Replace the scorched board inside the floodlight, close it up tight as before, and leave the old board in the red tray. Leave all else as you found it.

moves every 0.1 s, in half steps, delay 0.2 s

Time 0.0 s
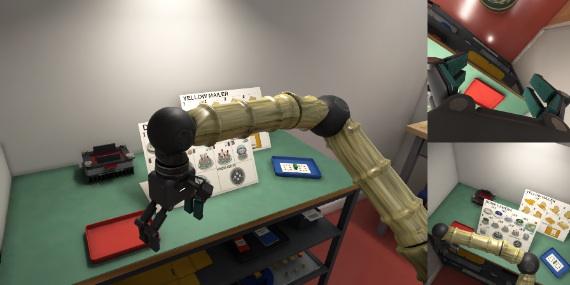C527 R484610365500600500435500424112e582567433

hold
R500498500
R500492500e500492500
R500484500e500482500
R500474498e500474500
R500468498e500468500
R500462500e500462500
R500454500e500458500
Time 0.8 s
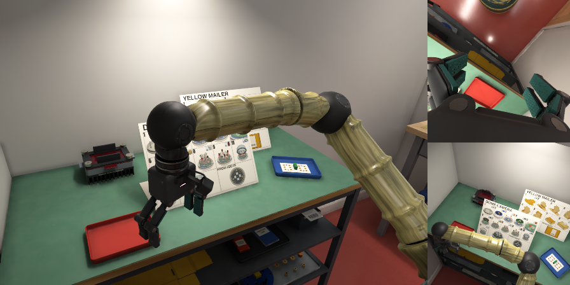C527 R484607365500600500435500424112e582564433

R500448500e500454498
R500450498e500454498
R500454498e500456498
R500458500e500460500
R500460500e500460500
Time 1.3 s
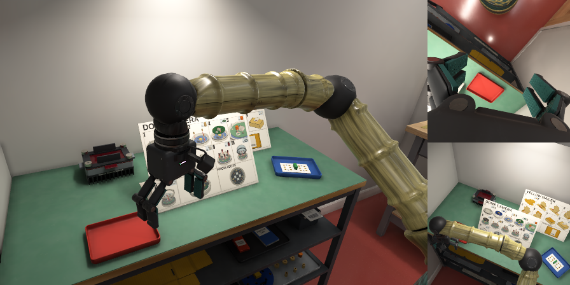C527 R484594365500600500435500424112e582552432

R500462500e500460500
R500462500e500460502
R500456500e500458500
R500456500e500458500
R502460498e500458500
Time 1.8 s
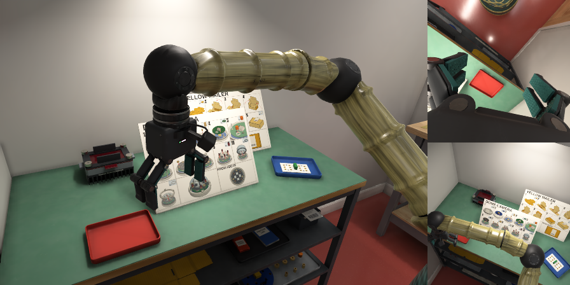C527 R483583365500600500435500424112e582541432

R500460498e500458500
R500458500e500458500
R500460500e500460500
R500462500e500460500
R500458500e500460500
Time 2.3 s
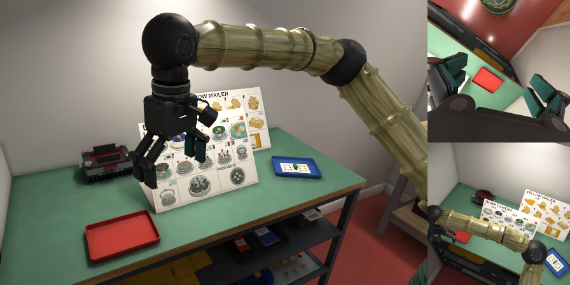C527 R484572365500600500435500424112e582530432

R500458498e500460500
R500460498e500460500
R500460500e500460500
R500460500e500460500
R500460500e500460500
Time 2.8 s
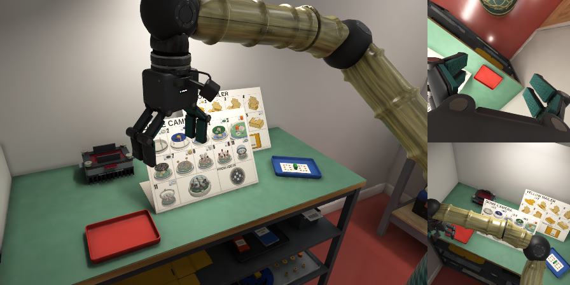C527 R484561365500600500435500424112e582519432

R500460498e500460500
R500460498e500460500
R500462500e500460500
R500460500e500460500
R500460500e500460502
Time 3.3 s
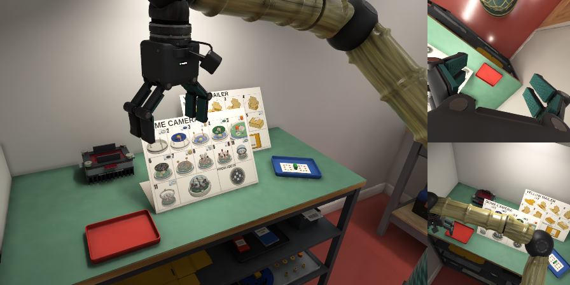C527 R484550365500600500435500424112e582508432

R500456500e500458500
R500458500e500458500
R500462498e500460500
R500468498e500462502
R500474500e500466504
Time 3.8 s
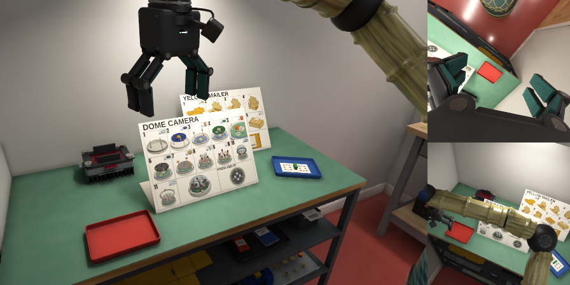C527 R484539365500600500435500424112e582497432

R500482500e500478502
R500490500e500490500
hold
hold
hold
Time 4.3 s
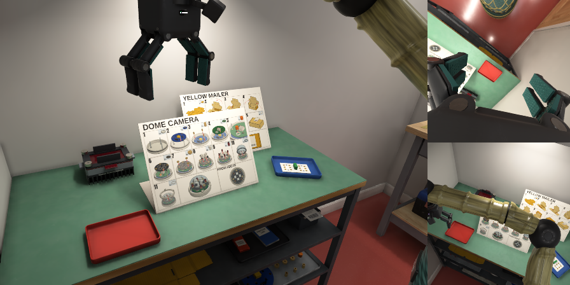C527 R484533365500600500435500424112e582490433

R500498498502518498500
R500500498504542498500
R500500498506568496500
R502498500510590497500
R502498500512600497500
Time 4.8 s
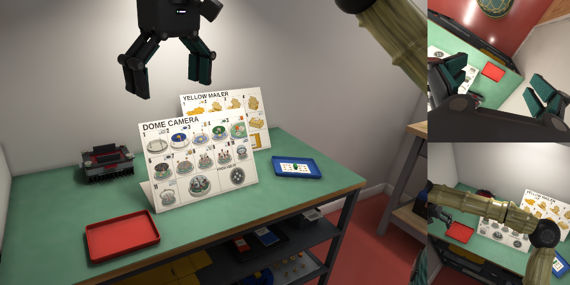C527 R483533365501600501428501431112e582488431

R500498498514602499500
R500498500516602501500
R500498500516602503500e513446435
R502500500518602505500
R502498498518596505500
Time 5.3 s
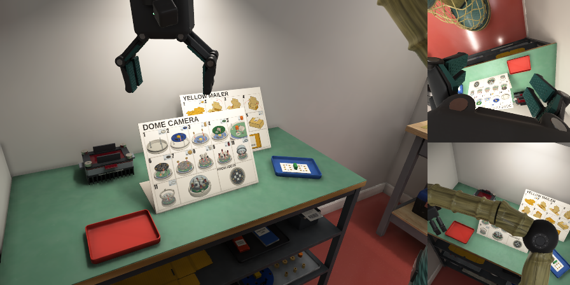C527 R484533365508599509402506520112e585474418

R500498498516576505500
R498500500512552503500
R500500502506526502500
R500500500502508502500
hold
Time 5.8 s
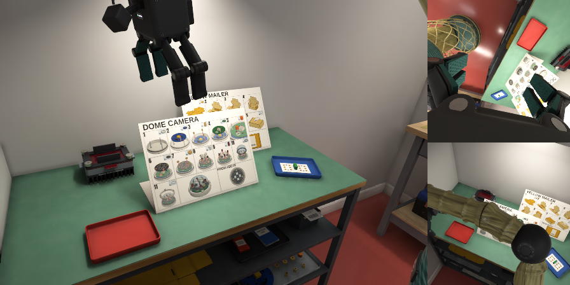C527 R484533365513598515444495583112e587464402

hold
hold
R500500500 B500500507
B500500518
B500500531
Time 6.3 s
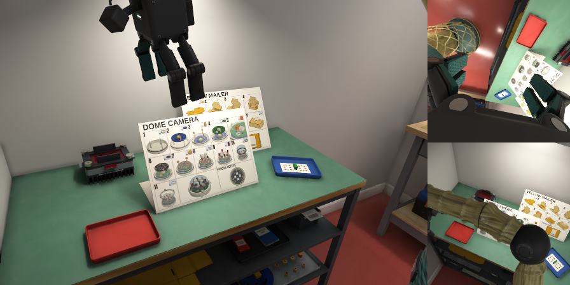C527 R484533365513598516447493585112e587464402

R496500496 B500500544
R496500494 B500500554
B500500563
B500500570
B500500574
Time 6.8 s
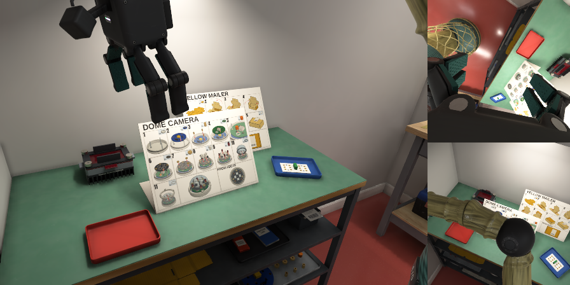C527 R476533345511598517437494577112e574464395

B500500576
B500500576
R502498498 B500500573
B500500567
B500500560
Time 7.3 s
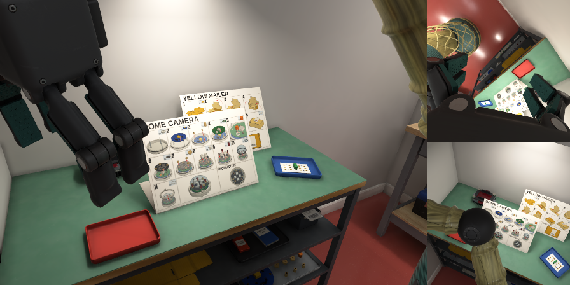C527 R470533302506598520418494557112e550464376

R500500502 B500500552
B500500541
B500500528
R502498504 B500500515
R502498506 B502500502
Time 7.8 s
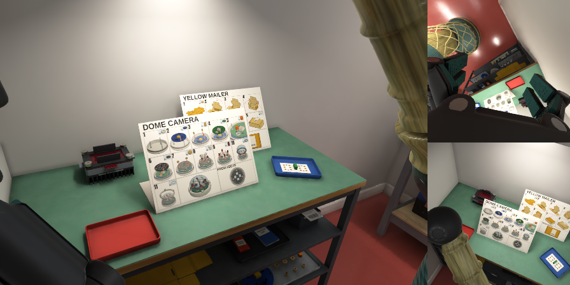C527 R473533268502598521408493538112e536464358

B507500489
B515500477
R494502504 B523499465
B530499454
B536498446
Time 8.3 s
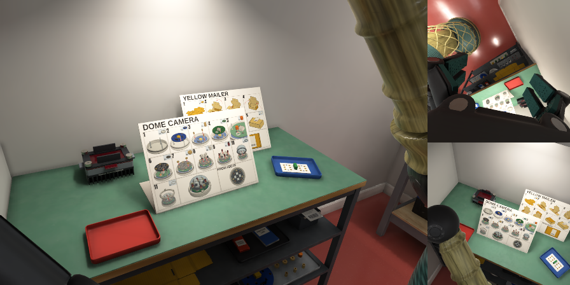C527 R471532269501598521408493539112e533463359

B542498438
R500500502 B546497432
B550497426
R500500504 B552496423
B552496422
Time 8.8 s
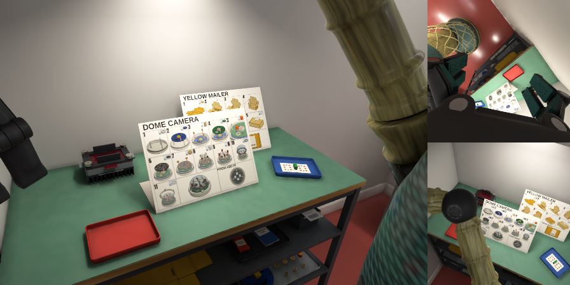C527 R447533307506598520418493557112e528464382

B552496424
B551496427
B548497431
B543497437
B538498444
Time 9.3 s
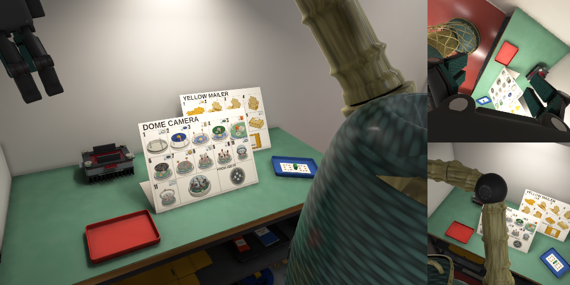C527 R429533366511598517438494578112e528464413

B532498454
B525499464
R500500494 B517499475
B509499486
R501498492
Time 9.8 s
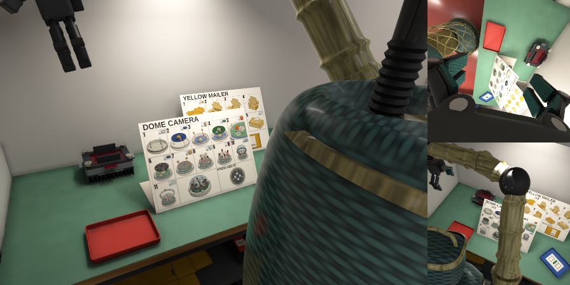C527 R427533407514598514455494589112e533464434

hold
hold
hold
hold
hold
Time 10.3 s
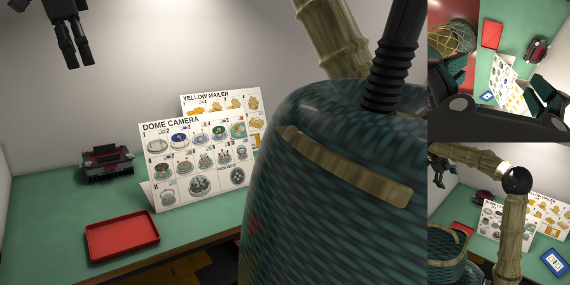C527 R427533411515598514457493590112e534464436

hold
hold
hold
R495514514500500500491 B500500500
R490534529498500502500
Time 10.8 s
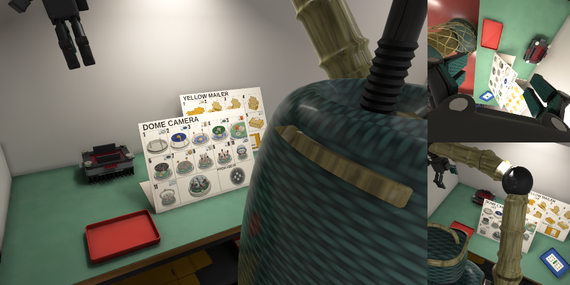C527 R427533411515598514457493590112e534464436

R482560553496498504500
R479580573496498504500
R474588582496498504500
R474590582496498506500
R474590580496498506500e486548551
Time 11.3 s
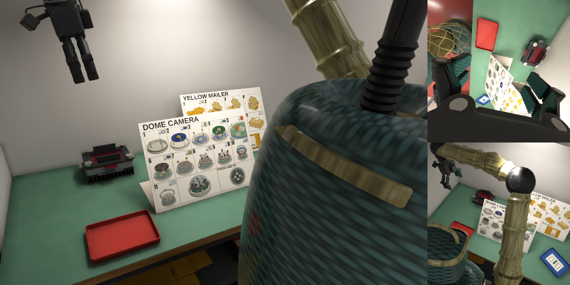C527 R424545422513598512456495590103e532470444

R474590582496498506500e485550547
R474590582496498506500
R474592582496498506500
R474592582496498506500
R472592584498498506500
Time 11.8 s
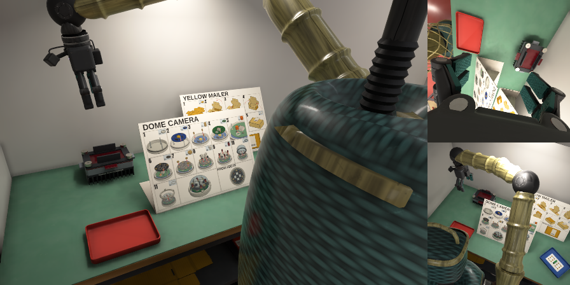C527 R417569444509599508455497589103e528484458

R472590582498498506500
R474590582496498506500
R474590582496498506500e482568533
R472592582498498506500
R472590580498498506500
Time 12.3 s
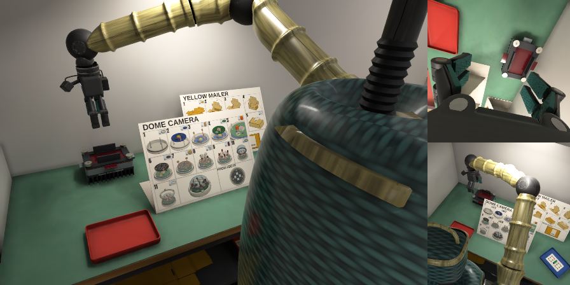C527 R410594467505600504453499588103e523503471

R474584576498498506500
R482566561498500506500
R487542541
R493516518
hold
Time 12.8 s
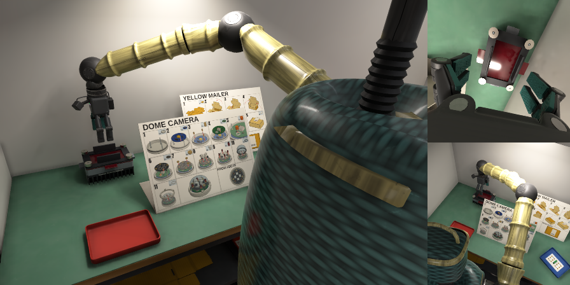C527 R404618487501600500452501588103e518523478

R500498498
hold
R500502502
R502520500
R504542500500498500500
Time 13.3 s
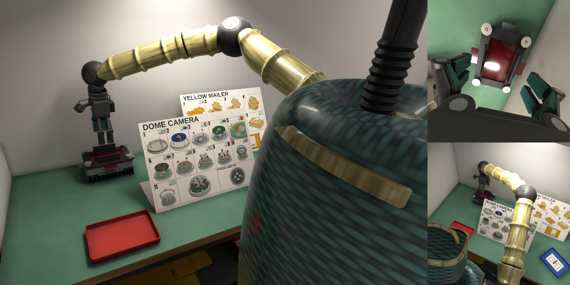C527 R403620490500600500452500588103e517525478

R506562500
R506570502
R504558500
R500538498e492516499
R500518498e494504498
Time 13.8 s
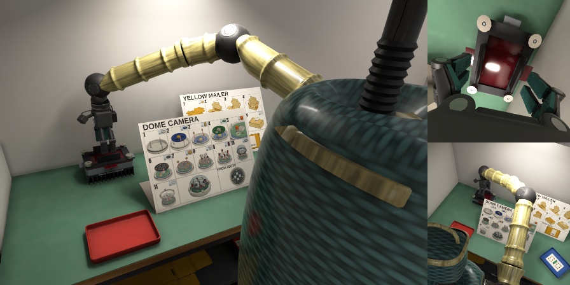C527 R404632490500600500451500587103e516531480

hold
hold
R500500500500500500460
R500500500500500500460
R500500498500500500460
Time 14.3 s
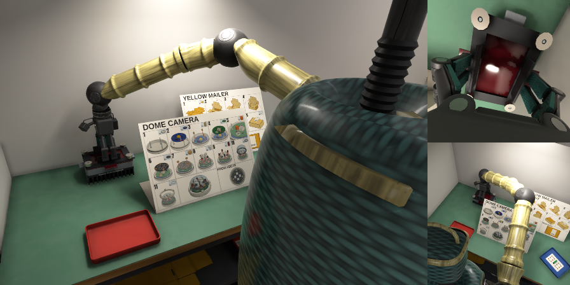C527 R404637490500600500451500587103e515533480

R500500500500500500490
R500500500500500500490
R500500500500500500490
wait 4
R500488500
R498474498
R495456488500500500500
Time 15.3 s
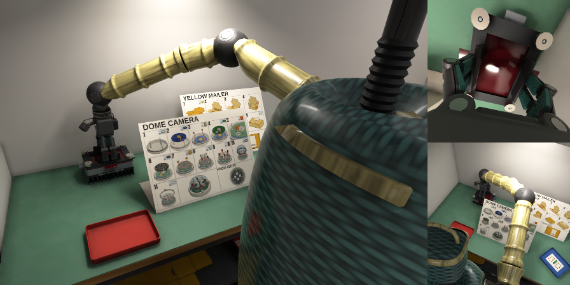C527 R404638490500600500451500587090e515533480

R490438475500498500500
R483438459502496502500
R480436446502494504500
R478454442500494502500
R478468444500496500500
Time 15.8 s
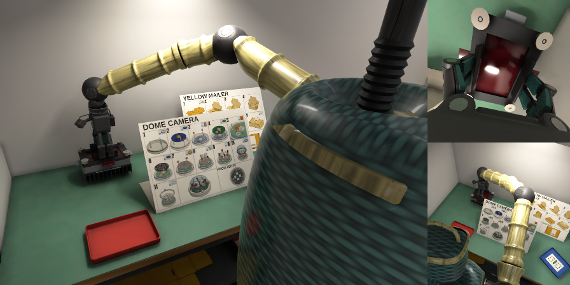C527 R402632486501600500450500587090e514530478

R482482445500496500500
R482484445500494502500
R483496453500494502500e477502482
R489510461e479504482
R496518478500498500500e487506489
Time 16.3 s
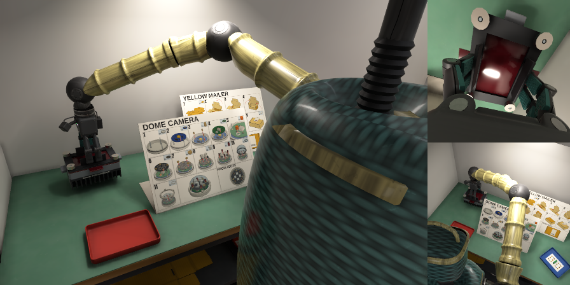C527 R396629471500600500446500584090e509528473

R499512492e492506495
R502500500
R504490498
hold
R502500496500500500513
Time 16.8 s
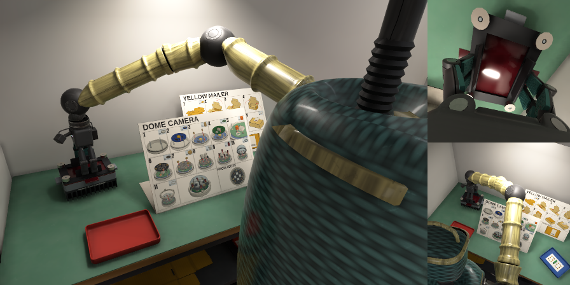C527 R394637466500600500444500583090e505531470

hold
hold
hold
R502508500
hold
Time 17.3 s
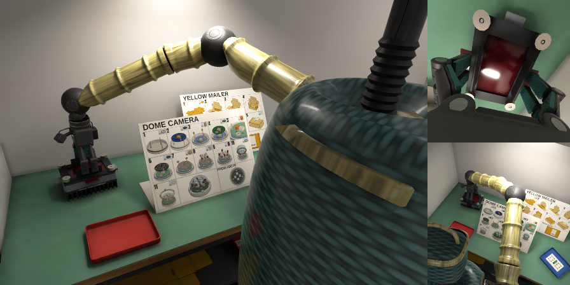C527 R394637466500600500444500583103e505531471

hold
hold
hold
R500486500
R500470500
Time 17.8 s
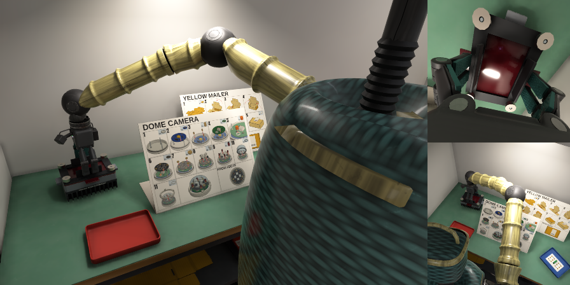C527 R395638466500600500444500583103e505532471

R500454498
R498450494500506500500
R487452481500530500500
R475462464500554500460
R468482450500570498460e464476449
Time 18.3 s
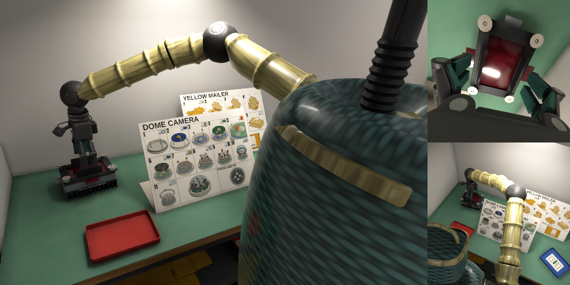C527 R394629465500600500445500584103e507528470

R464498443500580498460e458482443
R464506445500582500460e458488443
R468506450500576500474e464490447
R477502462500556500500
R484500477500536500500
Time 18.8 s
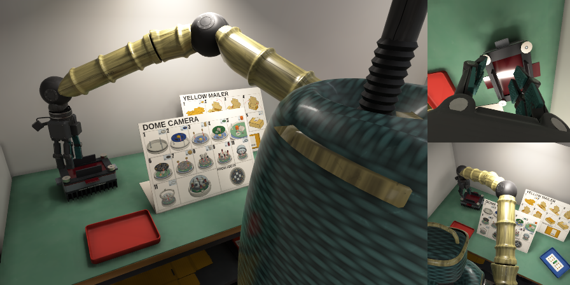C527 R386625453500600500507500600047e497522458

R493502489500518500500
hold
hold
hold
R498510500
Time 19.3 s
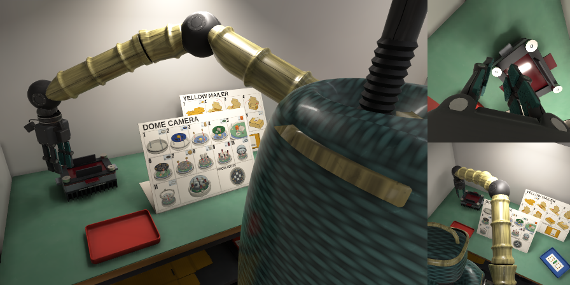C527 R382626447500600500537500593032e493521451

R496522500
R496536500
R498540500
R500534500
R500522500
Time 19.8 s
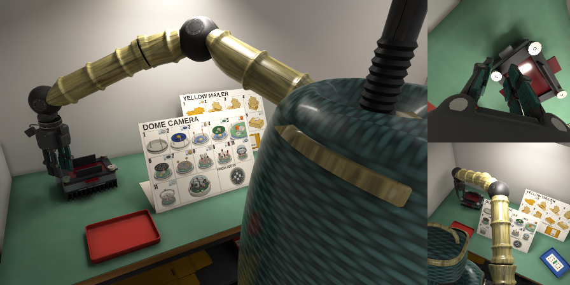C527 R381631447500600500537500593032e492524452

hold
hold
R500500500500500500483
hold
hold
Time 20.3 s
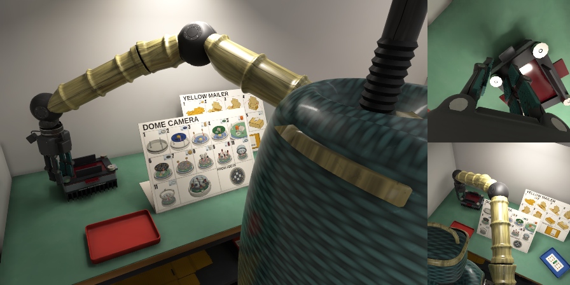C527 R381636447500600500537500593032e491528452

R502502500
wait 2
R501502492500452502500
R499502486500404502500
R501502484500386500500
R505500484500386500500
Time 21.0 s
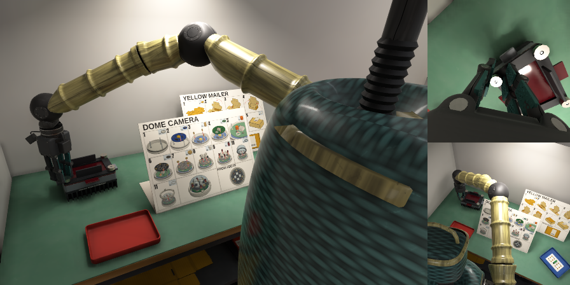C527 R381636447500600500524500597023e491528453

R509500487500386502500
R511500489498386502500
R515500491498386500500e514518525
R514500495500388500500
R514500499500392500500
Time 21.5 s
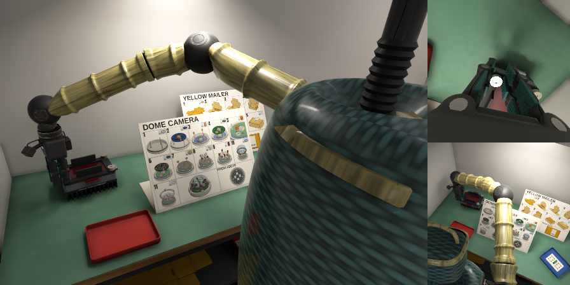C527 R382636442499600500427499569023e494535460

R514500501500398500500
R512500505500416500500
R508500505500440500500
R504500504500464500510
R502500504500484500509
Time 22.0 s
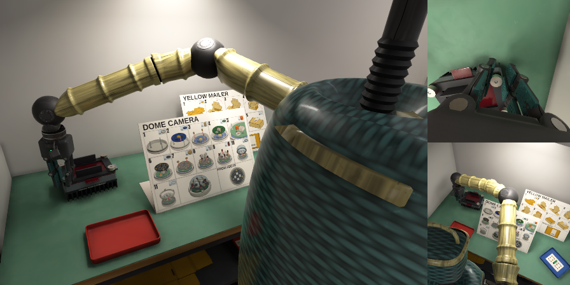C527 R386636441500600500402500482023e498540466

hold
hold
R496498498500524500500e495478486
R490498497500568500500
R484498499500598500500e482470469
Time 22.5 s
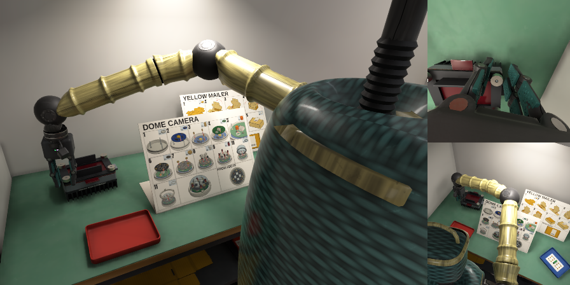C527 R387636442500600500406500467033e499541467

R484500501500606500500
R486500505500608498500
R487500507500612498500
R489500511500614500500e488480475
R491500513500614500500e488478475
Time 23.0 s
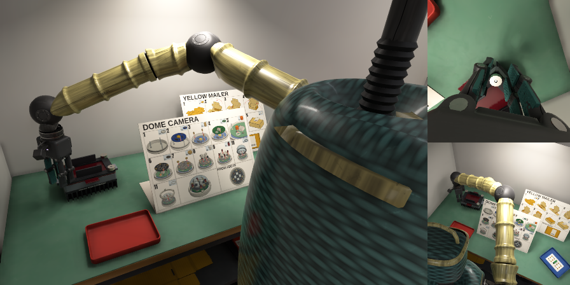C527 R383636442500600500412500547033e494534460

R493498514500612500500e488478475
R497498514500606500500e490478477
R499500514500596500500
R501498512500574500500
R504500506500550500482
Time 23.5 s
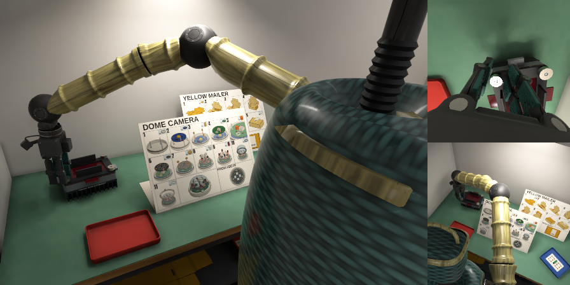C527 R381636446500600500496500600033e491529453

R502500502500526500500
hold
hold
R500498500500494500500
R498498494500456500500e510532531
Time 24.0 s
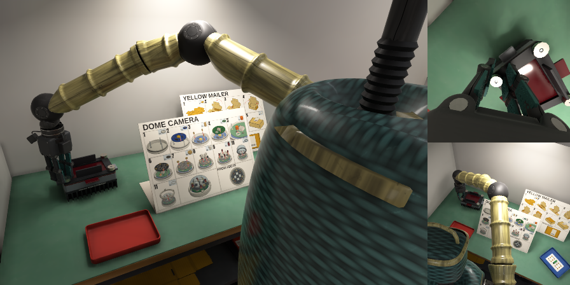C527 R381636447500600500537501593024e491527451

R499498488502412500500
R501498486500390502500
R503498484498386502500
R507498486500386500500
R509498489500386500500
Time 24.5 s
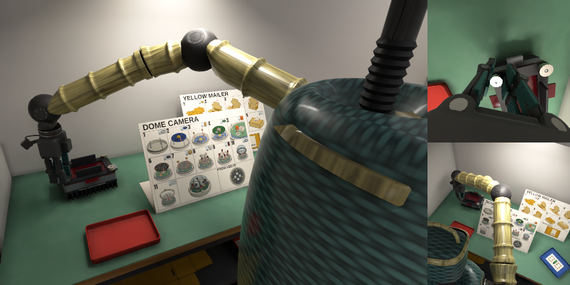C527 R381636445500600501484499599024e493533457

R513498491500388500500
R514498495498390500500e516516523
R514498497498394500500
R514498501500400500500
R512498503500414500500
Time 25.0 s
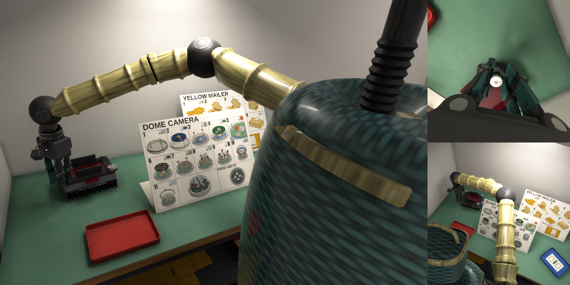C527 R384636442500600500406500535024e496539463

R510498503500438502500
R506498502500462502510
R502498502500484500508
hold
hold
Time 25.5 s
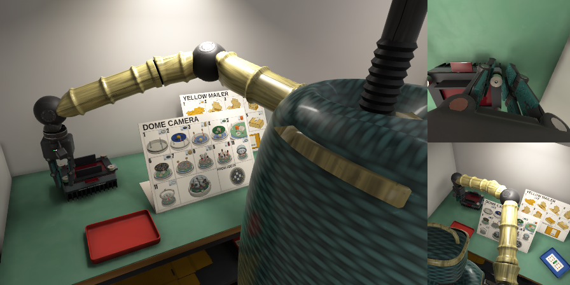C527 R387636442500600500405500468024e499542468

R498500498500520500500e497480490
R492500497500562500500
R486498499500596500500e484472473
R484500501500608498500
R484498505500608498500
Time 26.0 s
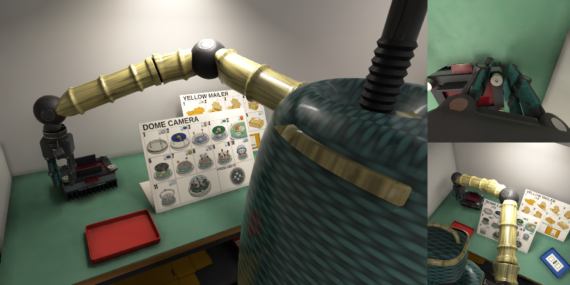C527 R386636442500600500401500487032e498539466

R487500507500610500500
R489500509500612500500
R491498513500614500500e486476475
R493500514500614500500
R497500514500608498500
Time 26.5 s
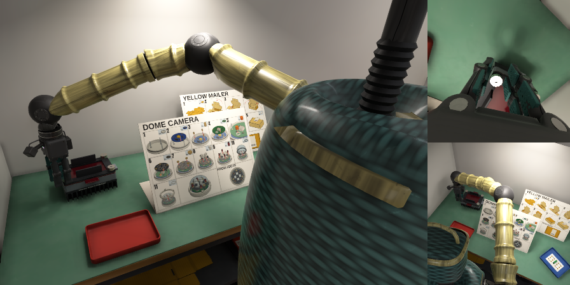C527 R382636443500600500437500578032e494535459

R501498514500598498500
R501498512500576500500
R502500506500552500483
R500500502500528500500
hold
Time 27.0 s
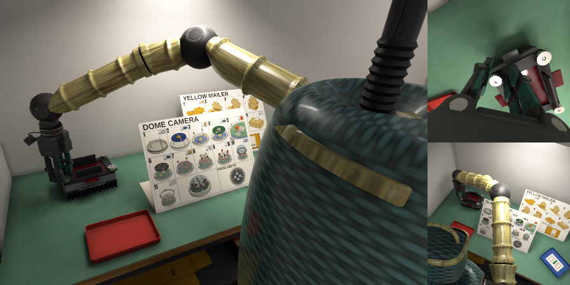C527 R381636447500600500525500597032e492530454

hold
R500500500500496500500
R500500496502462500500
R499500488502416502500
R501500484500392502500
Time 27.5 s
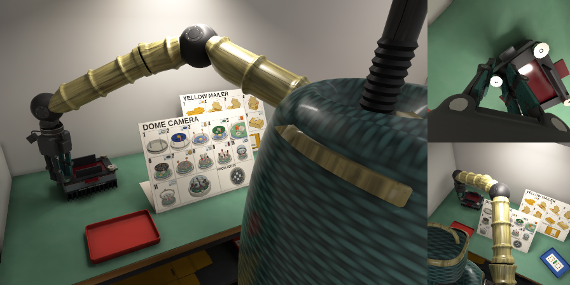C527 R381636447500600499536501593024e492529454

R503500484500386500500
R507500486500386500500
R511500487500386500500
R513498491500386500500e514516523
R515498493498390500500e513514521
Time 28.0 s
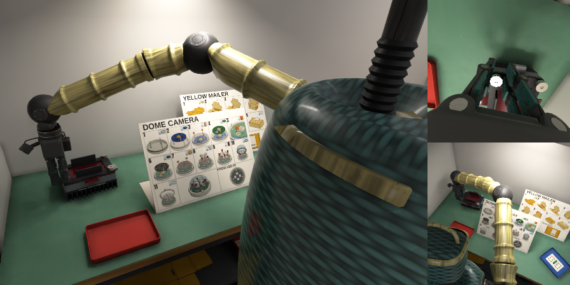C527 R382636443500600501447500585024e494535459

R516498497500394500500e516514523
R516498499500398500500e516516523
R514498503500412500500e515516521
R510498503500436500500e511510515
R506498504500462500510e507504509
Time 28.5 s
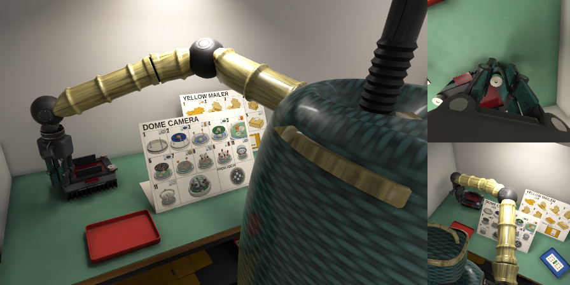C527 R385636441500600500400500499024e497539465

R502498502500484500508
R502498502500496500500
hold
hold
hold
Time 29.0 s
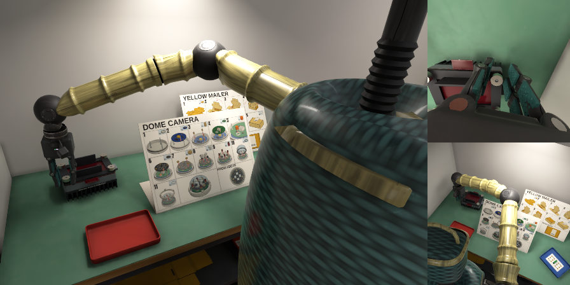C527 R387635442500600500406500466032e499541467

hold
R492502495500546500500e489480481
R486504495500590500500e482472471
R482502497500608500500e482476471
R484502501500608500500e482482473
R487500507500610500500
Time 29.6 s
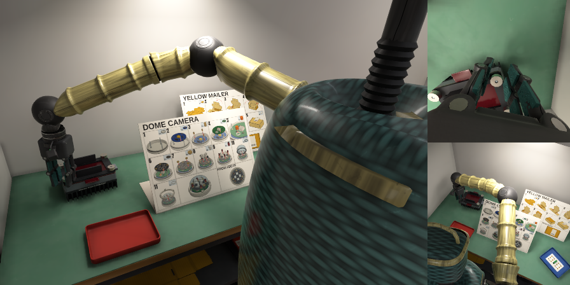C527 R385636441500600500400500509032e497538464

R487498509500612500500
R489498511500614498500
R493500512500614498500e488480475
R495500514500610500500e492476477
R499498516500602500500e493476479
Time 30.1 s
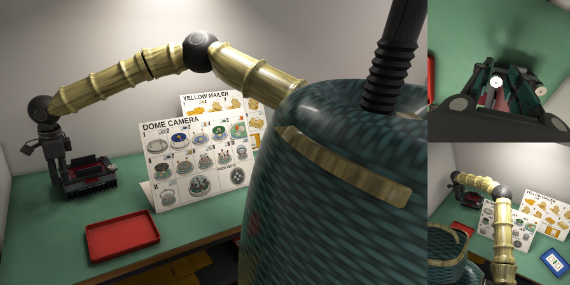C527 R382636444500600500458500591032e493534457

R501500512500586500500
R501500508500562500500
R502500506500538500483
hold
hold
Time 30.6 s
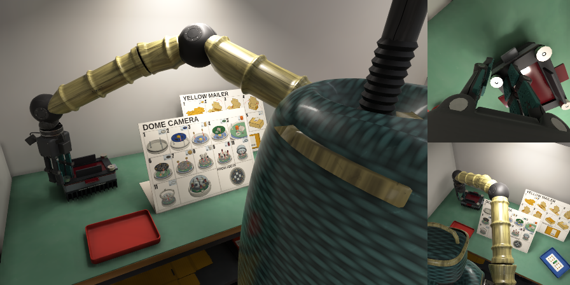C527 R381636447500600500533500594032e491529453

R500500498500500500500
hold
hold
hold
hold
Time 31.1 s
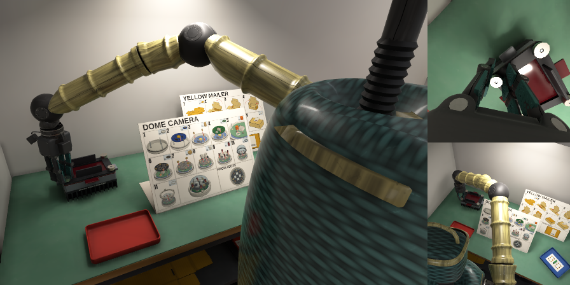C527 R381636447500600500537500593024e491528452

R500500496500478500500
R499500488500434500500
R499500484500400502500
R503498482500388502500
R505498482500386500500
R509498485498386500500
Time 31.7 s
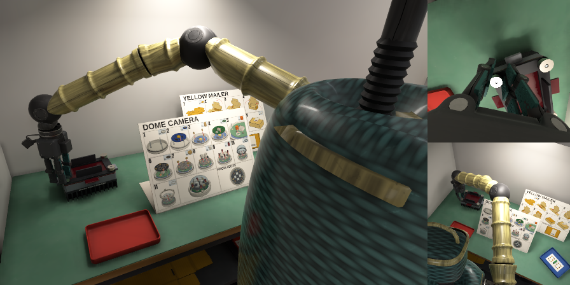C527 R381636445500600501495499600024e492531455

R511498487498386500500
R513498489498386500500e514520525
R515498493498390500500e514516523
R514498495500396500500
R514498499500404500500
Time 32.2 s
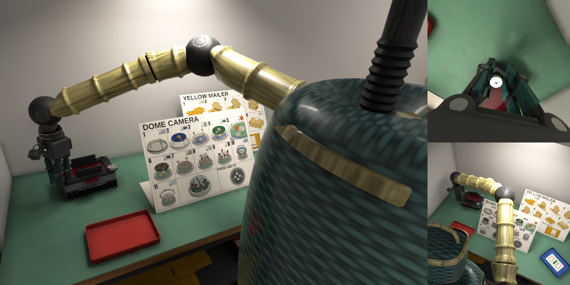C527 R384636442500600500410499544024e495537462

R510498501500426500500
R508498501500452500510
R504498500500476500508
R502500500500490500500
hold
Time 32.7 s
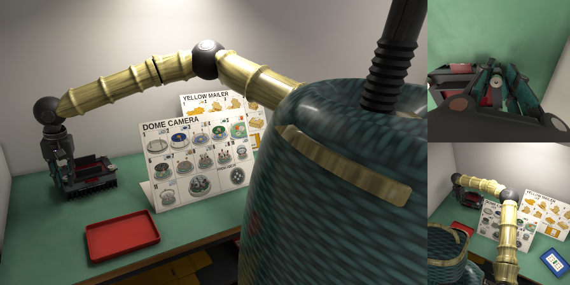C527 R387636441500600500404500471030e499541467

R498500500500506500500e496492494
R494500498500542500500e489476481
R488498497500584500500
R484498499500604500500
R484500503498608498500e482482471
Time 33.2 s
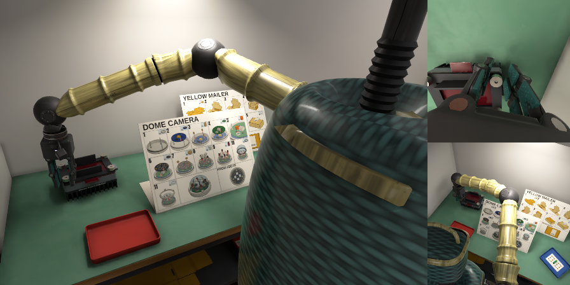C527 R387636442500600500404500471032e498539465

R485500507498610500500
R487498509500610500500
R491498511500612498500
R493500514500614498500e488478473
R495500514500612500500e490472473
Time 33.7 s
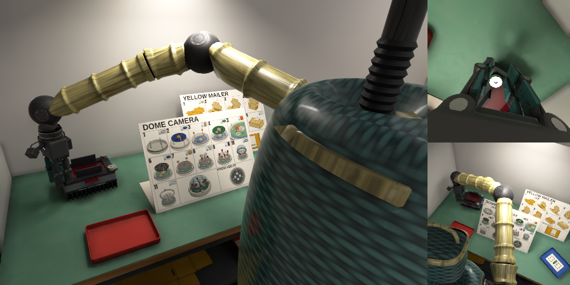C527 R382636443500600500430500571032e494534459

R497498514500604500500
R501500512500588500500
R501500510500564500500
R502500506500540500483
R500500500500518500500
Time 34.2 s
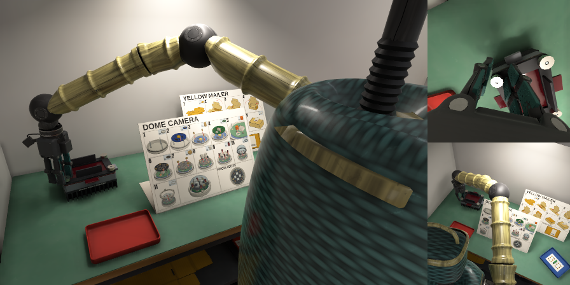C527 R381636446500600500519501598032e491529453

hold
R500500498
R500500496500482500500
R499500490502438500500
R499500484500402500500
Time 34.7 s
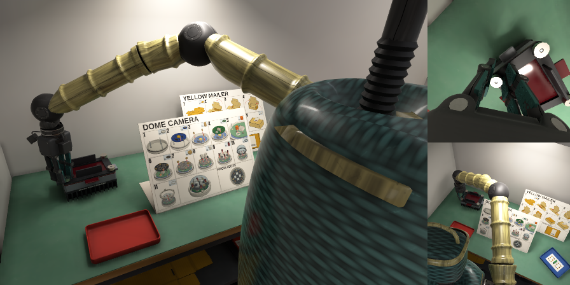C527 R381636447499600500537501593023e491528452

R501498482500388500490
R505498482498386502500
R509498485498386502500
R511498487498388500500
R513498489498388500500e512518523
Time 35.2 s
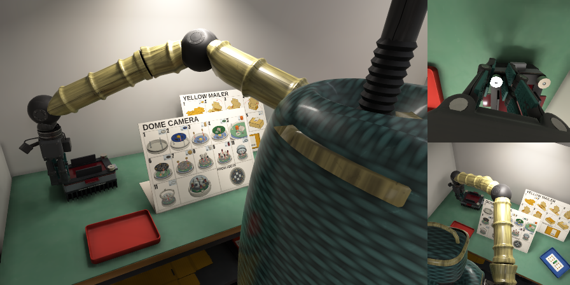C527 R381636444500600501466499594022e493533457

R515498491498390500500
R514498495500396500500
R514498499500404500500
R512498501500424500500
R508498501500448500510
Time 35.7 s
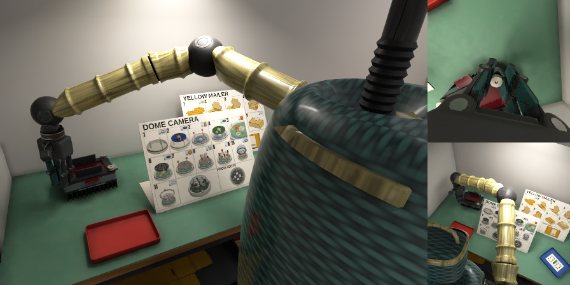C527 R385636441500600500400500509022e497538464

R504498500500472500500
hold
hold
hold
hold
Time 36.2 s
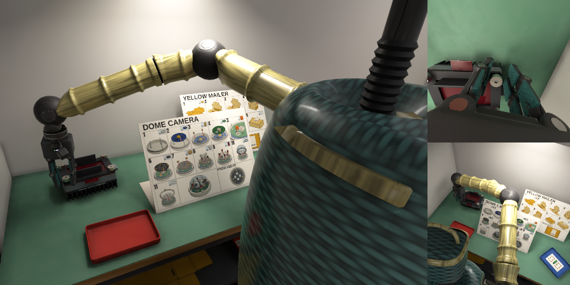C527 R387636442500600500406500466032e499541467

R494498498500546500500e487474479
R488498497498590500500
R484498499500608500500e480472468
R486502503500608498500e484480471
R485498509500610500500e484480473
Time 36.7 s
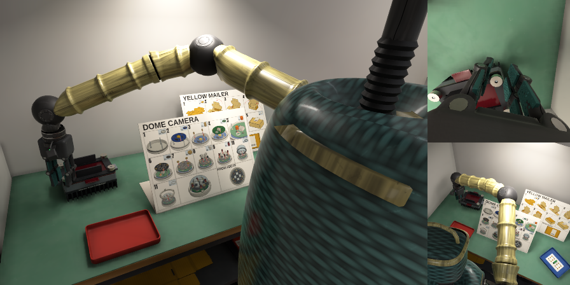C527 R385636441500600500400500509032e497537464

R487498511500612500500e486482475
R489500511500612500500e486482475
R491500511500612500500e488480475
R495498514500610500500e492478477
R499500514500604500500e493480479
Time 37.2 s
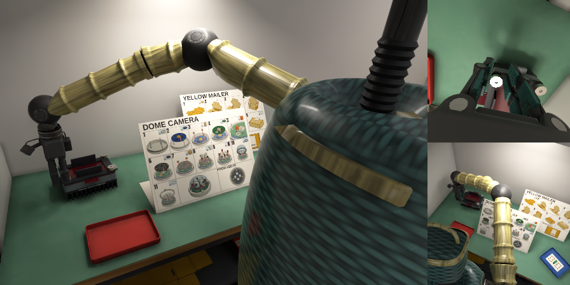C527 R382636444500600500448500585032e493532456

R501500512500588500500e493482481
R501498510500562500500e497486488
R502500504500536500483e499490492
R502500502500516500500
hold
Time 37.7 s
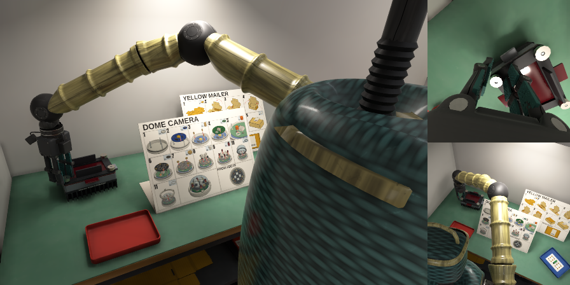C527 R381636447500600500533500594032e491527451

hold
hold
hold
R500500496500478500490e507520521
R499498490500434500500e513544541
R499498486500400500500
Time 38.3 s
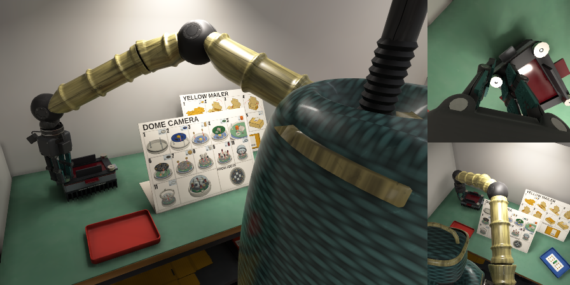C527 R381636447500600500535500594023e491526451

R501498484498388502500
R505498484498384502500
R509498485498386500500
R511498487498386500500e511518521
R513498491498390500500e513512519
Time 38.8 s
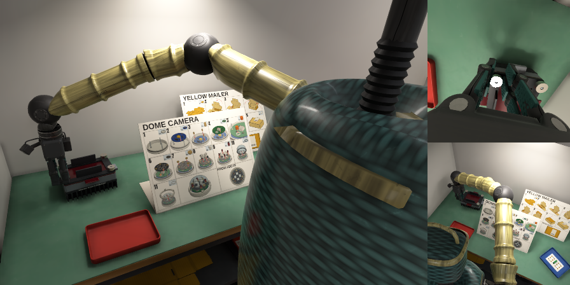C527 R382636443500600501445499583022e494535459

R515498493500392500500e515514521
R516498497500396500500
R514498499500404500500
R512498501500426500500
R508498501500450500510
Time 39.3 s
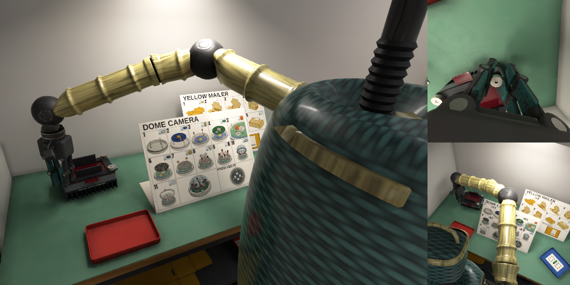C527 R385636441500600500400500498022e497540465

R504498500500474500500
hold
hold
R500500498500506500500e498492496
R494500498500542500500e491478483
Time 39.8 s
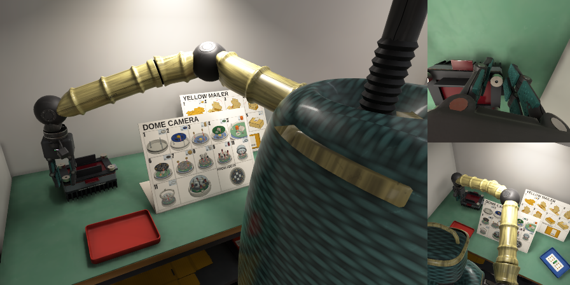C527 R387636442500600500406500467033e499542468

R488498497500582500500
R486498499500604500500e480476472
R484500503500608500500e482478473
R485500507500610498500e484482473
R487500509500612498500e488484475
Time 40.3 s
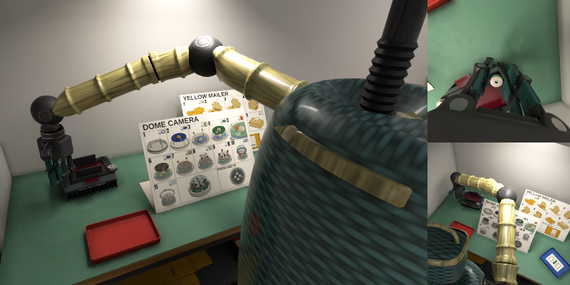C527 R384636442500600500404500527032e496538463

R489498511500612500500e490480477
R493500514500612500500e491478479
R497500514500612500500e491480481
R497500514500604500500e493480481
R499500514500588500500e495482484
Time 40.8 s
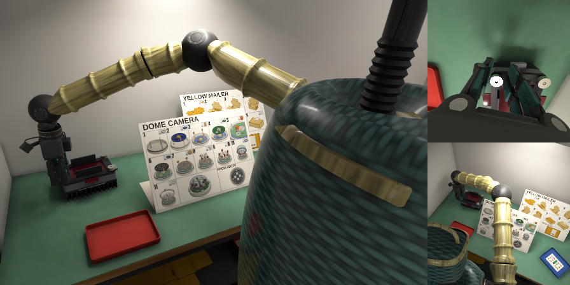C527 R382636444500600500465500594032e493533457

R501498508500564500500e497484488
R502498504500540500483
hold
R502500502500504500500
R500500500
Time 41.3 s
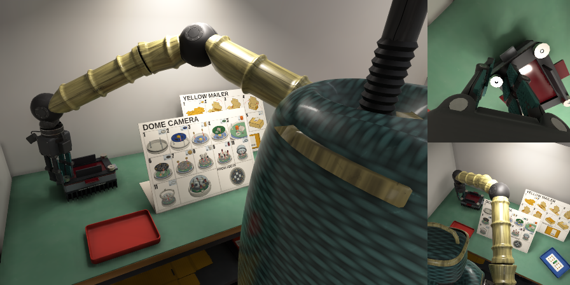C527 R381636447500600500537500593023e491528453

R500500498500482500500e501512510
R499500490500438500500
R499500486500402500490
R501500484500388502500
R505500484500384502500
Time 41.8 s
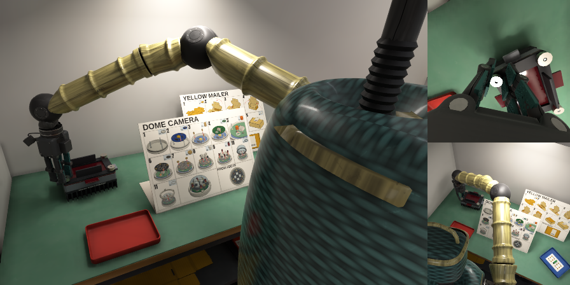C527 R381636446500600500518500598023e492530455

R509500485500384500500
R511500487500386500500e511518521
R513498491498390500500e513514521
R515498493498392500500
R514498495500396500500
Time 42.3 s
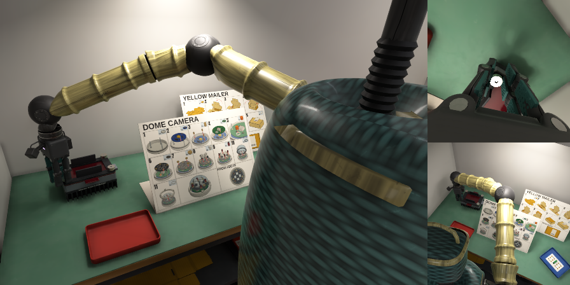C527 R383636442500600501417499555022e495536461

R514498499500402500500
R512498501500424500500
R508498501500448500510
R506498500500472500500
hold
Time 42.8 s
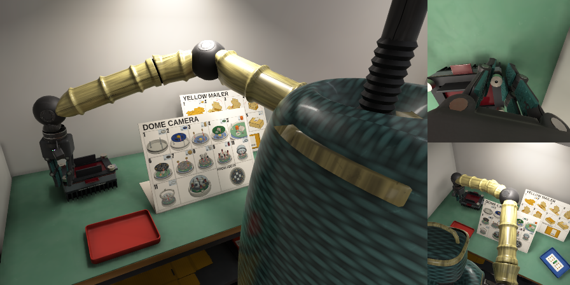C527 R386636442500600500403500474022e498541467

hold
hold
hold
hold
R492500497500544500500e487476479
R486500497498590498500e480466466
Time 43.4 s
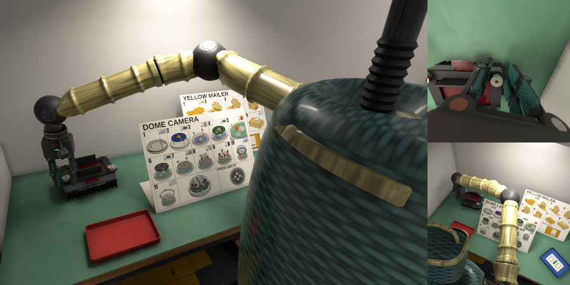C527 R387636442500600500406500467033e499541468

R482498499500608498500
R484500503500608500500
R487500507500610500500
R489498511500612500500
R489498511500614500500e484478473
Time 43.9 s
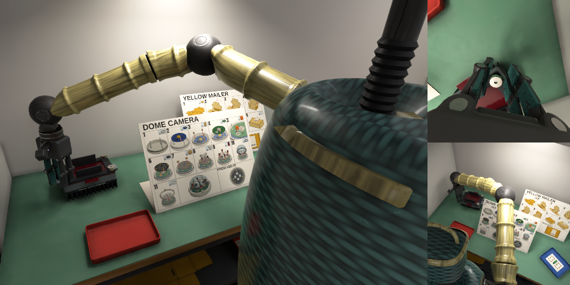C527 R384636442500600500408500538032e495536461

R491500511500614500500e488476473
R495500514500610500500e490478477
R499498516500602500500e491480481
R501498512500586500500e495480484
R501500508500562500500
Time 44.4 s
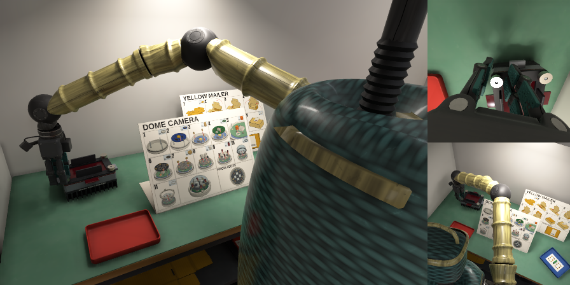C527 R381636445500600500488500599033e492531455

R502500504500538498483
R502500502
hold
hold
R500500496500478502500e503510512
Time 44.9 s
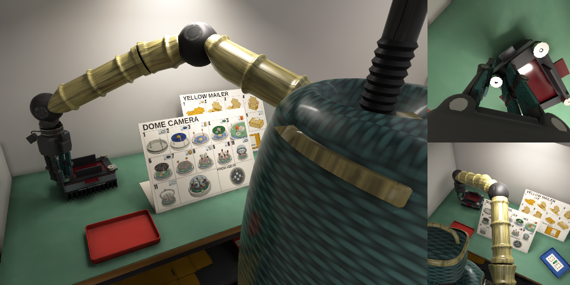C527 R381636447500600500537500593023e491528452

R499500490500434502500
R499500486500400500490
R503500484500388500500
R505500484498386502500
R509498485498386502500e512520525
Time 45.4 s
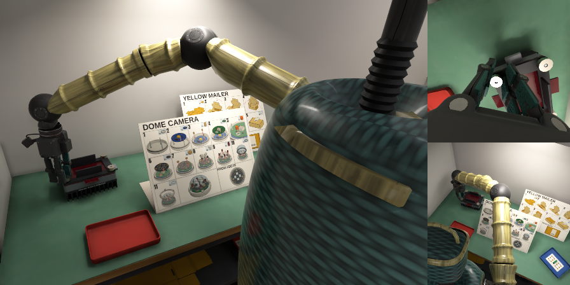C527 R381636445500600500496500600023e492531455

R511498487500386500500e513516521
R515498491500388500500e510518523
R515498493498392500500e516518525
R516498497500396500500e514520525
R514498499500404500500e516518523
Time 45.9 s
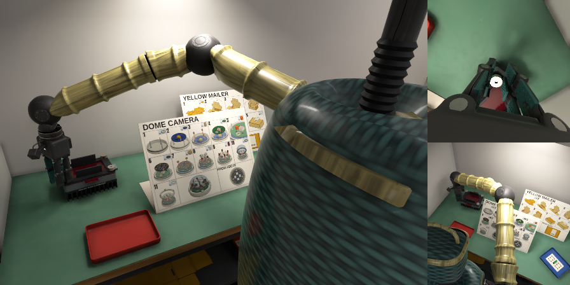C527 R383636442500600501411499545023e495537462

R512498501500426500500e511512517
R508498503500452500510e507506511
R504498502500474500509e504500504
hold
hold
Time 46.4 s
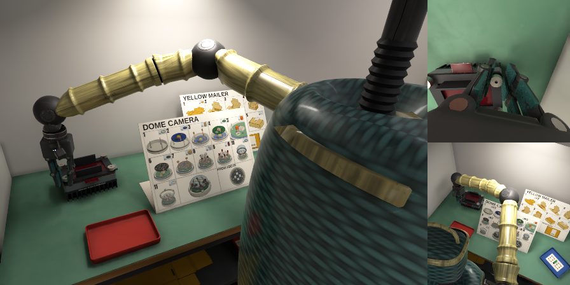C527 R387636442500600500404500471026e499540467

R500500498500506500500
R494500498500542500500e489482483
R488500497500582500500
R484498499500604498500
R484500501498610498500e482480471
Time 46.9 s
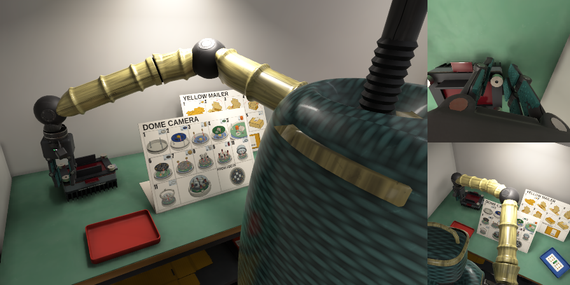C527 R387636442500600500404500472032e498539466

R485500507500612500500
R487498509500612500500
R491500509500608500500
R493500512500600500500
R495500510500580500500e489482479
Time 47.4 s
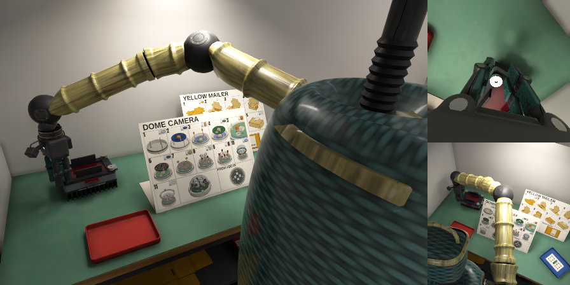C527 R382635443500600500430500572032e494534458

R497498508500554500500
R500498504500528500483
R500500502500510500500
hold
hold
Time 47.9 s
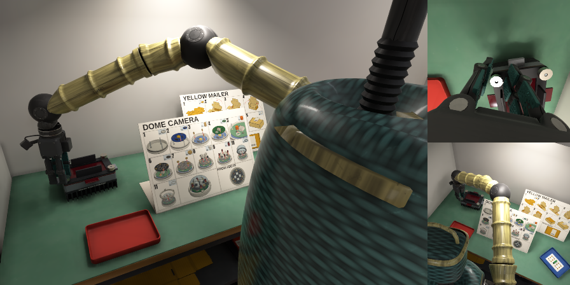C527 R381635445500600500486500599029e492530455

R500500496500474500500
R503500490500430500500
R507500486500400502490
R509500487500390502500e512516523
R513500489500388502500e512514523
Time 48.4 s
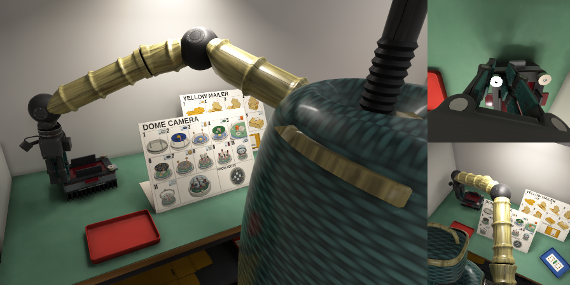C527 R381635444500600500464500593022e492532456

R515500491500388500500e514518525
R514500495500390500500e518520527
R514500497500396500500e518518525
R514500499500412500500e515514521
R510500501500440500500
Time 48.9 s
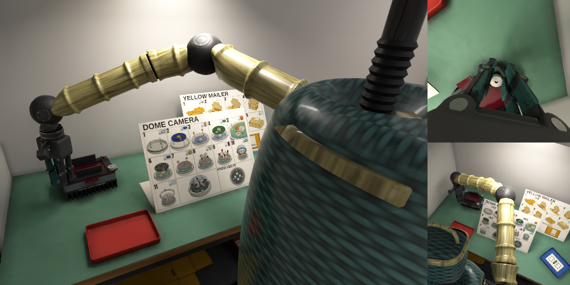C527 R385635442500600500401500517022e496536463

R504500500500464500500
R502494500
R500492500500496500500
hold
hold
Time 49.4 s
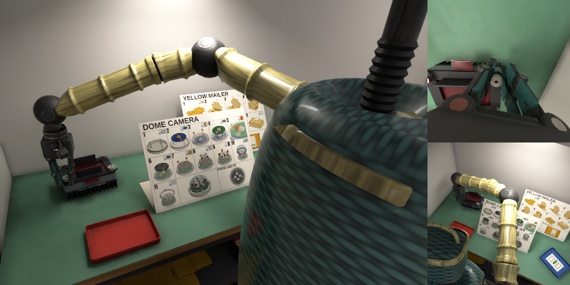C527 R387635442500600500406500467022e498539466

hold
R500482500
R500466496500506500500
R497458480500528500500
R493468461500552500500
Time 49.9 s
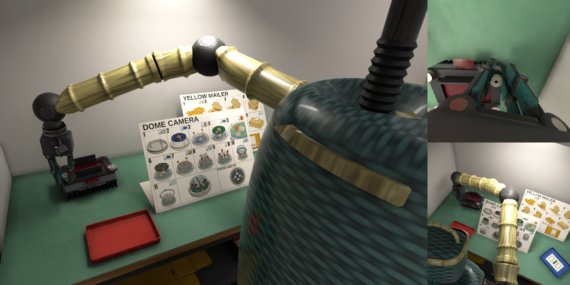C527 R387632442500600500406500467022e499538466

R486494447500570498500
R484528443500576498500e469490456
R489570457500560500500e470516468
R494596475500536502500e471540480
R497602490498518502500
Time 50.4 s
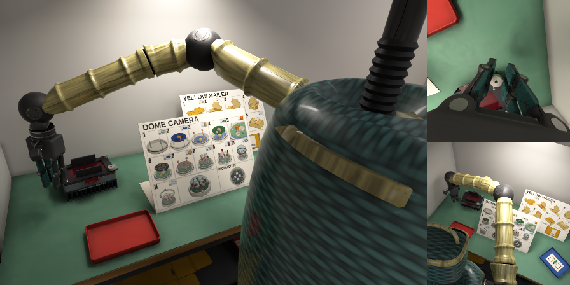C527 R384632430500600500402500521022e494532459

R498590498
R500560498
R502532498
R502512500502500500500
R500504500500500500510
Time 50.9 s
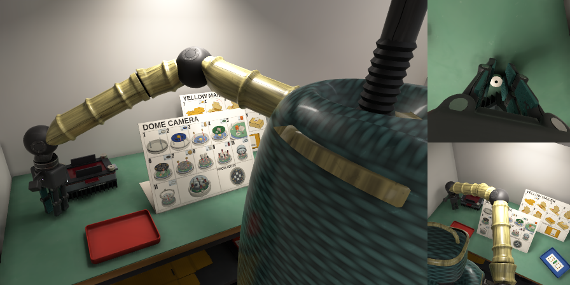C527 R383654428500600499405500532022e489544456

R500502500
R500502500500500500500
hold
hold
hold
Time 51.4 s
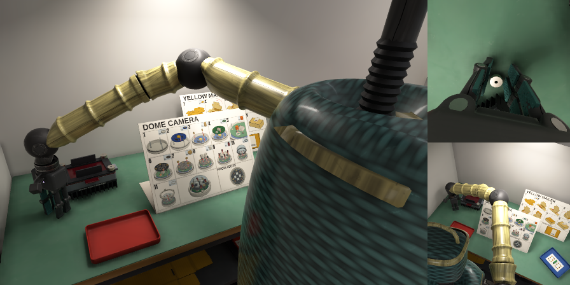C527 R383655428500600500405500532032e489545456

hold
R500484500
R502464500
R502436502500502500500
R504414506500506500500e516444503
R510402525500520500500e525430508
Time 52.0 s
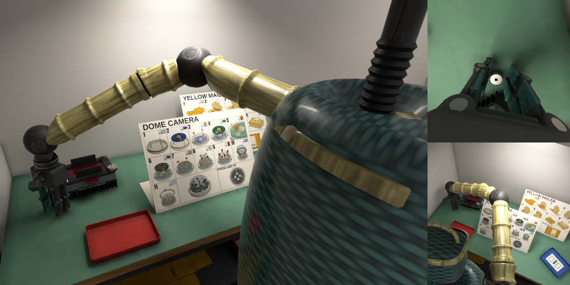C527 R383652428500600500405500532032e489543456

R519406543500536498500
R527428564500552498500
R531454576498564500500
R534478585498570500500
R536494587500572498500
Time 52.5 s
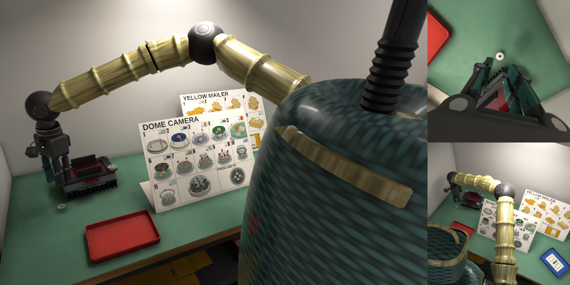C527 R387629437500600500417499555032e497527460

R534500587500572498500
R534500587500572498500e531478520
R536500589500572500500e531476518
R536498589500572500500
R536500585500572498500
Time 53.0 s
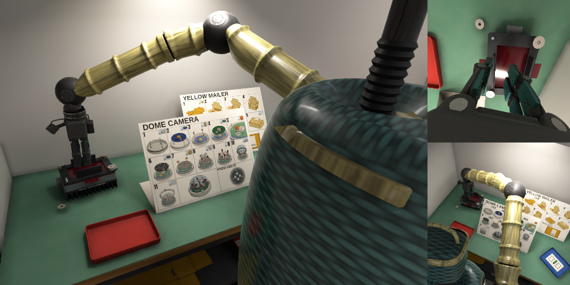C527 R397626460500600500469500595032e507520468

R532500581500568498500
R524500562500552500500
R517498539502534500500
R509498517502516500500
hold
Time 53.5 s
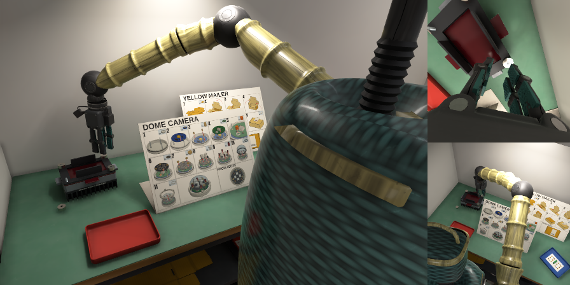C527 R405626482500600499530501595032e515517473

hold
R500502500
R500500500
R500506500
R500518500
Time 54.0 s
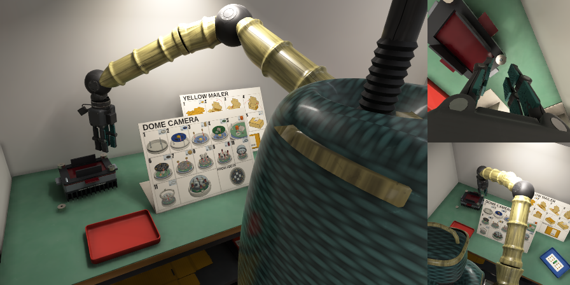C527 R407626484499600500537500593032e515517473

R500534500
R500544500
R500542500e486520499
R500530500
R500514498500500500500
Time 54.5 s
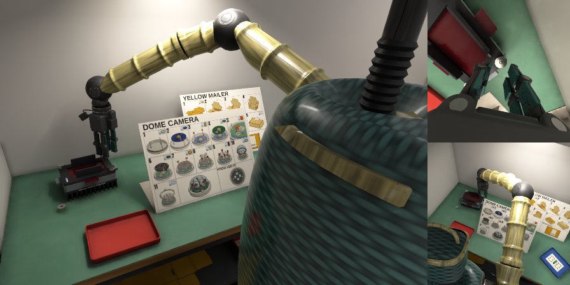C527 R407632485500600500537500593032e514520474

hold
R500500500
R500500500500500500483
hold
R500500500
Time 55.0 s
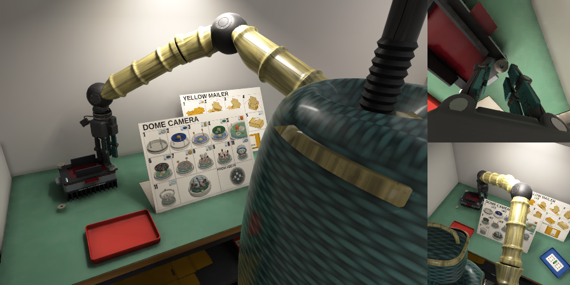C527 R407637484500600500537500593032e513522474

hold
hold
hold
R501500508500454500500e513522521
R501500514500410500500e523540536
R499500516500394502490e520540534
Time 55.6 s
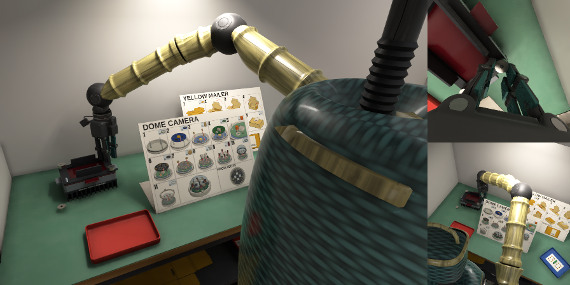C527 R407637484500600500537500593023e513522474

R497500516500394502500e516534525
R493500514502396502500e509532519
R491500513502396502500
R489500511500396502500
R487498507500396502500
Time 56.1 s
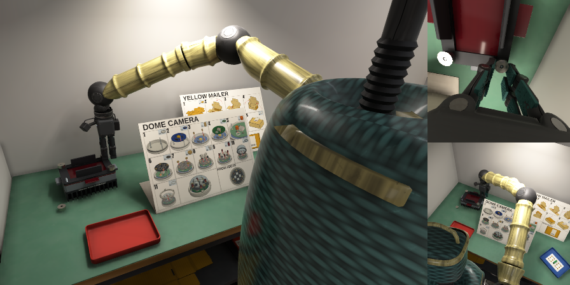C527 R406637488500600500449500586023e517532481

R486498505502396502500e503544514
R486498503502400502500e503548514
R486498501500406502500
R490498499500426502500
R494498498500450502510
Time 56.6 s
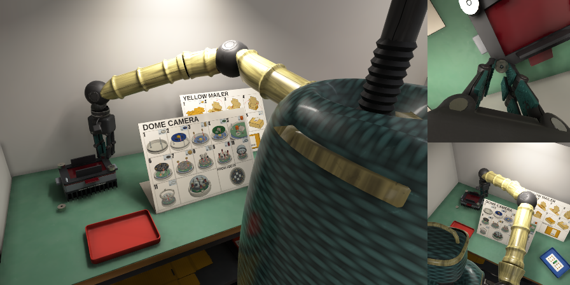C527 R403637490501600500400501507023e518543485

R498498500500474502509
hold
R498500498
R498500496500504500500
R504500498500538500500e498476494
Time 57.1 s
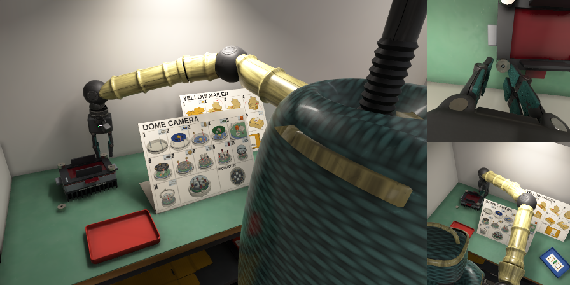C527 R402637491500600500406500467032e517547485

R512498501500580500500
R516498499500600500500
R516500497498604500500
R514500495498604498500
R513500491498604498500e499466490
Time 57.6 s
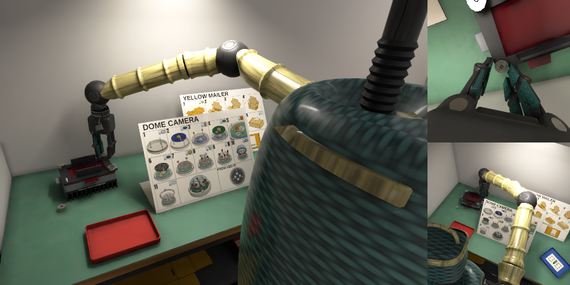C527 R403637490500600500401500515032e518541484

R511498487500604498500
R509498487500604500500
R507500486500604500500
R503500486500600498500
R499498484500596498500e484468475
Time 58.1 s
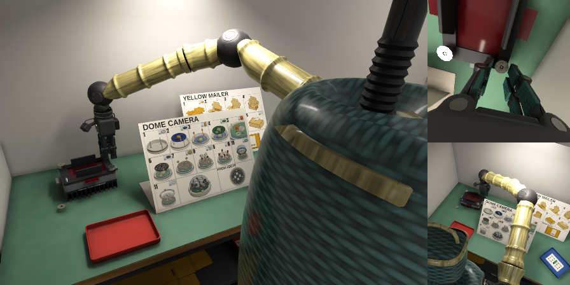C527 R406637488500600500448500586032e518533482

R499500486500578500500e486470477
R499498492500554500483e491482485
R500500496500530500500
R500500500500512500500
hold
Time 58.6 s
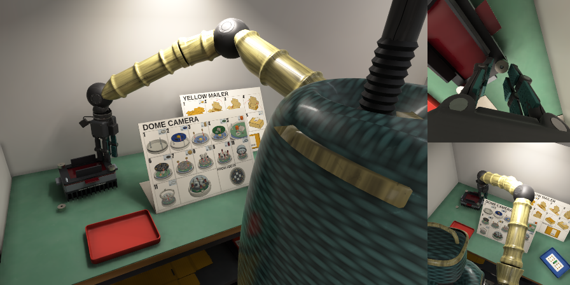C527 R407637485500600500528500596032e515526477

R500500500500498500500
R502500506500468500500e509520517
R501500512500426500500
R501500516500402500500
R497500516500396500500
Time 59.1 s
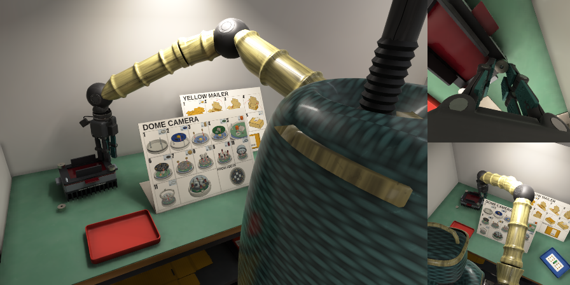C527 R407637485500600500529500596024e515527478

R495500516500396502500
R491498513500396502500
R489498513500396502500
R487498509502396502500e500526506
R485498507502396502500e496522502
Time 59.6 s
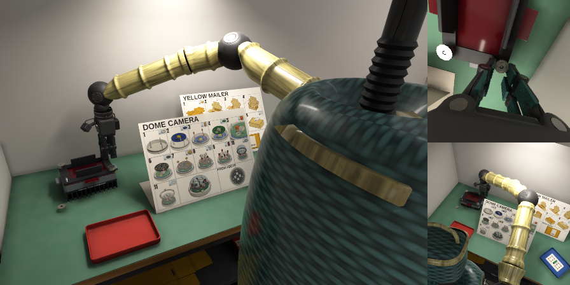C527 R406637489500600500440500580024e519537484

R486498505502398502500e494524502
R486498501500400502500e494524502
R488498499500416502500
R492498499500440502500
R496498500500466502510
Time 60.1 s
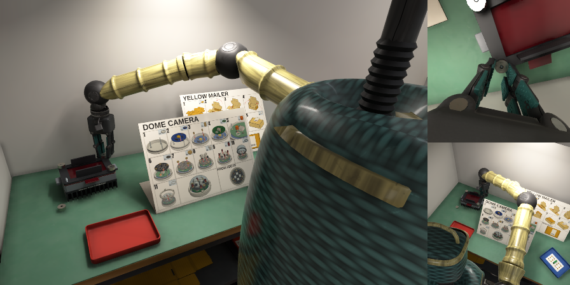C527 R402637490501600500400501496024e517544485

R498498500500486502508
hold
hold
R504500498500524500500e500482496
R510500501500566500500
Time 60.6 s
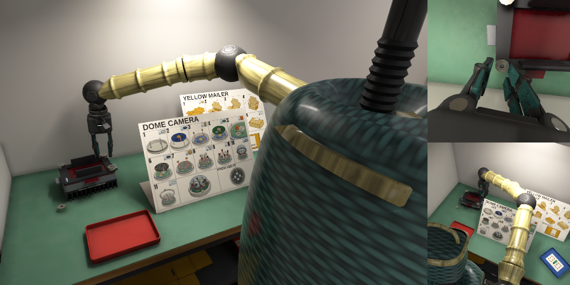C527 R401637490500600500406500467032e517546485

R514498499500594500500
R516498497500602500500e504468496
R514500497500604498500e503466492
R513500491498604498500e501470492
R511500489498604500500e499468490
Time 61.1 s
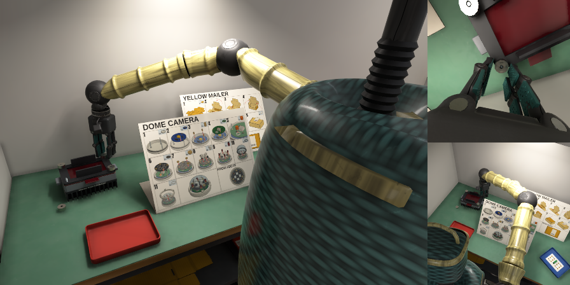C527 R404637490500600500403500526032e518540484

R509498489500604500500
R509498487500604498500
R505498484500602498500
R501500484500598498500
R499500486500588500500
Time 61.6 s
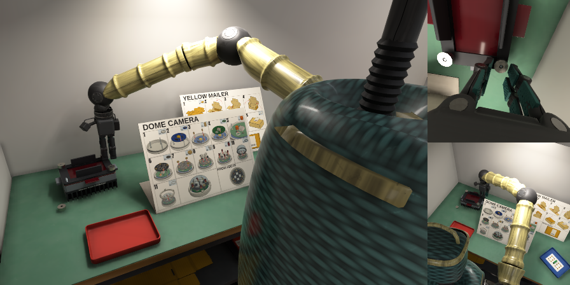C527 R407637488500600500467500595032e517531481

R499500490500564500500e489476481
R498500494500538500483
R498498498500518500500
R500498500
hold
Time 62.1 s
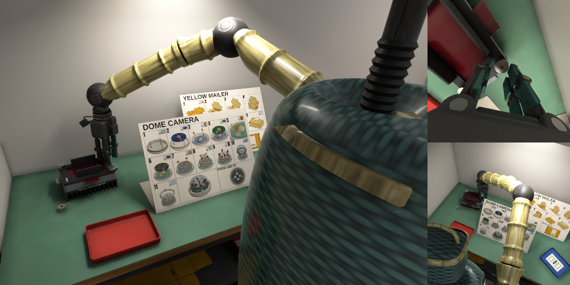C527 R407637484500600500535500594029e514525476

R500498502500484500500e507514513
R501498508500444500500
R501498514500410502500
R499498516500398502500
R497498516500396502500
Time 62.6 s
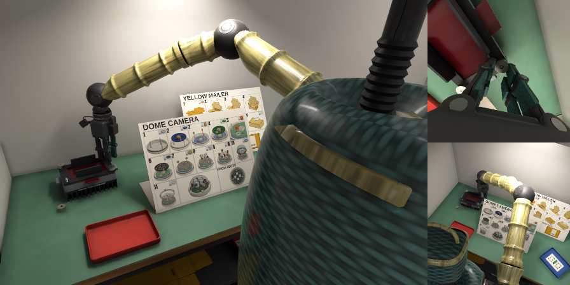C527 R407637485500600500520500598023e515528478

R493498514500396502500
R491498513500396502500e501528510
R487498511500396502500
R485498507502396502500
R486496505502398502500e503536510
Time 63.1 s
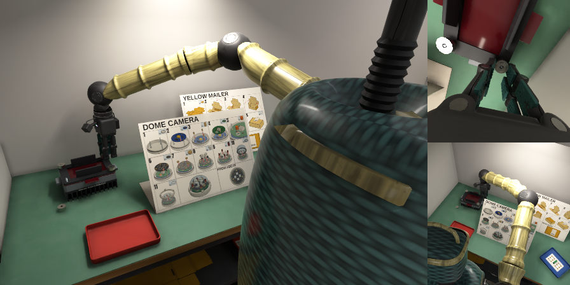C527 R406637489500600499430500572023e518537483

R486496503500400502500
R486496501500408502500
R490496499500432502500
R494496500500456502510
R496496500500478502508
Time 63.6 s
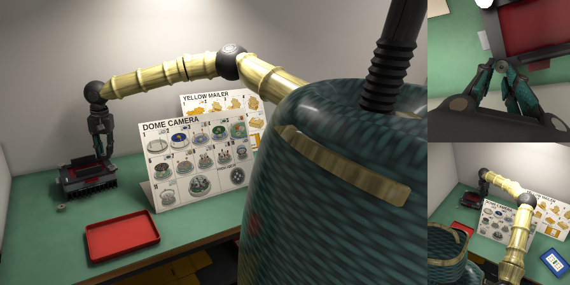C527 R402637490501600500401501487023e517546485

hold
hold
hold
hold
hold
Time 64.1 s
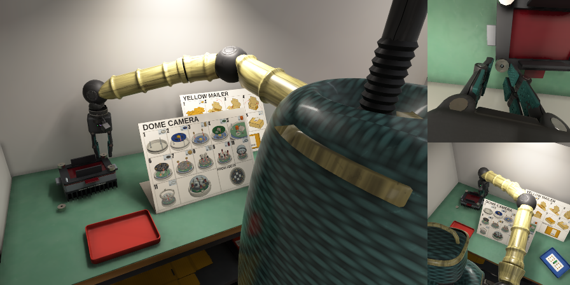C527 R401637490500600500406500467032e517547485

R508500499500544500500e500476496
R512500499500586500500e504462494
R514498497500602500500
R514498495500604498500
R515500493500604498500
R513500489500604500500
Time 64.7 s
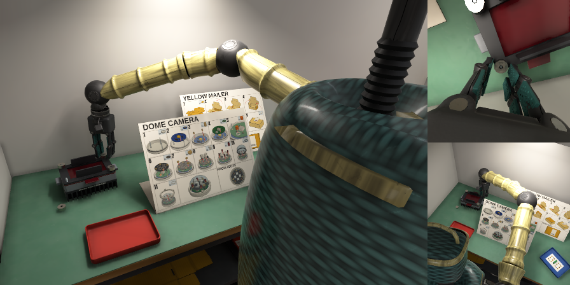C527 R403637490499600500401499517032e518541484

R511498489498604500500
R509498487498604500500e495468488
R507500486500602498500e489462479
R503500484500600498500
R499498484500596500500
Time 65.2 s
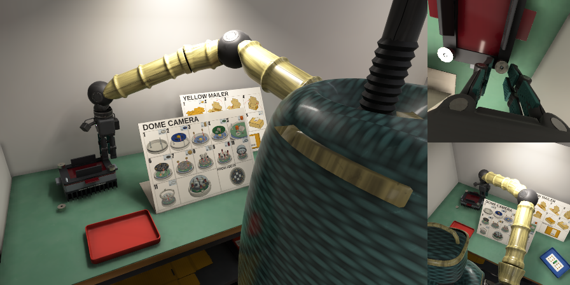C527 R406637487500600500458500591032e518533482

R499500490500576500500
R498500494500552500483
R498500496500528500500
hold
hold
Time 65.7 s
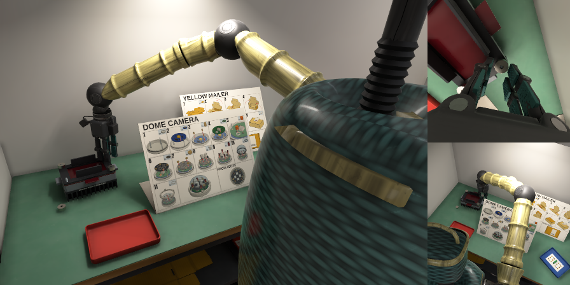C527 R407637484500600500533500594025e515527478

R500498498500496500500
R502498504500466500500e511520517
R501498510500424500500
R501498514500400500500
R497498514500396502500
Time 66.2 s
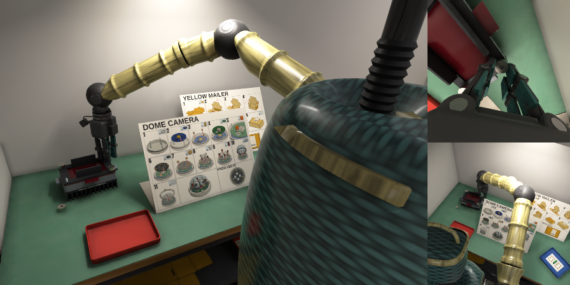C527 R407637485500600501528499596023e516528479

R495498512500396502500
R491498511500396502500e503526510
R489498509500396500500
R487496507502396500500
R486496505502396502500
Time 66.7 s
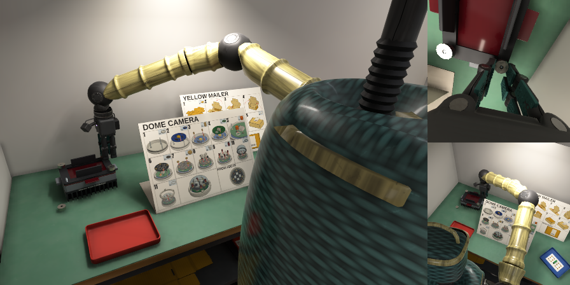C527 R406637489500600500438500578023e519537484

R486496503500398502490
R486496501500402504500
R488496499500420504500
R490496497500444502510
R494496498500468502500
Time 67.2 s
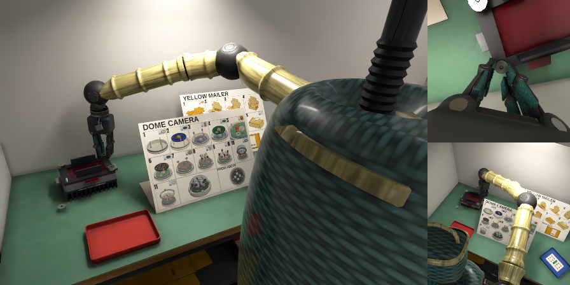C527 R402637490501600500400501494022e517545485

hold
hold
R500502500500500500500
R504500500500526500500e496478494
R510500501500568500500
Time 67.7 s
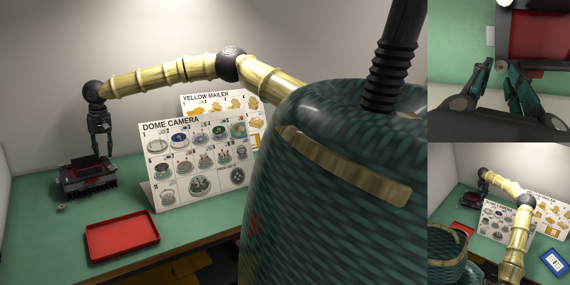C527 R401636490500600500406500467032e517547485

R514496499500596500500
R516500497500604500500e504468496
R514500497500604500500e502466494
R513500491498604498500e501470492
R513498489498604498500e499470490
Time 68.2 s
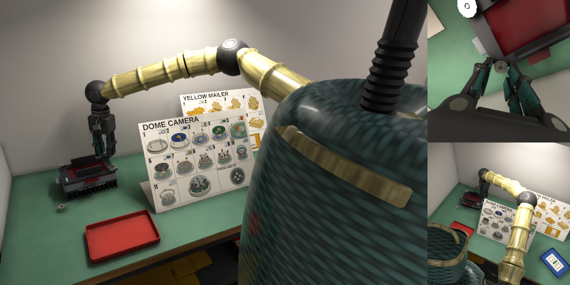C527 R404636490500600500404499528032e518540484

R509498487500604500500e497468488
R507500484500602500500e495468486
R505500484500602500500e489468481
R501498484500598498500e485472479
R499498488498584498500e485476479
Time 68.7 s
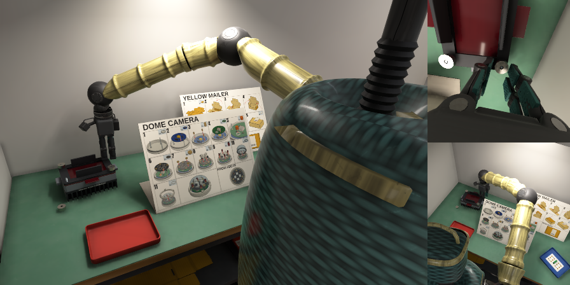C527 R406637487500600500469500595032e517531481

R499498492498562500500
R498500494500538500483
hold
hold
R500498498500500500500
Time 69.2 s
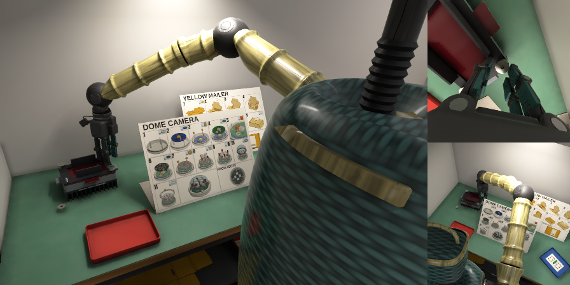C527 R406637484500600500533500594032e514525476

R500498502500480500500e509514513
R501498508500440500500
R501498512500408502490
R497498514500396502500
R495498514500394502500
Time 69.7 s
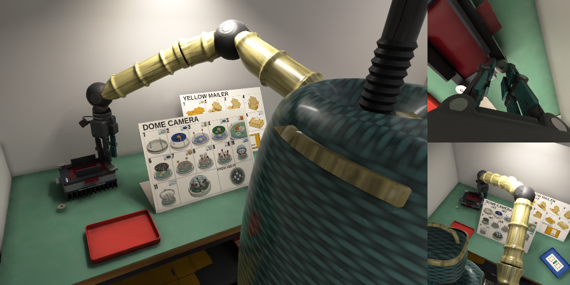C527 R407637485500600500518500598022e516528479

R491498511500396502500
R489498511500396502500
R487498509500396502500e499528508
R485498507500396502500e498528506
R484498503500398502500e501536508
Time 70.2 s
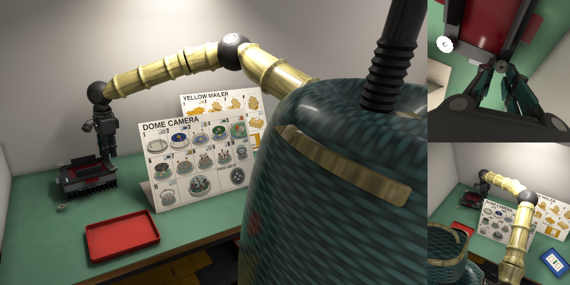C527 R406637489501600500429500571022e518538484

R484498501500400502500
R486498499500410502500
R488498497500434502500
R492498497498458502510
R496496498498480502500
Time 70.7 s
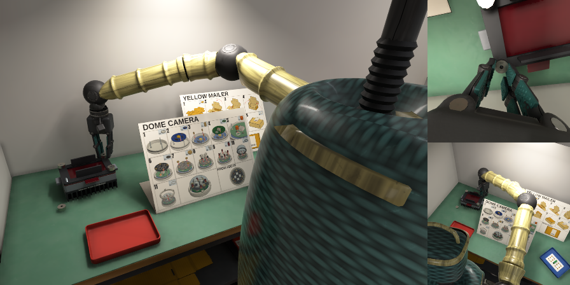C527 R402637490501600500400501493022e517546485

R498496500
hold
hold
hold
R508500499500544500500e502474496
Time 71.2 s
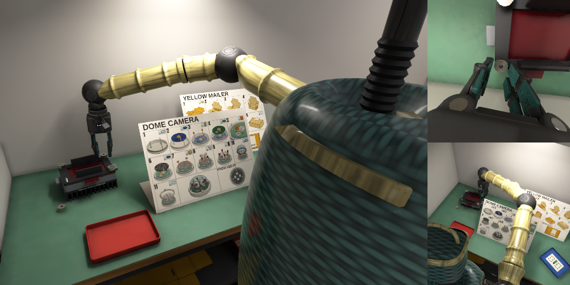C527 R401636490500600500406500467032e517547485

R514500499500586500500
R514498499500602500500
R514500497500604500500
R514500495500604500500
R513500489500604498500
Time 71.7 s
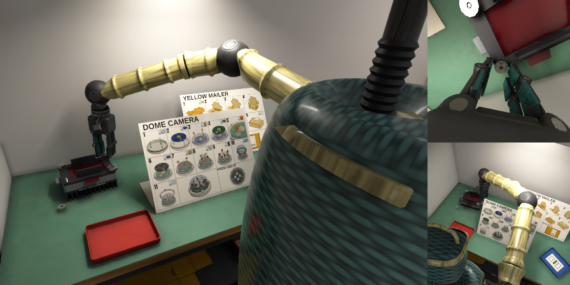C527 R404636490500600500404500526032e518542485

R511496487498604498500e497466488
R507500484498602500500e495464486
R505500488500604500500
R505500486500602498500
R501498484500596498500
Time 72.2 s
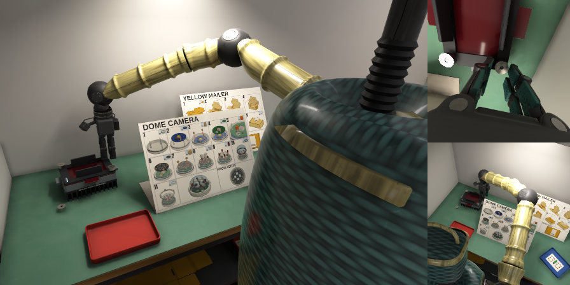C527 R406637487500600500467500594032e518533482

R499498486500576500500
R498498494500552500483
R500500498500528500500
hold
hold
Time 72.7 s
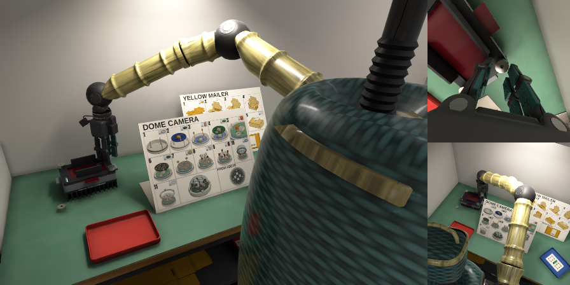C527 R407636484500600500535500594028e516527478

R498500500500496500500
R500500504500464500500
R501500510500424500490
R499500514500402500500
R497500514500394500500
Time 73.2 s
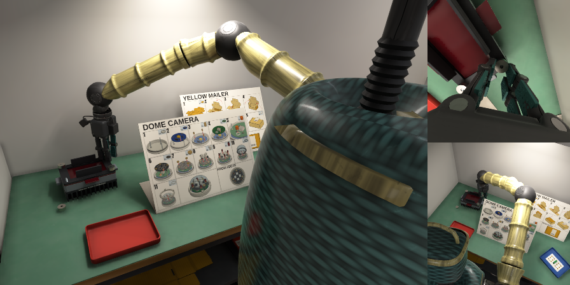C527 R407636485500600500527500596023e516528479

R495500514500394502500
R491500511500394502500
R489500511500394502500
R487500507500394502500
R486500505502396502500
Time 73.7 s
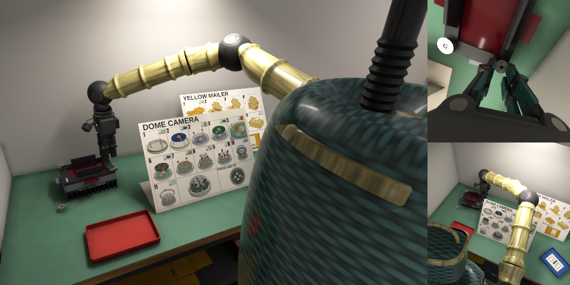C527 R406636489500600500431500572022e519537484

R484498503502398502500
R484498501500400502500
R486498499500416502500
R490498497500442502510e496506498
R494500498500468502500
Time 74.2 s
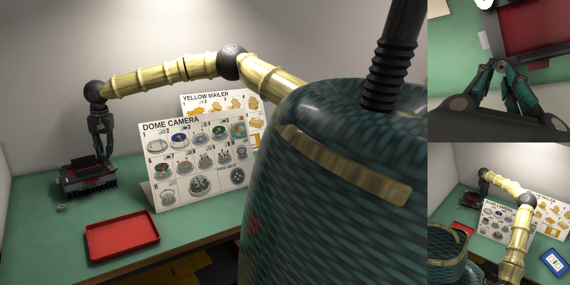C527 R402636490501600500401501487022e518545485

R498500500500486502500
R500500500
hold
R504498498500528500500e498482496
R510498501500570500500
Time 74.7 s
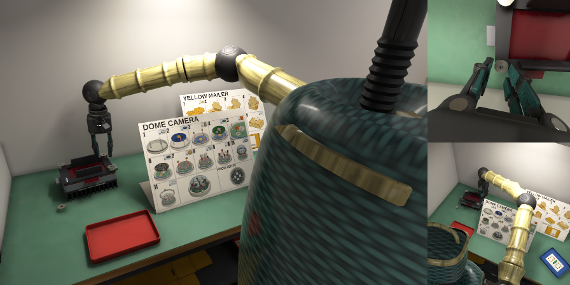C527 R401637490500600500406500467032e517546485

R514498499500596500500
R516500497500602500500e504470496
R514498495500604500500e504466494
R513500491498604498500e501470492
R511498491498604498500
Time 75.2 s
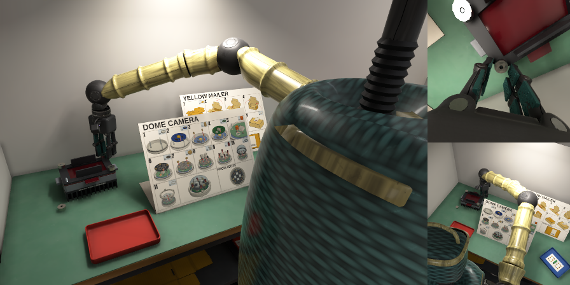C527 R404636490500600500407499537032e518540484

R509500487500604500500
R507498486500604500500
R505500486500602498500
R501500484498598498500e486466475
R499500486500586500500e486470477
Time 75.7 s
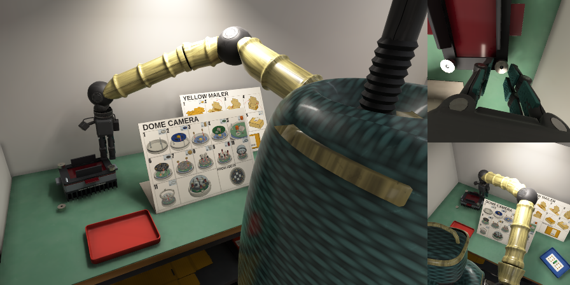C527 R407636487500600500479500598032e518532482

R499498490500562500500e491480485
R498498494500536500483
R500500498500516500500
R500500500
hold
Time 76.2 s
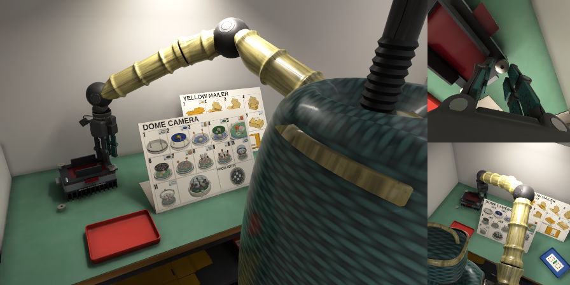C527 R406636484500600500537500593025e515526477

R500500500500480500500e507516513
R502500506500438500500
R501500512500406500500
R499500514500396500500
R495500514500396500500
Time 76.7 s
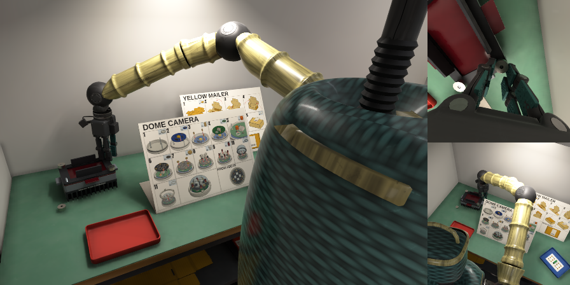C527 R407636485500600500518500598023e516528479

R491500511500394502500
R489500511500394502500
R487500509500394502500e500526506
R485498507500396502500
R484498503502396502500
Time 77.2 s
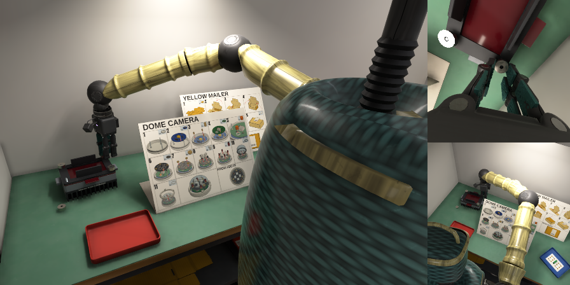C527 R405636489500600500423500564023e519538484

R484498501502400502500
R486498499500410502500
R488498497500434502500
R492498497500458502510
R496498498500480502509
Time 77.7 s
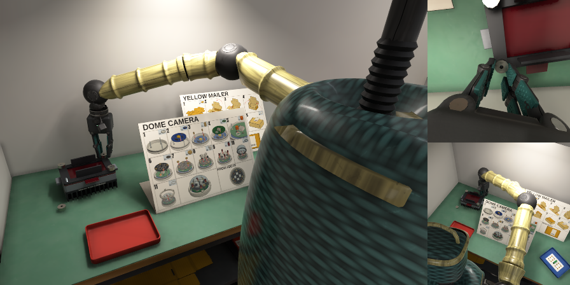C527 R402636490501600500402501480023e517545485

hold
R500500500
hold
hold
R506500500500544500500e498474494
R512498501500586500500
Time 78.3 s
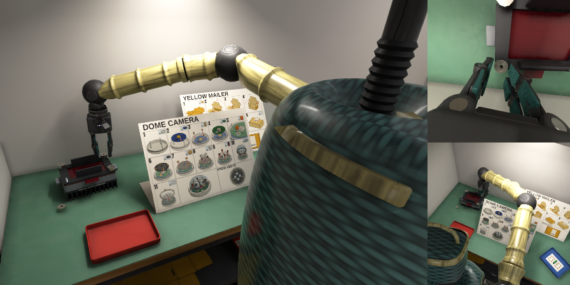C527 R401636490500600500406500467033e517546485

R516496499500602498500
R516500497498604498500
R514500495498604500500e502468494
R513498491500604500500
R511498489500604500500
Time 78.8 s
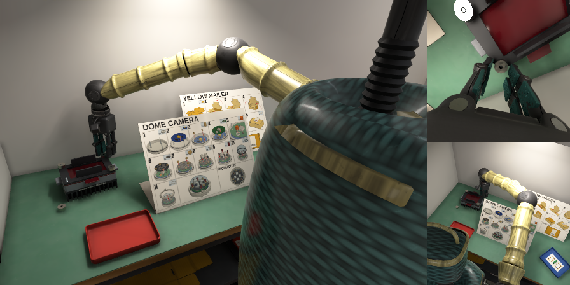C527 R404636490500600500407500536033e518539484

R507500486500602500500
R505500486500602498500
R503498484498602498500e486466477
R501498484498596500500e486466475
R499498488500576500500
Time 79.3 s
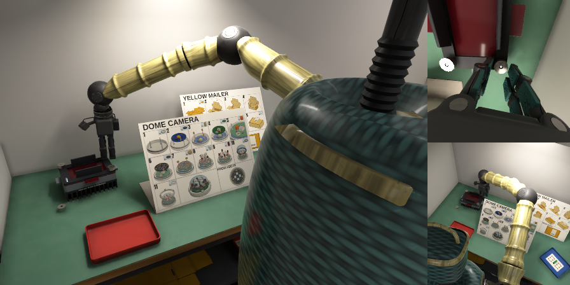C527 R406636487500600500476500597033e517531481

R499500492500552500483
R498500496500528500500
hold
hold
R500498500500496500500
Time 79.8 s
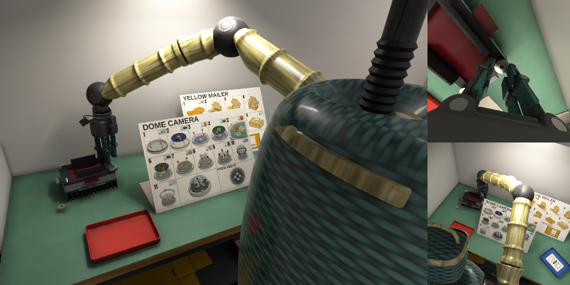C527 R406636484500600500537500593024e514525476

R502498504500464500500e511520519
R501498510500424500500
R501498514500402500500
R497498514500396502500
R495498514500396502500
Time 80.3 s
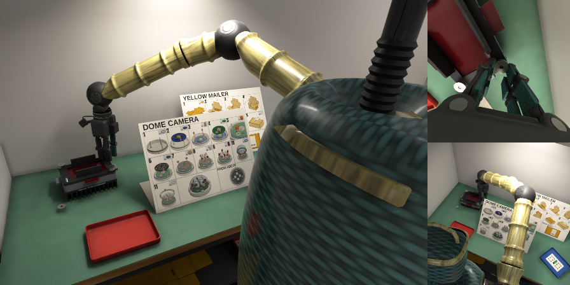C527 R407636485500600500511500599024e516528479

R491498513500396502500
R489498511500396502500e501526508
R487498509502396502500
R485498507502396502500
R484498505500398502500e503542510
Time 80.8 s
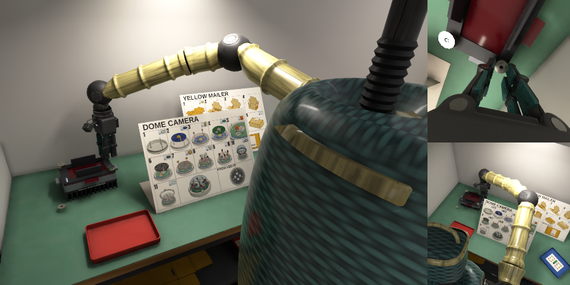C527 R405636489500600499424501565024e518538484

R484498503500402502500e498536506
R486498501500420504500e496524504
R490498499500444504510
R494498500500468502508
hold
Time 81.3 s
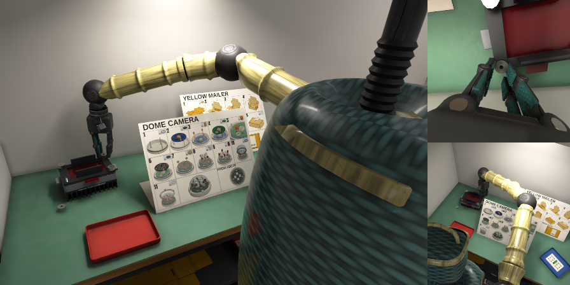C527 R402636490501600500402501481024e517546485

hold
hold
R504498498500526500500e497468490
R510500501500568500500e493442481
R512496499500594500500e499448486
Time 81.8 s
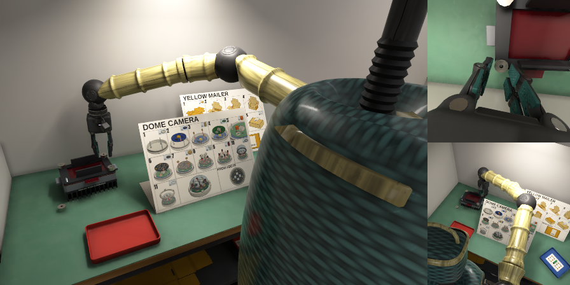C527 R401636490500600500406500467034e517547485

R514498497500602500500e503464492
R514500497500602500500
R515502493500602498500
R511498489500602498500
R509498487500600500500e493464483
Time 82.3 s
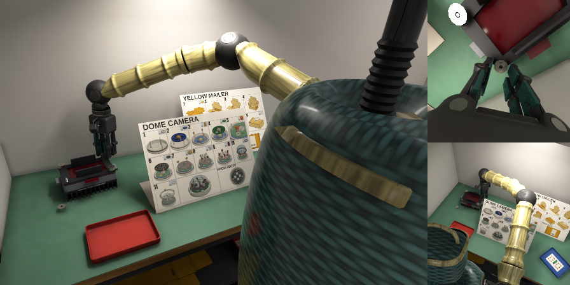C527 R404636490500600500411500545032e517535482

R507498486500594500500
R505500490498574500500
R503500492498548500483
R500500496500524500500
hold
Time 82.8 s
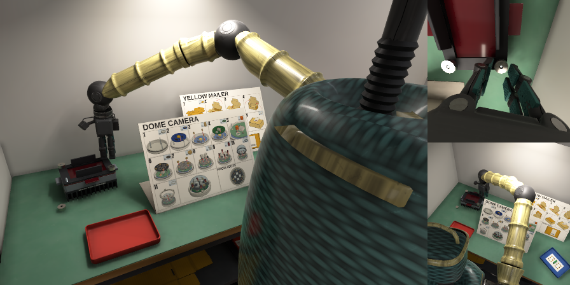C527 R406636487500600500477500597032e515527478

hold
R500498500500498500500
R498498504500470500500e507518513
R495498510500428500500
R493498512500404502500
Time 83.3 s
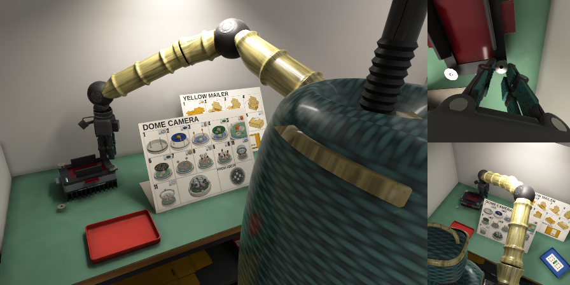C527 R407636486500600500487500599023e515526477

R491498511500398502500
R489498511500396502500
R485498507502396502500e499528508
R486498505502398502500e496522504
R484498503500402502500
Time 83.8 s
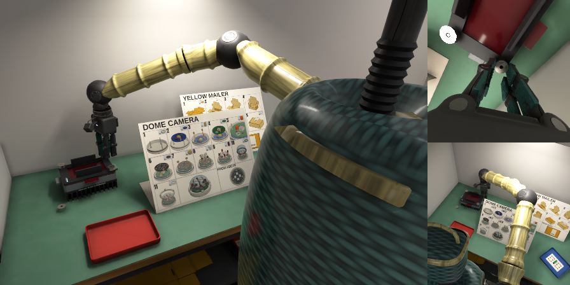C527 R405636489500600500419501558023e517536483

R486500501500406502500
R488500499500428502500
R492500499500454500500
R496496500502478500500
R498492500502494500490
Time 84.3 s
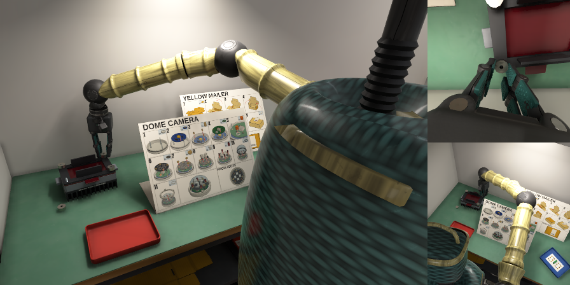C527 R402636490500600500403500477023e516542484

R500492500
hold
hold
hold
hold
R500484500
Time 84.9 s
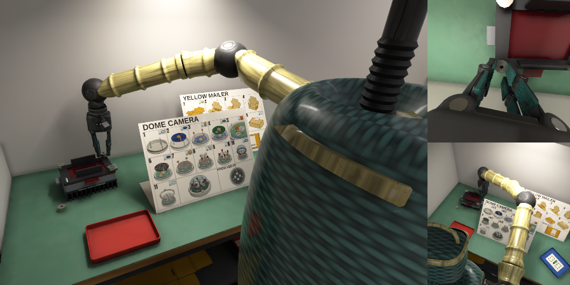C527 R401635490500600500406500467022e516542483

R500466500500504500500
R507458509500532500500
R515464517500564500500
R520480524500588500500e516466501
R522496526498600500500e514470501
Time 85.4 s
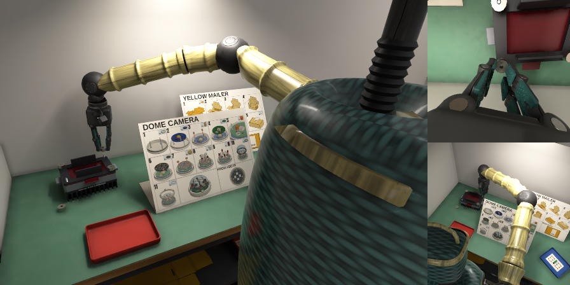C527 R402628491500600500401500483022e517539483

R522516528498604500500
R522536526500598500500
R519568521500578498500
R511592515500554500500
R506602506500530500500
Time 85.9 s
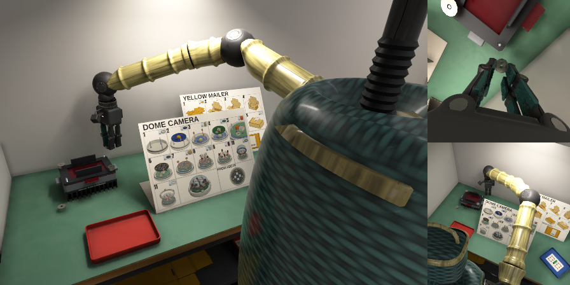C527 R408632498500600500425500566022e521534484

R502588502500512500500
R502560500
R500532498
R500512500e494500496
R500504498502500500510e496496496
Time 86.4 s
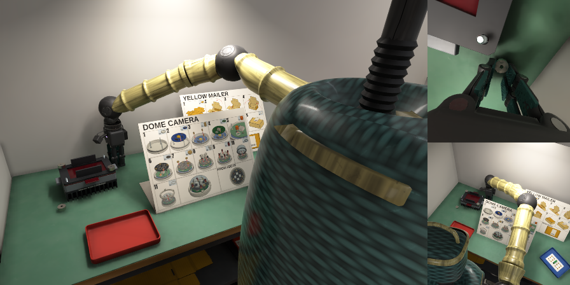C527 R409654500500600499440501580022e518546485

Re500500500
R500500500500500500500
hold
hold
hold
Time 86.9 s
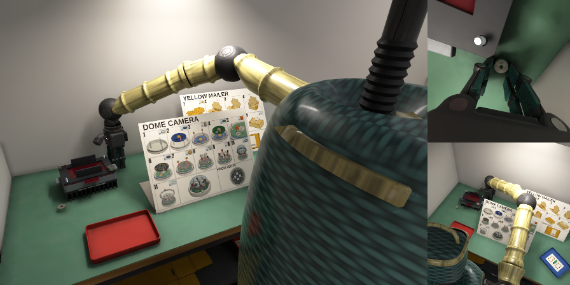C527 R409655500500600500440500580032e517546485

hold
R500484500
R500462498
R502428496500504500500
R503406488500510500500e516436495
R506398472500528500500e517420489
R512406451500548500500e517416485
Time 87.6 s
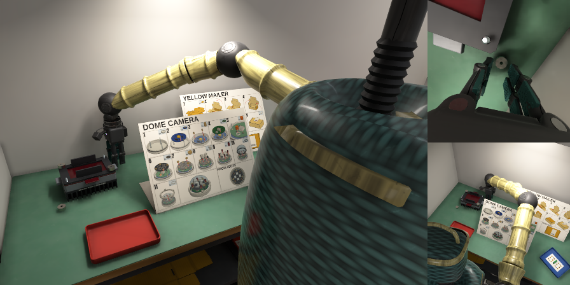C527 R409648500500600500441500581032e519541485

R517432435498568498500e514420479
R522462423498580498500e504424470
R522484417498588498500
R522494415498590498500
R522498417500588498500
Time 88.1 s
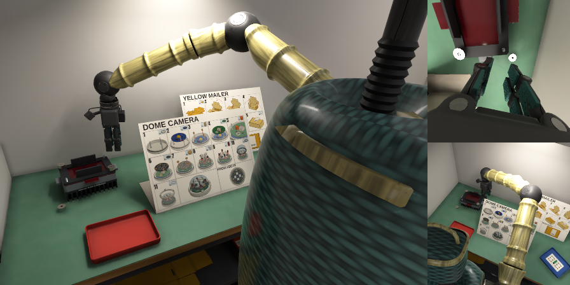C527 R413627486500600500486500599032e523519480

R522500421500584500500e484438449
R517500437498566500500e487450455
R511498459498544500500e490470469
R505500482500522498500
hold
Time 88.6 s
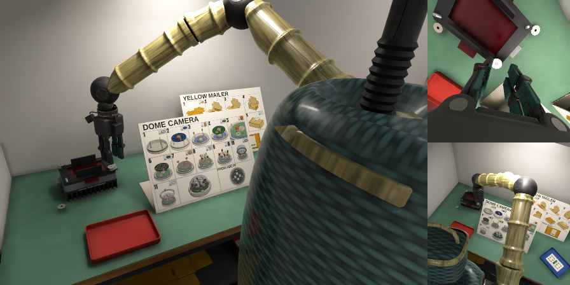C527 R418626465499600500558500581032e520503468

R500500500498500500500
hold
R500502498500500500500
R500512498
R498524500
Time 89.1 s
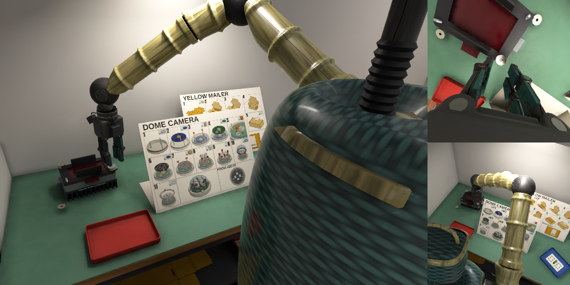C527 R419626463500600500566500575032e519501466

R500536500
R500542500
R500534500
R500522500
R500510500
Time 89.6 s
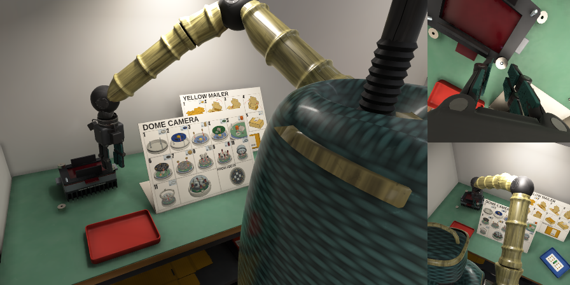C527 R419633463500600500566500575032e517505467

hold
hold
R500500498500500500483
hold
hold
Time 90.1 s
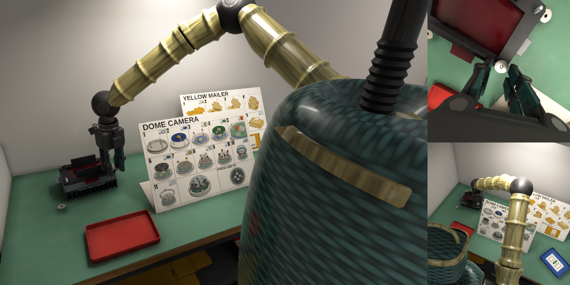C527 R419636463500600500566500575032e516507467

hold
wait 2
R502500506500452500490
R505500512500406502500e527532544
R503500514498390502500e532544554
R501500516500390502500e532554556
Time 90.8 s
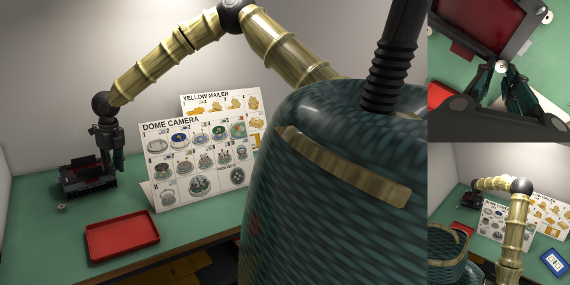C527 R419637464501600500556499583023e517508469

R497500516500390502500
R493500514500392502500
R491500513500396502500
R487500511500396502500
R485498509500396502500e507536519
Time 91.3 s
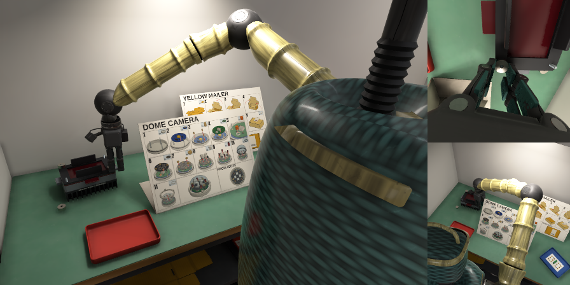C527 R420637468500600500460500591022e524521482

R486498505500398502500e503532514
R486498503500408502500e503530512
R488498501498432502500e501522508
R492498499498456502510e502516506
R496498498500478502500
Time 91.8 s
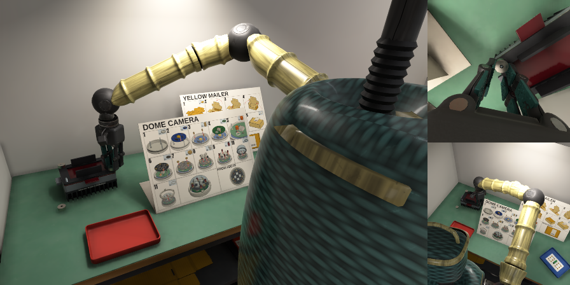C527 R417637470501600501403500522022e526530486

R498498498500492502500
hold
R502500500500510500500
R506500498500548500500
R510500497500584500500
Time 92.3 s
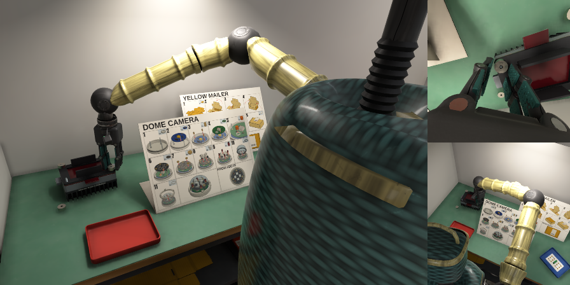C527 R416637470500600500400500501032e526532487

R515500493498600500500
R515498491498604500500
R511498489500604498500e492458477
R507500486500604498500e481448465
R505500482500604498500e477444458
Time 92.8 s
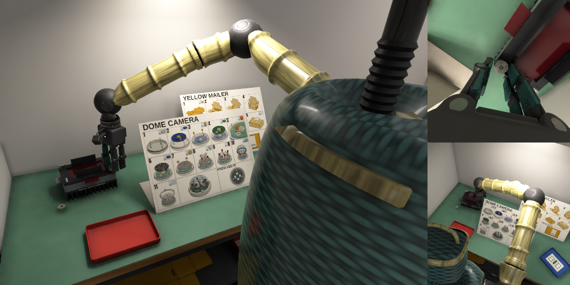C527 R419637469499600500426500567032e526526485

R503498484500606498500e477450458
R501500484500606500500e477458460
R499500486500604500500e475462458
R495498488500594500500e475466458
R495498490500572500500e478476466
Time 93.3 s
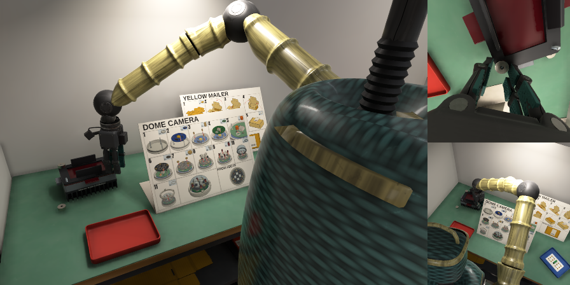C527 R420637465500600500515500599032e520513475

R496500494500546500483e486484477
R498500498498524500500
hold
R500500498500500500500
R500500498500490500500
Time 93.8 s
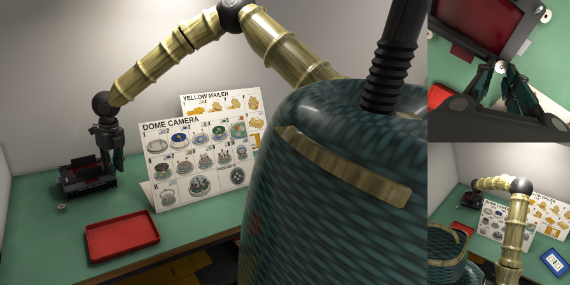C527 R419637463500600500566500575023e516507467

R504500504500452500500
R505500510500410500490e525530542
R505500512500390500500e530544552
R501498514500390502500e532556556
R497498514500392502500e529554548
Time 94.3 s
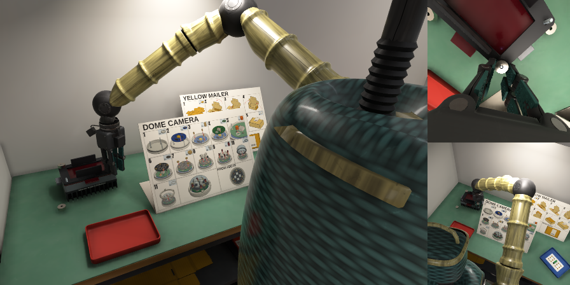C527 R420637464500600500538500592022e518510472

R495498514500394502500e521546538
R491498513500394502500e516542529
R489498511500394502500e512540525
R487498509500396502500e509538521
R485498507500400502500
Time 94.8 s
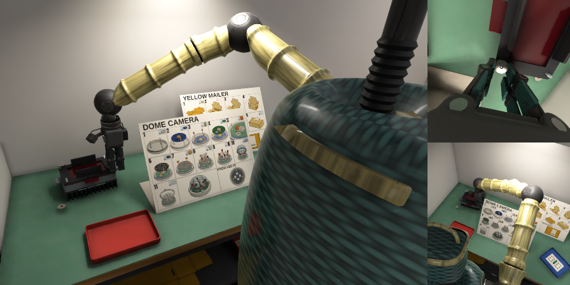C527 R419637468500600500451500587022e525523483

R486498505500410502500
R488498501498432502500
R492498501498456502510
R496498500500480502500
R498498500500494502500
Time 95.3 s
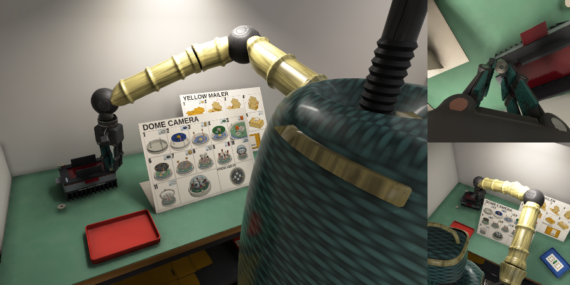C527 R416637470501600500401501511022e526532487

hold
R502500500500510500500
R508500497500548500500
R512498495500586500500
R513498493500602500500e499462486
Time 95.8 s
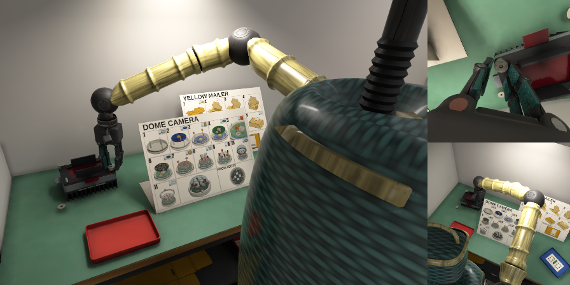C527 R416637470500600500400500502032e526533487

R513500491498604498500e493460481
R511500489498604498500
R509500487500602500500e486458473
R507500484500604500500e481446461
R503498484500606498500e475448456
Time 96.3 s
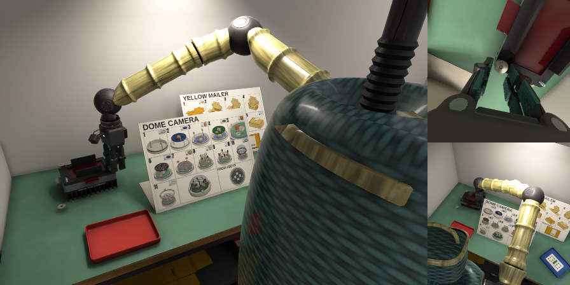C527 R419637468500600500441500580032e525523484

R499498484500608498500e473456456
R497500486500604498500e475462458
R497500488500594500500e475466460
R497498490500570500500e480474466
R496498494500546500483e486484477
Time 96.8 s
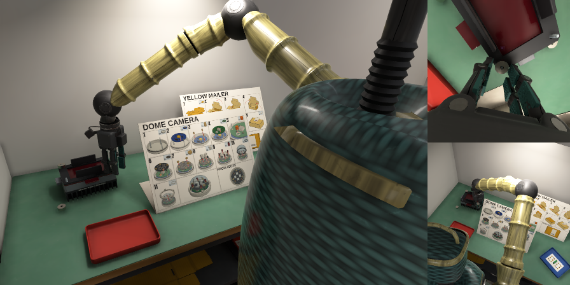C527 R420637464500600500534500594032e519511473

R496500496500524500500
hold
R500500498
R500500500500492500500
R504500504500452500500
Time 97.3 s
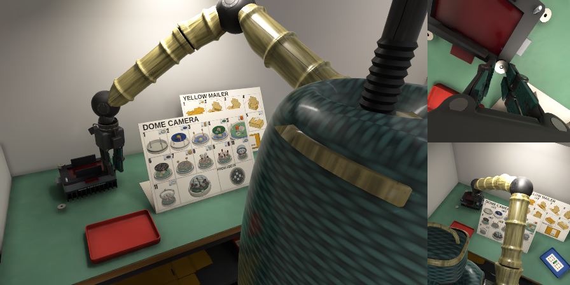C527 R419636463500600500567500574023e516507467

R505500510500410500490
R505500514500390500500
R501500516500388502500
R497500514500392502500
R495498514500394502500
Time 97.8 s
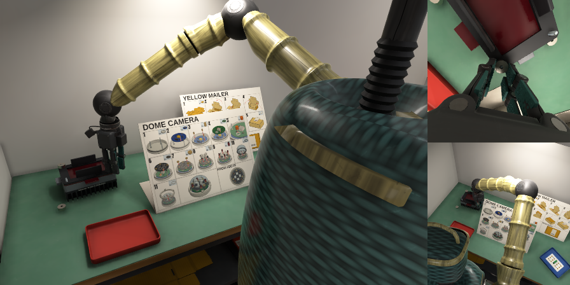C527 R420636465500600500519500598022e520513475

R491498513500394502500
R489498511500394502500
R487498509500396502500
R485498507500400502500
R486498505500410502500e501528510
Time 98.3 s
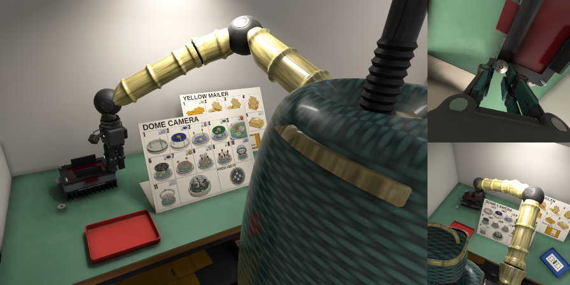C527 R419637469500600500428500569022e525525485

R488498503500432502500
R492498501500456502510
R496498502500478502500
hold
hold
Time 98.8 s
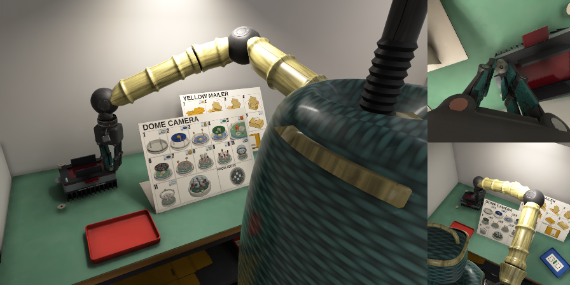C527 R416637470500600500400500504023e526532487

hold
hold
R506498496500544500500
R512498495498586498500
R513498493498602498500
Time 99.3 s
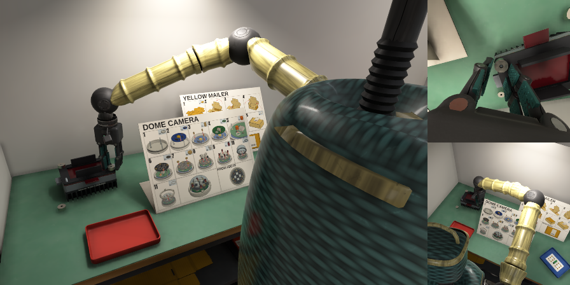C527 R416637470500600500400500505032e526532487

R513502491500604498500e497462484
R511500489500604500500e492454477
R509498487500604500500
R507498484500604498500e482454467
R505500484500606498500e475450458
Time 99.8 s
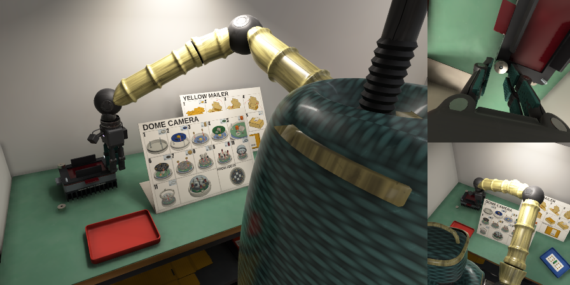C527 R419636468500600500447500585032e525523484

R499500484500606500500e473450454
R497498484500604500500e473458456
R497498486500596498500e475466458
R497500490500574498500e478474466
R494500494500550500483e486482477
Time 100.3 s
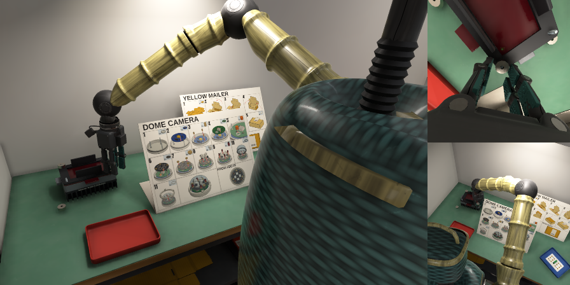C527 R420636464500600500540500592032e519511473

R496500496500526500500
R500500500
hold
R500498500500494500500
R502500504500456500500
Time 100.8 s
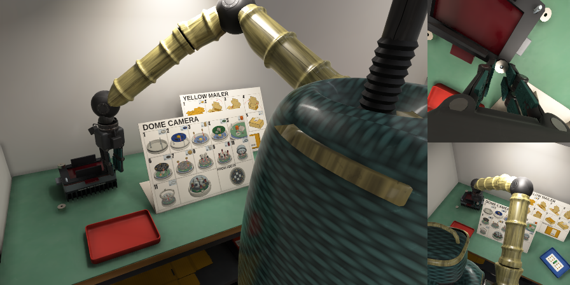C527 R419636463500600500567500574022e516507468

R505500510500412502490e525530540
R503498512498392502500e534546555
R501498514500388502500e536556559
R497498514500390502500e529552548
R495498514498392502500e521548538
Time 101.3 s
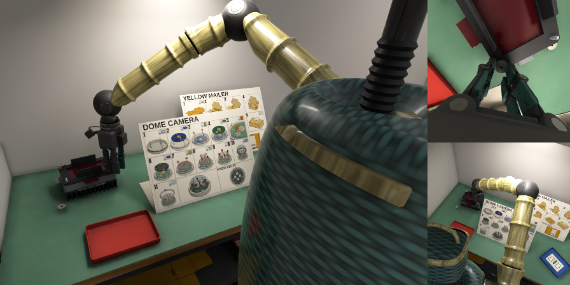C527 R420636465500600500511500599022e520513475

R491498513498394502500
R489498511500396502500
R487498509500396502500
R485498507500398502500
R486498505500406502500
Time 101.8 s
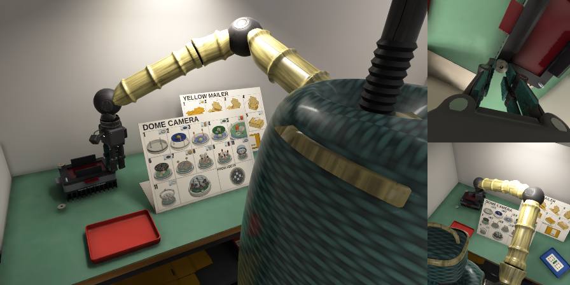C527 R419637469501600500423500564022e525525484

R488498501500428502500e499522508
R492498499498454502510e500510504
R494498500498476502500
hold
hold
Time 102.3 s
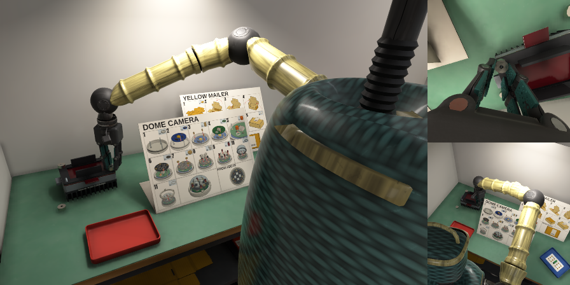C527 R416636470500600500400500503029e526532487

R502500500500508500500
R508498497500544500500
R512498495500582500500
R512498495500600500500
R513500491500604498500
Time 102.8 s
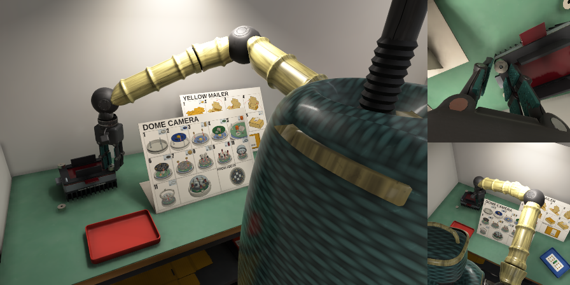C527 R417636470500600500403500523032e526531487

R511500489500604498500
R509500487500604498500e490458475
R507498484500604500500e483448465
R503498484500606500500e475444456
R499498484500606498500e473450454
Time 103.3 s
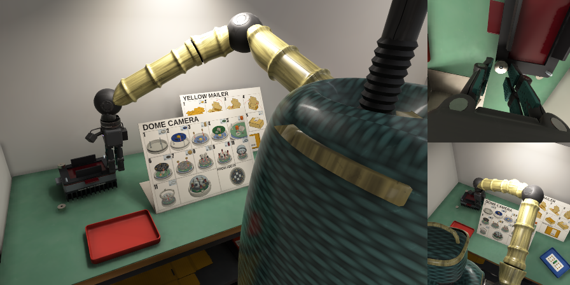C527 R419636467500600500464500593032e525522483

R497500486500602498500e473460456
R497500486500596500500e475466458
R497500490500574500500e480474466
R496498494500550500483e486482477
R496500496500526500500
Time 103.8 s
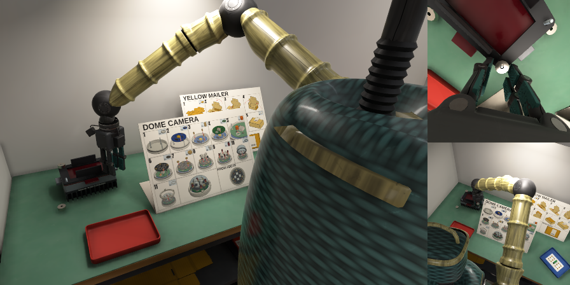C527 R419636463500600500554500584032e518510471

hold
hold
R500500500500494500500
R502500504500456500500
R505500510500412500490
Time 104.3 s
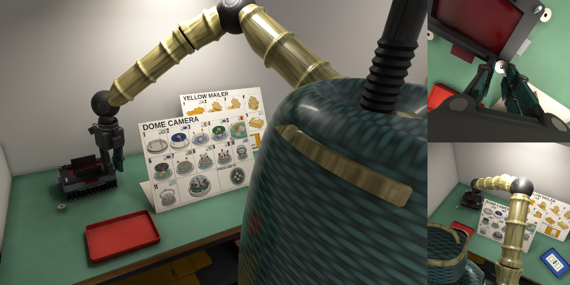C527 R419636463500600500567500574023e516507468

R505500514498390502500
R501500516498388502500
R497498516500390502500
R493498514500392502500
R491498513500394502500
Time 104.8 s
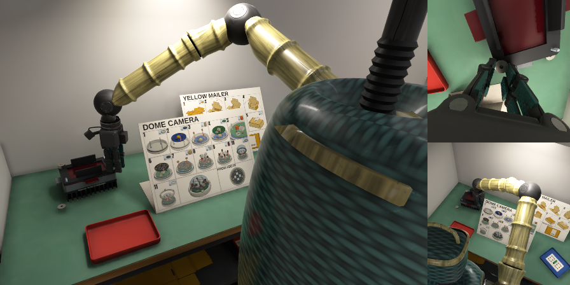C527 R420636466500600500491500600022e522516478

R489498511500396502500
R487498509500396502500
R485498507500398502500
R486498505500404502500e501528510
R488498503500426502500
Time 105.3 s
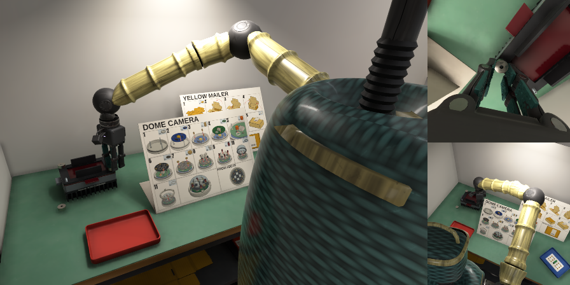C527 R418636469501600500413501549022e526527486

R492498501500452502510
R494498502500476502500
hold
hold
hold
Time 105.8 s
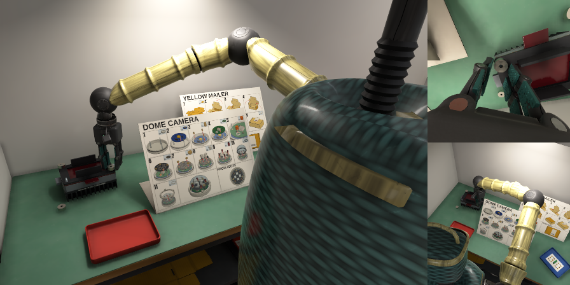C527 R415636470500600500400500502033e525532487

hold
R508500497498542500500
R514500495498586500500
R517498493500604500500
R515498491500604498500
R511498489500604498500e491460479
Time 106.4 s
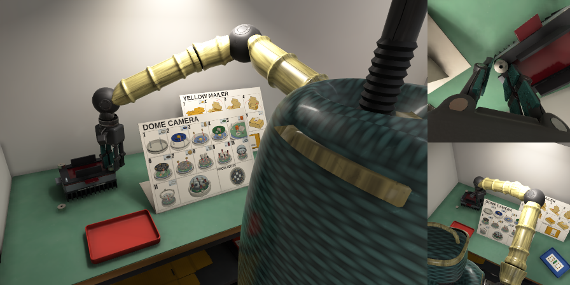C527 R417636470500600500409500541032e526530487

R507500486500604500500e488456475
R505500484500604500500e482450467
R505500484500604498500e475448456
R501498484500606498500e473450454
R497498484500604500500e475458458
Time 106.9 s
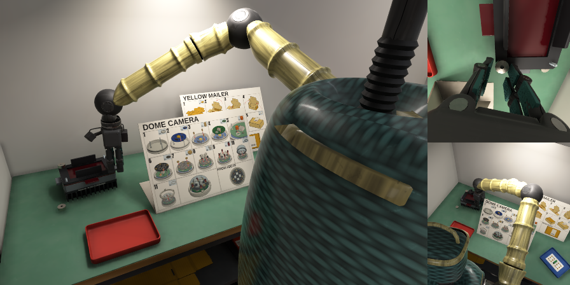C527 R420636466500600500483500599032e524519481

R495498486500596500500e475464458
R497500490500574500500e478476466
R496500494500550500483e486484477
R498500498500526500500
hold
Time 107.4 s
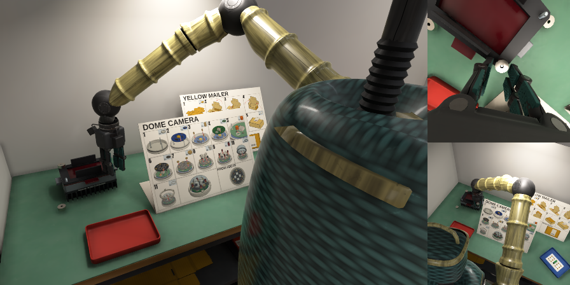C527 R419636463500600500561500579032e517508470

hold
R500498500500494500500
R502498506500456500500
R505498510500412500490e523530540
R505498514500392502500e534548557
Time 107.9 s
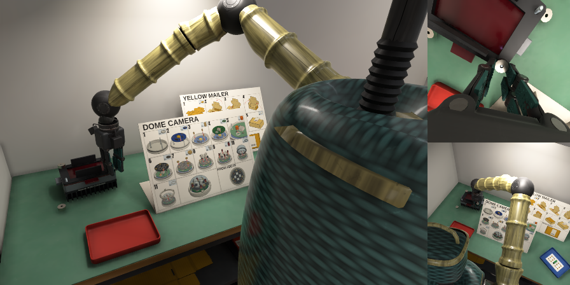C527 R419636463500600500563500578023e516507468

R503498516500390502500
R499498516500392502500
R495498514500396502500
R491498511500396502500
R489498511500396502500
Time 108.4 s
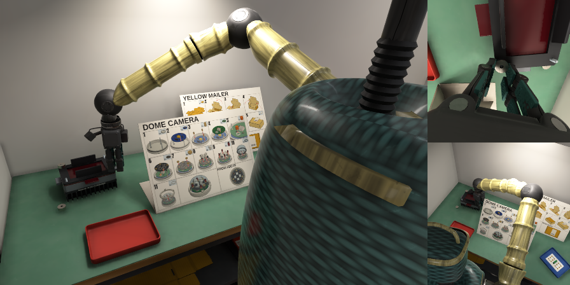C527 R420636467500600500470500596022e524519481

R487498509500398502500e505534516
R487498507500400502500e501530512
R486498503500406502500
R490498501500428502500
R492498499500454502510
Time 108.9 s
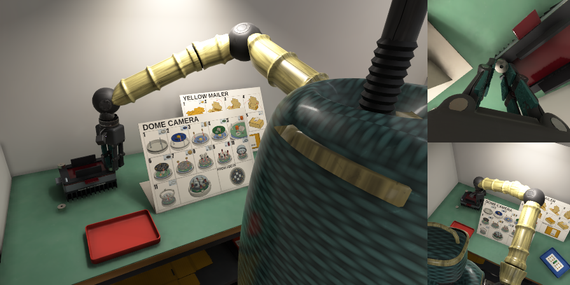C527 R417636470501600500405501531022e526529486

R496498500500476502500
hold
hold
R502500498500508500500
R506500496500544500500
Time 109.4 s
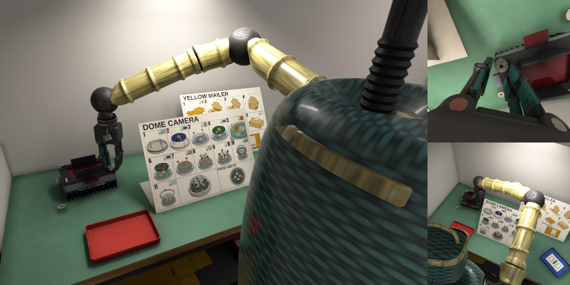C527 R416636470500600500400500501032e526533488

R512498495500582500500
R513498493498600500500
R513500491498604498500e495464484
R511500489500604498500e492458477
R509498487500604498500e488458475
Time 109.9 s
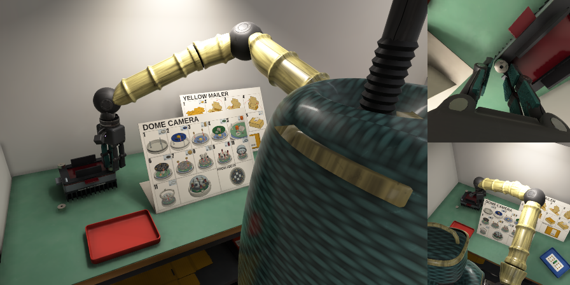C527 R418636469500600499418500558032e527529487

R507498484500604500500e484452469
R503500484500606500500e477446458
R501500484500608498500e473450454
R497498484500604498500e475458458
R495498486500596500500e477464460
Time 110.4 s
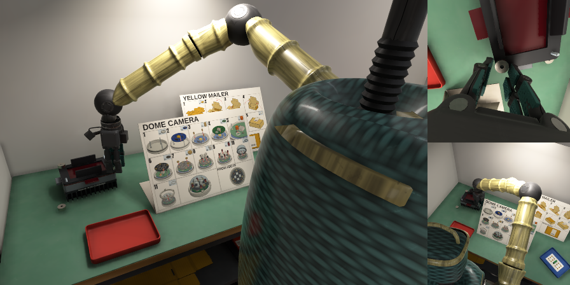C527 R420636465500600500503500600032e522516478

R497500492500574500500e480474466
R496500496500548500483e486484477
R498500496500524500500
R498498498500508500500
hold
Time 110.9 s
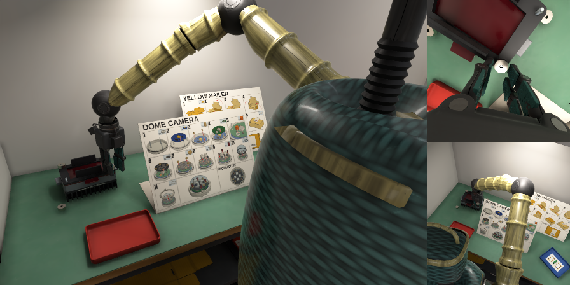C527 R419636463500600500566500575024e517508469

R500498500500494500500
R504498504500456500500
R505498510500414500490
R505498514500392502500
R501498516500390502500
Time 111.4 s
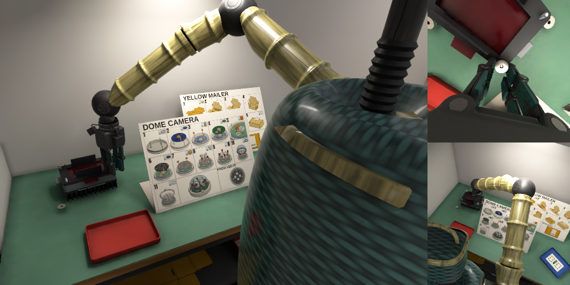C527 R420636464500600500549500587023e518509470

R497498516500392502500
R495498514500394502500
R491498513500396502500
R489498511500396500500
R487498509500396502500
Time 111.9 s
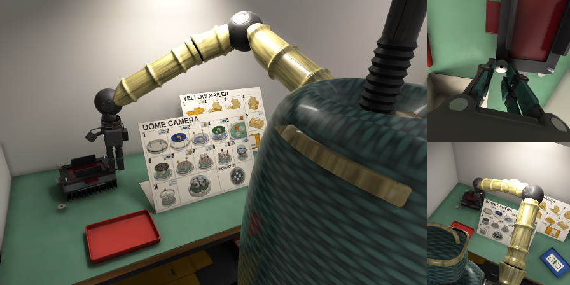C527 R420636468500600500453500588023e525521482

R485498507500400502500
R486498505500408502500
R490498501500428502500e500514504
R492498499500452502510e500508502
R496496500500476502509
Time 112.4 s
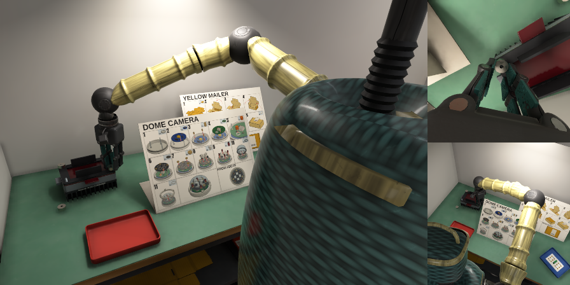C527 R417636470501600500401501517023e526532487

hold
hold
hold
hold
R506500496500544500500
R512502495500586498500
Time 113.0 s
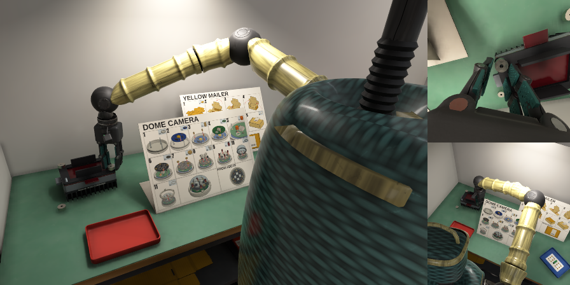C527 R416636470500600499400500501032e526533488

R513500493500602498500
R513500491500604498500
R511498489500604500500e493458479
R509498487500604500500
R507498484500604500500e482450467
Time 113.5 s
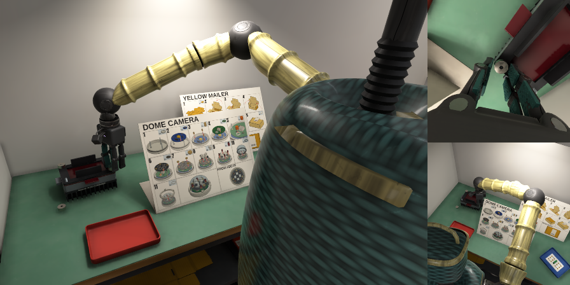C527 R418636469500600500425500566032e526527486

R503500484500606498500e475448458
R499500486500608498500e473452456
R497500484500604500500e475460458
R497500486500596500500e475464460
R497498490500574498500e478474466
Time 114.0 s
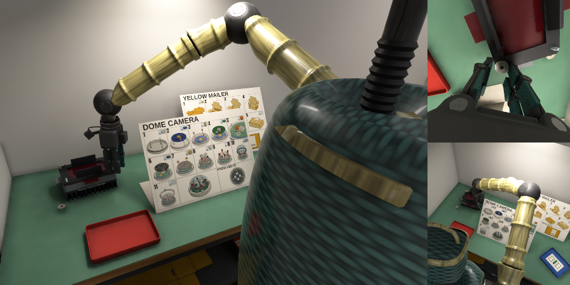C527 R420636465500600500514500599032e521514476

R494498494500548500483e486484477
R498500496500524500500
R500500500
hold
R500500498500494500500
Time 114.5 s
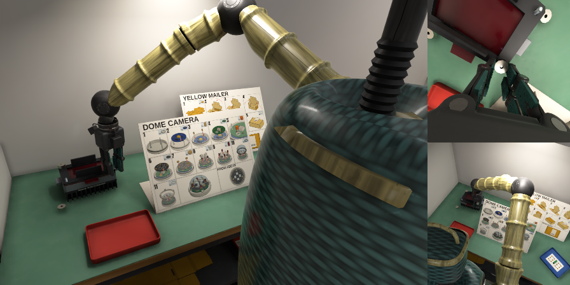C527 R419636463500600500567500574024e516508469

R502500504500458500500
R505500508498414500500
R505500514498390502500
R503498514500388502500
R499498514500390502500
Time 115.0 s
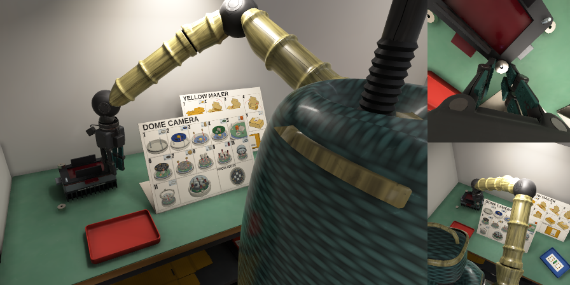C527 R419636464500600500550499587023e519511473

R495498514500392500500
R491498513500394500500
R489498511500396502500
R487498509500396502500
R485498507500398502500
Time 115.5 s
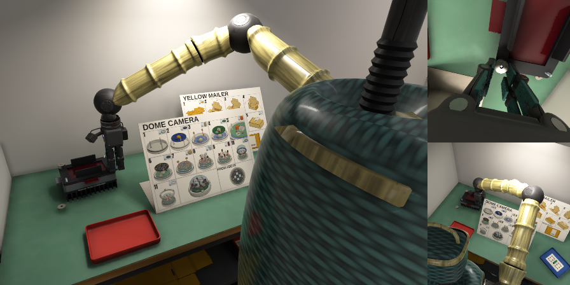C527 R419636468501600500445500583023e525524484

R486498505500406502500e501528510
R488498501500428502500
R492498501500452502510
R496498500500476502508
R498498500
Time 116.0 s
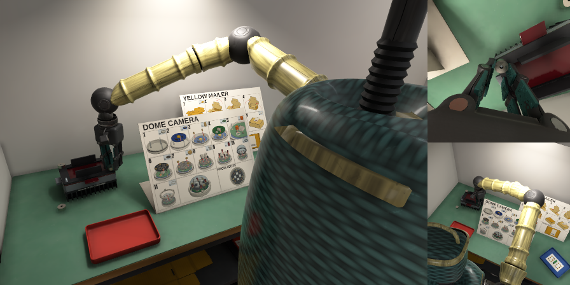C527 R416636470501600500401501513023e526532487

hold
R500500500500506500500
R506500498500542500500
R512498497500582500500
R515498493500600500500
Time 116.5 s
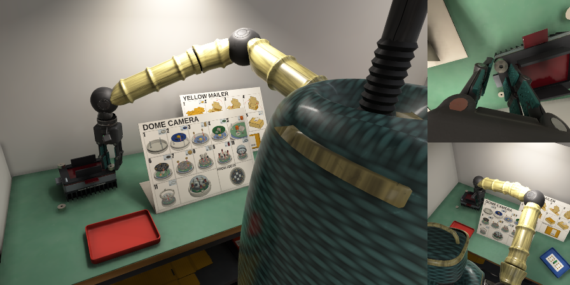C527 R416636470500600500400500504032e526533488

R513498491498602500500e495462484
R511500489498602500500e491462481
R509498489500602498500e489462479
R507500484500602498500e486462475
R503500484500600500500e484462471
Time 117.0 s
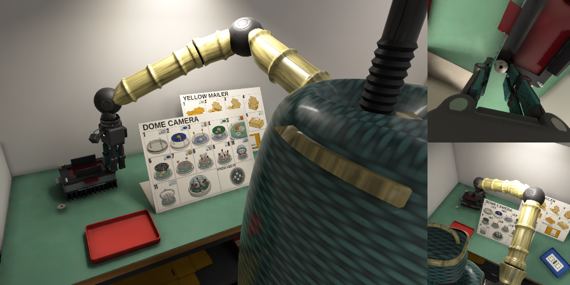C527 R419636468500600500438500578032e526524484

R501500486500590500500
R499498490500564500500
R500498496500538500483
R500500498
R500500498500504498500
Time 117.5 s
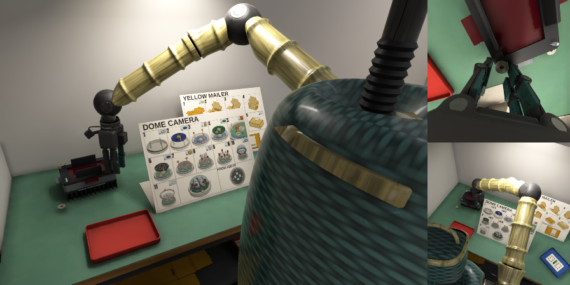C527 R420636465500600500516500599032e522515478

hold
R500500500500490500500
R500500506500450502500e516532529
R499500512500412500490
R497500514498396502500
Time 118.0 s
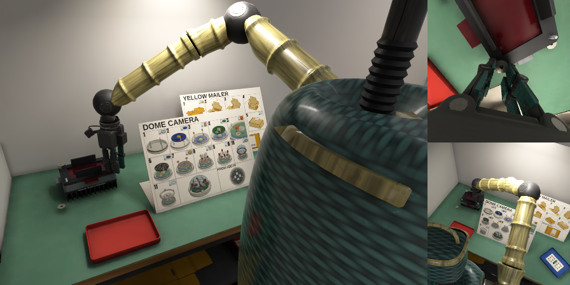C527 R420636465500600500521500598022e522515477

R495500514500396502500
R491500511500396500500
R489500511500398500500e505534514
R487500509500398502500e503530512
R488500505500400502500
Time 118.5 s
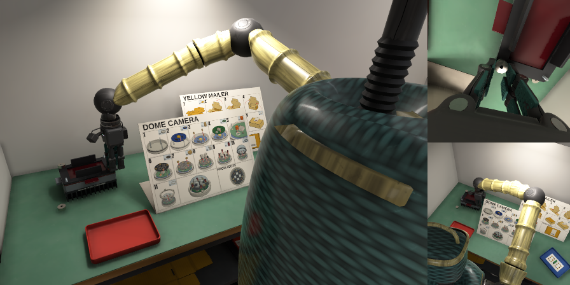C527 R419636468500600500436500577022e526527486

R488500503500414502500
R490500501500442500500
R494498502502468500500
R498494500
R498492500
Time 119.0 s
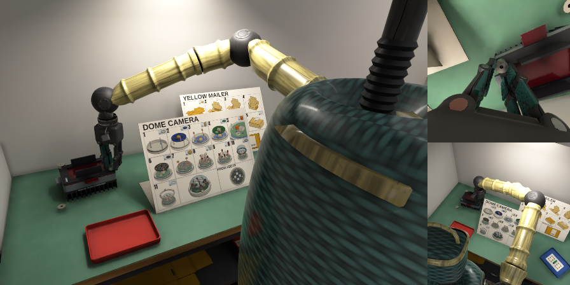C527 R416636470500600499400500508022e527534488

R500494500500500500500
hold
hold
R500480500
R502464494500504500500
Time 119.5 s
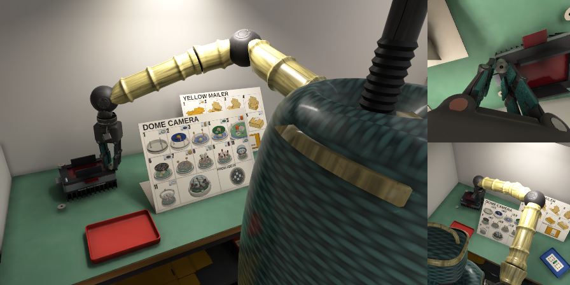C527 R416635470500600500400500502022e527534488

R512464471500526500500
R522480445500550500500
R529506428500568500500
R532528418498576498500
R534540416498578498500e480468474
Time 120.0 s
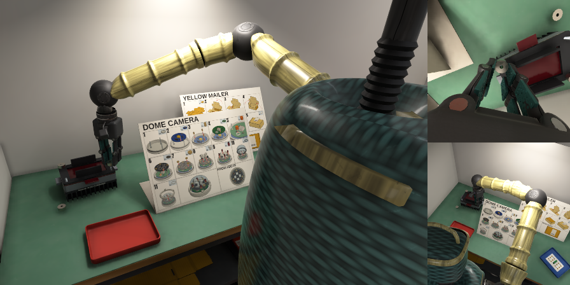C527 R418629464500600500402500521022e528528487

R534542418498578500500
R534542416500578500500
R532546420500574498500
R522564443498556498500
R514580467498534500500
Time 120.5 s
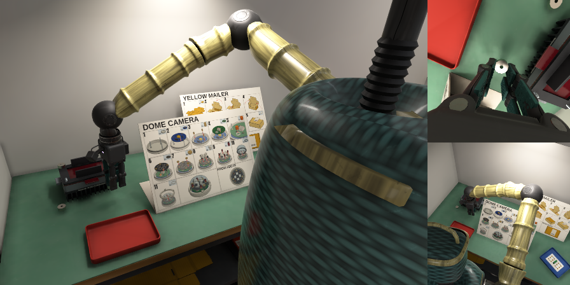C527 R427639442500600500440500580022e523519480

R507564486498516500500
R502536496
R500514498
R500506498502500502510
hold
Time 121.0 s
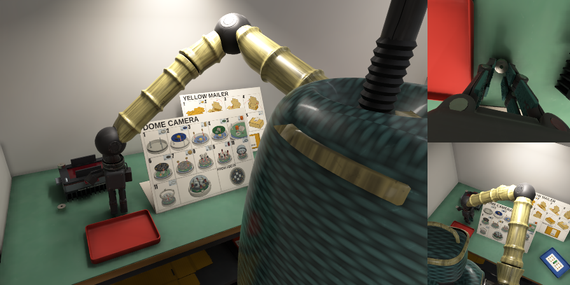C527 R431655433501600499466501594022e515523476

hold
hold
hold
hold
R500484500
R500464500
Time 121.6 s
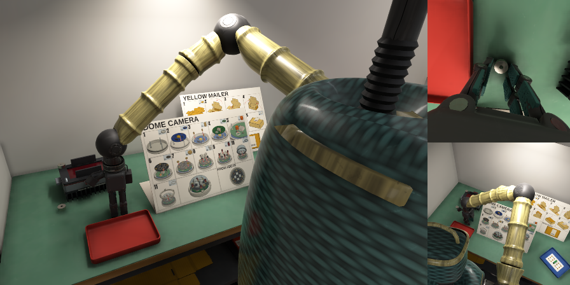C527 R431655433500600500466500594032e515523476

R498436502e520462497
R492414503500504500500e526452496
R473404514500514498500e521456493
R452406527500524498500e509466489
R431428539498534500500e489484483
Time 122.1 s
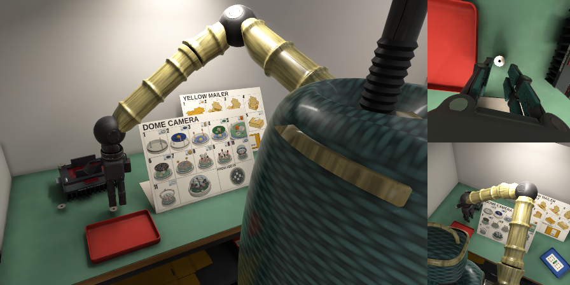C527 R430643434499600500467500595032e519516476

R414456548498542500500
R406480553500546500500
R402494553502548500500
R402500555502550500500
R404502555500548500500
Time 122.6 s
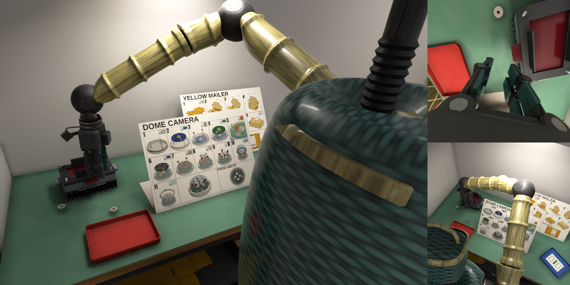C527 R411626445500600499500501600032e515514471

R402502555502548500500
R404504555502548500500
R406504551502548502500
R412504550502544502500
R431502539502534502500
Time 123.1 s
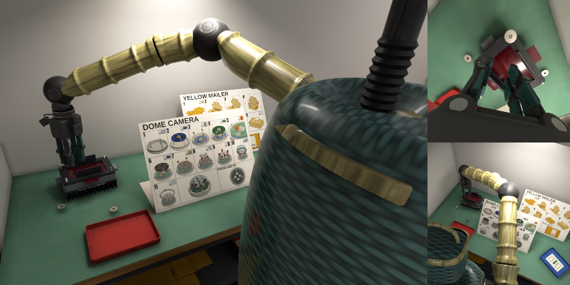C527 R385626459501600499544500590032e498528461

R452504527502524500500
R475502514504512500500
R492502505504504502500
R500500500
hold
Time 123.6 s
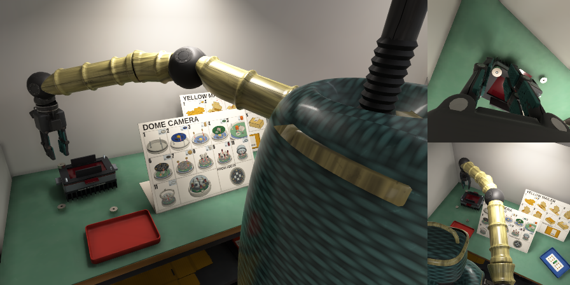C527 R369626468501600499567500574032e485544450

R500500500500500500500
hold
R500506498
R502516498
R500530498
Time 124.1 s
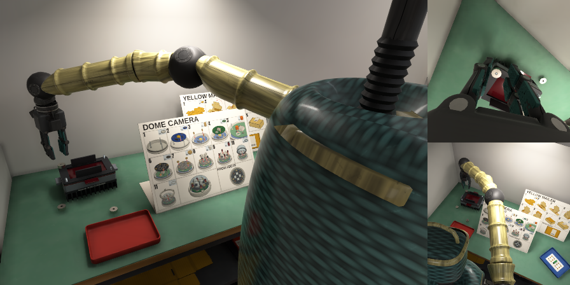C527 R369626469500600500567500574032e485543450

R500540498
R500540498
R500530500
R500518500
hold
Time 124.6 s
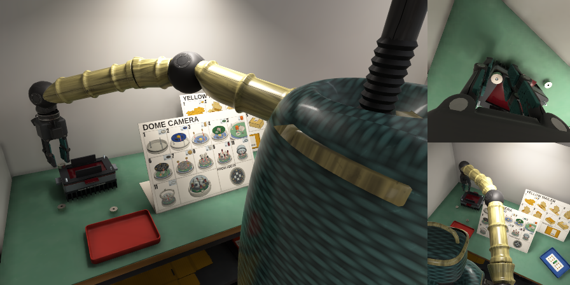C527 R369634468500600500567500574032e485548451

hold
R500498500500500500483
hold
hold
R500502498
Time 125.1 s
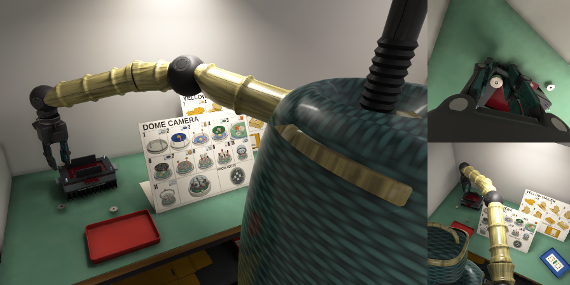C527 R369636468500600500567500574026e484549450

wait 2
R497502492500452500490e503524510
R493500485500406502500e510556529
R495500484498390502500e514562531
R497500484498390504500e510536523
R501500484498390504500
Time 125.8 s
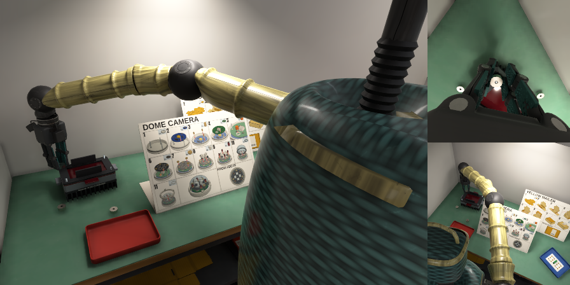C527 R368637467501600501538499592022e485555453

R503500484498390502500
R507500486498390500500
R509500487498392500500
R511500489498394500500
R513500493498398500500
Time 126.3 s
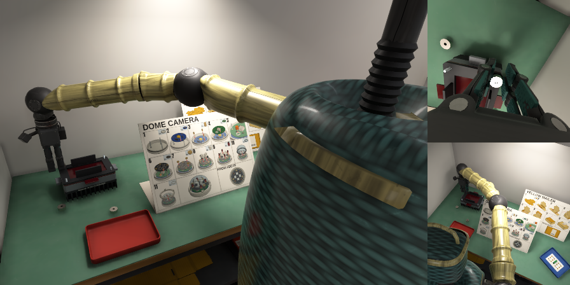C527 R369637463500600501441499580022e488559457

R512500495498412500500
R508500497498436500500
R506500498500460500510
R502500498500482500500
hold
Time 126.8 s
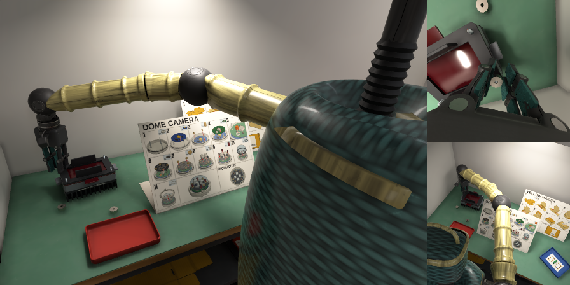C527 R372637461500600500400500509022e491560461

hold
R498500500498518500500e494490494
R492498501498558500500
R488496503500594498500
R486500505500608498500
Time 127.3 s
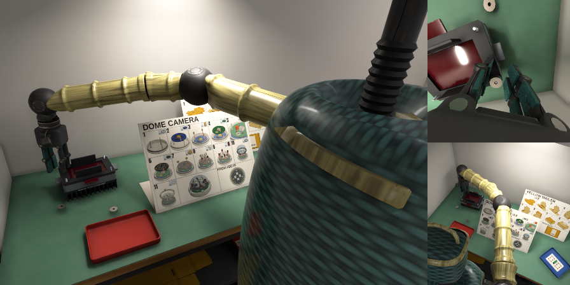C527 R372637461500600500400500503032e491559461

R487500509500608500500
R491500513500608500500
R493498514500608498500
R495498514500608498500
R497500514502608500500
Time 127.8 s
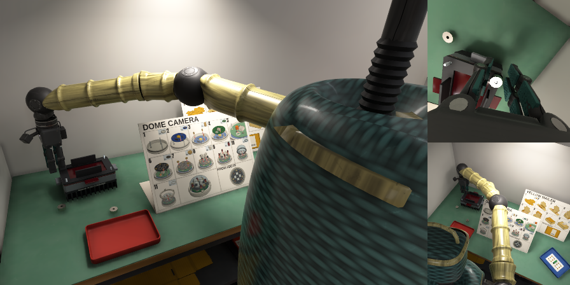C527 R369637463500600500447500585032e487559456

R501500516502606500500e498486496
R505500514500600500500
R505498510500584500500
R506500504500560500500
R504500502500534500483
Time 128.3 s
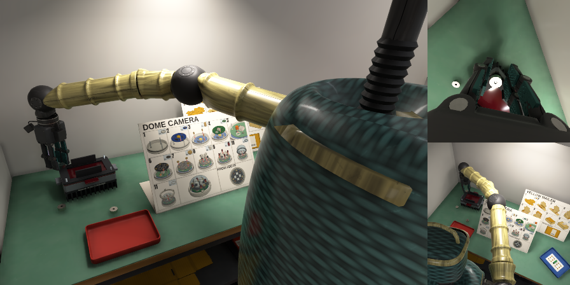C527 R368636467500600500541500591032e486557454

R502500502500514500500
hold
hold
hold
hold
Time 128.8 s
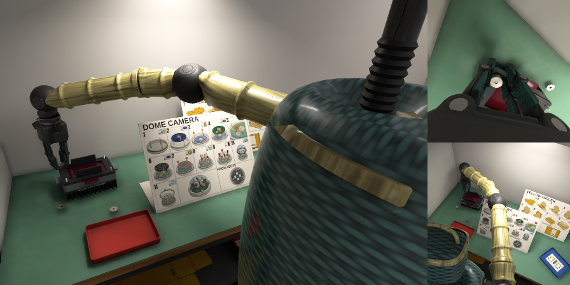C527 R369637468500600500567500574023e487556455

R498498496500476500490e498518504
R495498492500434500500e500532504
R493498487500406500500
R495498486498396502500
R499498484498392502500
R501498484498390502500
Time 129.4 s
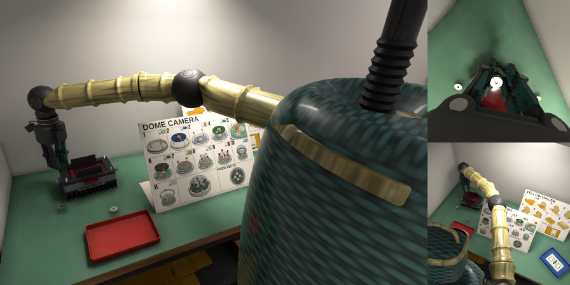C527 R368637467501600500531499595022e486560455

R505498484498392502500
R509498487500392502500
R511498489500392500500
R513498491500394500500
R513498493500400500500
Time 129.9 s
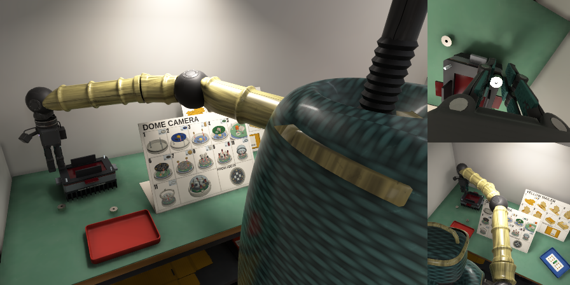C527 R369637463500600500436500577022e488561458

R512498495500418500500
R508498499500444500510
R504498498500468500500
hold
hold
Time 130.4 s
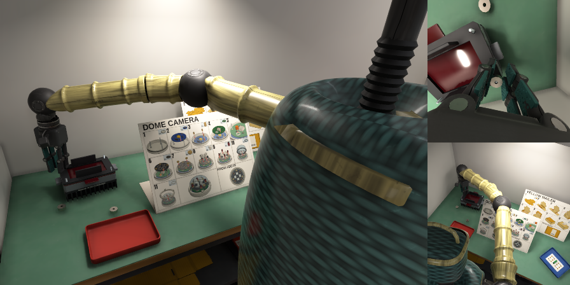C527 R372637461500600500400500507027e491561462

hold
R498500502500528500500
R492500501500572500500
R486498503500600500500
R485500507500608500500
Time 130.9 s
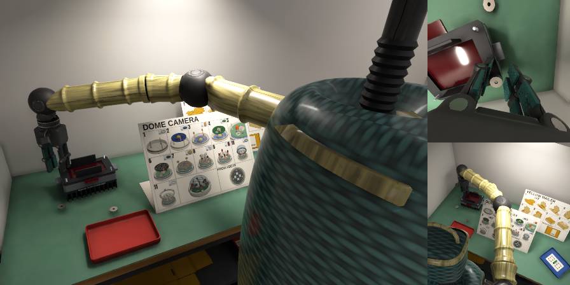C527 R372637461500600500400500509032e491561461

R487500509500608500500
R491500511500608500500
R493498514500608500500
R497498514500608500500e491486489
R499500514500608498500e495484488
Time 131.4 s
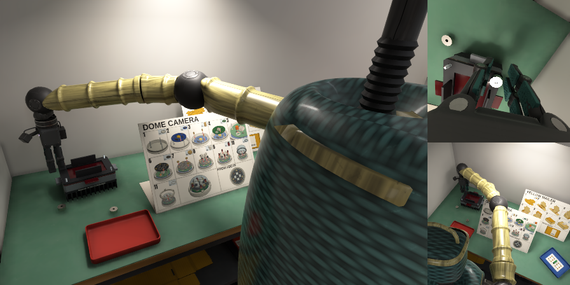C527 R369637463500600500452500588032e488561457

R501500516500604500500
R503498514500598500500
R507502511500576500500
R506498506500552500483
R502498502500528500500
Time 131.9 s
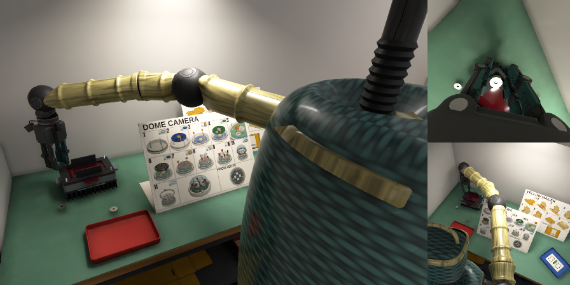C527 R368637467500600500546500589032e487559455

hold
hold
R500498498500496500500
R498498496500464500500
R495498490500424500500
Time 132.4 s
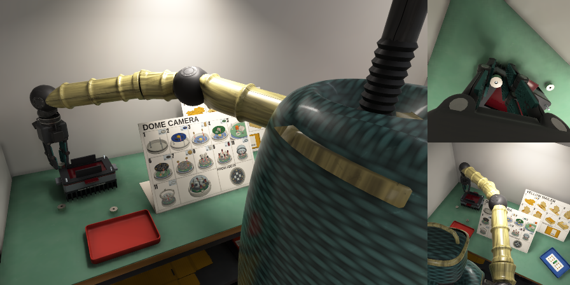C527 R369636468500600500567500574023e487558456

R495498486500400500500
R497498484500394502500
R501498484500392502500
R503498484500392500500
R507498484500392500500
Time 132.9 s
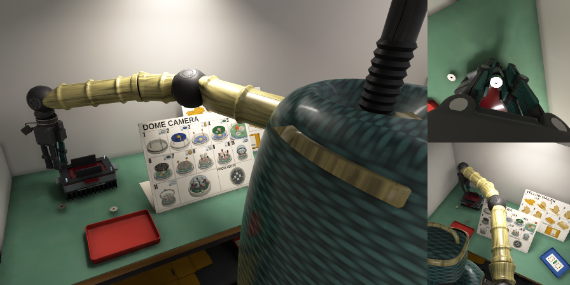C527 R368636466500600500505500600023e487560456

R509498487500392500500
R513498489500392500500
R513498491500396500500
R514498495500406500500
R510498497498426500500
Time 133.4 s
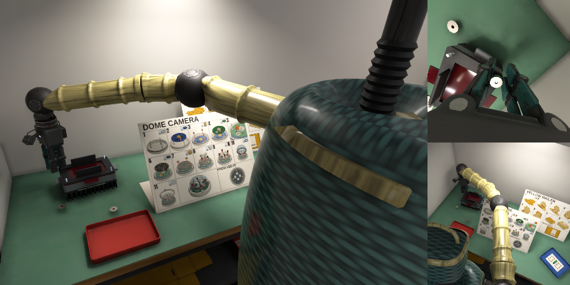C527 R369636462500600500424500565023e489560459

R508498499500450500510
R504498498500474500509
hold
hold
hold
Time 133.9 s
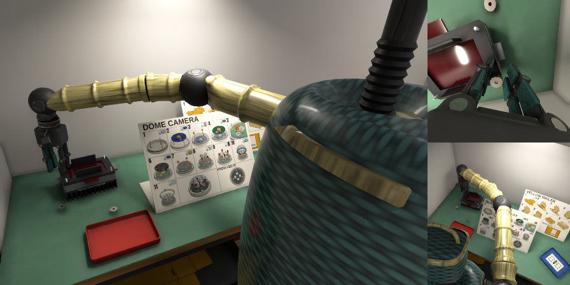C527 R372636461500600500400500501033e491561462

hold
R496498502500542500500
R490498503500582500500
R488498505500598500500
R488500505500600500500
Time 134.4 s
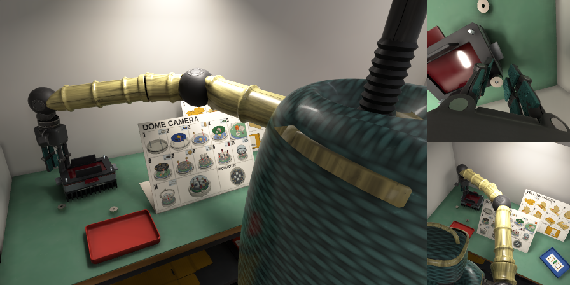C527 R371636462500600500402500522033e491561461

R489500509500600500500
R491500511500598500500
R493500512500598500500
R495500512500600500500
R499498514500600498500
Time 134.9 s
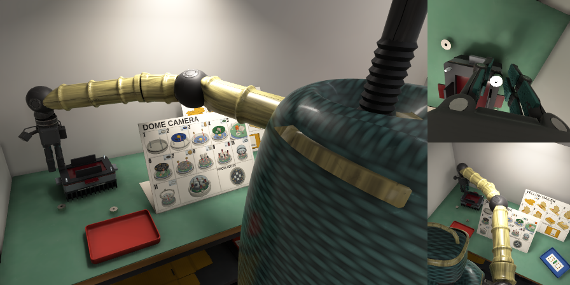C527 R369636464500600500459500591033e488561457

R501498514500598498500
R503500512500590500500
R505500510500580500500
R505500508500562500500
R504498504500544500483
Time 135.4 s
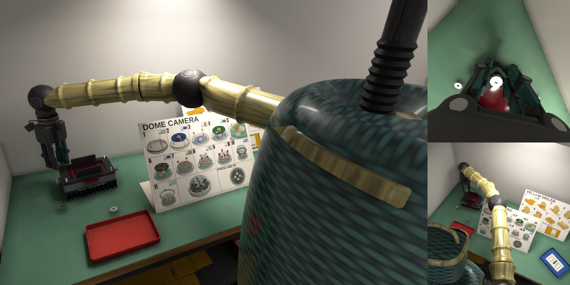C527 R369636467500600500545500589033e487560456

R502498500500522500500
hold
R500500500
R500500500500494500500
R498500494500458500500
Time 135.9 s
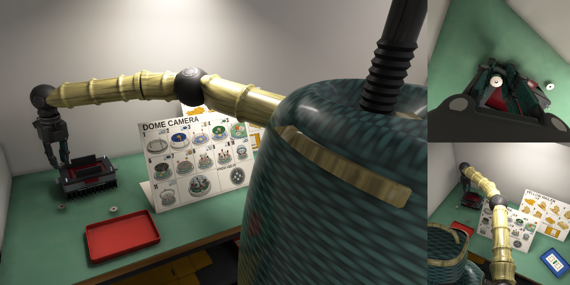C527 R369636468500600500567500574024e488559457

R495500490500418500500
R495500486500398500500
R497500484500392502500
R501500484500392502500
R505500484500392502500
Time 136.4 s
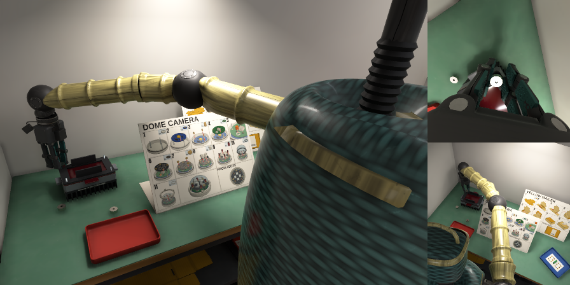C527 R368636466500600500513500599024e487561456

R507500484500392500500
R511500487500392500500
R513500489500392500500
R515500491500398500500
R515498493500408500500
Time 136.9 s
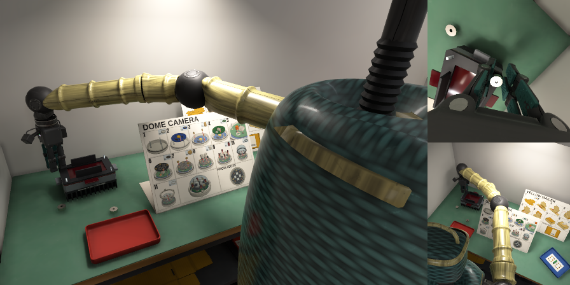C527 R370636462500600500422500563024e488561458

R512498497500432500500
R508498497498456500510
R504498498498480500508
R502500498500494500500
R500500500
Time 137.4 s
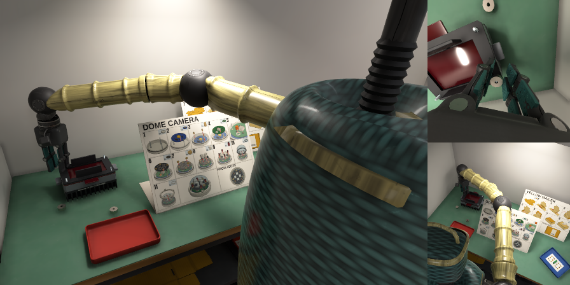C527 R372636461500600500400500503032e491561462

R498500500500512500500
R494498502500550500500
R488498503500588500500
R485498507500606500500
R487500507500608500500
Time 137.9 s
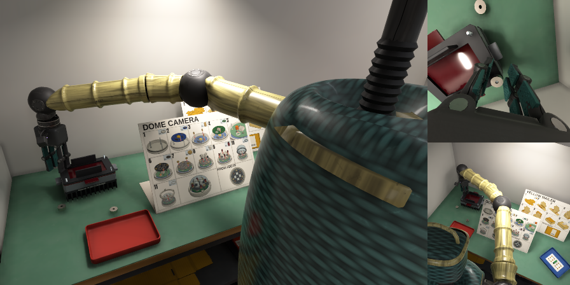C527 R371636461500600500404500527032e491561462

R489500511500608500500
R493500514500608500500
R495500514500610498500
R497500514500608498500
R501500514500606500500
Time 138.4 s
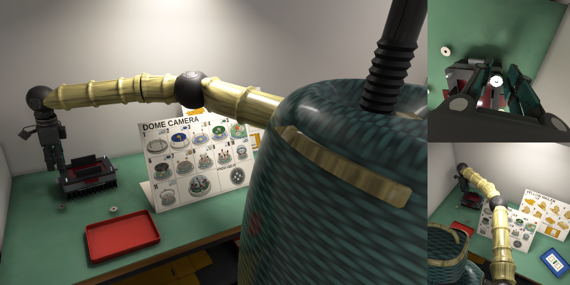C527 R368636464500600500472500596032e488561457

R505498514500602500500
R507498513500588500500
R503500508500564500500
R502500504500540500483
hold
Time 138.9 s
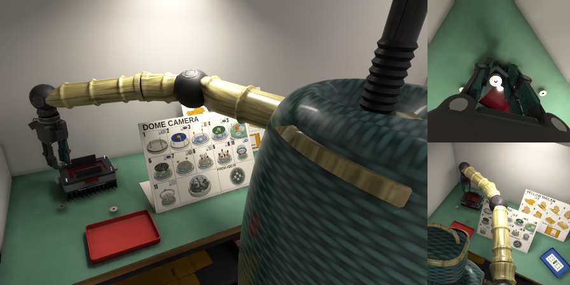C527 R369636468500600500558500581032e488560457

R502500500500504500500
hold
R500500498500484500500
R497500492500442500500
R495500488500408500500
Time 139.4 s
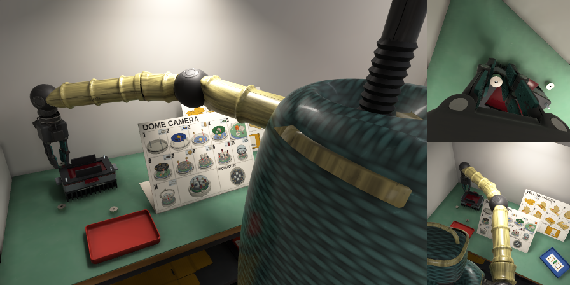C527 R369636468500600500567500574024e488560457

R497500484500394500500
R499500484500392502500
R503500484500392502500
R507500484500392502500
R509500487500392500500
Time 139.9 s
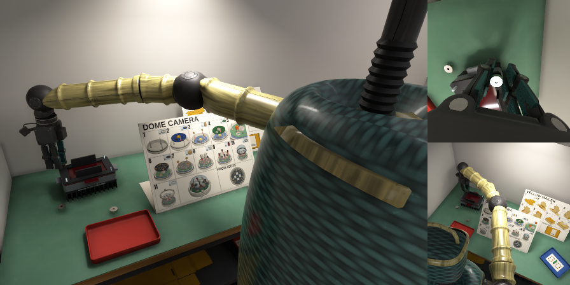C527 R368636465500600500486500599024e487562456

R513500487500392500500
R515500489500394500500
R515500493500400500500
R514500495500414500500
R510500497500438500500
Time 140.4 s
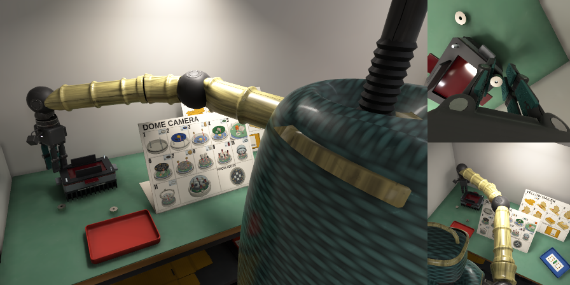C527 R370636462500600500409500542024e490562460

R508500499500464500510
R504498498500486500508
R502498498500496500500
hold
R500500500
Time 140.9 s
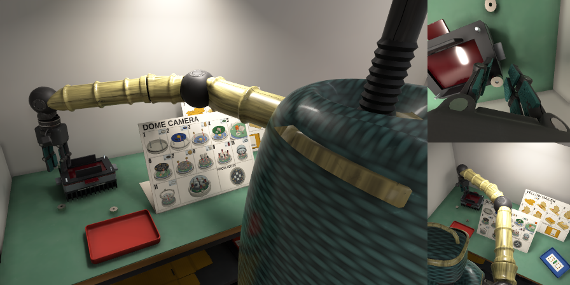C527 R372636461500600500400500503032e492562463

hold
hold
R494500502500546500500
R486500505500590500500
R483500507500608500500
R485500507500608500500
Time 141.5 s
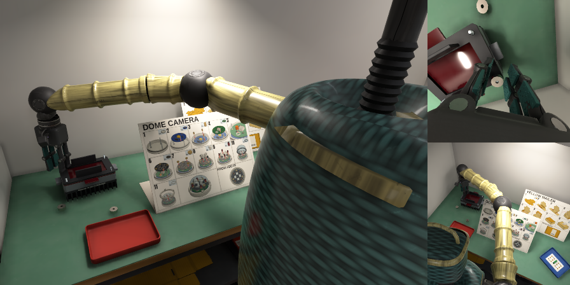C527 R372636462500600500403500525032e491562462

R489498509500608498500
R493498514500608498500
R495500516500608500500
R497500514500608500500
R501500514500608500500
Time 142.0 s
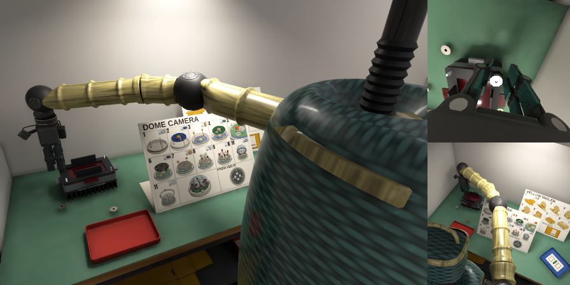C527 R368636465500600500470500595032e487562457

R503500514500602500500
R505500512500590500500e504486504
R505498508500568500500
R504498504500542500483
R502500502500518500500
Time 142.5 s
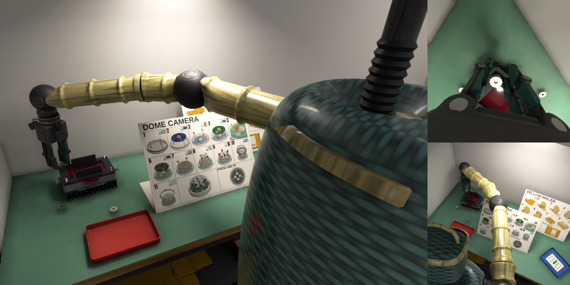C527 R369636468500600500557500582032e488561457

hold
hold
R500500498500488500500
R496500494500448500500
R495500490502412500500
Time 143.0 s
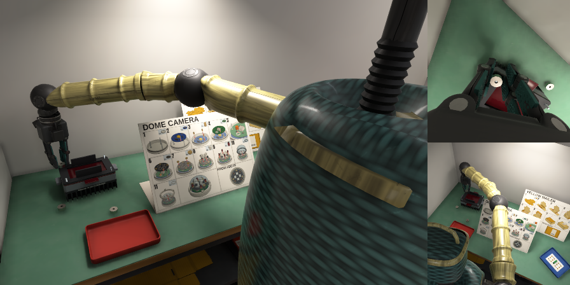C527 R369636468499600500567501575024e488560457

R497500486502396500500
R499500484500392500500
R503500484500392500500
R505500484500392500500
R509500487500392500500
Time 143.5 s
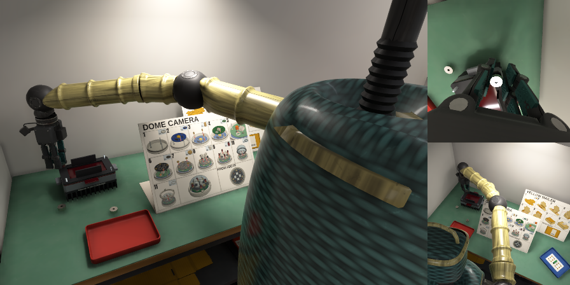C527 R368636465500600500489500599024e487561456

R511500489500392500500
R515500491500394500500
R515500493500398500500
R514500497500412500500
R510500499500436500500
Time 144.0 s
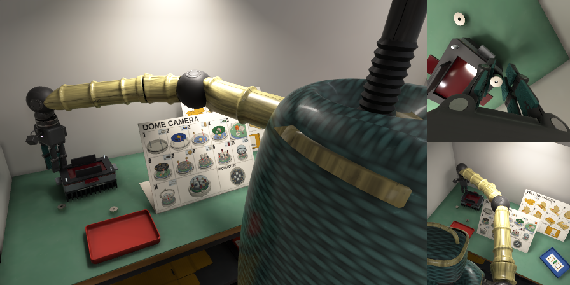C527 R370636462500600500410500544024e490562460

R508500499500460500510
R504500500500482500508
hold
hold
R498498500500518500500
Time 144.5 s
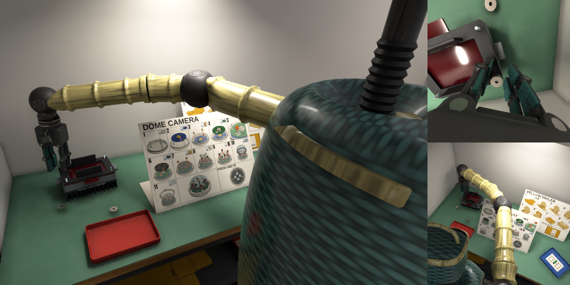C527 R372636462500600500400500502032e492562462

R492498501500560500500
R488498503500594500500
R486500505500606500500
R487500507500608498500
R489500511500608498500
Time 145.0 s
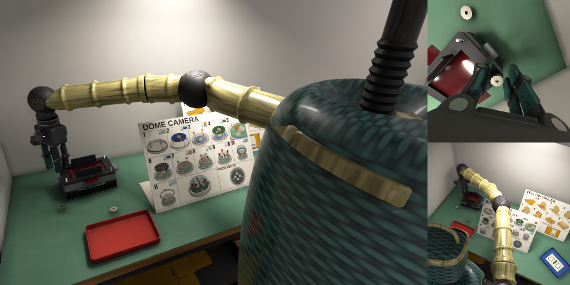C527 R370636462500600500413500549032e490562461

R491500513500608500500
R495500514500608500500
R499498516500608500500
R503498516500606500500
R505500514500602500500
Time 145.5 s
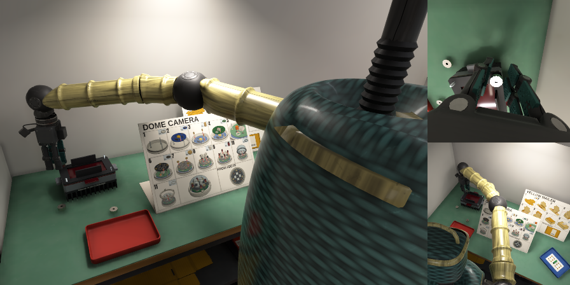C527 R368636465500600500496500600032e487562456

R505500510500584500500
R504500506500558500500
R504500502500534500483
R502500500500514500500
hold
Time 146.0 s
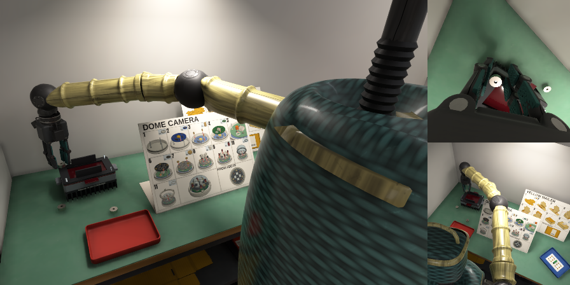C527 R369636469500600500565500576032e488561457

hold
R498500498500476500500
R497500492500436500500
R495500488502406500500
R497500486502394500500
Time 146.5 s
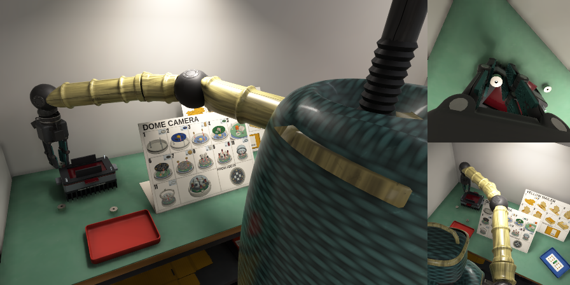C527 R369636468500600500557501582023e488561458

R499500484500392500500
R503500484498392500500
R505500484498392502500
R509498487500390502500
R511498489500392500500
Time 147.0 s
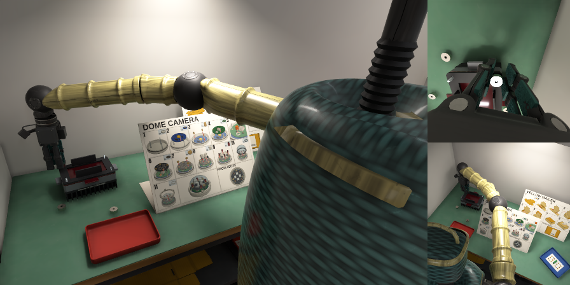C527 R368636464500600500463500593023e487562457

R513498491500396500500
R515498493500400500490e511496517
R512498495500418500500e505492510
R510498497500444500510e503496508
R506498496500468498500
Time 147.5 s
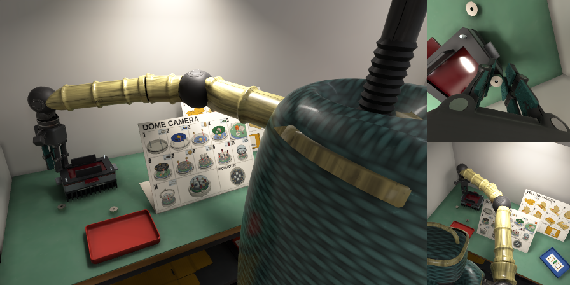C527 R371636462499600500403499523022e491562461

hold
hold
R500500500
hold
hold
R498500500500508500500
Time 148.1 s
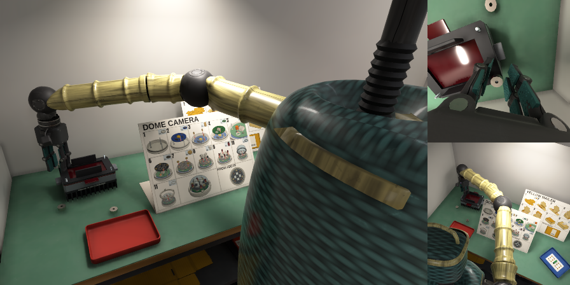C527 R372636461500600500400500503033e492561462

R494500502500546500500
R488500505500586500500
R485498507500604500500
R487500507500606500500
R489500511500608500500
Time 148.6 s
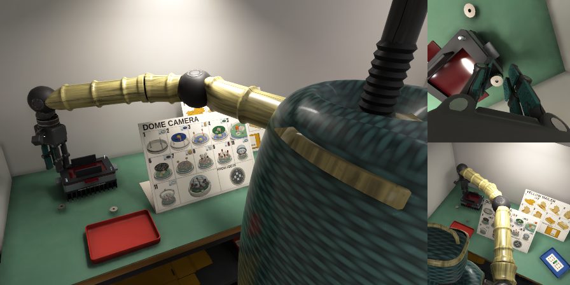C527 R371636462500600500410500544033e490561461

R491500513500608500500
R495500514500608500500
R499500514500608500500
R501498514500608500500
R503498514500602500500
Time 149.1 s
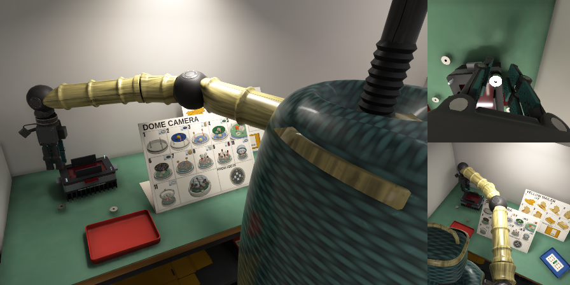C527 R368636466500600500490500599033e487561457

R505500512500590498500
R505500508500568498500
R504500504500542500482
R502500502500518500500
hold
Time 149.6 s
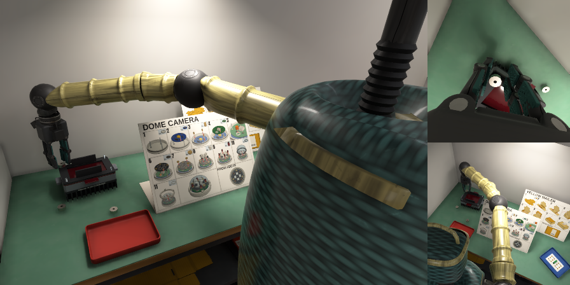C527 R369636469500600500564500577033e488560457

R502500502500500500500
R500500500500488500500
R496500494500448500500
R495500490500412502500
R497500486500394502500
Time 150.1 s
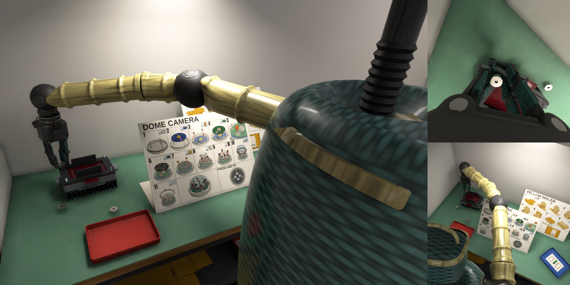C527 R369636468500600500562500579023e488560457

R499500486500392502500
R501500486500392500500
R505500486500392500500
R509498487500392502500
R511498489500392502500
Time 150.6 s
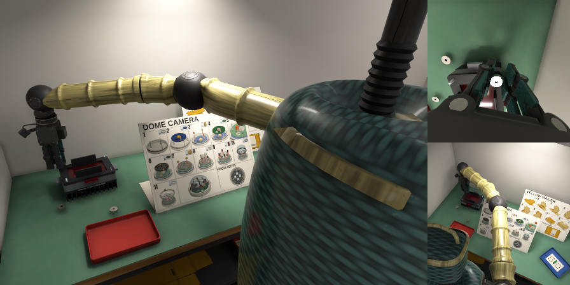C527 R368636465500600500469500595022e487562457

R513498491500394500500
R515498493500398500490
R514498495500410500500
R512498497500436500500
R508498499500462500510
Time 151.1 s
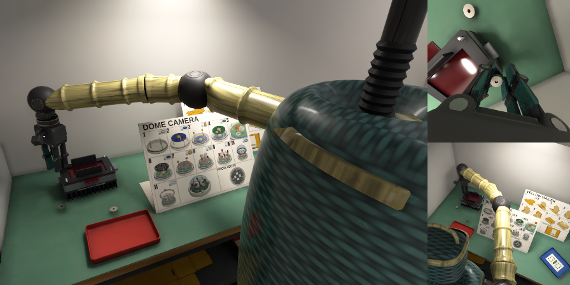C527 R371636462500600500404500527022e490562461

R504498498500484500500
R502498500500496500500
R500500500
R498500500500518500500
R492500501500558500500
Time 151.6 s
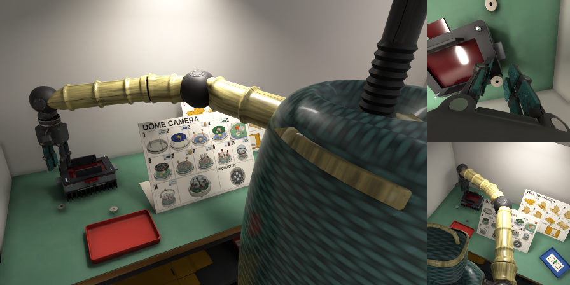C527 R372635462500600500400500502032e492562463

R488498503500592500500
R486500505500604500500
R487500507500606500500
R489500511500608500500
R493498514500608500500
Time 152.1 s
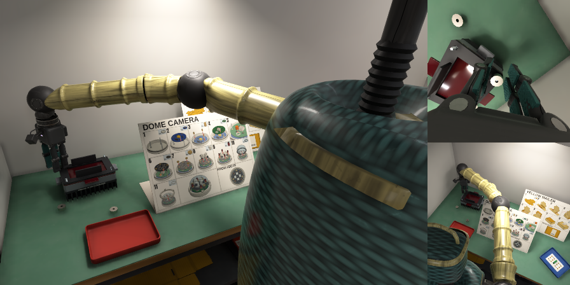C527 R370636463500600500424500565032e490562460

R495498514498602500500
R497498514498596500500
R499500510500576498500
R502500506502546498483
R502500502500522500500
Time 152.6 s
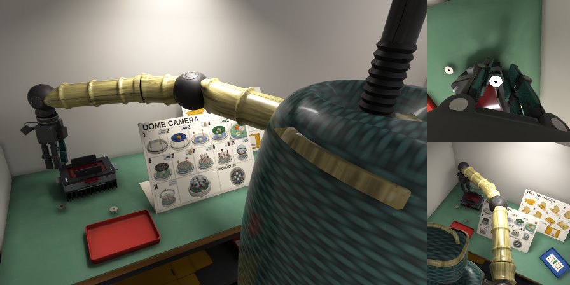C527 R368635467500600499508501600032e488562457

R500500500500508500500
R500500500500502500500
R500500500500498500500
R500500496500468500500e504492500
R501500490500426502490
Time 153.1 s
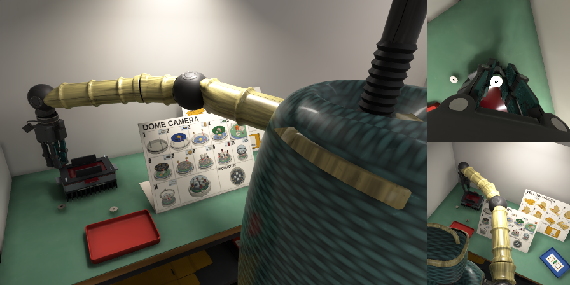C527 R368635467500600500523500597023e487562456

R503500486500400502500
R505500486500394500500
R507500486500394500500
R511500487500392502500
R513500489500394502500
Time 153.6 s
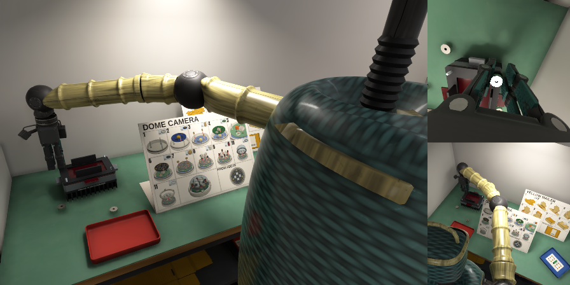C527 R369635464500600500450500587022e488561457

R515500493500400500500
R514500495500410500500
R510500497500436500500
R506498498500462500500
R504494498
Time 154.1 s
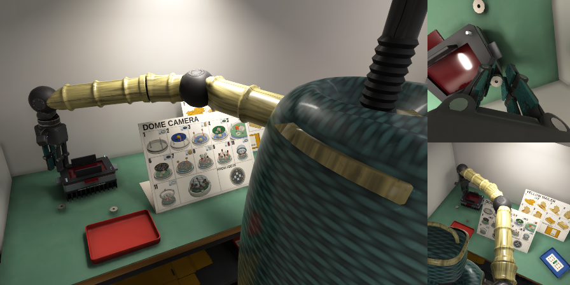C527 R372636462499600500401499514022e491561462

R502492498500496498500
hold
hold
R502494500
R502480500
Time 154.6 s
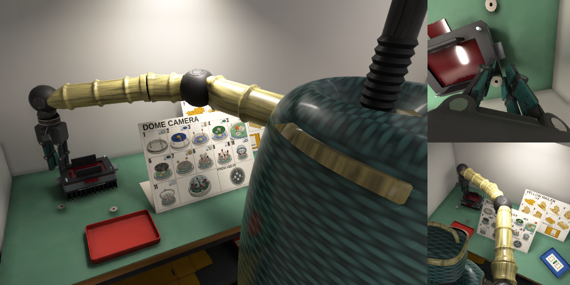C527 R372635462500600500400500502022e492561463

R502464494500502500500
R513458465500510500500
R523468431500520500500
R531494404500526500500
R536520390500530500500
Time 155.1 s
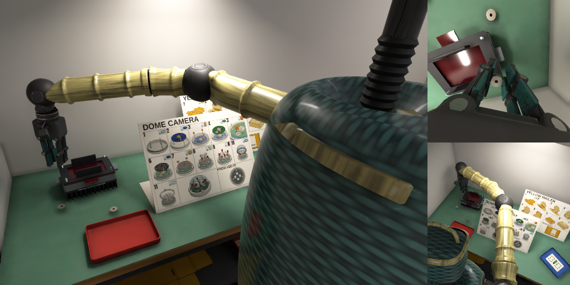C527 R374628457500600500400500507022e493557464

R538534384498532498500
R538534384498532498500
R538534384498532500500
R539534382498532500500
R538536384498532498500
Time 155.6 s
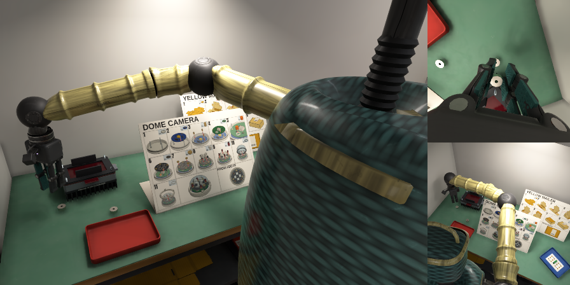C527 R384634428500600501406499535022e496553466

R536540390498530498500
R526560422500522500500
R515576453500514500500
R505564480
R500538494
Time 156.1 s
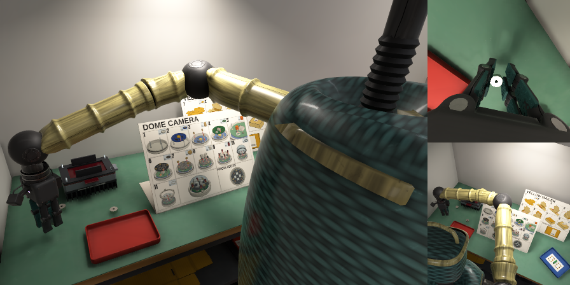C527 R392647401500600501418499557022e492555462

R500516500
R502506498500500500510
hold
R500500500
hold
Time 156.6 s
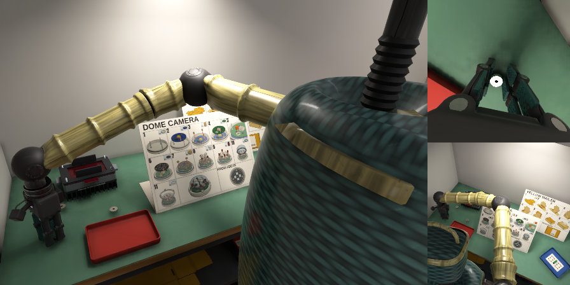C527 R393655400500600500419500558032e490560460

hold
hold
R500484500
R500462500
R500434504
R501412512500502500500
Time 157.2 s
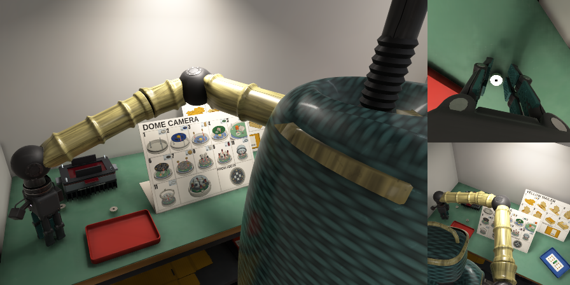C527 R392653400500600500419500558032e490559460

R502400534500506500500
R502406562500510500540
R502428588498514500540
R502454608500518500540
R503480619500520498540
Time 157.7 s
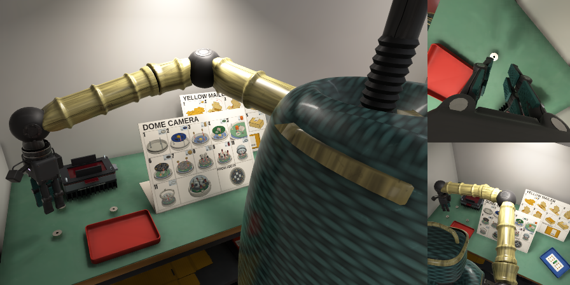C527 R393629410499600500422500563039e495547465

R503492623500520498531
R503500623500520500500
R501500622500520500500
R501500620500520500500
R502500612502520500500
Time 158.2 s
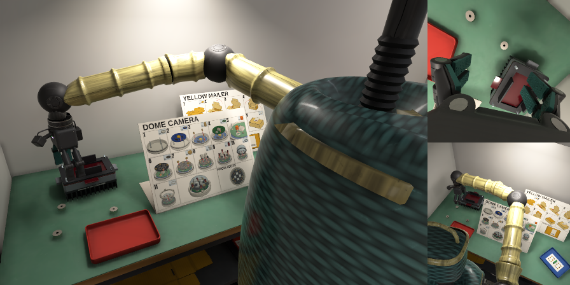C527 R394625442500600499435501576103e506545476

R504500586502516500500
R502500556502510500500
R500500526
hold
hold
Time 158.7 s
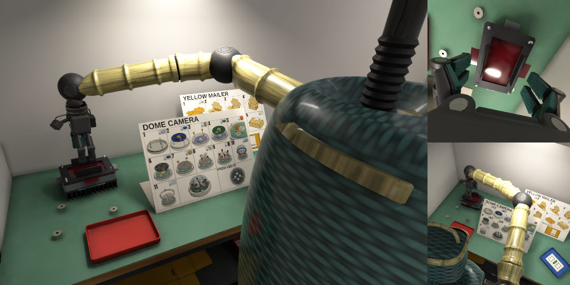C527 R394625465500600500446500584103e512547481

R500500500
hold
R500508500
R500522498
R500538498
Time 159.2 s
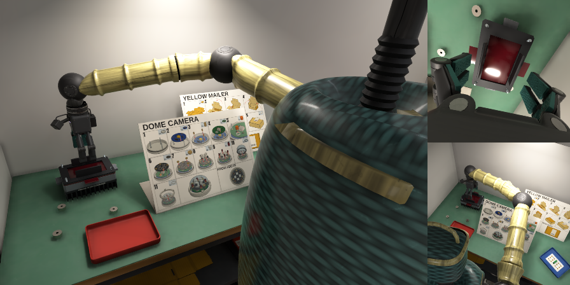C527 R394625466500600500446500584103e512547481

R498550500
R498548500
R500536498
R500520498
hold
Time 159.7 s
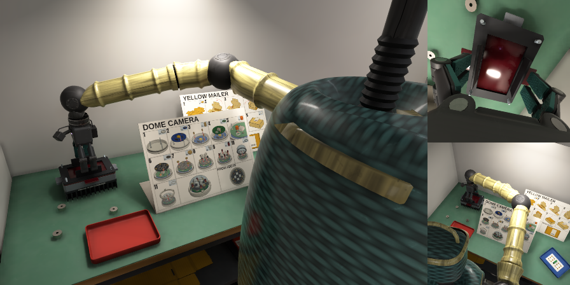C527 R394636466500600500446500584103e511552481

hold
R500500500500502500460
R500500500500502500460
R500500498500500500460
R500500498500500500460
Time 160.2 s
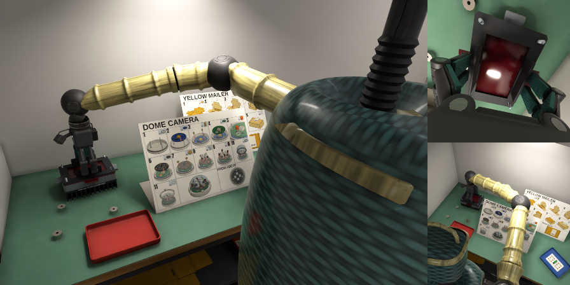C527 R394638466500600500447500585100e511553481

R500500498500500500490
R500500500500500500490
R500500500500500500490
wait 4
R500486498
R502468500
R502448500500502500500
R508442505500510500500
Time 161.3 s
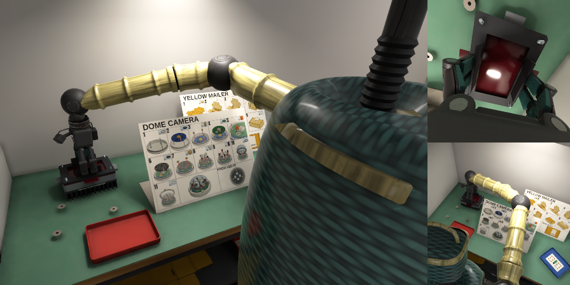C527 R394636466500600500446500584090e511553481

R530448526500534500500
R553462548500560500500
R568482561498576500500
R572494563498582500500
R572498563500582498500
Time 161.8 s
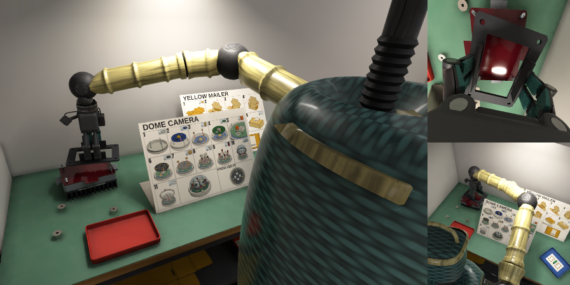C527 R402625472500600500476500597090e518544485

R570498561500582498500
R572498561500582498500
R572504561498582500500
R568522559500580500500
R562546555500572498500
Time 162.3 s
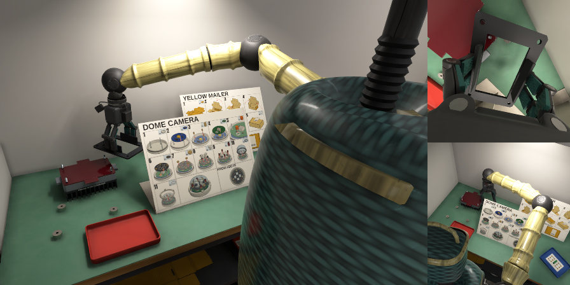C527 R422625490500600500551500586090e537538495

R545576539500554498500e533532518
R530596526500538500500
R515588511500520500500
R506556504
R500526498
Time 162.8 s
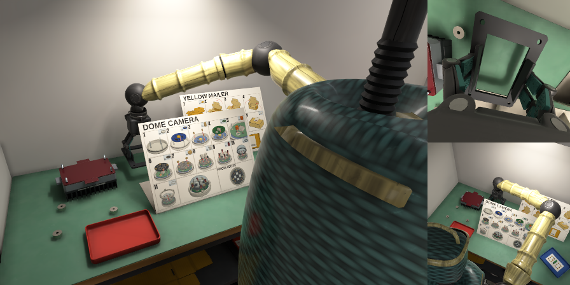C527 R434641500500600500587500550090e548543501

hold
hold
hold
R500512500
R498524498
R498528498
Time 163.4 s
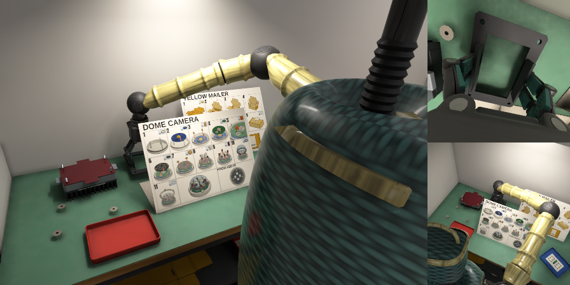C527 R435649501500600500588500547090e547547501

R500522500
R500512500
R500504498500500500513
hold
hold
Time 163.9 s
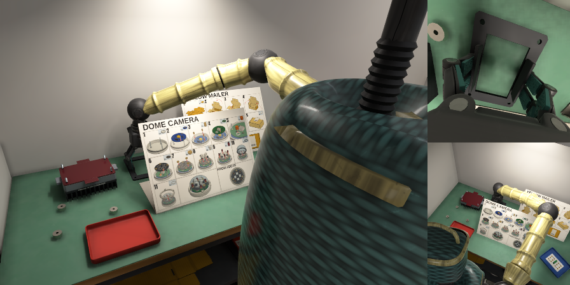C527 R435655501500600500588500547090e546550501

hold
R500500500
hold
hold
R500484498
R500468498
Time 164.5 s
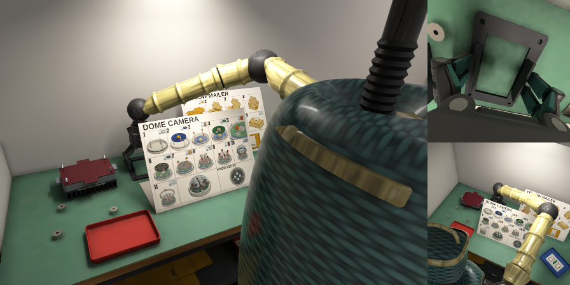C527 R435655501500600500588500547103e546550501

R500450500
R498438496
R489420479500498500500
R479410458500498500460
R463426431500498500460
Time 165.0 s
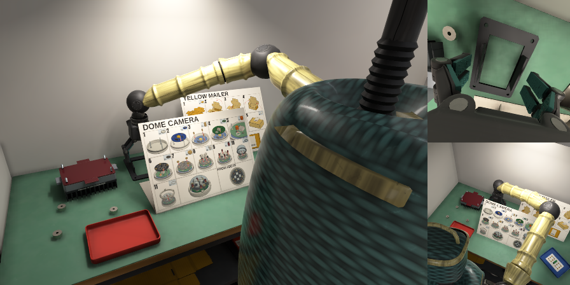C527 R435645501500600500588500547103e548545501

R450454408500496498460
R445482396500496498472
R444496394500496500500e434496467
R446500394500496500500e432502465
R446500394500496500500
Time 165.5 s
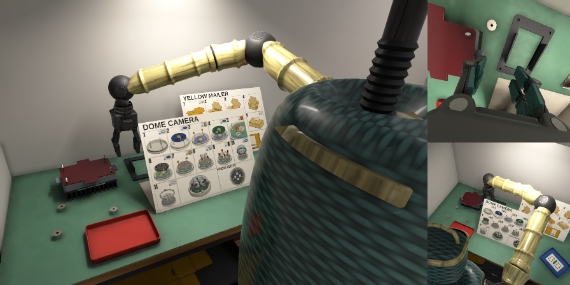C527 R424630482500600500587500550056e538535495

R445500396498496500500
R447500402498496500500
R459498425
R475498452500498502500
R490500477
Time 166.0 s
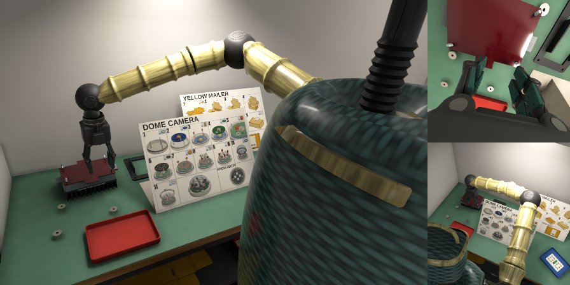C527 R409630454501600500585500553056e520535484

R498500494
hold
hold
R500514500
R500530500
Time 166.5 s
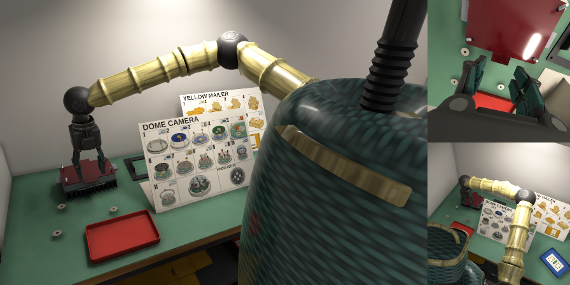C527 R406630447500600500584500554056e516535481

R500546500
R498550500
R500540500
R500526500
R502514500
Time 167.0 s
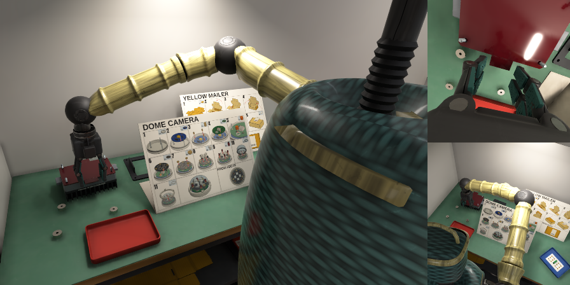C527 R406638447500600500584500554056e514540481

hold
hold
R500498500500500500460
R500500500500500500460
R500500500500500500460
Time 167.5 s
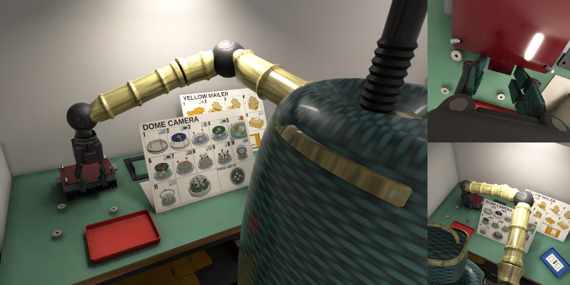C527 R406642447500600500584500554056e514542481

R500502500500500498490
R500502500500500498490
R500502500500500500490
hold
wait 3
R500488498
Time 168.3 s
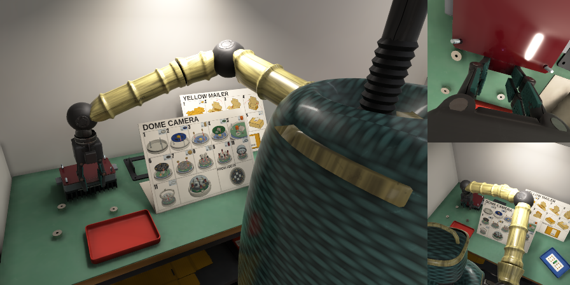C527 R406642448500600500584501554043e514542481

R500474498
R500460500
R504452502502498500500
R515446519502486500500
R529448540500474500500
R546466563500460500500
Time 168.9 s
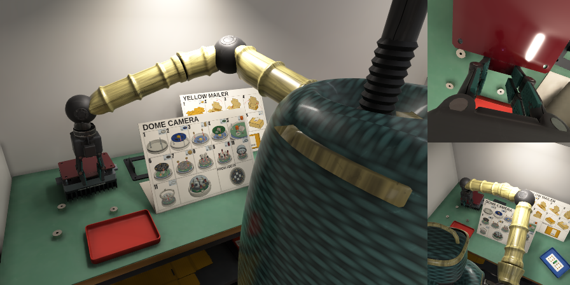C527 R406635448500600500584500554043e515538481

R557488578500450500500
R562498585500444500500
R562500583500444500500
R562500581502444500500e571516541
R562500581502446500500e573520539
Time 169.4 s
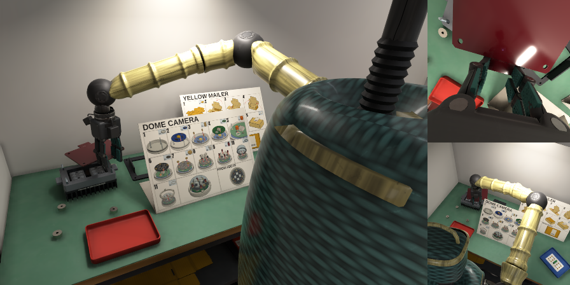C527 R419627465500600500557500582043e531536492

R562500583500446500500e574516535
R562498585500444500500
R560498583502444500500
R560500583502444500500
R560504581500444500500
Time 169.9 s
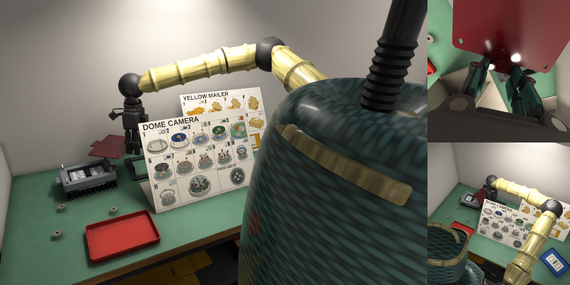C527 R436628487500600499508501600043e552540502

R558514578500446500500
R549544566502456500500
R537570549502468500500
R518568527500482500500
R503546508
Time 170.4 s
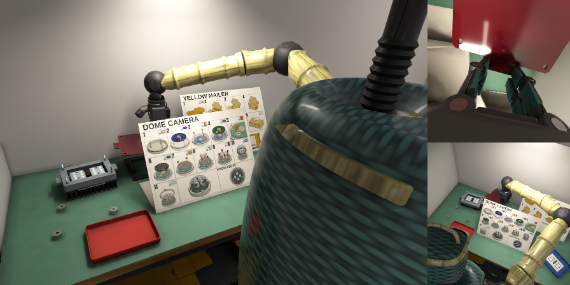C527 R452632508500600500460500592043e568545507

R500524498
hold
hold
hold
hold
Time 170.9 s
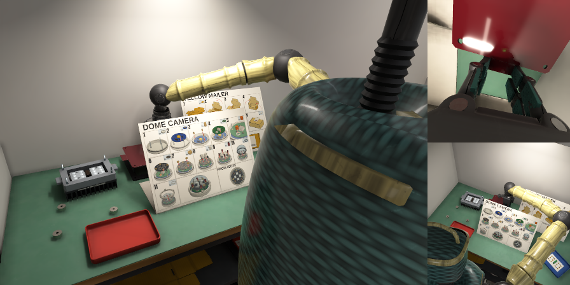C527 R454643512500600500453500588043e569550508

hold
R498498498
hold
R498498498
hold
hold
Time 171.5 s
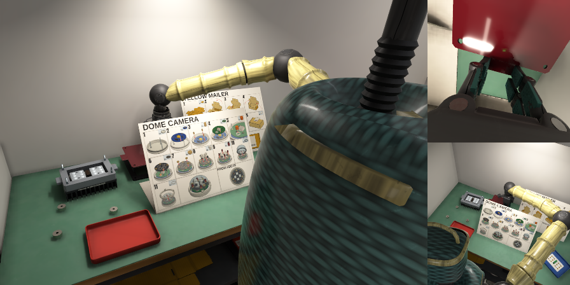C527 R454643512500600500453500588043e569550508

hold
R500512498e502516502
R500526498e500520502
R502530498
R500522500
R500512498
R500504498502500500513
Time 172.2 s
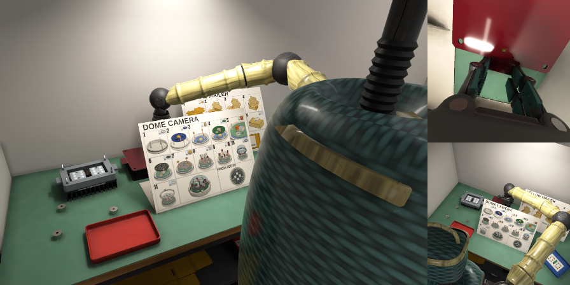C527 R454648511500600500453501588043e569553508

R500502500
hold
hold
hold
hold
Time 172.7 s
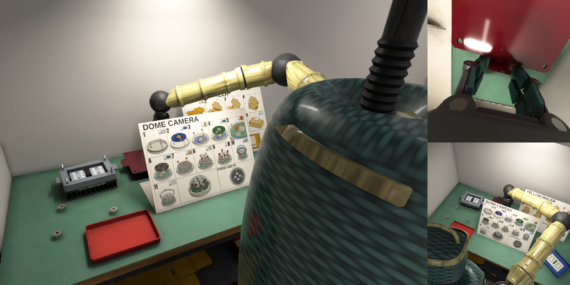C527 R454650511500600500453500588056e568554508

R500482498
R498464496
R487444485500498500500
R472436468500498500472
R444448442500498500500
R424470420500498500500
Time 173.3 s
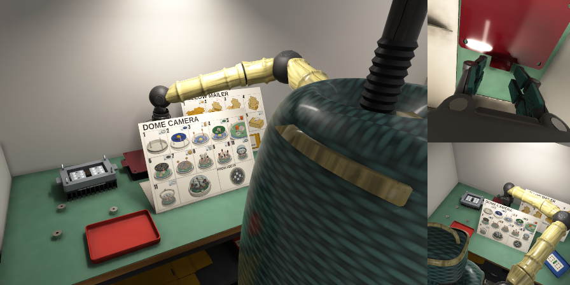C527 R453643510500600500452500588056e568550508

R414486410500496500500
R414486408e412500472
R416486408498498500500
R414486408498496500500
R414486408500496500500
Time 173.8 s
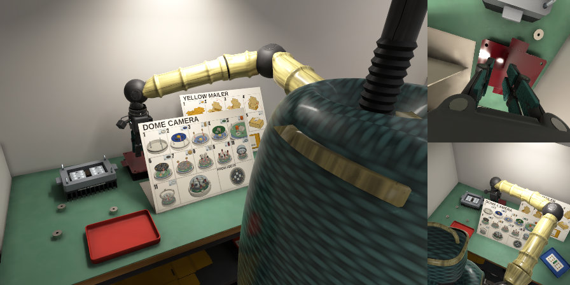C527 R434634490500600500450500587028e550546502

R414486408
R416486410500498502500
R422486414500496502500
R441490434
R461494457500498500500
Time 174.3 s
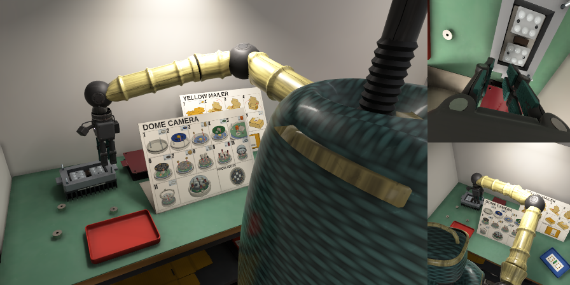C527 R411630465500600500448500585028e525545490

R481496481
hold
hold
hold
hold
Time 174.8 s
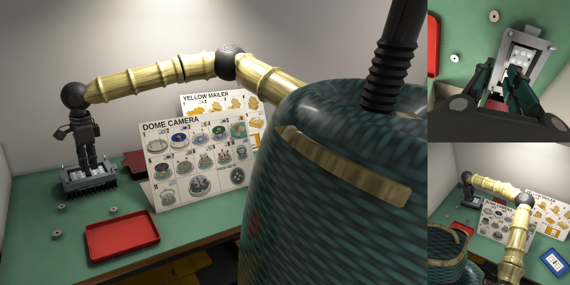C527 R401629455500600500446500584028e515545483

hold
hold
R502502502
hold
R500500500
hold
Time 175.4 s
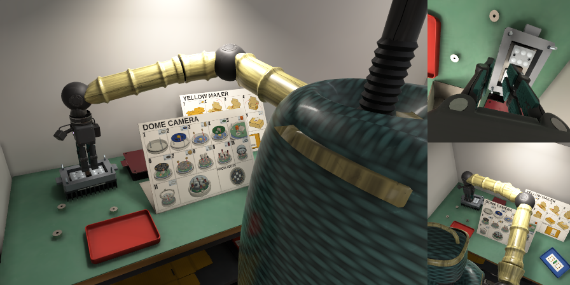C527 R401629455500600500446500584028e515545483

hold
R500514498
R500530498
R498544498
R498548500
R500542498
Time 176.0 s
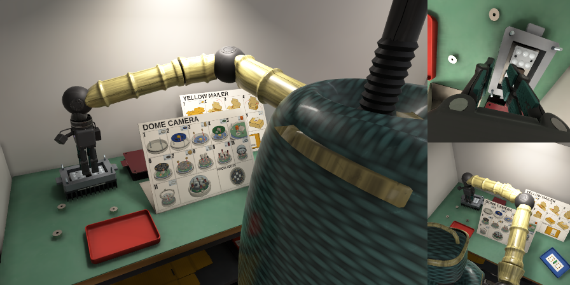C527 R401633455500600500446500584028e515547483

R500526498
R500512500
hold
hold
R500500498500500500472
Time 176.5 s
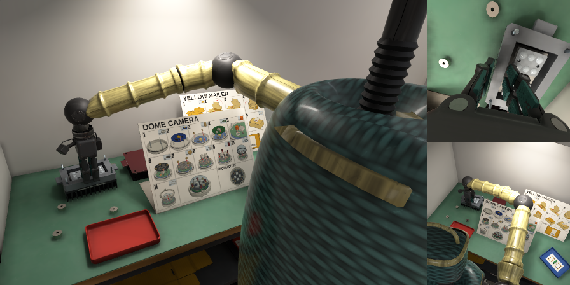C527 R401641455500600500446500584028e514551483

hold
hold
R500500500
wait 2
R500486500
R500470500
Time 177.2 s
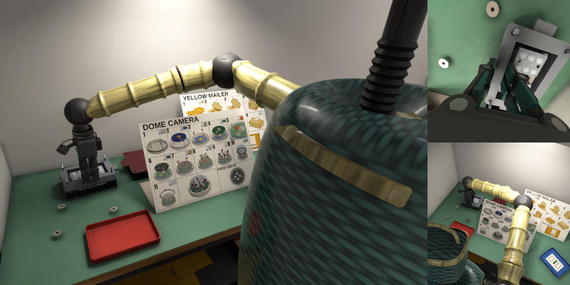C527 R401641455500600500446500584021e514552483

R500456498
R500448498502500502500
R500448498
R502448502502502500500
R507444513502514500500
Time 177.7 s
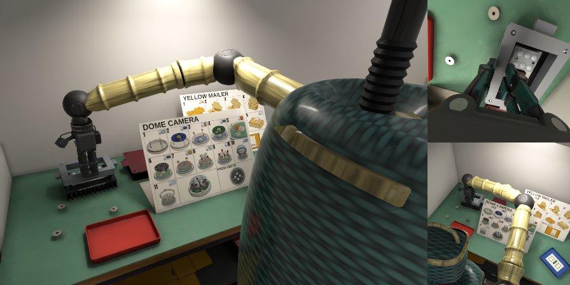C527 R401634455500600499446501584021e515548483

R516440527502534500500
R529458548502558500500e540478523
R537482565502576502500e546486529
R541498573500582502500e548486530
R541498573500584500500e546484525
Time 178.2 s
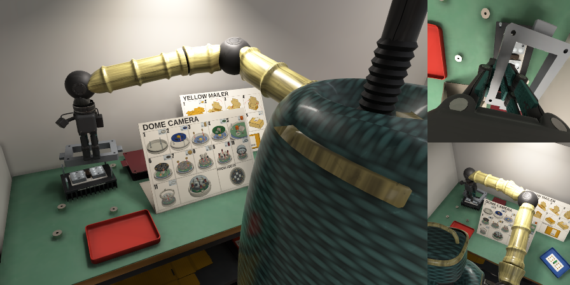C527 R404621461500600500469500595021e520540486

R543496571502584498500e545482521
R541496571502584500500e543480519
R541500573502584500500
R541508571500584498500
R534534561502572498500
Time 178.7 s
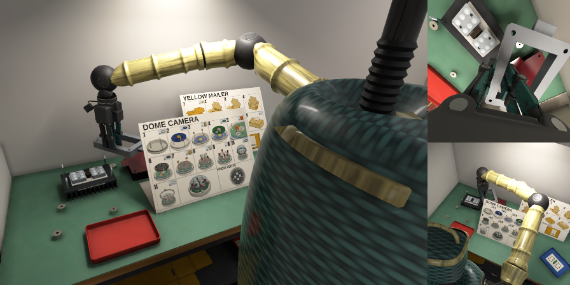C527 R414621479500600500539500592021e533536493

R527560546502554500500
R516564525502530500500
R505548508502512498500
R500524498
R498506496
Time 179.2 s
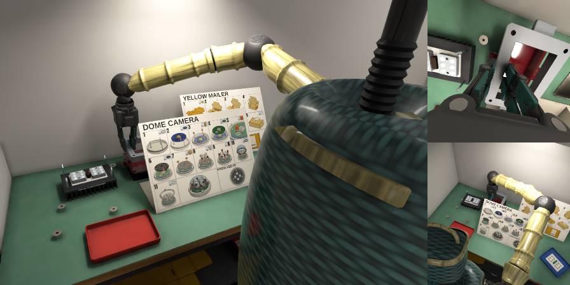C527 R424632495499600500587501549021e540539497

hold
hold
R500508500
R500520500500498498500
R500524500
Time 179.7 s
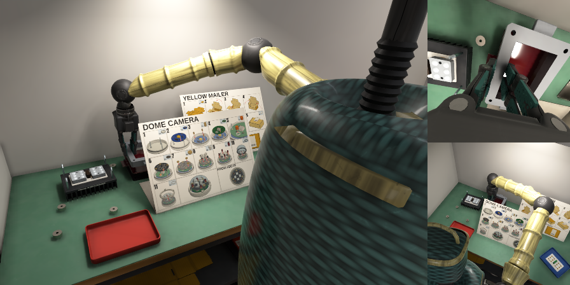C527 R424636495500600500588500547021e539540497

R500518500
R502510498
R500506498500500500510
R500500498500500500507
R500500500
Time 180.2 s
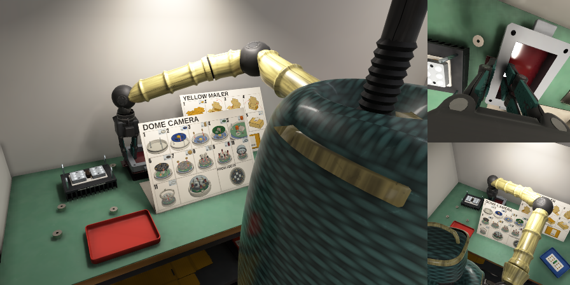C527 R424641495500600500588500548021e538543497

hold
hold
hold
R500484498
R498466498500498500500
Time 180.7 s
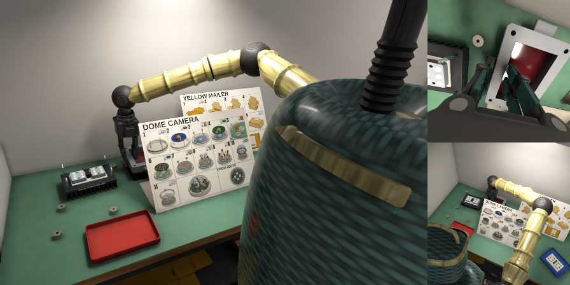C527 R424642495500600500588500548028e537544497

R489448487500482500500
R476444474500460500540
R459462459500438500540
R448488448500420500540
R444502442500412500524
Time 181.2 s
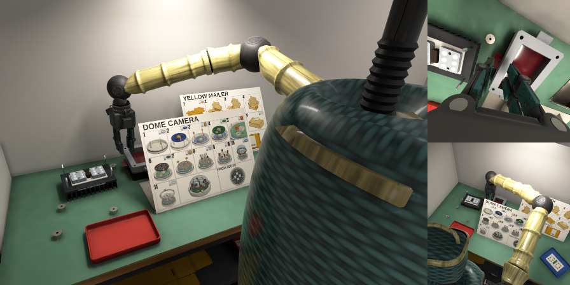C527 R420631492500600500576500565036e537540495

R444502442500410500500
R444502442500410500500
R444500442500410502500
R446502444500412502500
R448502448500416502500
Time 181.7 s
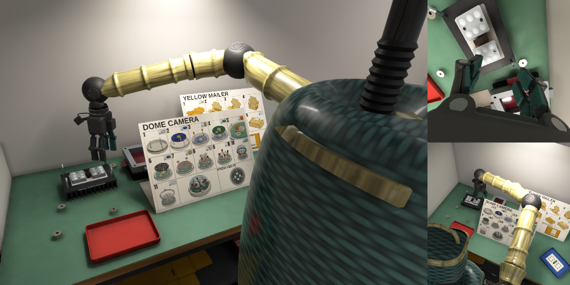C527 R405631477500600500504500600070e523544488

R459500459500434502500
R474500472502458500500
R489500487502480500500
hold
hold
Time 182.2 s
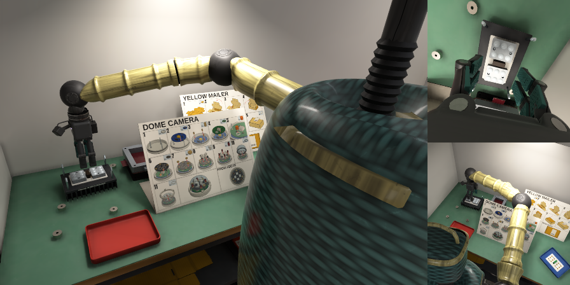C527 R394631466500600500447500585070e512549481

hold
R500516498
R500534498
R500550498
R500554498
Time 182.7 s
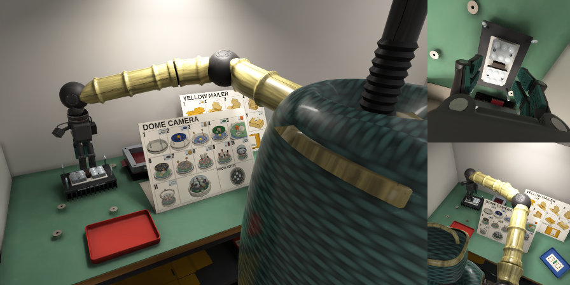C527 R394633466500600500446500584070e511549481

R500546498
R500530500
R500514500
hold
hold
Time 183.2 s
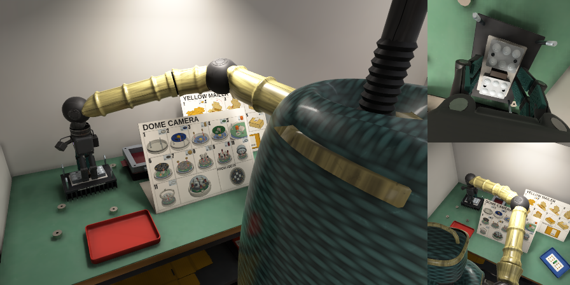C527 R394644466500600500446500584070e510556480

R500500498500500500460
R500500498500500500460
R500500500500500500460
R500500500500500500460
R500500500500500500490
R500500500500500500490
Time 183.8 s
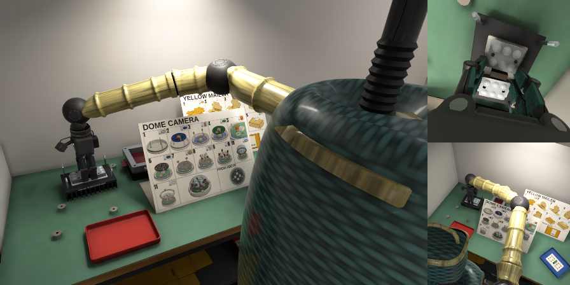C527 R394645465500600500446500584055e510556480

R500500500500500500490
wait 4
R500486500
R500470498
R503444492500496500500
R505428480500490500500
R514434451500476500500
R522456419500460500500
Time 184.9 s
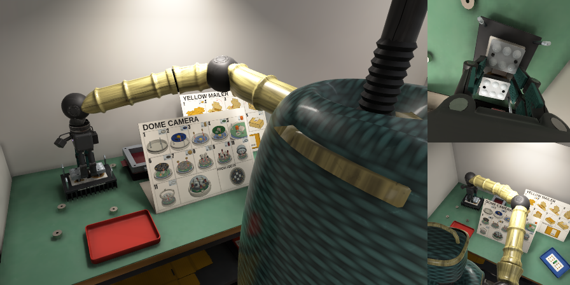C527 R394639465500600500446500584055e511553481

R525478402500452500500
R525496398498448498500
R525518400498448498500
R523538405500452500500
R517566425500464500500
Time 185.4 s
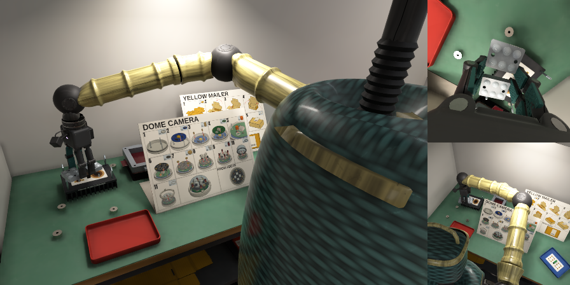C527 R400629444500600500420500559055e512545480

R512586449498476500500e484552495
R508580475498488500500e490552499
R502554494
R500524500
hold
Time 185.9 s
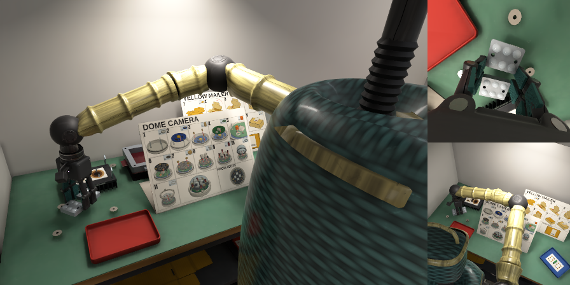C527 R404646427500600500406500533055e508554478

hold
hold
R502514500
R502526498500498500500
R500530498
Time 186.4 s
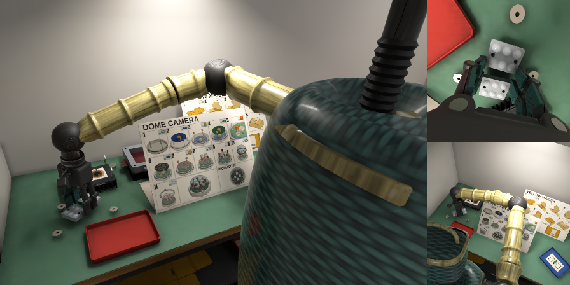C527 R404649427500600500406500533055e507556478

R498522500
R500514500
R500506500500500500515
hold
hold
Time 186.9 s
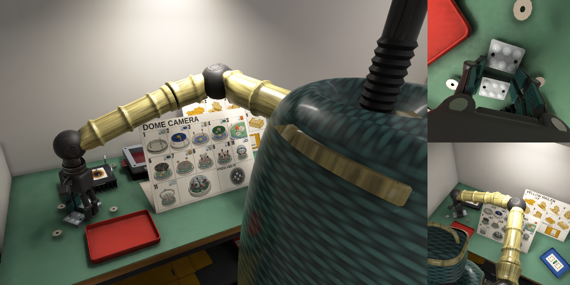C527 R404656427500600500405500532055e506560478

hold
hold
hold
R500486500
R500468500
R500446500
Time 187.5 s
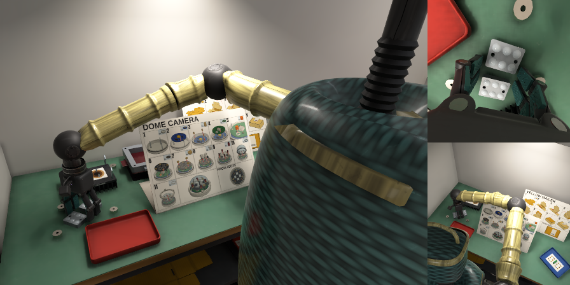C527 R404656427500600500405500532070e506560478

R500430504500496500500
R494416522500484500500
R489414543500472500460
R483434567500458500460
R480462583500446500460
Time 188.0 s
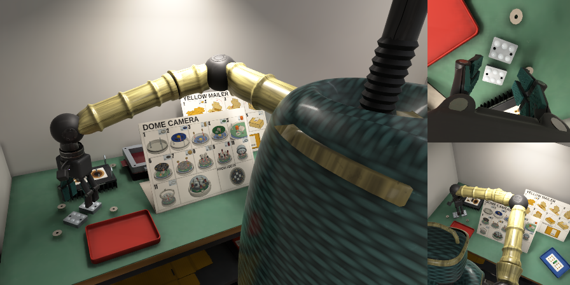C527 R403641429500600500404500527070e509551479

R477484591500440500473
R477496593500438500500
R477502591502438500500
R478502583502444500500
R483500563502456502500
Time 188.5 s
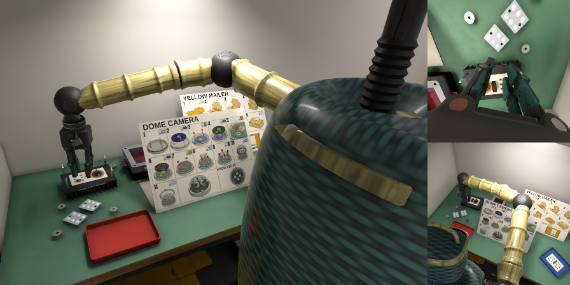C527 R398631451500600499402500479028e512551482

R489500541500472502500
R495500518500486500500
R498500504502496500500
hold
hold
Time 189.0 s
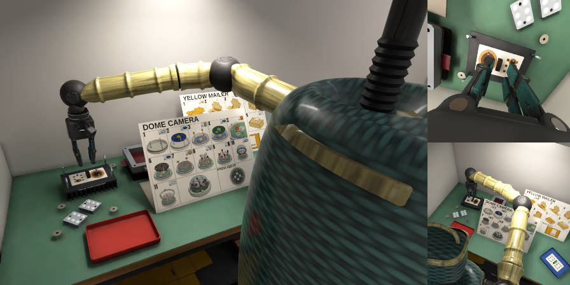C527 R394631466500600499415500447028e512554482

R500516500
R500534500
R500550498
R500554498
R500546500
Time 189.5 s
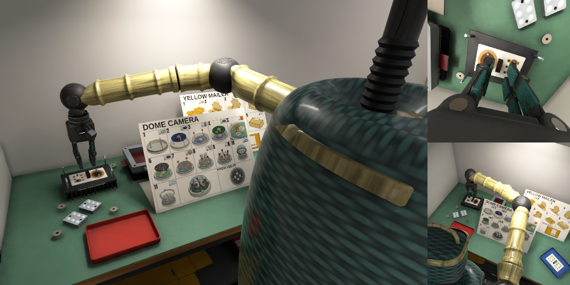C527 R394634466500600500415500447028e512556482

R500532500
R500514498
hold
R500498500
R500500500500500500472
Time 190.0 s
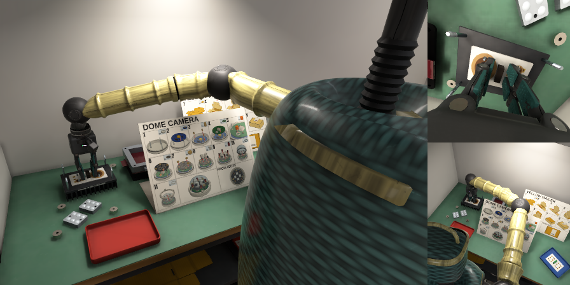C527 R394645466500600500415500447028e511561482

hold
hold
hold
hold
hold
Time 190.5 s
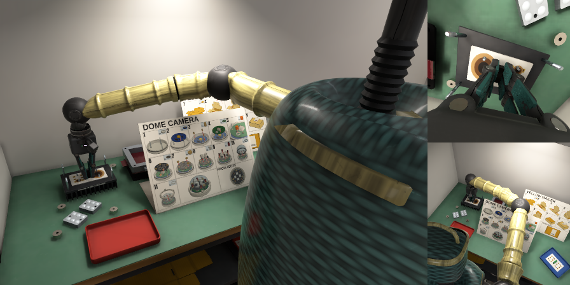C527 R394645466500600500415500447011e511561482

R500486500
R502468498
R504444494
R511430485
R533434456
R559450426500502500500
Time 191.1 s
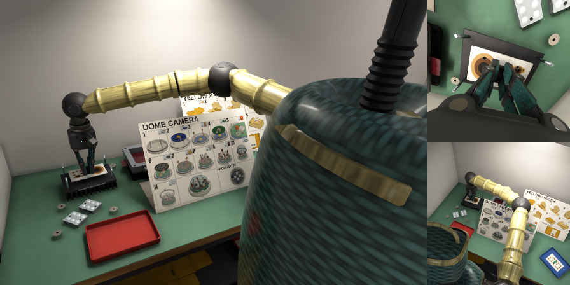C527 R395638465500600500415500447011e512558482

R575474407500504500500e538472525
R577490401498504498500e536486523
R577500399498504498500
R577500399498504498500
R582500398498504498500
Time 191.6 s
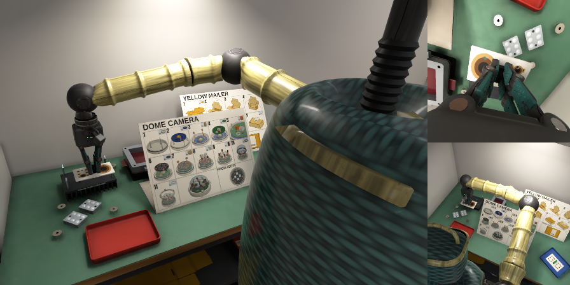C527 R410628446499600501414499449011e521548488

R582500398498504498500
R579504399498504498500
R575514401498504498500e494498496
R564542414e486520495
R551570433498502498500
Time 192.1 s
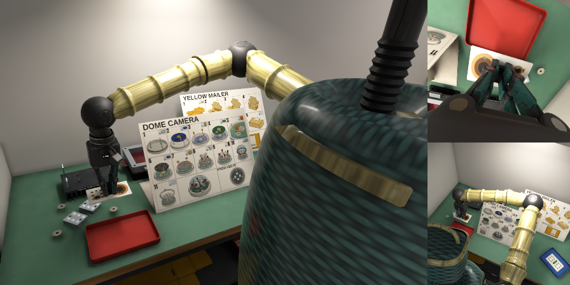C527 R431628419499600500412500452011e525543490

R529572462
R509554485
R502528496
hold
R500498500
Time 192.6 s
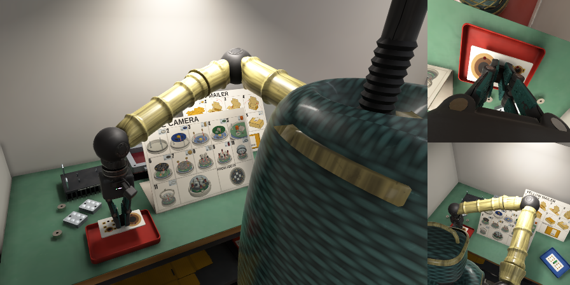C527 R442642405500600500412500453011e521549488

hold
hold
hold
R498514500
R496528500
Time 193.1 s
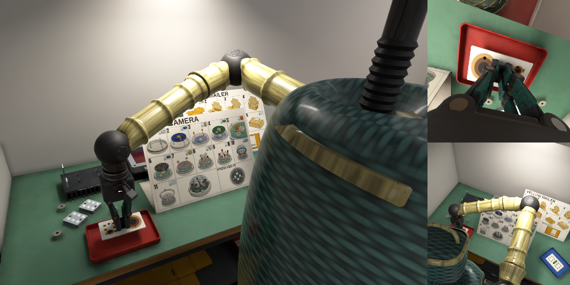C527 R442643405500600500412500453011e521550488

R496540500
R498542500
R500536500
R500524500
R498512500
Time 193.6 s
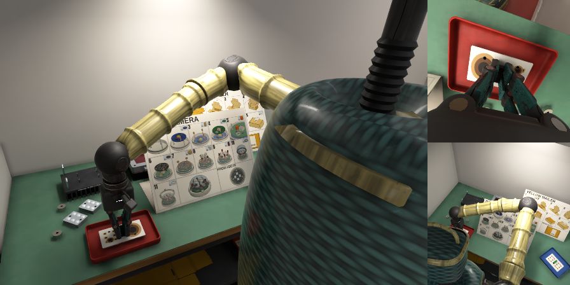C527 R441652405501600500412500453011e519554488

R500506500500500502516
hold
hold
R500504500
hold
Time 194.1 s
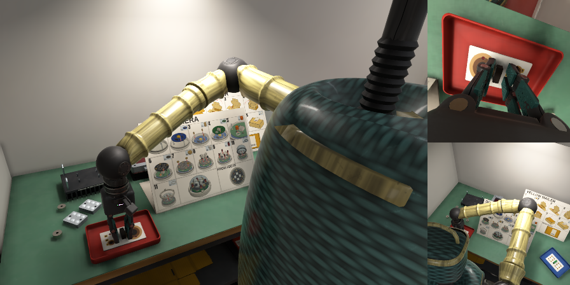C527 R441654405500600500412499453028e519556488

hold
R500486500
R500466500e504486500
R502436502e516468507
R510412505500500500500e522452508
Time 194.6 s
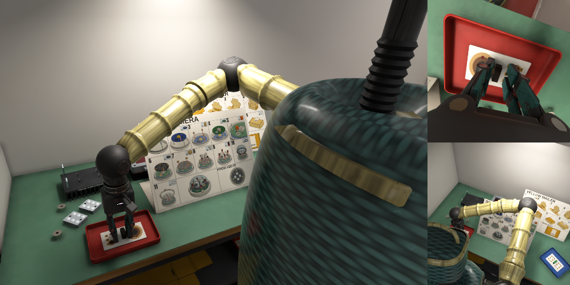C527 R441652405500600500412500453028e519555488

R529398518500502498500e541440517
R548398532500506498500e564440529
R573420549500508500500e589452541
R594448565500510500500e611466548
R603474574500510498500e623482551
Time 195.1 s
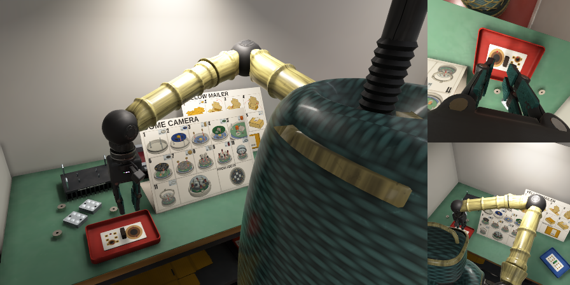C527 R448628410500600500410500456028e529543492

R607490574500510498500e629494547
R607500574500510498500e633500542
R609502574500512498500e640508536
R609502574500512498500
R609502574500512498500
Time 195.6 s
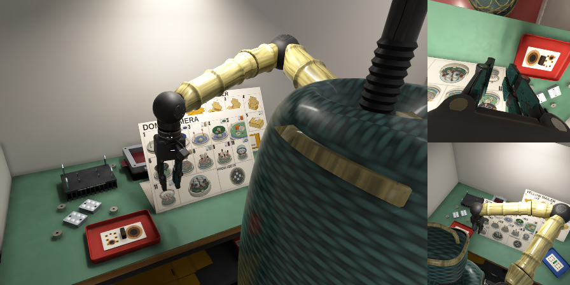C527 R476623429499600500407499464028e562538504

R607502574500510498500
R607500574500510498500e658522501
R609502576502512498500e661528492
R609502576502512498500e660528479
R607502574500510498500e663532470
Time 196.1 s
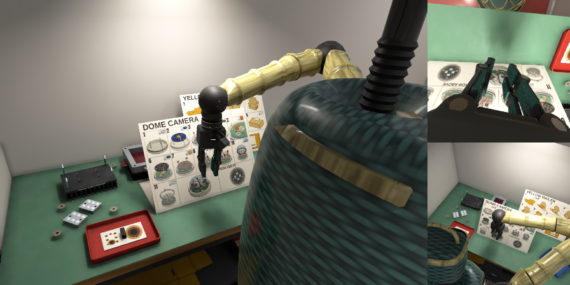C527 R505623449499600500403499474028e603541509

R607502572500510498500e655536457
R607500574500512498500e654542447
R609502574500512498500
R607500574502510498500
R607500574502510498500
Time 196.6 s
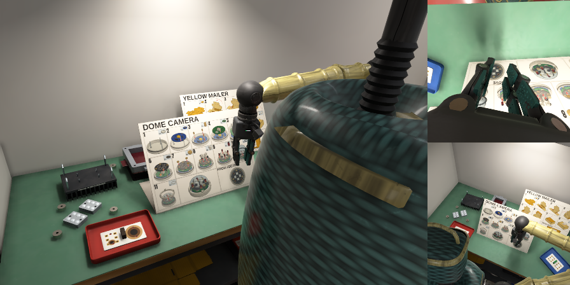C527 R534623469499600499401499484028e647551499

R607502574502512498500
R607502574500512498500
R607502574500512498500
R607502576502510498500
R609502574502510498500e566538423
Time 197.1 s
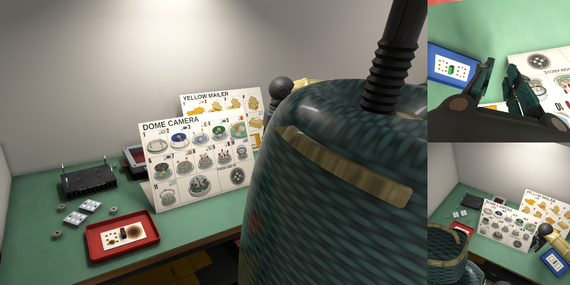C527 R563623489499600499400499494028e681565478

R607504574500512498500e557534428
R601518569500512498500e547534435
R590534563502510498500e538528445
R557546540
R525546516
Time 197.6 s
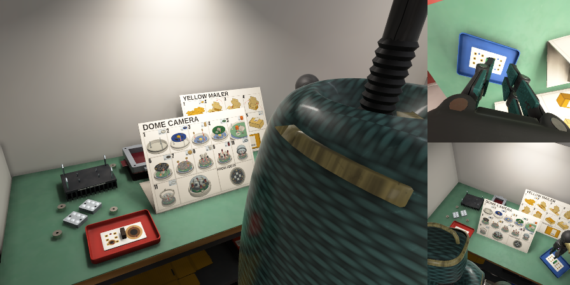C527 R591626508499600499400499504028e699577457

R504528502
R498510498
hold
hold
hold
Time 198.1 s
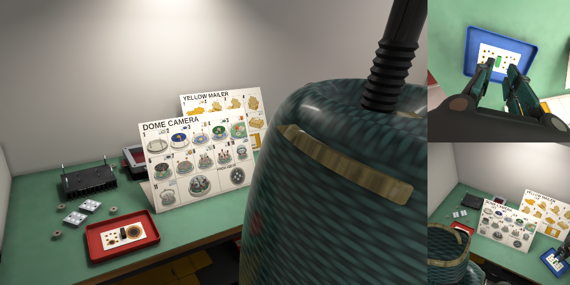C527 R596634512499600500400499505028e702579452

hold
R498500500
R498500500
hold
hold
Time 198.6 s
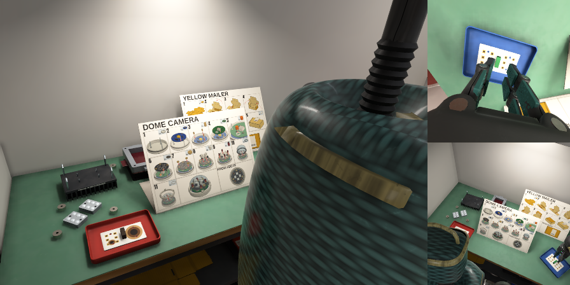C527 R596634511499600500400499505028e702579453

R500512498
R500528498
R500546500500498498500
R500558500
R502560500500498500500
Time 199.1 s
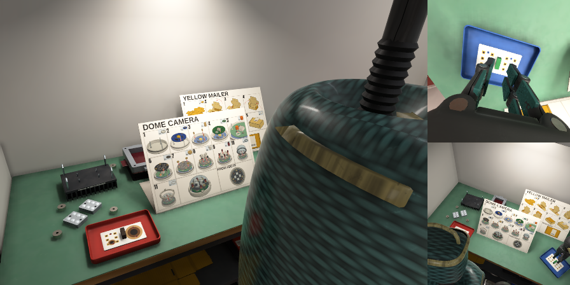C527 R596638511500600500400500505028e702579453

R502556500
R500542500
R498524498
R498510498
hold
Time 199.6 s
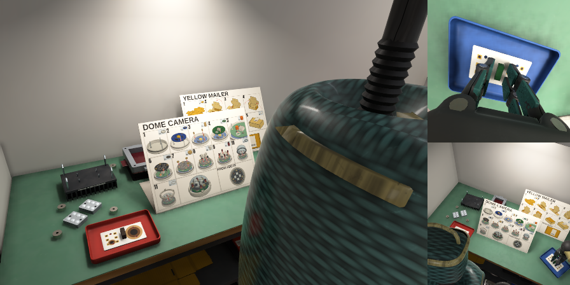C527 R597652512500600499400500504028e701578454

hold
R500500498500500500472
hold
R500500500
hold
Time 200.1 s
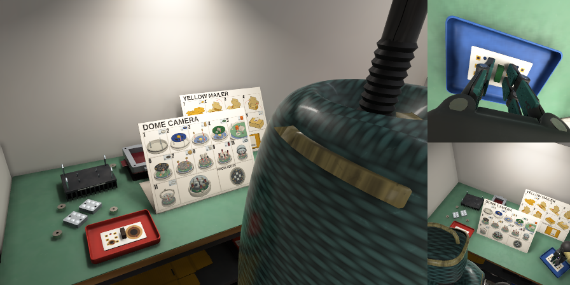C527 R597653512500600500400500504021e701578454

hold
hold
hold
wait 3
R500482498
R500464498
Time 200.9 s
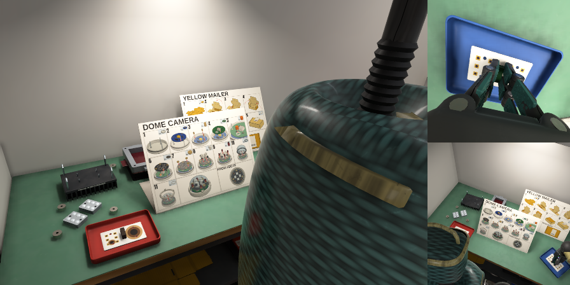C527 R597653512500600500400500504011e701578454

R500442498
R500424498
R498400500
R498382500
R500374500
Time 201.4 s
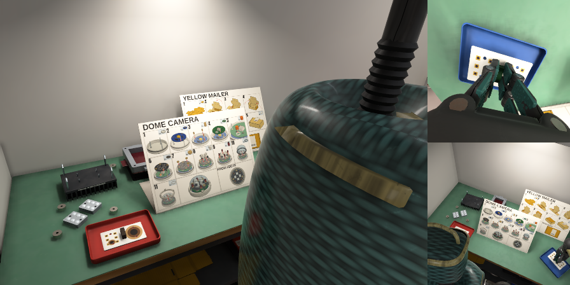C527 R597639512500600500400500504011e702579452

R500374500
R496374498
R492374497500498498500
R478376494
R463380491500496500500
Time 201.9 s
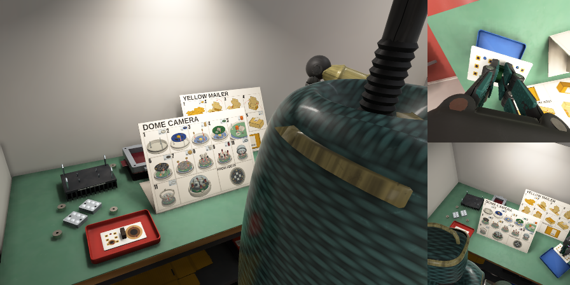C527 R597605512499600500400499503011e700579455

R439392486500494500500
R415408480498494500500
R395434476498492498500
R384456474500490500500
R378476469500490500500
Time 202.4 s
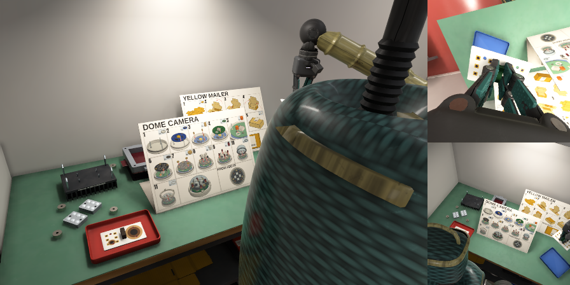C527 R582577508500600500400500499011e689568470

R376490469500490502500
R376498471500490502500
R378502471500490502500e406450555
R376500471500488502500
R374502471500488502500
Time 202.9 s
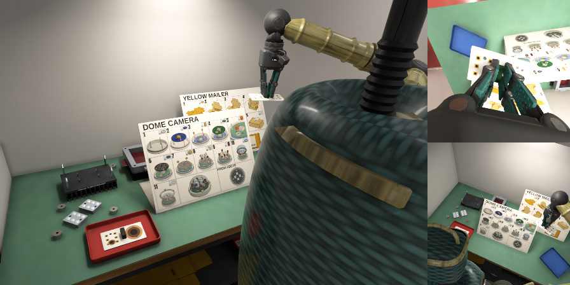C527 R549573501501600500401501490011e666550488

R374500471500490502500
R374500469500490502500
R376500471500490502500e383464532
R376500471500490502500e382472528
R376500471500490502500
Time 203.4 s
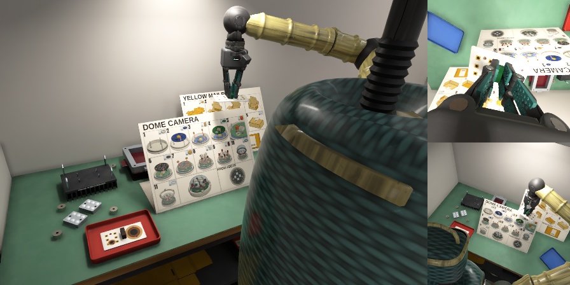C527 R515573493501600500402501480011e637536500

R376500471500490502500
R376500471502488502500
R374500471502488502500
R374500471500490502500e376486497
R374500473500490502500e378492493
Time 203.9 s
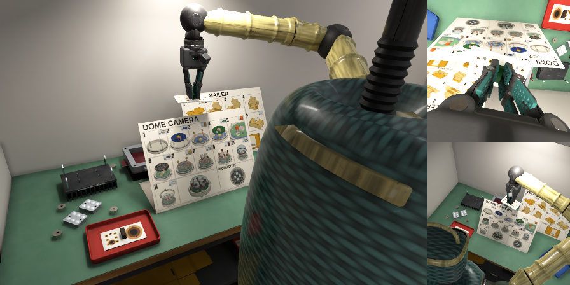C527 R482573486501600500405501470011e604528505

R376500473500490502500e379490485
R376502471502490502500e381492479
R376502471502490502500
R374500473500488502500
R376502473500490502500
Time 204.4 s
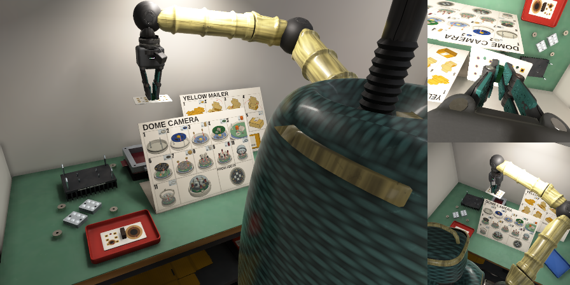C527 R449573478501600500408501461011e569524502

R376506473502490502500
R378514473502490504500
R382528473502490502500
R391554478502490502500
R403576481502492502500
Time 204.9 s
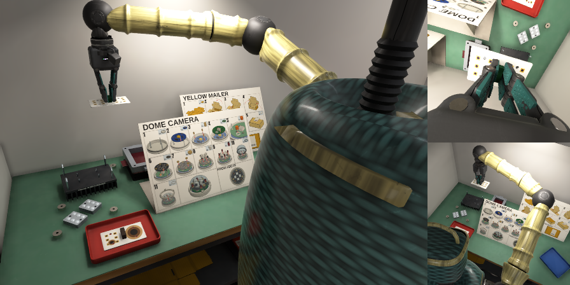C527 R416575470501600499412500452011e537524491

R427600487500494502500
R448614492
R472622498502498504500
R488626501
R496626504
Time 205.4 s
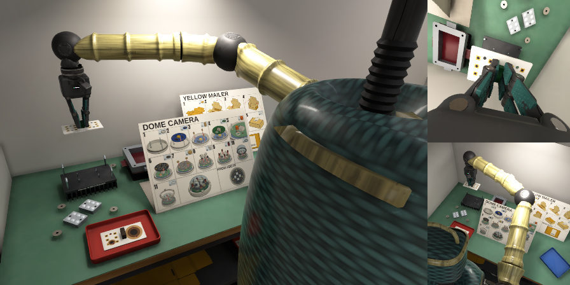C527 R395599466501600499415501447011e515536481

R500620502
R502594502
R502560502
R502526500
R500506498
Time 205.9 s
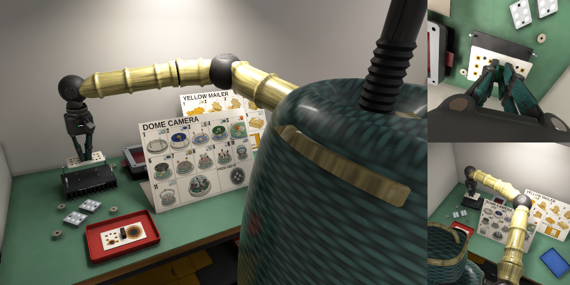C527 R394628466500600500415500447011e512552482

hold
hold
R500512500
R500528498
R500540498
R500542500
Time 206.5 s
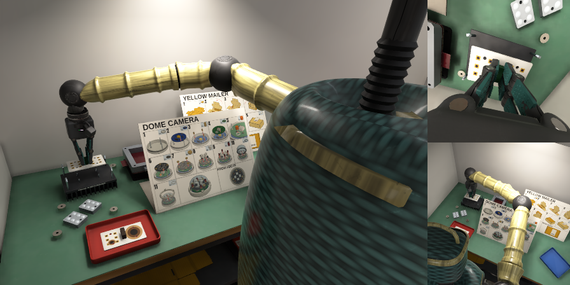C527 R394631466500600500415500447011e512554482

R500536500e496526500
R500528500e496524500
R502520498
R500514498
R500514500
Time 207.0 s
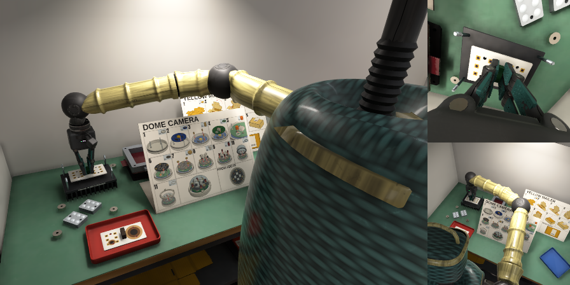C527 R394641466500600500415500447012e511561482

hold
R500496500500500500500
hold
R500498500
hold
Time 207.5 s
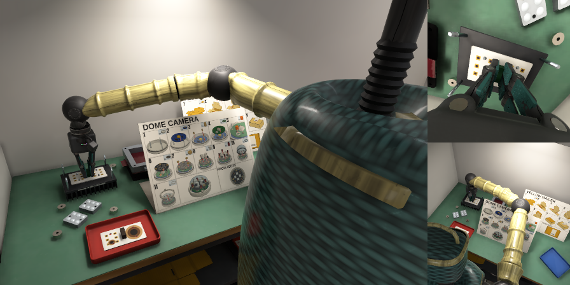C527 R394643466500600500415500447011e511562482

hold
R500500502
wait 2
R500504500
R500510500
hold
R500504500500500500516
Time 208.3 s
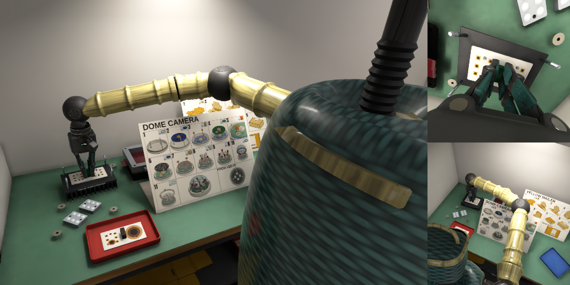C527 R394644466500600500415500447011e511562482

hold
hold
R500500500
hold
hold
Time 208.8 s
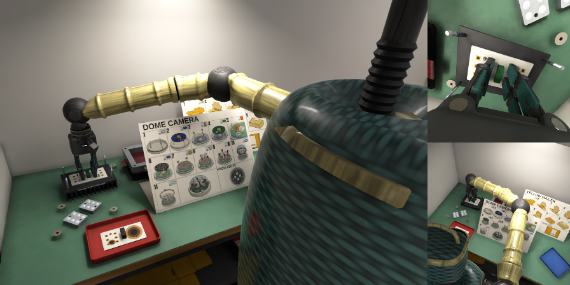C527 R394645466500600500415500447028e511563482

R500484500
R500466500
R500450500
R502446496
R505442486500508500500
R506444472500520500540
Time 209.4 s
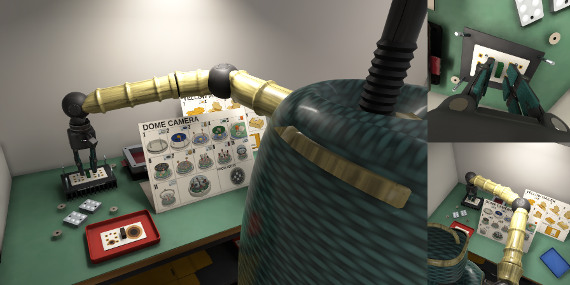C527 R394639466500600500415500447028e512559482

R514476443500538498540
R522516413500556498540
R525538402500564500500
R523538403498566500500
R525538406498564500500
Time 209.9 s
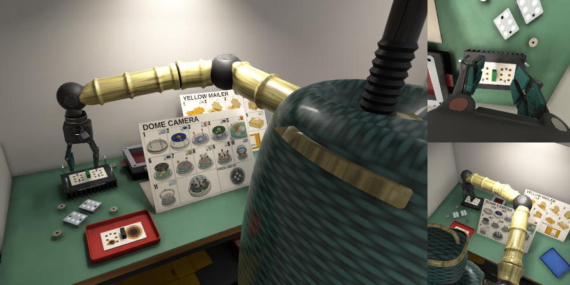C527 R397631454500600500404500471069e512552482

R525538410498560498500
R519530429498548498500
R511518453498532500500
R506508478500516500500
R502502494
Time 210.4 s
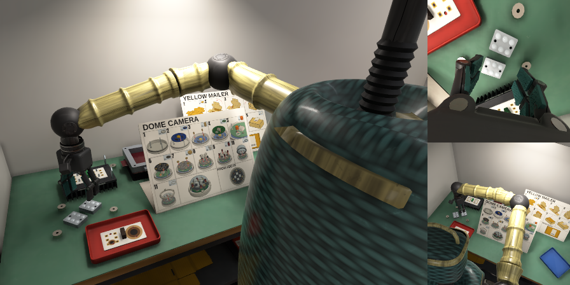C527 R403641430500600500404500526070e509552479

hold
hold
R500516498
R498532498
R498548498
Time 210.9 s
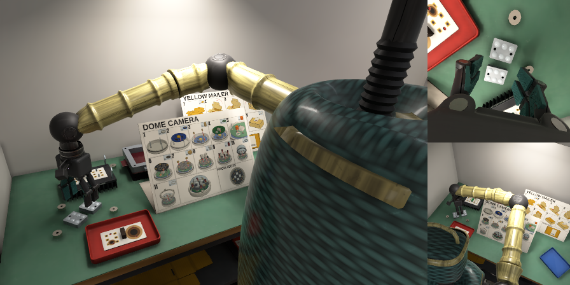C527 R404642427500600500406500533070e508552479

R498554498e496536500
R500546498
R500530498
R500514500
hold
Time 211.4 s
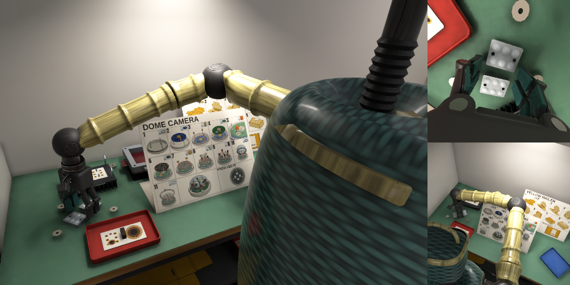C527 R404654427500600500406500533070e507559478

hold
R500498500500500500460
R500500500500500500460
R500502498500500500460
R500502498500500500490
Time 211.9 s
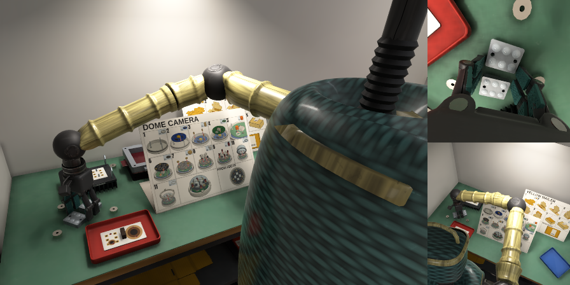C527 R404655427500600500406500533056e506560478

R500502500500500500490
R500502500500500500490
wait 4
R500482500
R500460502
R497426512500506500500
R494406526500512500500
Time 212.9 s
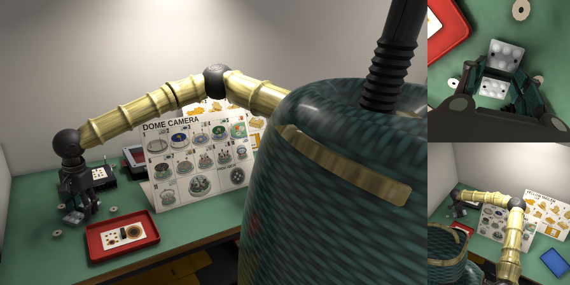C527 R404653427500600500406500533055e507560478

R486410551498526500500
R480432577498538500500
R475462594500546500500
R473484598502550500500
R473496600502552500500
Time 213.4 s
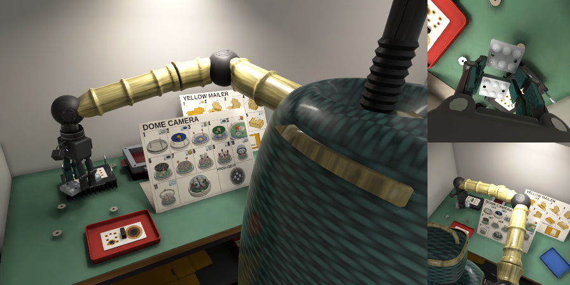C527 R400633440500600499415501553055e511549480

R475498594500548500500
R483500573500536500500
R489500547502524500500
R494500522502512500500
hold
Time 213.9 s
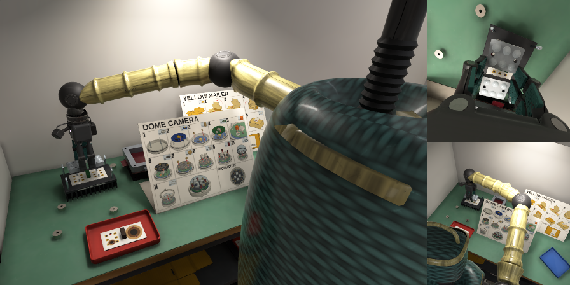C527 R395632464500600499444501583055e511550481

hold
hold
hold
R500510498
R500524498
R500538500
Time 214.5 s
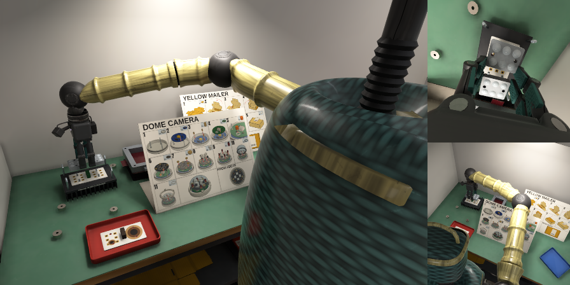C527 R394632466500600500447500585055e511550481

R500542500
R500536500
R500526500
R500518498
R500514498
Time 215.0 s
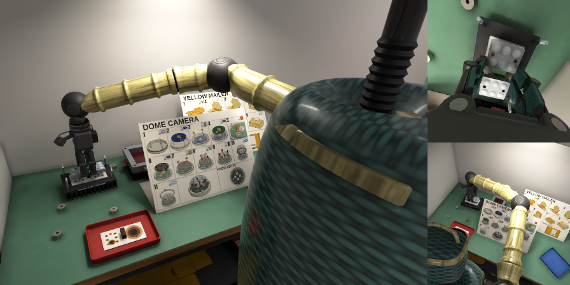C527 R394641466500600500447501584055e510555481

hold
hold
hold
hold
hold
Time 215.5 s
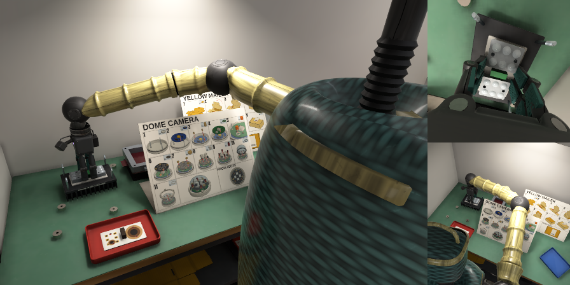C527 R394644466500600500446500584055e510557481

hold
R500504500
R500506500
R500506498
R500504498500500500515
hold
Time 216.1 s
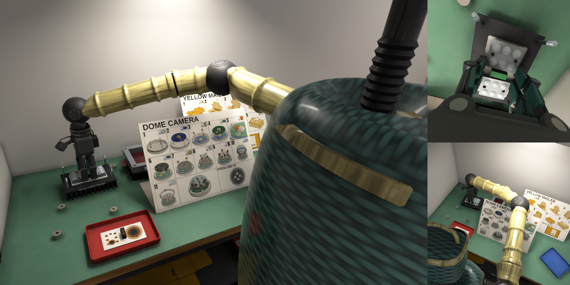C527 R394644466500600500446500584055e510557481

hold
hold
R500500500
hold
hold
hold
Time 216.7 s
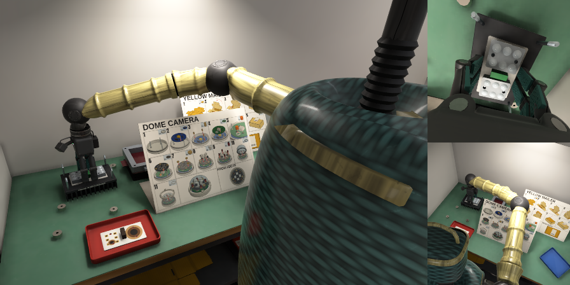C527 R394645465500600500446500584070e510557481

R500482500
R500462500
R500450500
R502446500500502500500
R508438507500510500500
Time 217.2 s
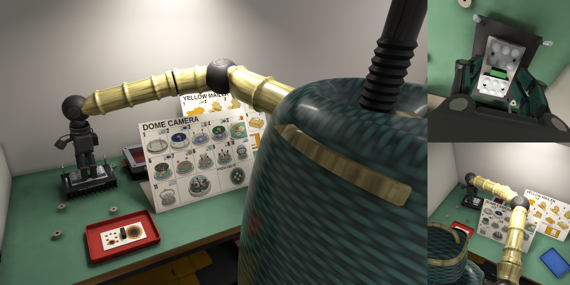C527 R394641466500600500446500584070e510555481

R517436515500526500460
R536458535500554500460
R550486552500580500461
R558504560498592498500e556488536
R560506560498594498500e558492536
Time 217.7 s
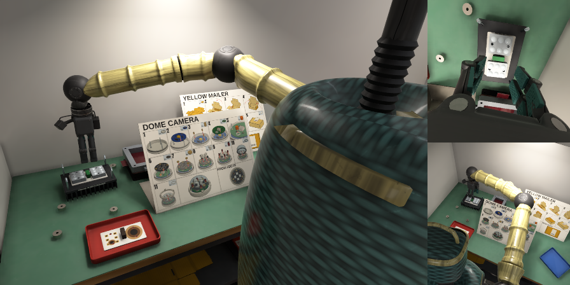C527 R398627469499600500466500594047e516546484

R560508558500594498500
R558506556500592500500
R556504556500592500500
R554506554498588498500
R543504541498568498500
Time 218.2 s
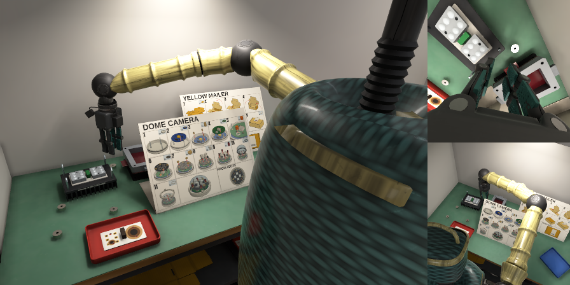C527 R412628484500600500542500591028e531542493

R528502528500546498500
R513500513500524500500
hold
hold
hold
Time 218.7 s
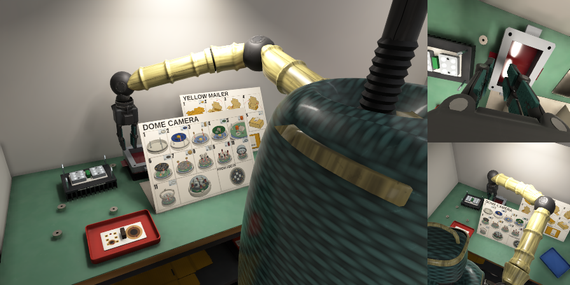C527 R424629495500600499588501548028e540539497

hold
hold
hold
R498498498
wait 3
R500514500
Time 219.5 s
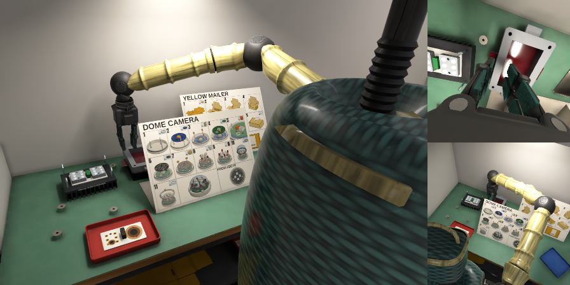C527 R424629495500600499588500548028e540539497

R500532500
R500546502
R500550502
R502542500
R500528500502502500500
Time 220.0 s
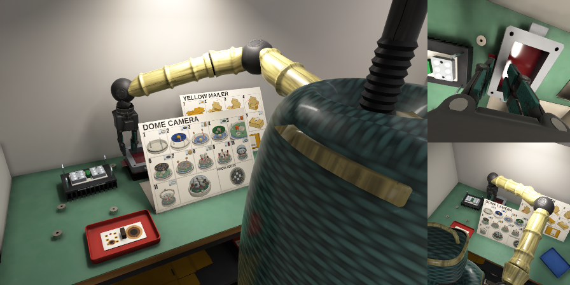C527 R424637495500600499588500548028e539542497

R500512500
hold
hold
R500498500500500500472
R500500500
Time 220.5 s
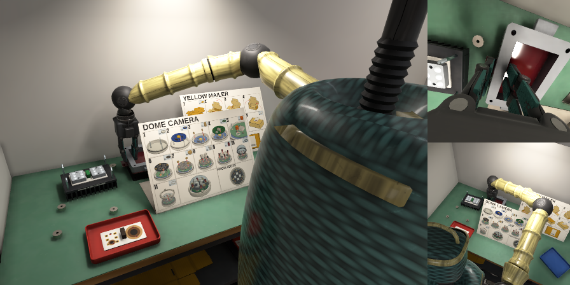C527 R424642495500600500588500547028e538545497

hold
hold
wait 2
R500480498500498500500
R498458496500494500500
R489432481500476500500
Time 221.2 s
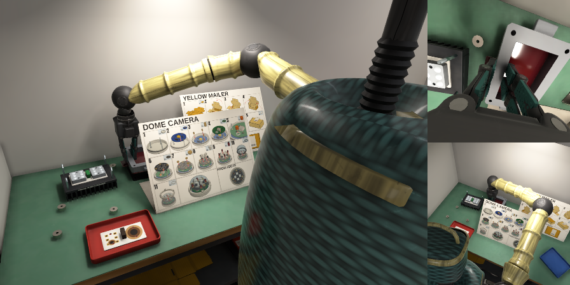C527 R424642495500600500588500547021e538545497

R477422458500456498500
R464444437502434498500
R459476429502420500500
R457496425500414500500
R459498427500414500500
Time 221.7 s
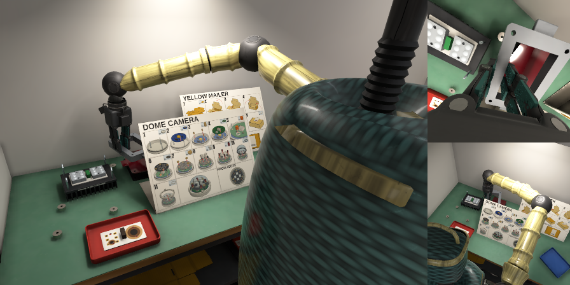C527 R418628486500600500563500578021e536539495

R459496425502414500500
R459496423502414500500
R457496425502416500500
R461498431502420500500
R470498448500438500500
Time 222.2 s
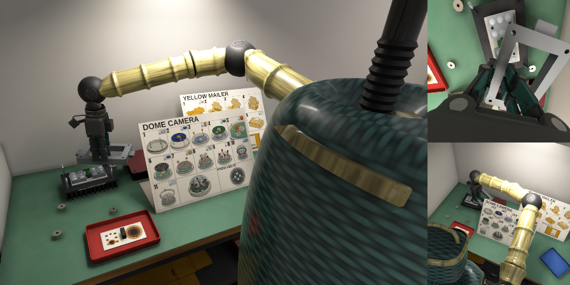C527 R408628468500600500494500600021e524542489

R483498465500460500500
R491496481502482502500
R498494494502494502500
hold
hold
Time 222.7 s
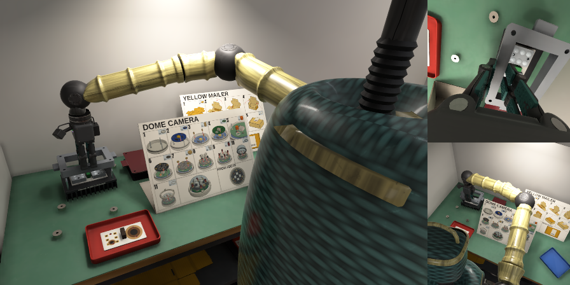C527 R401628455500600500447500585021e515545483

R500508500
R500516500
R500518500
R500512500
R500506500502500502500
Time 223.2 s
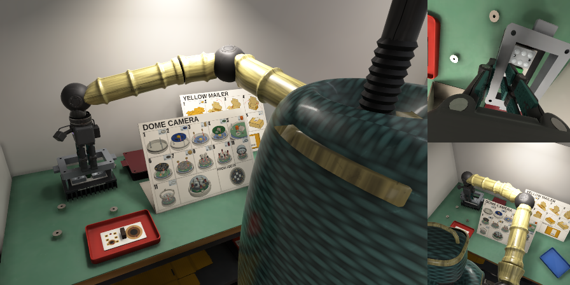C527 R401630455500600500446501584021e515546483

hold
hold
hold
R500510498
R500524498
R502534500
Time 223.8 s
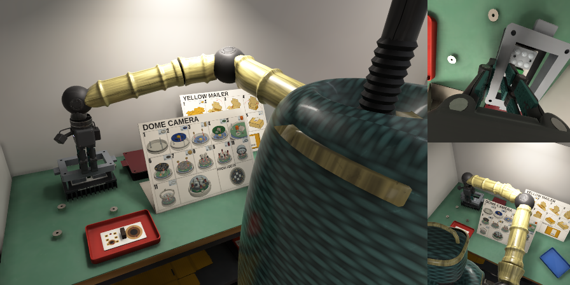C527 R401632455500600500446500584021e515547483

R500534500e496526502
R500528498e498524502
R500518498e498510500
R500508500
R500504500500500500510
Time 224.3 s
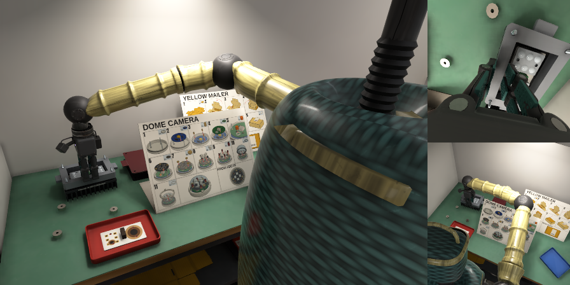C527 R401641455500600500446500584021e514553484

R500504500500500502507
hold
R500502500500500500500
hold
hold
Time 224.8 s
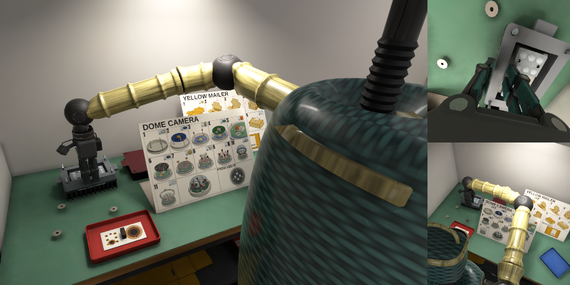C527 R401642455500600500446500584028e514553483

R500486498
R500468498
R500450500
R502444500
R508436507
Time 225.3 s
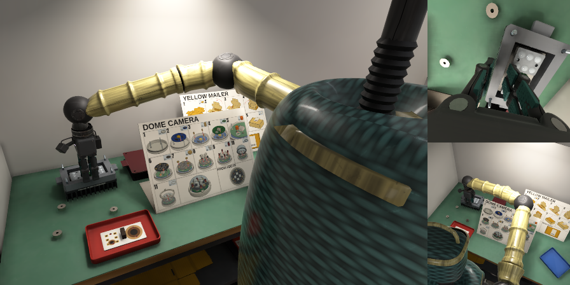C527 R401639455500600500446500584028e514551483

R519436519500502500528
R547464549
R574496580500502500500
R589520595
R589522597500504500500
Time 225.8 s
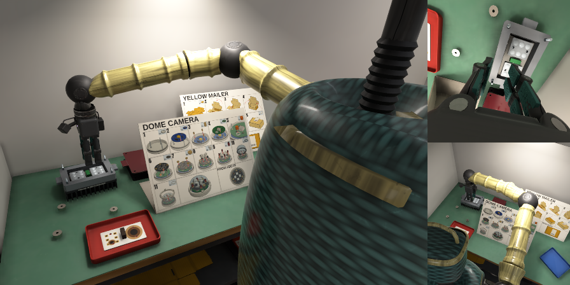C527 R405624460500600500447499585044e521543487

R588524593
R586524590500504498500
R588524593e589520539
R587524595500504498500e592520535
R587524595500504500500
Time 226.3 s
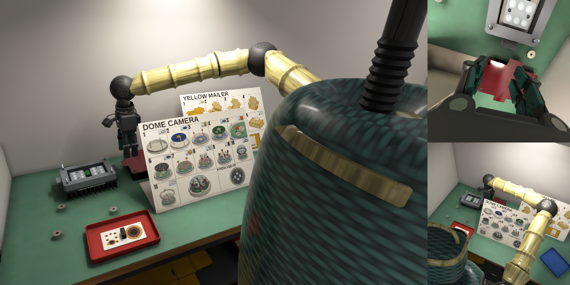C527 R429630486499600500450499586056e546544500

R582522586
R563518567500502498500
R541510543
R519506521
hold
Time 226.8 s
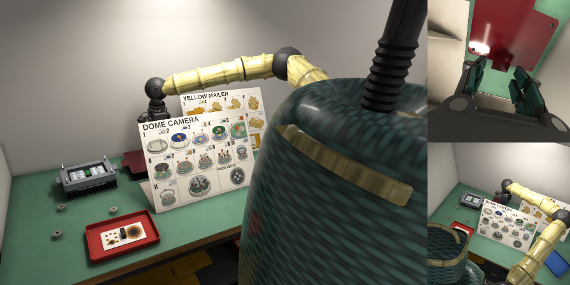C527 R450636508499600500452500587056e568548508

hold
hold
R500512498500502500500
R500528498
R498546496
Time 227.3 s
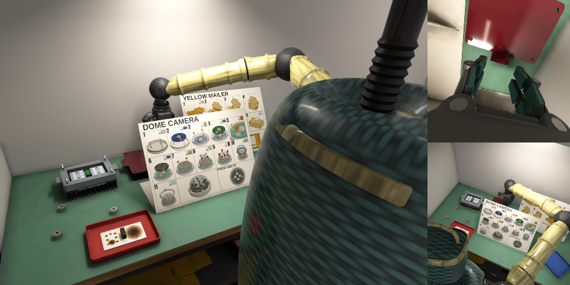C527 R454637512500600500452500588056e570549508

R498550496
R498542498
R498526498
R500512498
hold
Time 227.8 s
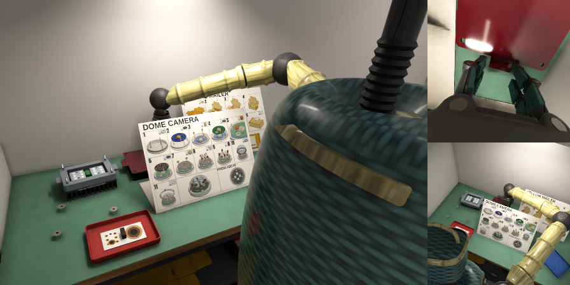C527 R454648511500600500453500588056e569553508

hold
R500498500500502500460
R500500500500502500460
R500500498500500500460
R500502498500500500490
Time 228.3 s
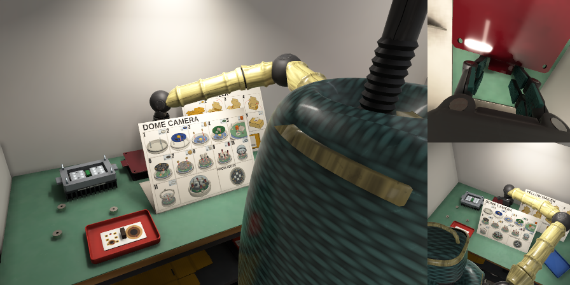C527 R454649511500600500453500588053e568554508

R500502500500500500490
R500502500500500500490
hold
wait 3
R498480498
R496454496500502500500
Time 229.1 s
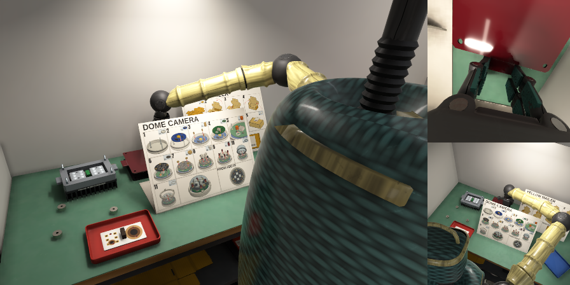C527 R454649511500600500453500588043e569554508

R485424479500514500500
R473414458500530500500e486464493
R455434433500548500500e465468487
R446470418500560500500
R438492411500566500500
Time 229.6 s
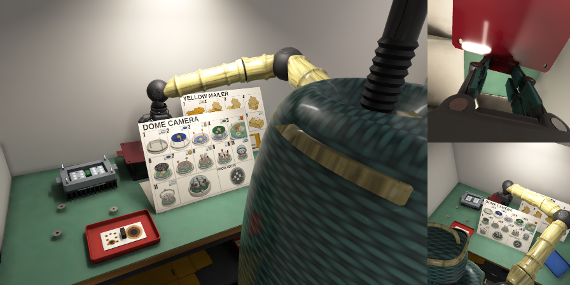C527 R451636507500600500464500593043e568547507

R434496415498566500500
R432498417498566500500
R428500421500568502500
R423500422500568502500
R423498426500566502500e419498462
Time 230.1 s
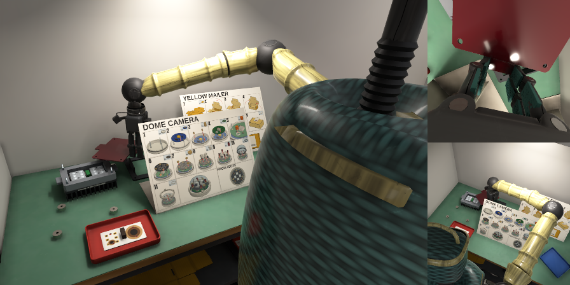C527 R434632485501600500523500597043e549542501

R421498428500566502500
R425500432500564502500
R442500448500548500500
R460498467500532500500
R481498485500516502500
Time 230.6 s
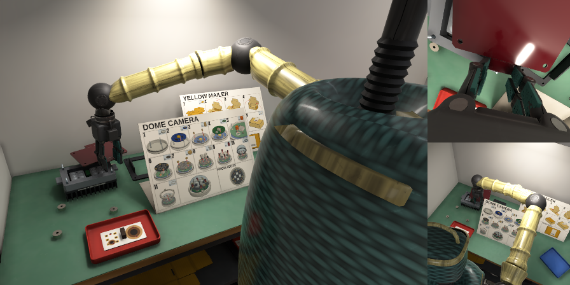C527 R413632465500600500576500565043e526540490

hold
hold
hold
R497498486
R494498470502502500500
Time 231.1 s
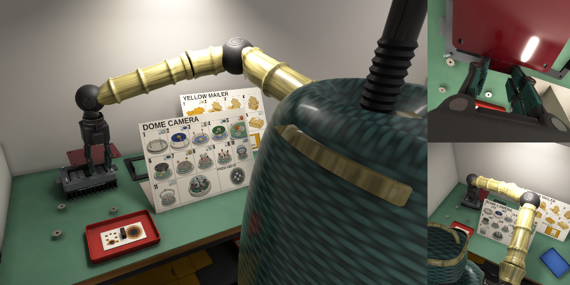C527 R408632461500600500585500553043e521540486

R491500453
R492500445500502500500
R491500451
R495502464
R497512482
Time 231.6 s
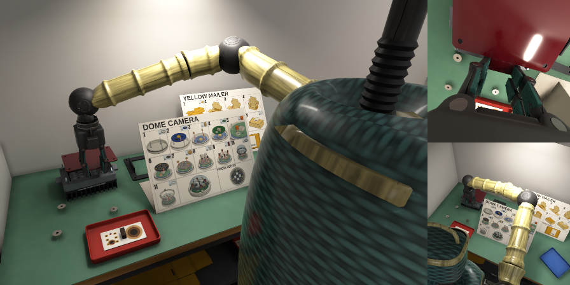C527 R406632452500600500585500552043e517539484

R498524494
R500526500
R500518500
R500508498
hold
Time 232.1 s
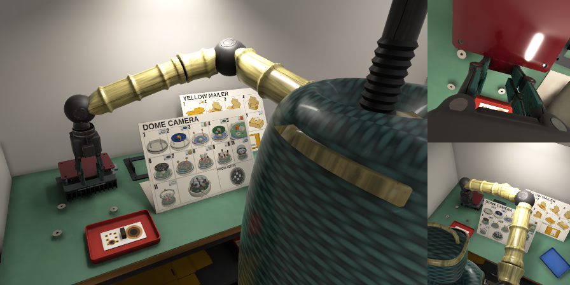C527 R406636447500600500585500552043e515541482

hold
hold
hold
R500510500
R500520500
R500520500
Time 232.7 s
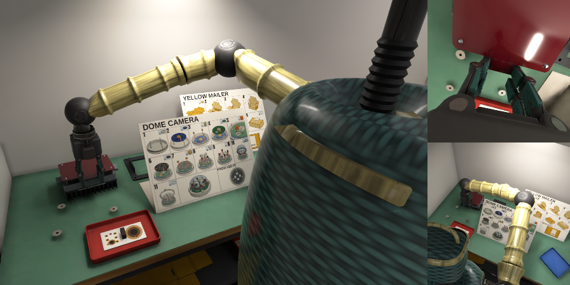C527 R406638447500600500585500552043e514542482

R500514500
R500508500
R500504498500502500513
R500504500500502500500
hold
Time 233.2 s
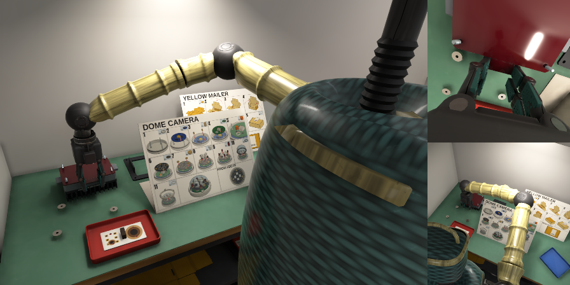C527 R406642447500600500585500552043e514544482

hold
R500498498
hold
hold
R500482500
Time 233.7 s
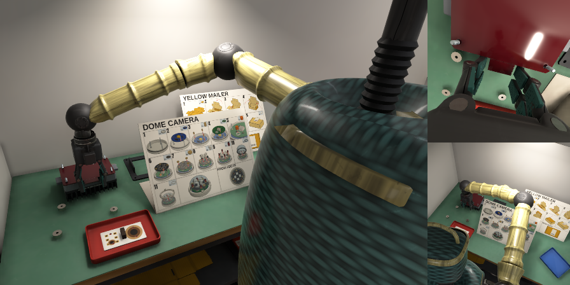C527 R406642447500600500586500552056e514544482

R500464500
R502448500
R506444504
R519446535
R535454571500502500540e558484536
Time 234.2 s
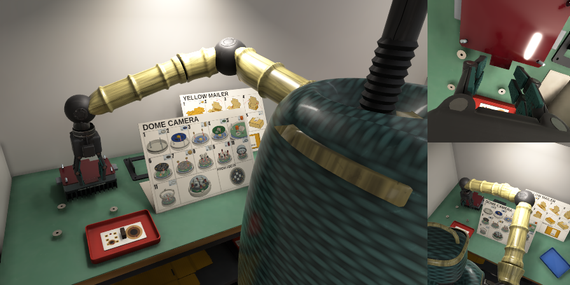C527 R406634447500600500586500552056e515540482

R551472598500504500540
R560492611498502500540
R560500613500502500527
R560500613500504498500
R560502613500504498500
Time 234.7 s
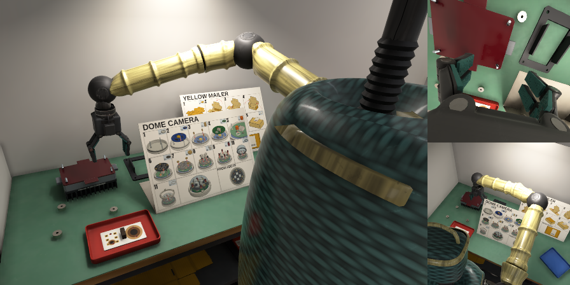C527 R418626470499600500586501550102e530536491

R558512610
R549542594500502500500
R539568571
R521572540502502500500
R507554517
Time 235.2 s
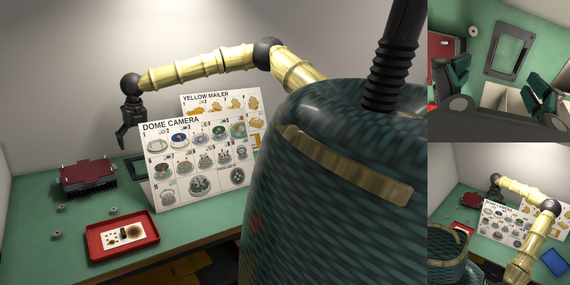C527 R433632497500600499588501548103e548539500

R500528500
hold
hold
hold
R498514500
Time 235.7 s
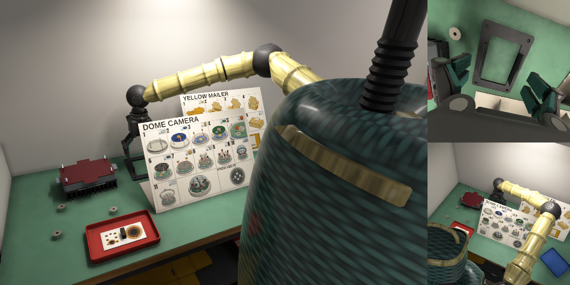C527 R435642501500600500588500547103e549545502

R498530500
R498546500500502500500
R498552502
R500544500e494530502
R500526500500500500500
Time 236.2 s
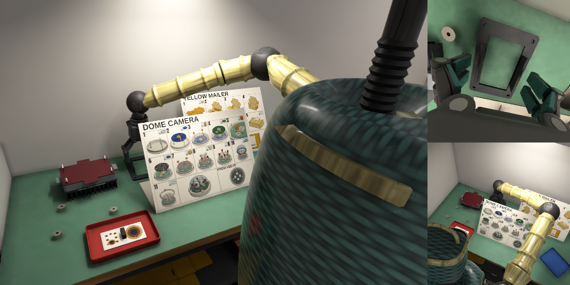C527 R434649501500600500588500547103e548548502

R500512498
hold
hold
R500500500500500500460
R500500500500500500460
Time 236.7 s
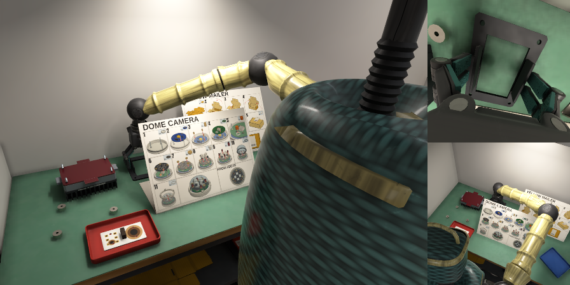C527 R434655501500600500588500547103e547553502

R500500500500500500460
R498500500500500500490
R500500500500500500490
R500500498500500500490
hold
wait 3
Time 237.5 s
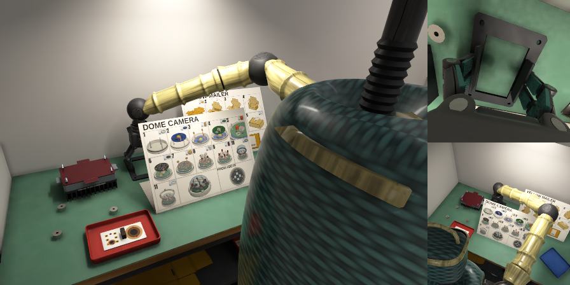C527 R435655501500600500588500547090e547553502

R500482500
R498460500
R492426493500492500500
R487404485500480500500
R470406472500460500500
R455428459500442500500
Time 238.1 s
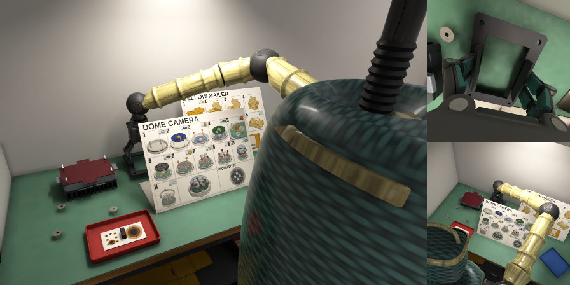C527 R434647501500600500587500549090e548548502

R445460450500430498500
R440480448500422500500
R440494444500420500500
R440496446502420502500
R440498444502420502500
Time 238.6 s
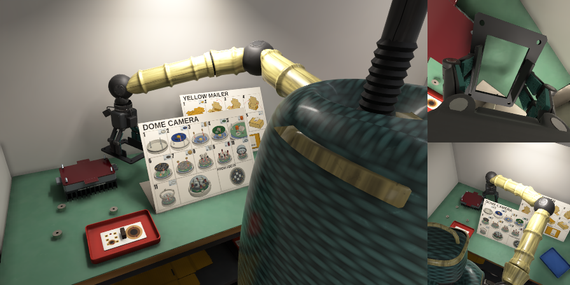C527 R422631490501600500548500588090e538543497

R438498443500420502500
R440500446500422500500
R445498450500426500500
R459498461500444502500
R474500474500464502500
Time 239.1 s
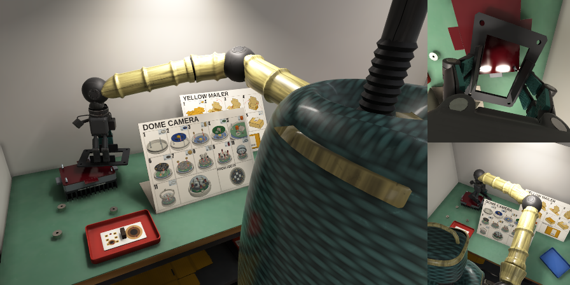C527 R405631476500600500475500597090e522548489

R489498489500482502500
hold
R500496500500500500500
hold
R498498498
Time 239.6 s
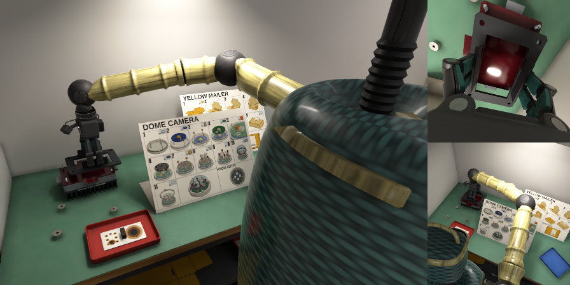C527 R399631470500600500447500585090e516550485

R491498491
R483498485
R479500480
R479502480
R487506487
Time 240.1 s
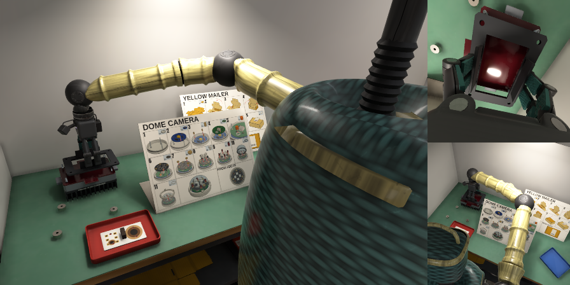C527 R397631468500600500447500585090e514550483

R496512496
R500516500
R500514500
hold
R502500498
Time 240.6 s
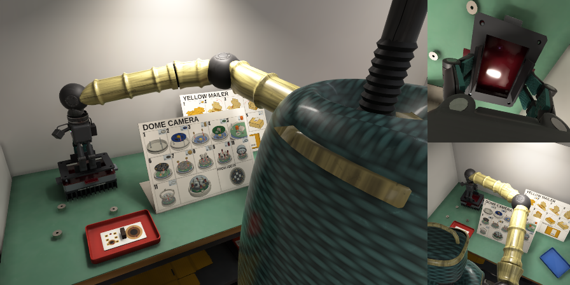C527 R394634466500600500447500585090e511552481

R502498498
hold
R500500500
R500506500
R500512500
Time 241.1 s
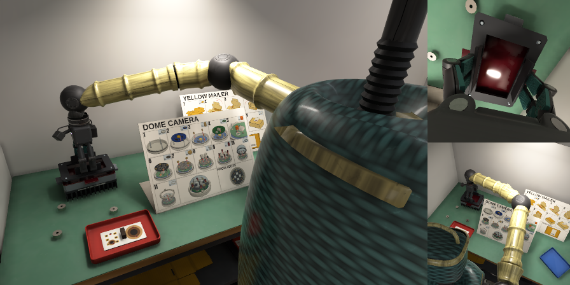C527 R394635465500600500447500585090e511552481

R500512498
R500508498
R500504498
R500506500500500500513
R500508500
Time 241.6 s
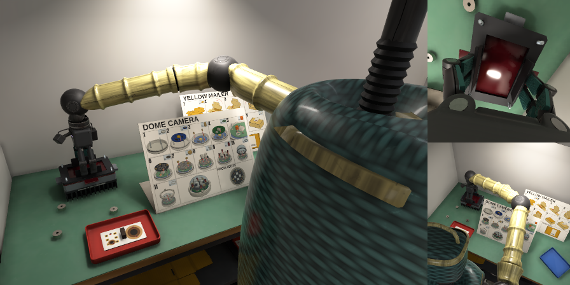C527 R394638465500600500447500585090e511554481

R500510500
hold
hold
hold
hold
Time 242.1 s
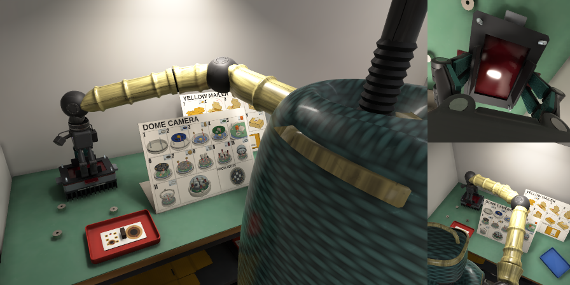C527 R394639466501600500447500585103e510555481

hold
R500486500
R500468498
R500448496500498500500
R497442488500494500500
R487450457500478500500
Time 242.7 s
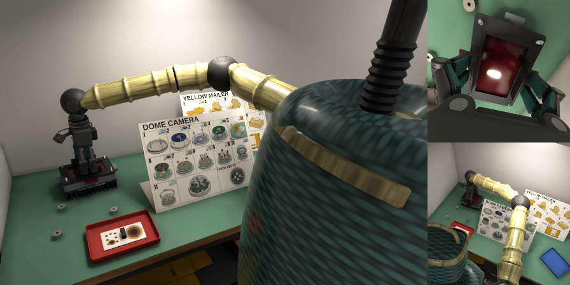C527 R394636465500600500447500585103e511553481

R478468422500460500460
R473484402502450500460
R471496398500448500460
R473512398500448500460
R475530404500450500474
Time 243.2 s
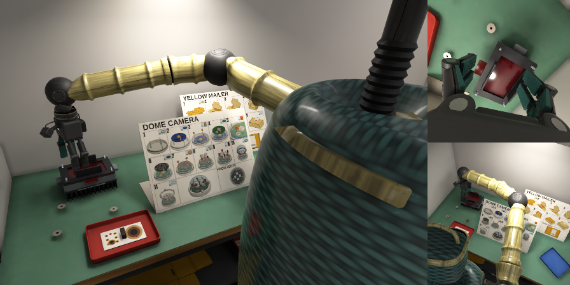C527 R390625451500600500427500568079e506547476

R477558424500460500500
R484580449500474500500
R494576473500486500500
R499552492
R500524500
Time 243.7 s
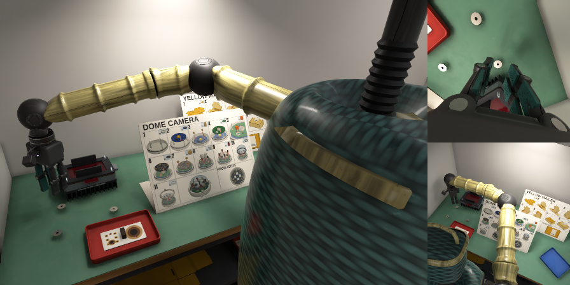C527 R384637429501600501406501534032e495555466

R500506500
hold
hold
hold
hold
hold
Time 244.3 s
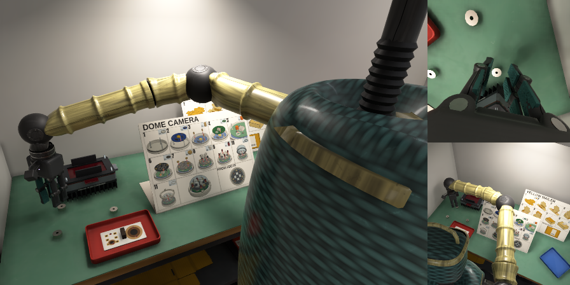C527 R383644428500600501405500532032e494559465

R502500502
hold
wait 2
R498510498
R498524496
R500538496
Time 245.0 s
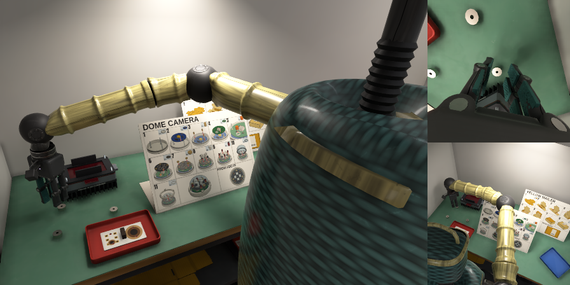C527 R383644428500600501405500532032e494559465

R500544498e500534500
R500536500e500532502
R500522500e500516500
R500510500e500502500
hold
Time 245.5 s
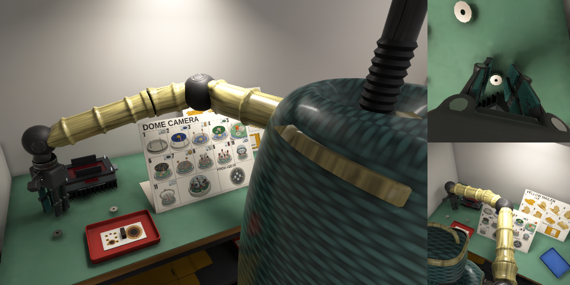C527 R383653428500600500405500532032e494565465

hold
R500500500498500500468
hold
hold
hold
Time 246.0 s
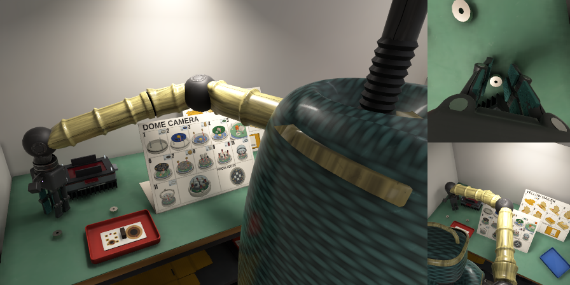C527 R383654428500600500405501532026e493566465

hold
hold
R500486500
R502470500
R504448506502492500500
R505432512500480500500
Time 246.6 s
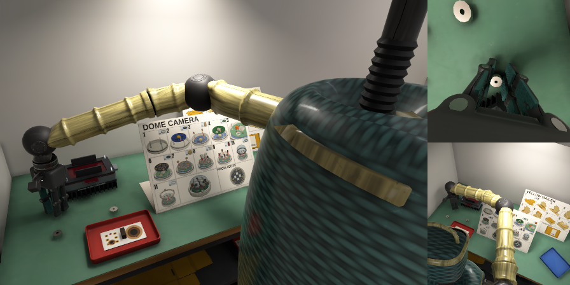C527 R383653428500600500405500532022e494566465

R506426529500462500500
R509426543500444500500
R511432549500438500500
R509436547500442500500
R508452533500456500500
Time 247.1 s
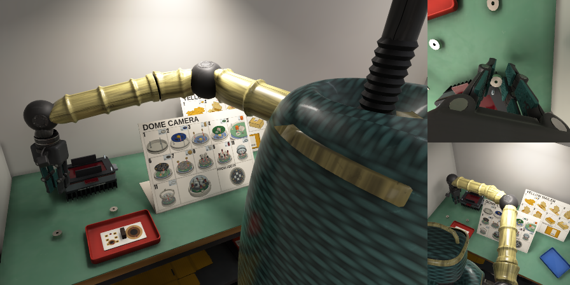C527 R385635435500600500400500499022e498556469

R505468520500470500500
R501486508
R500496502500496500500
R500500500
hold
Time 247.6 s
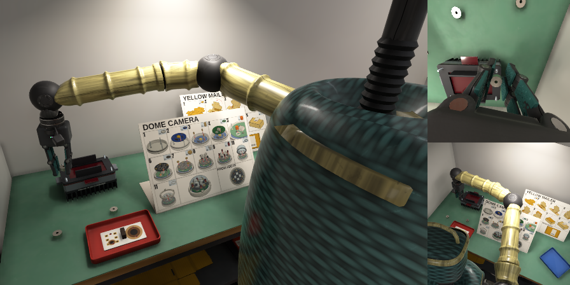C527 R386625442500600500405500470022e502552473

R500502500
R500512500
R500524500
R500534500
R500536500
R500528500
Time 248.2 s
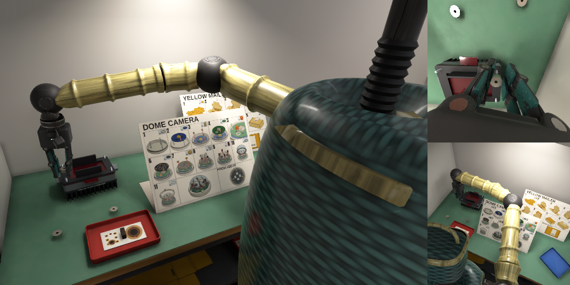C527 R386628442500600500405500470022e502553473

R500518500
R500518500
R500522500
R500524500
hold
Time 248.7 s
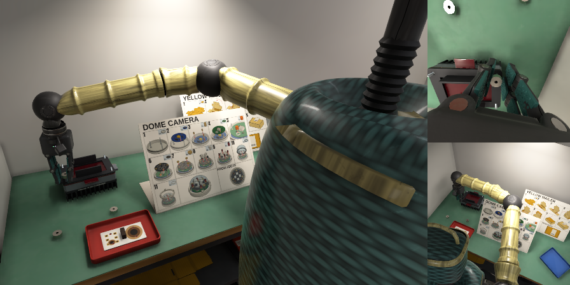C527 R386633442499600500405499470022e501556473

hold
hold
R500514498
R498508500
R498506498
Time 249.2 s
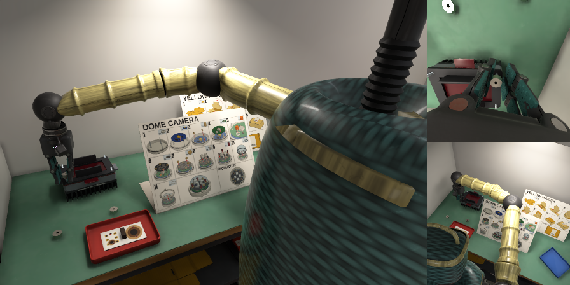C527 R386633442499600501405499470022e501556473

R498506496
R498506494
R501506492
R502504496
R504500498
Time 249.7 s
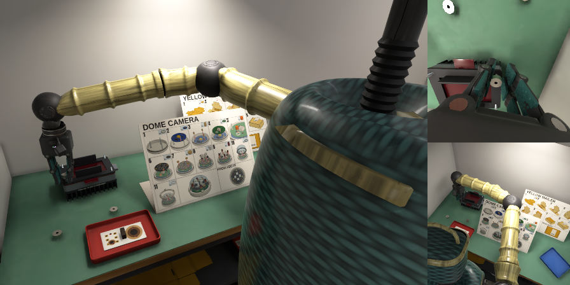C527 R386634442500600500405500470022e501556472

R504498500
R504498502
R502498504
R500498504
R498498504
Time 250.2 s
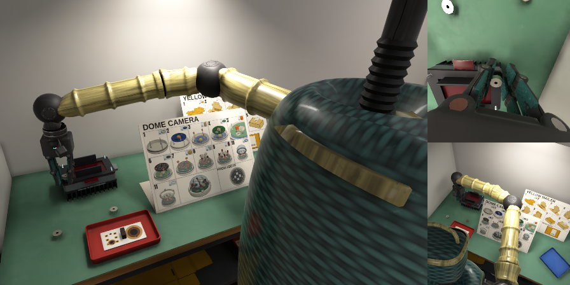C527 R386634442499600500405499470022e502557473

R496500502
R498506500502500500500
R500510500
R500508500
hold
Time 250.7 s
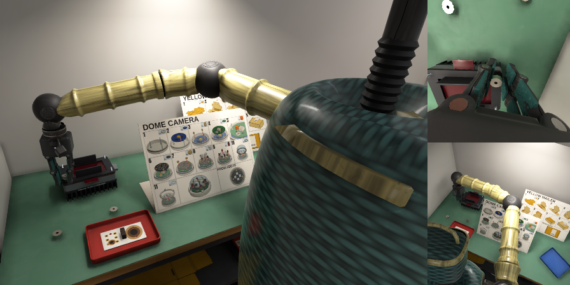C527 R386635442500600500405500470022e501557473

hold
R500496502
R500486502
R500476502
R500470500
R502482498
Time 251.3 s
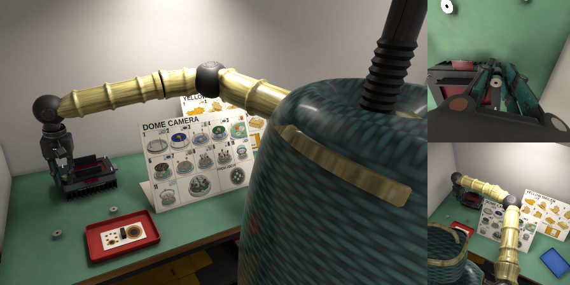C527 R386635442500600500405500470022e501557473

hold
hold
hold
R500506498
R500514498
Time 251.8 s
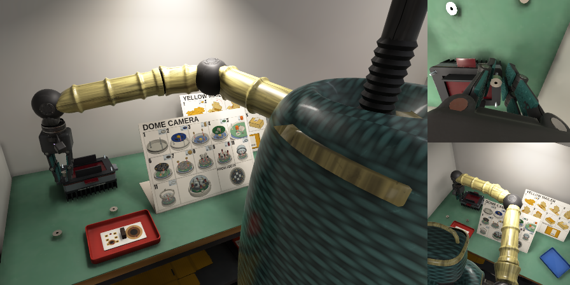C527 R386631442500600500405500470022e502555473

R500518498
R500514500
R500512500
R500510500
hold
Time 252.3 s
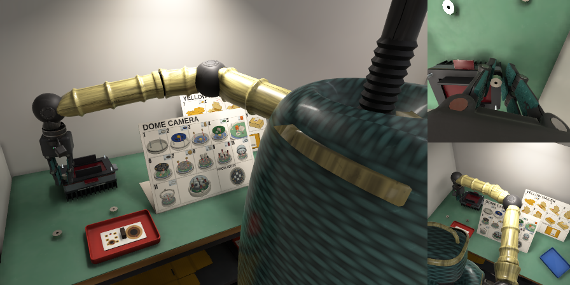C527 R386634442500600500405500470022e501556473

hold
R498496500
R496492498
R496490496
R498490494
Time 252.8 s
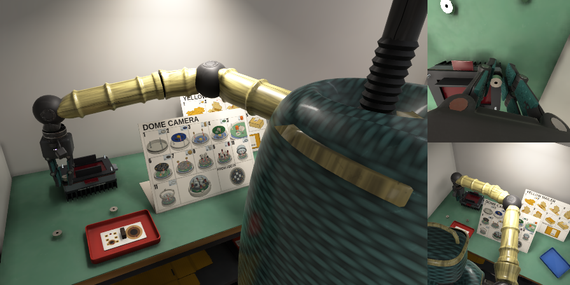C527 R386635441500600500405500470022e501557473

R504494496
R506498496
R506498500
R506498502
R504498504
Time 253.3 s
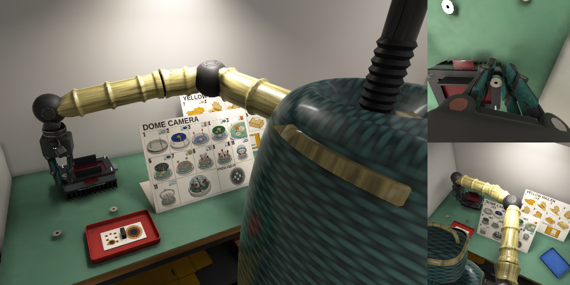C527 R386634441499600500405500470022e502556473

R500498504
R498498504
R494500502
R494500500
R496500498
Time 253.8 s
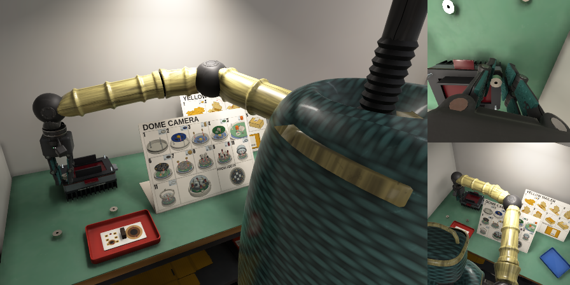C527 R386634442500600500405500470022e501556473

R498506498
R502512500
hold
hold
R500502500
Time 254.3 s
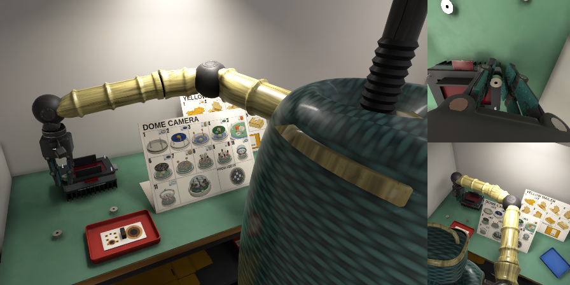C527 R386635441500600500405500470022e501557473

R498502498500508500500
R494504498498542500500e489484489
R488508495498582498500e478440468
R484508499498602498500e475430460
R484506503500608500500e478456468
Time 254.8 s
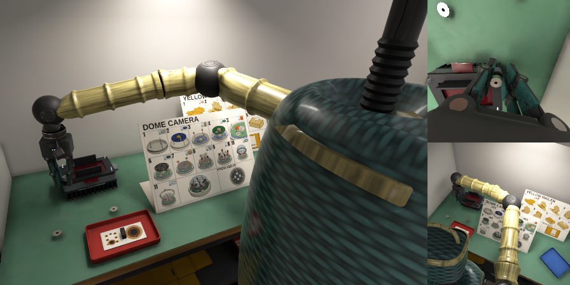C527 R386636441500600500402500482022e500555472

R485506507500610500500
R487506509500608500500
R489504511500608500500
R493504514500610500500
R495504516500608500500
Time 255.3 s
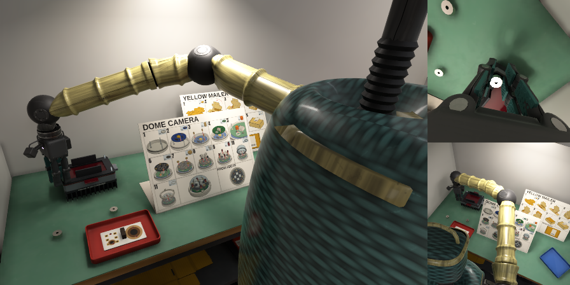C527 R382636443500600500431500572022e495544464

R499504516500604498500
R501504514500594498500e495482488
R501504510500570500500e497482492
R502504506500544500510
R502504502500522500500
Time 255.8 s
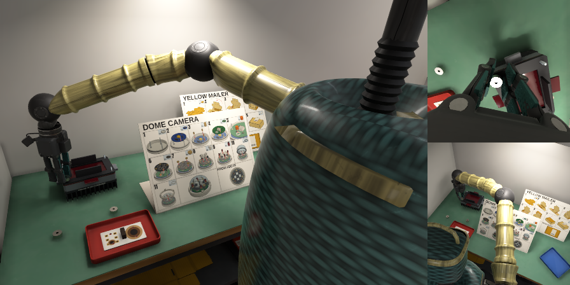C527 R381636447500600500520500598022e494540461

R500504500
hold
R500498498500488500500
R501498492500450500500e503520510
R501498486500412500500
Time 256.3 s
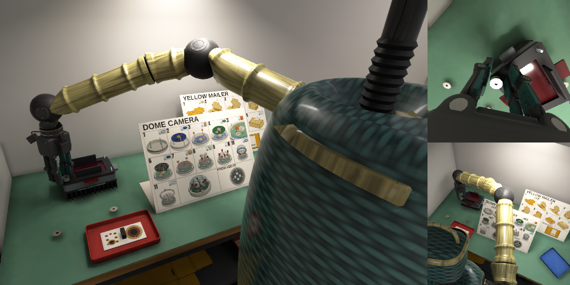C527 R381636448500600500540500592032e494539461

R501500484500396502500
R503500482500392502500
R507500484500390500500
R509498489500392500500
R511500491500392502500
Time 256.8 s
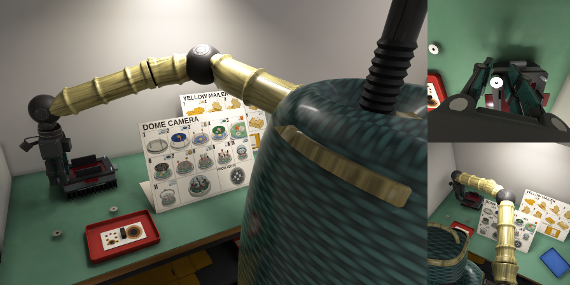C527 R381636444500600500466500594032e495544464

R513500491500392502500
R515500493500394500500
R514500497500398500500
R512500499500412500500e513504513
R510500501500436500500
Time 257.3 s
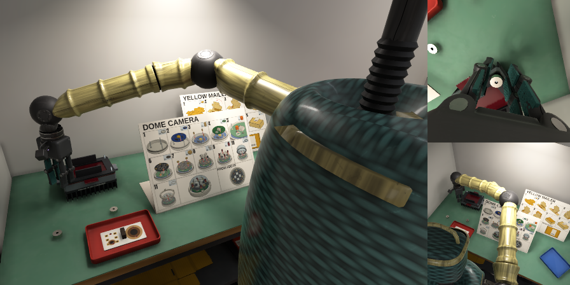C527 R384636442500600500402500521032e498548468

R506500498500460500483
R502500500
R500500500500496500500
hold
R498500500500518500500e496488494
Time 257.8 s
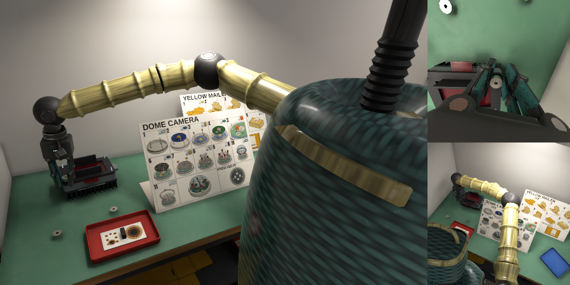C527 R386636441500600500405500470023e500549470

R492500499500560500500e487476483
R486500501500594500490
R486500503500606498500
R486500505500608498500
R487500509500610498500
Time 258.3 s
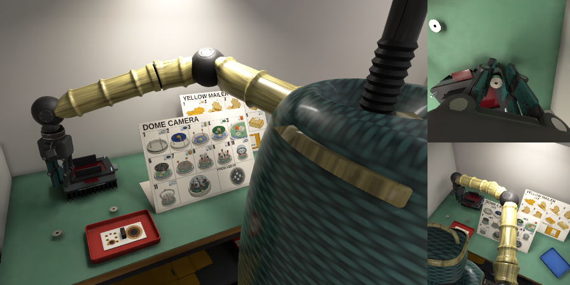C527 R385636441500600500400500508022e498546468

R489500511500610498500
R493500514500608498500
R495500514500608498500e491478483
R499502514500606498500
R501502514500600498500
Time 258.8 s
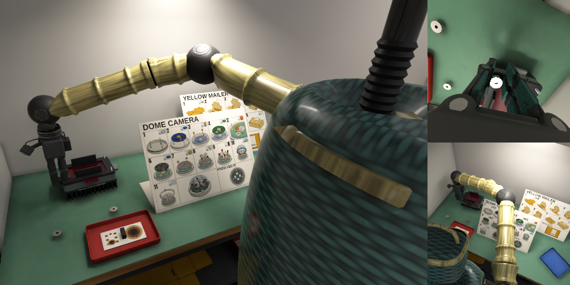C527 R381636444500600499454500589022e495543463

R503502510500582498500
R503502508500558498500
R504502504500536498510
hold
hold
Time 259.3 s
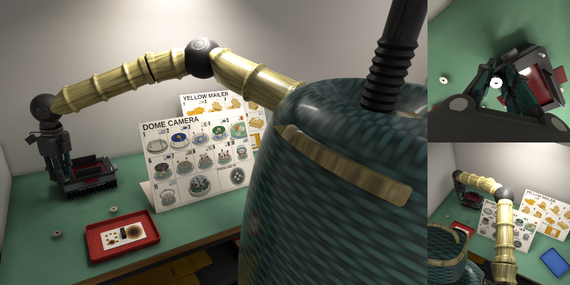C527 R381636447500600500534501594022e494538461

hold
R500498496500476500500
R499498490500432500500e505520510
R499498486500402502500
R501500484500394502500
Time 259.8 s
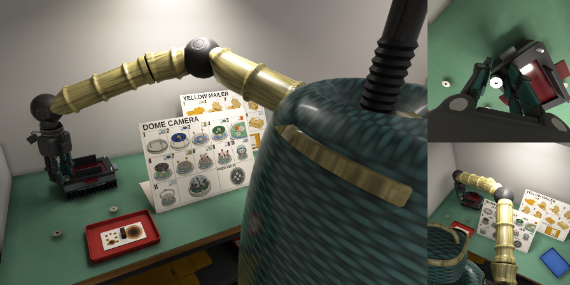C527 R381636447500600500533500594032e494539461

R503500484502392500500
R505500484502392500500
R509498487500392500500
R513500491498392500500
R515500493498392502500
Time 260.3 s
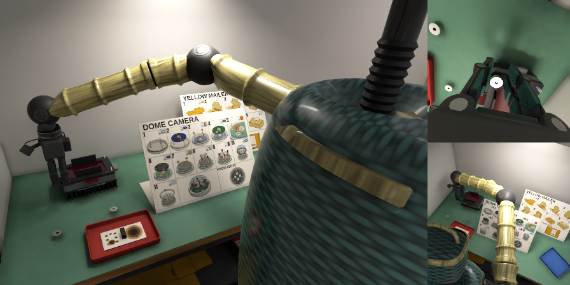C527 R382636443500600501441500581032e495544464

R514500495500396502500
R514498497502400500500
R512500501500420500500
R508500501500446500483e506500506
R504500500500470500500
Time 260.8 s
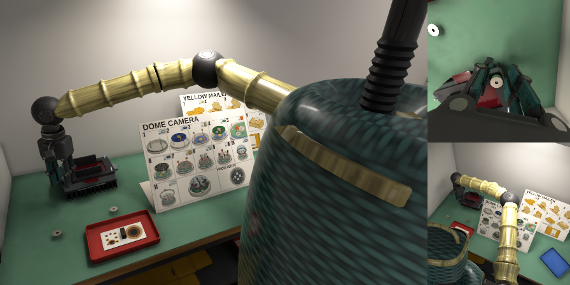C527 R385636442500600500400500496032e499548469

hold
hold
hold
R496500498500532500500e493484489
R490502497500578498490
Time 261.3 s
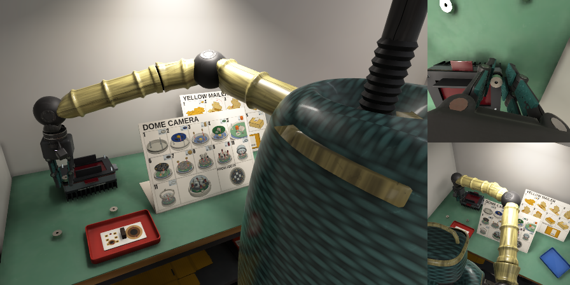C527 R386636442500600500405500469023e500549470

R486502499500602498500
R486502503500608500500e483482479
R486502505500610500500e485482479
R487502509500610500500e489486483
R489502511500608500500e489484483
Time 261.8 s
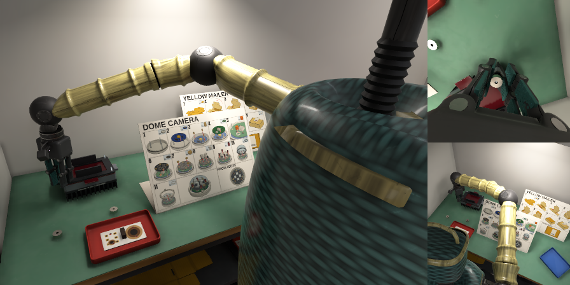C527 R384636442500600500403500525022e497544466

R493502514500608498500
R495502514500608498500
R497502514500604500500
R501502514500596500500
R501502510500574500500
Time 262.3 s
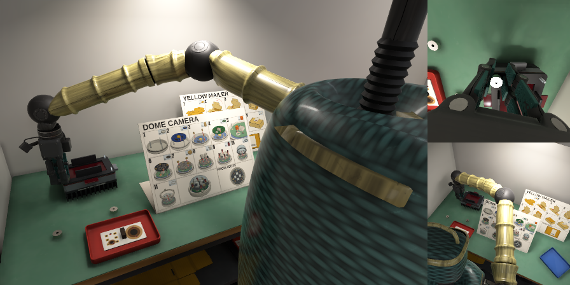C527 R381636445500600500481500598022e494540461

R502502506500548500510
R502502502500524500500
R500502500500508500500
hold
hold
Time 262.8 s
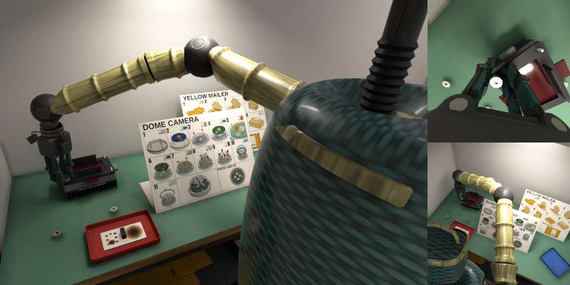C527 R381637447500600500539500592033e494537460

hold
hold
R500498494500454500500
R499496486500410500500
R501496484500394500500
R503498484500392502500
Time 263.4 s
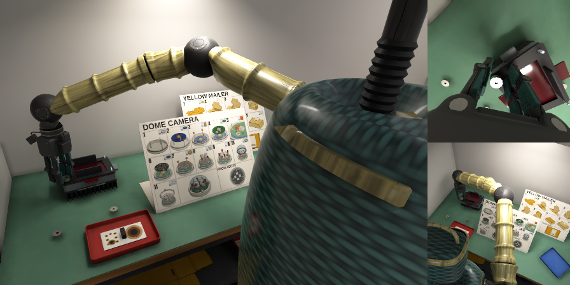C527 R381636447500600500527500596032e494538461

R507498486500392502500
R509500487500392500500
R511500489500390500500
R513500491500392500500
R514500495500394502500
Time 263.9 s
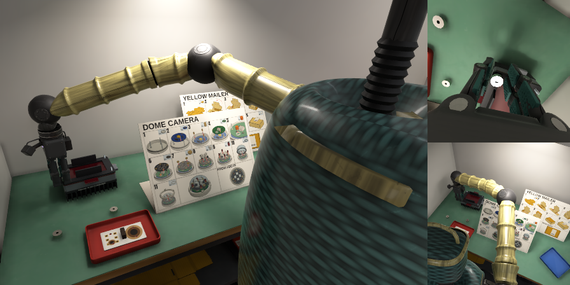C527 R382636443500600500433500575032e496544464

R514500497500398502500
R512498499500410500500
R510500499500434498500
R506500500500458500483
R502500500500480500500
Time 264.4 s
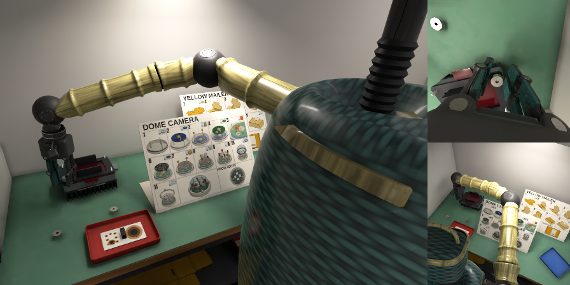C527 R386636442500600500401500489032e499548469

hold
hold
R498500500500514500500e497482492
R492502499500554500500
R488502499500592500490e485474479
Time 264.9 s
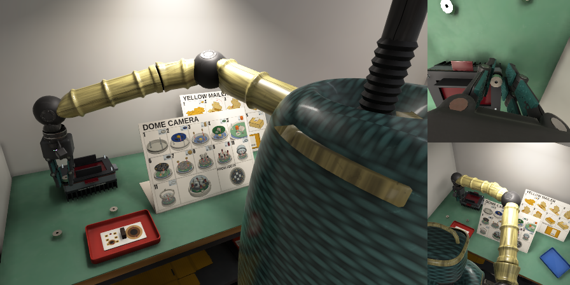C527 R387636442500600500405500469023e500548470

R486502501500608498500
R486502505500610498500
R487502507500608498500
R489502509500610500500
R491502513500610500500
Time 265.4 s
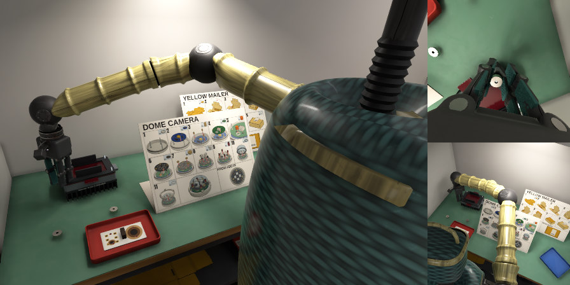C527 R383636442500600500411500545022e496543465

R495502514500610498500
R497502514500606498500e493480483
R501502514500602498500e493476483
R503502512500586498500
R503502508500562498500
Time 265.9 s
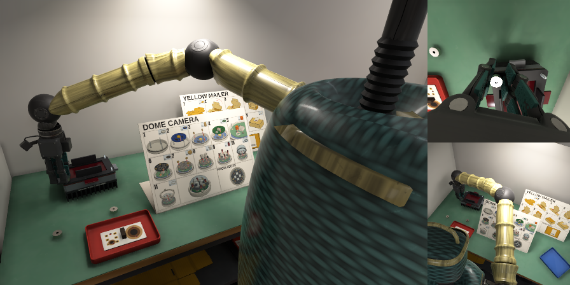C527 R381636445500600500490500600022e494539461

R504502504502538500510
R502502502502516500500
R500500500
hold
R500498496500480500500e501514508
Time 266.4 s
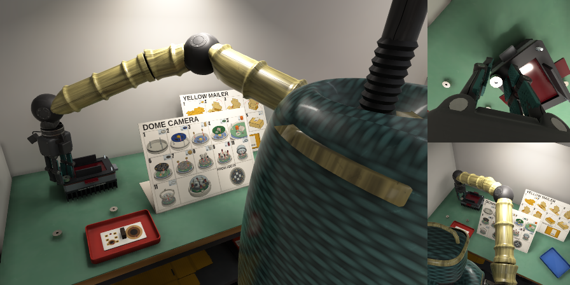C527 R382636448500600500540500592032e494535459

R499498490500438500500
R499500486500404500500
R501500486500392500500
R503500484500392500500
R507498486500392500500
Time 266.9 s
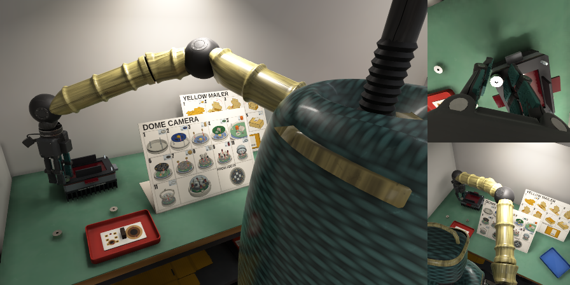C527 R381636446500600500500500600032e494539461

R509500487500392500500
R513500489500392502500e513512519
R515500493500390502500e513510519
R514500495500394500500e513512517
R514500497500400500500e509512515
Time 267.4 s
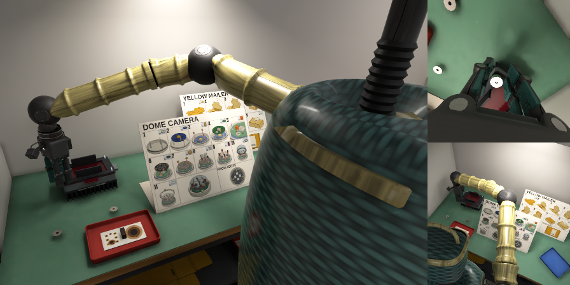C527 R383636442500600500415500553032e497544465

R512500499500420500500
R508498501500444500483
R504498500500468500500
hold
R500502500500498498500
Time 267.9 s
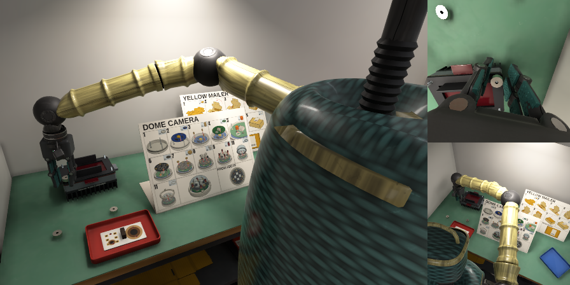C527 R386636442500600500402500479032e500547469

hold
R496502500500528500500e495482490
R490502499500572500490
R486502499500600500500
R484502503500610498500
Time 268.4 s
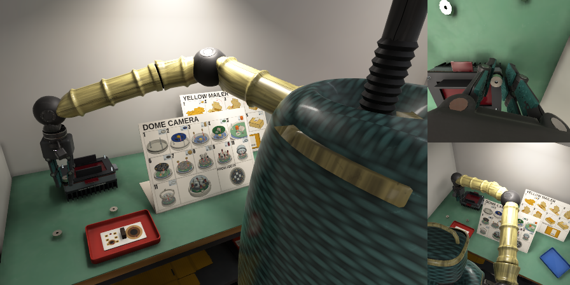C527 R386636442500600500403500477023e499545469

R486502505500610498500
R487502509500608500500e489482481
R489502511500608500500e489480481
R493502514500608500500
R495502514500608500500
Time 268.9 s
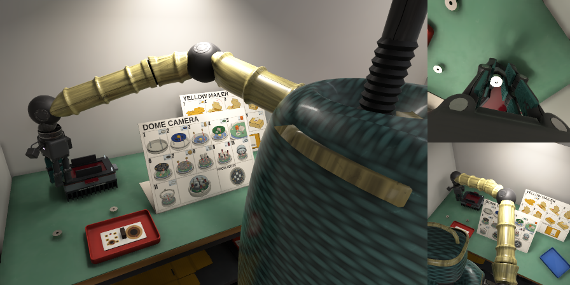C527 R382636443500600500427500568022e495541463

R497502514500604498500
R501502514500598498500
R501502510500576498500
R501502508502552500510
R502502504502528500500
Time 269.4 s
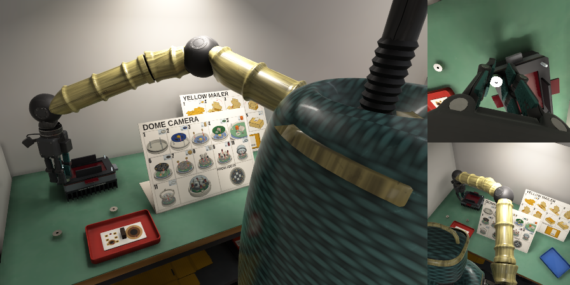C527 R381636446500600499516501599022e494537460

hold
hold
hold
hold
hold
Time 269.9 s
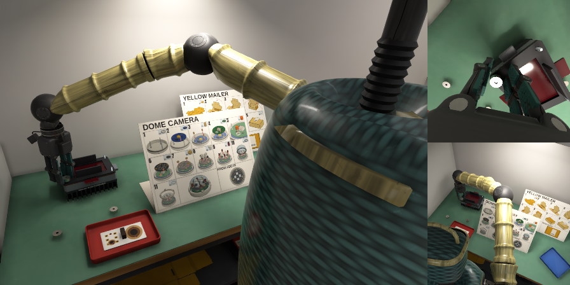C527 R382636448500600500540500592032e494535459

R499498492500454500500
R499498486500410500500
R501500484500392500500
R503500486500392500500
R505500486500392502500
R507498486500392502500
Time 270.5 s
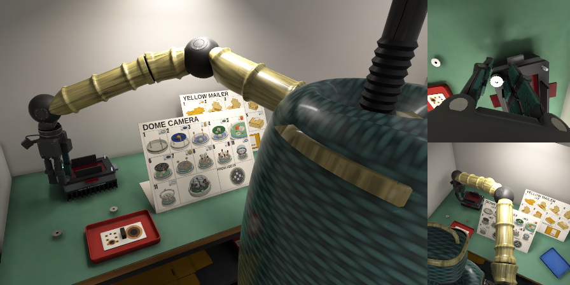C527 R381636445500600500488500599032e494539461

R511500487500392500500
R515500491500390500500
R514500495500392500500
R514500497500398500500
R514500499500410500500e513508515
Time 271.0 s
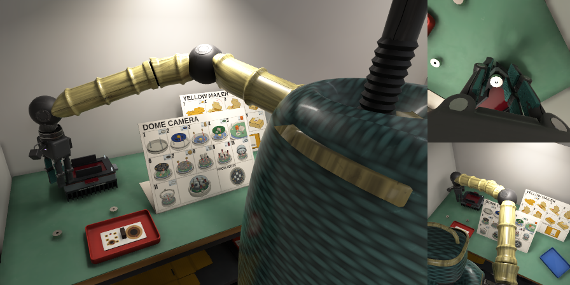C527 R383636442500600500414500551032e497544466

R510500499500434500500e507502509
R506498500500458500483
R502498500500480500500
R500500500
hold
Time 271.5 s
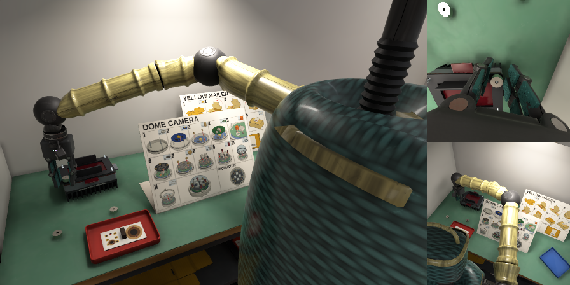C527 R387636442500600500404500472030e500546469

R498502498500514500500e496490494
R492502497500554498500e489478481
R486502499500592498490e484482477
R484502501500606498500e487486479
R486502505500608500500e487484481
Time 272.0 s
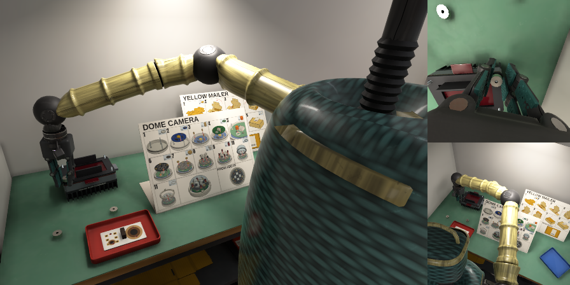C527 R386636442500600500401500486023e499544468

R487502507500610500500e485482479
R489502509500610500500
R491502511500608500500
R493502514500608500500
R497502514502606500500
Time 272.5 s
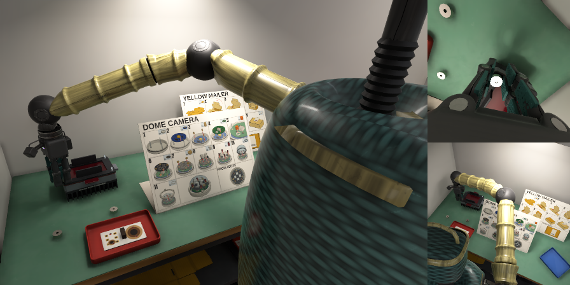C527 R382636443500600500436501577023e495540462

R499502514502600498500
R501502512500586498500e495480486
R501502508500562500500
R502502504502536500510
R500502502502514500500
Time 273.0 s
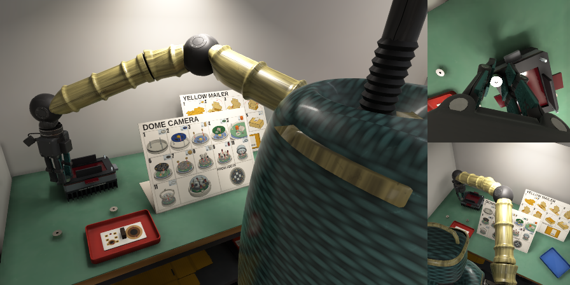C527 R381636447500600499524501597022e493535459

hold
R500498500500500500500
R500498496500480500500e503512508
R499500492500438500500
R499500488500404500500
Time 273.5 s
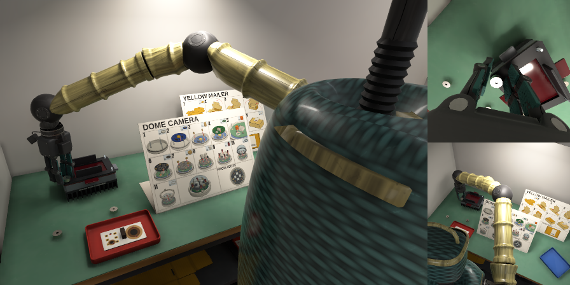C527 R382636447500600500539500592033e493534458

R501498484500392502500
R505498482500392502500
R507500486500392500500
R509500489500392500500
R511502489500392500500e513514517
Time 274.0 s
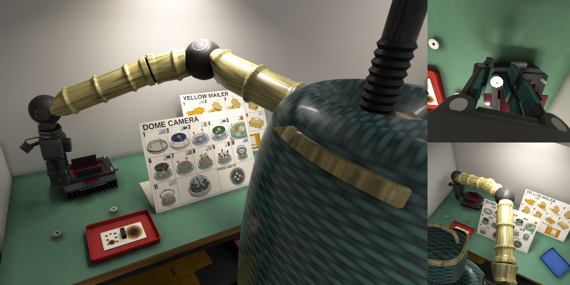C527 R382636444500600500460500592033e495540462

R513500493500392502500e511510517
R514498495500394500500
R516498497500400500500
R512500499500420500500
R508500501500444500483
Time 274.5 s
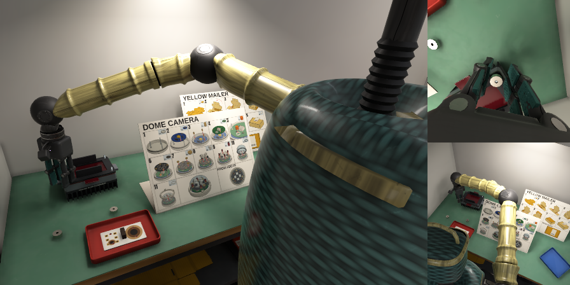C527 R385636442500600500401500515032e498544467

R504500500500468500500
hold
R500500500500498500500
hold
R496500500500528500500e491482487
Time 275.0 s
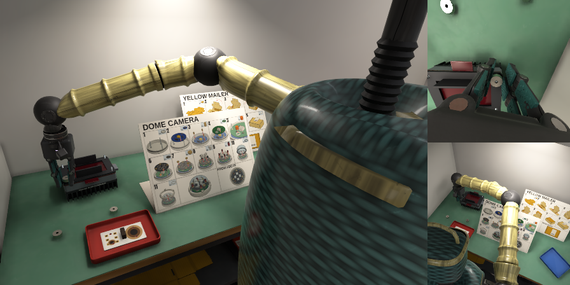C527 R387636442500600500405500470023e500546469

R490500499500572498490
R486502499500600498500
R484502503500608500500e486478477
R486502505500610500500
R487502509500610500500
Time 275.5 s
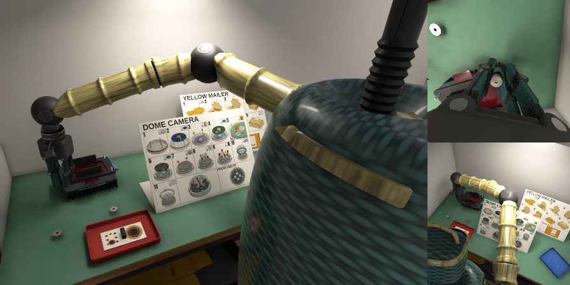C527 R385636442501600500401501514023e497543466

R489502511500608500500
R491502513500608500500
R495502514500608498500
R497502514502604498500e491480481
R499502514502596500500e493476483
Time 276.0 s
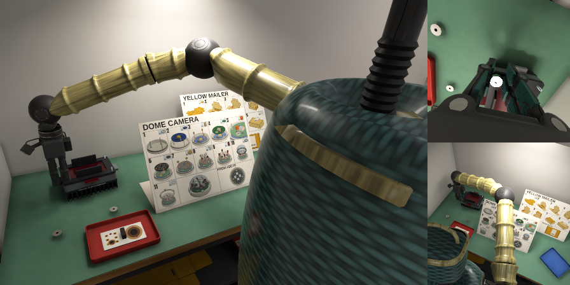C527 R382636444500600499460501592023e494538461

R501502512502576500500e497480488
R501502508502552500510e495486490
R502502504502528500509
hold
R500496500500500500500
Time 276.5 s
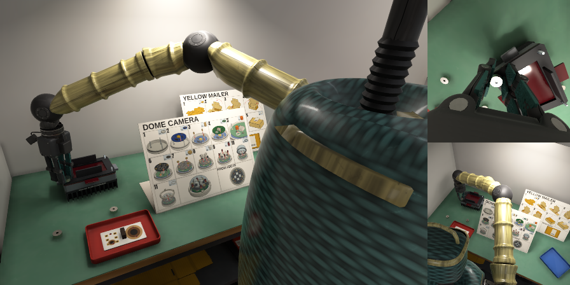C527 R382636447500600500536500593025e493534458

hold
hold
hold
R499500492500454500500e503520512
R499500486500410500500
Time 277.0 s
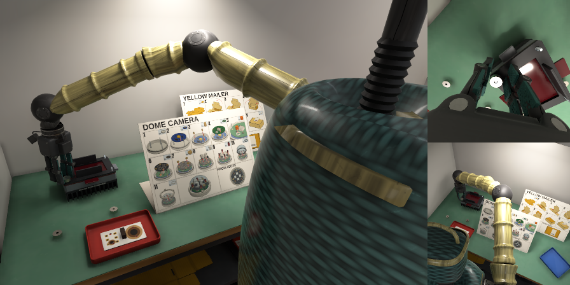C527 R382636448500600500539500592032e493533457

R501502486500392500500
R501500484500392502500
R505500484500392502500
R509498487500392500500
R511498489500392500500e509514515
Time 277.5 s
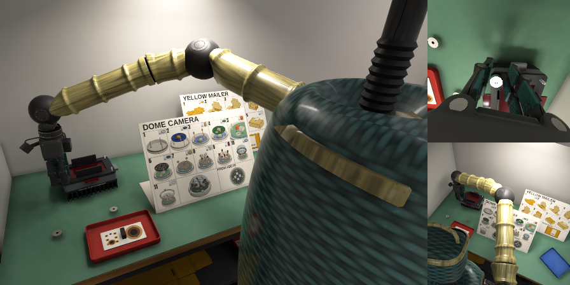C527 R382636444500600500458500591032e494539461

R513500491500392500500e513512517
R514500495500394500500e511512517
R514500497500398500500
R514500499500410500500
R510500499500434500500
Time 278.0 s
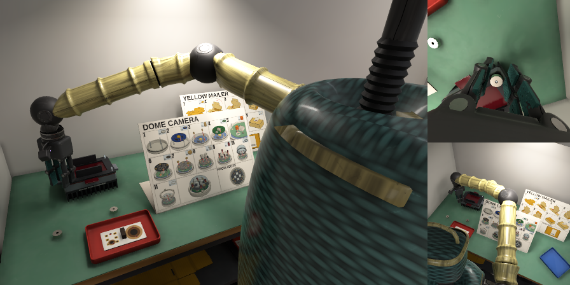C527 R385636442500600500401500514032e497543466

R506500500500458500483
R502500500500480500500
hold
hold
R498500498500514500500e498488494
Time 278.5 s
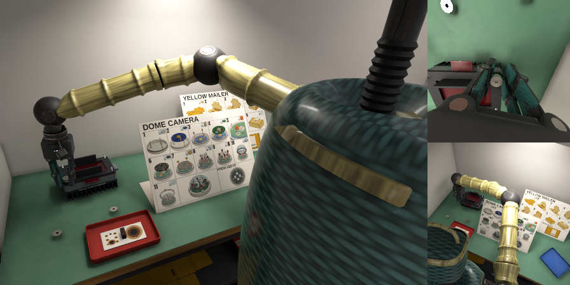C527 R387636442500600500405500469023e499545469

R492500497500554500500e489474481
R488500499500592500500e484476477
R486502501500606500500e485482479
R486502503500608500500e484482477
R485502507500608498500
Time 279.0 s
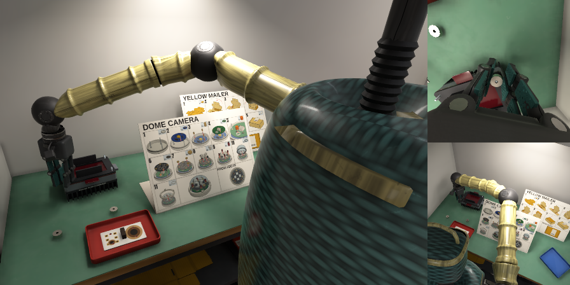C527 R385636442500600500401500516023e497542466

R487502509500608498500
R489502511500608500500
R493502514500608502500
R495502516502606500500
R499502516502600500500e493476483
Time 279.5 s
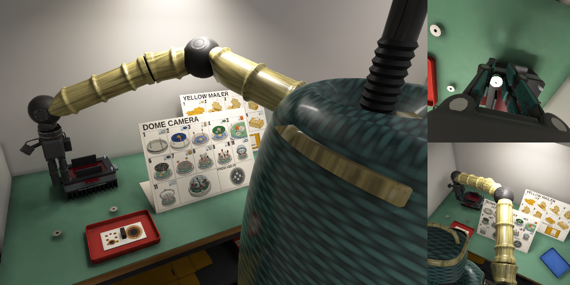C527 R382636444501600500462501592023e494538460

R499502512502586500500e495476484
R501502510502562500500e497482488
R502502506500536500510
R500502502500516500500
hold
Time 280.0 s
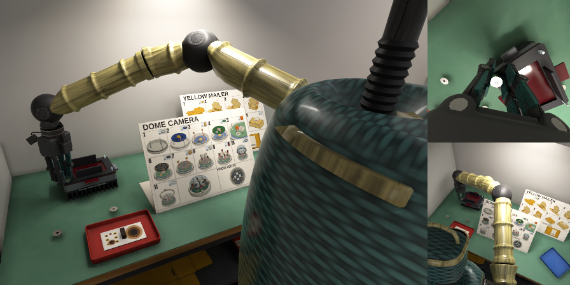C527 R382636447500600500536500593022e493533457

hold
R500496498502478500500e503510508
R499496492502436500500
R499500486500404500500
R501502484500392500500
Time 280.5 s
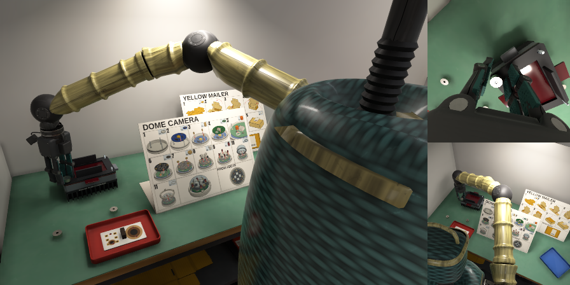C527 R382636447500600500528500596033e493534457

R503500484500392502500
R507498486500392502500
R511500487500392500500e511514517
R513500489500392500500e507512515
R513500491500392500500e511512517
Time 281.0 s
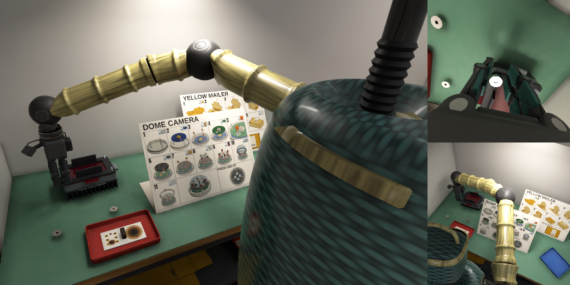C527 R383636443500600500435500576033e495540462

R514500495500396500500
R514500499500400500500
R512500501500418500500
R508498501500444500482
R504498500500468500500
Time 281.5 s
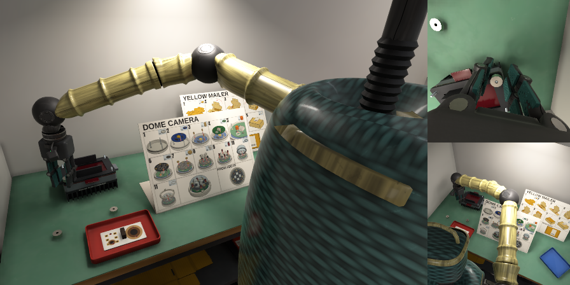C527 R386637442500600500401500489033e498544467

hold
hold
hold
R498502498500522500500
R492502497500554500500
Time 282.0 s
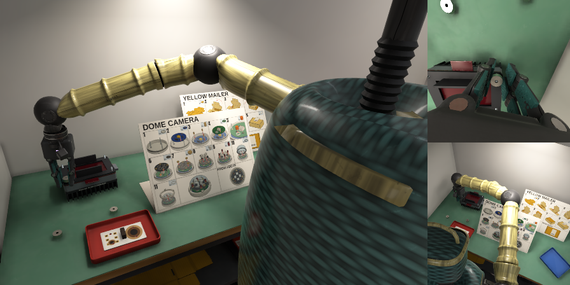C527 R387636442500600500405500469023e499545469

R490502497498576498500
R488502499498584498500
R490502501500580500500
R490502503500574500500e489484483
R492502503500560500500
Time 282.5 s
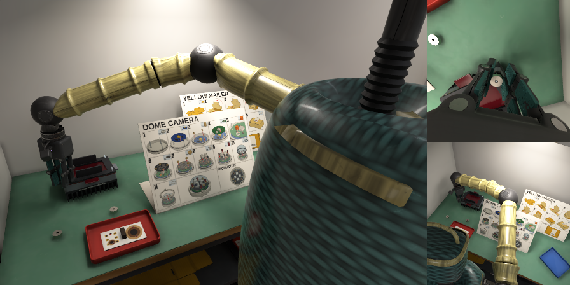C527 R385636442500600500403500525023e497543466

R494502502500544500500
R496502502500526500500
R498502502500512500500
hold
hold
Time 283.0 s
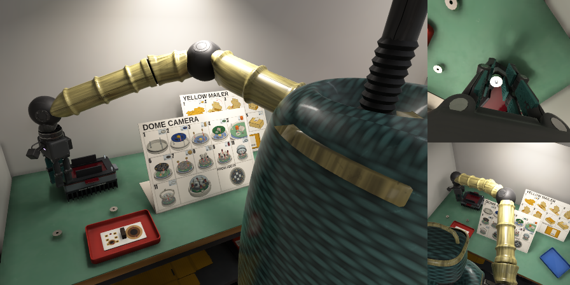C527 R383636442501600500421501561024e495541463

R496502504500536500500
R493502508500566500500
R494502506500560500500
R496500504500538502500
R498500502500518502500
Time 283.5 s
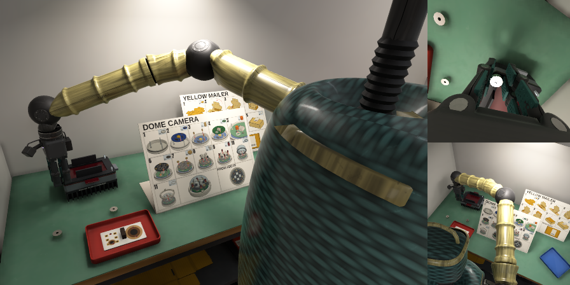C527 R382637443501600500443501582023e495540462

hold
R500500500500502500490
hold
hold
hold
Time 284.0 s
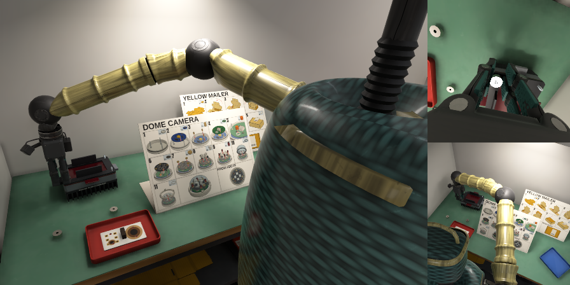C527 R382637444500600500453500588022e495539462

hold
R498500506500534500500
R497500510500562498500
R497500508502556498500
R498500506502538500500
hold
R500500502500508500500
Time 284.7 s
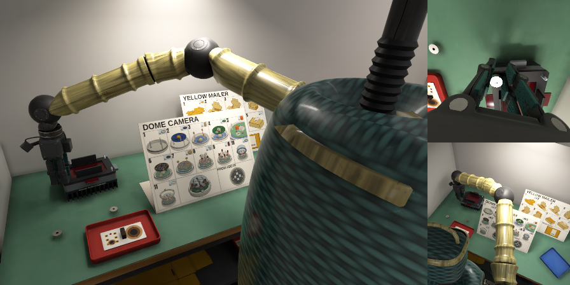C527 R382637445501600500480500598023e494538460

hold
hold
R500500502500504500510
R500500502500502500509
R500500500500502500500
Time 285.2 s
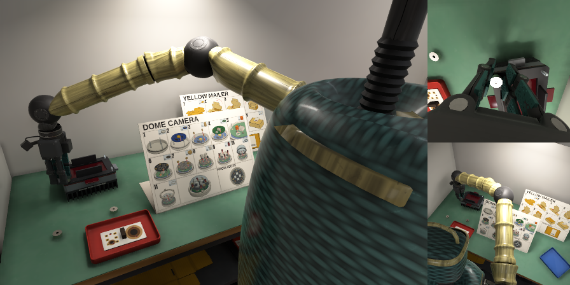C527 R381637445500600500488500599023e494538460

hold
R502492498
R502476500
R500460502
R500446502e508468497
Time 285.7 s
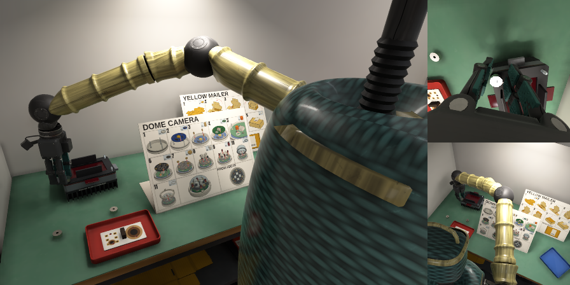C527 R382635445500600500489500599033e494538460

R511446521500490500500e519466509
R528454554500476500500
R540470583500466500500
R547488598500460500500
R547500600500458500500
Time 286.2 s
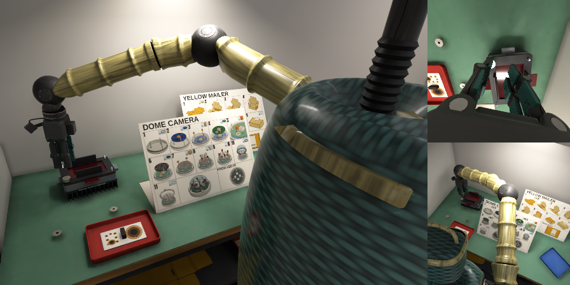C527 R385623453500600500478500598033e499530463

R547502598500456500500
R547500598500456500500
R549502600500458500500
R547514596500460500500
R544534591500462500500e538524535
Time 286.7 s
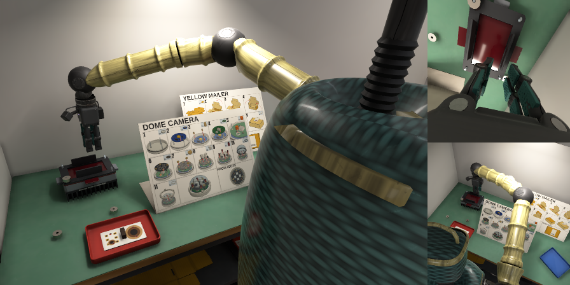C527 R398622480500600500441500581033e513533479

R535558577500468500500e526536528
R524584552502476500500
R514588529502486500500
R505566510
R502536502
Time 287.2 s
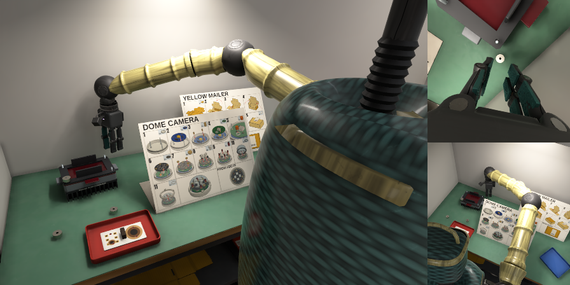C527 R408637500500600500420500561033e522542488

R500514498
R500502498500500500500
hold
hold
hold
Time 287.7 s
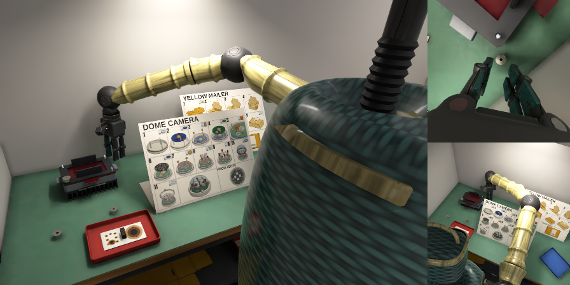C527 R409644501500600500420500560033e522547488

hold
R498498498
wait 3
R500510500
R500524500
R498538498
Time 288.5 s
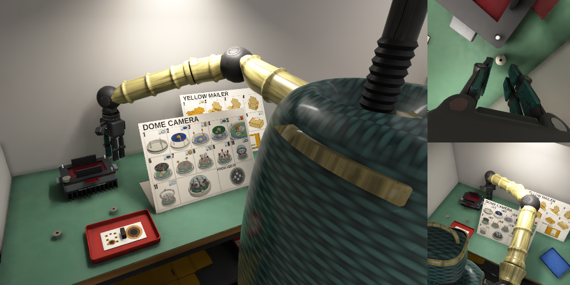C527 R408644500500600500420500560033e522547488

R498542498
R500536500
R502522500
hold
R500502498
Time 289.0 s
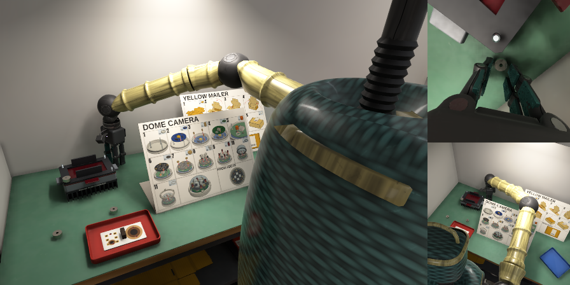C527 R408653500500600500420500560033e520553488

hold
R500500500500500500467
R500500500
hold
hold
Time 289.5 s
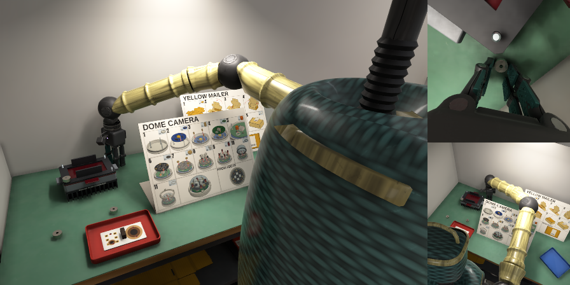C527 R408654500500600500420500560029e520553488

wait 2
R500488498
R500470498
R500444500500498500500
R498426498500494500500
R494412494500482500500
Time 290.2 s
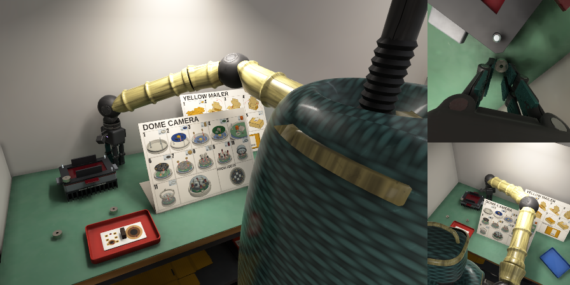C527 R408652500500600500420500560024e521552488

R491408489500464498500
R485418485500442498500
R479440478500424500500
R478466474500414500500
R478484476500414500500
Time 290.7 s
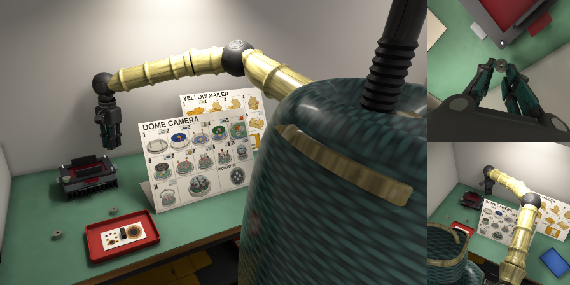C527 R406630498500600500407500536024e522542488

R483496481500434500500
R489498489500458502500
R496498494500480502500
hold
hold
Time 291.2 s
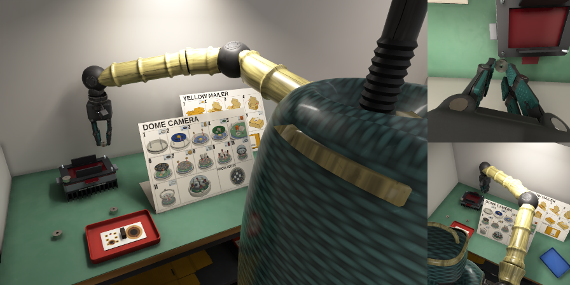C527 R401625493500600500404500472024e519543486

R498500500500500500500
hold
R500502498
R502512494
R505524488
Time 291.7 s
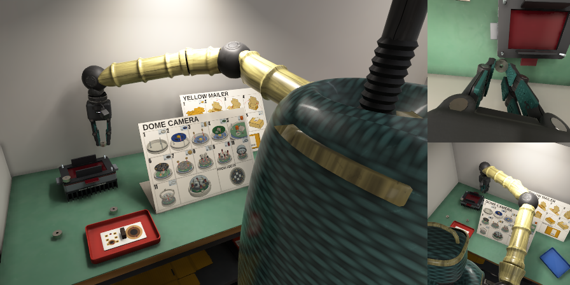C527 R401625493500600500405500470024e519543486

R503534484e496508500
R503536484e498508500
R503528490
R502520496
R500514500
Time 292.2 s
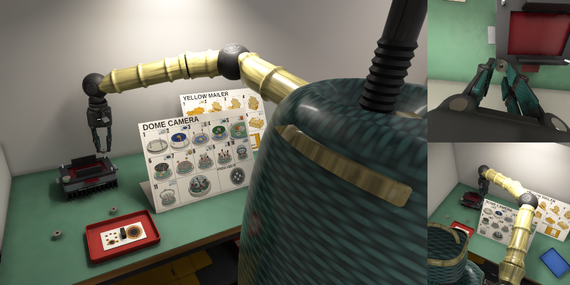C527 R402632490500600500405500470024e519545486

R500510500
R500504500
R500502500
hold
hold
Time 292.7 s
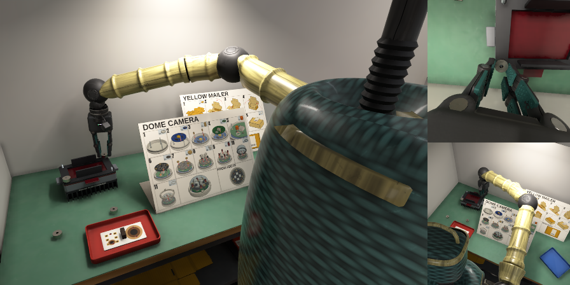C527 R402635490500600500405500470024e519547486

hold
R500504500500506500500e498490496
R506506500500542498500e497476492
R512508501500582498500
R516508497500600498500
R516508495500604498500
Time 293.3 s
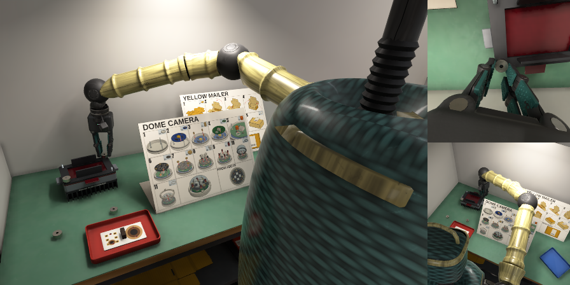C527 R403635490500600500400500490024e518545485

R515508493500604498500
R513508489500604498500
R511506487500604496500
R509506485498604496500
R507506484498604498500e491468483
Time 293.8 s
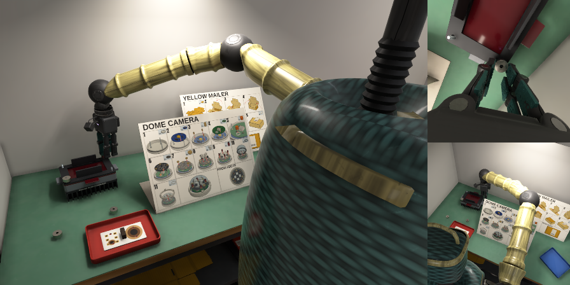C527 R406635488499600500435499576024e520538485

R503506482498602498500e485468479
R501506484498598498500e485472479
R499506486498578498500
R499506490498552498510
R500506494498528498508
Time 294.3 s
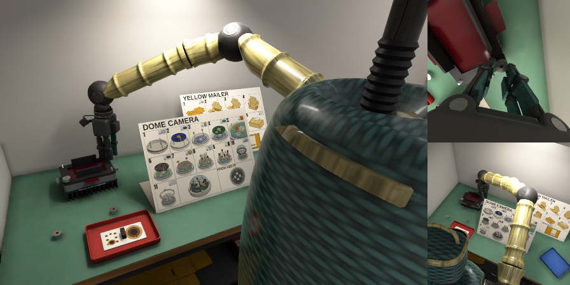C527 R407635485499600501521500598024e518529481

hold
hold
R500498498500498500500
R502500504500466500500e509520515
R501500510500424500500
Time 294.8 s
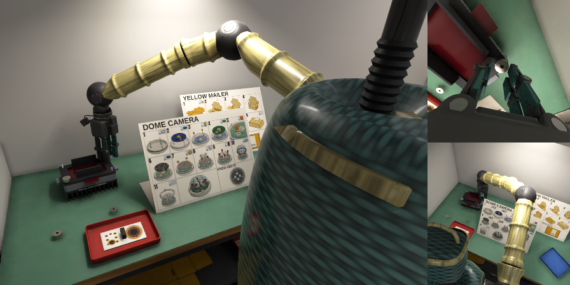C527 R407636484500600500538500592032e516528479

R501500516500402500500
R499498516500398500500
R495498514500396502500
R491500511500398502500
R491502511500400500500
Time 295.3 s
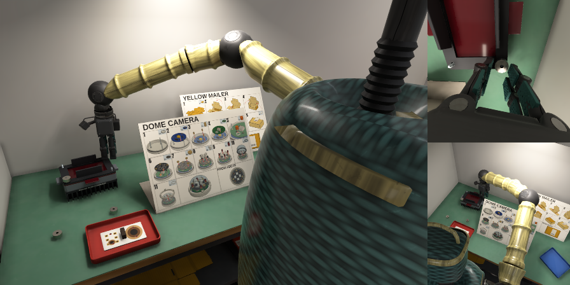C527 R407636487500600500465500594032e519535484

R489500509500400500500
R487498507500400502500e494520502
R486500503500402502500
R486500501502404500500
R488500499502416500500
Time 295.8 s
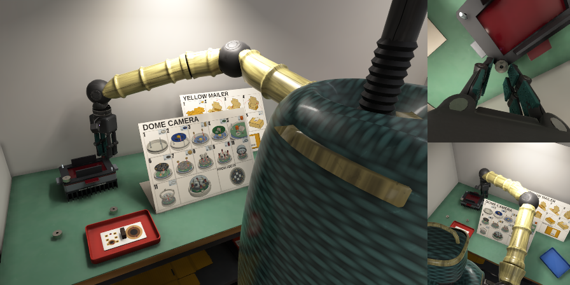C527 R404636490500600499404500526032e520543486

R490500497500438500500
R494500498500462500483
hold
hold
hold
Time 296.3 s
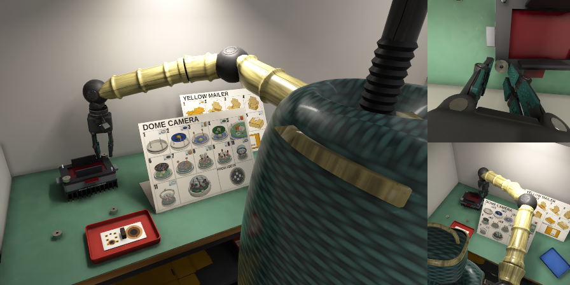C527 R402636490501600500405501469027e518547486

R504500498500520500500e500482496
R510500499500560500500
R514500499500592500500
R514500497500602500490
R514500495500604498500e502468494
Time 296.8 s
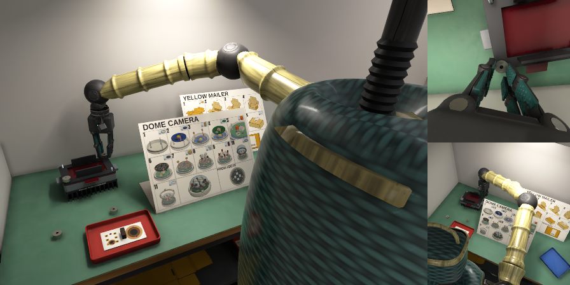C527 R403636490500600500400500498022e518544485

R513500491500604498500e501468492
R513500489500604498500e499466490
R509500487498604498500
R507500484498602498500
R505500484500602498500
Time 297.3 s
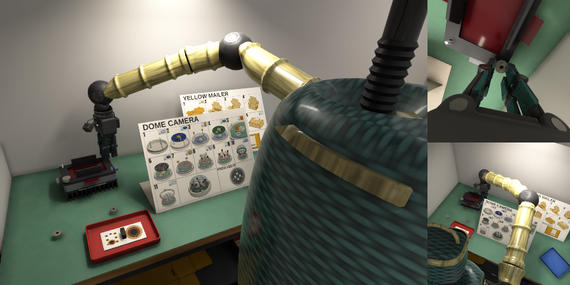C527 R407636488500600500442500581022e519536484

R503500482498600498500
R501500484498590498500e485472479
R499500488498566500500
R499500492498542500510
R500500494498520498500
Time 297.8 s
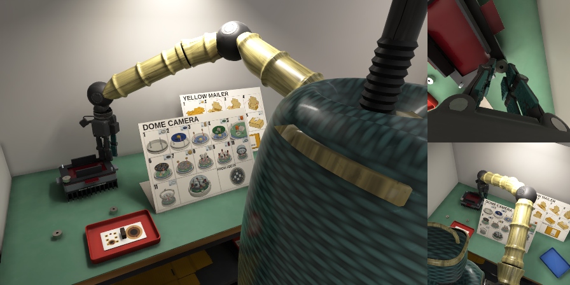C527 R407636485500600501526499596022e517528480

hold
hold
R500500502500486500500e507512509
R501500508500448502500
R503500514500412502500
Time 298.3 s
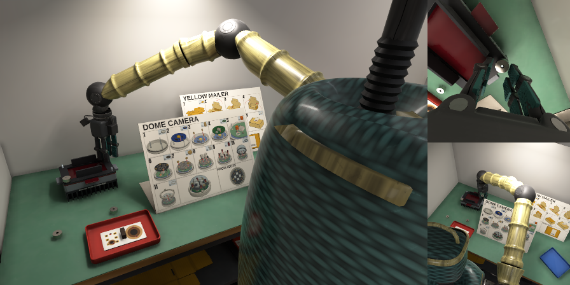C527 R407636484501600500538500593032e516527478

R499498516500398500500
R497500514500396500500
R493500514500396502500
R491500511500396502500
R489500509500396500500
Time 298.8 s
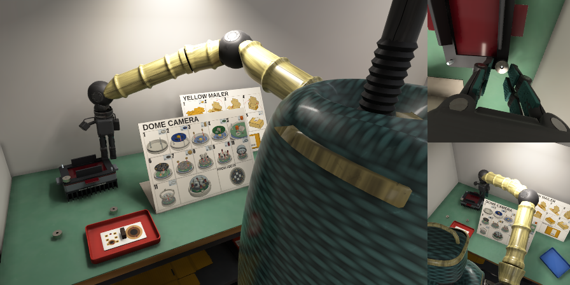C527 R407636487500600500457500590032e519535483

R487500509502396500500
R486500505502398500500e492520499
R486500503500400502500e492518499
R488498501500406502500
R490498499500428500500
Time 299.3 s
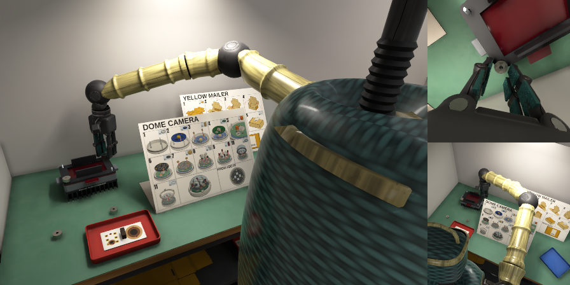C527 R404636490500600500401500516032e519543486

R494500498500454500483
R496500498500478500500
hold
hold
R500500498500508500500
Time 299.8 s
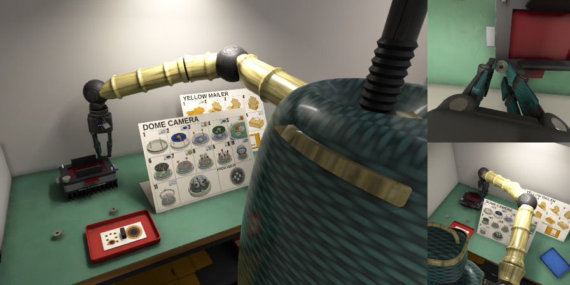C527 R402636490500600500405500469023e518546486

R506500498500542500500e498474494
R512500499500582500490
R514500497500600498500
R514500495500604498500
R515500491500604498500
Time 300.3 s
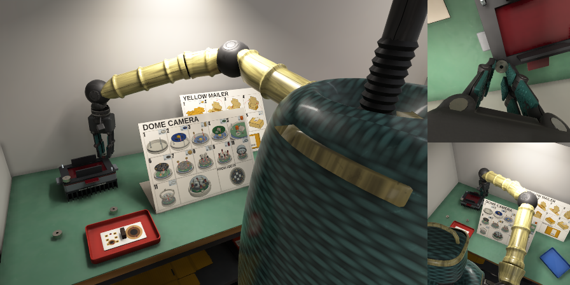C527 R404636490500600500400500509022e518542485

R513500489500604498500
R511500487500604498500
R507502484498604498500e491468483
R505502482498602498500e487466479
R503502482498600498500
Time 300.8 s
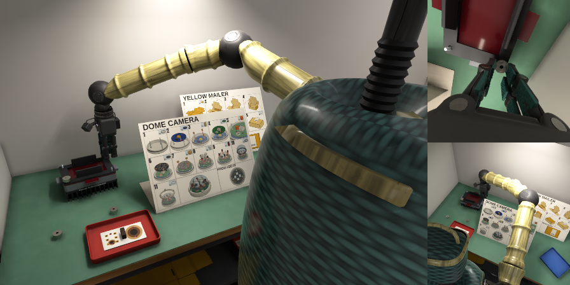C527 R407636488499600501452499587022e519535484

R501502484498596498500
R499502486498576498500
R499502490498552498510
R499502492498528498500
R500500496
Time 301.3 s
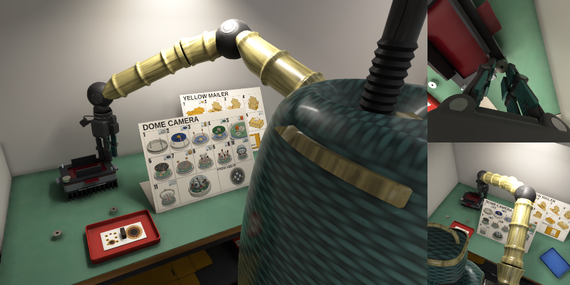C527 R407636484500600501531499595022e516527478

R500498500
hold
hold
R502500506500456502500
R503498514500414502500
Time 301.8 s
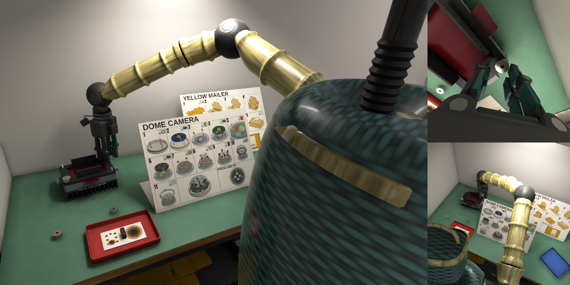C527 R407636484501600500539500592032e515526478

R503500518500398500500
R499500516500396500500
R493500512500396500500
R491498511500396502500
R491500511500396502500
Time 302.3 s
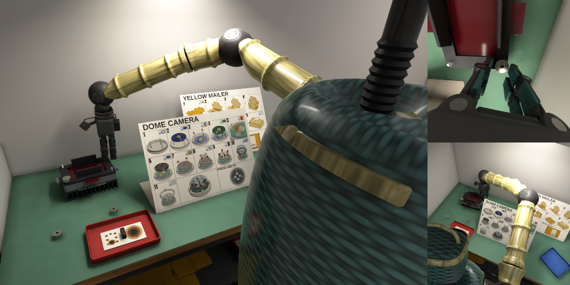C527 R407636487500600500461500592032e519533483

R489500509500396500500
R485500507502398500500
R484500503502400502500
R486500499500404502500
R490500499500424500500e492514497
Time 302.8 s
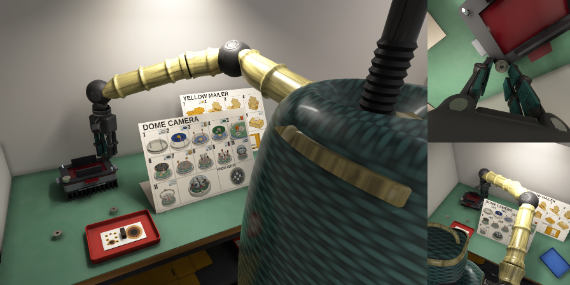C527 R404636490500600500402500520032e519542486

R492500499500448500483e492504495
R494500498500472500500e496504498
hold
hold
R502500498500502500500
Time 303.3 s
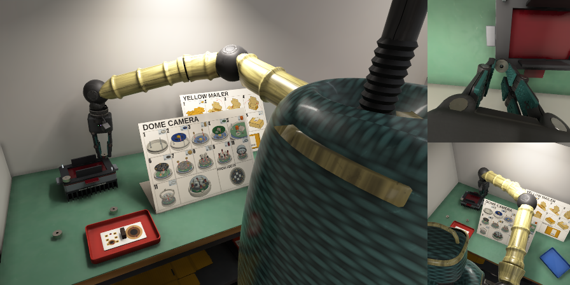C527 R402636490500600500405500469023e518546485

R506500498500534500500e498480496
R512500499500576500490
R516500497500598500500
R516500495500604498500e506466494
R515500493500604498500
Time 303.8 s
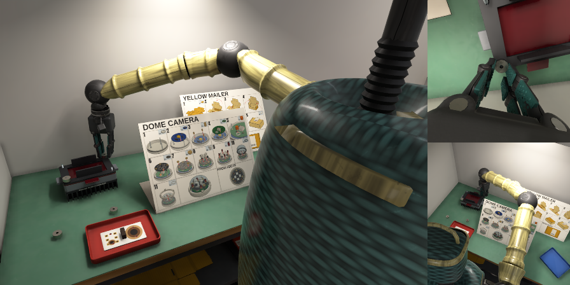C527 R403636490500600500400500505022e518543485

R513500489498604498500
R511500487498604498500
R509500487498604498500
R507500484498604498500e489466481
R503502484498602498500
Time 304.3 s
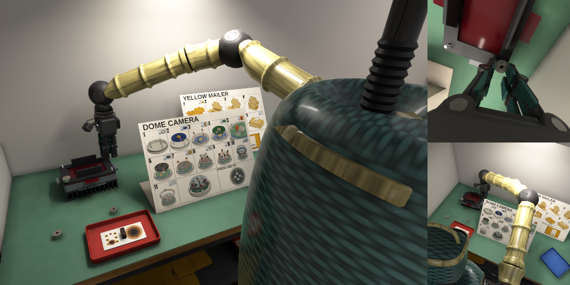C527 R407636488499600501448499585022e519534483

R501502484498598498500
R499502486498580498500
R499502490498556498510
R498502494498532500500
hold
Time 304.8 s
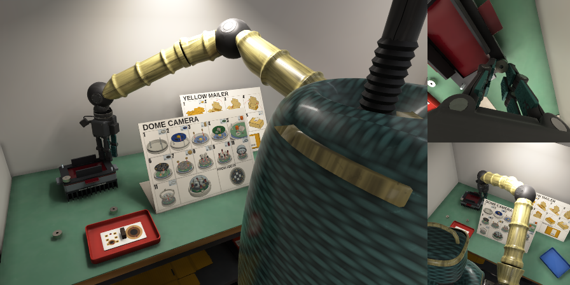C527 R407636485500600501530500595023e516526478

R500498500500502500500
hold
R502498502500472500500
R501498510500430500500
R501498516500404500500
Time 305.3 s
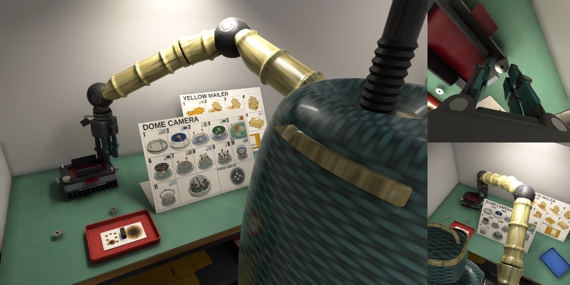C527 R407636484500600500537500593032e515526477

R499500516500398500500
R497500514500396502500
R493500512500396502500
R491498513502398500500
R489500509502396500500
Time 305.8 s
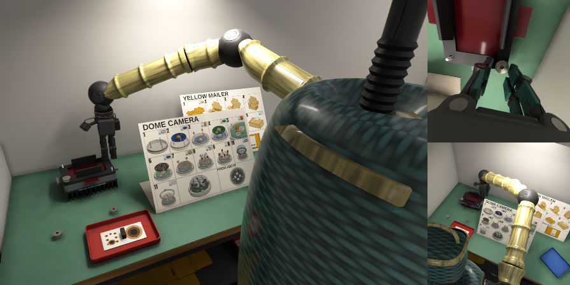C527 R407636487500600500459500591032e519534483

R486500505500396500500
R486502503500398500500
R486500503500402502500e492520499
R488500499500414502500
R490498497500438500500
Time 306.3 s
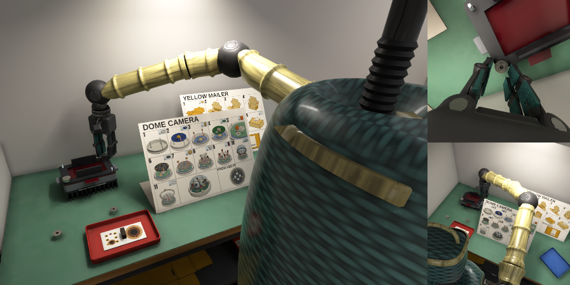C527 R404636490500600500400500509032e519543485

R494498498500462500483
hold
hold
hold
R504502500500520500500e498484496
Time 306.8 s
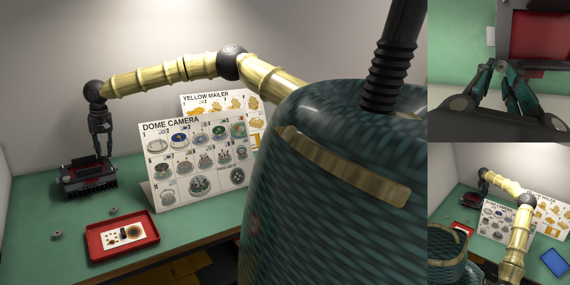C527 R402636490500600500405500469024e518545485

R510502501500560500500
R514502499502590500500
R514502497500602498500
R515502493500604498500e501468492
R513502491500604498500e499466490
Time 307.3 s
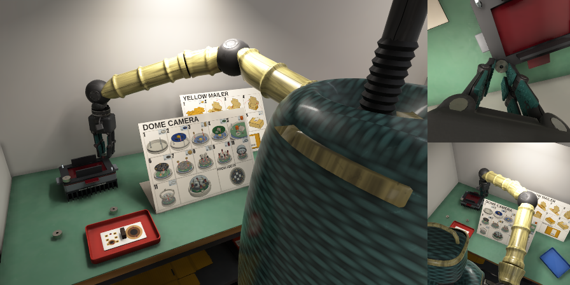C527 R404636490500600500401500516023e518541485

R513502489500604498500e497466488
R511502487498604498500e493468485
R507502484498604498490
R505502484500602498500
R501502484500600498500
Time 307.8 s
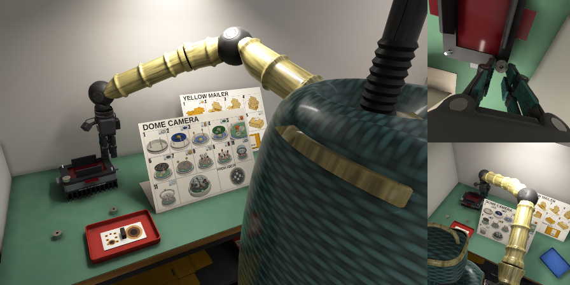C527 R407636488500600500450500587023e518532482

R499502484498588498500
R499502488498566498500
R499502492498542500510
R500502494500520500509
hold
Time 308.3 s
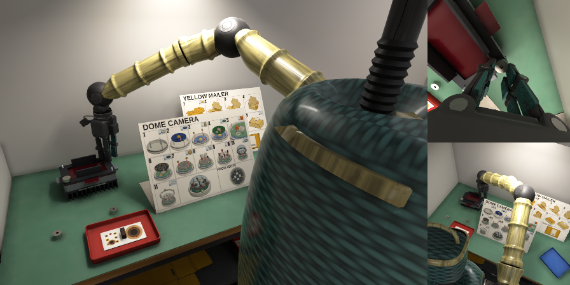C527 R407636484500600500534500594023e515525477

hold
hold
hold
hold
R502500506500456500500
R501498514500412500500
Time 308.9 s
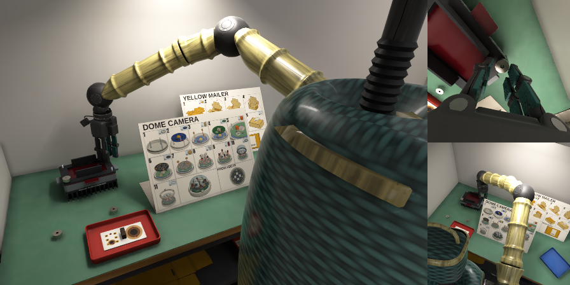C527 R407636484500600500539500592032e515525476

R501500518500398500500
R499500516500396500500
R495500514500396502500
R491500511500396502500
R489500511500396500500
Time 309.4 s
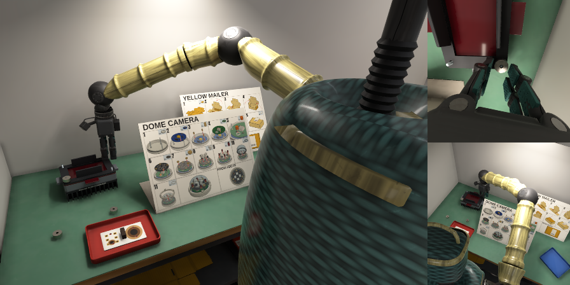C527 R407636487500600500460500592032e518532482

R487500509500396500500
R486500505500398500500e496524502
R486500501500400502500e492518499
R486498499500404502500e494518500
R490500499502424500500e496522502
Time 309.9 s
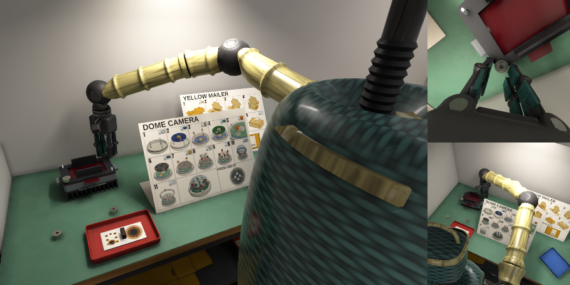C527 R404636490500600500402500520032e519541485

R492500499502448500483e496514500
R496500500500472500500
hold
R500500498500498500500
R500500498500502500500
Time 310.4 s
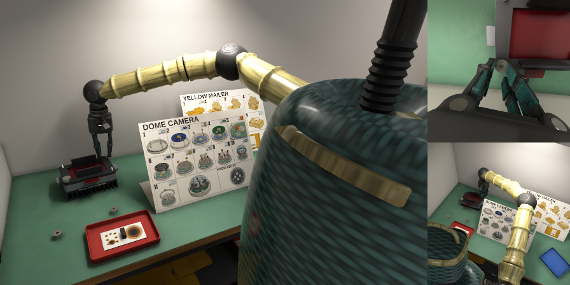C527 R402636490500600500405500469024e517545485

R506500498500536500500e498476494
R512500499500576500500
R514500497500598500500
R514500495500604498500
R515500491500606498500
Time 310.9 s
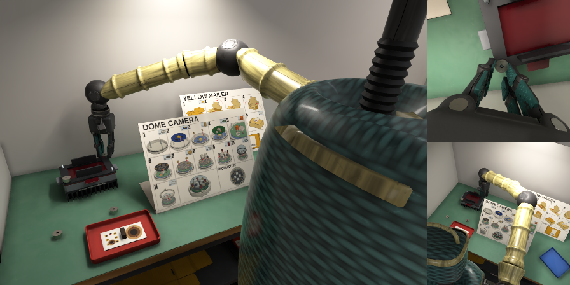C527 R403636490500600500400500504024e518541484

R513502489498604498500e499468490
R511502487498604500500e495462486
R507502484498604498500e493468483
R505502484498602498500e489470481
R501502484498602498500
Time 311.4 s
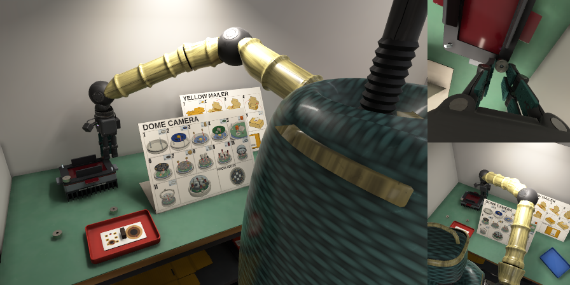C527 R407636488499600500448500585024e518532482

R499502484498598498500
R497502486500580498500
R497502490500556500510
R496502494500532500508
R498502498500512500500
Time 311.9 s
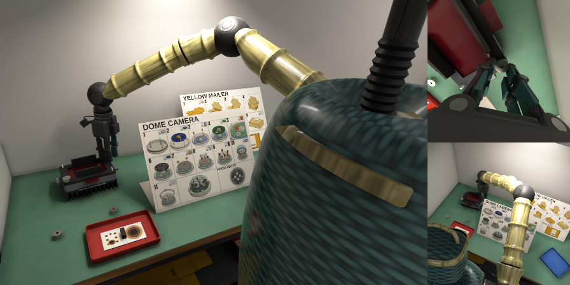C527 R407636484500600500529500596024e515525477

hold
hold
R502498502500474500500e509516515
R501498508500432500500
R501500516500404500500
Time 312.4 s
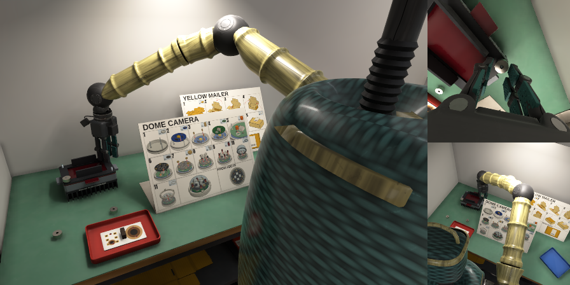C527 R407637484500600500538500592032e514524476

R499500516500396500500
R497500514500396500500
R493498512500396502500e507530517
R491500511500396502500e505528512
R489500511500396500500e499530508
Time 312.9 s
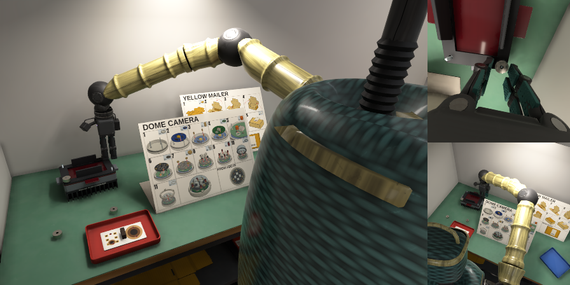C527 R407637488500600500450500587032e518533482

R485500507500398500500e494530504
R486500503500398500500
R486500501500402502500
R488498501500414502500
R492500499502438500500
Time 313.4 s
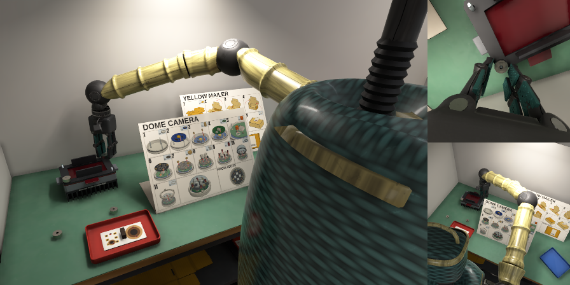C527 R404637490500600500400501509032e518541484

R494500498502464500483
R496500498500484500500
hold
hold
R504500498500520500500e498478494
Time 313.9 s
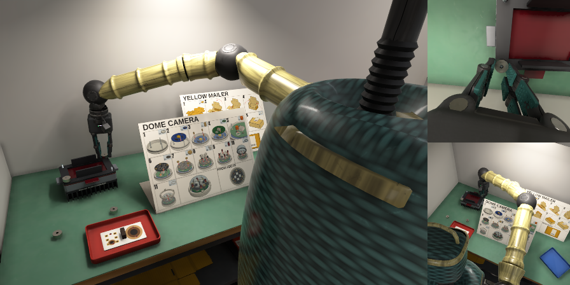C527 R402636490500600500405500468024e517545485

R510500499500560500500
R514500499500592500500
R514502497500604500500
R515502493500604498500e505468492
R513502491500604498500e499464488
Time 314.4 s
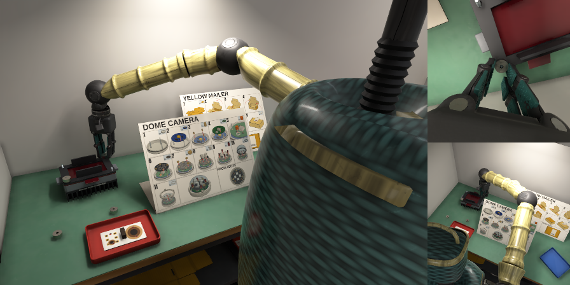C527 R404636490500600500401500516024e518540484

R511502489498604498500e497464486
R509502487498604498500
R507502484498604498500
R503502484498602498500
R501502484498598498500
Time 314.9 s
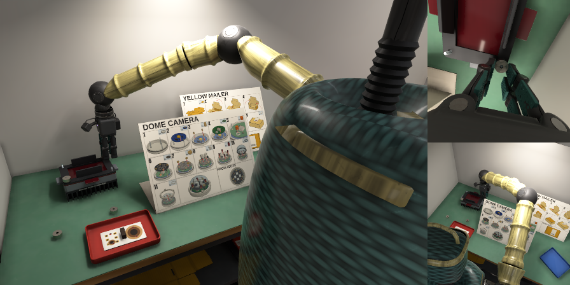C527 R407636488499600500458500591024e517531481

R499502484498590498500
R497502488498568498500e484478477
R499502492498542498510
R498502496500518500508
R500502498500504500500
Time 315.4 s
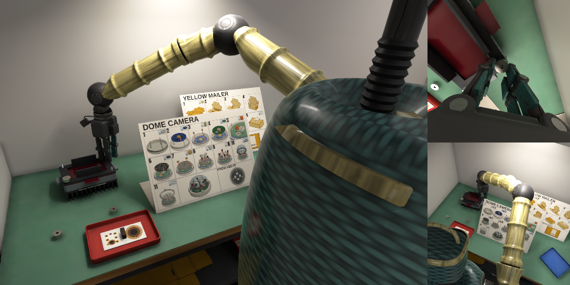C527 R407636484500600500534500594024e514523475

hold
hold
hold
R500498506500456500500e514526523
R501496512500414500500
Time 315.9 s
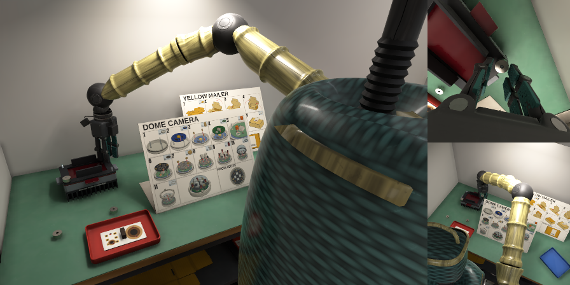C527 R407637484500600500539500592032e513523475

R501500518500398500500
R497498516500396502500
R495500512500396500500e509534519
R491500511500396500500e503532512
R489500511500396502500e501528510
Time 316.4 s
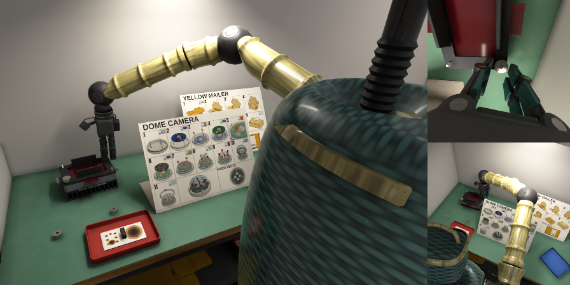C527 R407636487500600500461500592032e518531481

R489500509500398502500e501530510
R488498505500400500500e505550516
R486500503502402500500e503552514
R486502503500406502500
R490500499500422500500
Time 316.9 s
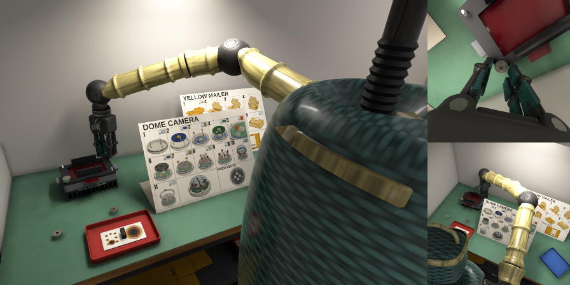C527 R404636490500600500402500521032e519541485

R492498497500446500483
R494498496500470500500
R498500498
hold
hold
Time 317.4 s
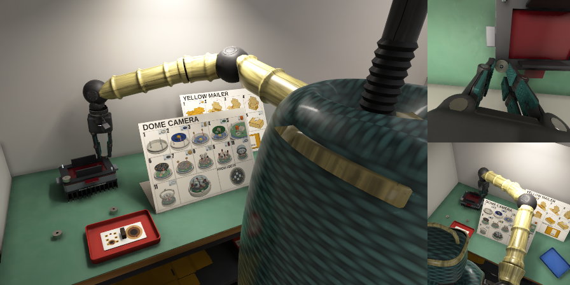C527 R402636490501600500405500468024e518547485

R504500500500532500500e500480496
R510500501500574500500
R514500499502596500500
R514502495500602500500
R515502493500604498500e502470494
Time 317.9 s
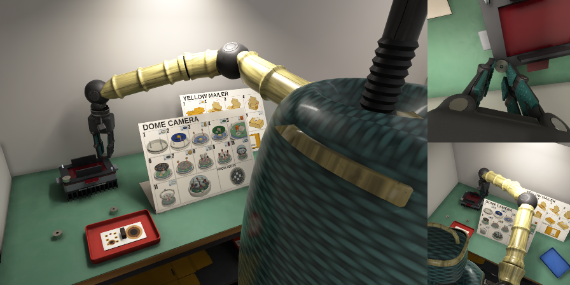C527 R403636490500600500400500503024e518544485

R513502491498604498500e499466490
R511502489498604498500
R507502484500604498500
R505502484500602498500
R503502484498602498500
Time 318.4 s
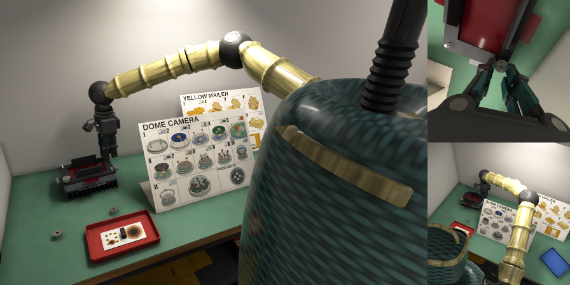C527 R407636488499600500446500584024e519535484

R501502484498598498500
R499502486498582498500e483476479
R497502490498560500500
R499502492498536500510
R498502496498514500508
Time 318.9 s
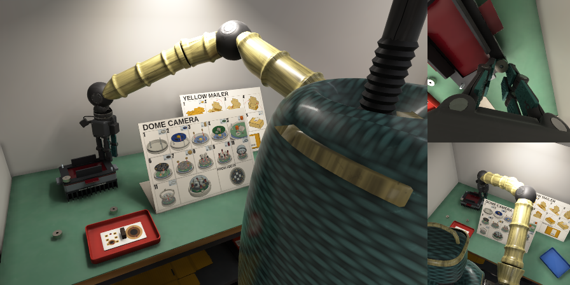C527 R407636485500600500528500596024e516528479

hold
hold
R502498502500476500500e507516513
R501498508500436500500
R501500516500406500500
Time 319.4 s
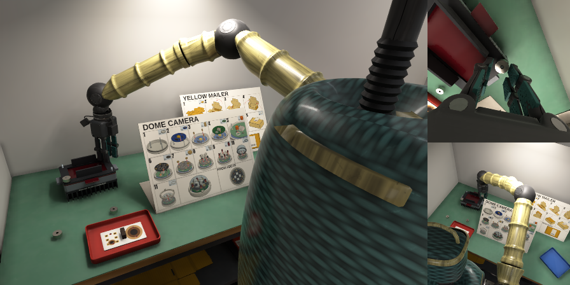C527 R407637484500600500539500592032e516527478

R499498518500398502500
R497500514500396502500
R493498512502396502500
R491500511502396500500
R487500509500396500500
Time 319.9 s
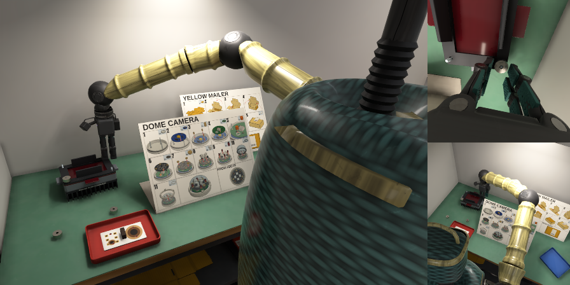C527 R407636488500600499452500588032e519535484

R487502507500396500500e494524502
R488500505500398502500
R486498501500400502500
R488500499502412500500
R490500499502436500500
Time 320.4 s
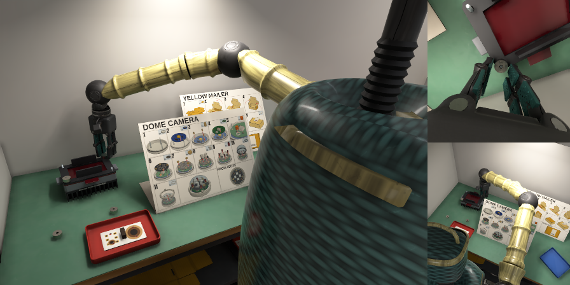C527 R404636490500600499401500511032e519543485

R494500498500462500483
R496498498500482500500
hold
R500500500
R502500500500514500500
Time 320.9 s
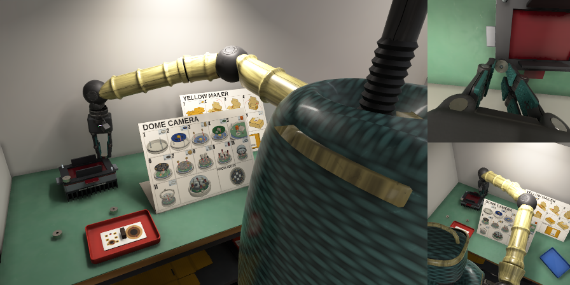C527 R402636490500600500405500468023e518547485

R506500500500546500500
R510500501500572500500
R512500499500582500490
R512500497500582500500
R510500495500576500500e506476498
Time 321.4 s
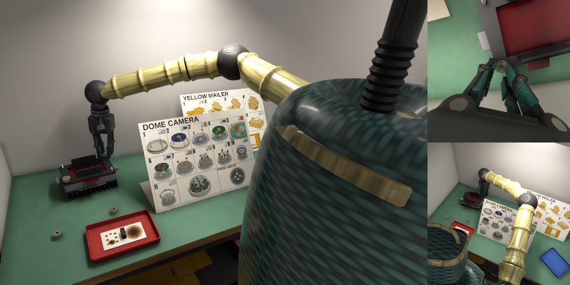C527 R403637490500600500400500505022e518545486

R508500495500562500500e500478496
R506500496500546500500e500482496
R502500496500530498500
hold
R500500498500504500500
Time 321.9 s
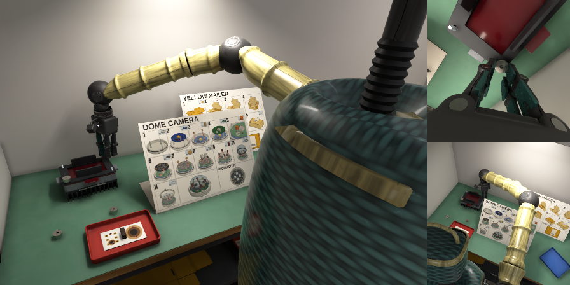C527 R406637489500600500419500559022e520539485

hold
hold
R502500494498536500500
R507500492498566500500
R505500492500560500500
R502500494500540498500
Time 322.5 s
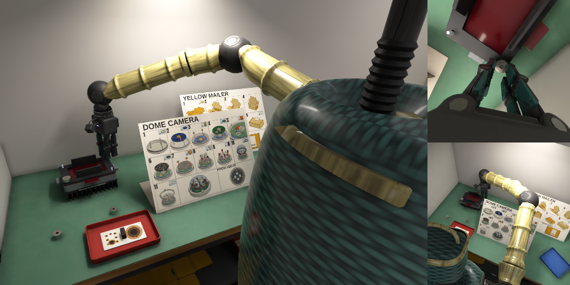C527 R406637489500600500428500569022e519538485

R502500496500520498500
R500500498500508500500
hold
hold
R500500498500502500510
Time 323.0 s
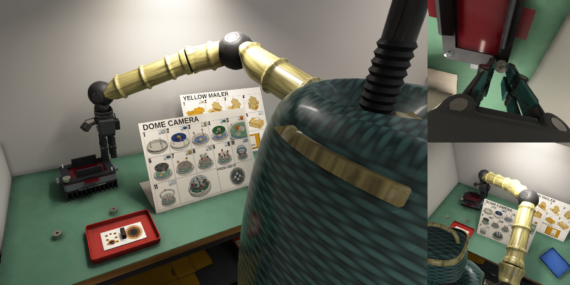C527 R407636488500600500452500588022e519536484

hold
hold
hold
R500490500
R500474500
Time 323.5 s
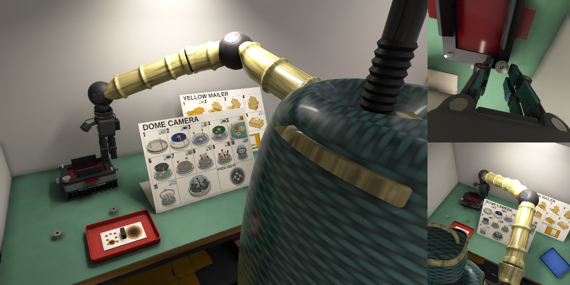C527 R407637487500600500453500588032e519536484

R502456498
R502442494500498500500
R512444471500490500500
R529458432500480500500
R543476401500470500500
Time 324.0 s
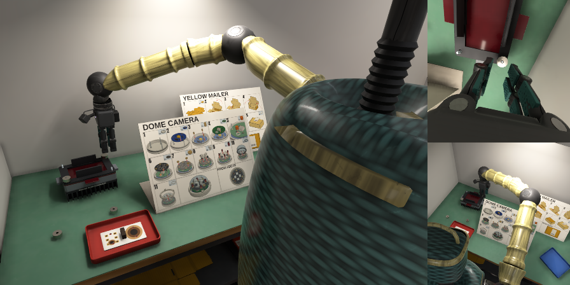C527 R407627487500600500452500588032e521531484

R546488391500466500500
R548498387498466498500e516468497
R548502389498466498500e510472495
R546512391498466498500e504480494
R546528393498466500500
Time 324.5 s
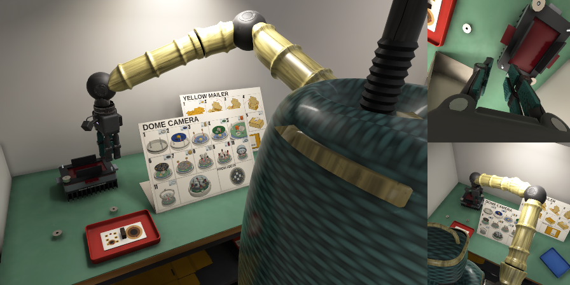C527 R419622460500600500429499571032e528520484

R539556409498472500500
R527586434498480498500
R515592461498488498500
R507572482
R502540496
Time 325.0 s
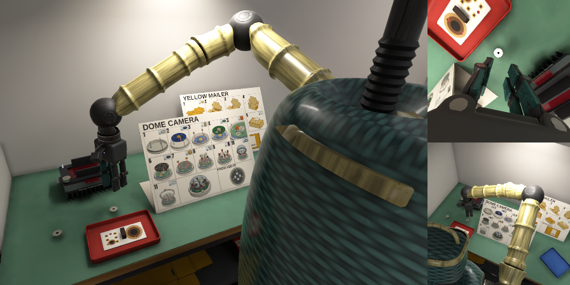C527 R428637436500600500414500551032e525521482

R502516500
hold
hold
hold
R500510498
R498522498
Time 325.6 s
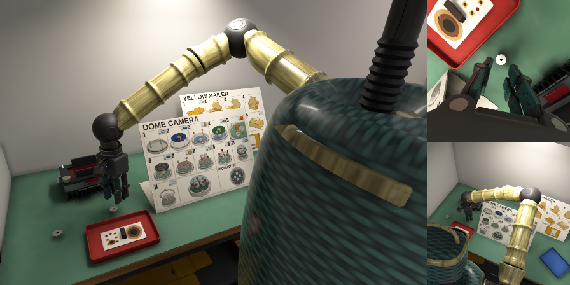C527 R429644436500600500413501550032e522526483

R498536498
R498542498
R500536498
R502522500
R500508500
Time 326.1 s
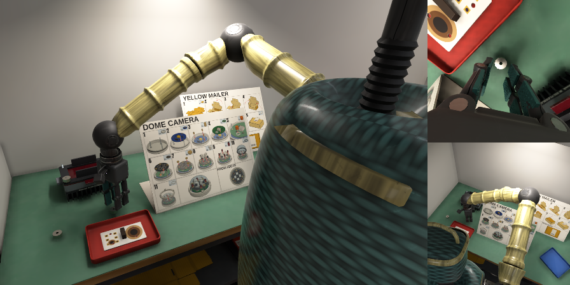C527 R429651435500600499413501550032e520530482

R500502500
R500500500502500502468
hold
R500500498500500500500
hold
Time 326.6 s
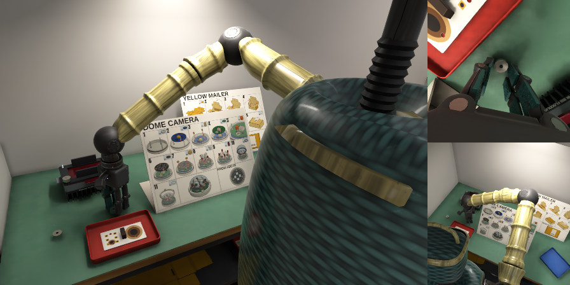C527 R429654435500600500413500550026e519532482

hold
hold
R500484500
R500466502500498500500
R495444512500494500500
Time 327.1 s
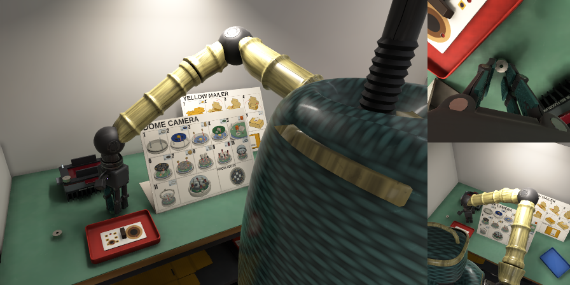C527 R429654435500600500413500550022e519532482

R492432527500490500500
R482434557500480500500
R472444582500470500500
R469452594500464500500
R467454596500464500500
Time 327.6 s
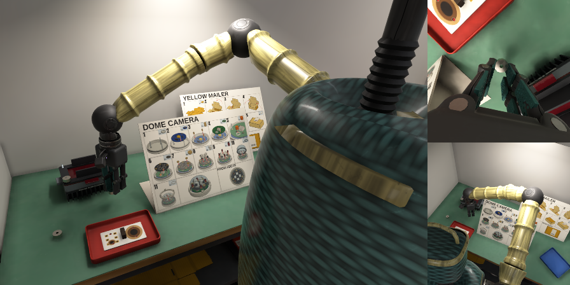C527 R426639444500600500408500539022e525526484

R467454594502464500500
R470458586502466500500
R477468569502474500500
R485480543500484500500
R493490520500492500500
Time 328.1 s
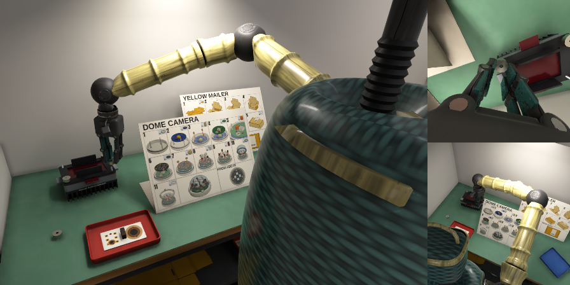C527 R418627469500600500400500508022e530530489

hold
hold
hold
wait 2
R500502498
hold
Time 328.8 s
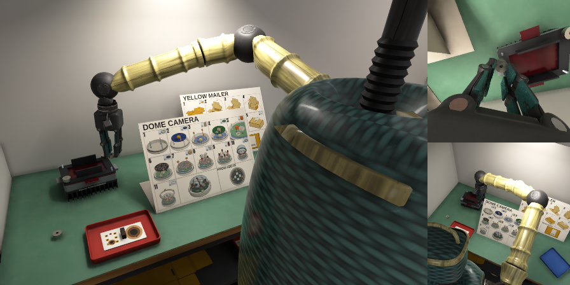C527 R416625473500600500400500503022e530531489

hold
hold
R500510494
R501524490
R499534486
R499536488502500502500
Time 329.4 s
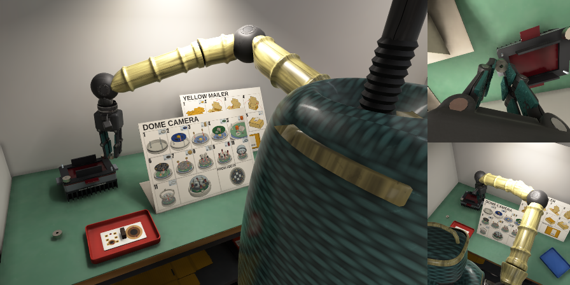C527 R416625473500600500400500503022e530531489

R499528492
R500518496
R500514500
R500512500
R500506500
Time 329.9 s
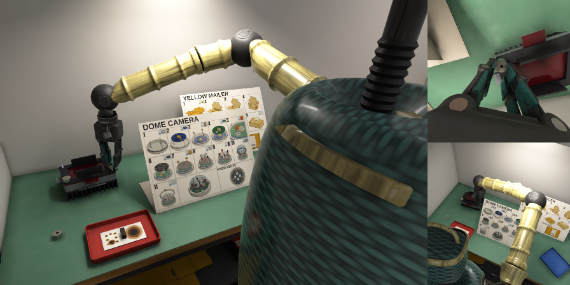C527 R416634470500600500400500503022e528535489

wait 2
R498496502
R496492504
R496490502500500500500
R496490500
R496490496e498490496
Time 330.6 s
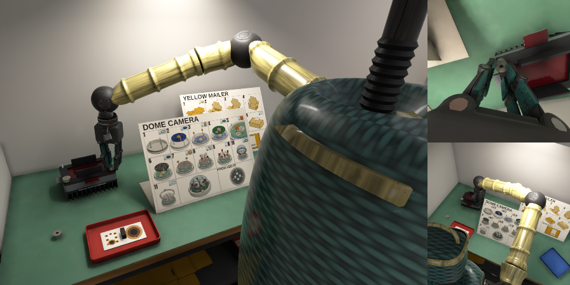C527 R416635470500600500400500502022e528535489

R500492496e498490496
R502498496
R504500498
R504500500
R502500502
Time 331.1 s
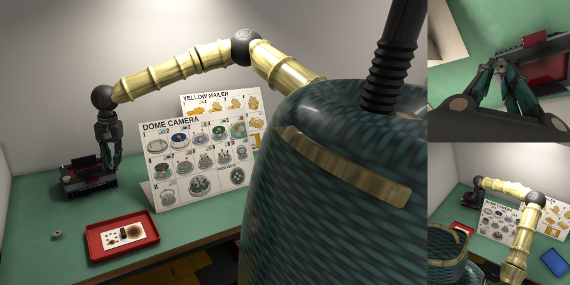C527 R416634470500600501400500503022e528534489

R500500502
R498500504
R496498502
R496500500
R498506500
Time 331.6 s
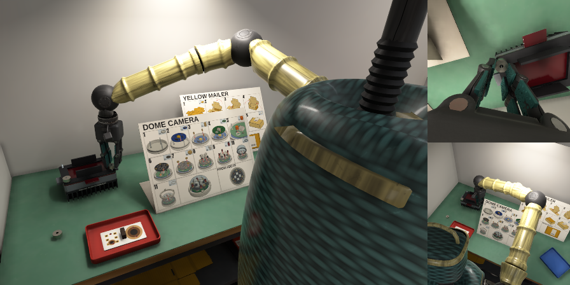C527 R416634470500600500400500502022e528534489

R500510498
R500508498
hold
hold
R500494500
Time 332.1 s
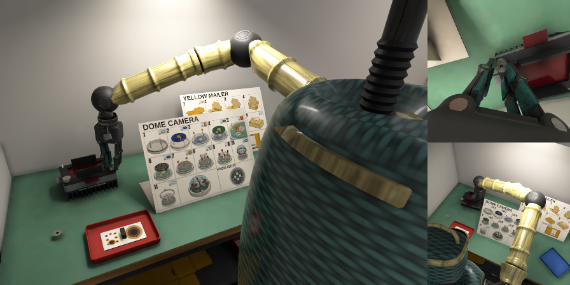C527 R416635470500600500400500503022e527535489

R500484500
R500476500
R500478498
R500486498
hold
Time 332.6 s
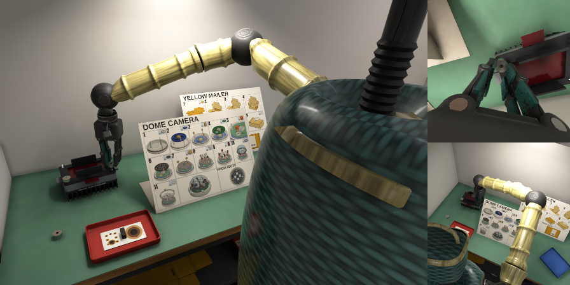C527 R416632470500600500400500503022e528533489

hold
hold
R500506500
R500514502
R500516502
R500514500
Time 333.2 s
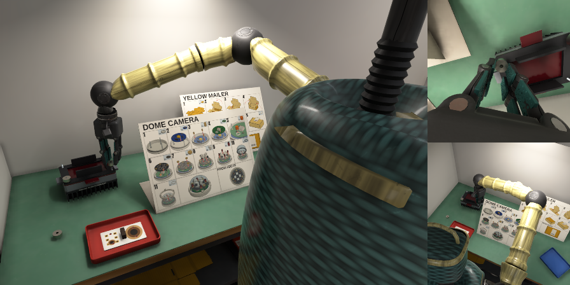C527 R416631470500600500400500503022e528533489

R500512498
R500510498
R500506500
hold
hold
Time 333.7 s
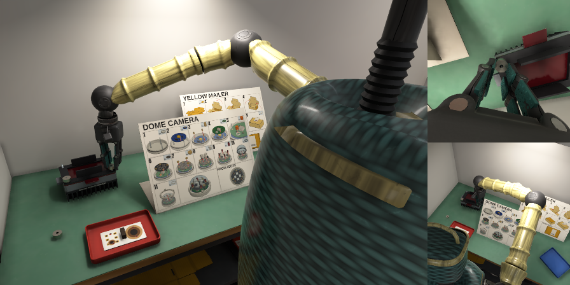C527 R416635470500600500400500503022e528535489

hold
R500502500500506500500
R506504498500542500500
R512506497500582500500
R515508493500600498500
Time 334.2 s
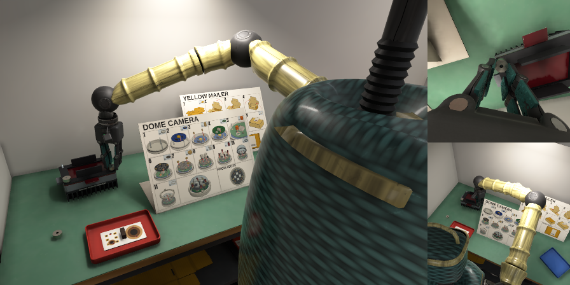C527 R417635470500600500400500508022e528535489

R513506491500604498500
R511506489498604498500e491466483
R509506487498604498500e487462479
R507506484498604498500
R503506484498606498500
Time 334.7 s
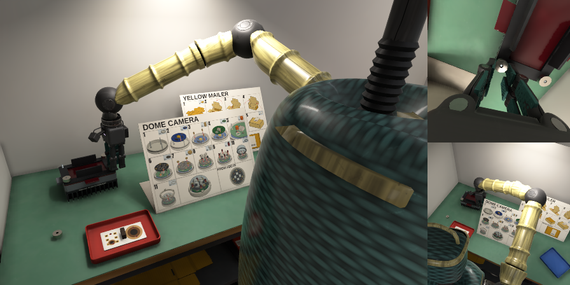C527 R420635468499600500446500584022e528527487

R501506484498604498500e473454460
R497506484498602498500e467452454
R495506484500598498500e469462458
R495506488500576498500e476476468
R497506492498552498510e482486477
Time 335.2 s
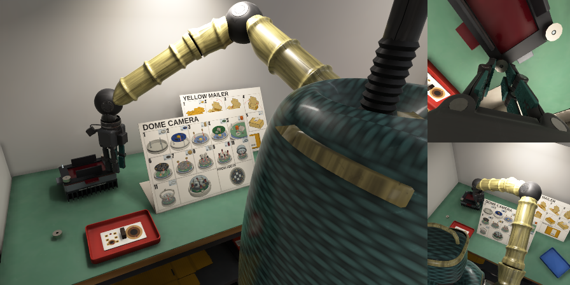C527 R420635464499600500539500592022e523515478

R498506496498528498500
hold
hold
R502498498500498500500
R504498504500464500500
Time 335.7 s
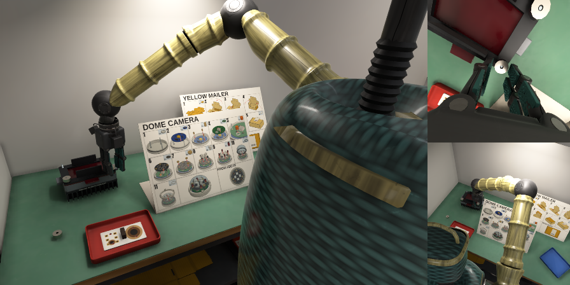C527 R419636463500600500567500574032e519511473

R505500510500420500500
R505500514500398500500e530550550
R503500516500396502500e529550546
R499500514500396502500e522542534
R497500512500396500500
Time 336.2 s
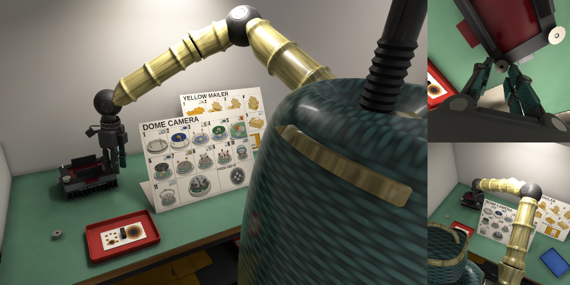C527 R420636465500600500515500599032e523517479

R495498514502396500500
R491500513500396502500
R489500511500396500500
R489502507500400500500
R486500505502404502500
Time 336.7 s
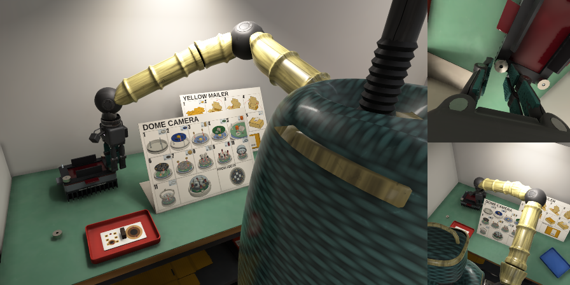C527 R419636469500600500427500568032e528528487

R488500501500422502500
R494500502500444500483
R496500500500470500500
hold
R500498500500498500500
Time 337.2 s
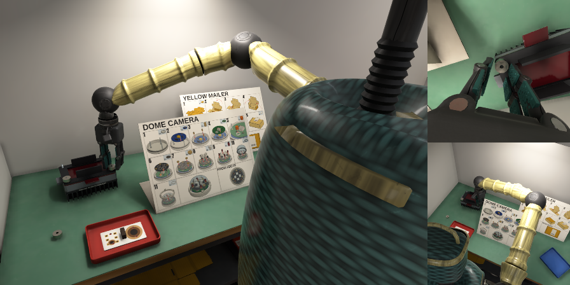C527 R416636470500600500400500504029e528536490

R500498500500500500500
R504498498500532500500e498482494
R510498497500574500490
R513500493500598500500
R513500491500602498500
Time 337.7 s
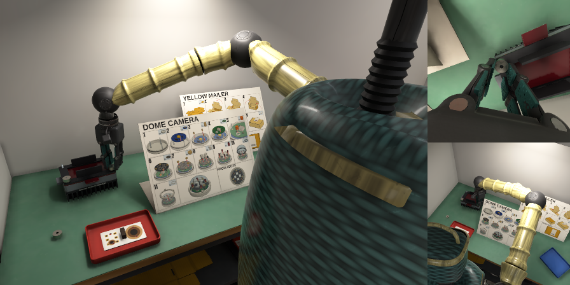C527 R417636470500600500402500518023e528535489

R511500489500602498500
R509500487500604498500
R507500484498604498500
R503500484498604500500e480450466
R501500484498604500500e473444458
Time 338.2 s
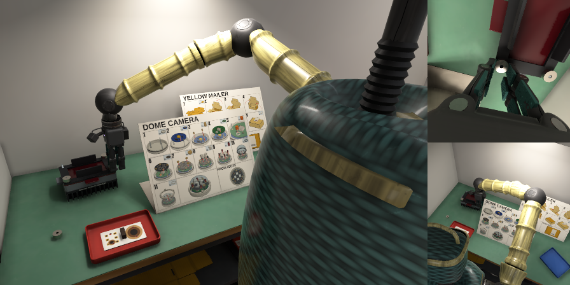C527 R420636468500600500459500591023e527526486

R497500484500602498500
R495500484500598498500
R495500488500582500500
R495500492500558500500
R496500494500534500510
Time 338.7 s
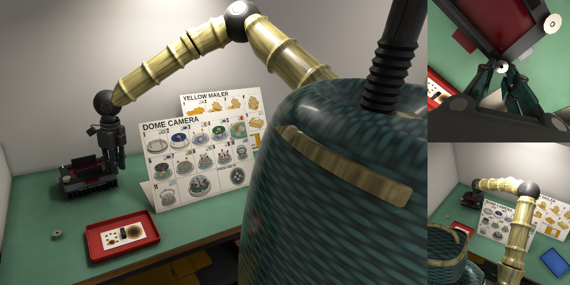C527 R420636464500600500549500587023e521514476

R498500496500514500509
hold
R500500500500500500500
R502500504500476500500
R505498510500432500500
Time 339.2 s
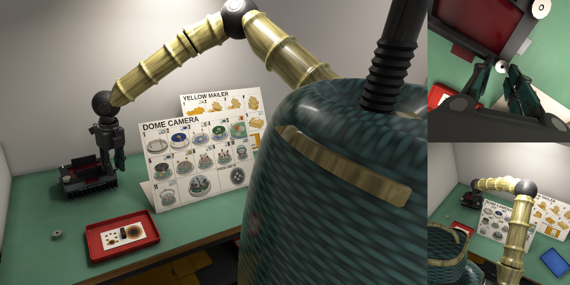C527 R419636463500600500567500574032e519511473

R507498515500402500500
R505500516500394500500
R501500514500396500500
R497500514500396500500
R495500514500396500500
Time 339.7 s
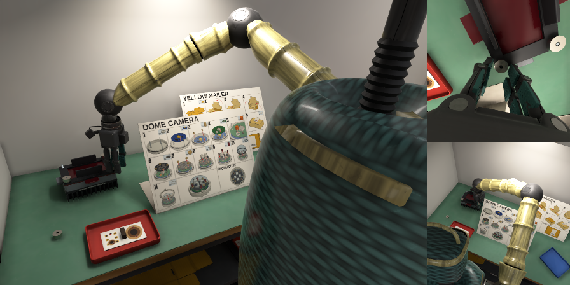C527 R420636466500600500511500599032e524518481

R493500514500396502500
R491500511500396502500
R489500507500398500500
R486500505500402500500
R488500503500416500500
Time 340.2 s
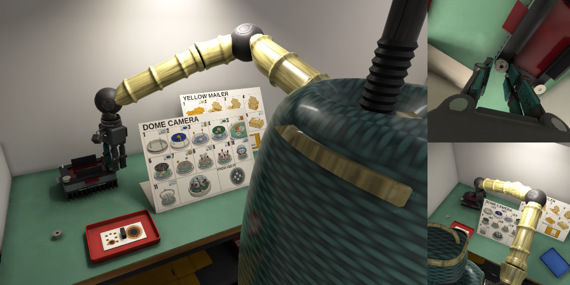C527 R419636469500600500418500557032e528530488

R492500501502438500500
R494500500500462502483
hold
hold
R500498500502500500500
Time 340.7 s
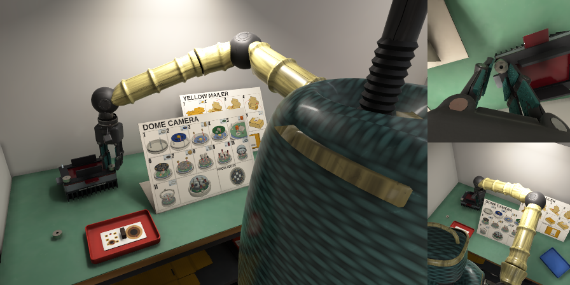C527 R416636470500600500400500502024e527536489

R502498500502520500500
R508500499500560500500e502476494
R512500497500592500500
R513500493500604500500
R513500491500604498500
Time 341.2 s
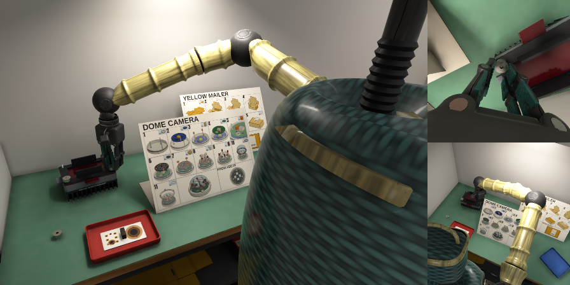C527 R417636470500600500405500530023e528534489

R509500489500604498500
R507500486498604498500
R505500484498604500500e482448467
R503500484498604500500e477440458
R499500484500602498500e475456462
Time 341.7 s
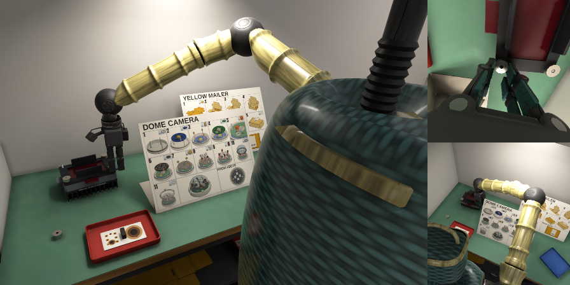C527 R420636467500600500472500596023e527525485

R497500484500600498500e476466466
R495502486500590500500e478468466
R497502490500566500500e482476473
R497500492498542500510e487486483
R498500496498520498508e495494492
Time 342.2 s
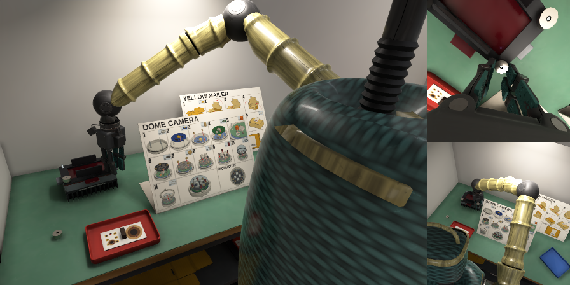C527 R420636464499600501557500582023e520513475

hold
hold
hold
hold
R504500504500454500500
R507500511500410502500e531540546
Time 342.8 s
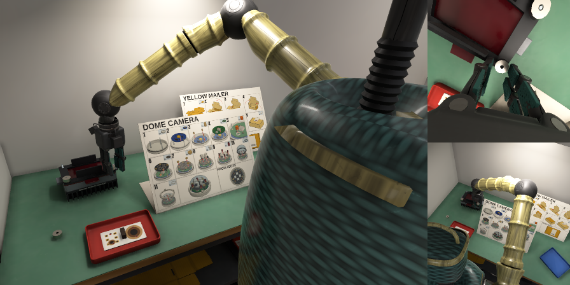C527 R419636463500600500567500574032e519511473

R507500515500394502500e532550550
R503500516502394502500
R499500514502396500500
R495498512500398500500
R493498514500396500500
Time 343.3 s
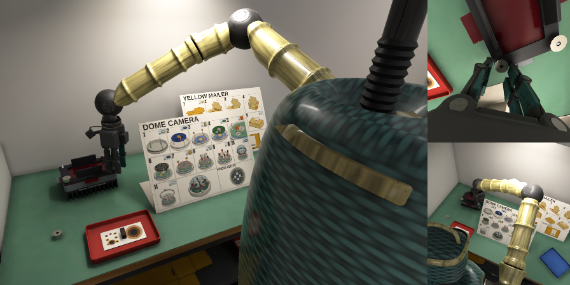C527 R421636466500600500501500600032e525520482

R493502514500396500500
R489500509500398500500
R488500505500400502500e501528510
R488500505500404502500
R490500503502426500500
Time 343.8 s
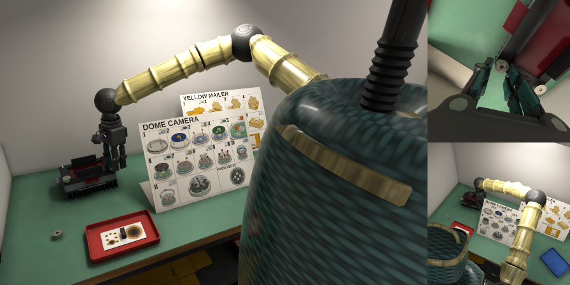C527 R419636469500600500418500558032e528531488

R494500502502452500483
R494500498500474500500
hold
hold
R500498498500506500500
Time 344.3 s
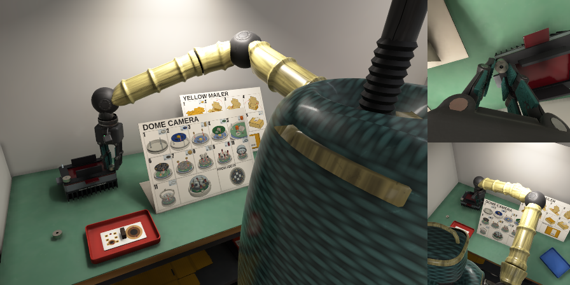C527 R416636470500600500400500502024e527535489

R506500498500540500500
R512500497500580500500
R513500493500600500500
R513500491500604500500
R511500487498604500500e495462484
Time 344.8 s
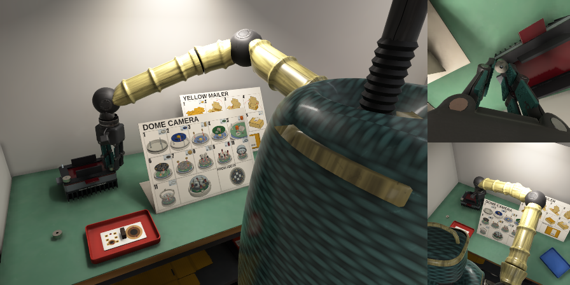C527 R418636470500600500405500531024e528533489

R509500485498602500500
R505500484498602498500
R503500482498604498500e478452466
R501500482498604498500e475448460
R497502482500602498500
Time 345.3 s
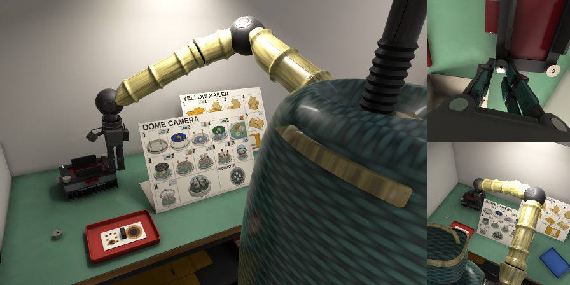C527 R420636467499600500471499596024e526523484

R495502484500596498500
R495502488498578500500
R497502490498554500510
R498502494500530500508
R498500498
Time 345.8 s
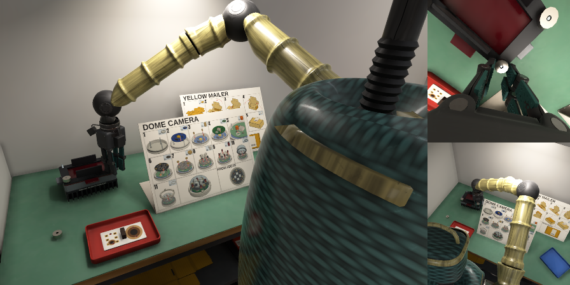C527 R420636464500600501552500586024e520513475

hold
R500498500498498500500
R502498504498468500500
R505500508500424500500
R507500515500400500500
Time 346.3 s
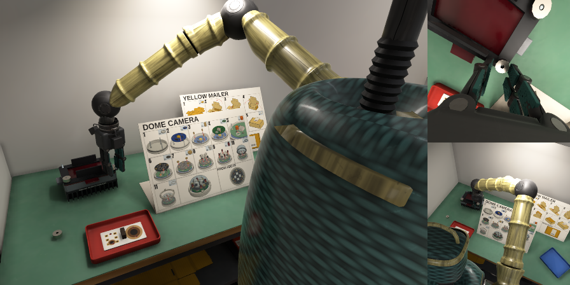C527 R419636463500600500567500574032e519512473

R505498516500396502500
R501500514500396502500
R497500514502396500500
R493500514502396500500
R491500511500396500500
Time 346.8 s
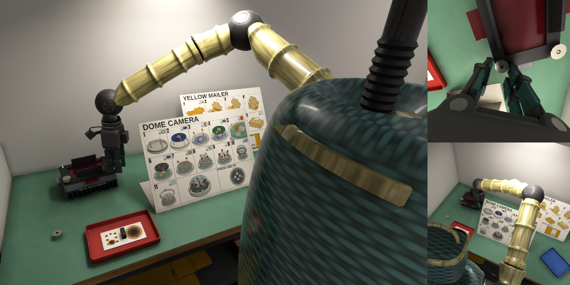C527 R420636466500600500488500599032e525522483

R489500511500396500500
R489500509500398500500
R488500505500402502500
R488500503500420502500
R492500501502444500483
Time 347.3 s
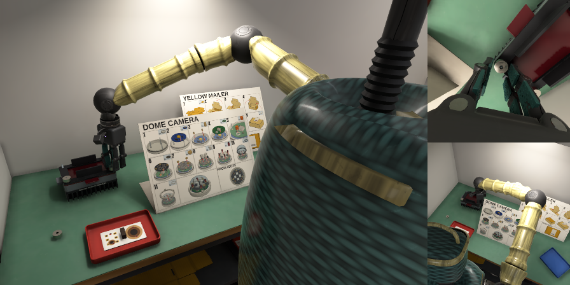C527 R418636470500600500411500546032e528532488

R496500500500468500500
R498498500500488500500
hold
hold
R504498498500528500500
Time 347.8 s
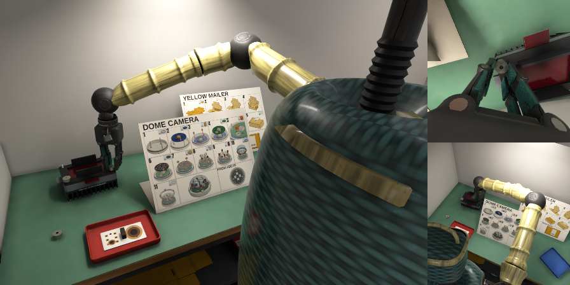C527 R416636470500600500400500502024e527536490

R510500497500568500500e501472492
R512500495500594500500
R513500493500602500500
R511500489500604498500
R509500487500604498500
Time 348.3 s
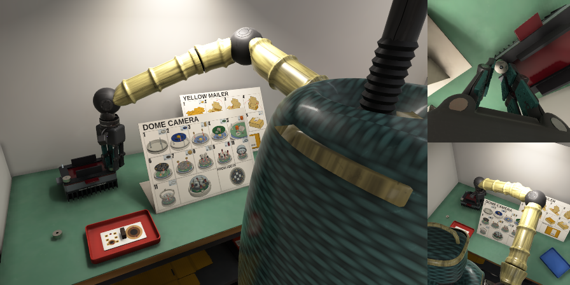C527 R418636469500600500410500543024e528532488

R507500484498604498500
R505500484498604500500e482452469
R503500482498604500500e477446460
R499500482498602498500e475456462
R497500482498598498500
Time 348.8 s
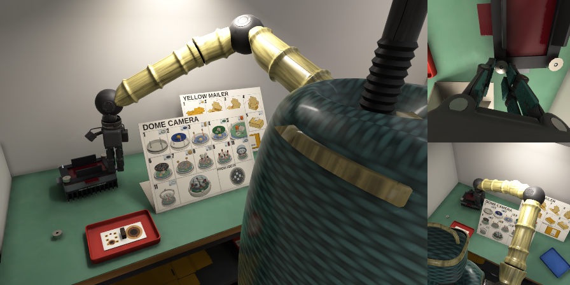C527 R420636467499600500485500599024e525521483

R497502486498584498500
R497502488500562500500
R499502492500538500510
R500500494498516498508
hold
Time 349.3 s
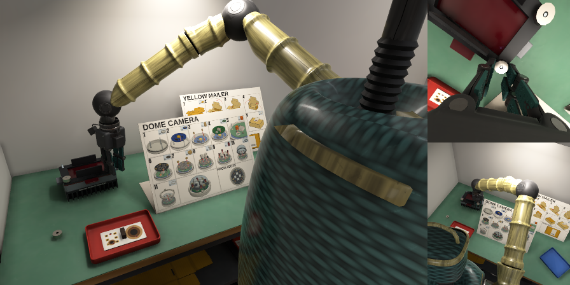C527 R419636464499600501562500579024e520512474

hold
hold
hold
R502500506500454500500
R505500512500410502500e529542544
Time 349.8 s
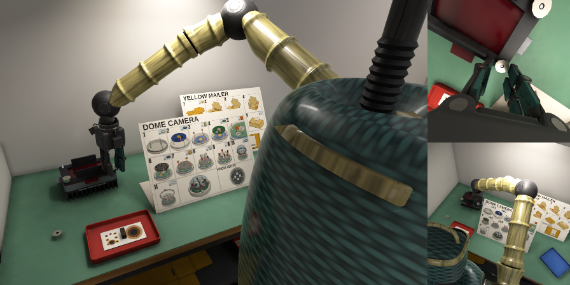C527 R419636463500600500567500574032e519512473

R505500516500394502500e531548546
R503500516502396502500
R499498514502396500500
R495500512500396500500
R493500514500396500500
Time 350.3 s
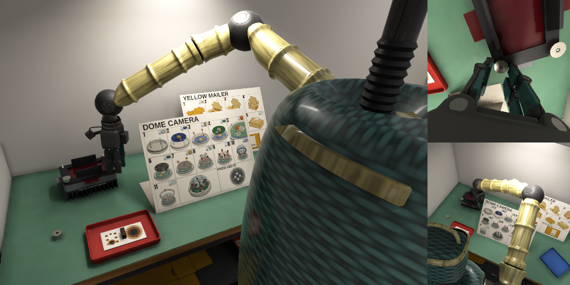C527 R420636466500600500492500600032e525520482

R493502514500396500500
R489500511500396500500
R488498505500400502500e501526510
R488500503500406502500
R490498503502426500500
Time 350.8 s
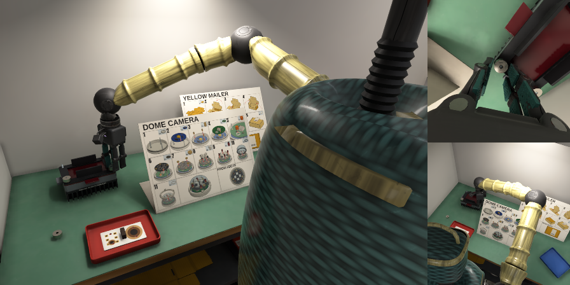C527 R418636470500600500413500549032e528531488

R494502502502450500483
R496500500500476500500
R498500500500492500500
R498498500
R500498500500506500500
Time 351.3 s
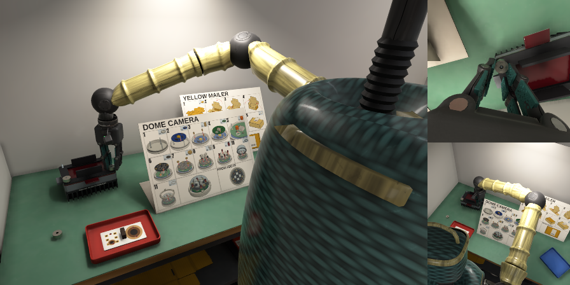C527 R416637470500600500400500502023e527536489

R504498498500540500500
R510498497500580500500
R513498493500600500490
R511498491500604500500
R509500489500604500500
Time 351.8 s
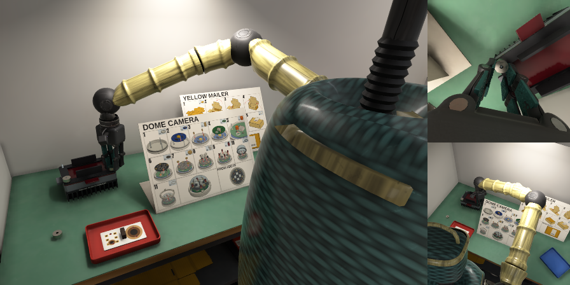C527 R418637470500600500408500540022e527534489

R507500486500604500500e491460479
R505500484500604500500e486450471
R501500482500604500500e479448464
R499500482498604500500e477452462
R495500484498602500500
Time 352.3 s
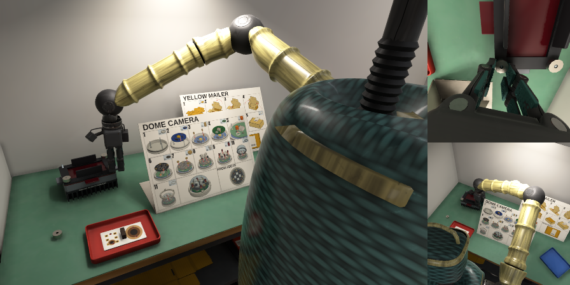C527 R420637467500600500481499598022e526523484

R493500483498596498500
R493500487498578500500
R495500492500554500510
R496500494500530500500
hold
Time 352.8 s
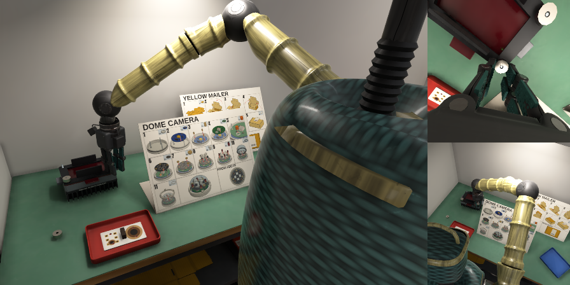C527 R420637463500600500560500580022e520513475

hold
hold
R502500504500468500500
R505500508500422500500
R507500515500398500500
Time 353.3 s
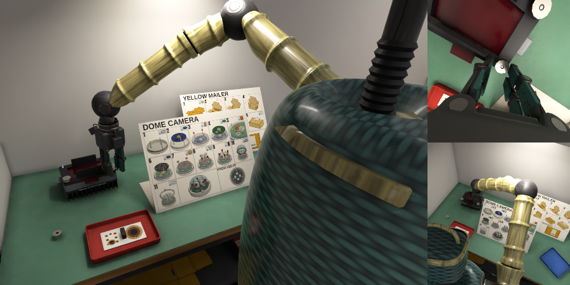C527 R419637463500600500565500576032e519512473

R505498518500396502500
R499500514500396502500
R495500512500396500500
R495500514500396500500
R493500514500396500500
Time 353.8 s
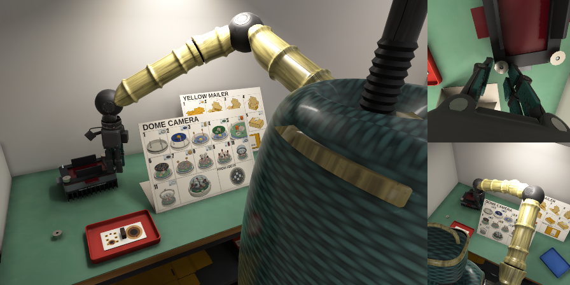C527 R420637467500600500478500598032e525522483

R491500511502396500500
R487500507502400502500
R486500505500402502500
R488500503500418500500
R492500501500444500483
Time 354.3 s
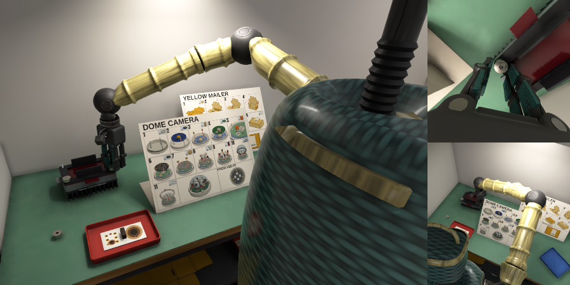C527 R418637470500600500408500538032e528532488

R496500500500468500500
hold
R498498500
hold
R502498498500528500500
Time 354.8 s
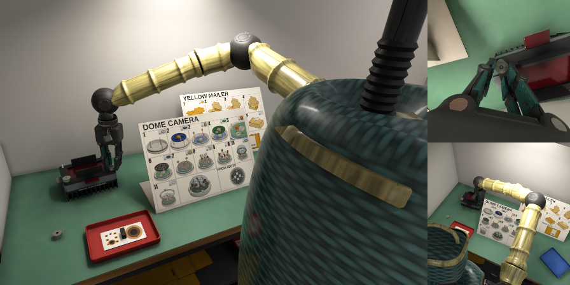C527 R416637470500600500400500502023e527537490

R508500497500570500490e501472492
R512500495500596500500
R513500493500604500500
R511500491500604500500
R509500487500604498500
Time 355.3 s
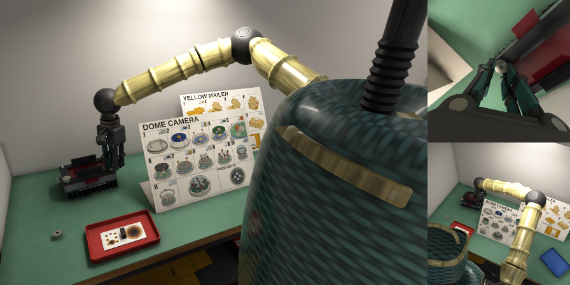C527 R418637469500600500414500552022e528532488

R507500484500604498500
R503500484500604498500e480450466
R501500482498602500500e475446460
R497500482498602500500
R495500484498598498500
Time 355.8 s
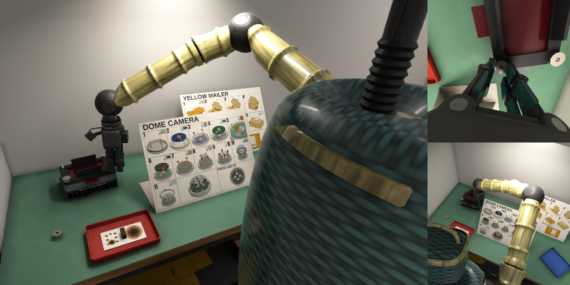C527 R420637466500600500495500600022e525522483

R495500486498584498500
R495500490500562500500
R497500492500538500510
hold
hold
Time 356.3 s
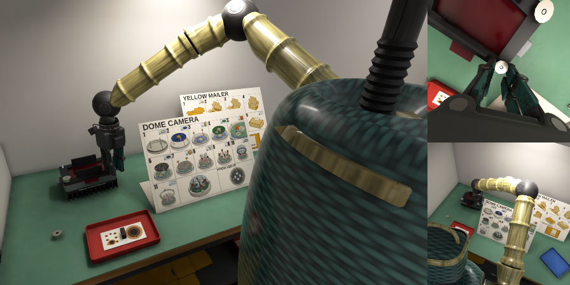C527 R419637463500600500564500577023e520513474

R500500500500500500500
hold
hold
R504500504500454500500
R507498513500410500500
R507500519500396500500
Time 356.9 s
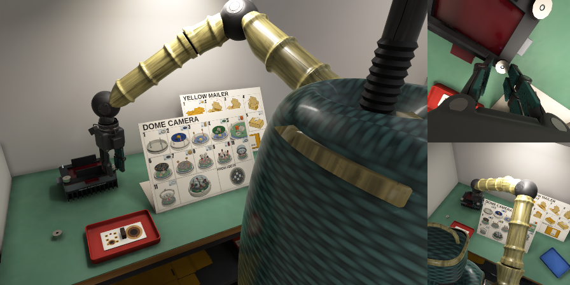C527 R419637463500600500567500574032e519512473

R503498516500396500500
R499500514500396500500
R495500512500396502500
R495500514500396502500
R493500514500396500500
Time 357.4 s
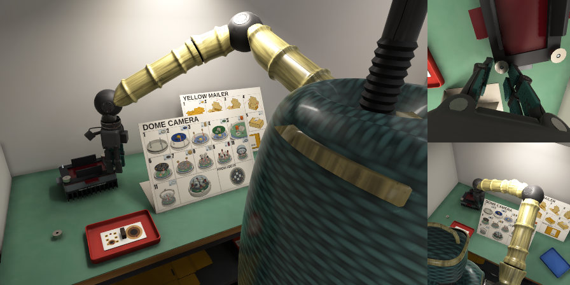C527 R420637466500600500482500598032e525523483

R489500511500396500500
R486500505500400500500
R488500505502406502500
R490498503502426502500
R494500500500450500483
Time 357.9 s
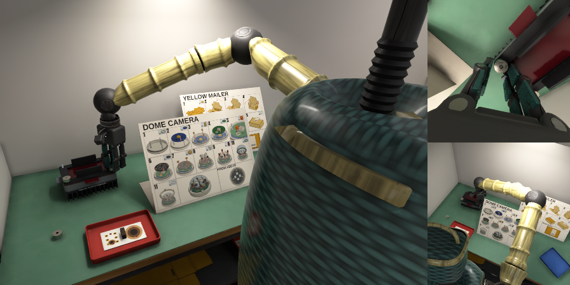C527 R418637470500600500409500542032e528533489

R496500500500474500500
hold
hold
R500500500500506500500
R504500498500540500500e498482494
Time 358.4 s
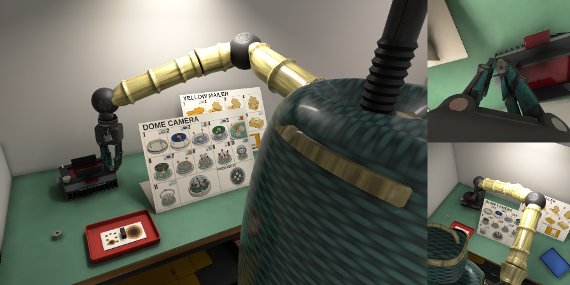C527 R416637470500600500400500501023e528537490

R510500497500580500490
R512500495500600500500
R511500491500604498500
R511500489500604498500
R507500486500604500500
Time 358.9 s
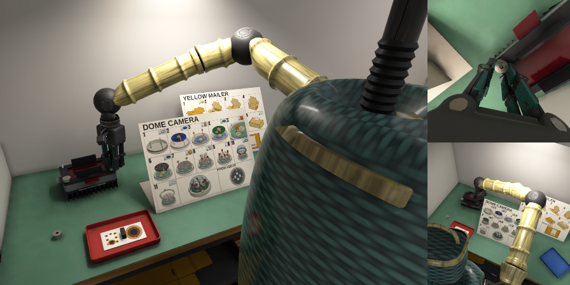C527 R418637469500600500413500549023e528532488

R505502484500604500500e486456475
R503502484498604500500e477446462
R501502482498604498500
R497502482500602498500
R495502484500596498500
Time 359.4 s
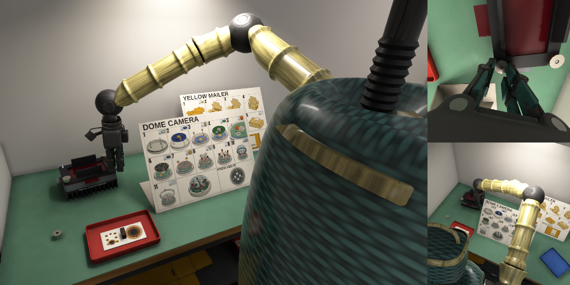C527 R420637466499600500491500600023e525521482

R495502488500578498500
R497502490500554498510
R498502494498528500500
R498500496498510500500
hold
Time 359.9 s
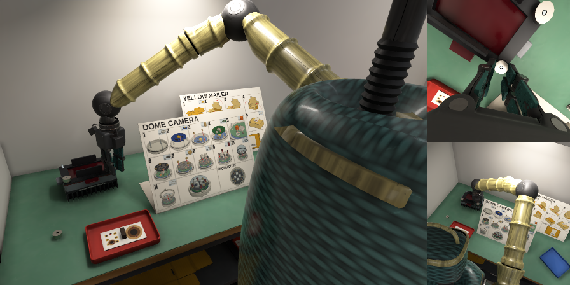C527 R419637463500600501564500577025e519512474

R500500498500498500500
R502500502502466500500
R505498510502424500500
R507498517500400500500
R505500518500396500500
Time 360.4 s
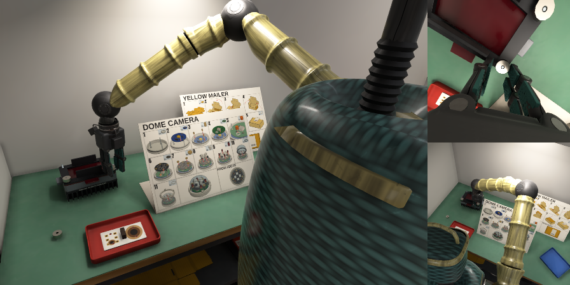C527 R419637463500600500560500580032e520513475

R501500514500396500500
R495500512500396500500
R493500514500396502500
R493500514500396502500
R491500511500396500500
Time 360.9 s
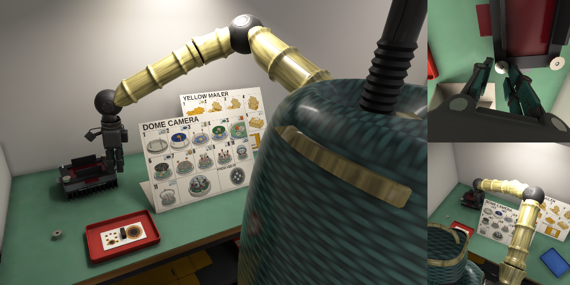C527 R420637467500600500478500598032e526524484

R489500507502398500500
R486500505502402500500
R488498503500420500500
R492500501500444500483
R496500500500468502500
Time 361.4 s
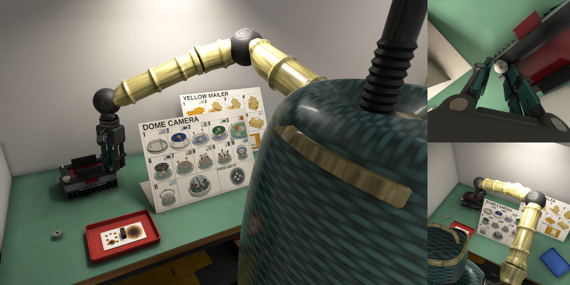C527 R417637470500600500404500530032e527534489

hold
R498500500500498500500
hold
R502500500500522500500e498486496
R506500498500556500490
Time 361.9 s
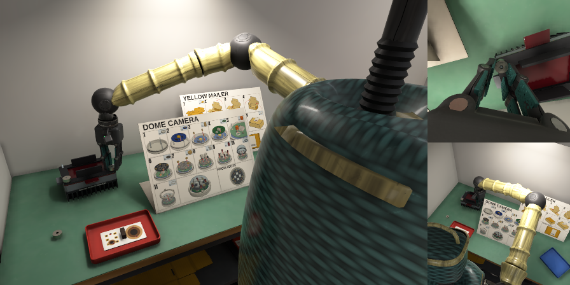C527 R416637470500600500400500502023e527537490

R510500497500578500500
R510500495500584500500
R509500493500582500500
R507500492500574498500
R505500492500558498500
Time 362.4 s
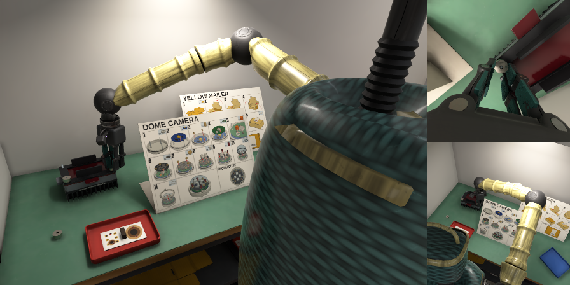C527 R418637469500600500413500549023e528532488

R502500494500540500500
R500500496500524500500
R500500498
hold
hold
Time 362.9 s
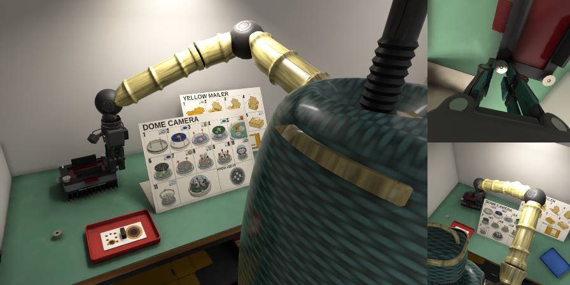C527 R420637468500600500445500584023e527527486

R500500494500536500500
R503500490500566500500
R503500490500560500500
R500500494500538500500
R500500496500520500500
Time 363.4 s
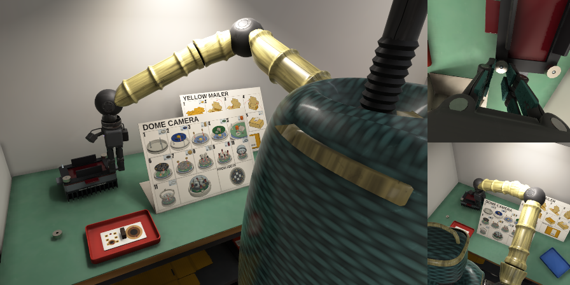C527 R420637467500600500468500595023e526525485

hold
hold
R500500498498502500510
R500500498498502500509
R500500500500502500500
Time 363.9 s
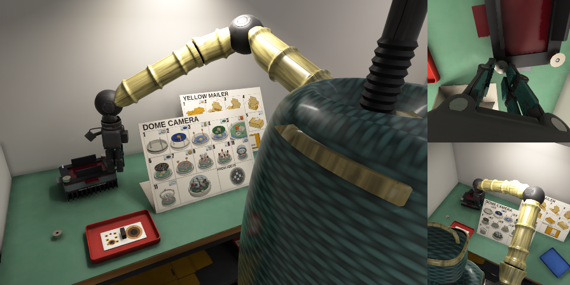C527 R420637467500600501484499599023e526523484

hold
R500496500
R500482498
R500464498
R497446492500498500500e507468490
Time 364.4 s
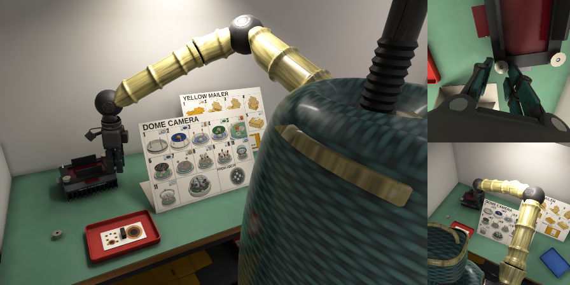C527 R420637466500600500485500599032e526523484

R491440479500494500500
R476468442500484500500
R463506407500474500500
R452528388500468498500
R452534386500468500500
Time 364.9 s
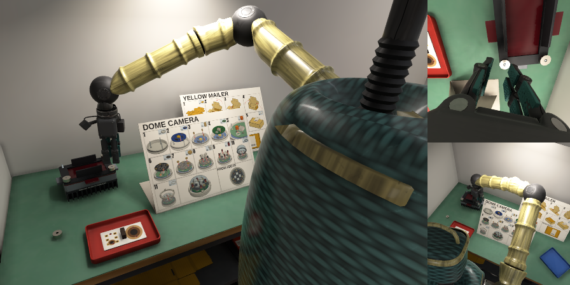C527 R418625461499600500479500598032e526517481

R454536386500468500500
R456534389500468500500
R454536388500468500500e430530443
R452536388500468502500e434530441
R454536388500468502500e434536439
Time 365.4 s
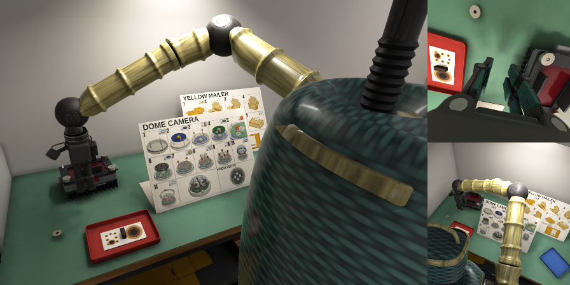C527 R405634431501600500451500587032e506524469

R459534397500470502500e438536439
R468526419500478502500
R478516446498486502500
R490506475498492500500
R498502494
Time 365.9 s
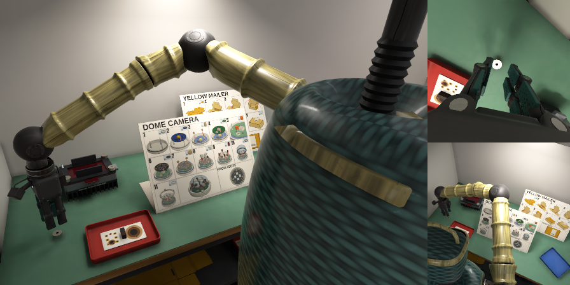C527 R393643403500600501430500571032e490533453

R500500500
hold
R500502500
R500512502
R500522502
R500534500
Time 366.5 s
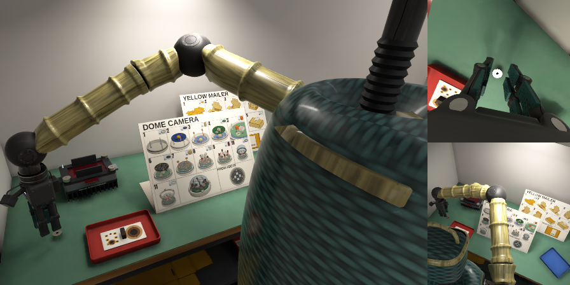C527 R392644399500600500427500568032e488535451

R498542500
R500536500
R500522500
R500508500
hold
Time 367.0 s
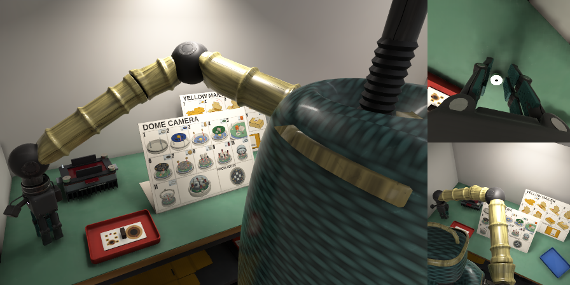C527 R392653400501600500427501568032e486541451

hold
R500500500500500500468
R500502500
hold
hold
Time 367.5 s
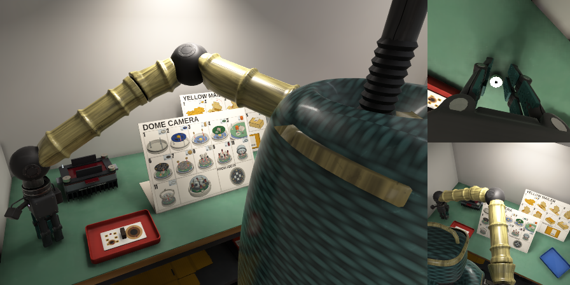C527 R392654400500600500427500568028e486541451

hold
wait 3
R502484500
R500464500
R500432504
R497408512500496500500
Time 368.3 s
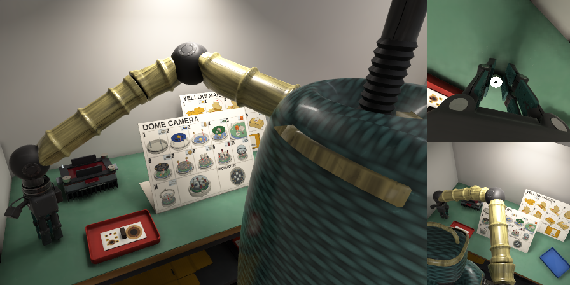C527 R392652400500600500427500568023e486541451

R489400535500488500500e525450514
R480406559500480500500
R472430586500470500500
R467460602500464500500
R464484612500462500500
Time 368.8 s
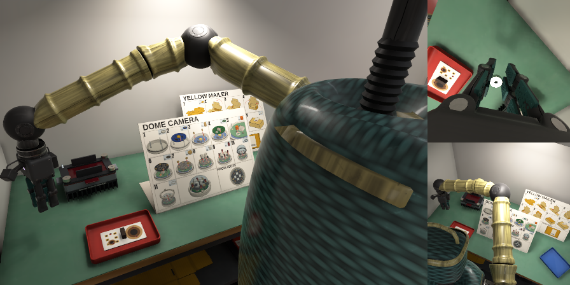C527 R389629409500600500420500560023e492530454

R464496614502462500500
R464500614502462502500
R464500612502462502500
R464502612502462500500
R464502606502464500500
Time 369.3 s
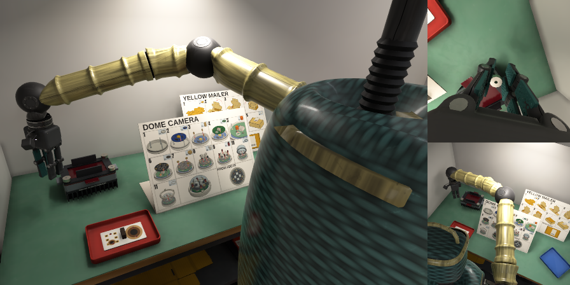C527 R379625440500600499404500528023e495538462

R472502580502472502500
R482502553502482502500
R492498525502490502500
hold
R500500500502500500500
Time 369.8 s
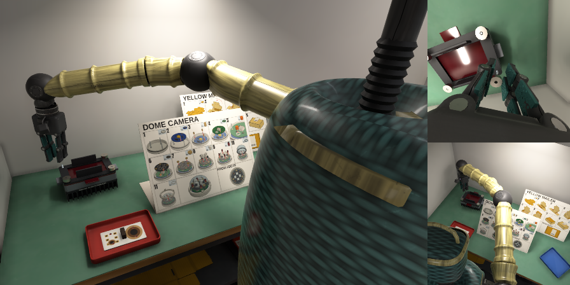C527 R373625461500600499400500503023e492548461

hold
R500502500
R500512498
R500524496
R500534496
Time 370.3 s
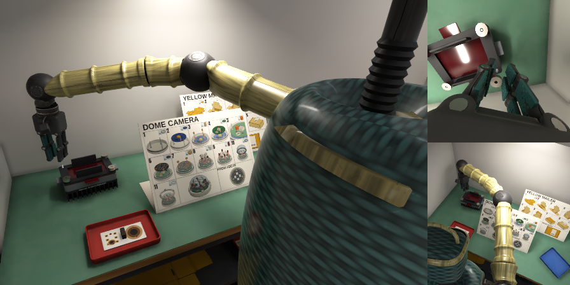C527 R373626462500600500400500502023e492548461

R500536498
R500528498
R500518498
R500518498e494502496
R500522498e494504496
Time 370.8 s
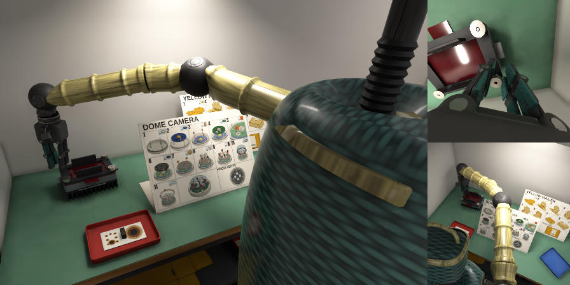C527 R373633461499600501400499502022e491552461

Re496514500
hold
hold
hold
R498514500
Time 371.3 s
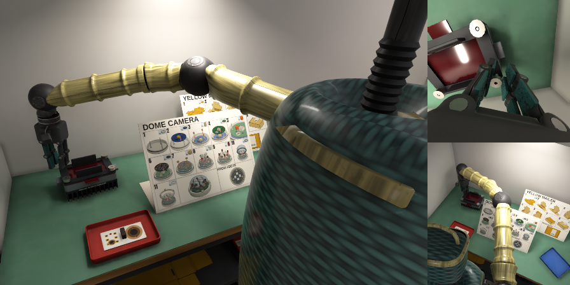C527 R373633462499600502400499502022e491552460

R496510500
R496508498
R496508496
R498508494
R500508494
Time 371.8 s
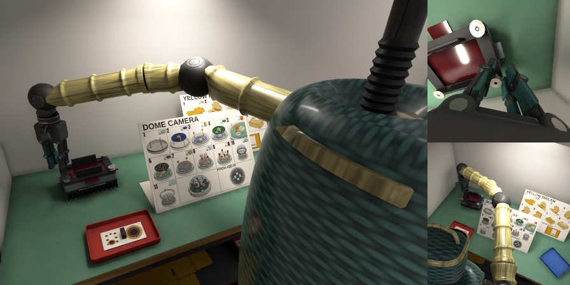C527 R372633462500600501400500502022e490552460

R502508494
R504508496
R504508498
R502502504
hold
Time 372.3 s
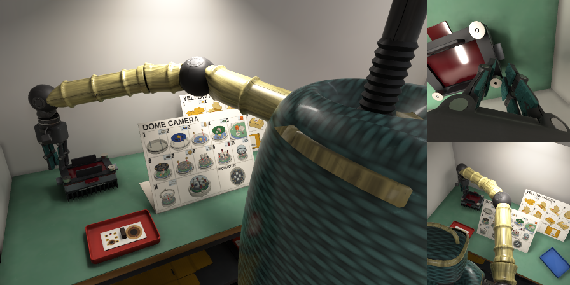C527 R373634461499600501400499502022e491552461

R500498506
R498498504
R496500504
R498506502
R500510500
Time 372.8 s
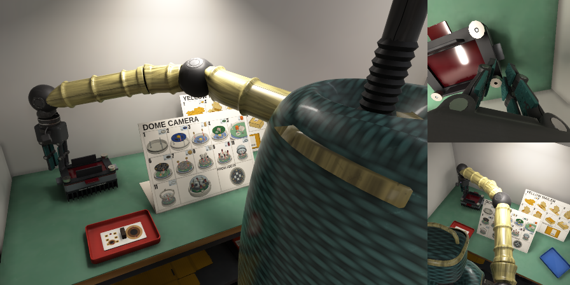C527 R372634461500600500400500502022e491553460

R502510502
R500504502
hold
hold
R500494502
R500484502
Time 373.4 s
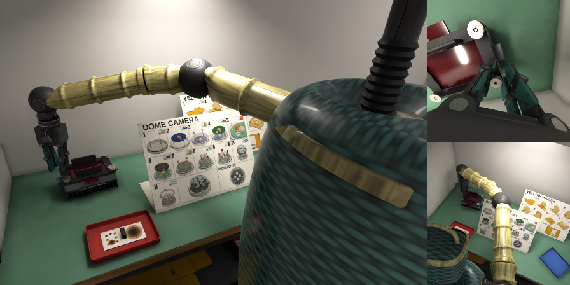C527 R372635461500600501400500502022e491553460

R500476502
R502474502
R500484500
hold
hold
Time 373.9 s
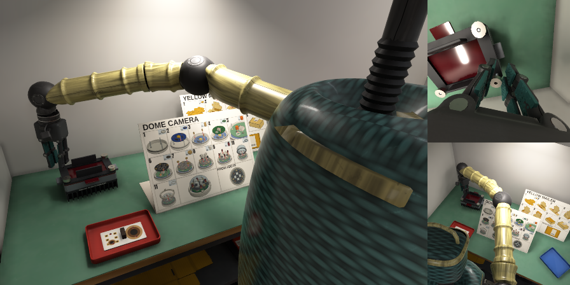C527 R373631461500600500400500502022e491551461

hold
R500506498
R500512496
R500514496
R500512498
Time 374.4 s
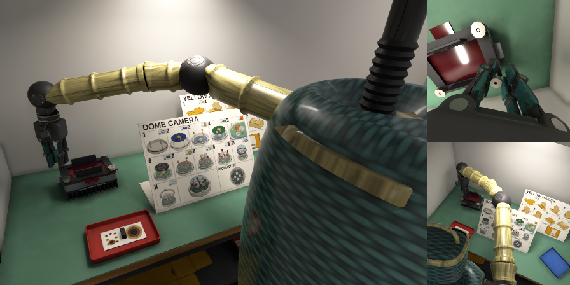C527 R372632461500600500400500502022e491551460

R500512498
R500514500
R500508500
hold
hold
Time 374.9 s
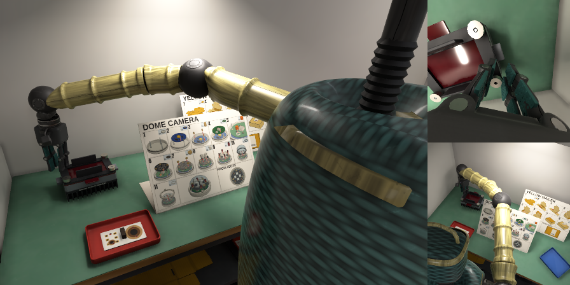C527 R372635461500600500400500502022e491553460

hold
R498502500498508500500e496494494
R494504500498544500500e491488485
R488506501500584500500
R486506505500604498500
R485506509498610500500
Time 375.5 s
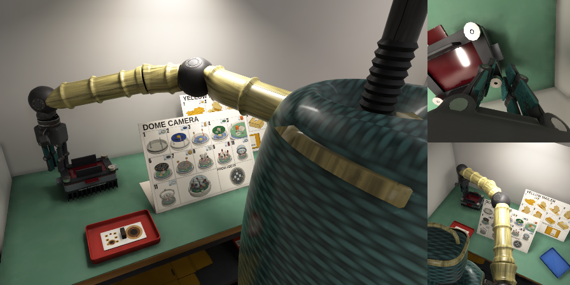C527 R372635461500600500401500516022e490552459

R489506511498610500500
R491506513500610500500
R495506516500610500500
R499506516500610500500e497492492
R503506518500608500500
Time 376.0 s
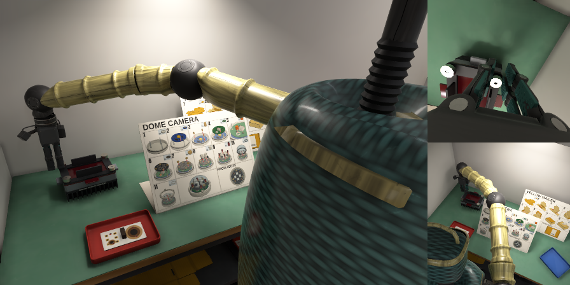C527 R368635463501600500450500587022e485553453

R505506516500604500500
R507506513500592500500
R507506509502568500500
R506506504502542500510
R504506502502520500500
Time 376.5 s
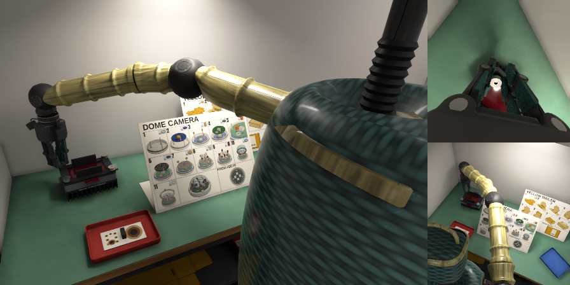C527 R369635468500600499551501586022e485551452

hold
R500498502
R500498498500486500500
R499498490500444500500e507534519
R497498484500406500500e514558529
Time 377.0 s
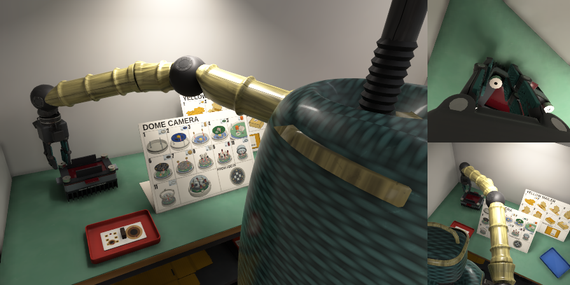C527 R369636469500600500567500574032e485550452

R497500486500392500500e507544517
R497498486500390502500
R501498482500390502500
R505498484500392500500
R509500487500392500500
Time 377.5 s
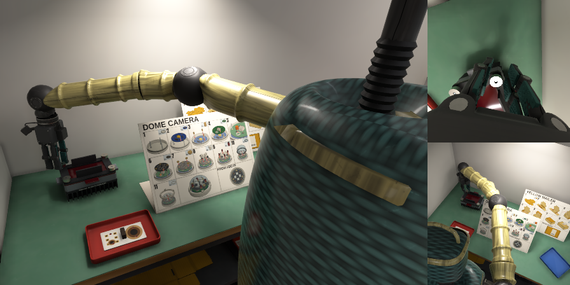C527 R368636465500600500494500600032e487558456

R511500489500392502500
R511500489500394502500
R513500493500400500500
R512500495500416500500
R508500497500440500500
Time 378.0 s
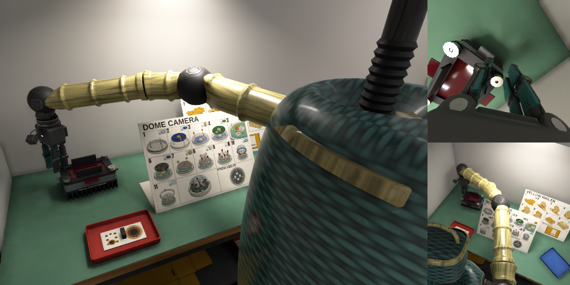C527 R371636462500600500413500549032e490559460

R506500500500466500483
R502500500500486500500
hold
hold
hold
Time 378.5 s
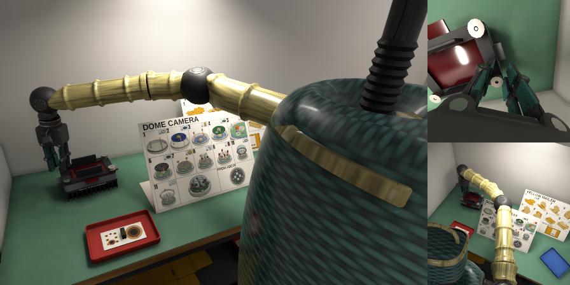C527 R373636461500600500400500502023e492559463

hold
R498500500500526498490e493490489
R492500501500568498500
R488500503500598498500
R487500507500608498500
R489500509500610500500
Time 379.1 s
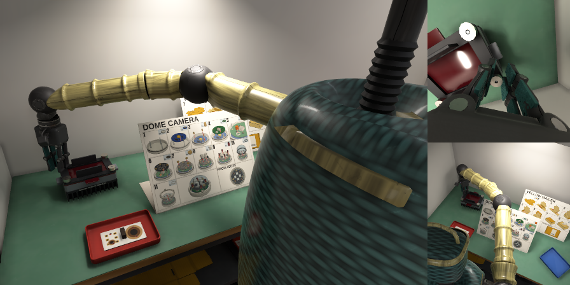C527 R372636462500600500403500525022e491558461

R491502511500608500500
R493502514500608500500
R497502516500608500500e493490489
R499502516500608500500e493488491
R503502516500604500500e498494500
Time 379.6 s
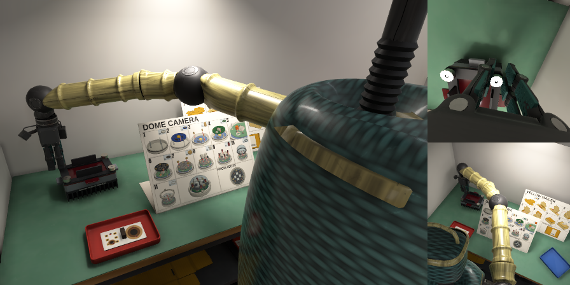C527 R369636464500600500470500595022e487558457

R505502514500598500500
R505502510500580498500
R505502508500556498510
R504502504500530500500
hold
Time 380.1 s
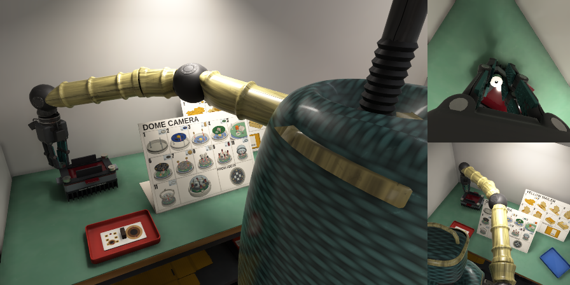C527 R369636468500600500552500586022e487556456

hold
hold
R496498494500468500500
R493498489500426500500
R495498488500402500500
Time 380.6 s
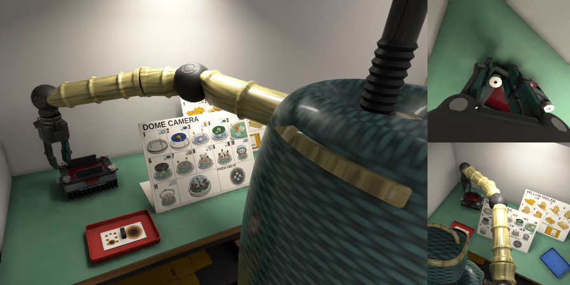C527 R370636469500600500567500574032e488555456

R497500486500396500500
R499500484500392502500
R503500484500392502500
R507498486500392500500
R509500487502392500500
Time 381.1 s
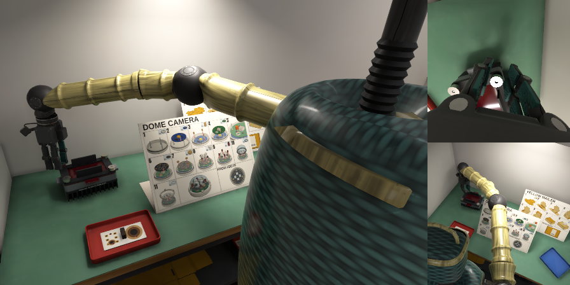C527 R369636465500600500488500599032e487558456

R509500487500392500500
R513500491500396500500
R514498495500402500500
R510498499500424500500
R506500498500448500483
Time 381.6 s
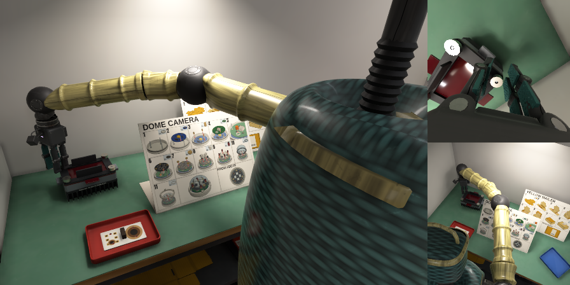C527 R371636462500600500410500543032e490558460

R504500498500472500500
hold
hold
R500500498500504500500
R496500500498538500500e493492491
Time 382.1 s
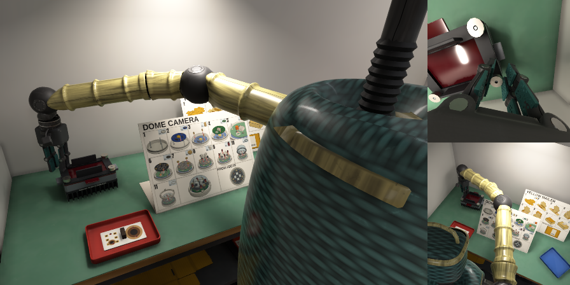C527 R373636461500600500400500502023e492559462

R490500501498580500500
R488500505500604500500
R487502507500610498500
R489502509500610498500
R491502511500610500500
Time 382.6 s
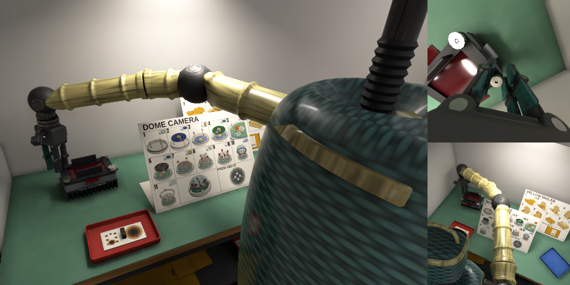C527 R371636462500600500412500548023e490557460

R495502514500608500490
R497502516500608500500
R501502516500608500500
R503502514500604500500e498486498
R505502514500594498500
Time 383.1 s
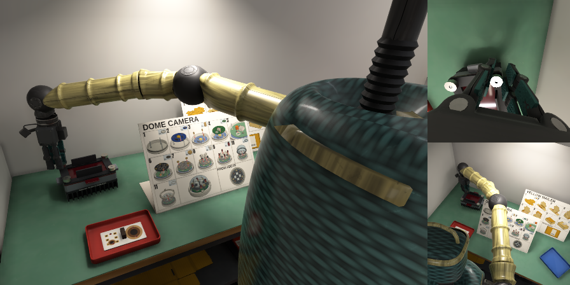C527 R369636465500600500495500600023e487558456

R505502510500572498500
R504502506500546500510
R502500504502524500509
R502500502
hold
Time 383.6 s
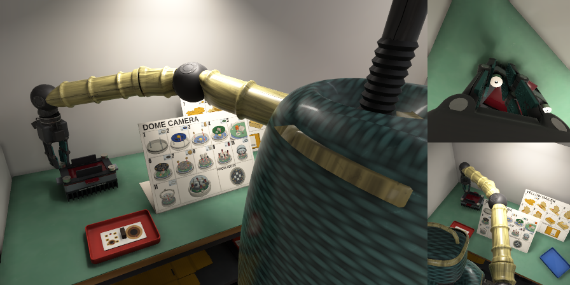C527 R370636468500600499565501576024e487555456

hold
hold
hold
hold
R497498492500456500500e498512500
R493498487500414500500
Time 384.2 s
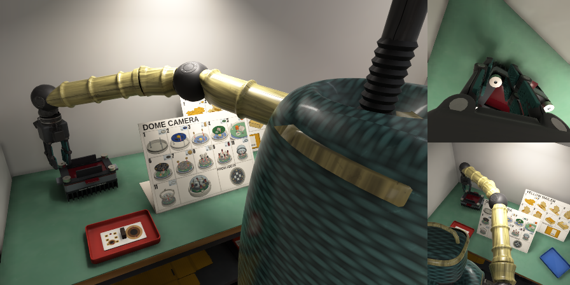C527 R370636469500600500567500574032e487555456

R493500483500396500500
R495500484500392502500
R501500484500392502500
R505498486500392500500
R507500486500392500500
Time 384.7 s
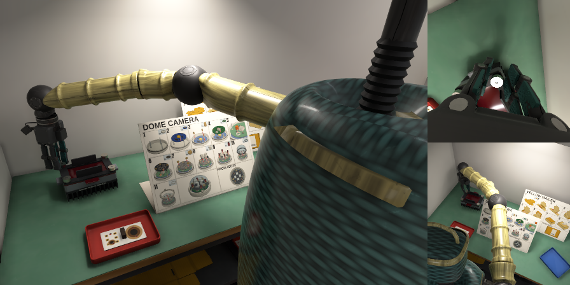C527 R368636465500600500502500600032e487558456

R509500485500392500500
R511500487500392500500
R513498493500396500500
R512498497500408502500
R510500497500432500500
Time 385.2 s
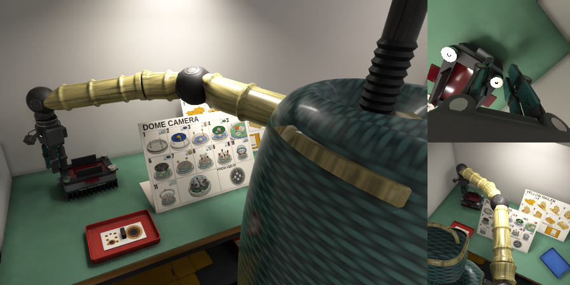C527 R370636462500600500416500555032e489558459

R506500498500456500483
R502500498500478500500
hold
hold
R500500500500512500500e496488496
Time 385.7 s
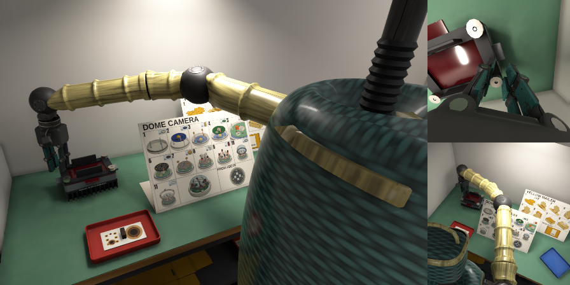C527 R373636461500600500400500502024e492559462

R494500502500550500500
R488500503500588500500
R488500505500606498500
R487500509498610498500
R491502511498610500500
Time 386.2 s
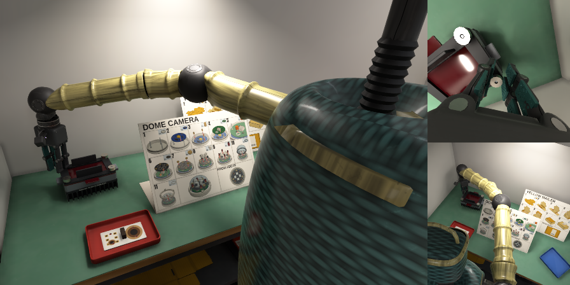C527 R371636461500600500407500536024e490557460

R493502514500608500500e489492485
R497502514500608498500
R499502514500608498500
R503502514500606498500
R505502512500602498500
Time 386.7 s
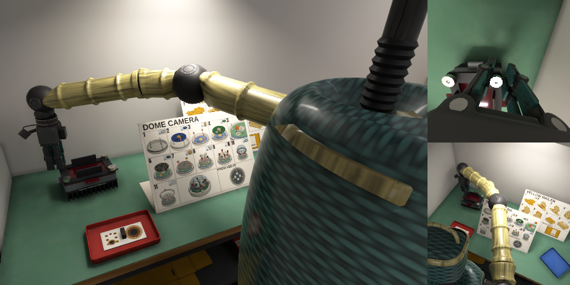C527 R368636465500600500481500598024e487556455

R507502511500588498500
R508502507500564500500
R506502502500540500510
R504502500500518498508
hold
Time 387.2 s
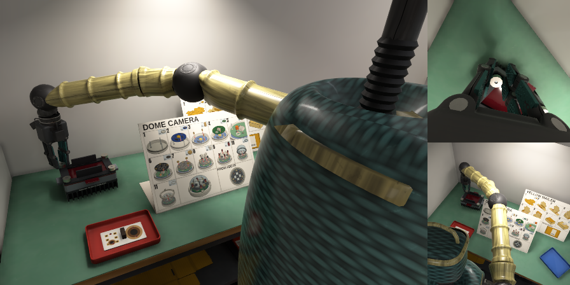C527 R369636468500600500561500579024e487555456

R500498500
R498498498500482500500
R496498494500444502500
R495500488500410502500
R495498486500396500500
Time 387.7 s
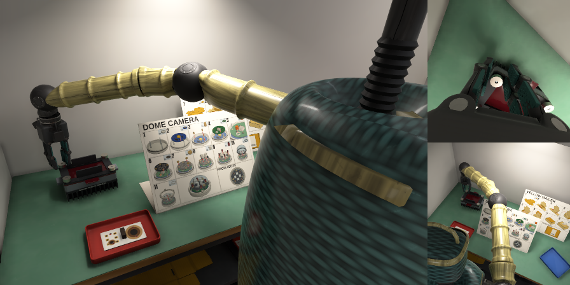C527 R369636468500600500564500577032e487555455

R497500484502392500500
R501500484500392502500
R505500484500392502500
R509500487500392500500
R511500487500392500500
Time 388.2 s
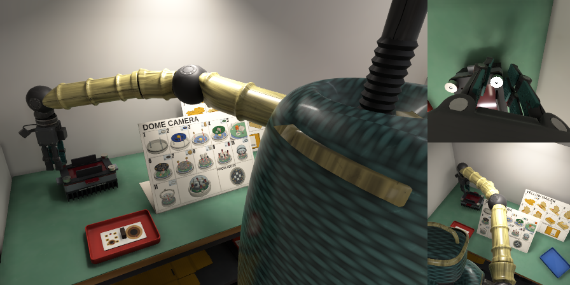C527 R369636464500600500476500597032e487557456

R511498489500394500500
R513498493500398500500
R512498497500414500500
R508500497500438500500
R504500498500464500483
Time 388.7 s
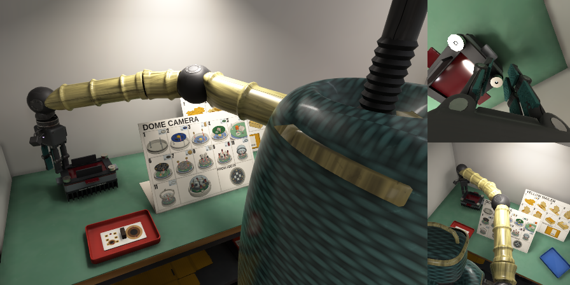C527 R371636461500600500406500533032e490558460

hold
R502498500500496500500
hold
R498500502500522500500e498490494
R492500503500564500500
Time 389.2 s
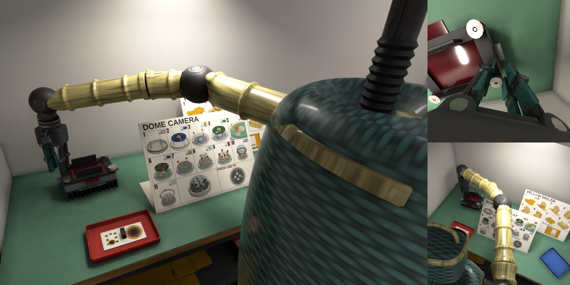C527 R373636461500600500400500502024e491558462

R488500505500596500500
R487500507500608500500
R489500509500610498500
R493500514500610498500
R495502514500610498500
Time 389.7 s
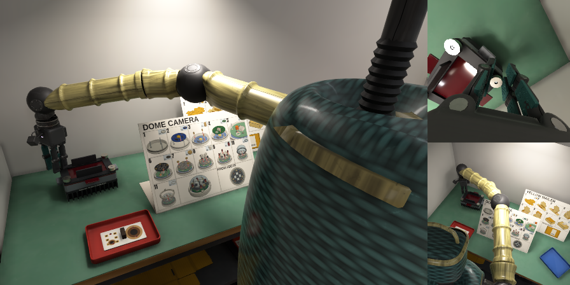C527 R370636462500600500419500558024e489557459

R499502516500610498500e493494487
R503502516500610500500e494488494
R505502514500606500500
R507502513498600498500
R509502509498582498500
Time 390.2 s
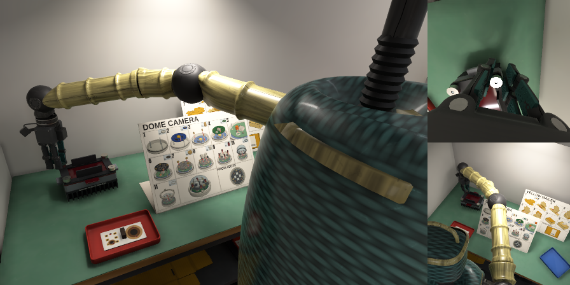C527 R368636465500600500497500600024e487556455

R508502505500558498510
R506500502500534498508
hold
hold
R500500500500500500500
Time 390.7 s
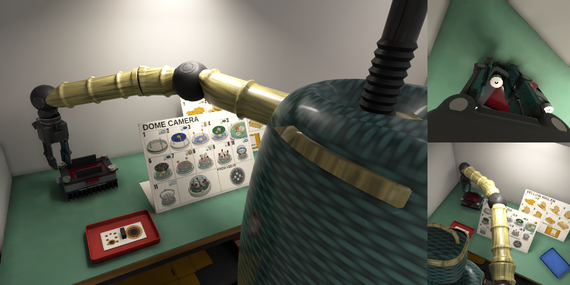C527 R370636468500600500566500575032e487554455

hold
hold
R497500492500456500500e504524506
R493500485500414500500e502534506
R495502486500396500500e502522502
R497500486500392502500
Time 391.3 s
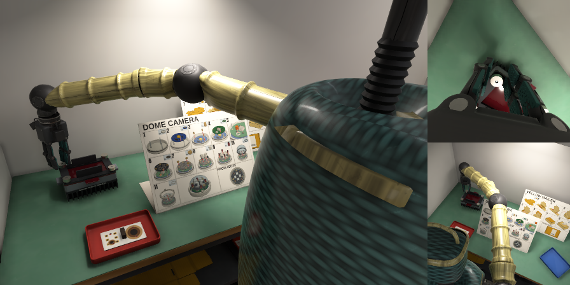C527 R369636467500600500550500587032e487556456

R501500482500392502500
R503496486500392502500
R507500484500392500500
R509500487500392500500
R511500489500392500500
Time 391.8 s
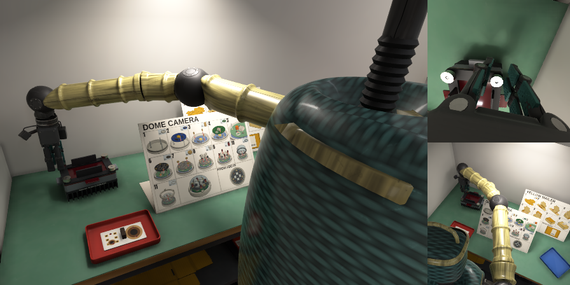C527 R369636463500600500453500589032e488559457

R513500493500396500500
R514500495500408502500
R510498497500432500500
R506498498500456500483
R502500498500478500500
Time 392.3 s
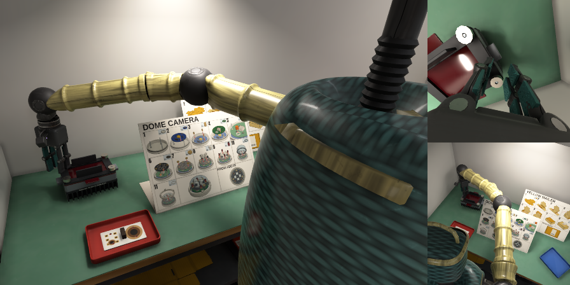C527 R372636461500600500401500516032e491560462

hold
hold
R500500500500512500500e496490496
R494500502500550500500
R488500503500588498500
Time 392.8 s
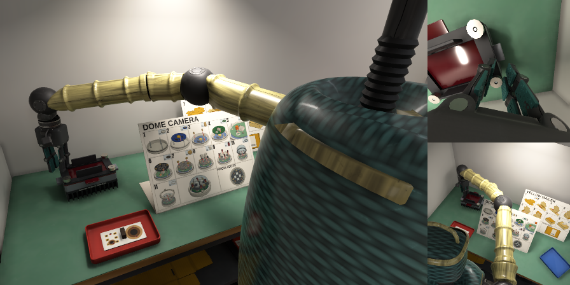C527 R373636461500600500400500503024e492560463

R487500507500606498500
R489500509500610500500e487492483
R491500511500610500500e487490483
R495502514500610498500e491498485
R497502514500608498500e493500489
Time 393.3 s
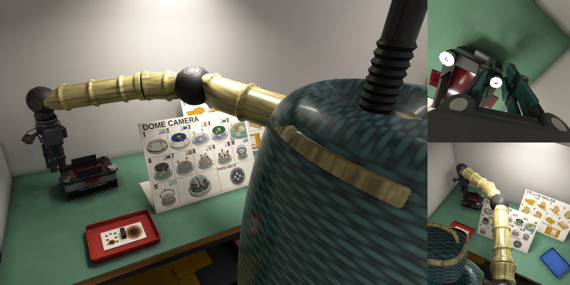C527 R369636463500600500436500577024e489558458

R501502514500608498500
R505502514500608498500
R507502513500602498500
R505500510500588498500
R506500506500564500490
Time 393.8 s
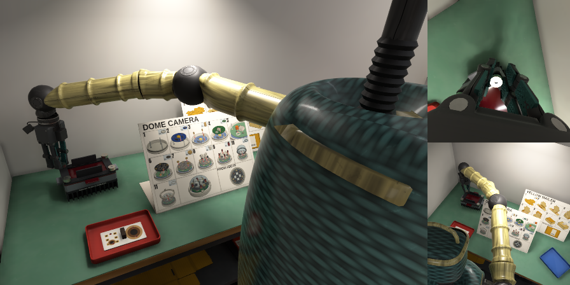C527 R369636467500600499530501595023e487558456

R504500504502540500510
hold
R500500500500504500500
hold
R500500498500484500500
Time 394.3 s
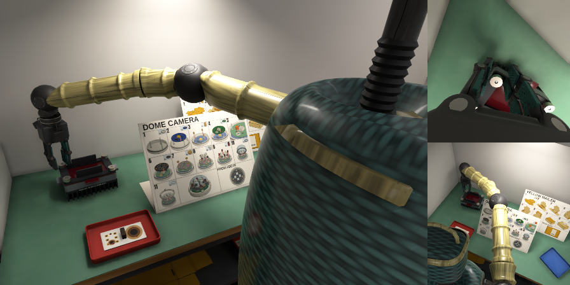C527 R370636468500600500567500574033e488556457

R497500492500444500500
R495498486500410500500
R495498484500396500500
R497500486502392500500
R501500484500392502500
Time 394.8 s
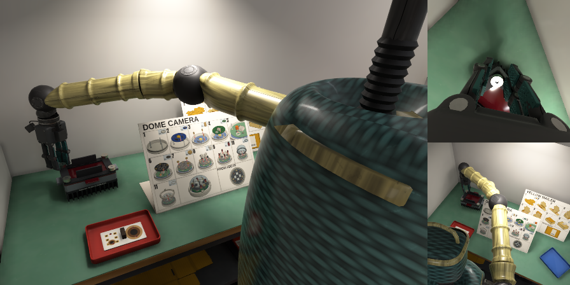C527 R369636466500600500526500597033e487557456

R505498484500392502500
R509498487500392500500
R511500489500392500500
R511500491500394500500
R513500493500398500500
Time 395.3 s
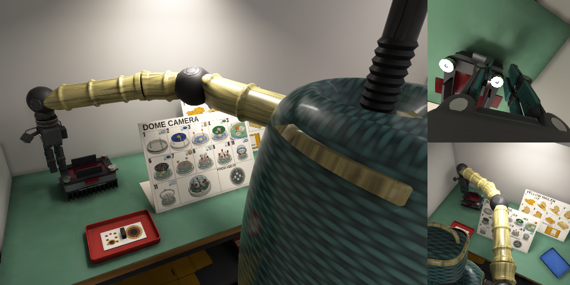C527 R370636462500600500432500573033e488559458

R512500495500414500500
R508498497500438502500
R504498498500464500482
R502500500500484500500
hold
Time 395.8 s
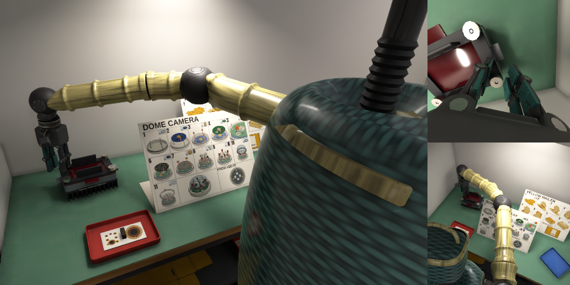C527 R373636461500600500400500505033e492559462

hold
R498502502500522500500e496490494
R492502503500564500500
R488502505500596498490
R487502507500608498500
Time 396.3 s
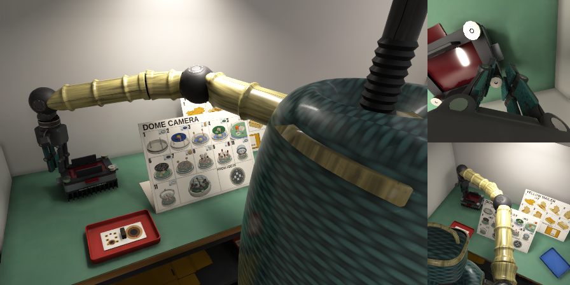C527 R372636461500600500401500514022e491558462

R489502509500610500500
R493502514500610500500
R495502514500612500500
R499502516500612498500
R503502514498610498500
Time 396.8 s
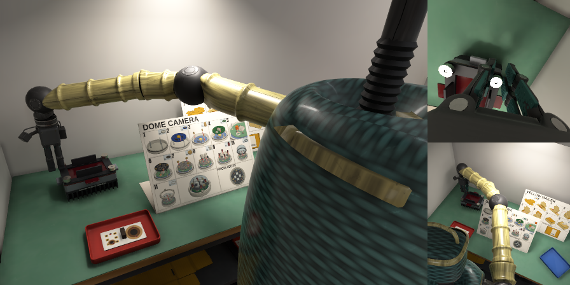C527 R369636463500600500457500590022e488558457

R505502514498606500500e498490500
R509502513500602498500
R509502509500584498500
R508502505500558498510
R506502500500534498500
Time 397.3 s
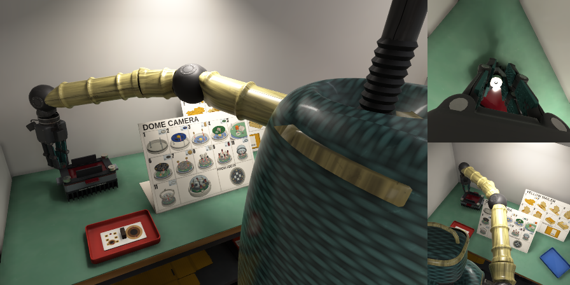C527 R369636468499600500550500587022e487556456

R504502498
hold
hold
hold
R496498494500458500500
R495498490500414500500
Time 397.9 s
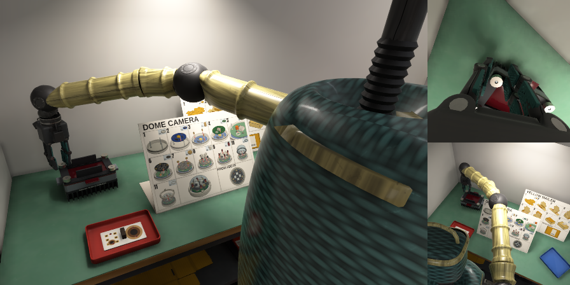C527 R370636468500600500567500574032e487556456

R495500486500396500500
R497500486500394502500
R499500484500392502500
R503500486500392500500
R507498484500392500500
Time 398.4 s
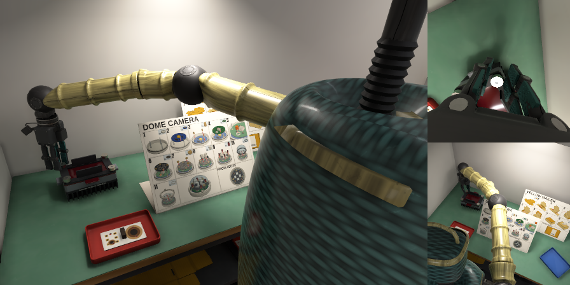C527 R369636465500600500502500600032e487557456

R509498487500390500500
R513498489500392502500
R515500493500398502500
R512500495500408500500
R508500497500430500500
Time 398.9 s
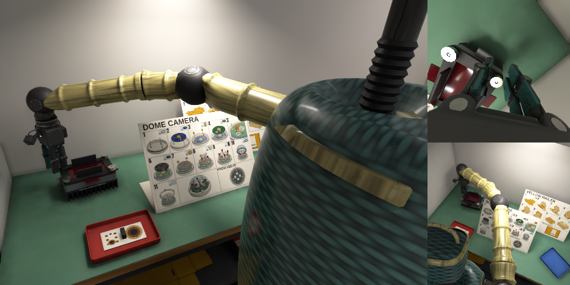C527 R370636462500600500416500555032e489558459

R506500498500456500483
R504498500500480500500
R502500500500494500500
hold
R500500500500510498500
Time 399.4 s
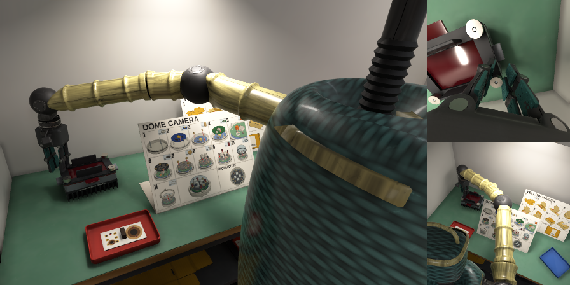C527 R373636461500600500400500502023e492559462

R494500502500550498500e489486483
R488500503500590500490
R487500507500608500500
R487500509500608498500
R491500511500610498500
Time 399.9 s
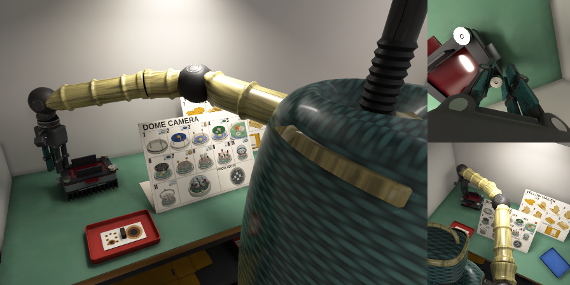C527 R371636461500600500407500536023e490557460

R493502512500610500500
R495502514500608500500
R499502514500608498500
R501502514500606498500
R505502512500602500500
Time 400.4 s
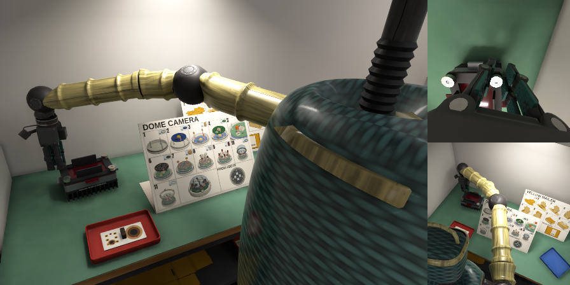C527 R369636465500600500481500598022e487557456

R505502510500588500500
R505502508500564498500
R504502504500540498510
hold
R502500500502504500500
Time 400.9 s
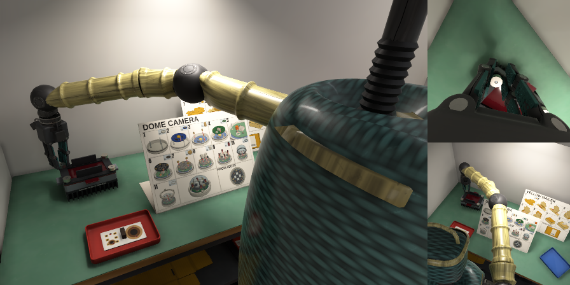C527 R369636468500600500561501579022e487556456

hold
R500496498500484500500
R495498492500444500500
R493500487500410500500
R495500484500396500500
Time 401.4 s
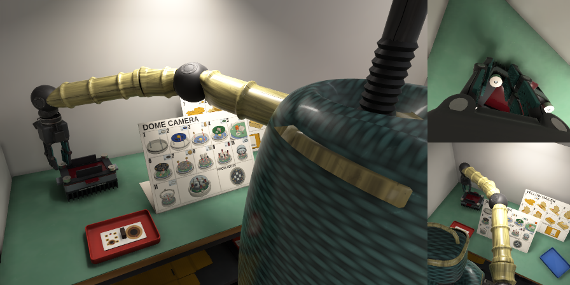C527 R370636468500600500566500575032e487556456

R499500484500392502500
R501500484500392502500
R505500486500392500500
R507498486500392500500
R509498487500392500500
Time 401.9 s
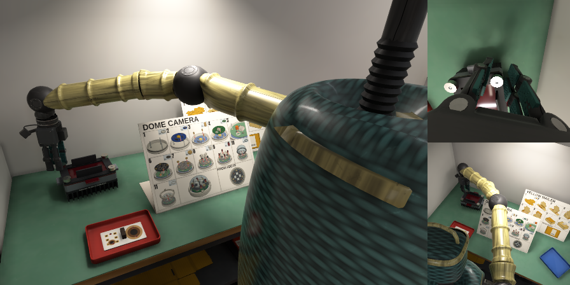C527 R369636464500600500476500597032e487558456

R513498489500394502500
R515500493500398502500
R512500497500414500500
R508500497500438500500
R504500498500464500483
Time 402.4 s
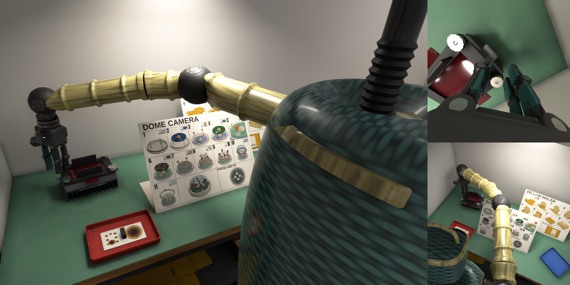C527 R372636461499600500406499533032e491558461

R502498500500484500500
hold
hold
R498500500500516500500
R494500502500548500500
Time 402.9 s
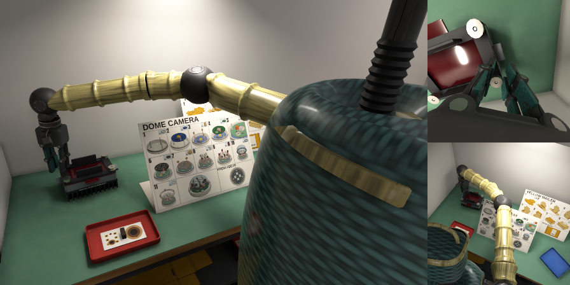C527 R373636461500600500400500502023e492559462

R490500503500574498490
R490500503500584498500
R492500505500580500500
R494500506500572500500
R496500506500562500500
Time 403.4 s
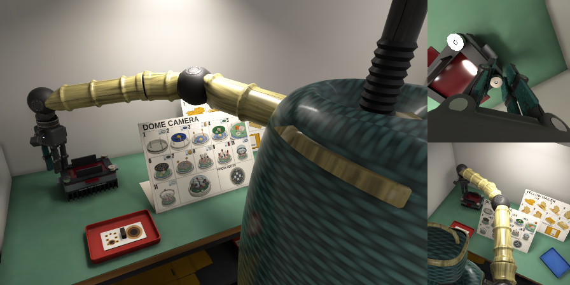C527 R371636462500600500412500547023e490559459

R498500504500544500500
R498500502500526500500
R500500500500512500500
hold
hold
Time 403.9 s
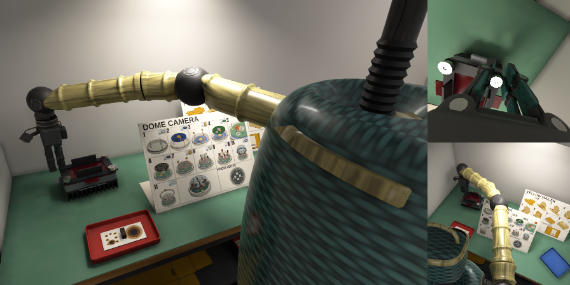C527 R369636463500600500445500583022e488559458

R500500504500534498500
R497500508500566498500
R498500506500560500500
R500500504500538500500
R500500502500518500500
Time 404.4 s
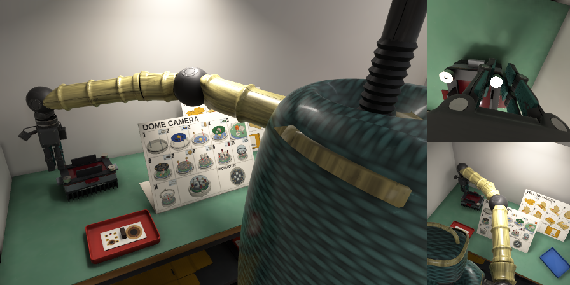C527 R369636464500600500467500594022e487559457

hold
hold
R502500504500534500500
R501500508500566500500
R501500508500560498500e496494494
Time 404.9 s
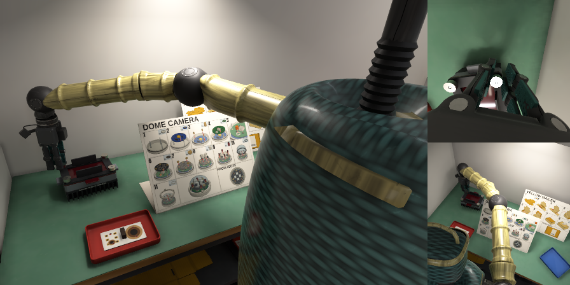C527 R369636465500600500484500599022e487559456

R502500504500538500500e496494498
R502500502500520500500
hold
hold
R504500502500534500500
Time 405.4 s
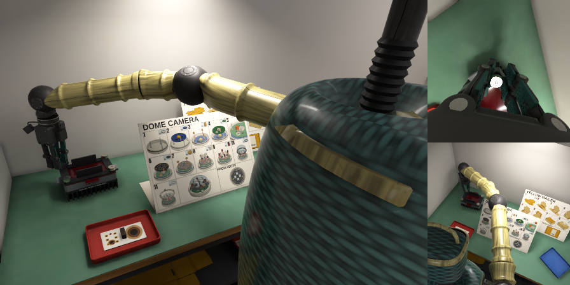C527 R369636467500600500526500597022e487558456

R506500506500566500500
R506500506500560498500
R504500504498538498500
R502500500500518500500
R502500498500506500500
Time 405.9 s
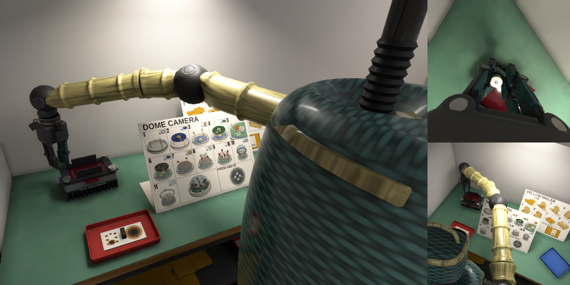C527 R369636468500600500557500582022e487557456

hold
hold
R500500498500500500510
hold
hold
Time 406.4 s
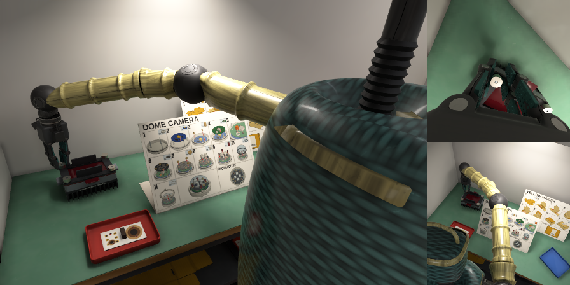C527 R369636468500600500563500577022e488557457

hold
R498498498500476500500
R497498492500434500500
R495500486500404500500
R497500486500396500500
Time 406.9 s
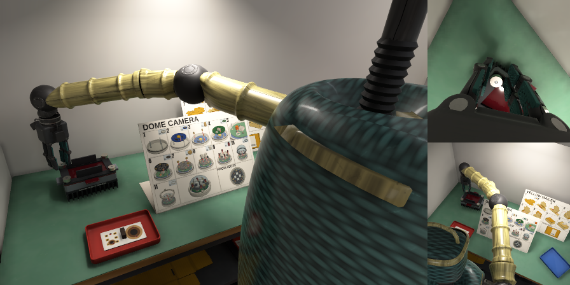C527 R369636468500600500552500585032e487557457

R499498486500394500500
R503498486500392502500
R507500484500392502500
R509500489500398500500
R509500489500408500500
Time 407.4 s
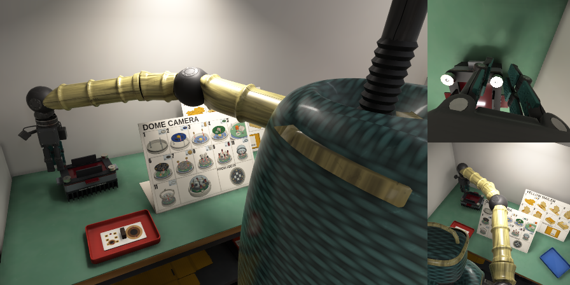C527 R369636464500600500457500591032e488559457

R507498492500434500500
R504500496500460500483
R502500500500482500500
hold
R500500500500500500500
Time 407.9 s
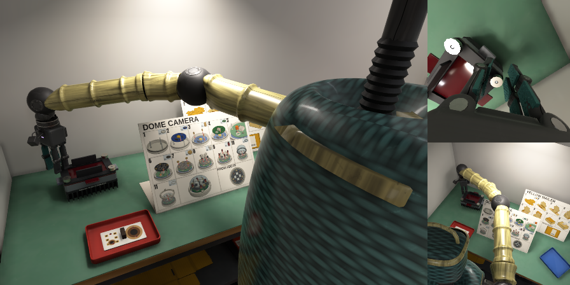C527 R371636462500600500412500548028e490559460

R500500500500506500500
R496500502500536500500
R494500506500562500490
R494500506500558500500
R496500504500538500500
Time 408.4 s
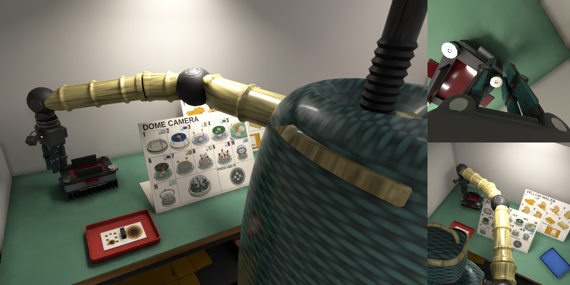C527 R370636462500600500421500562023e489559459

R498500502500518500500
R500500500
hold
hold
R498500504500534500500
R498500506500566500500
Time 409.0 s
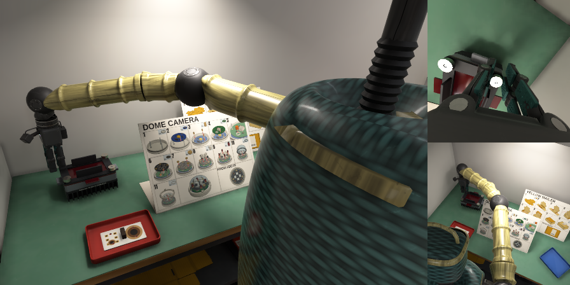C527 R369636463500600500439500579023e488559458

R498500506500560500500
R500500502500538498500
R500500500500518498500
hold
hold
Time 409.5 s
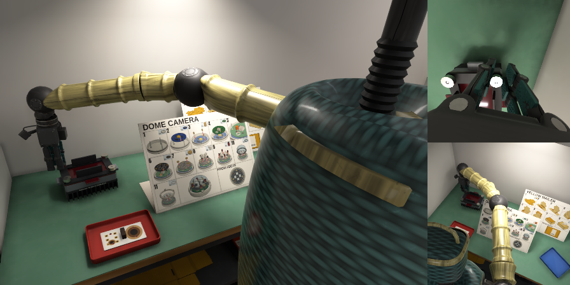C527 R369636464500600500474500597023e488559457

R500500504500534500500
R499500508500566500500
R500500506500558500500
R500500504500536500500
R500500502500520500500
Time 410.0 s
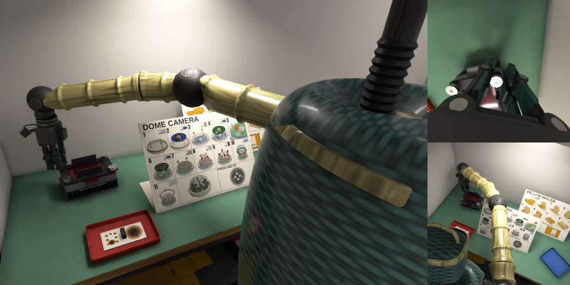C527 R369636465500600500494500600022e487559456

hold
hold
R502500504500536500500
R503500508500568500500
R504500506500562500500
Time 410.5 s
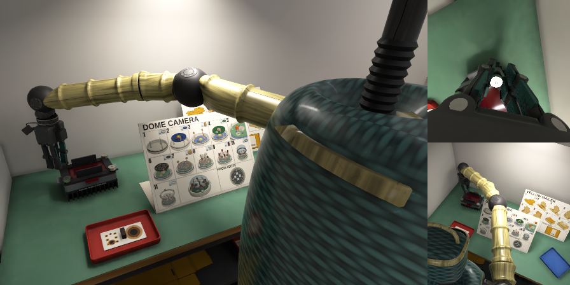C527 R369636466500600500517500599022e487559456

R502500504500540500500
R502500502500522500500
hold
hold
R500500498500502500510
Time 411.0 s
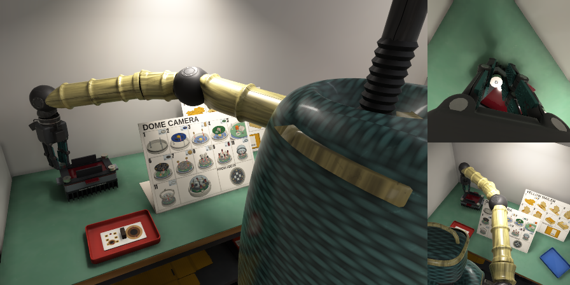C527 R369636468500600500555500584023e487558457

R500500498500502500509
hold
R500498500
R500496500
R500482500
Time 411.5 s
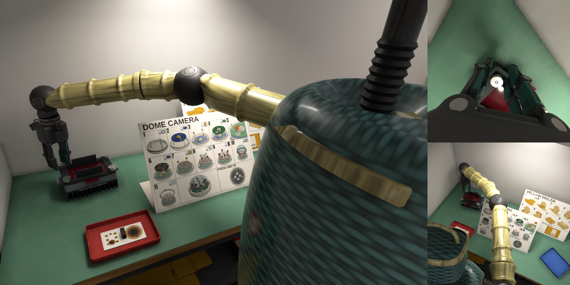C527 R369637468500600500556500583032e488558457

R500466500
R502450500500498500500
R508444497500490500500
R530452496500460500500
R554472496500430500540
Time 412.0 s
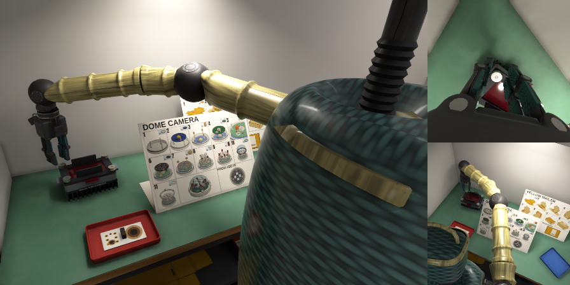C527 R369630468500600500556500583032e488555457

R568490497500412500540
R571502495498406500540e562476563
R571508493498406500540e562486561
R567508493500412500530
R552506496500432500500
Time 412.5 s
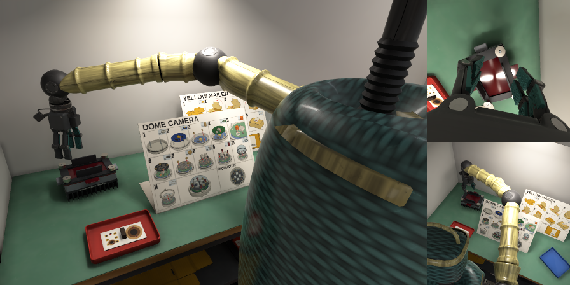C527 R383624466500600500496500600073e502545471

R534504498498454498500
R516504497498478498500
hold
hold
R500500500500500500500
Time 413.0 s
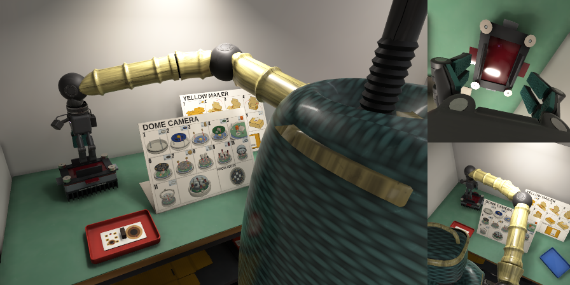C527 R395625465500600500445500584103e512545481

hold
R500500500
hold
hold
R500514500
R500530500
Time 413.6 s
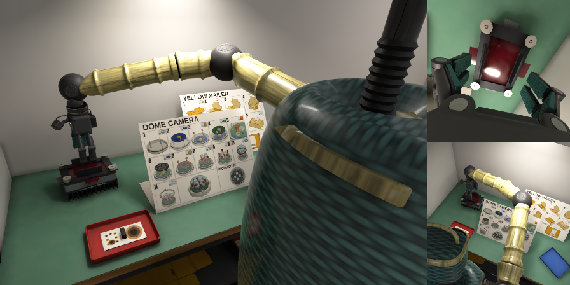C527 R395625465500600500445500584103e512545481

R500546500
R500550502
R500542500
R500526500
R500512500
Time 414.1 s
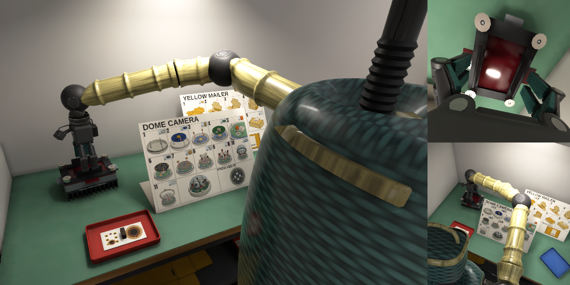C527 R395635466500600500445500584103e511549481

hold
hold
R500500498500500500460
R500500498500500500460
R500500500500500500460
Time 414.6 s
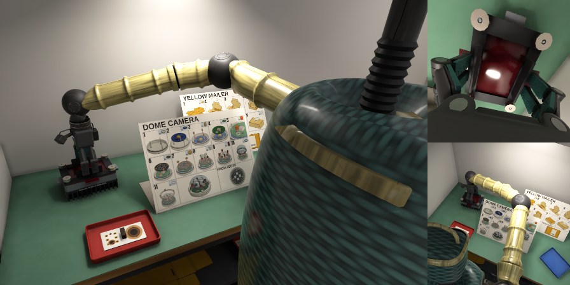C527 R395638466500600500445500584103e511551481

R500502498500500500460
R500502498500500500490
R500502498500500500490
R500502498500500500490
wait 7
R500490498
R502476500
R505458510
R510440523500502500500
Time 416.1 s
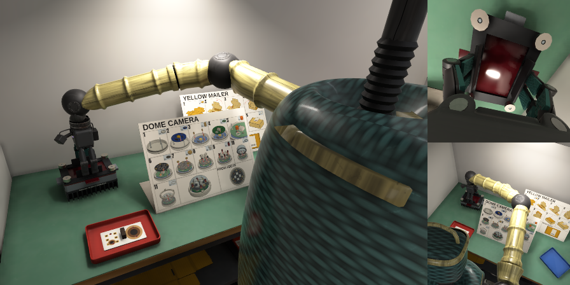C527 R395638466500600500445500584090e511551481

R515438539500504500500
R519436547500506502500
R522454554
R522468554502504502500
R522482552502506500500
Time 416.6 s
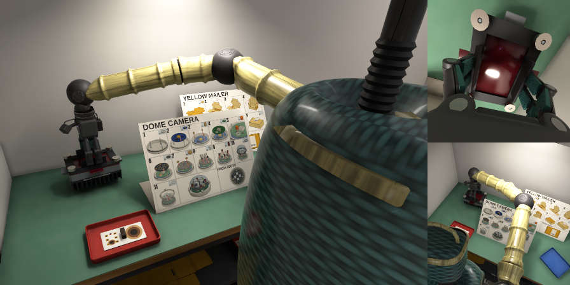C527 R398631473501600499447501585090e515548484

R521484548
R519498541500504500500
R518512533
R511518517500502500500
R504512504
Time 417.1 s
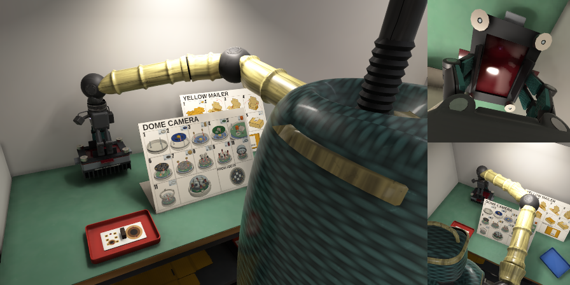C527 R403631487500600500451500587090e521548488

R500498496
R502488494
hold
R502502496500500500513
hold
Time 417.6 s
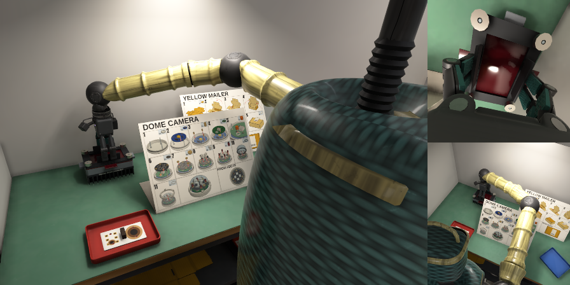C527 R404638490500600500451500587090e522552489

hold
hold
hold
hold
hold
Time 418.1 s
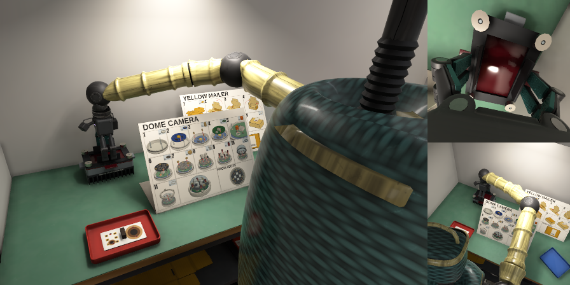C527 R404637490500600500451499587103e521552489

hold
hold
R500486500
R500470500
R500456500
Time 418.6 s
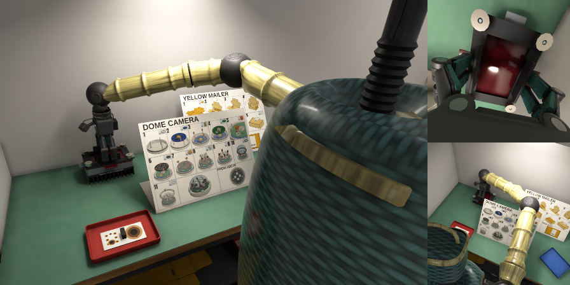C527 R404638490500600500451500587103e521552489

R500446500500500500477
R500424500
R502408500
R500396500
R500402500
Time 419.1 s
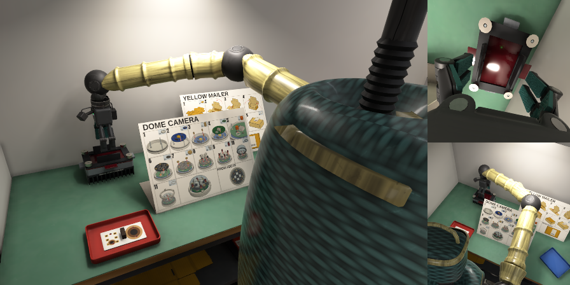C527 R404625490500600500451500587091e523545489

R500426500
R500454500
R500478500
hold
hold
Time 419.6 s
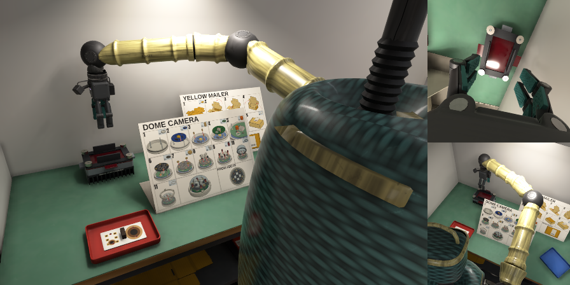C527 R404603490500600500451500587080e524535487

hold
hold
hold
hold
hold
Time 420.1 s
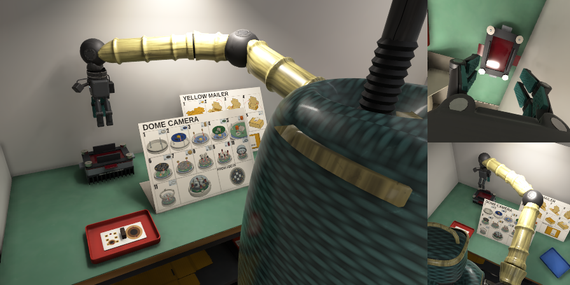C527 R404603490500600500451500587080e524534487

hold
hold
hold
hold
hold
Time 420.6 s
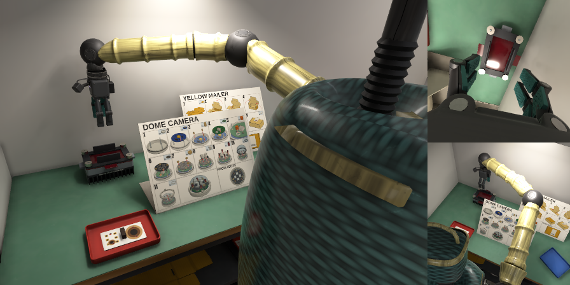C527 R404603490500600500451500587080e524534487

done
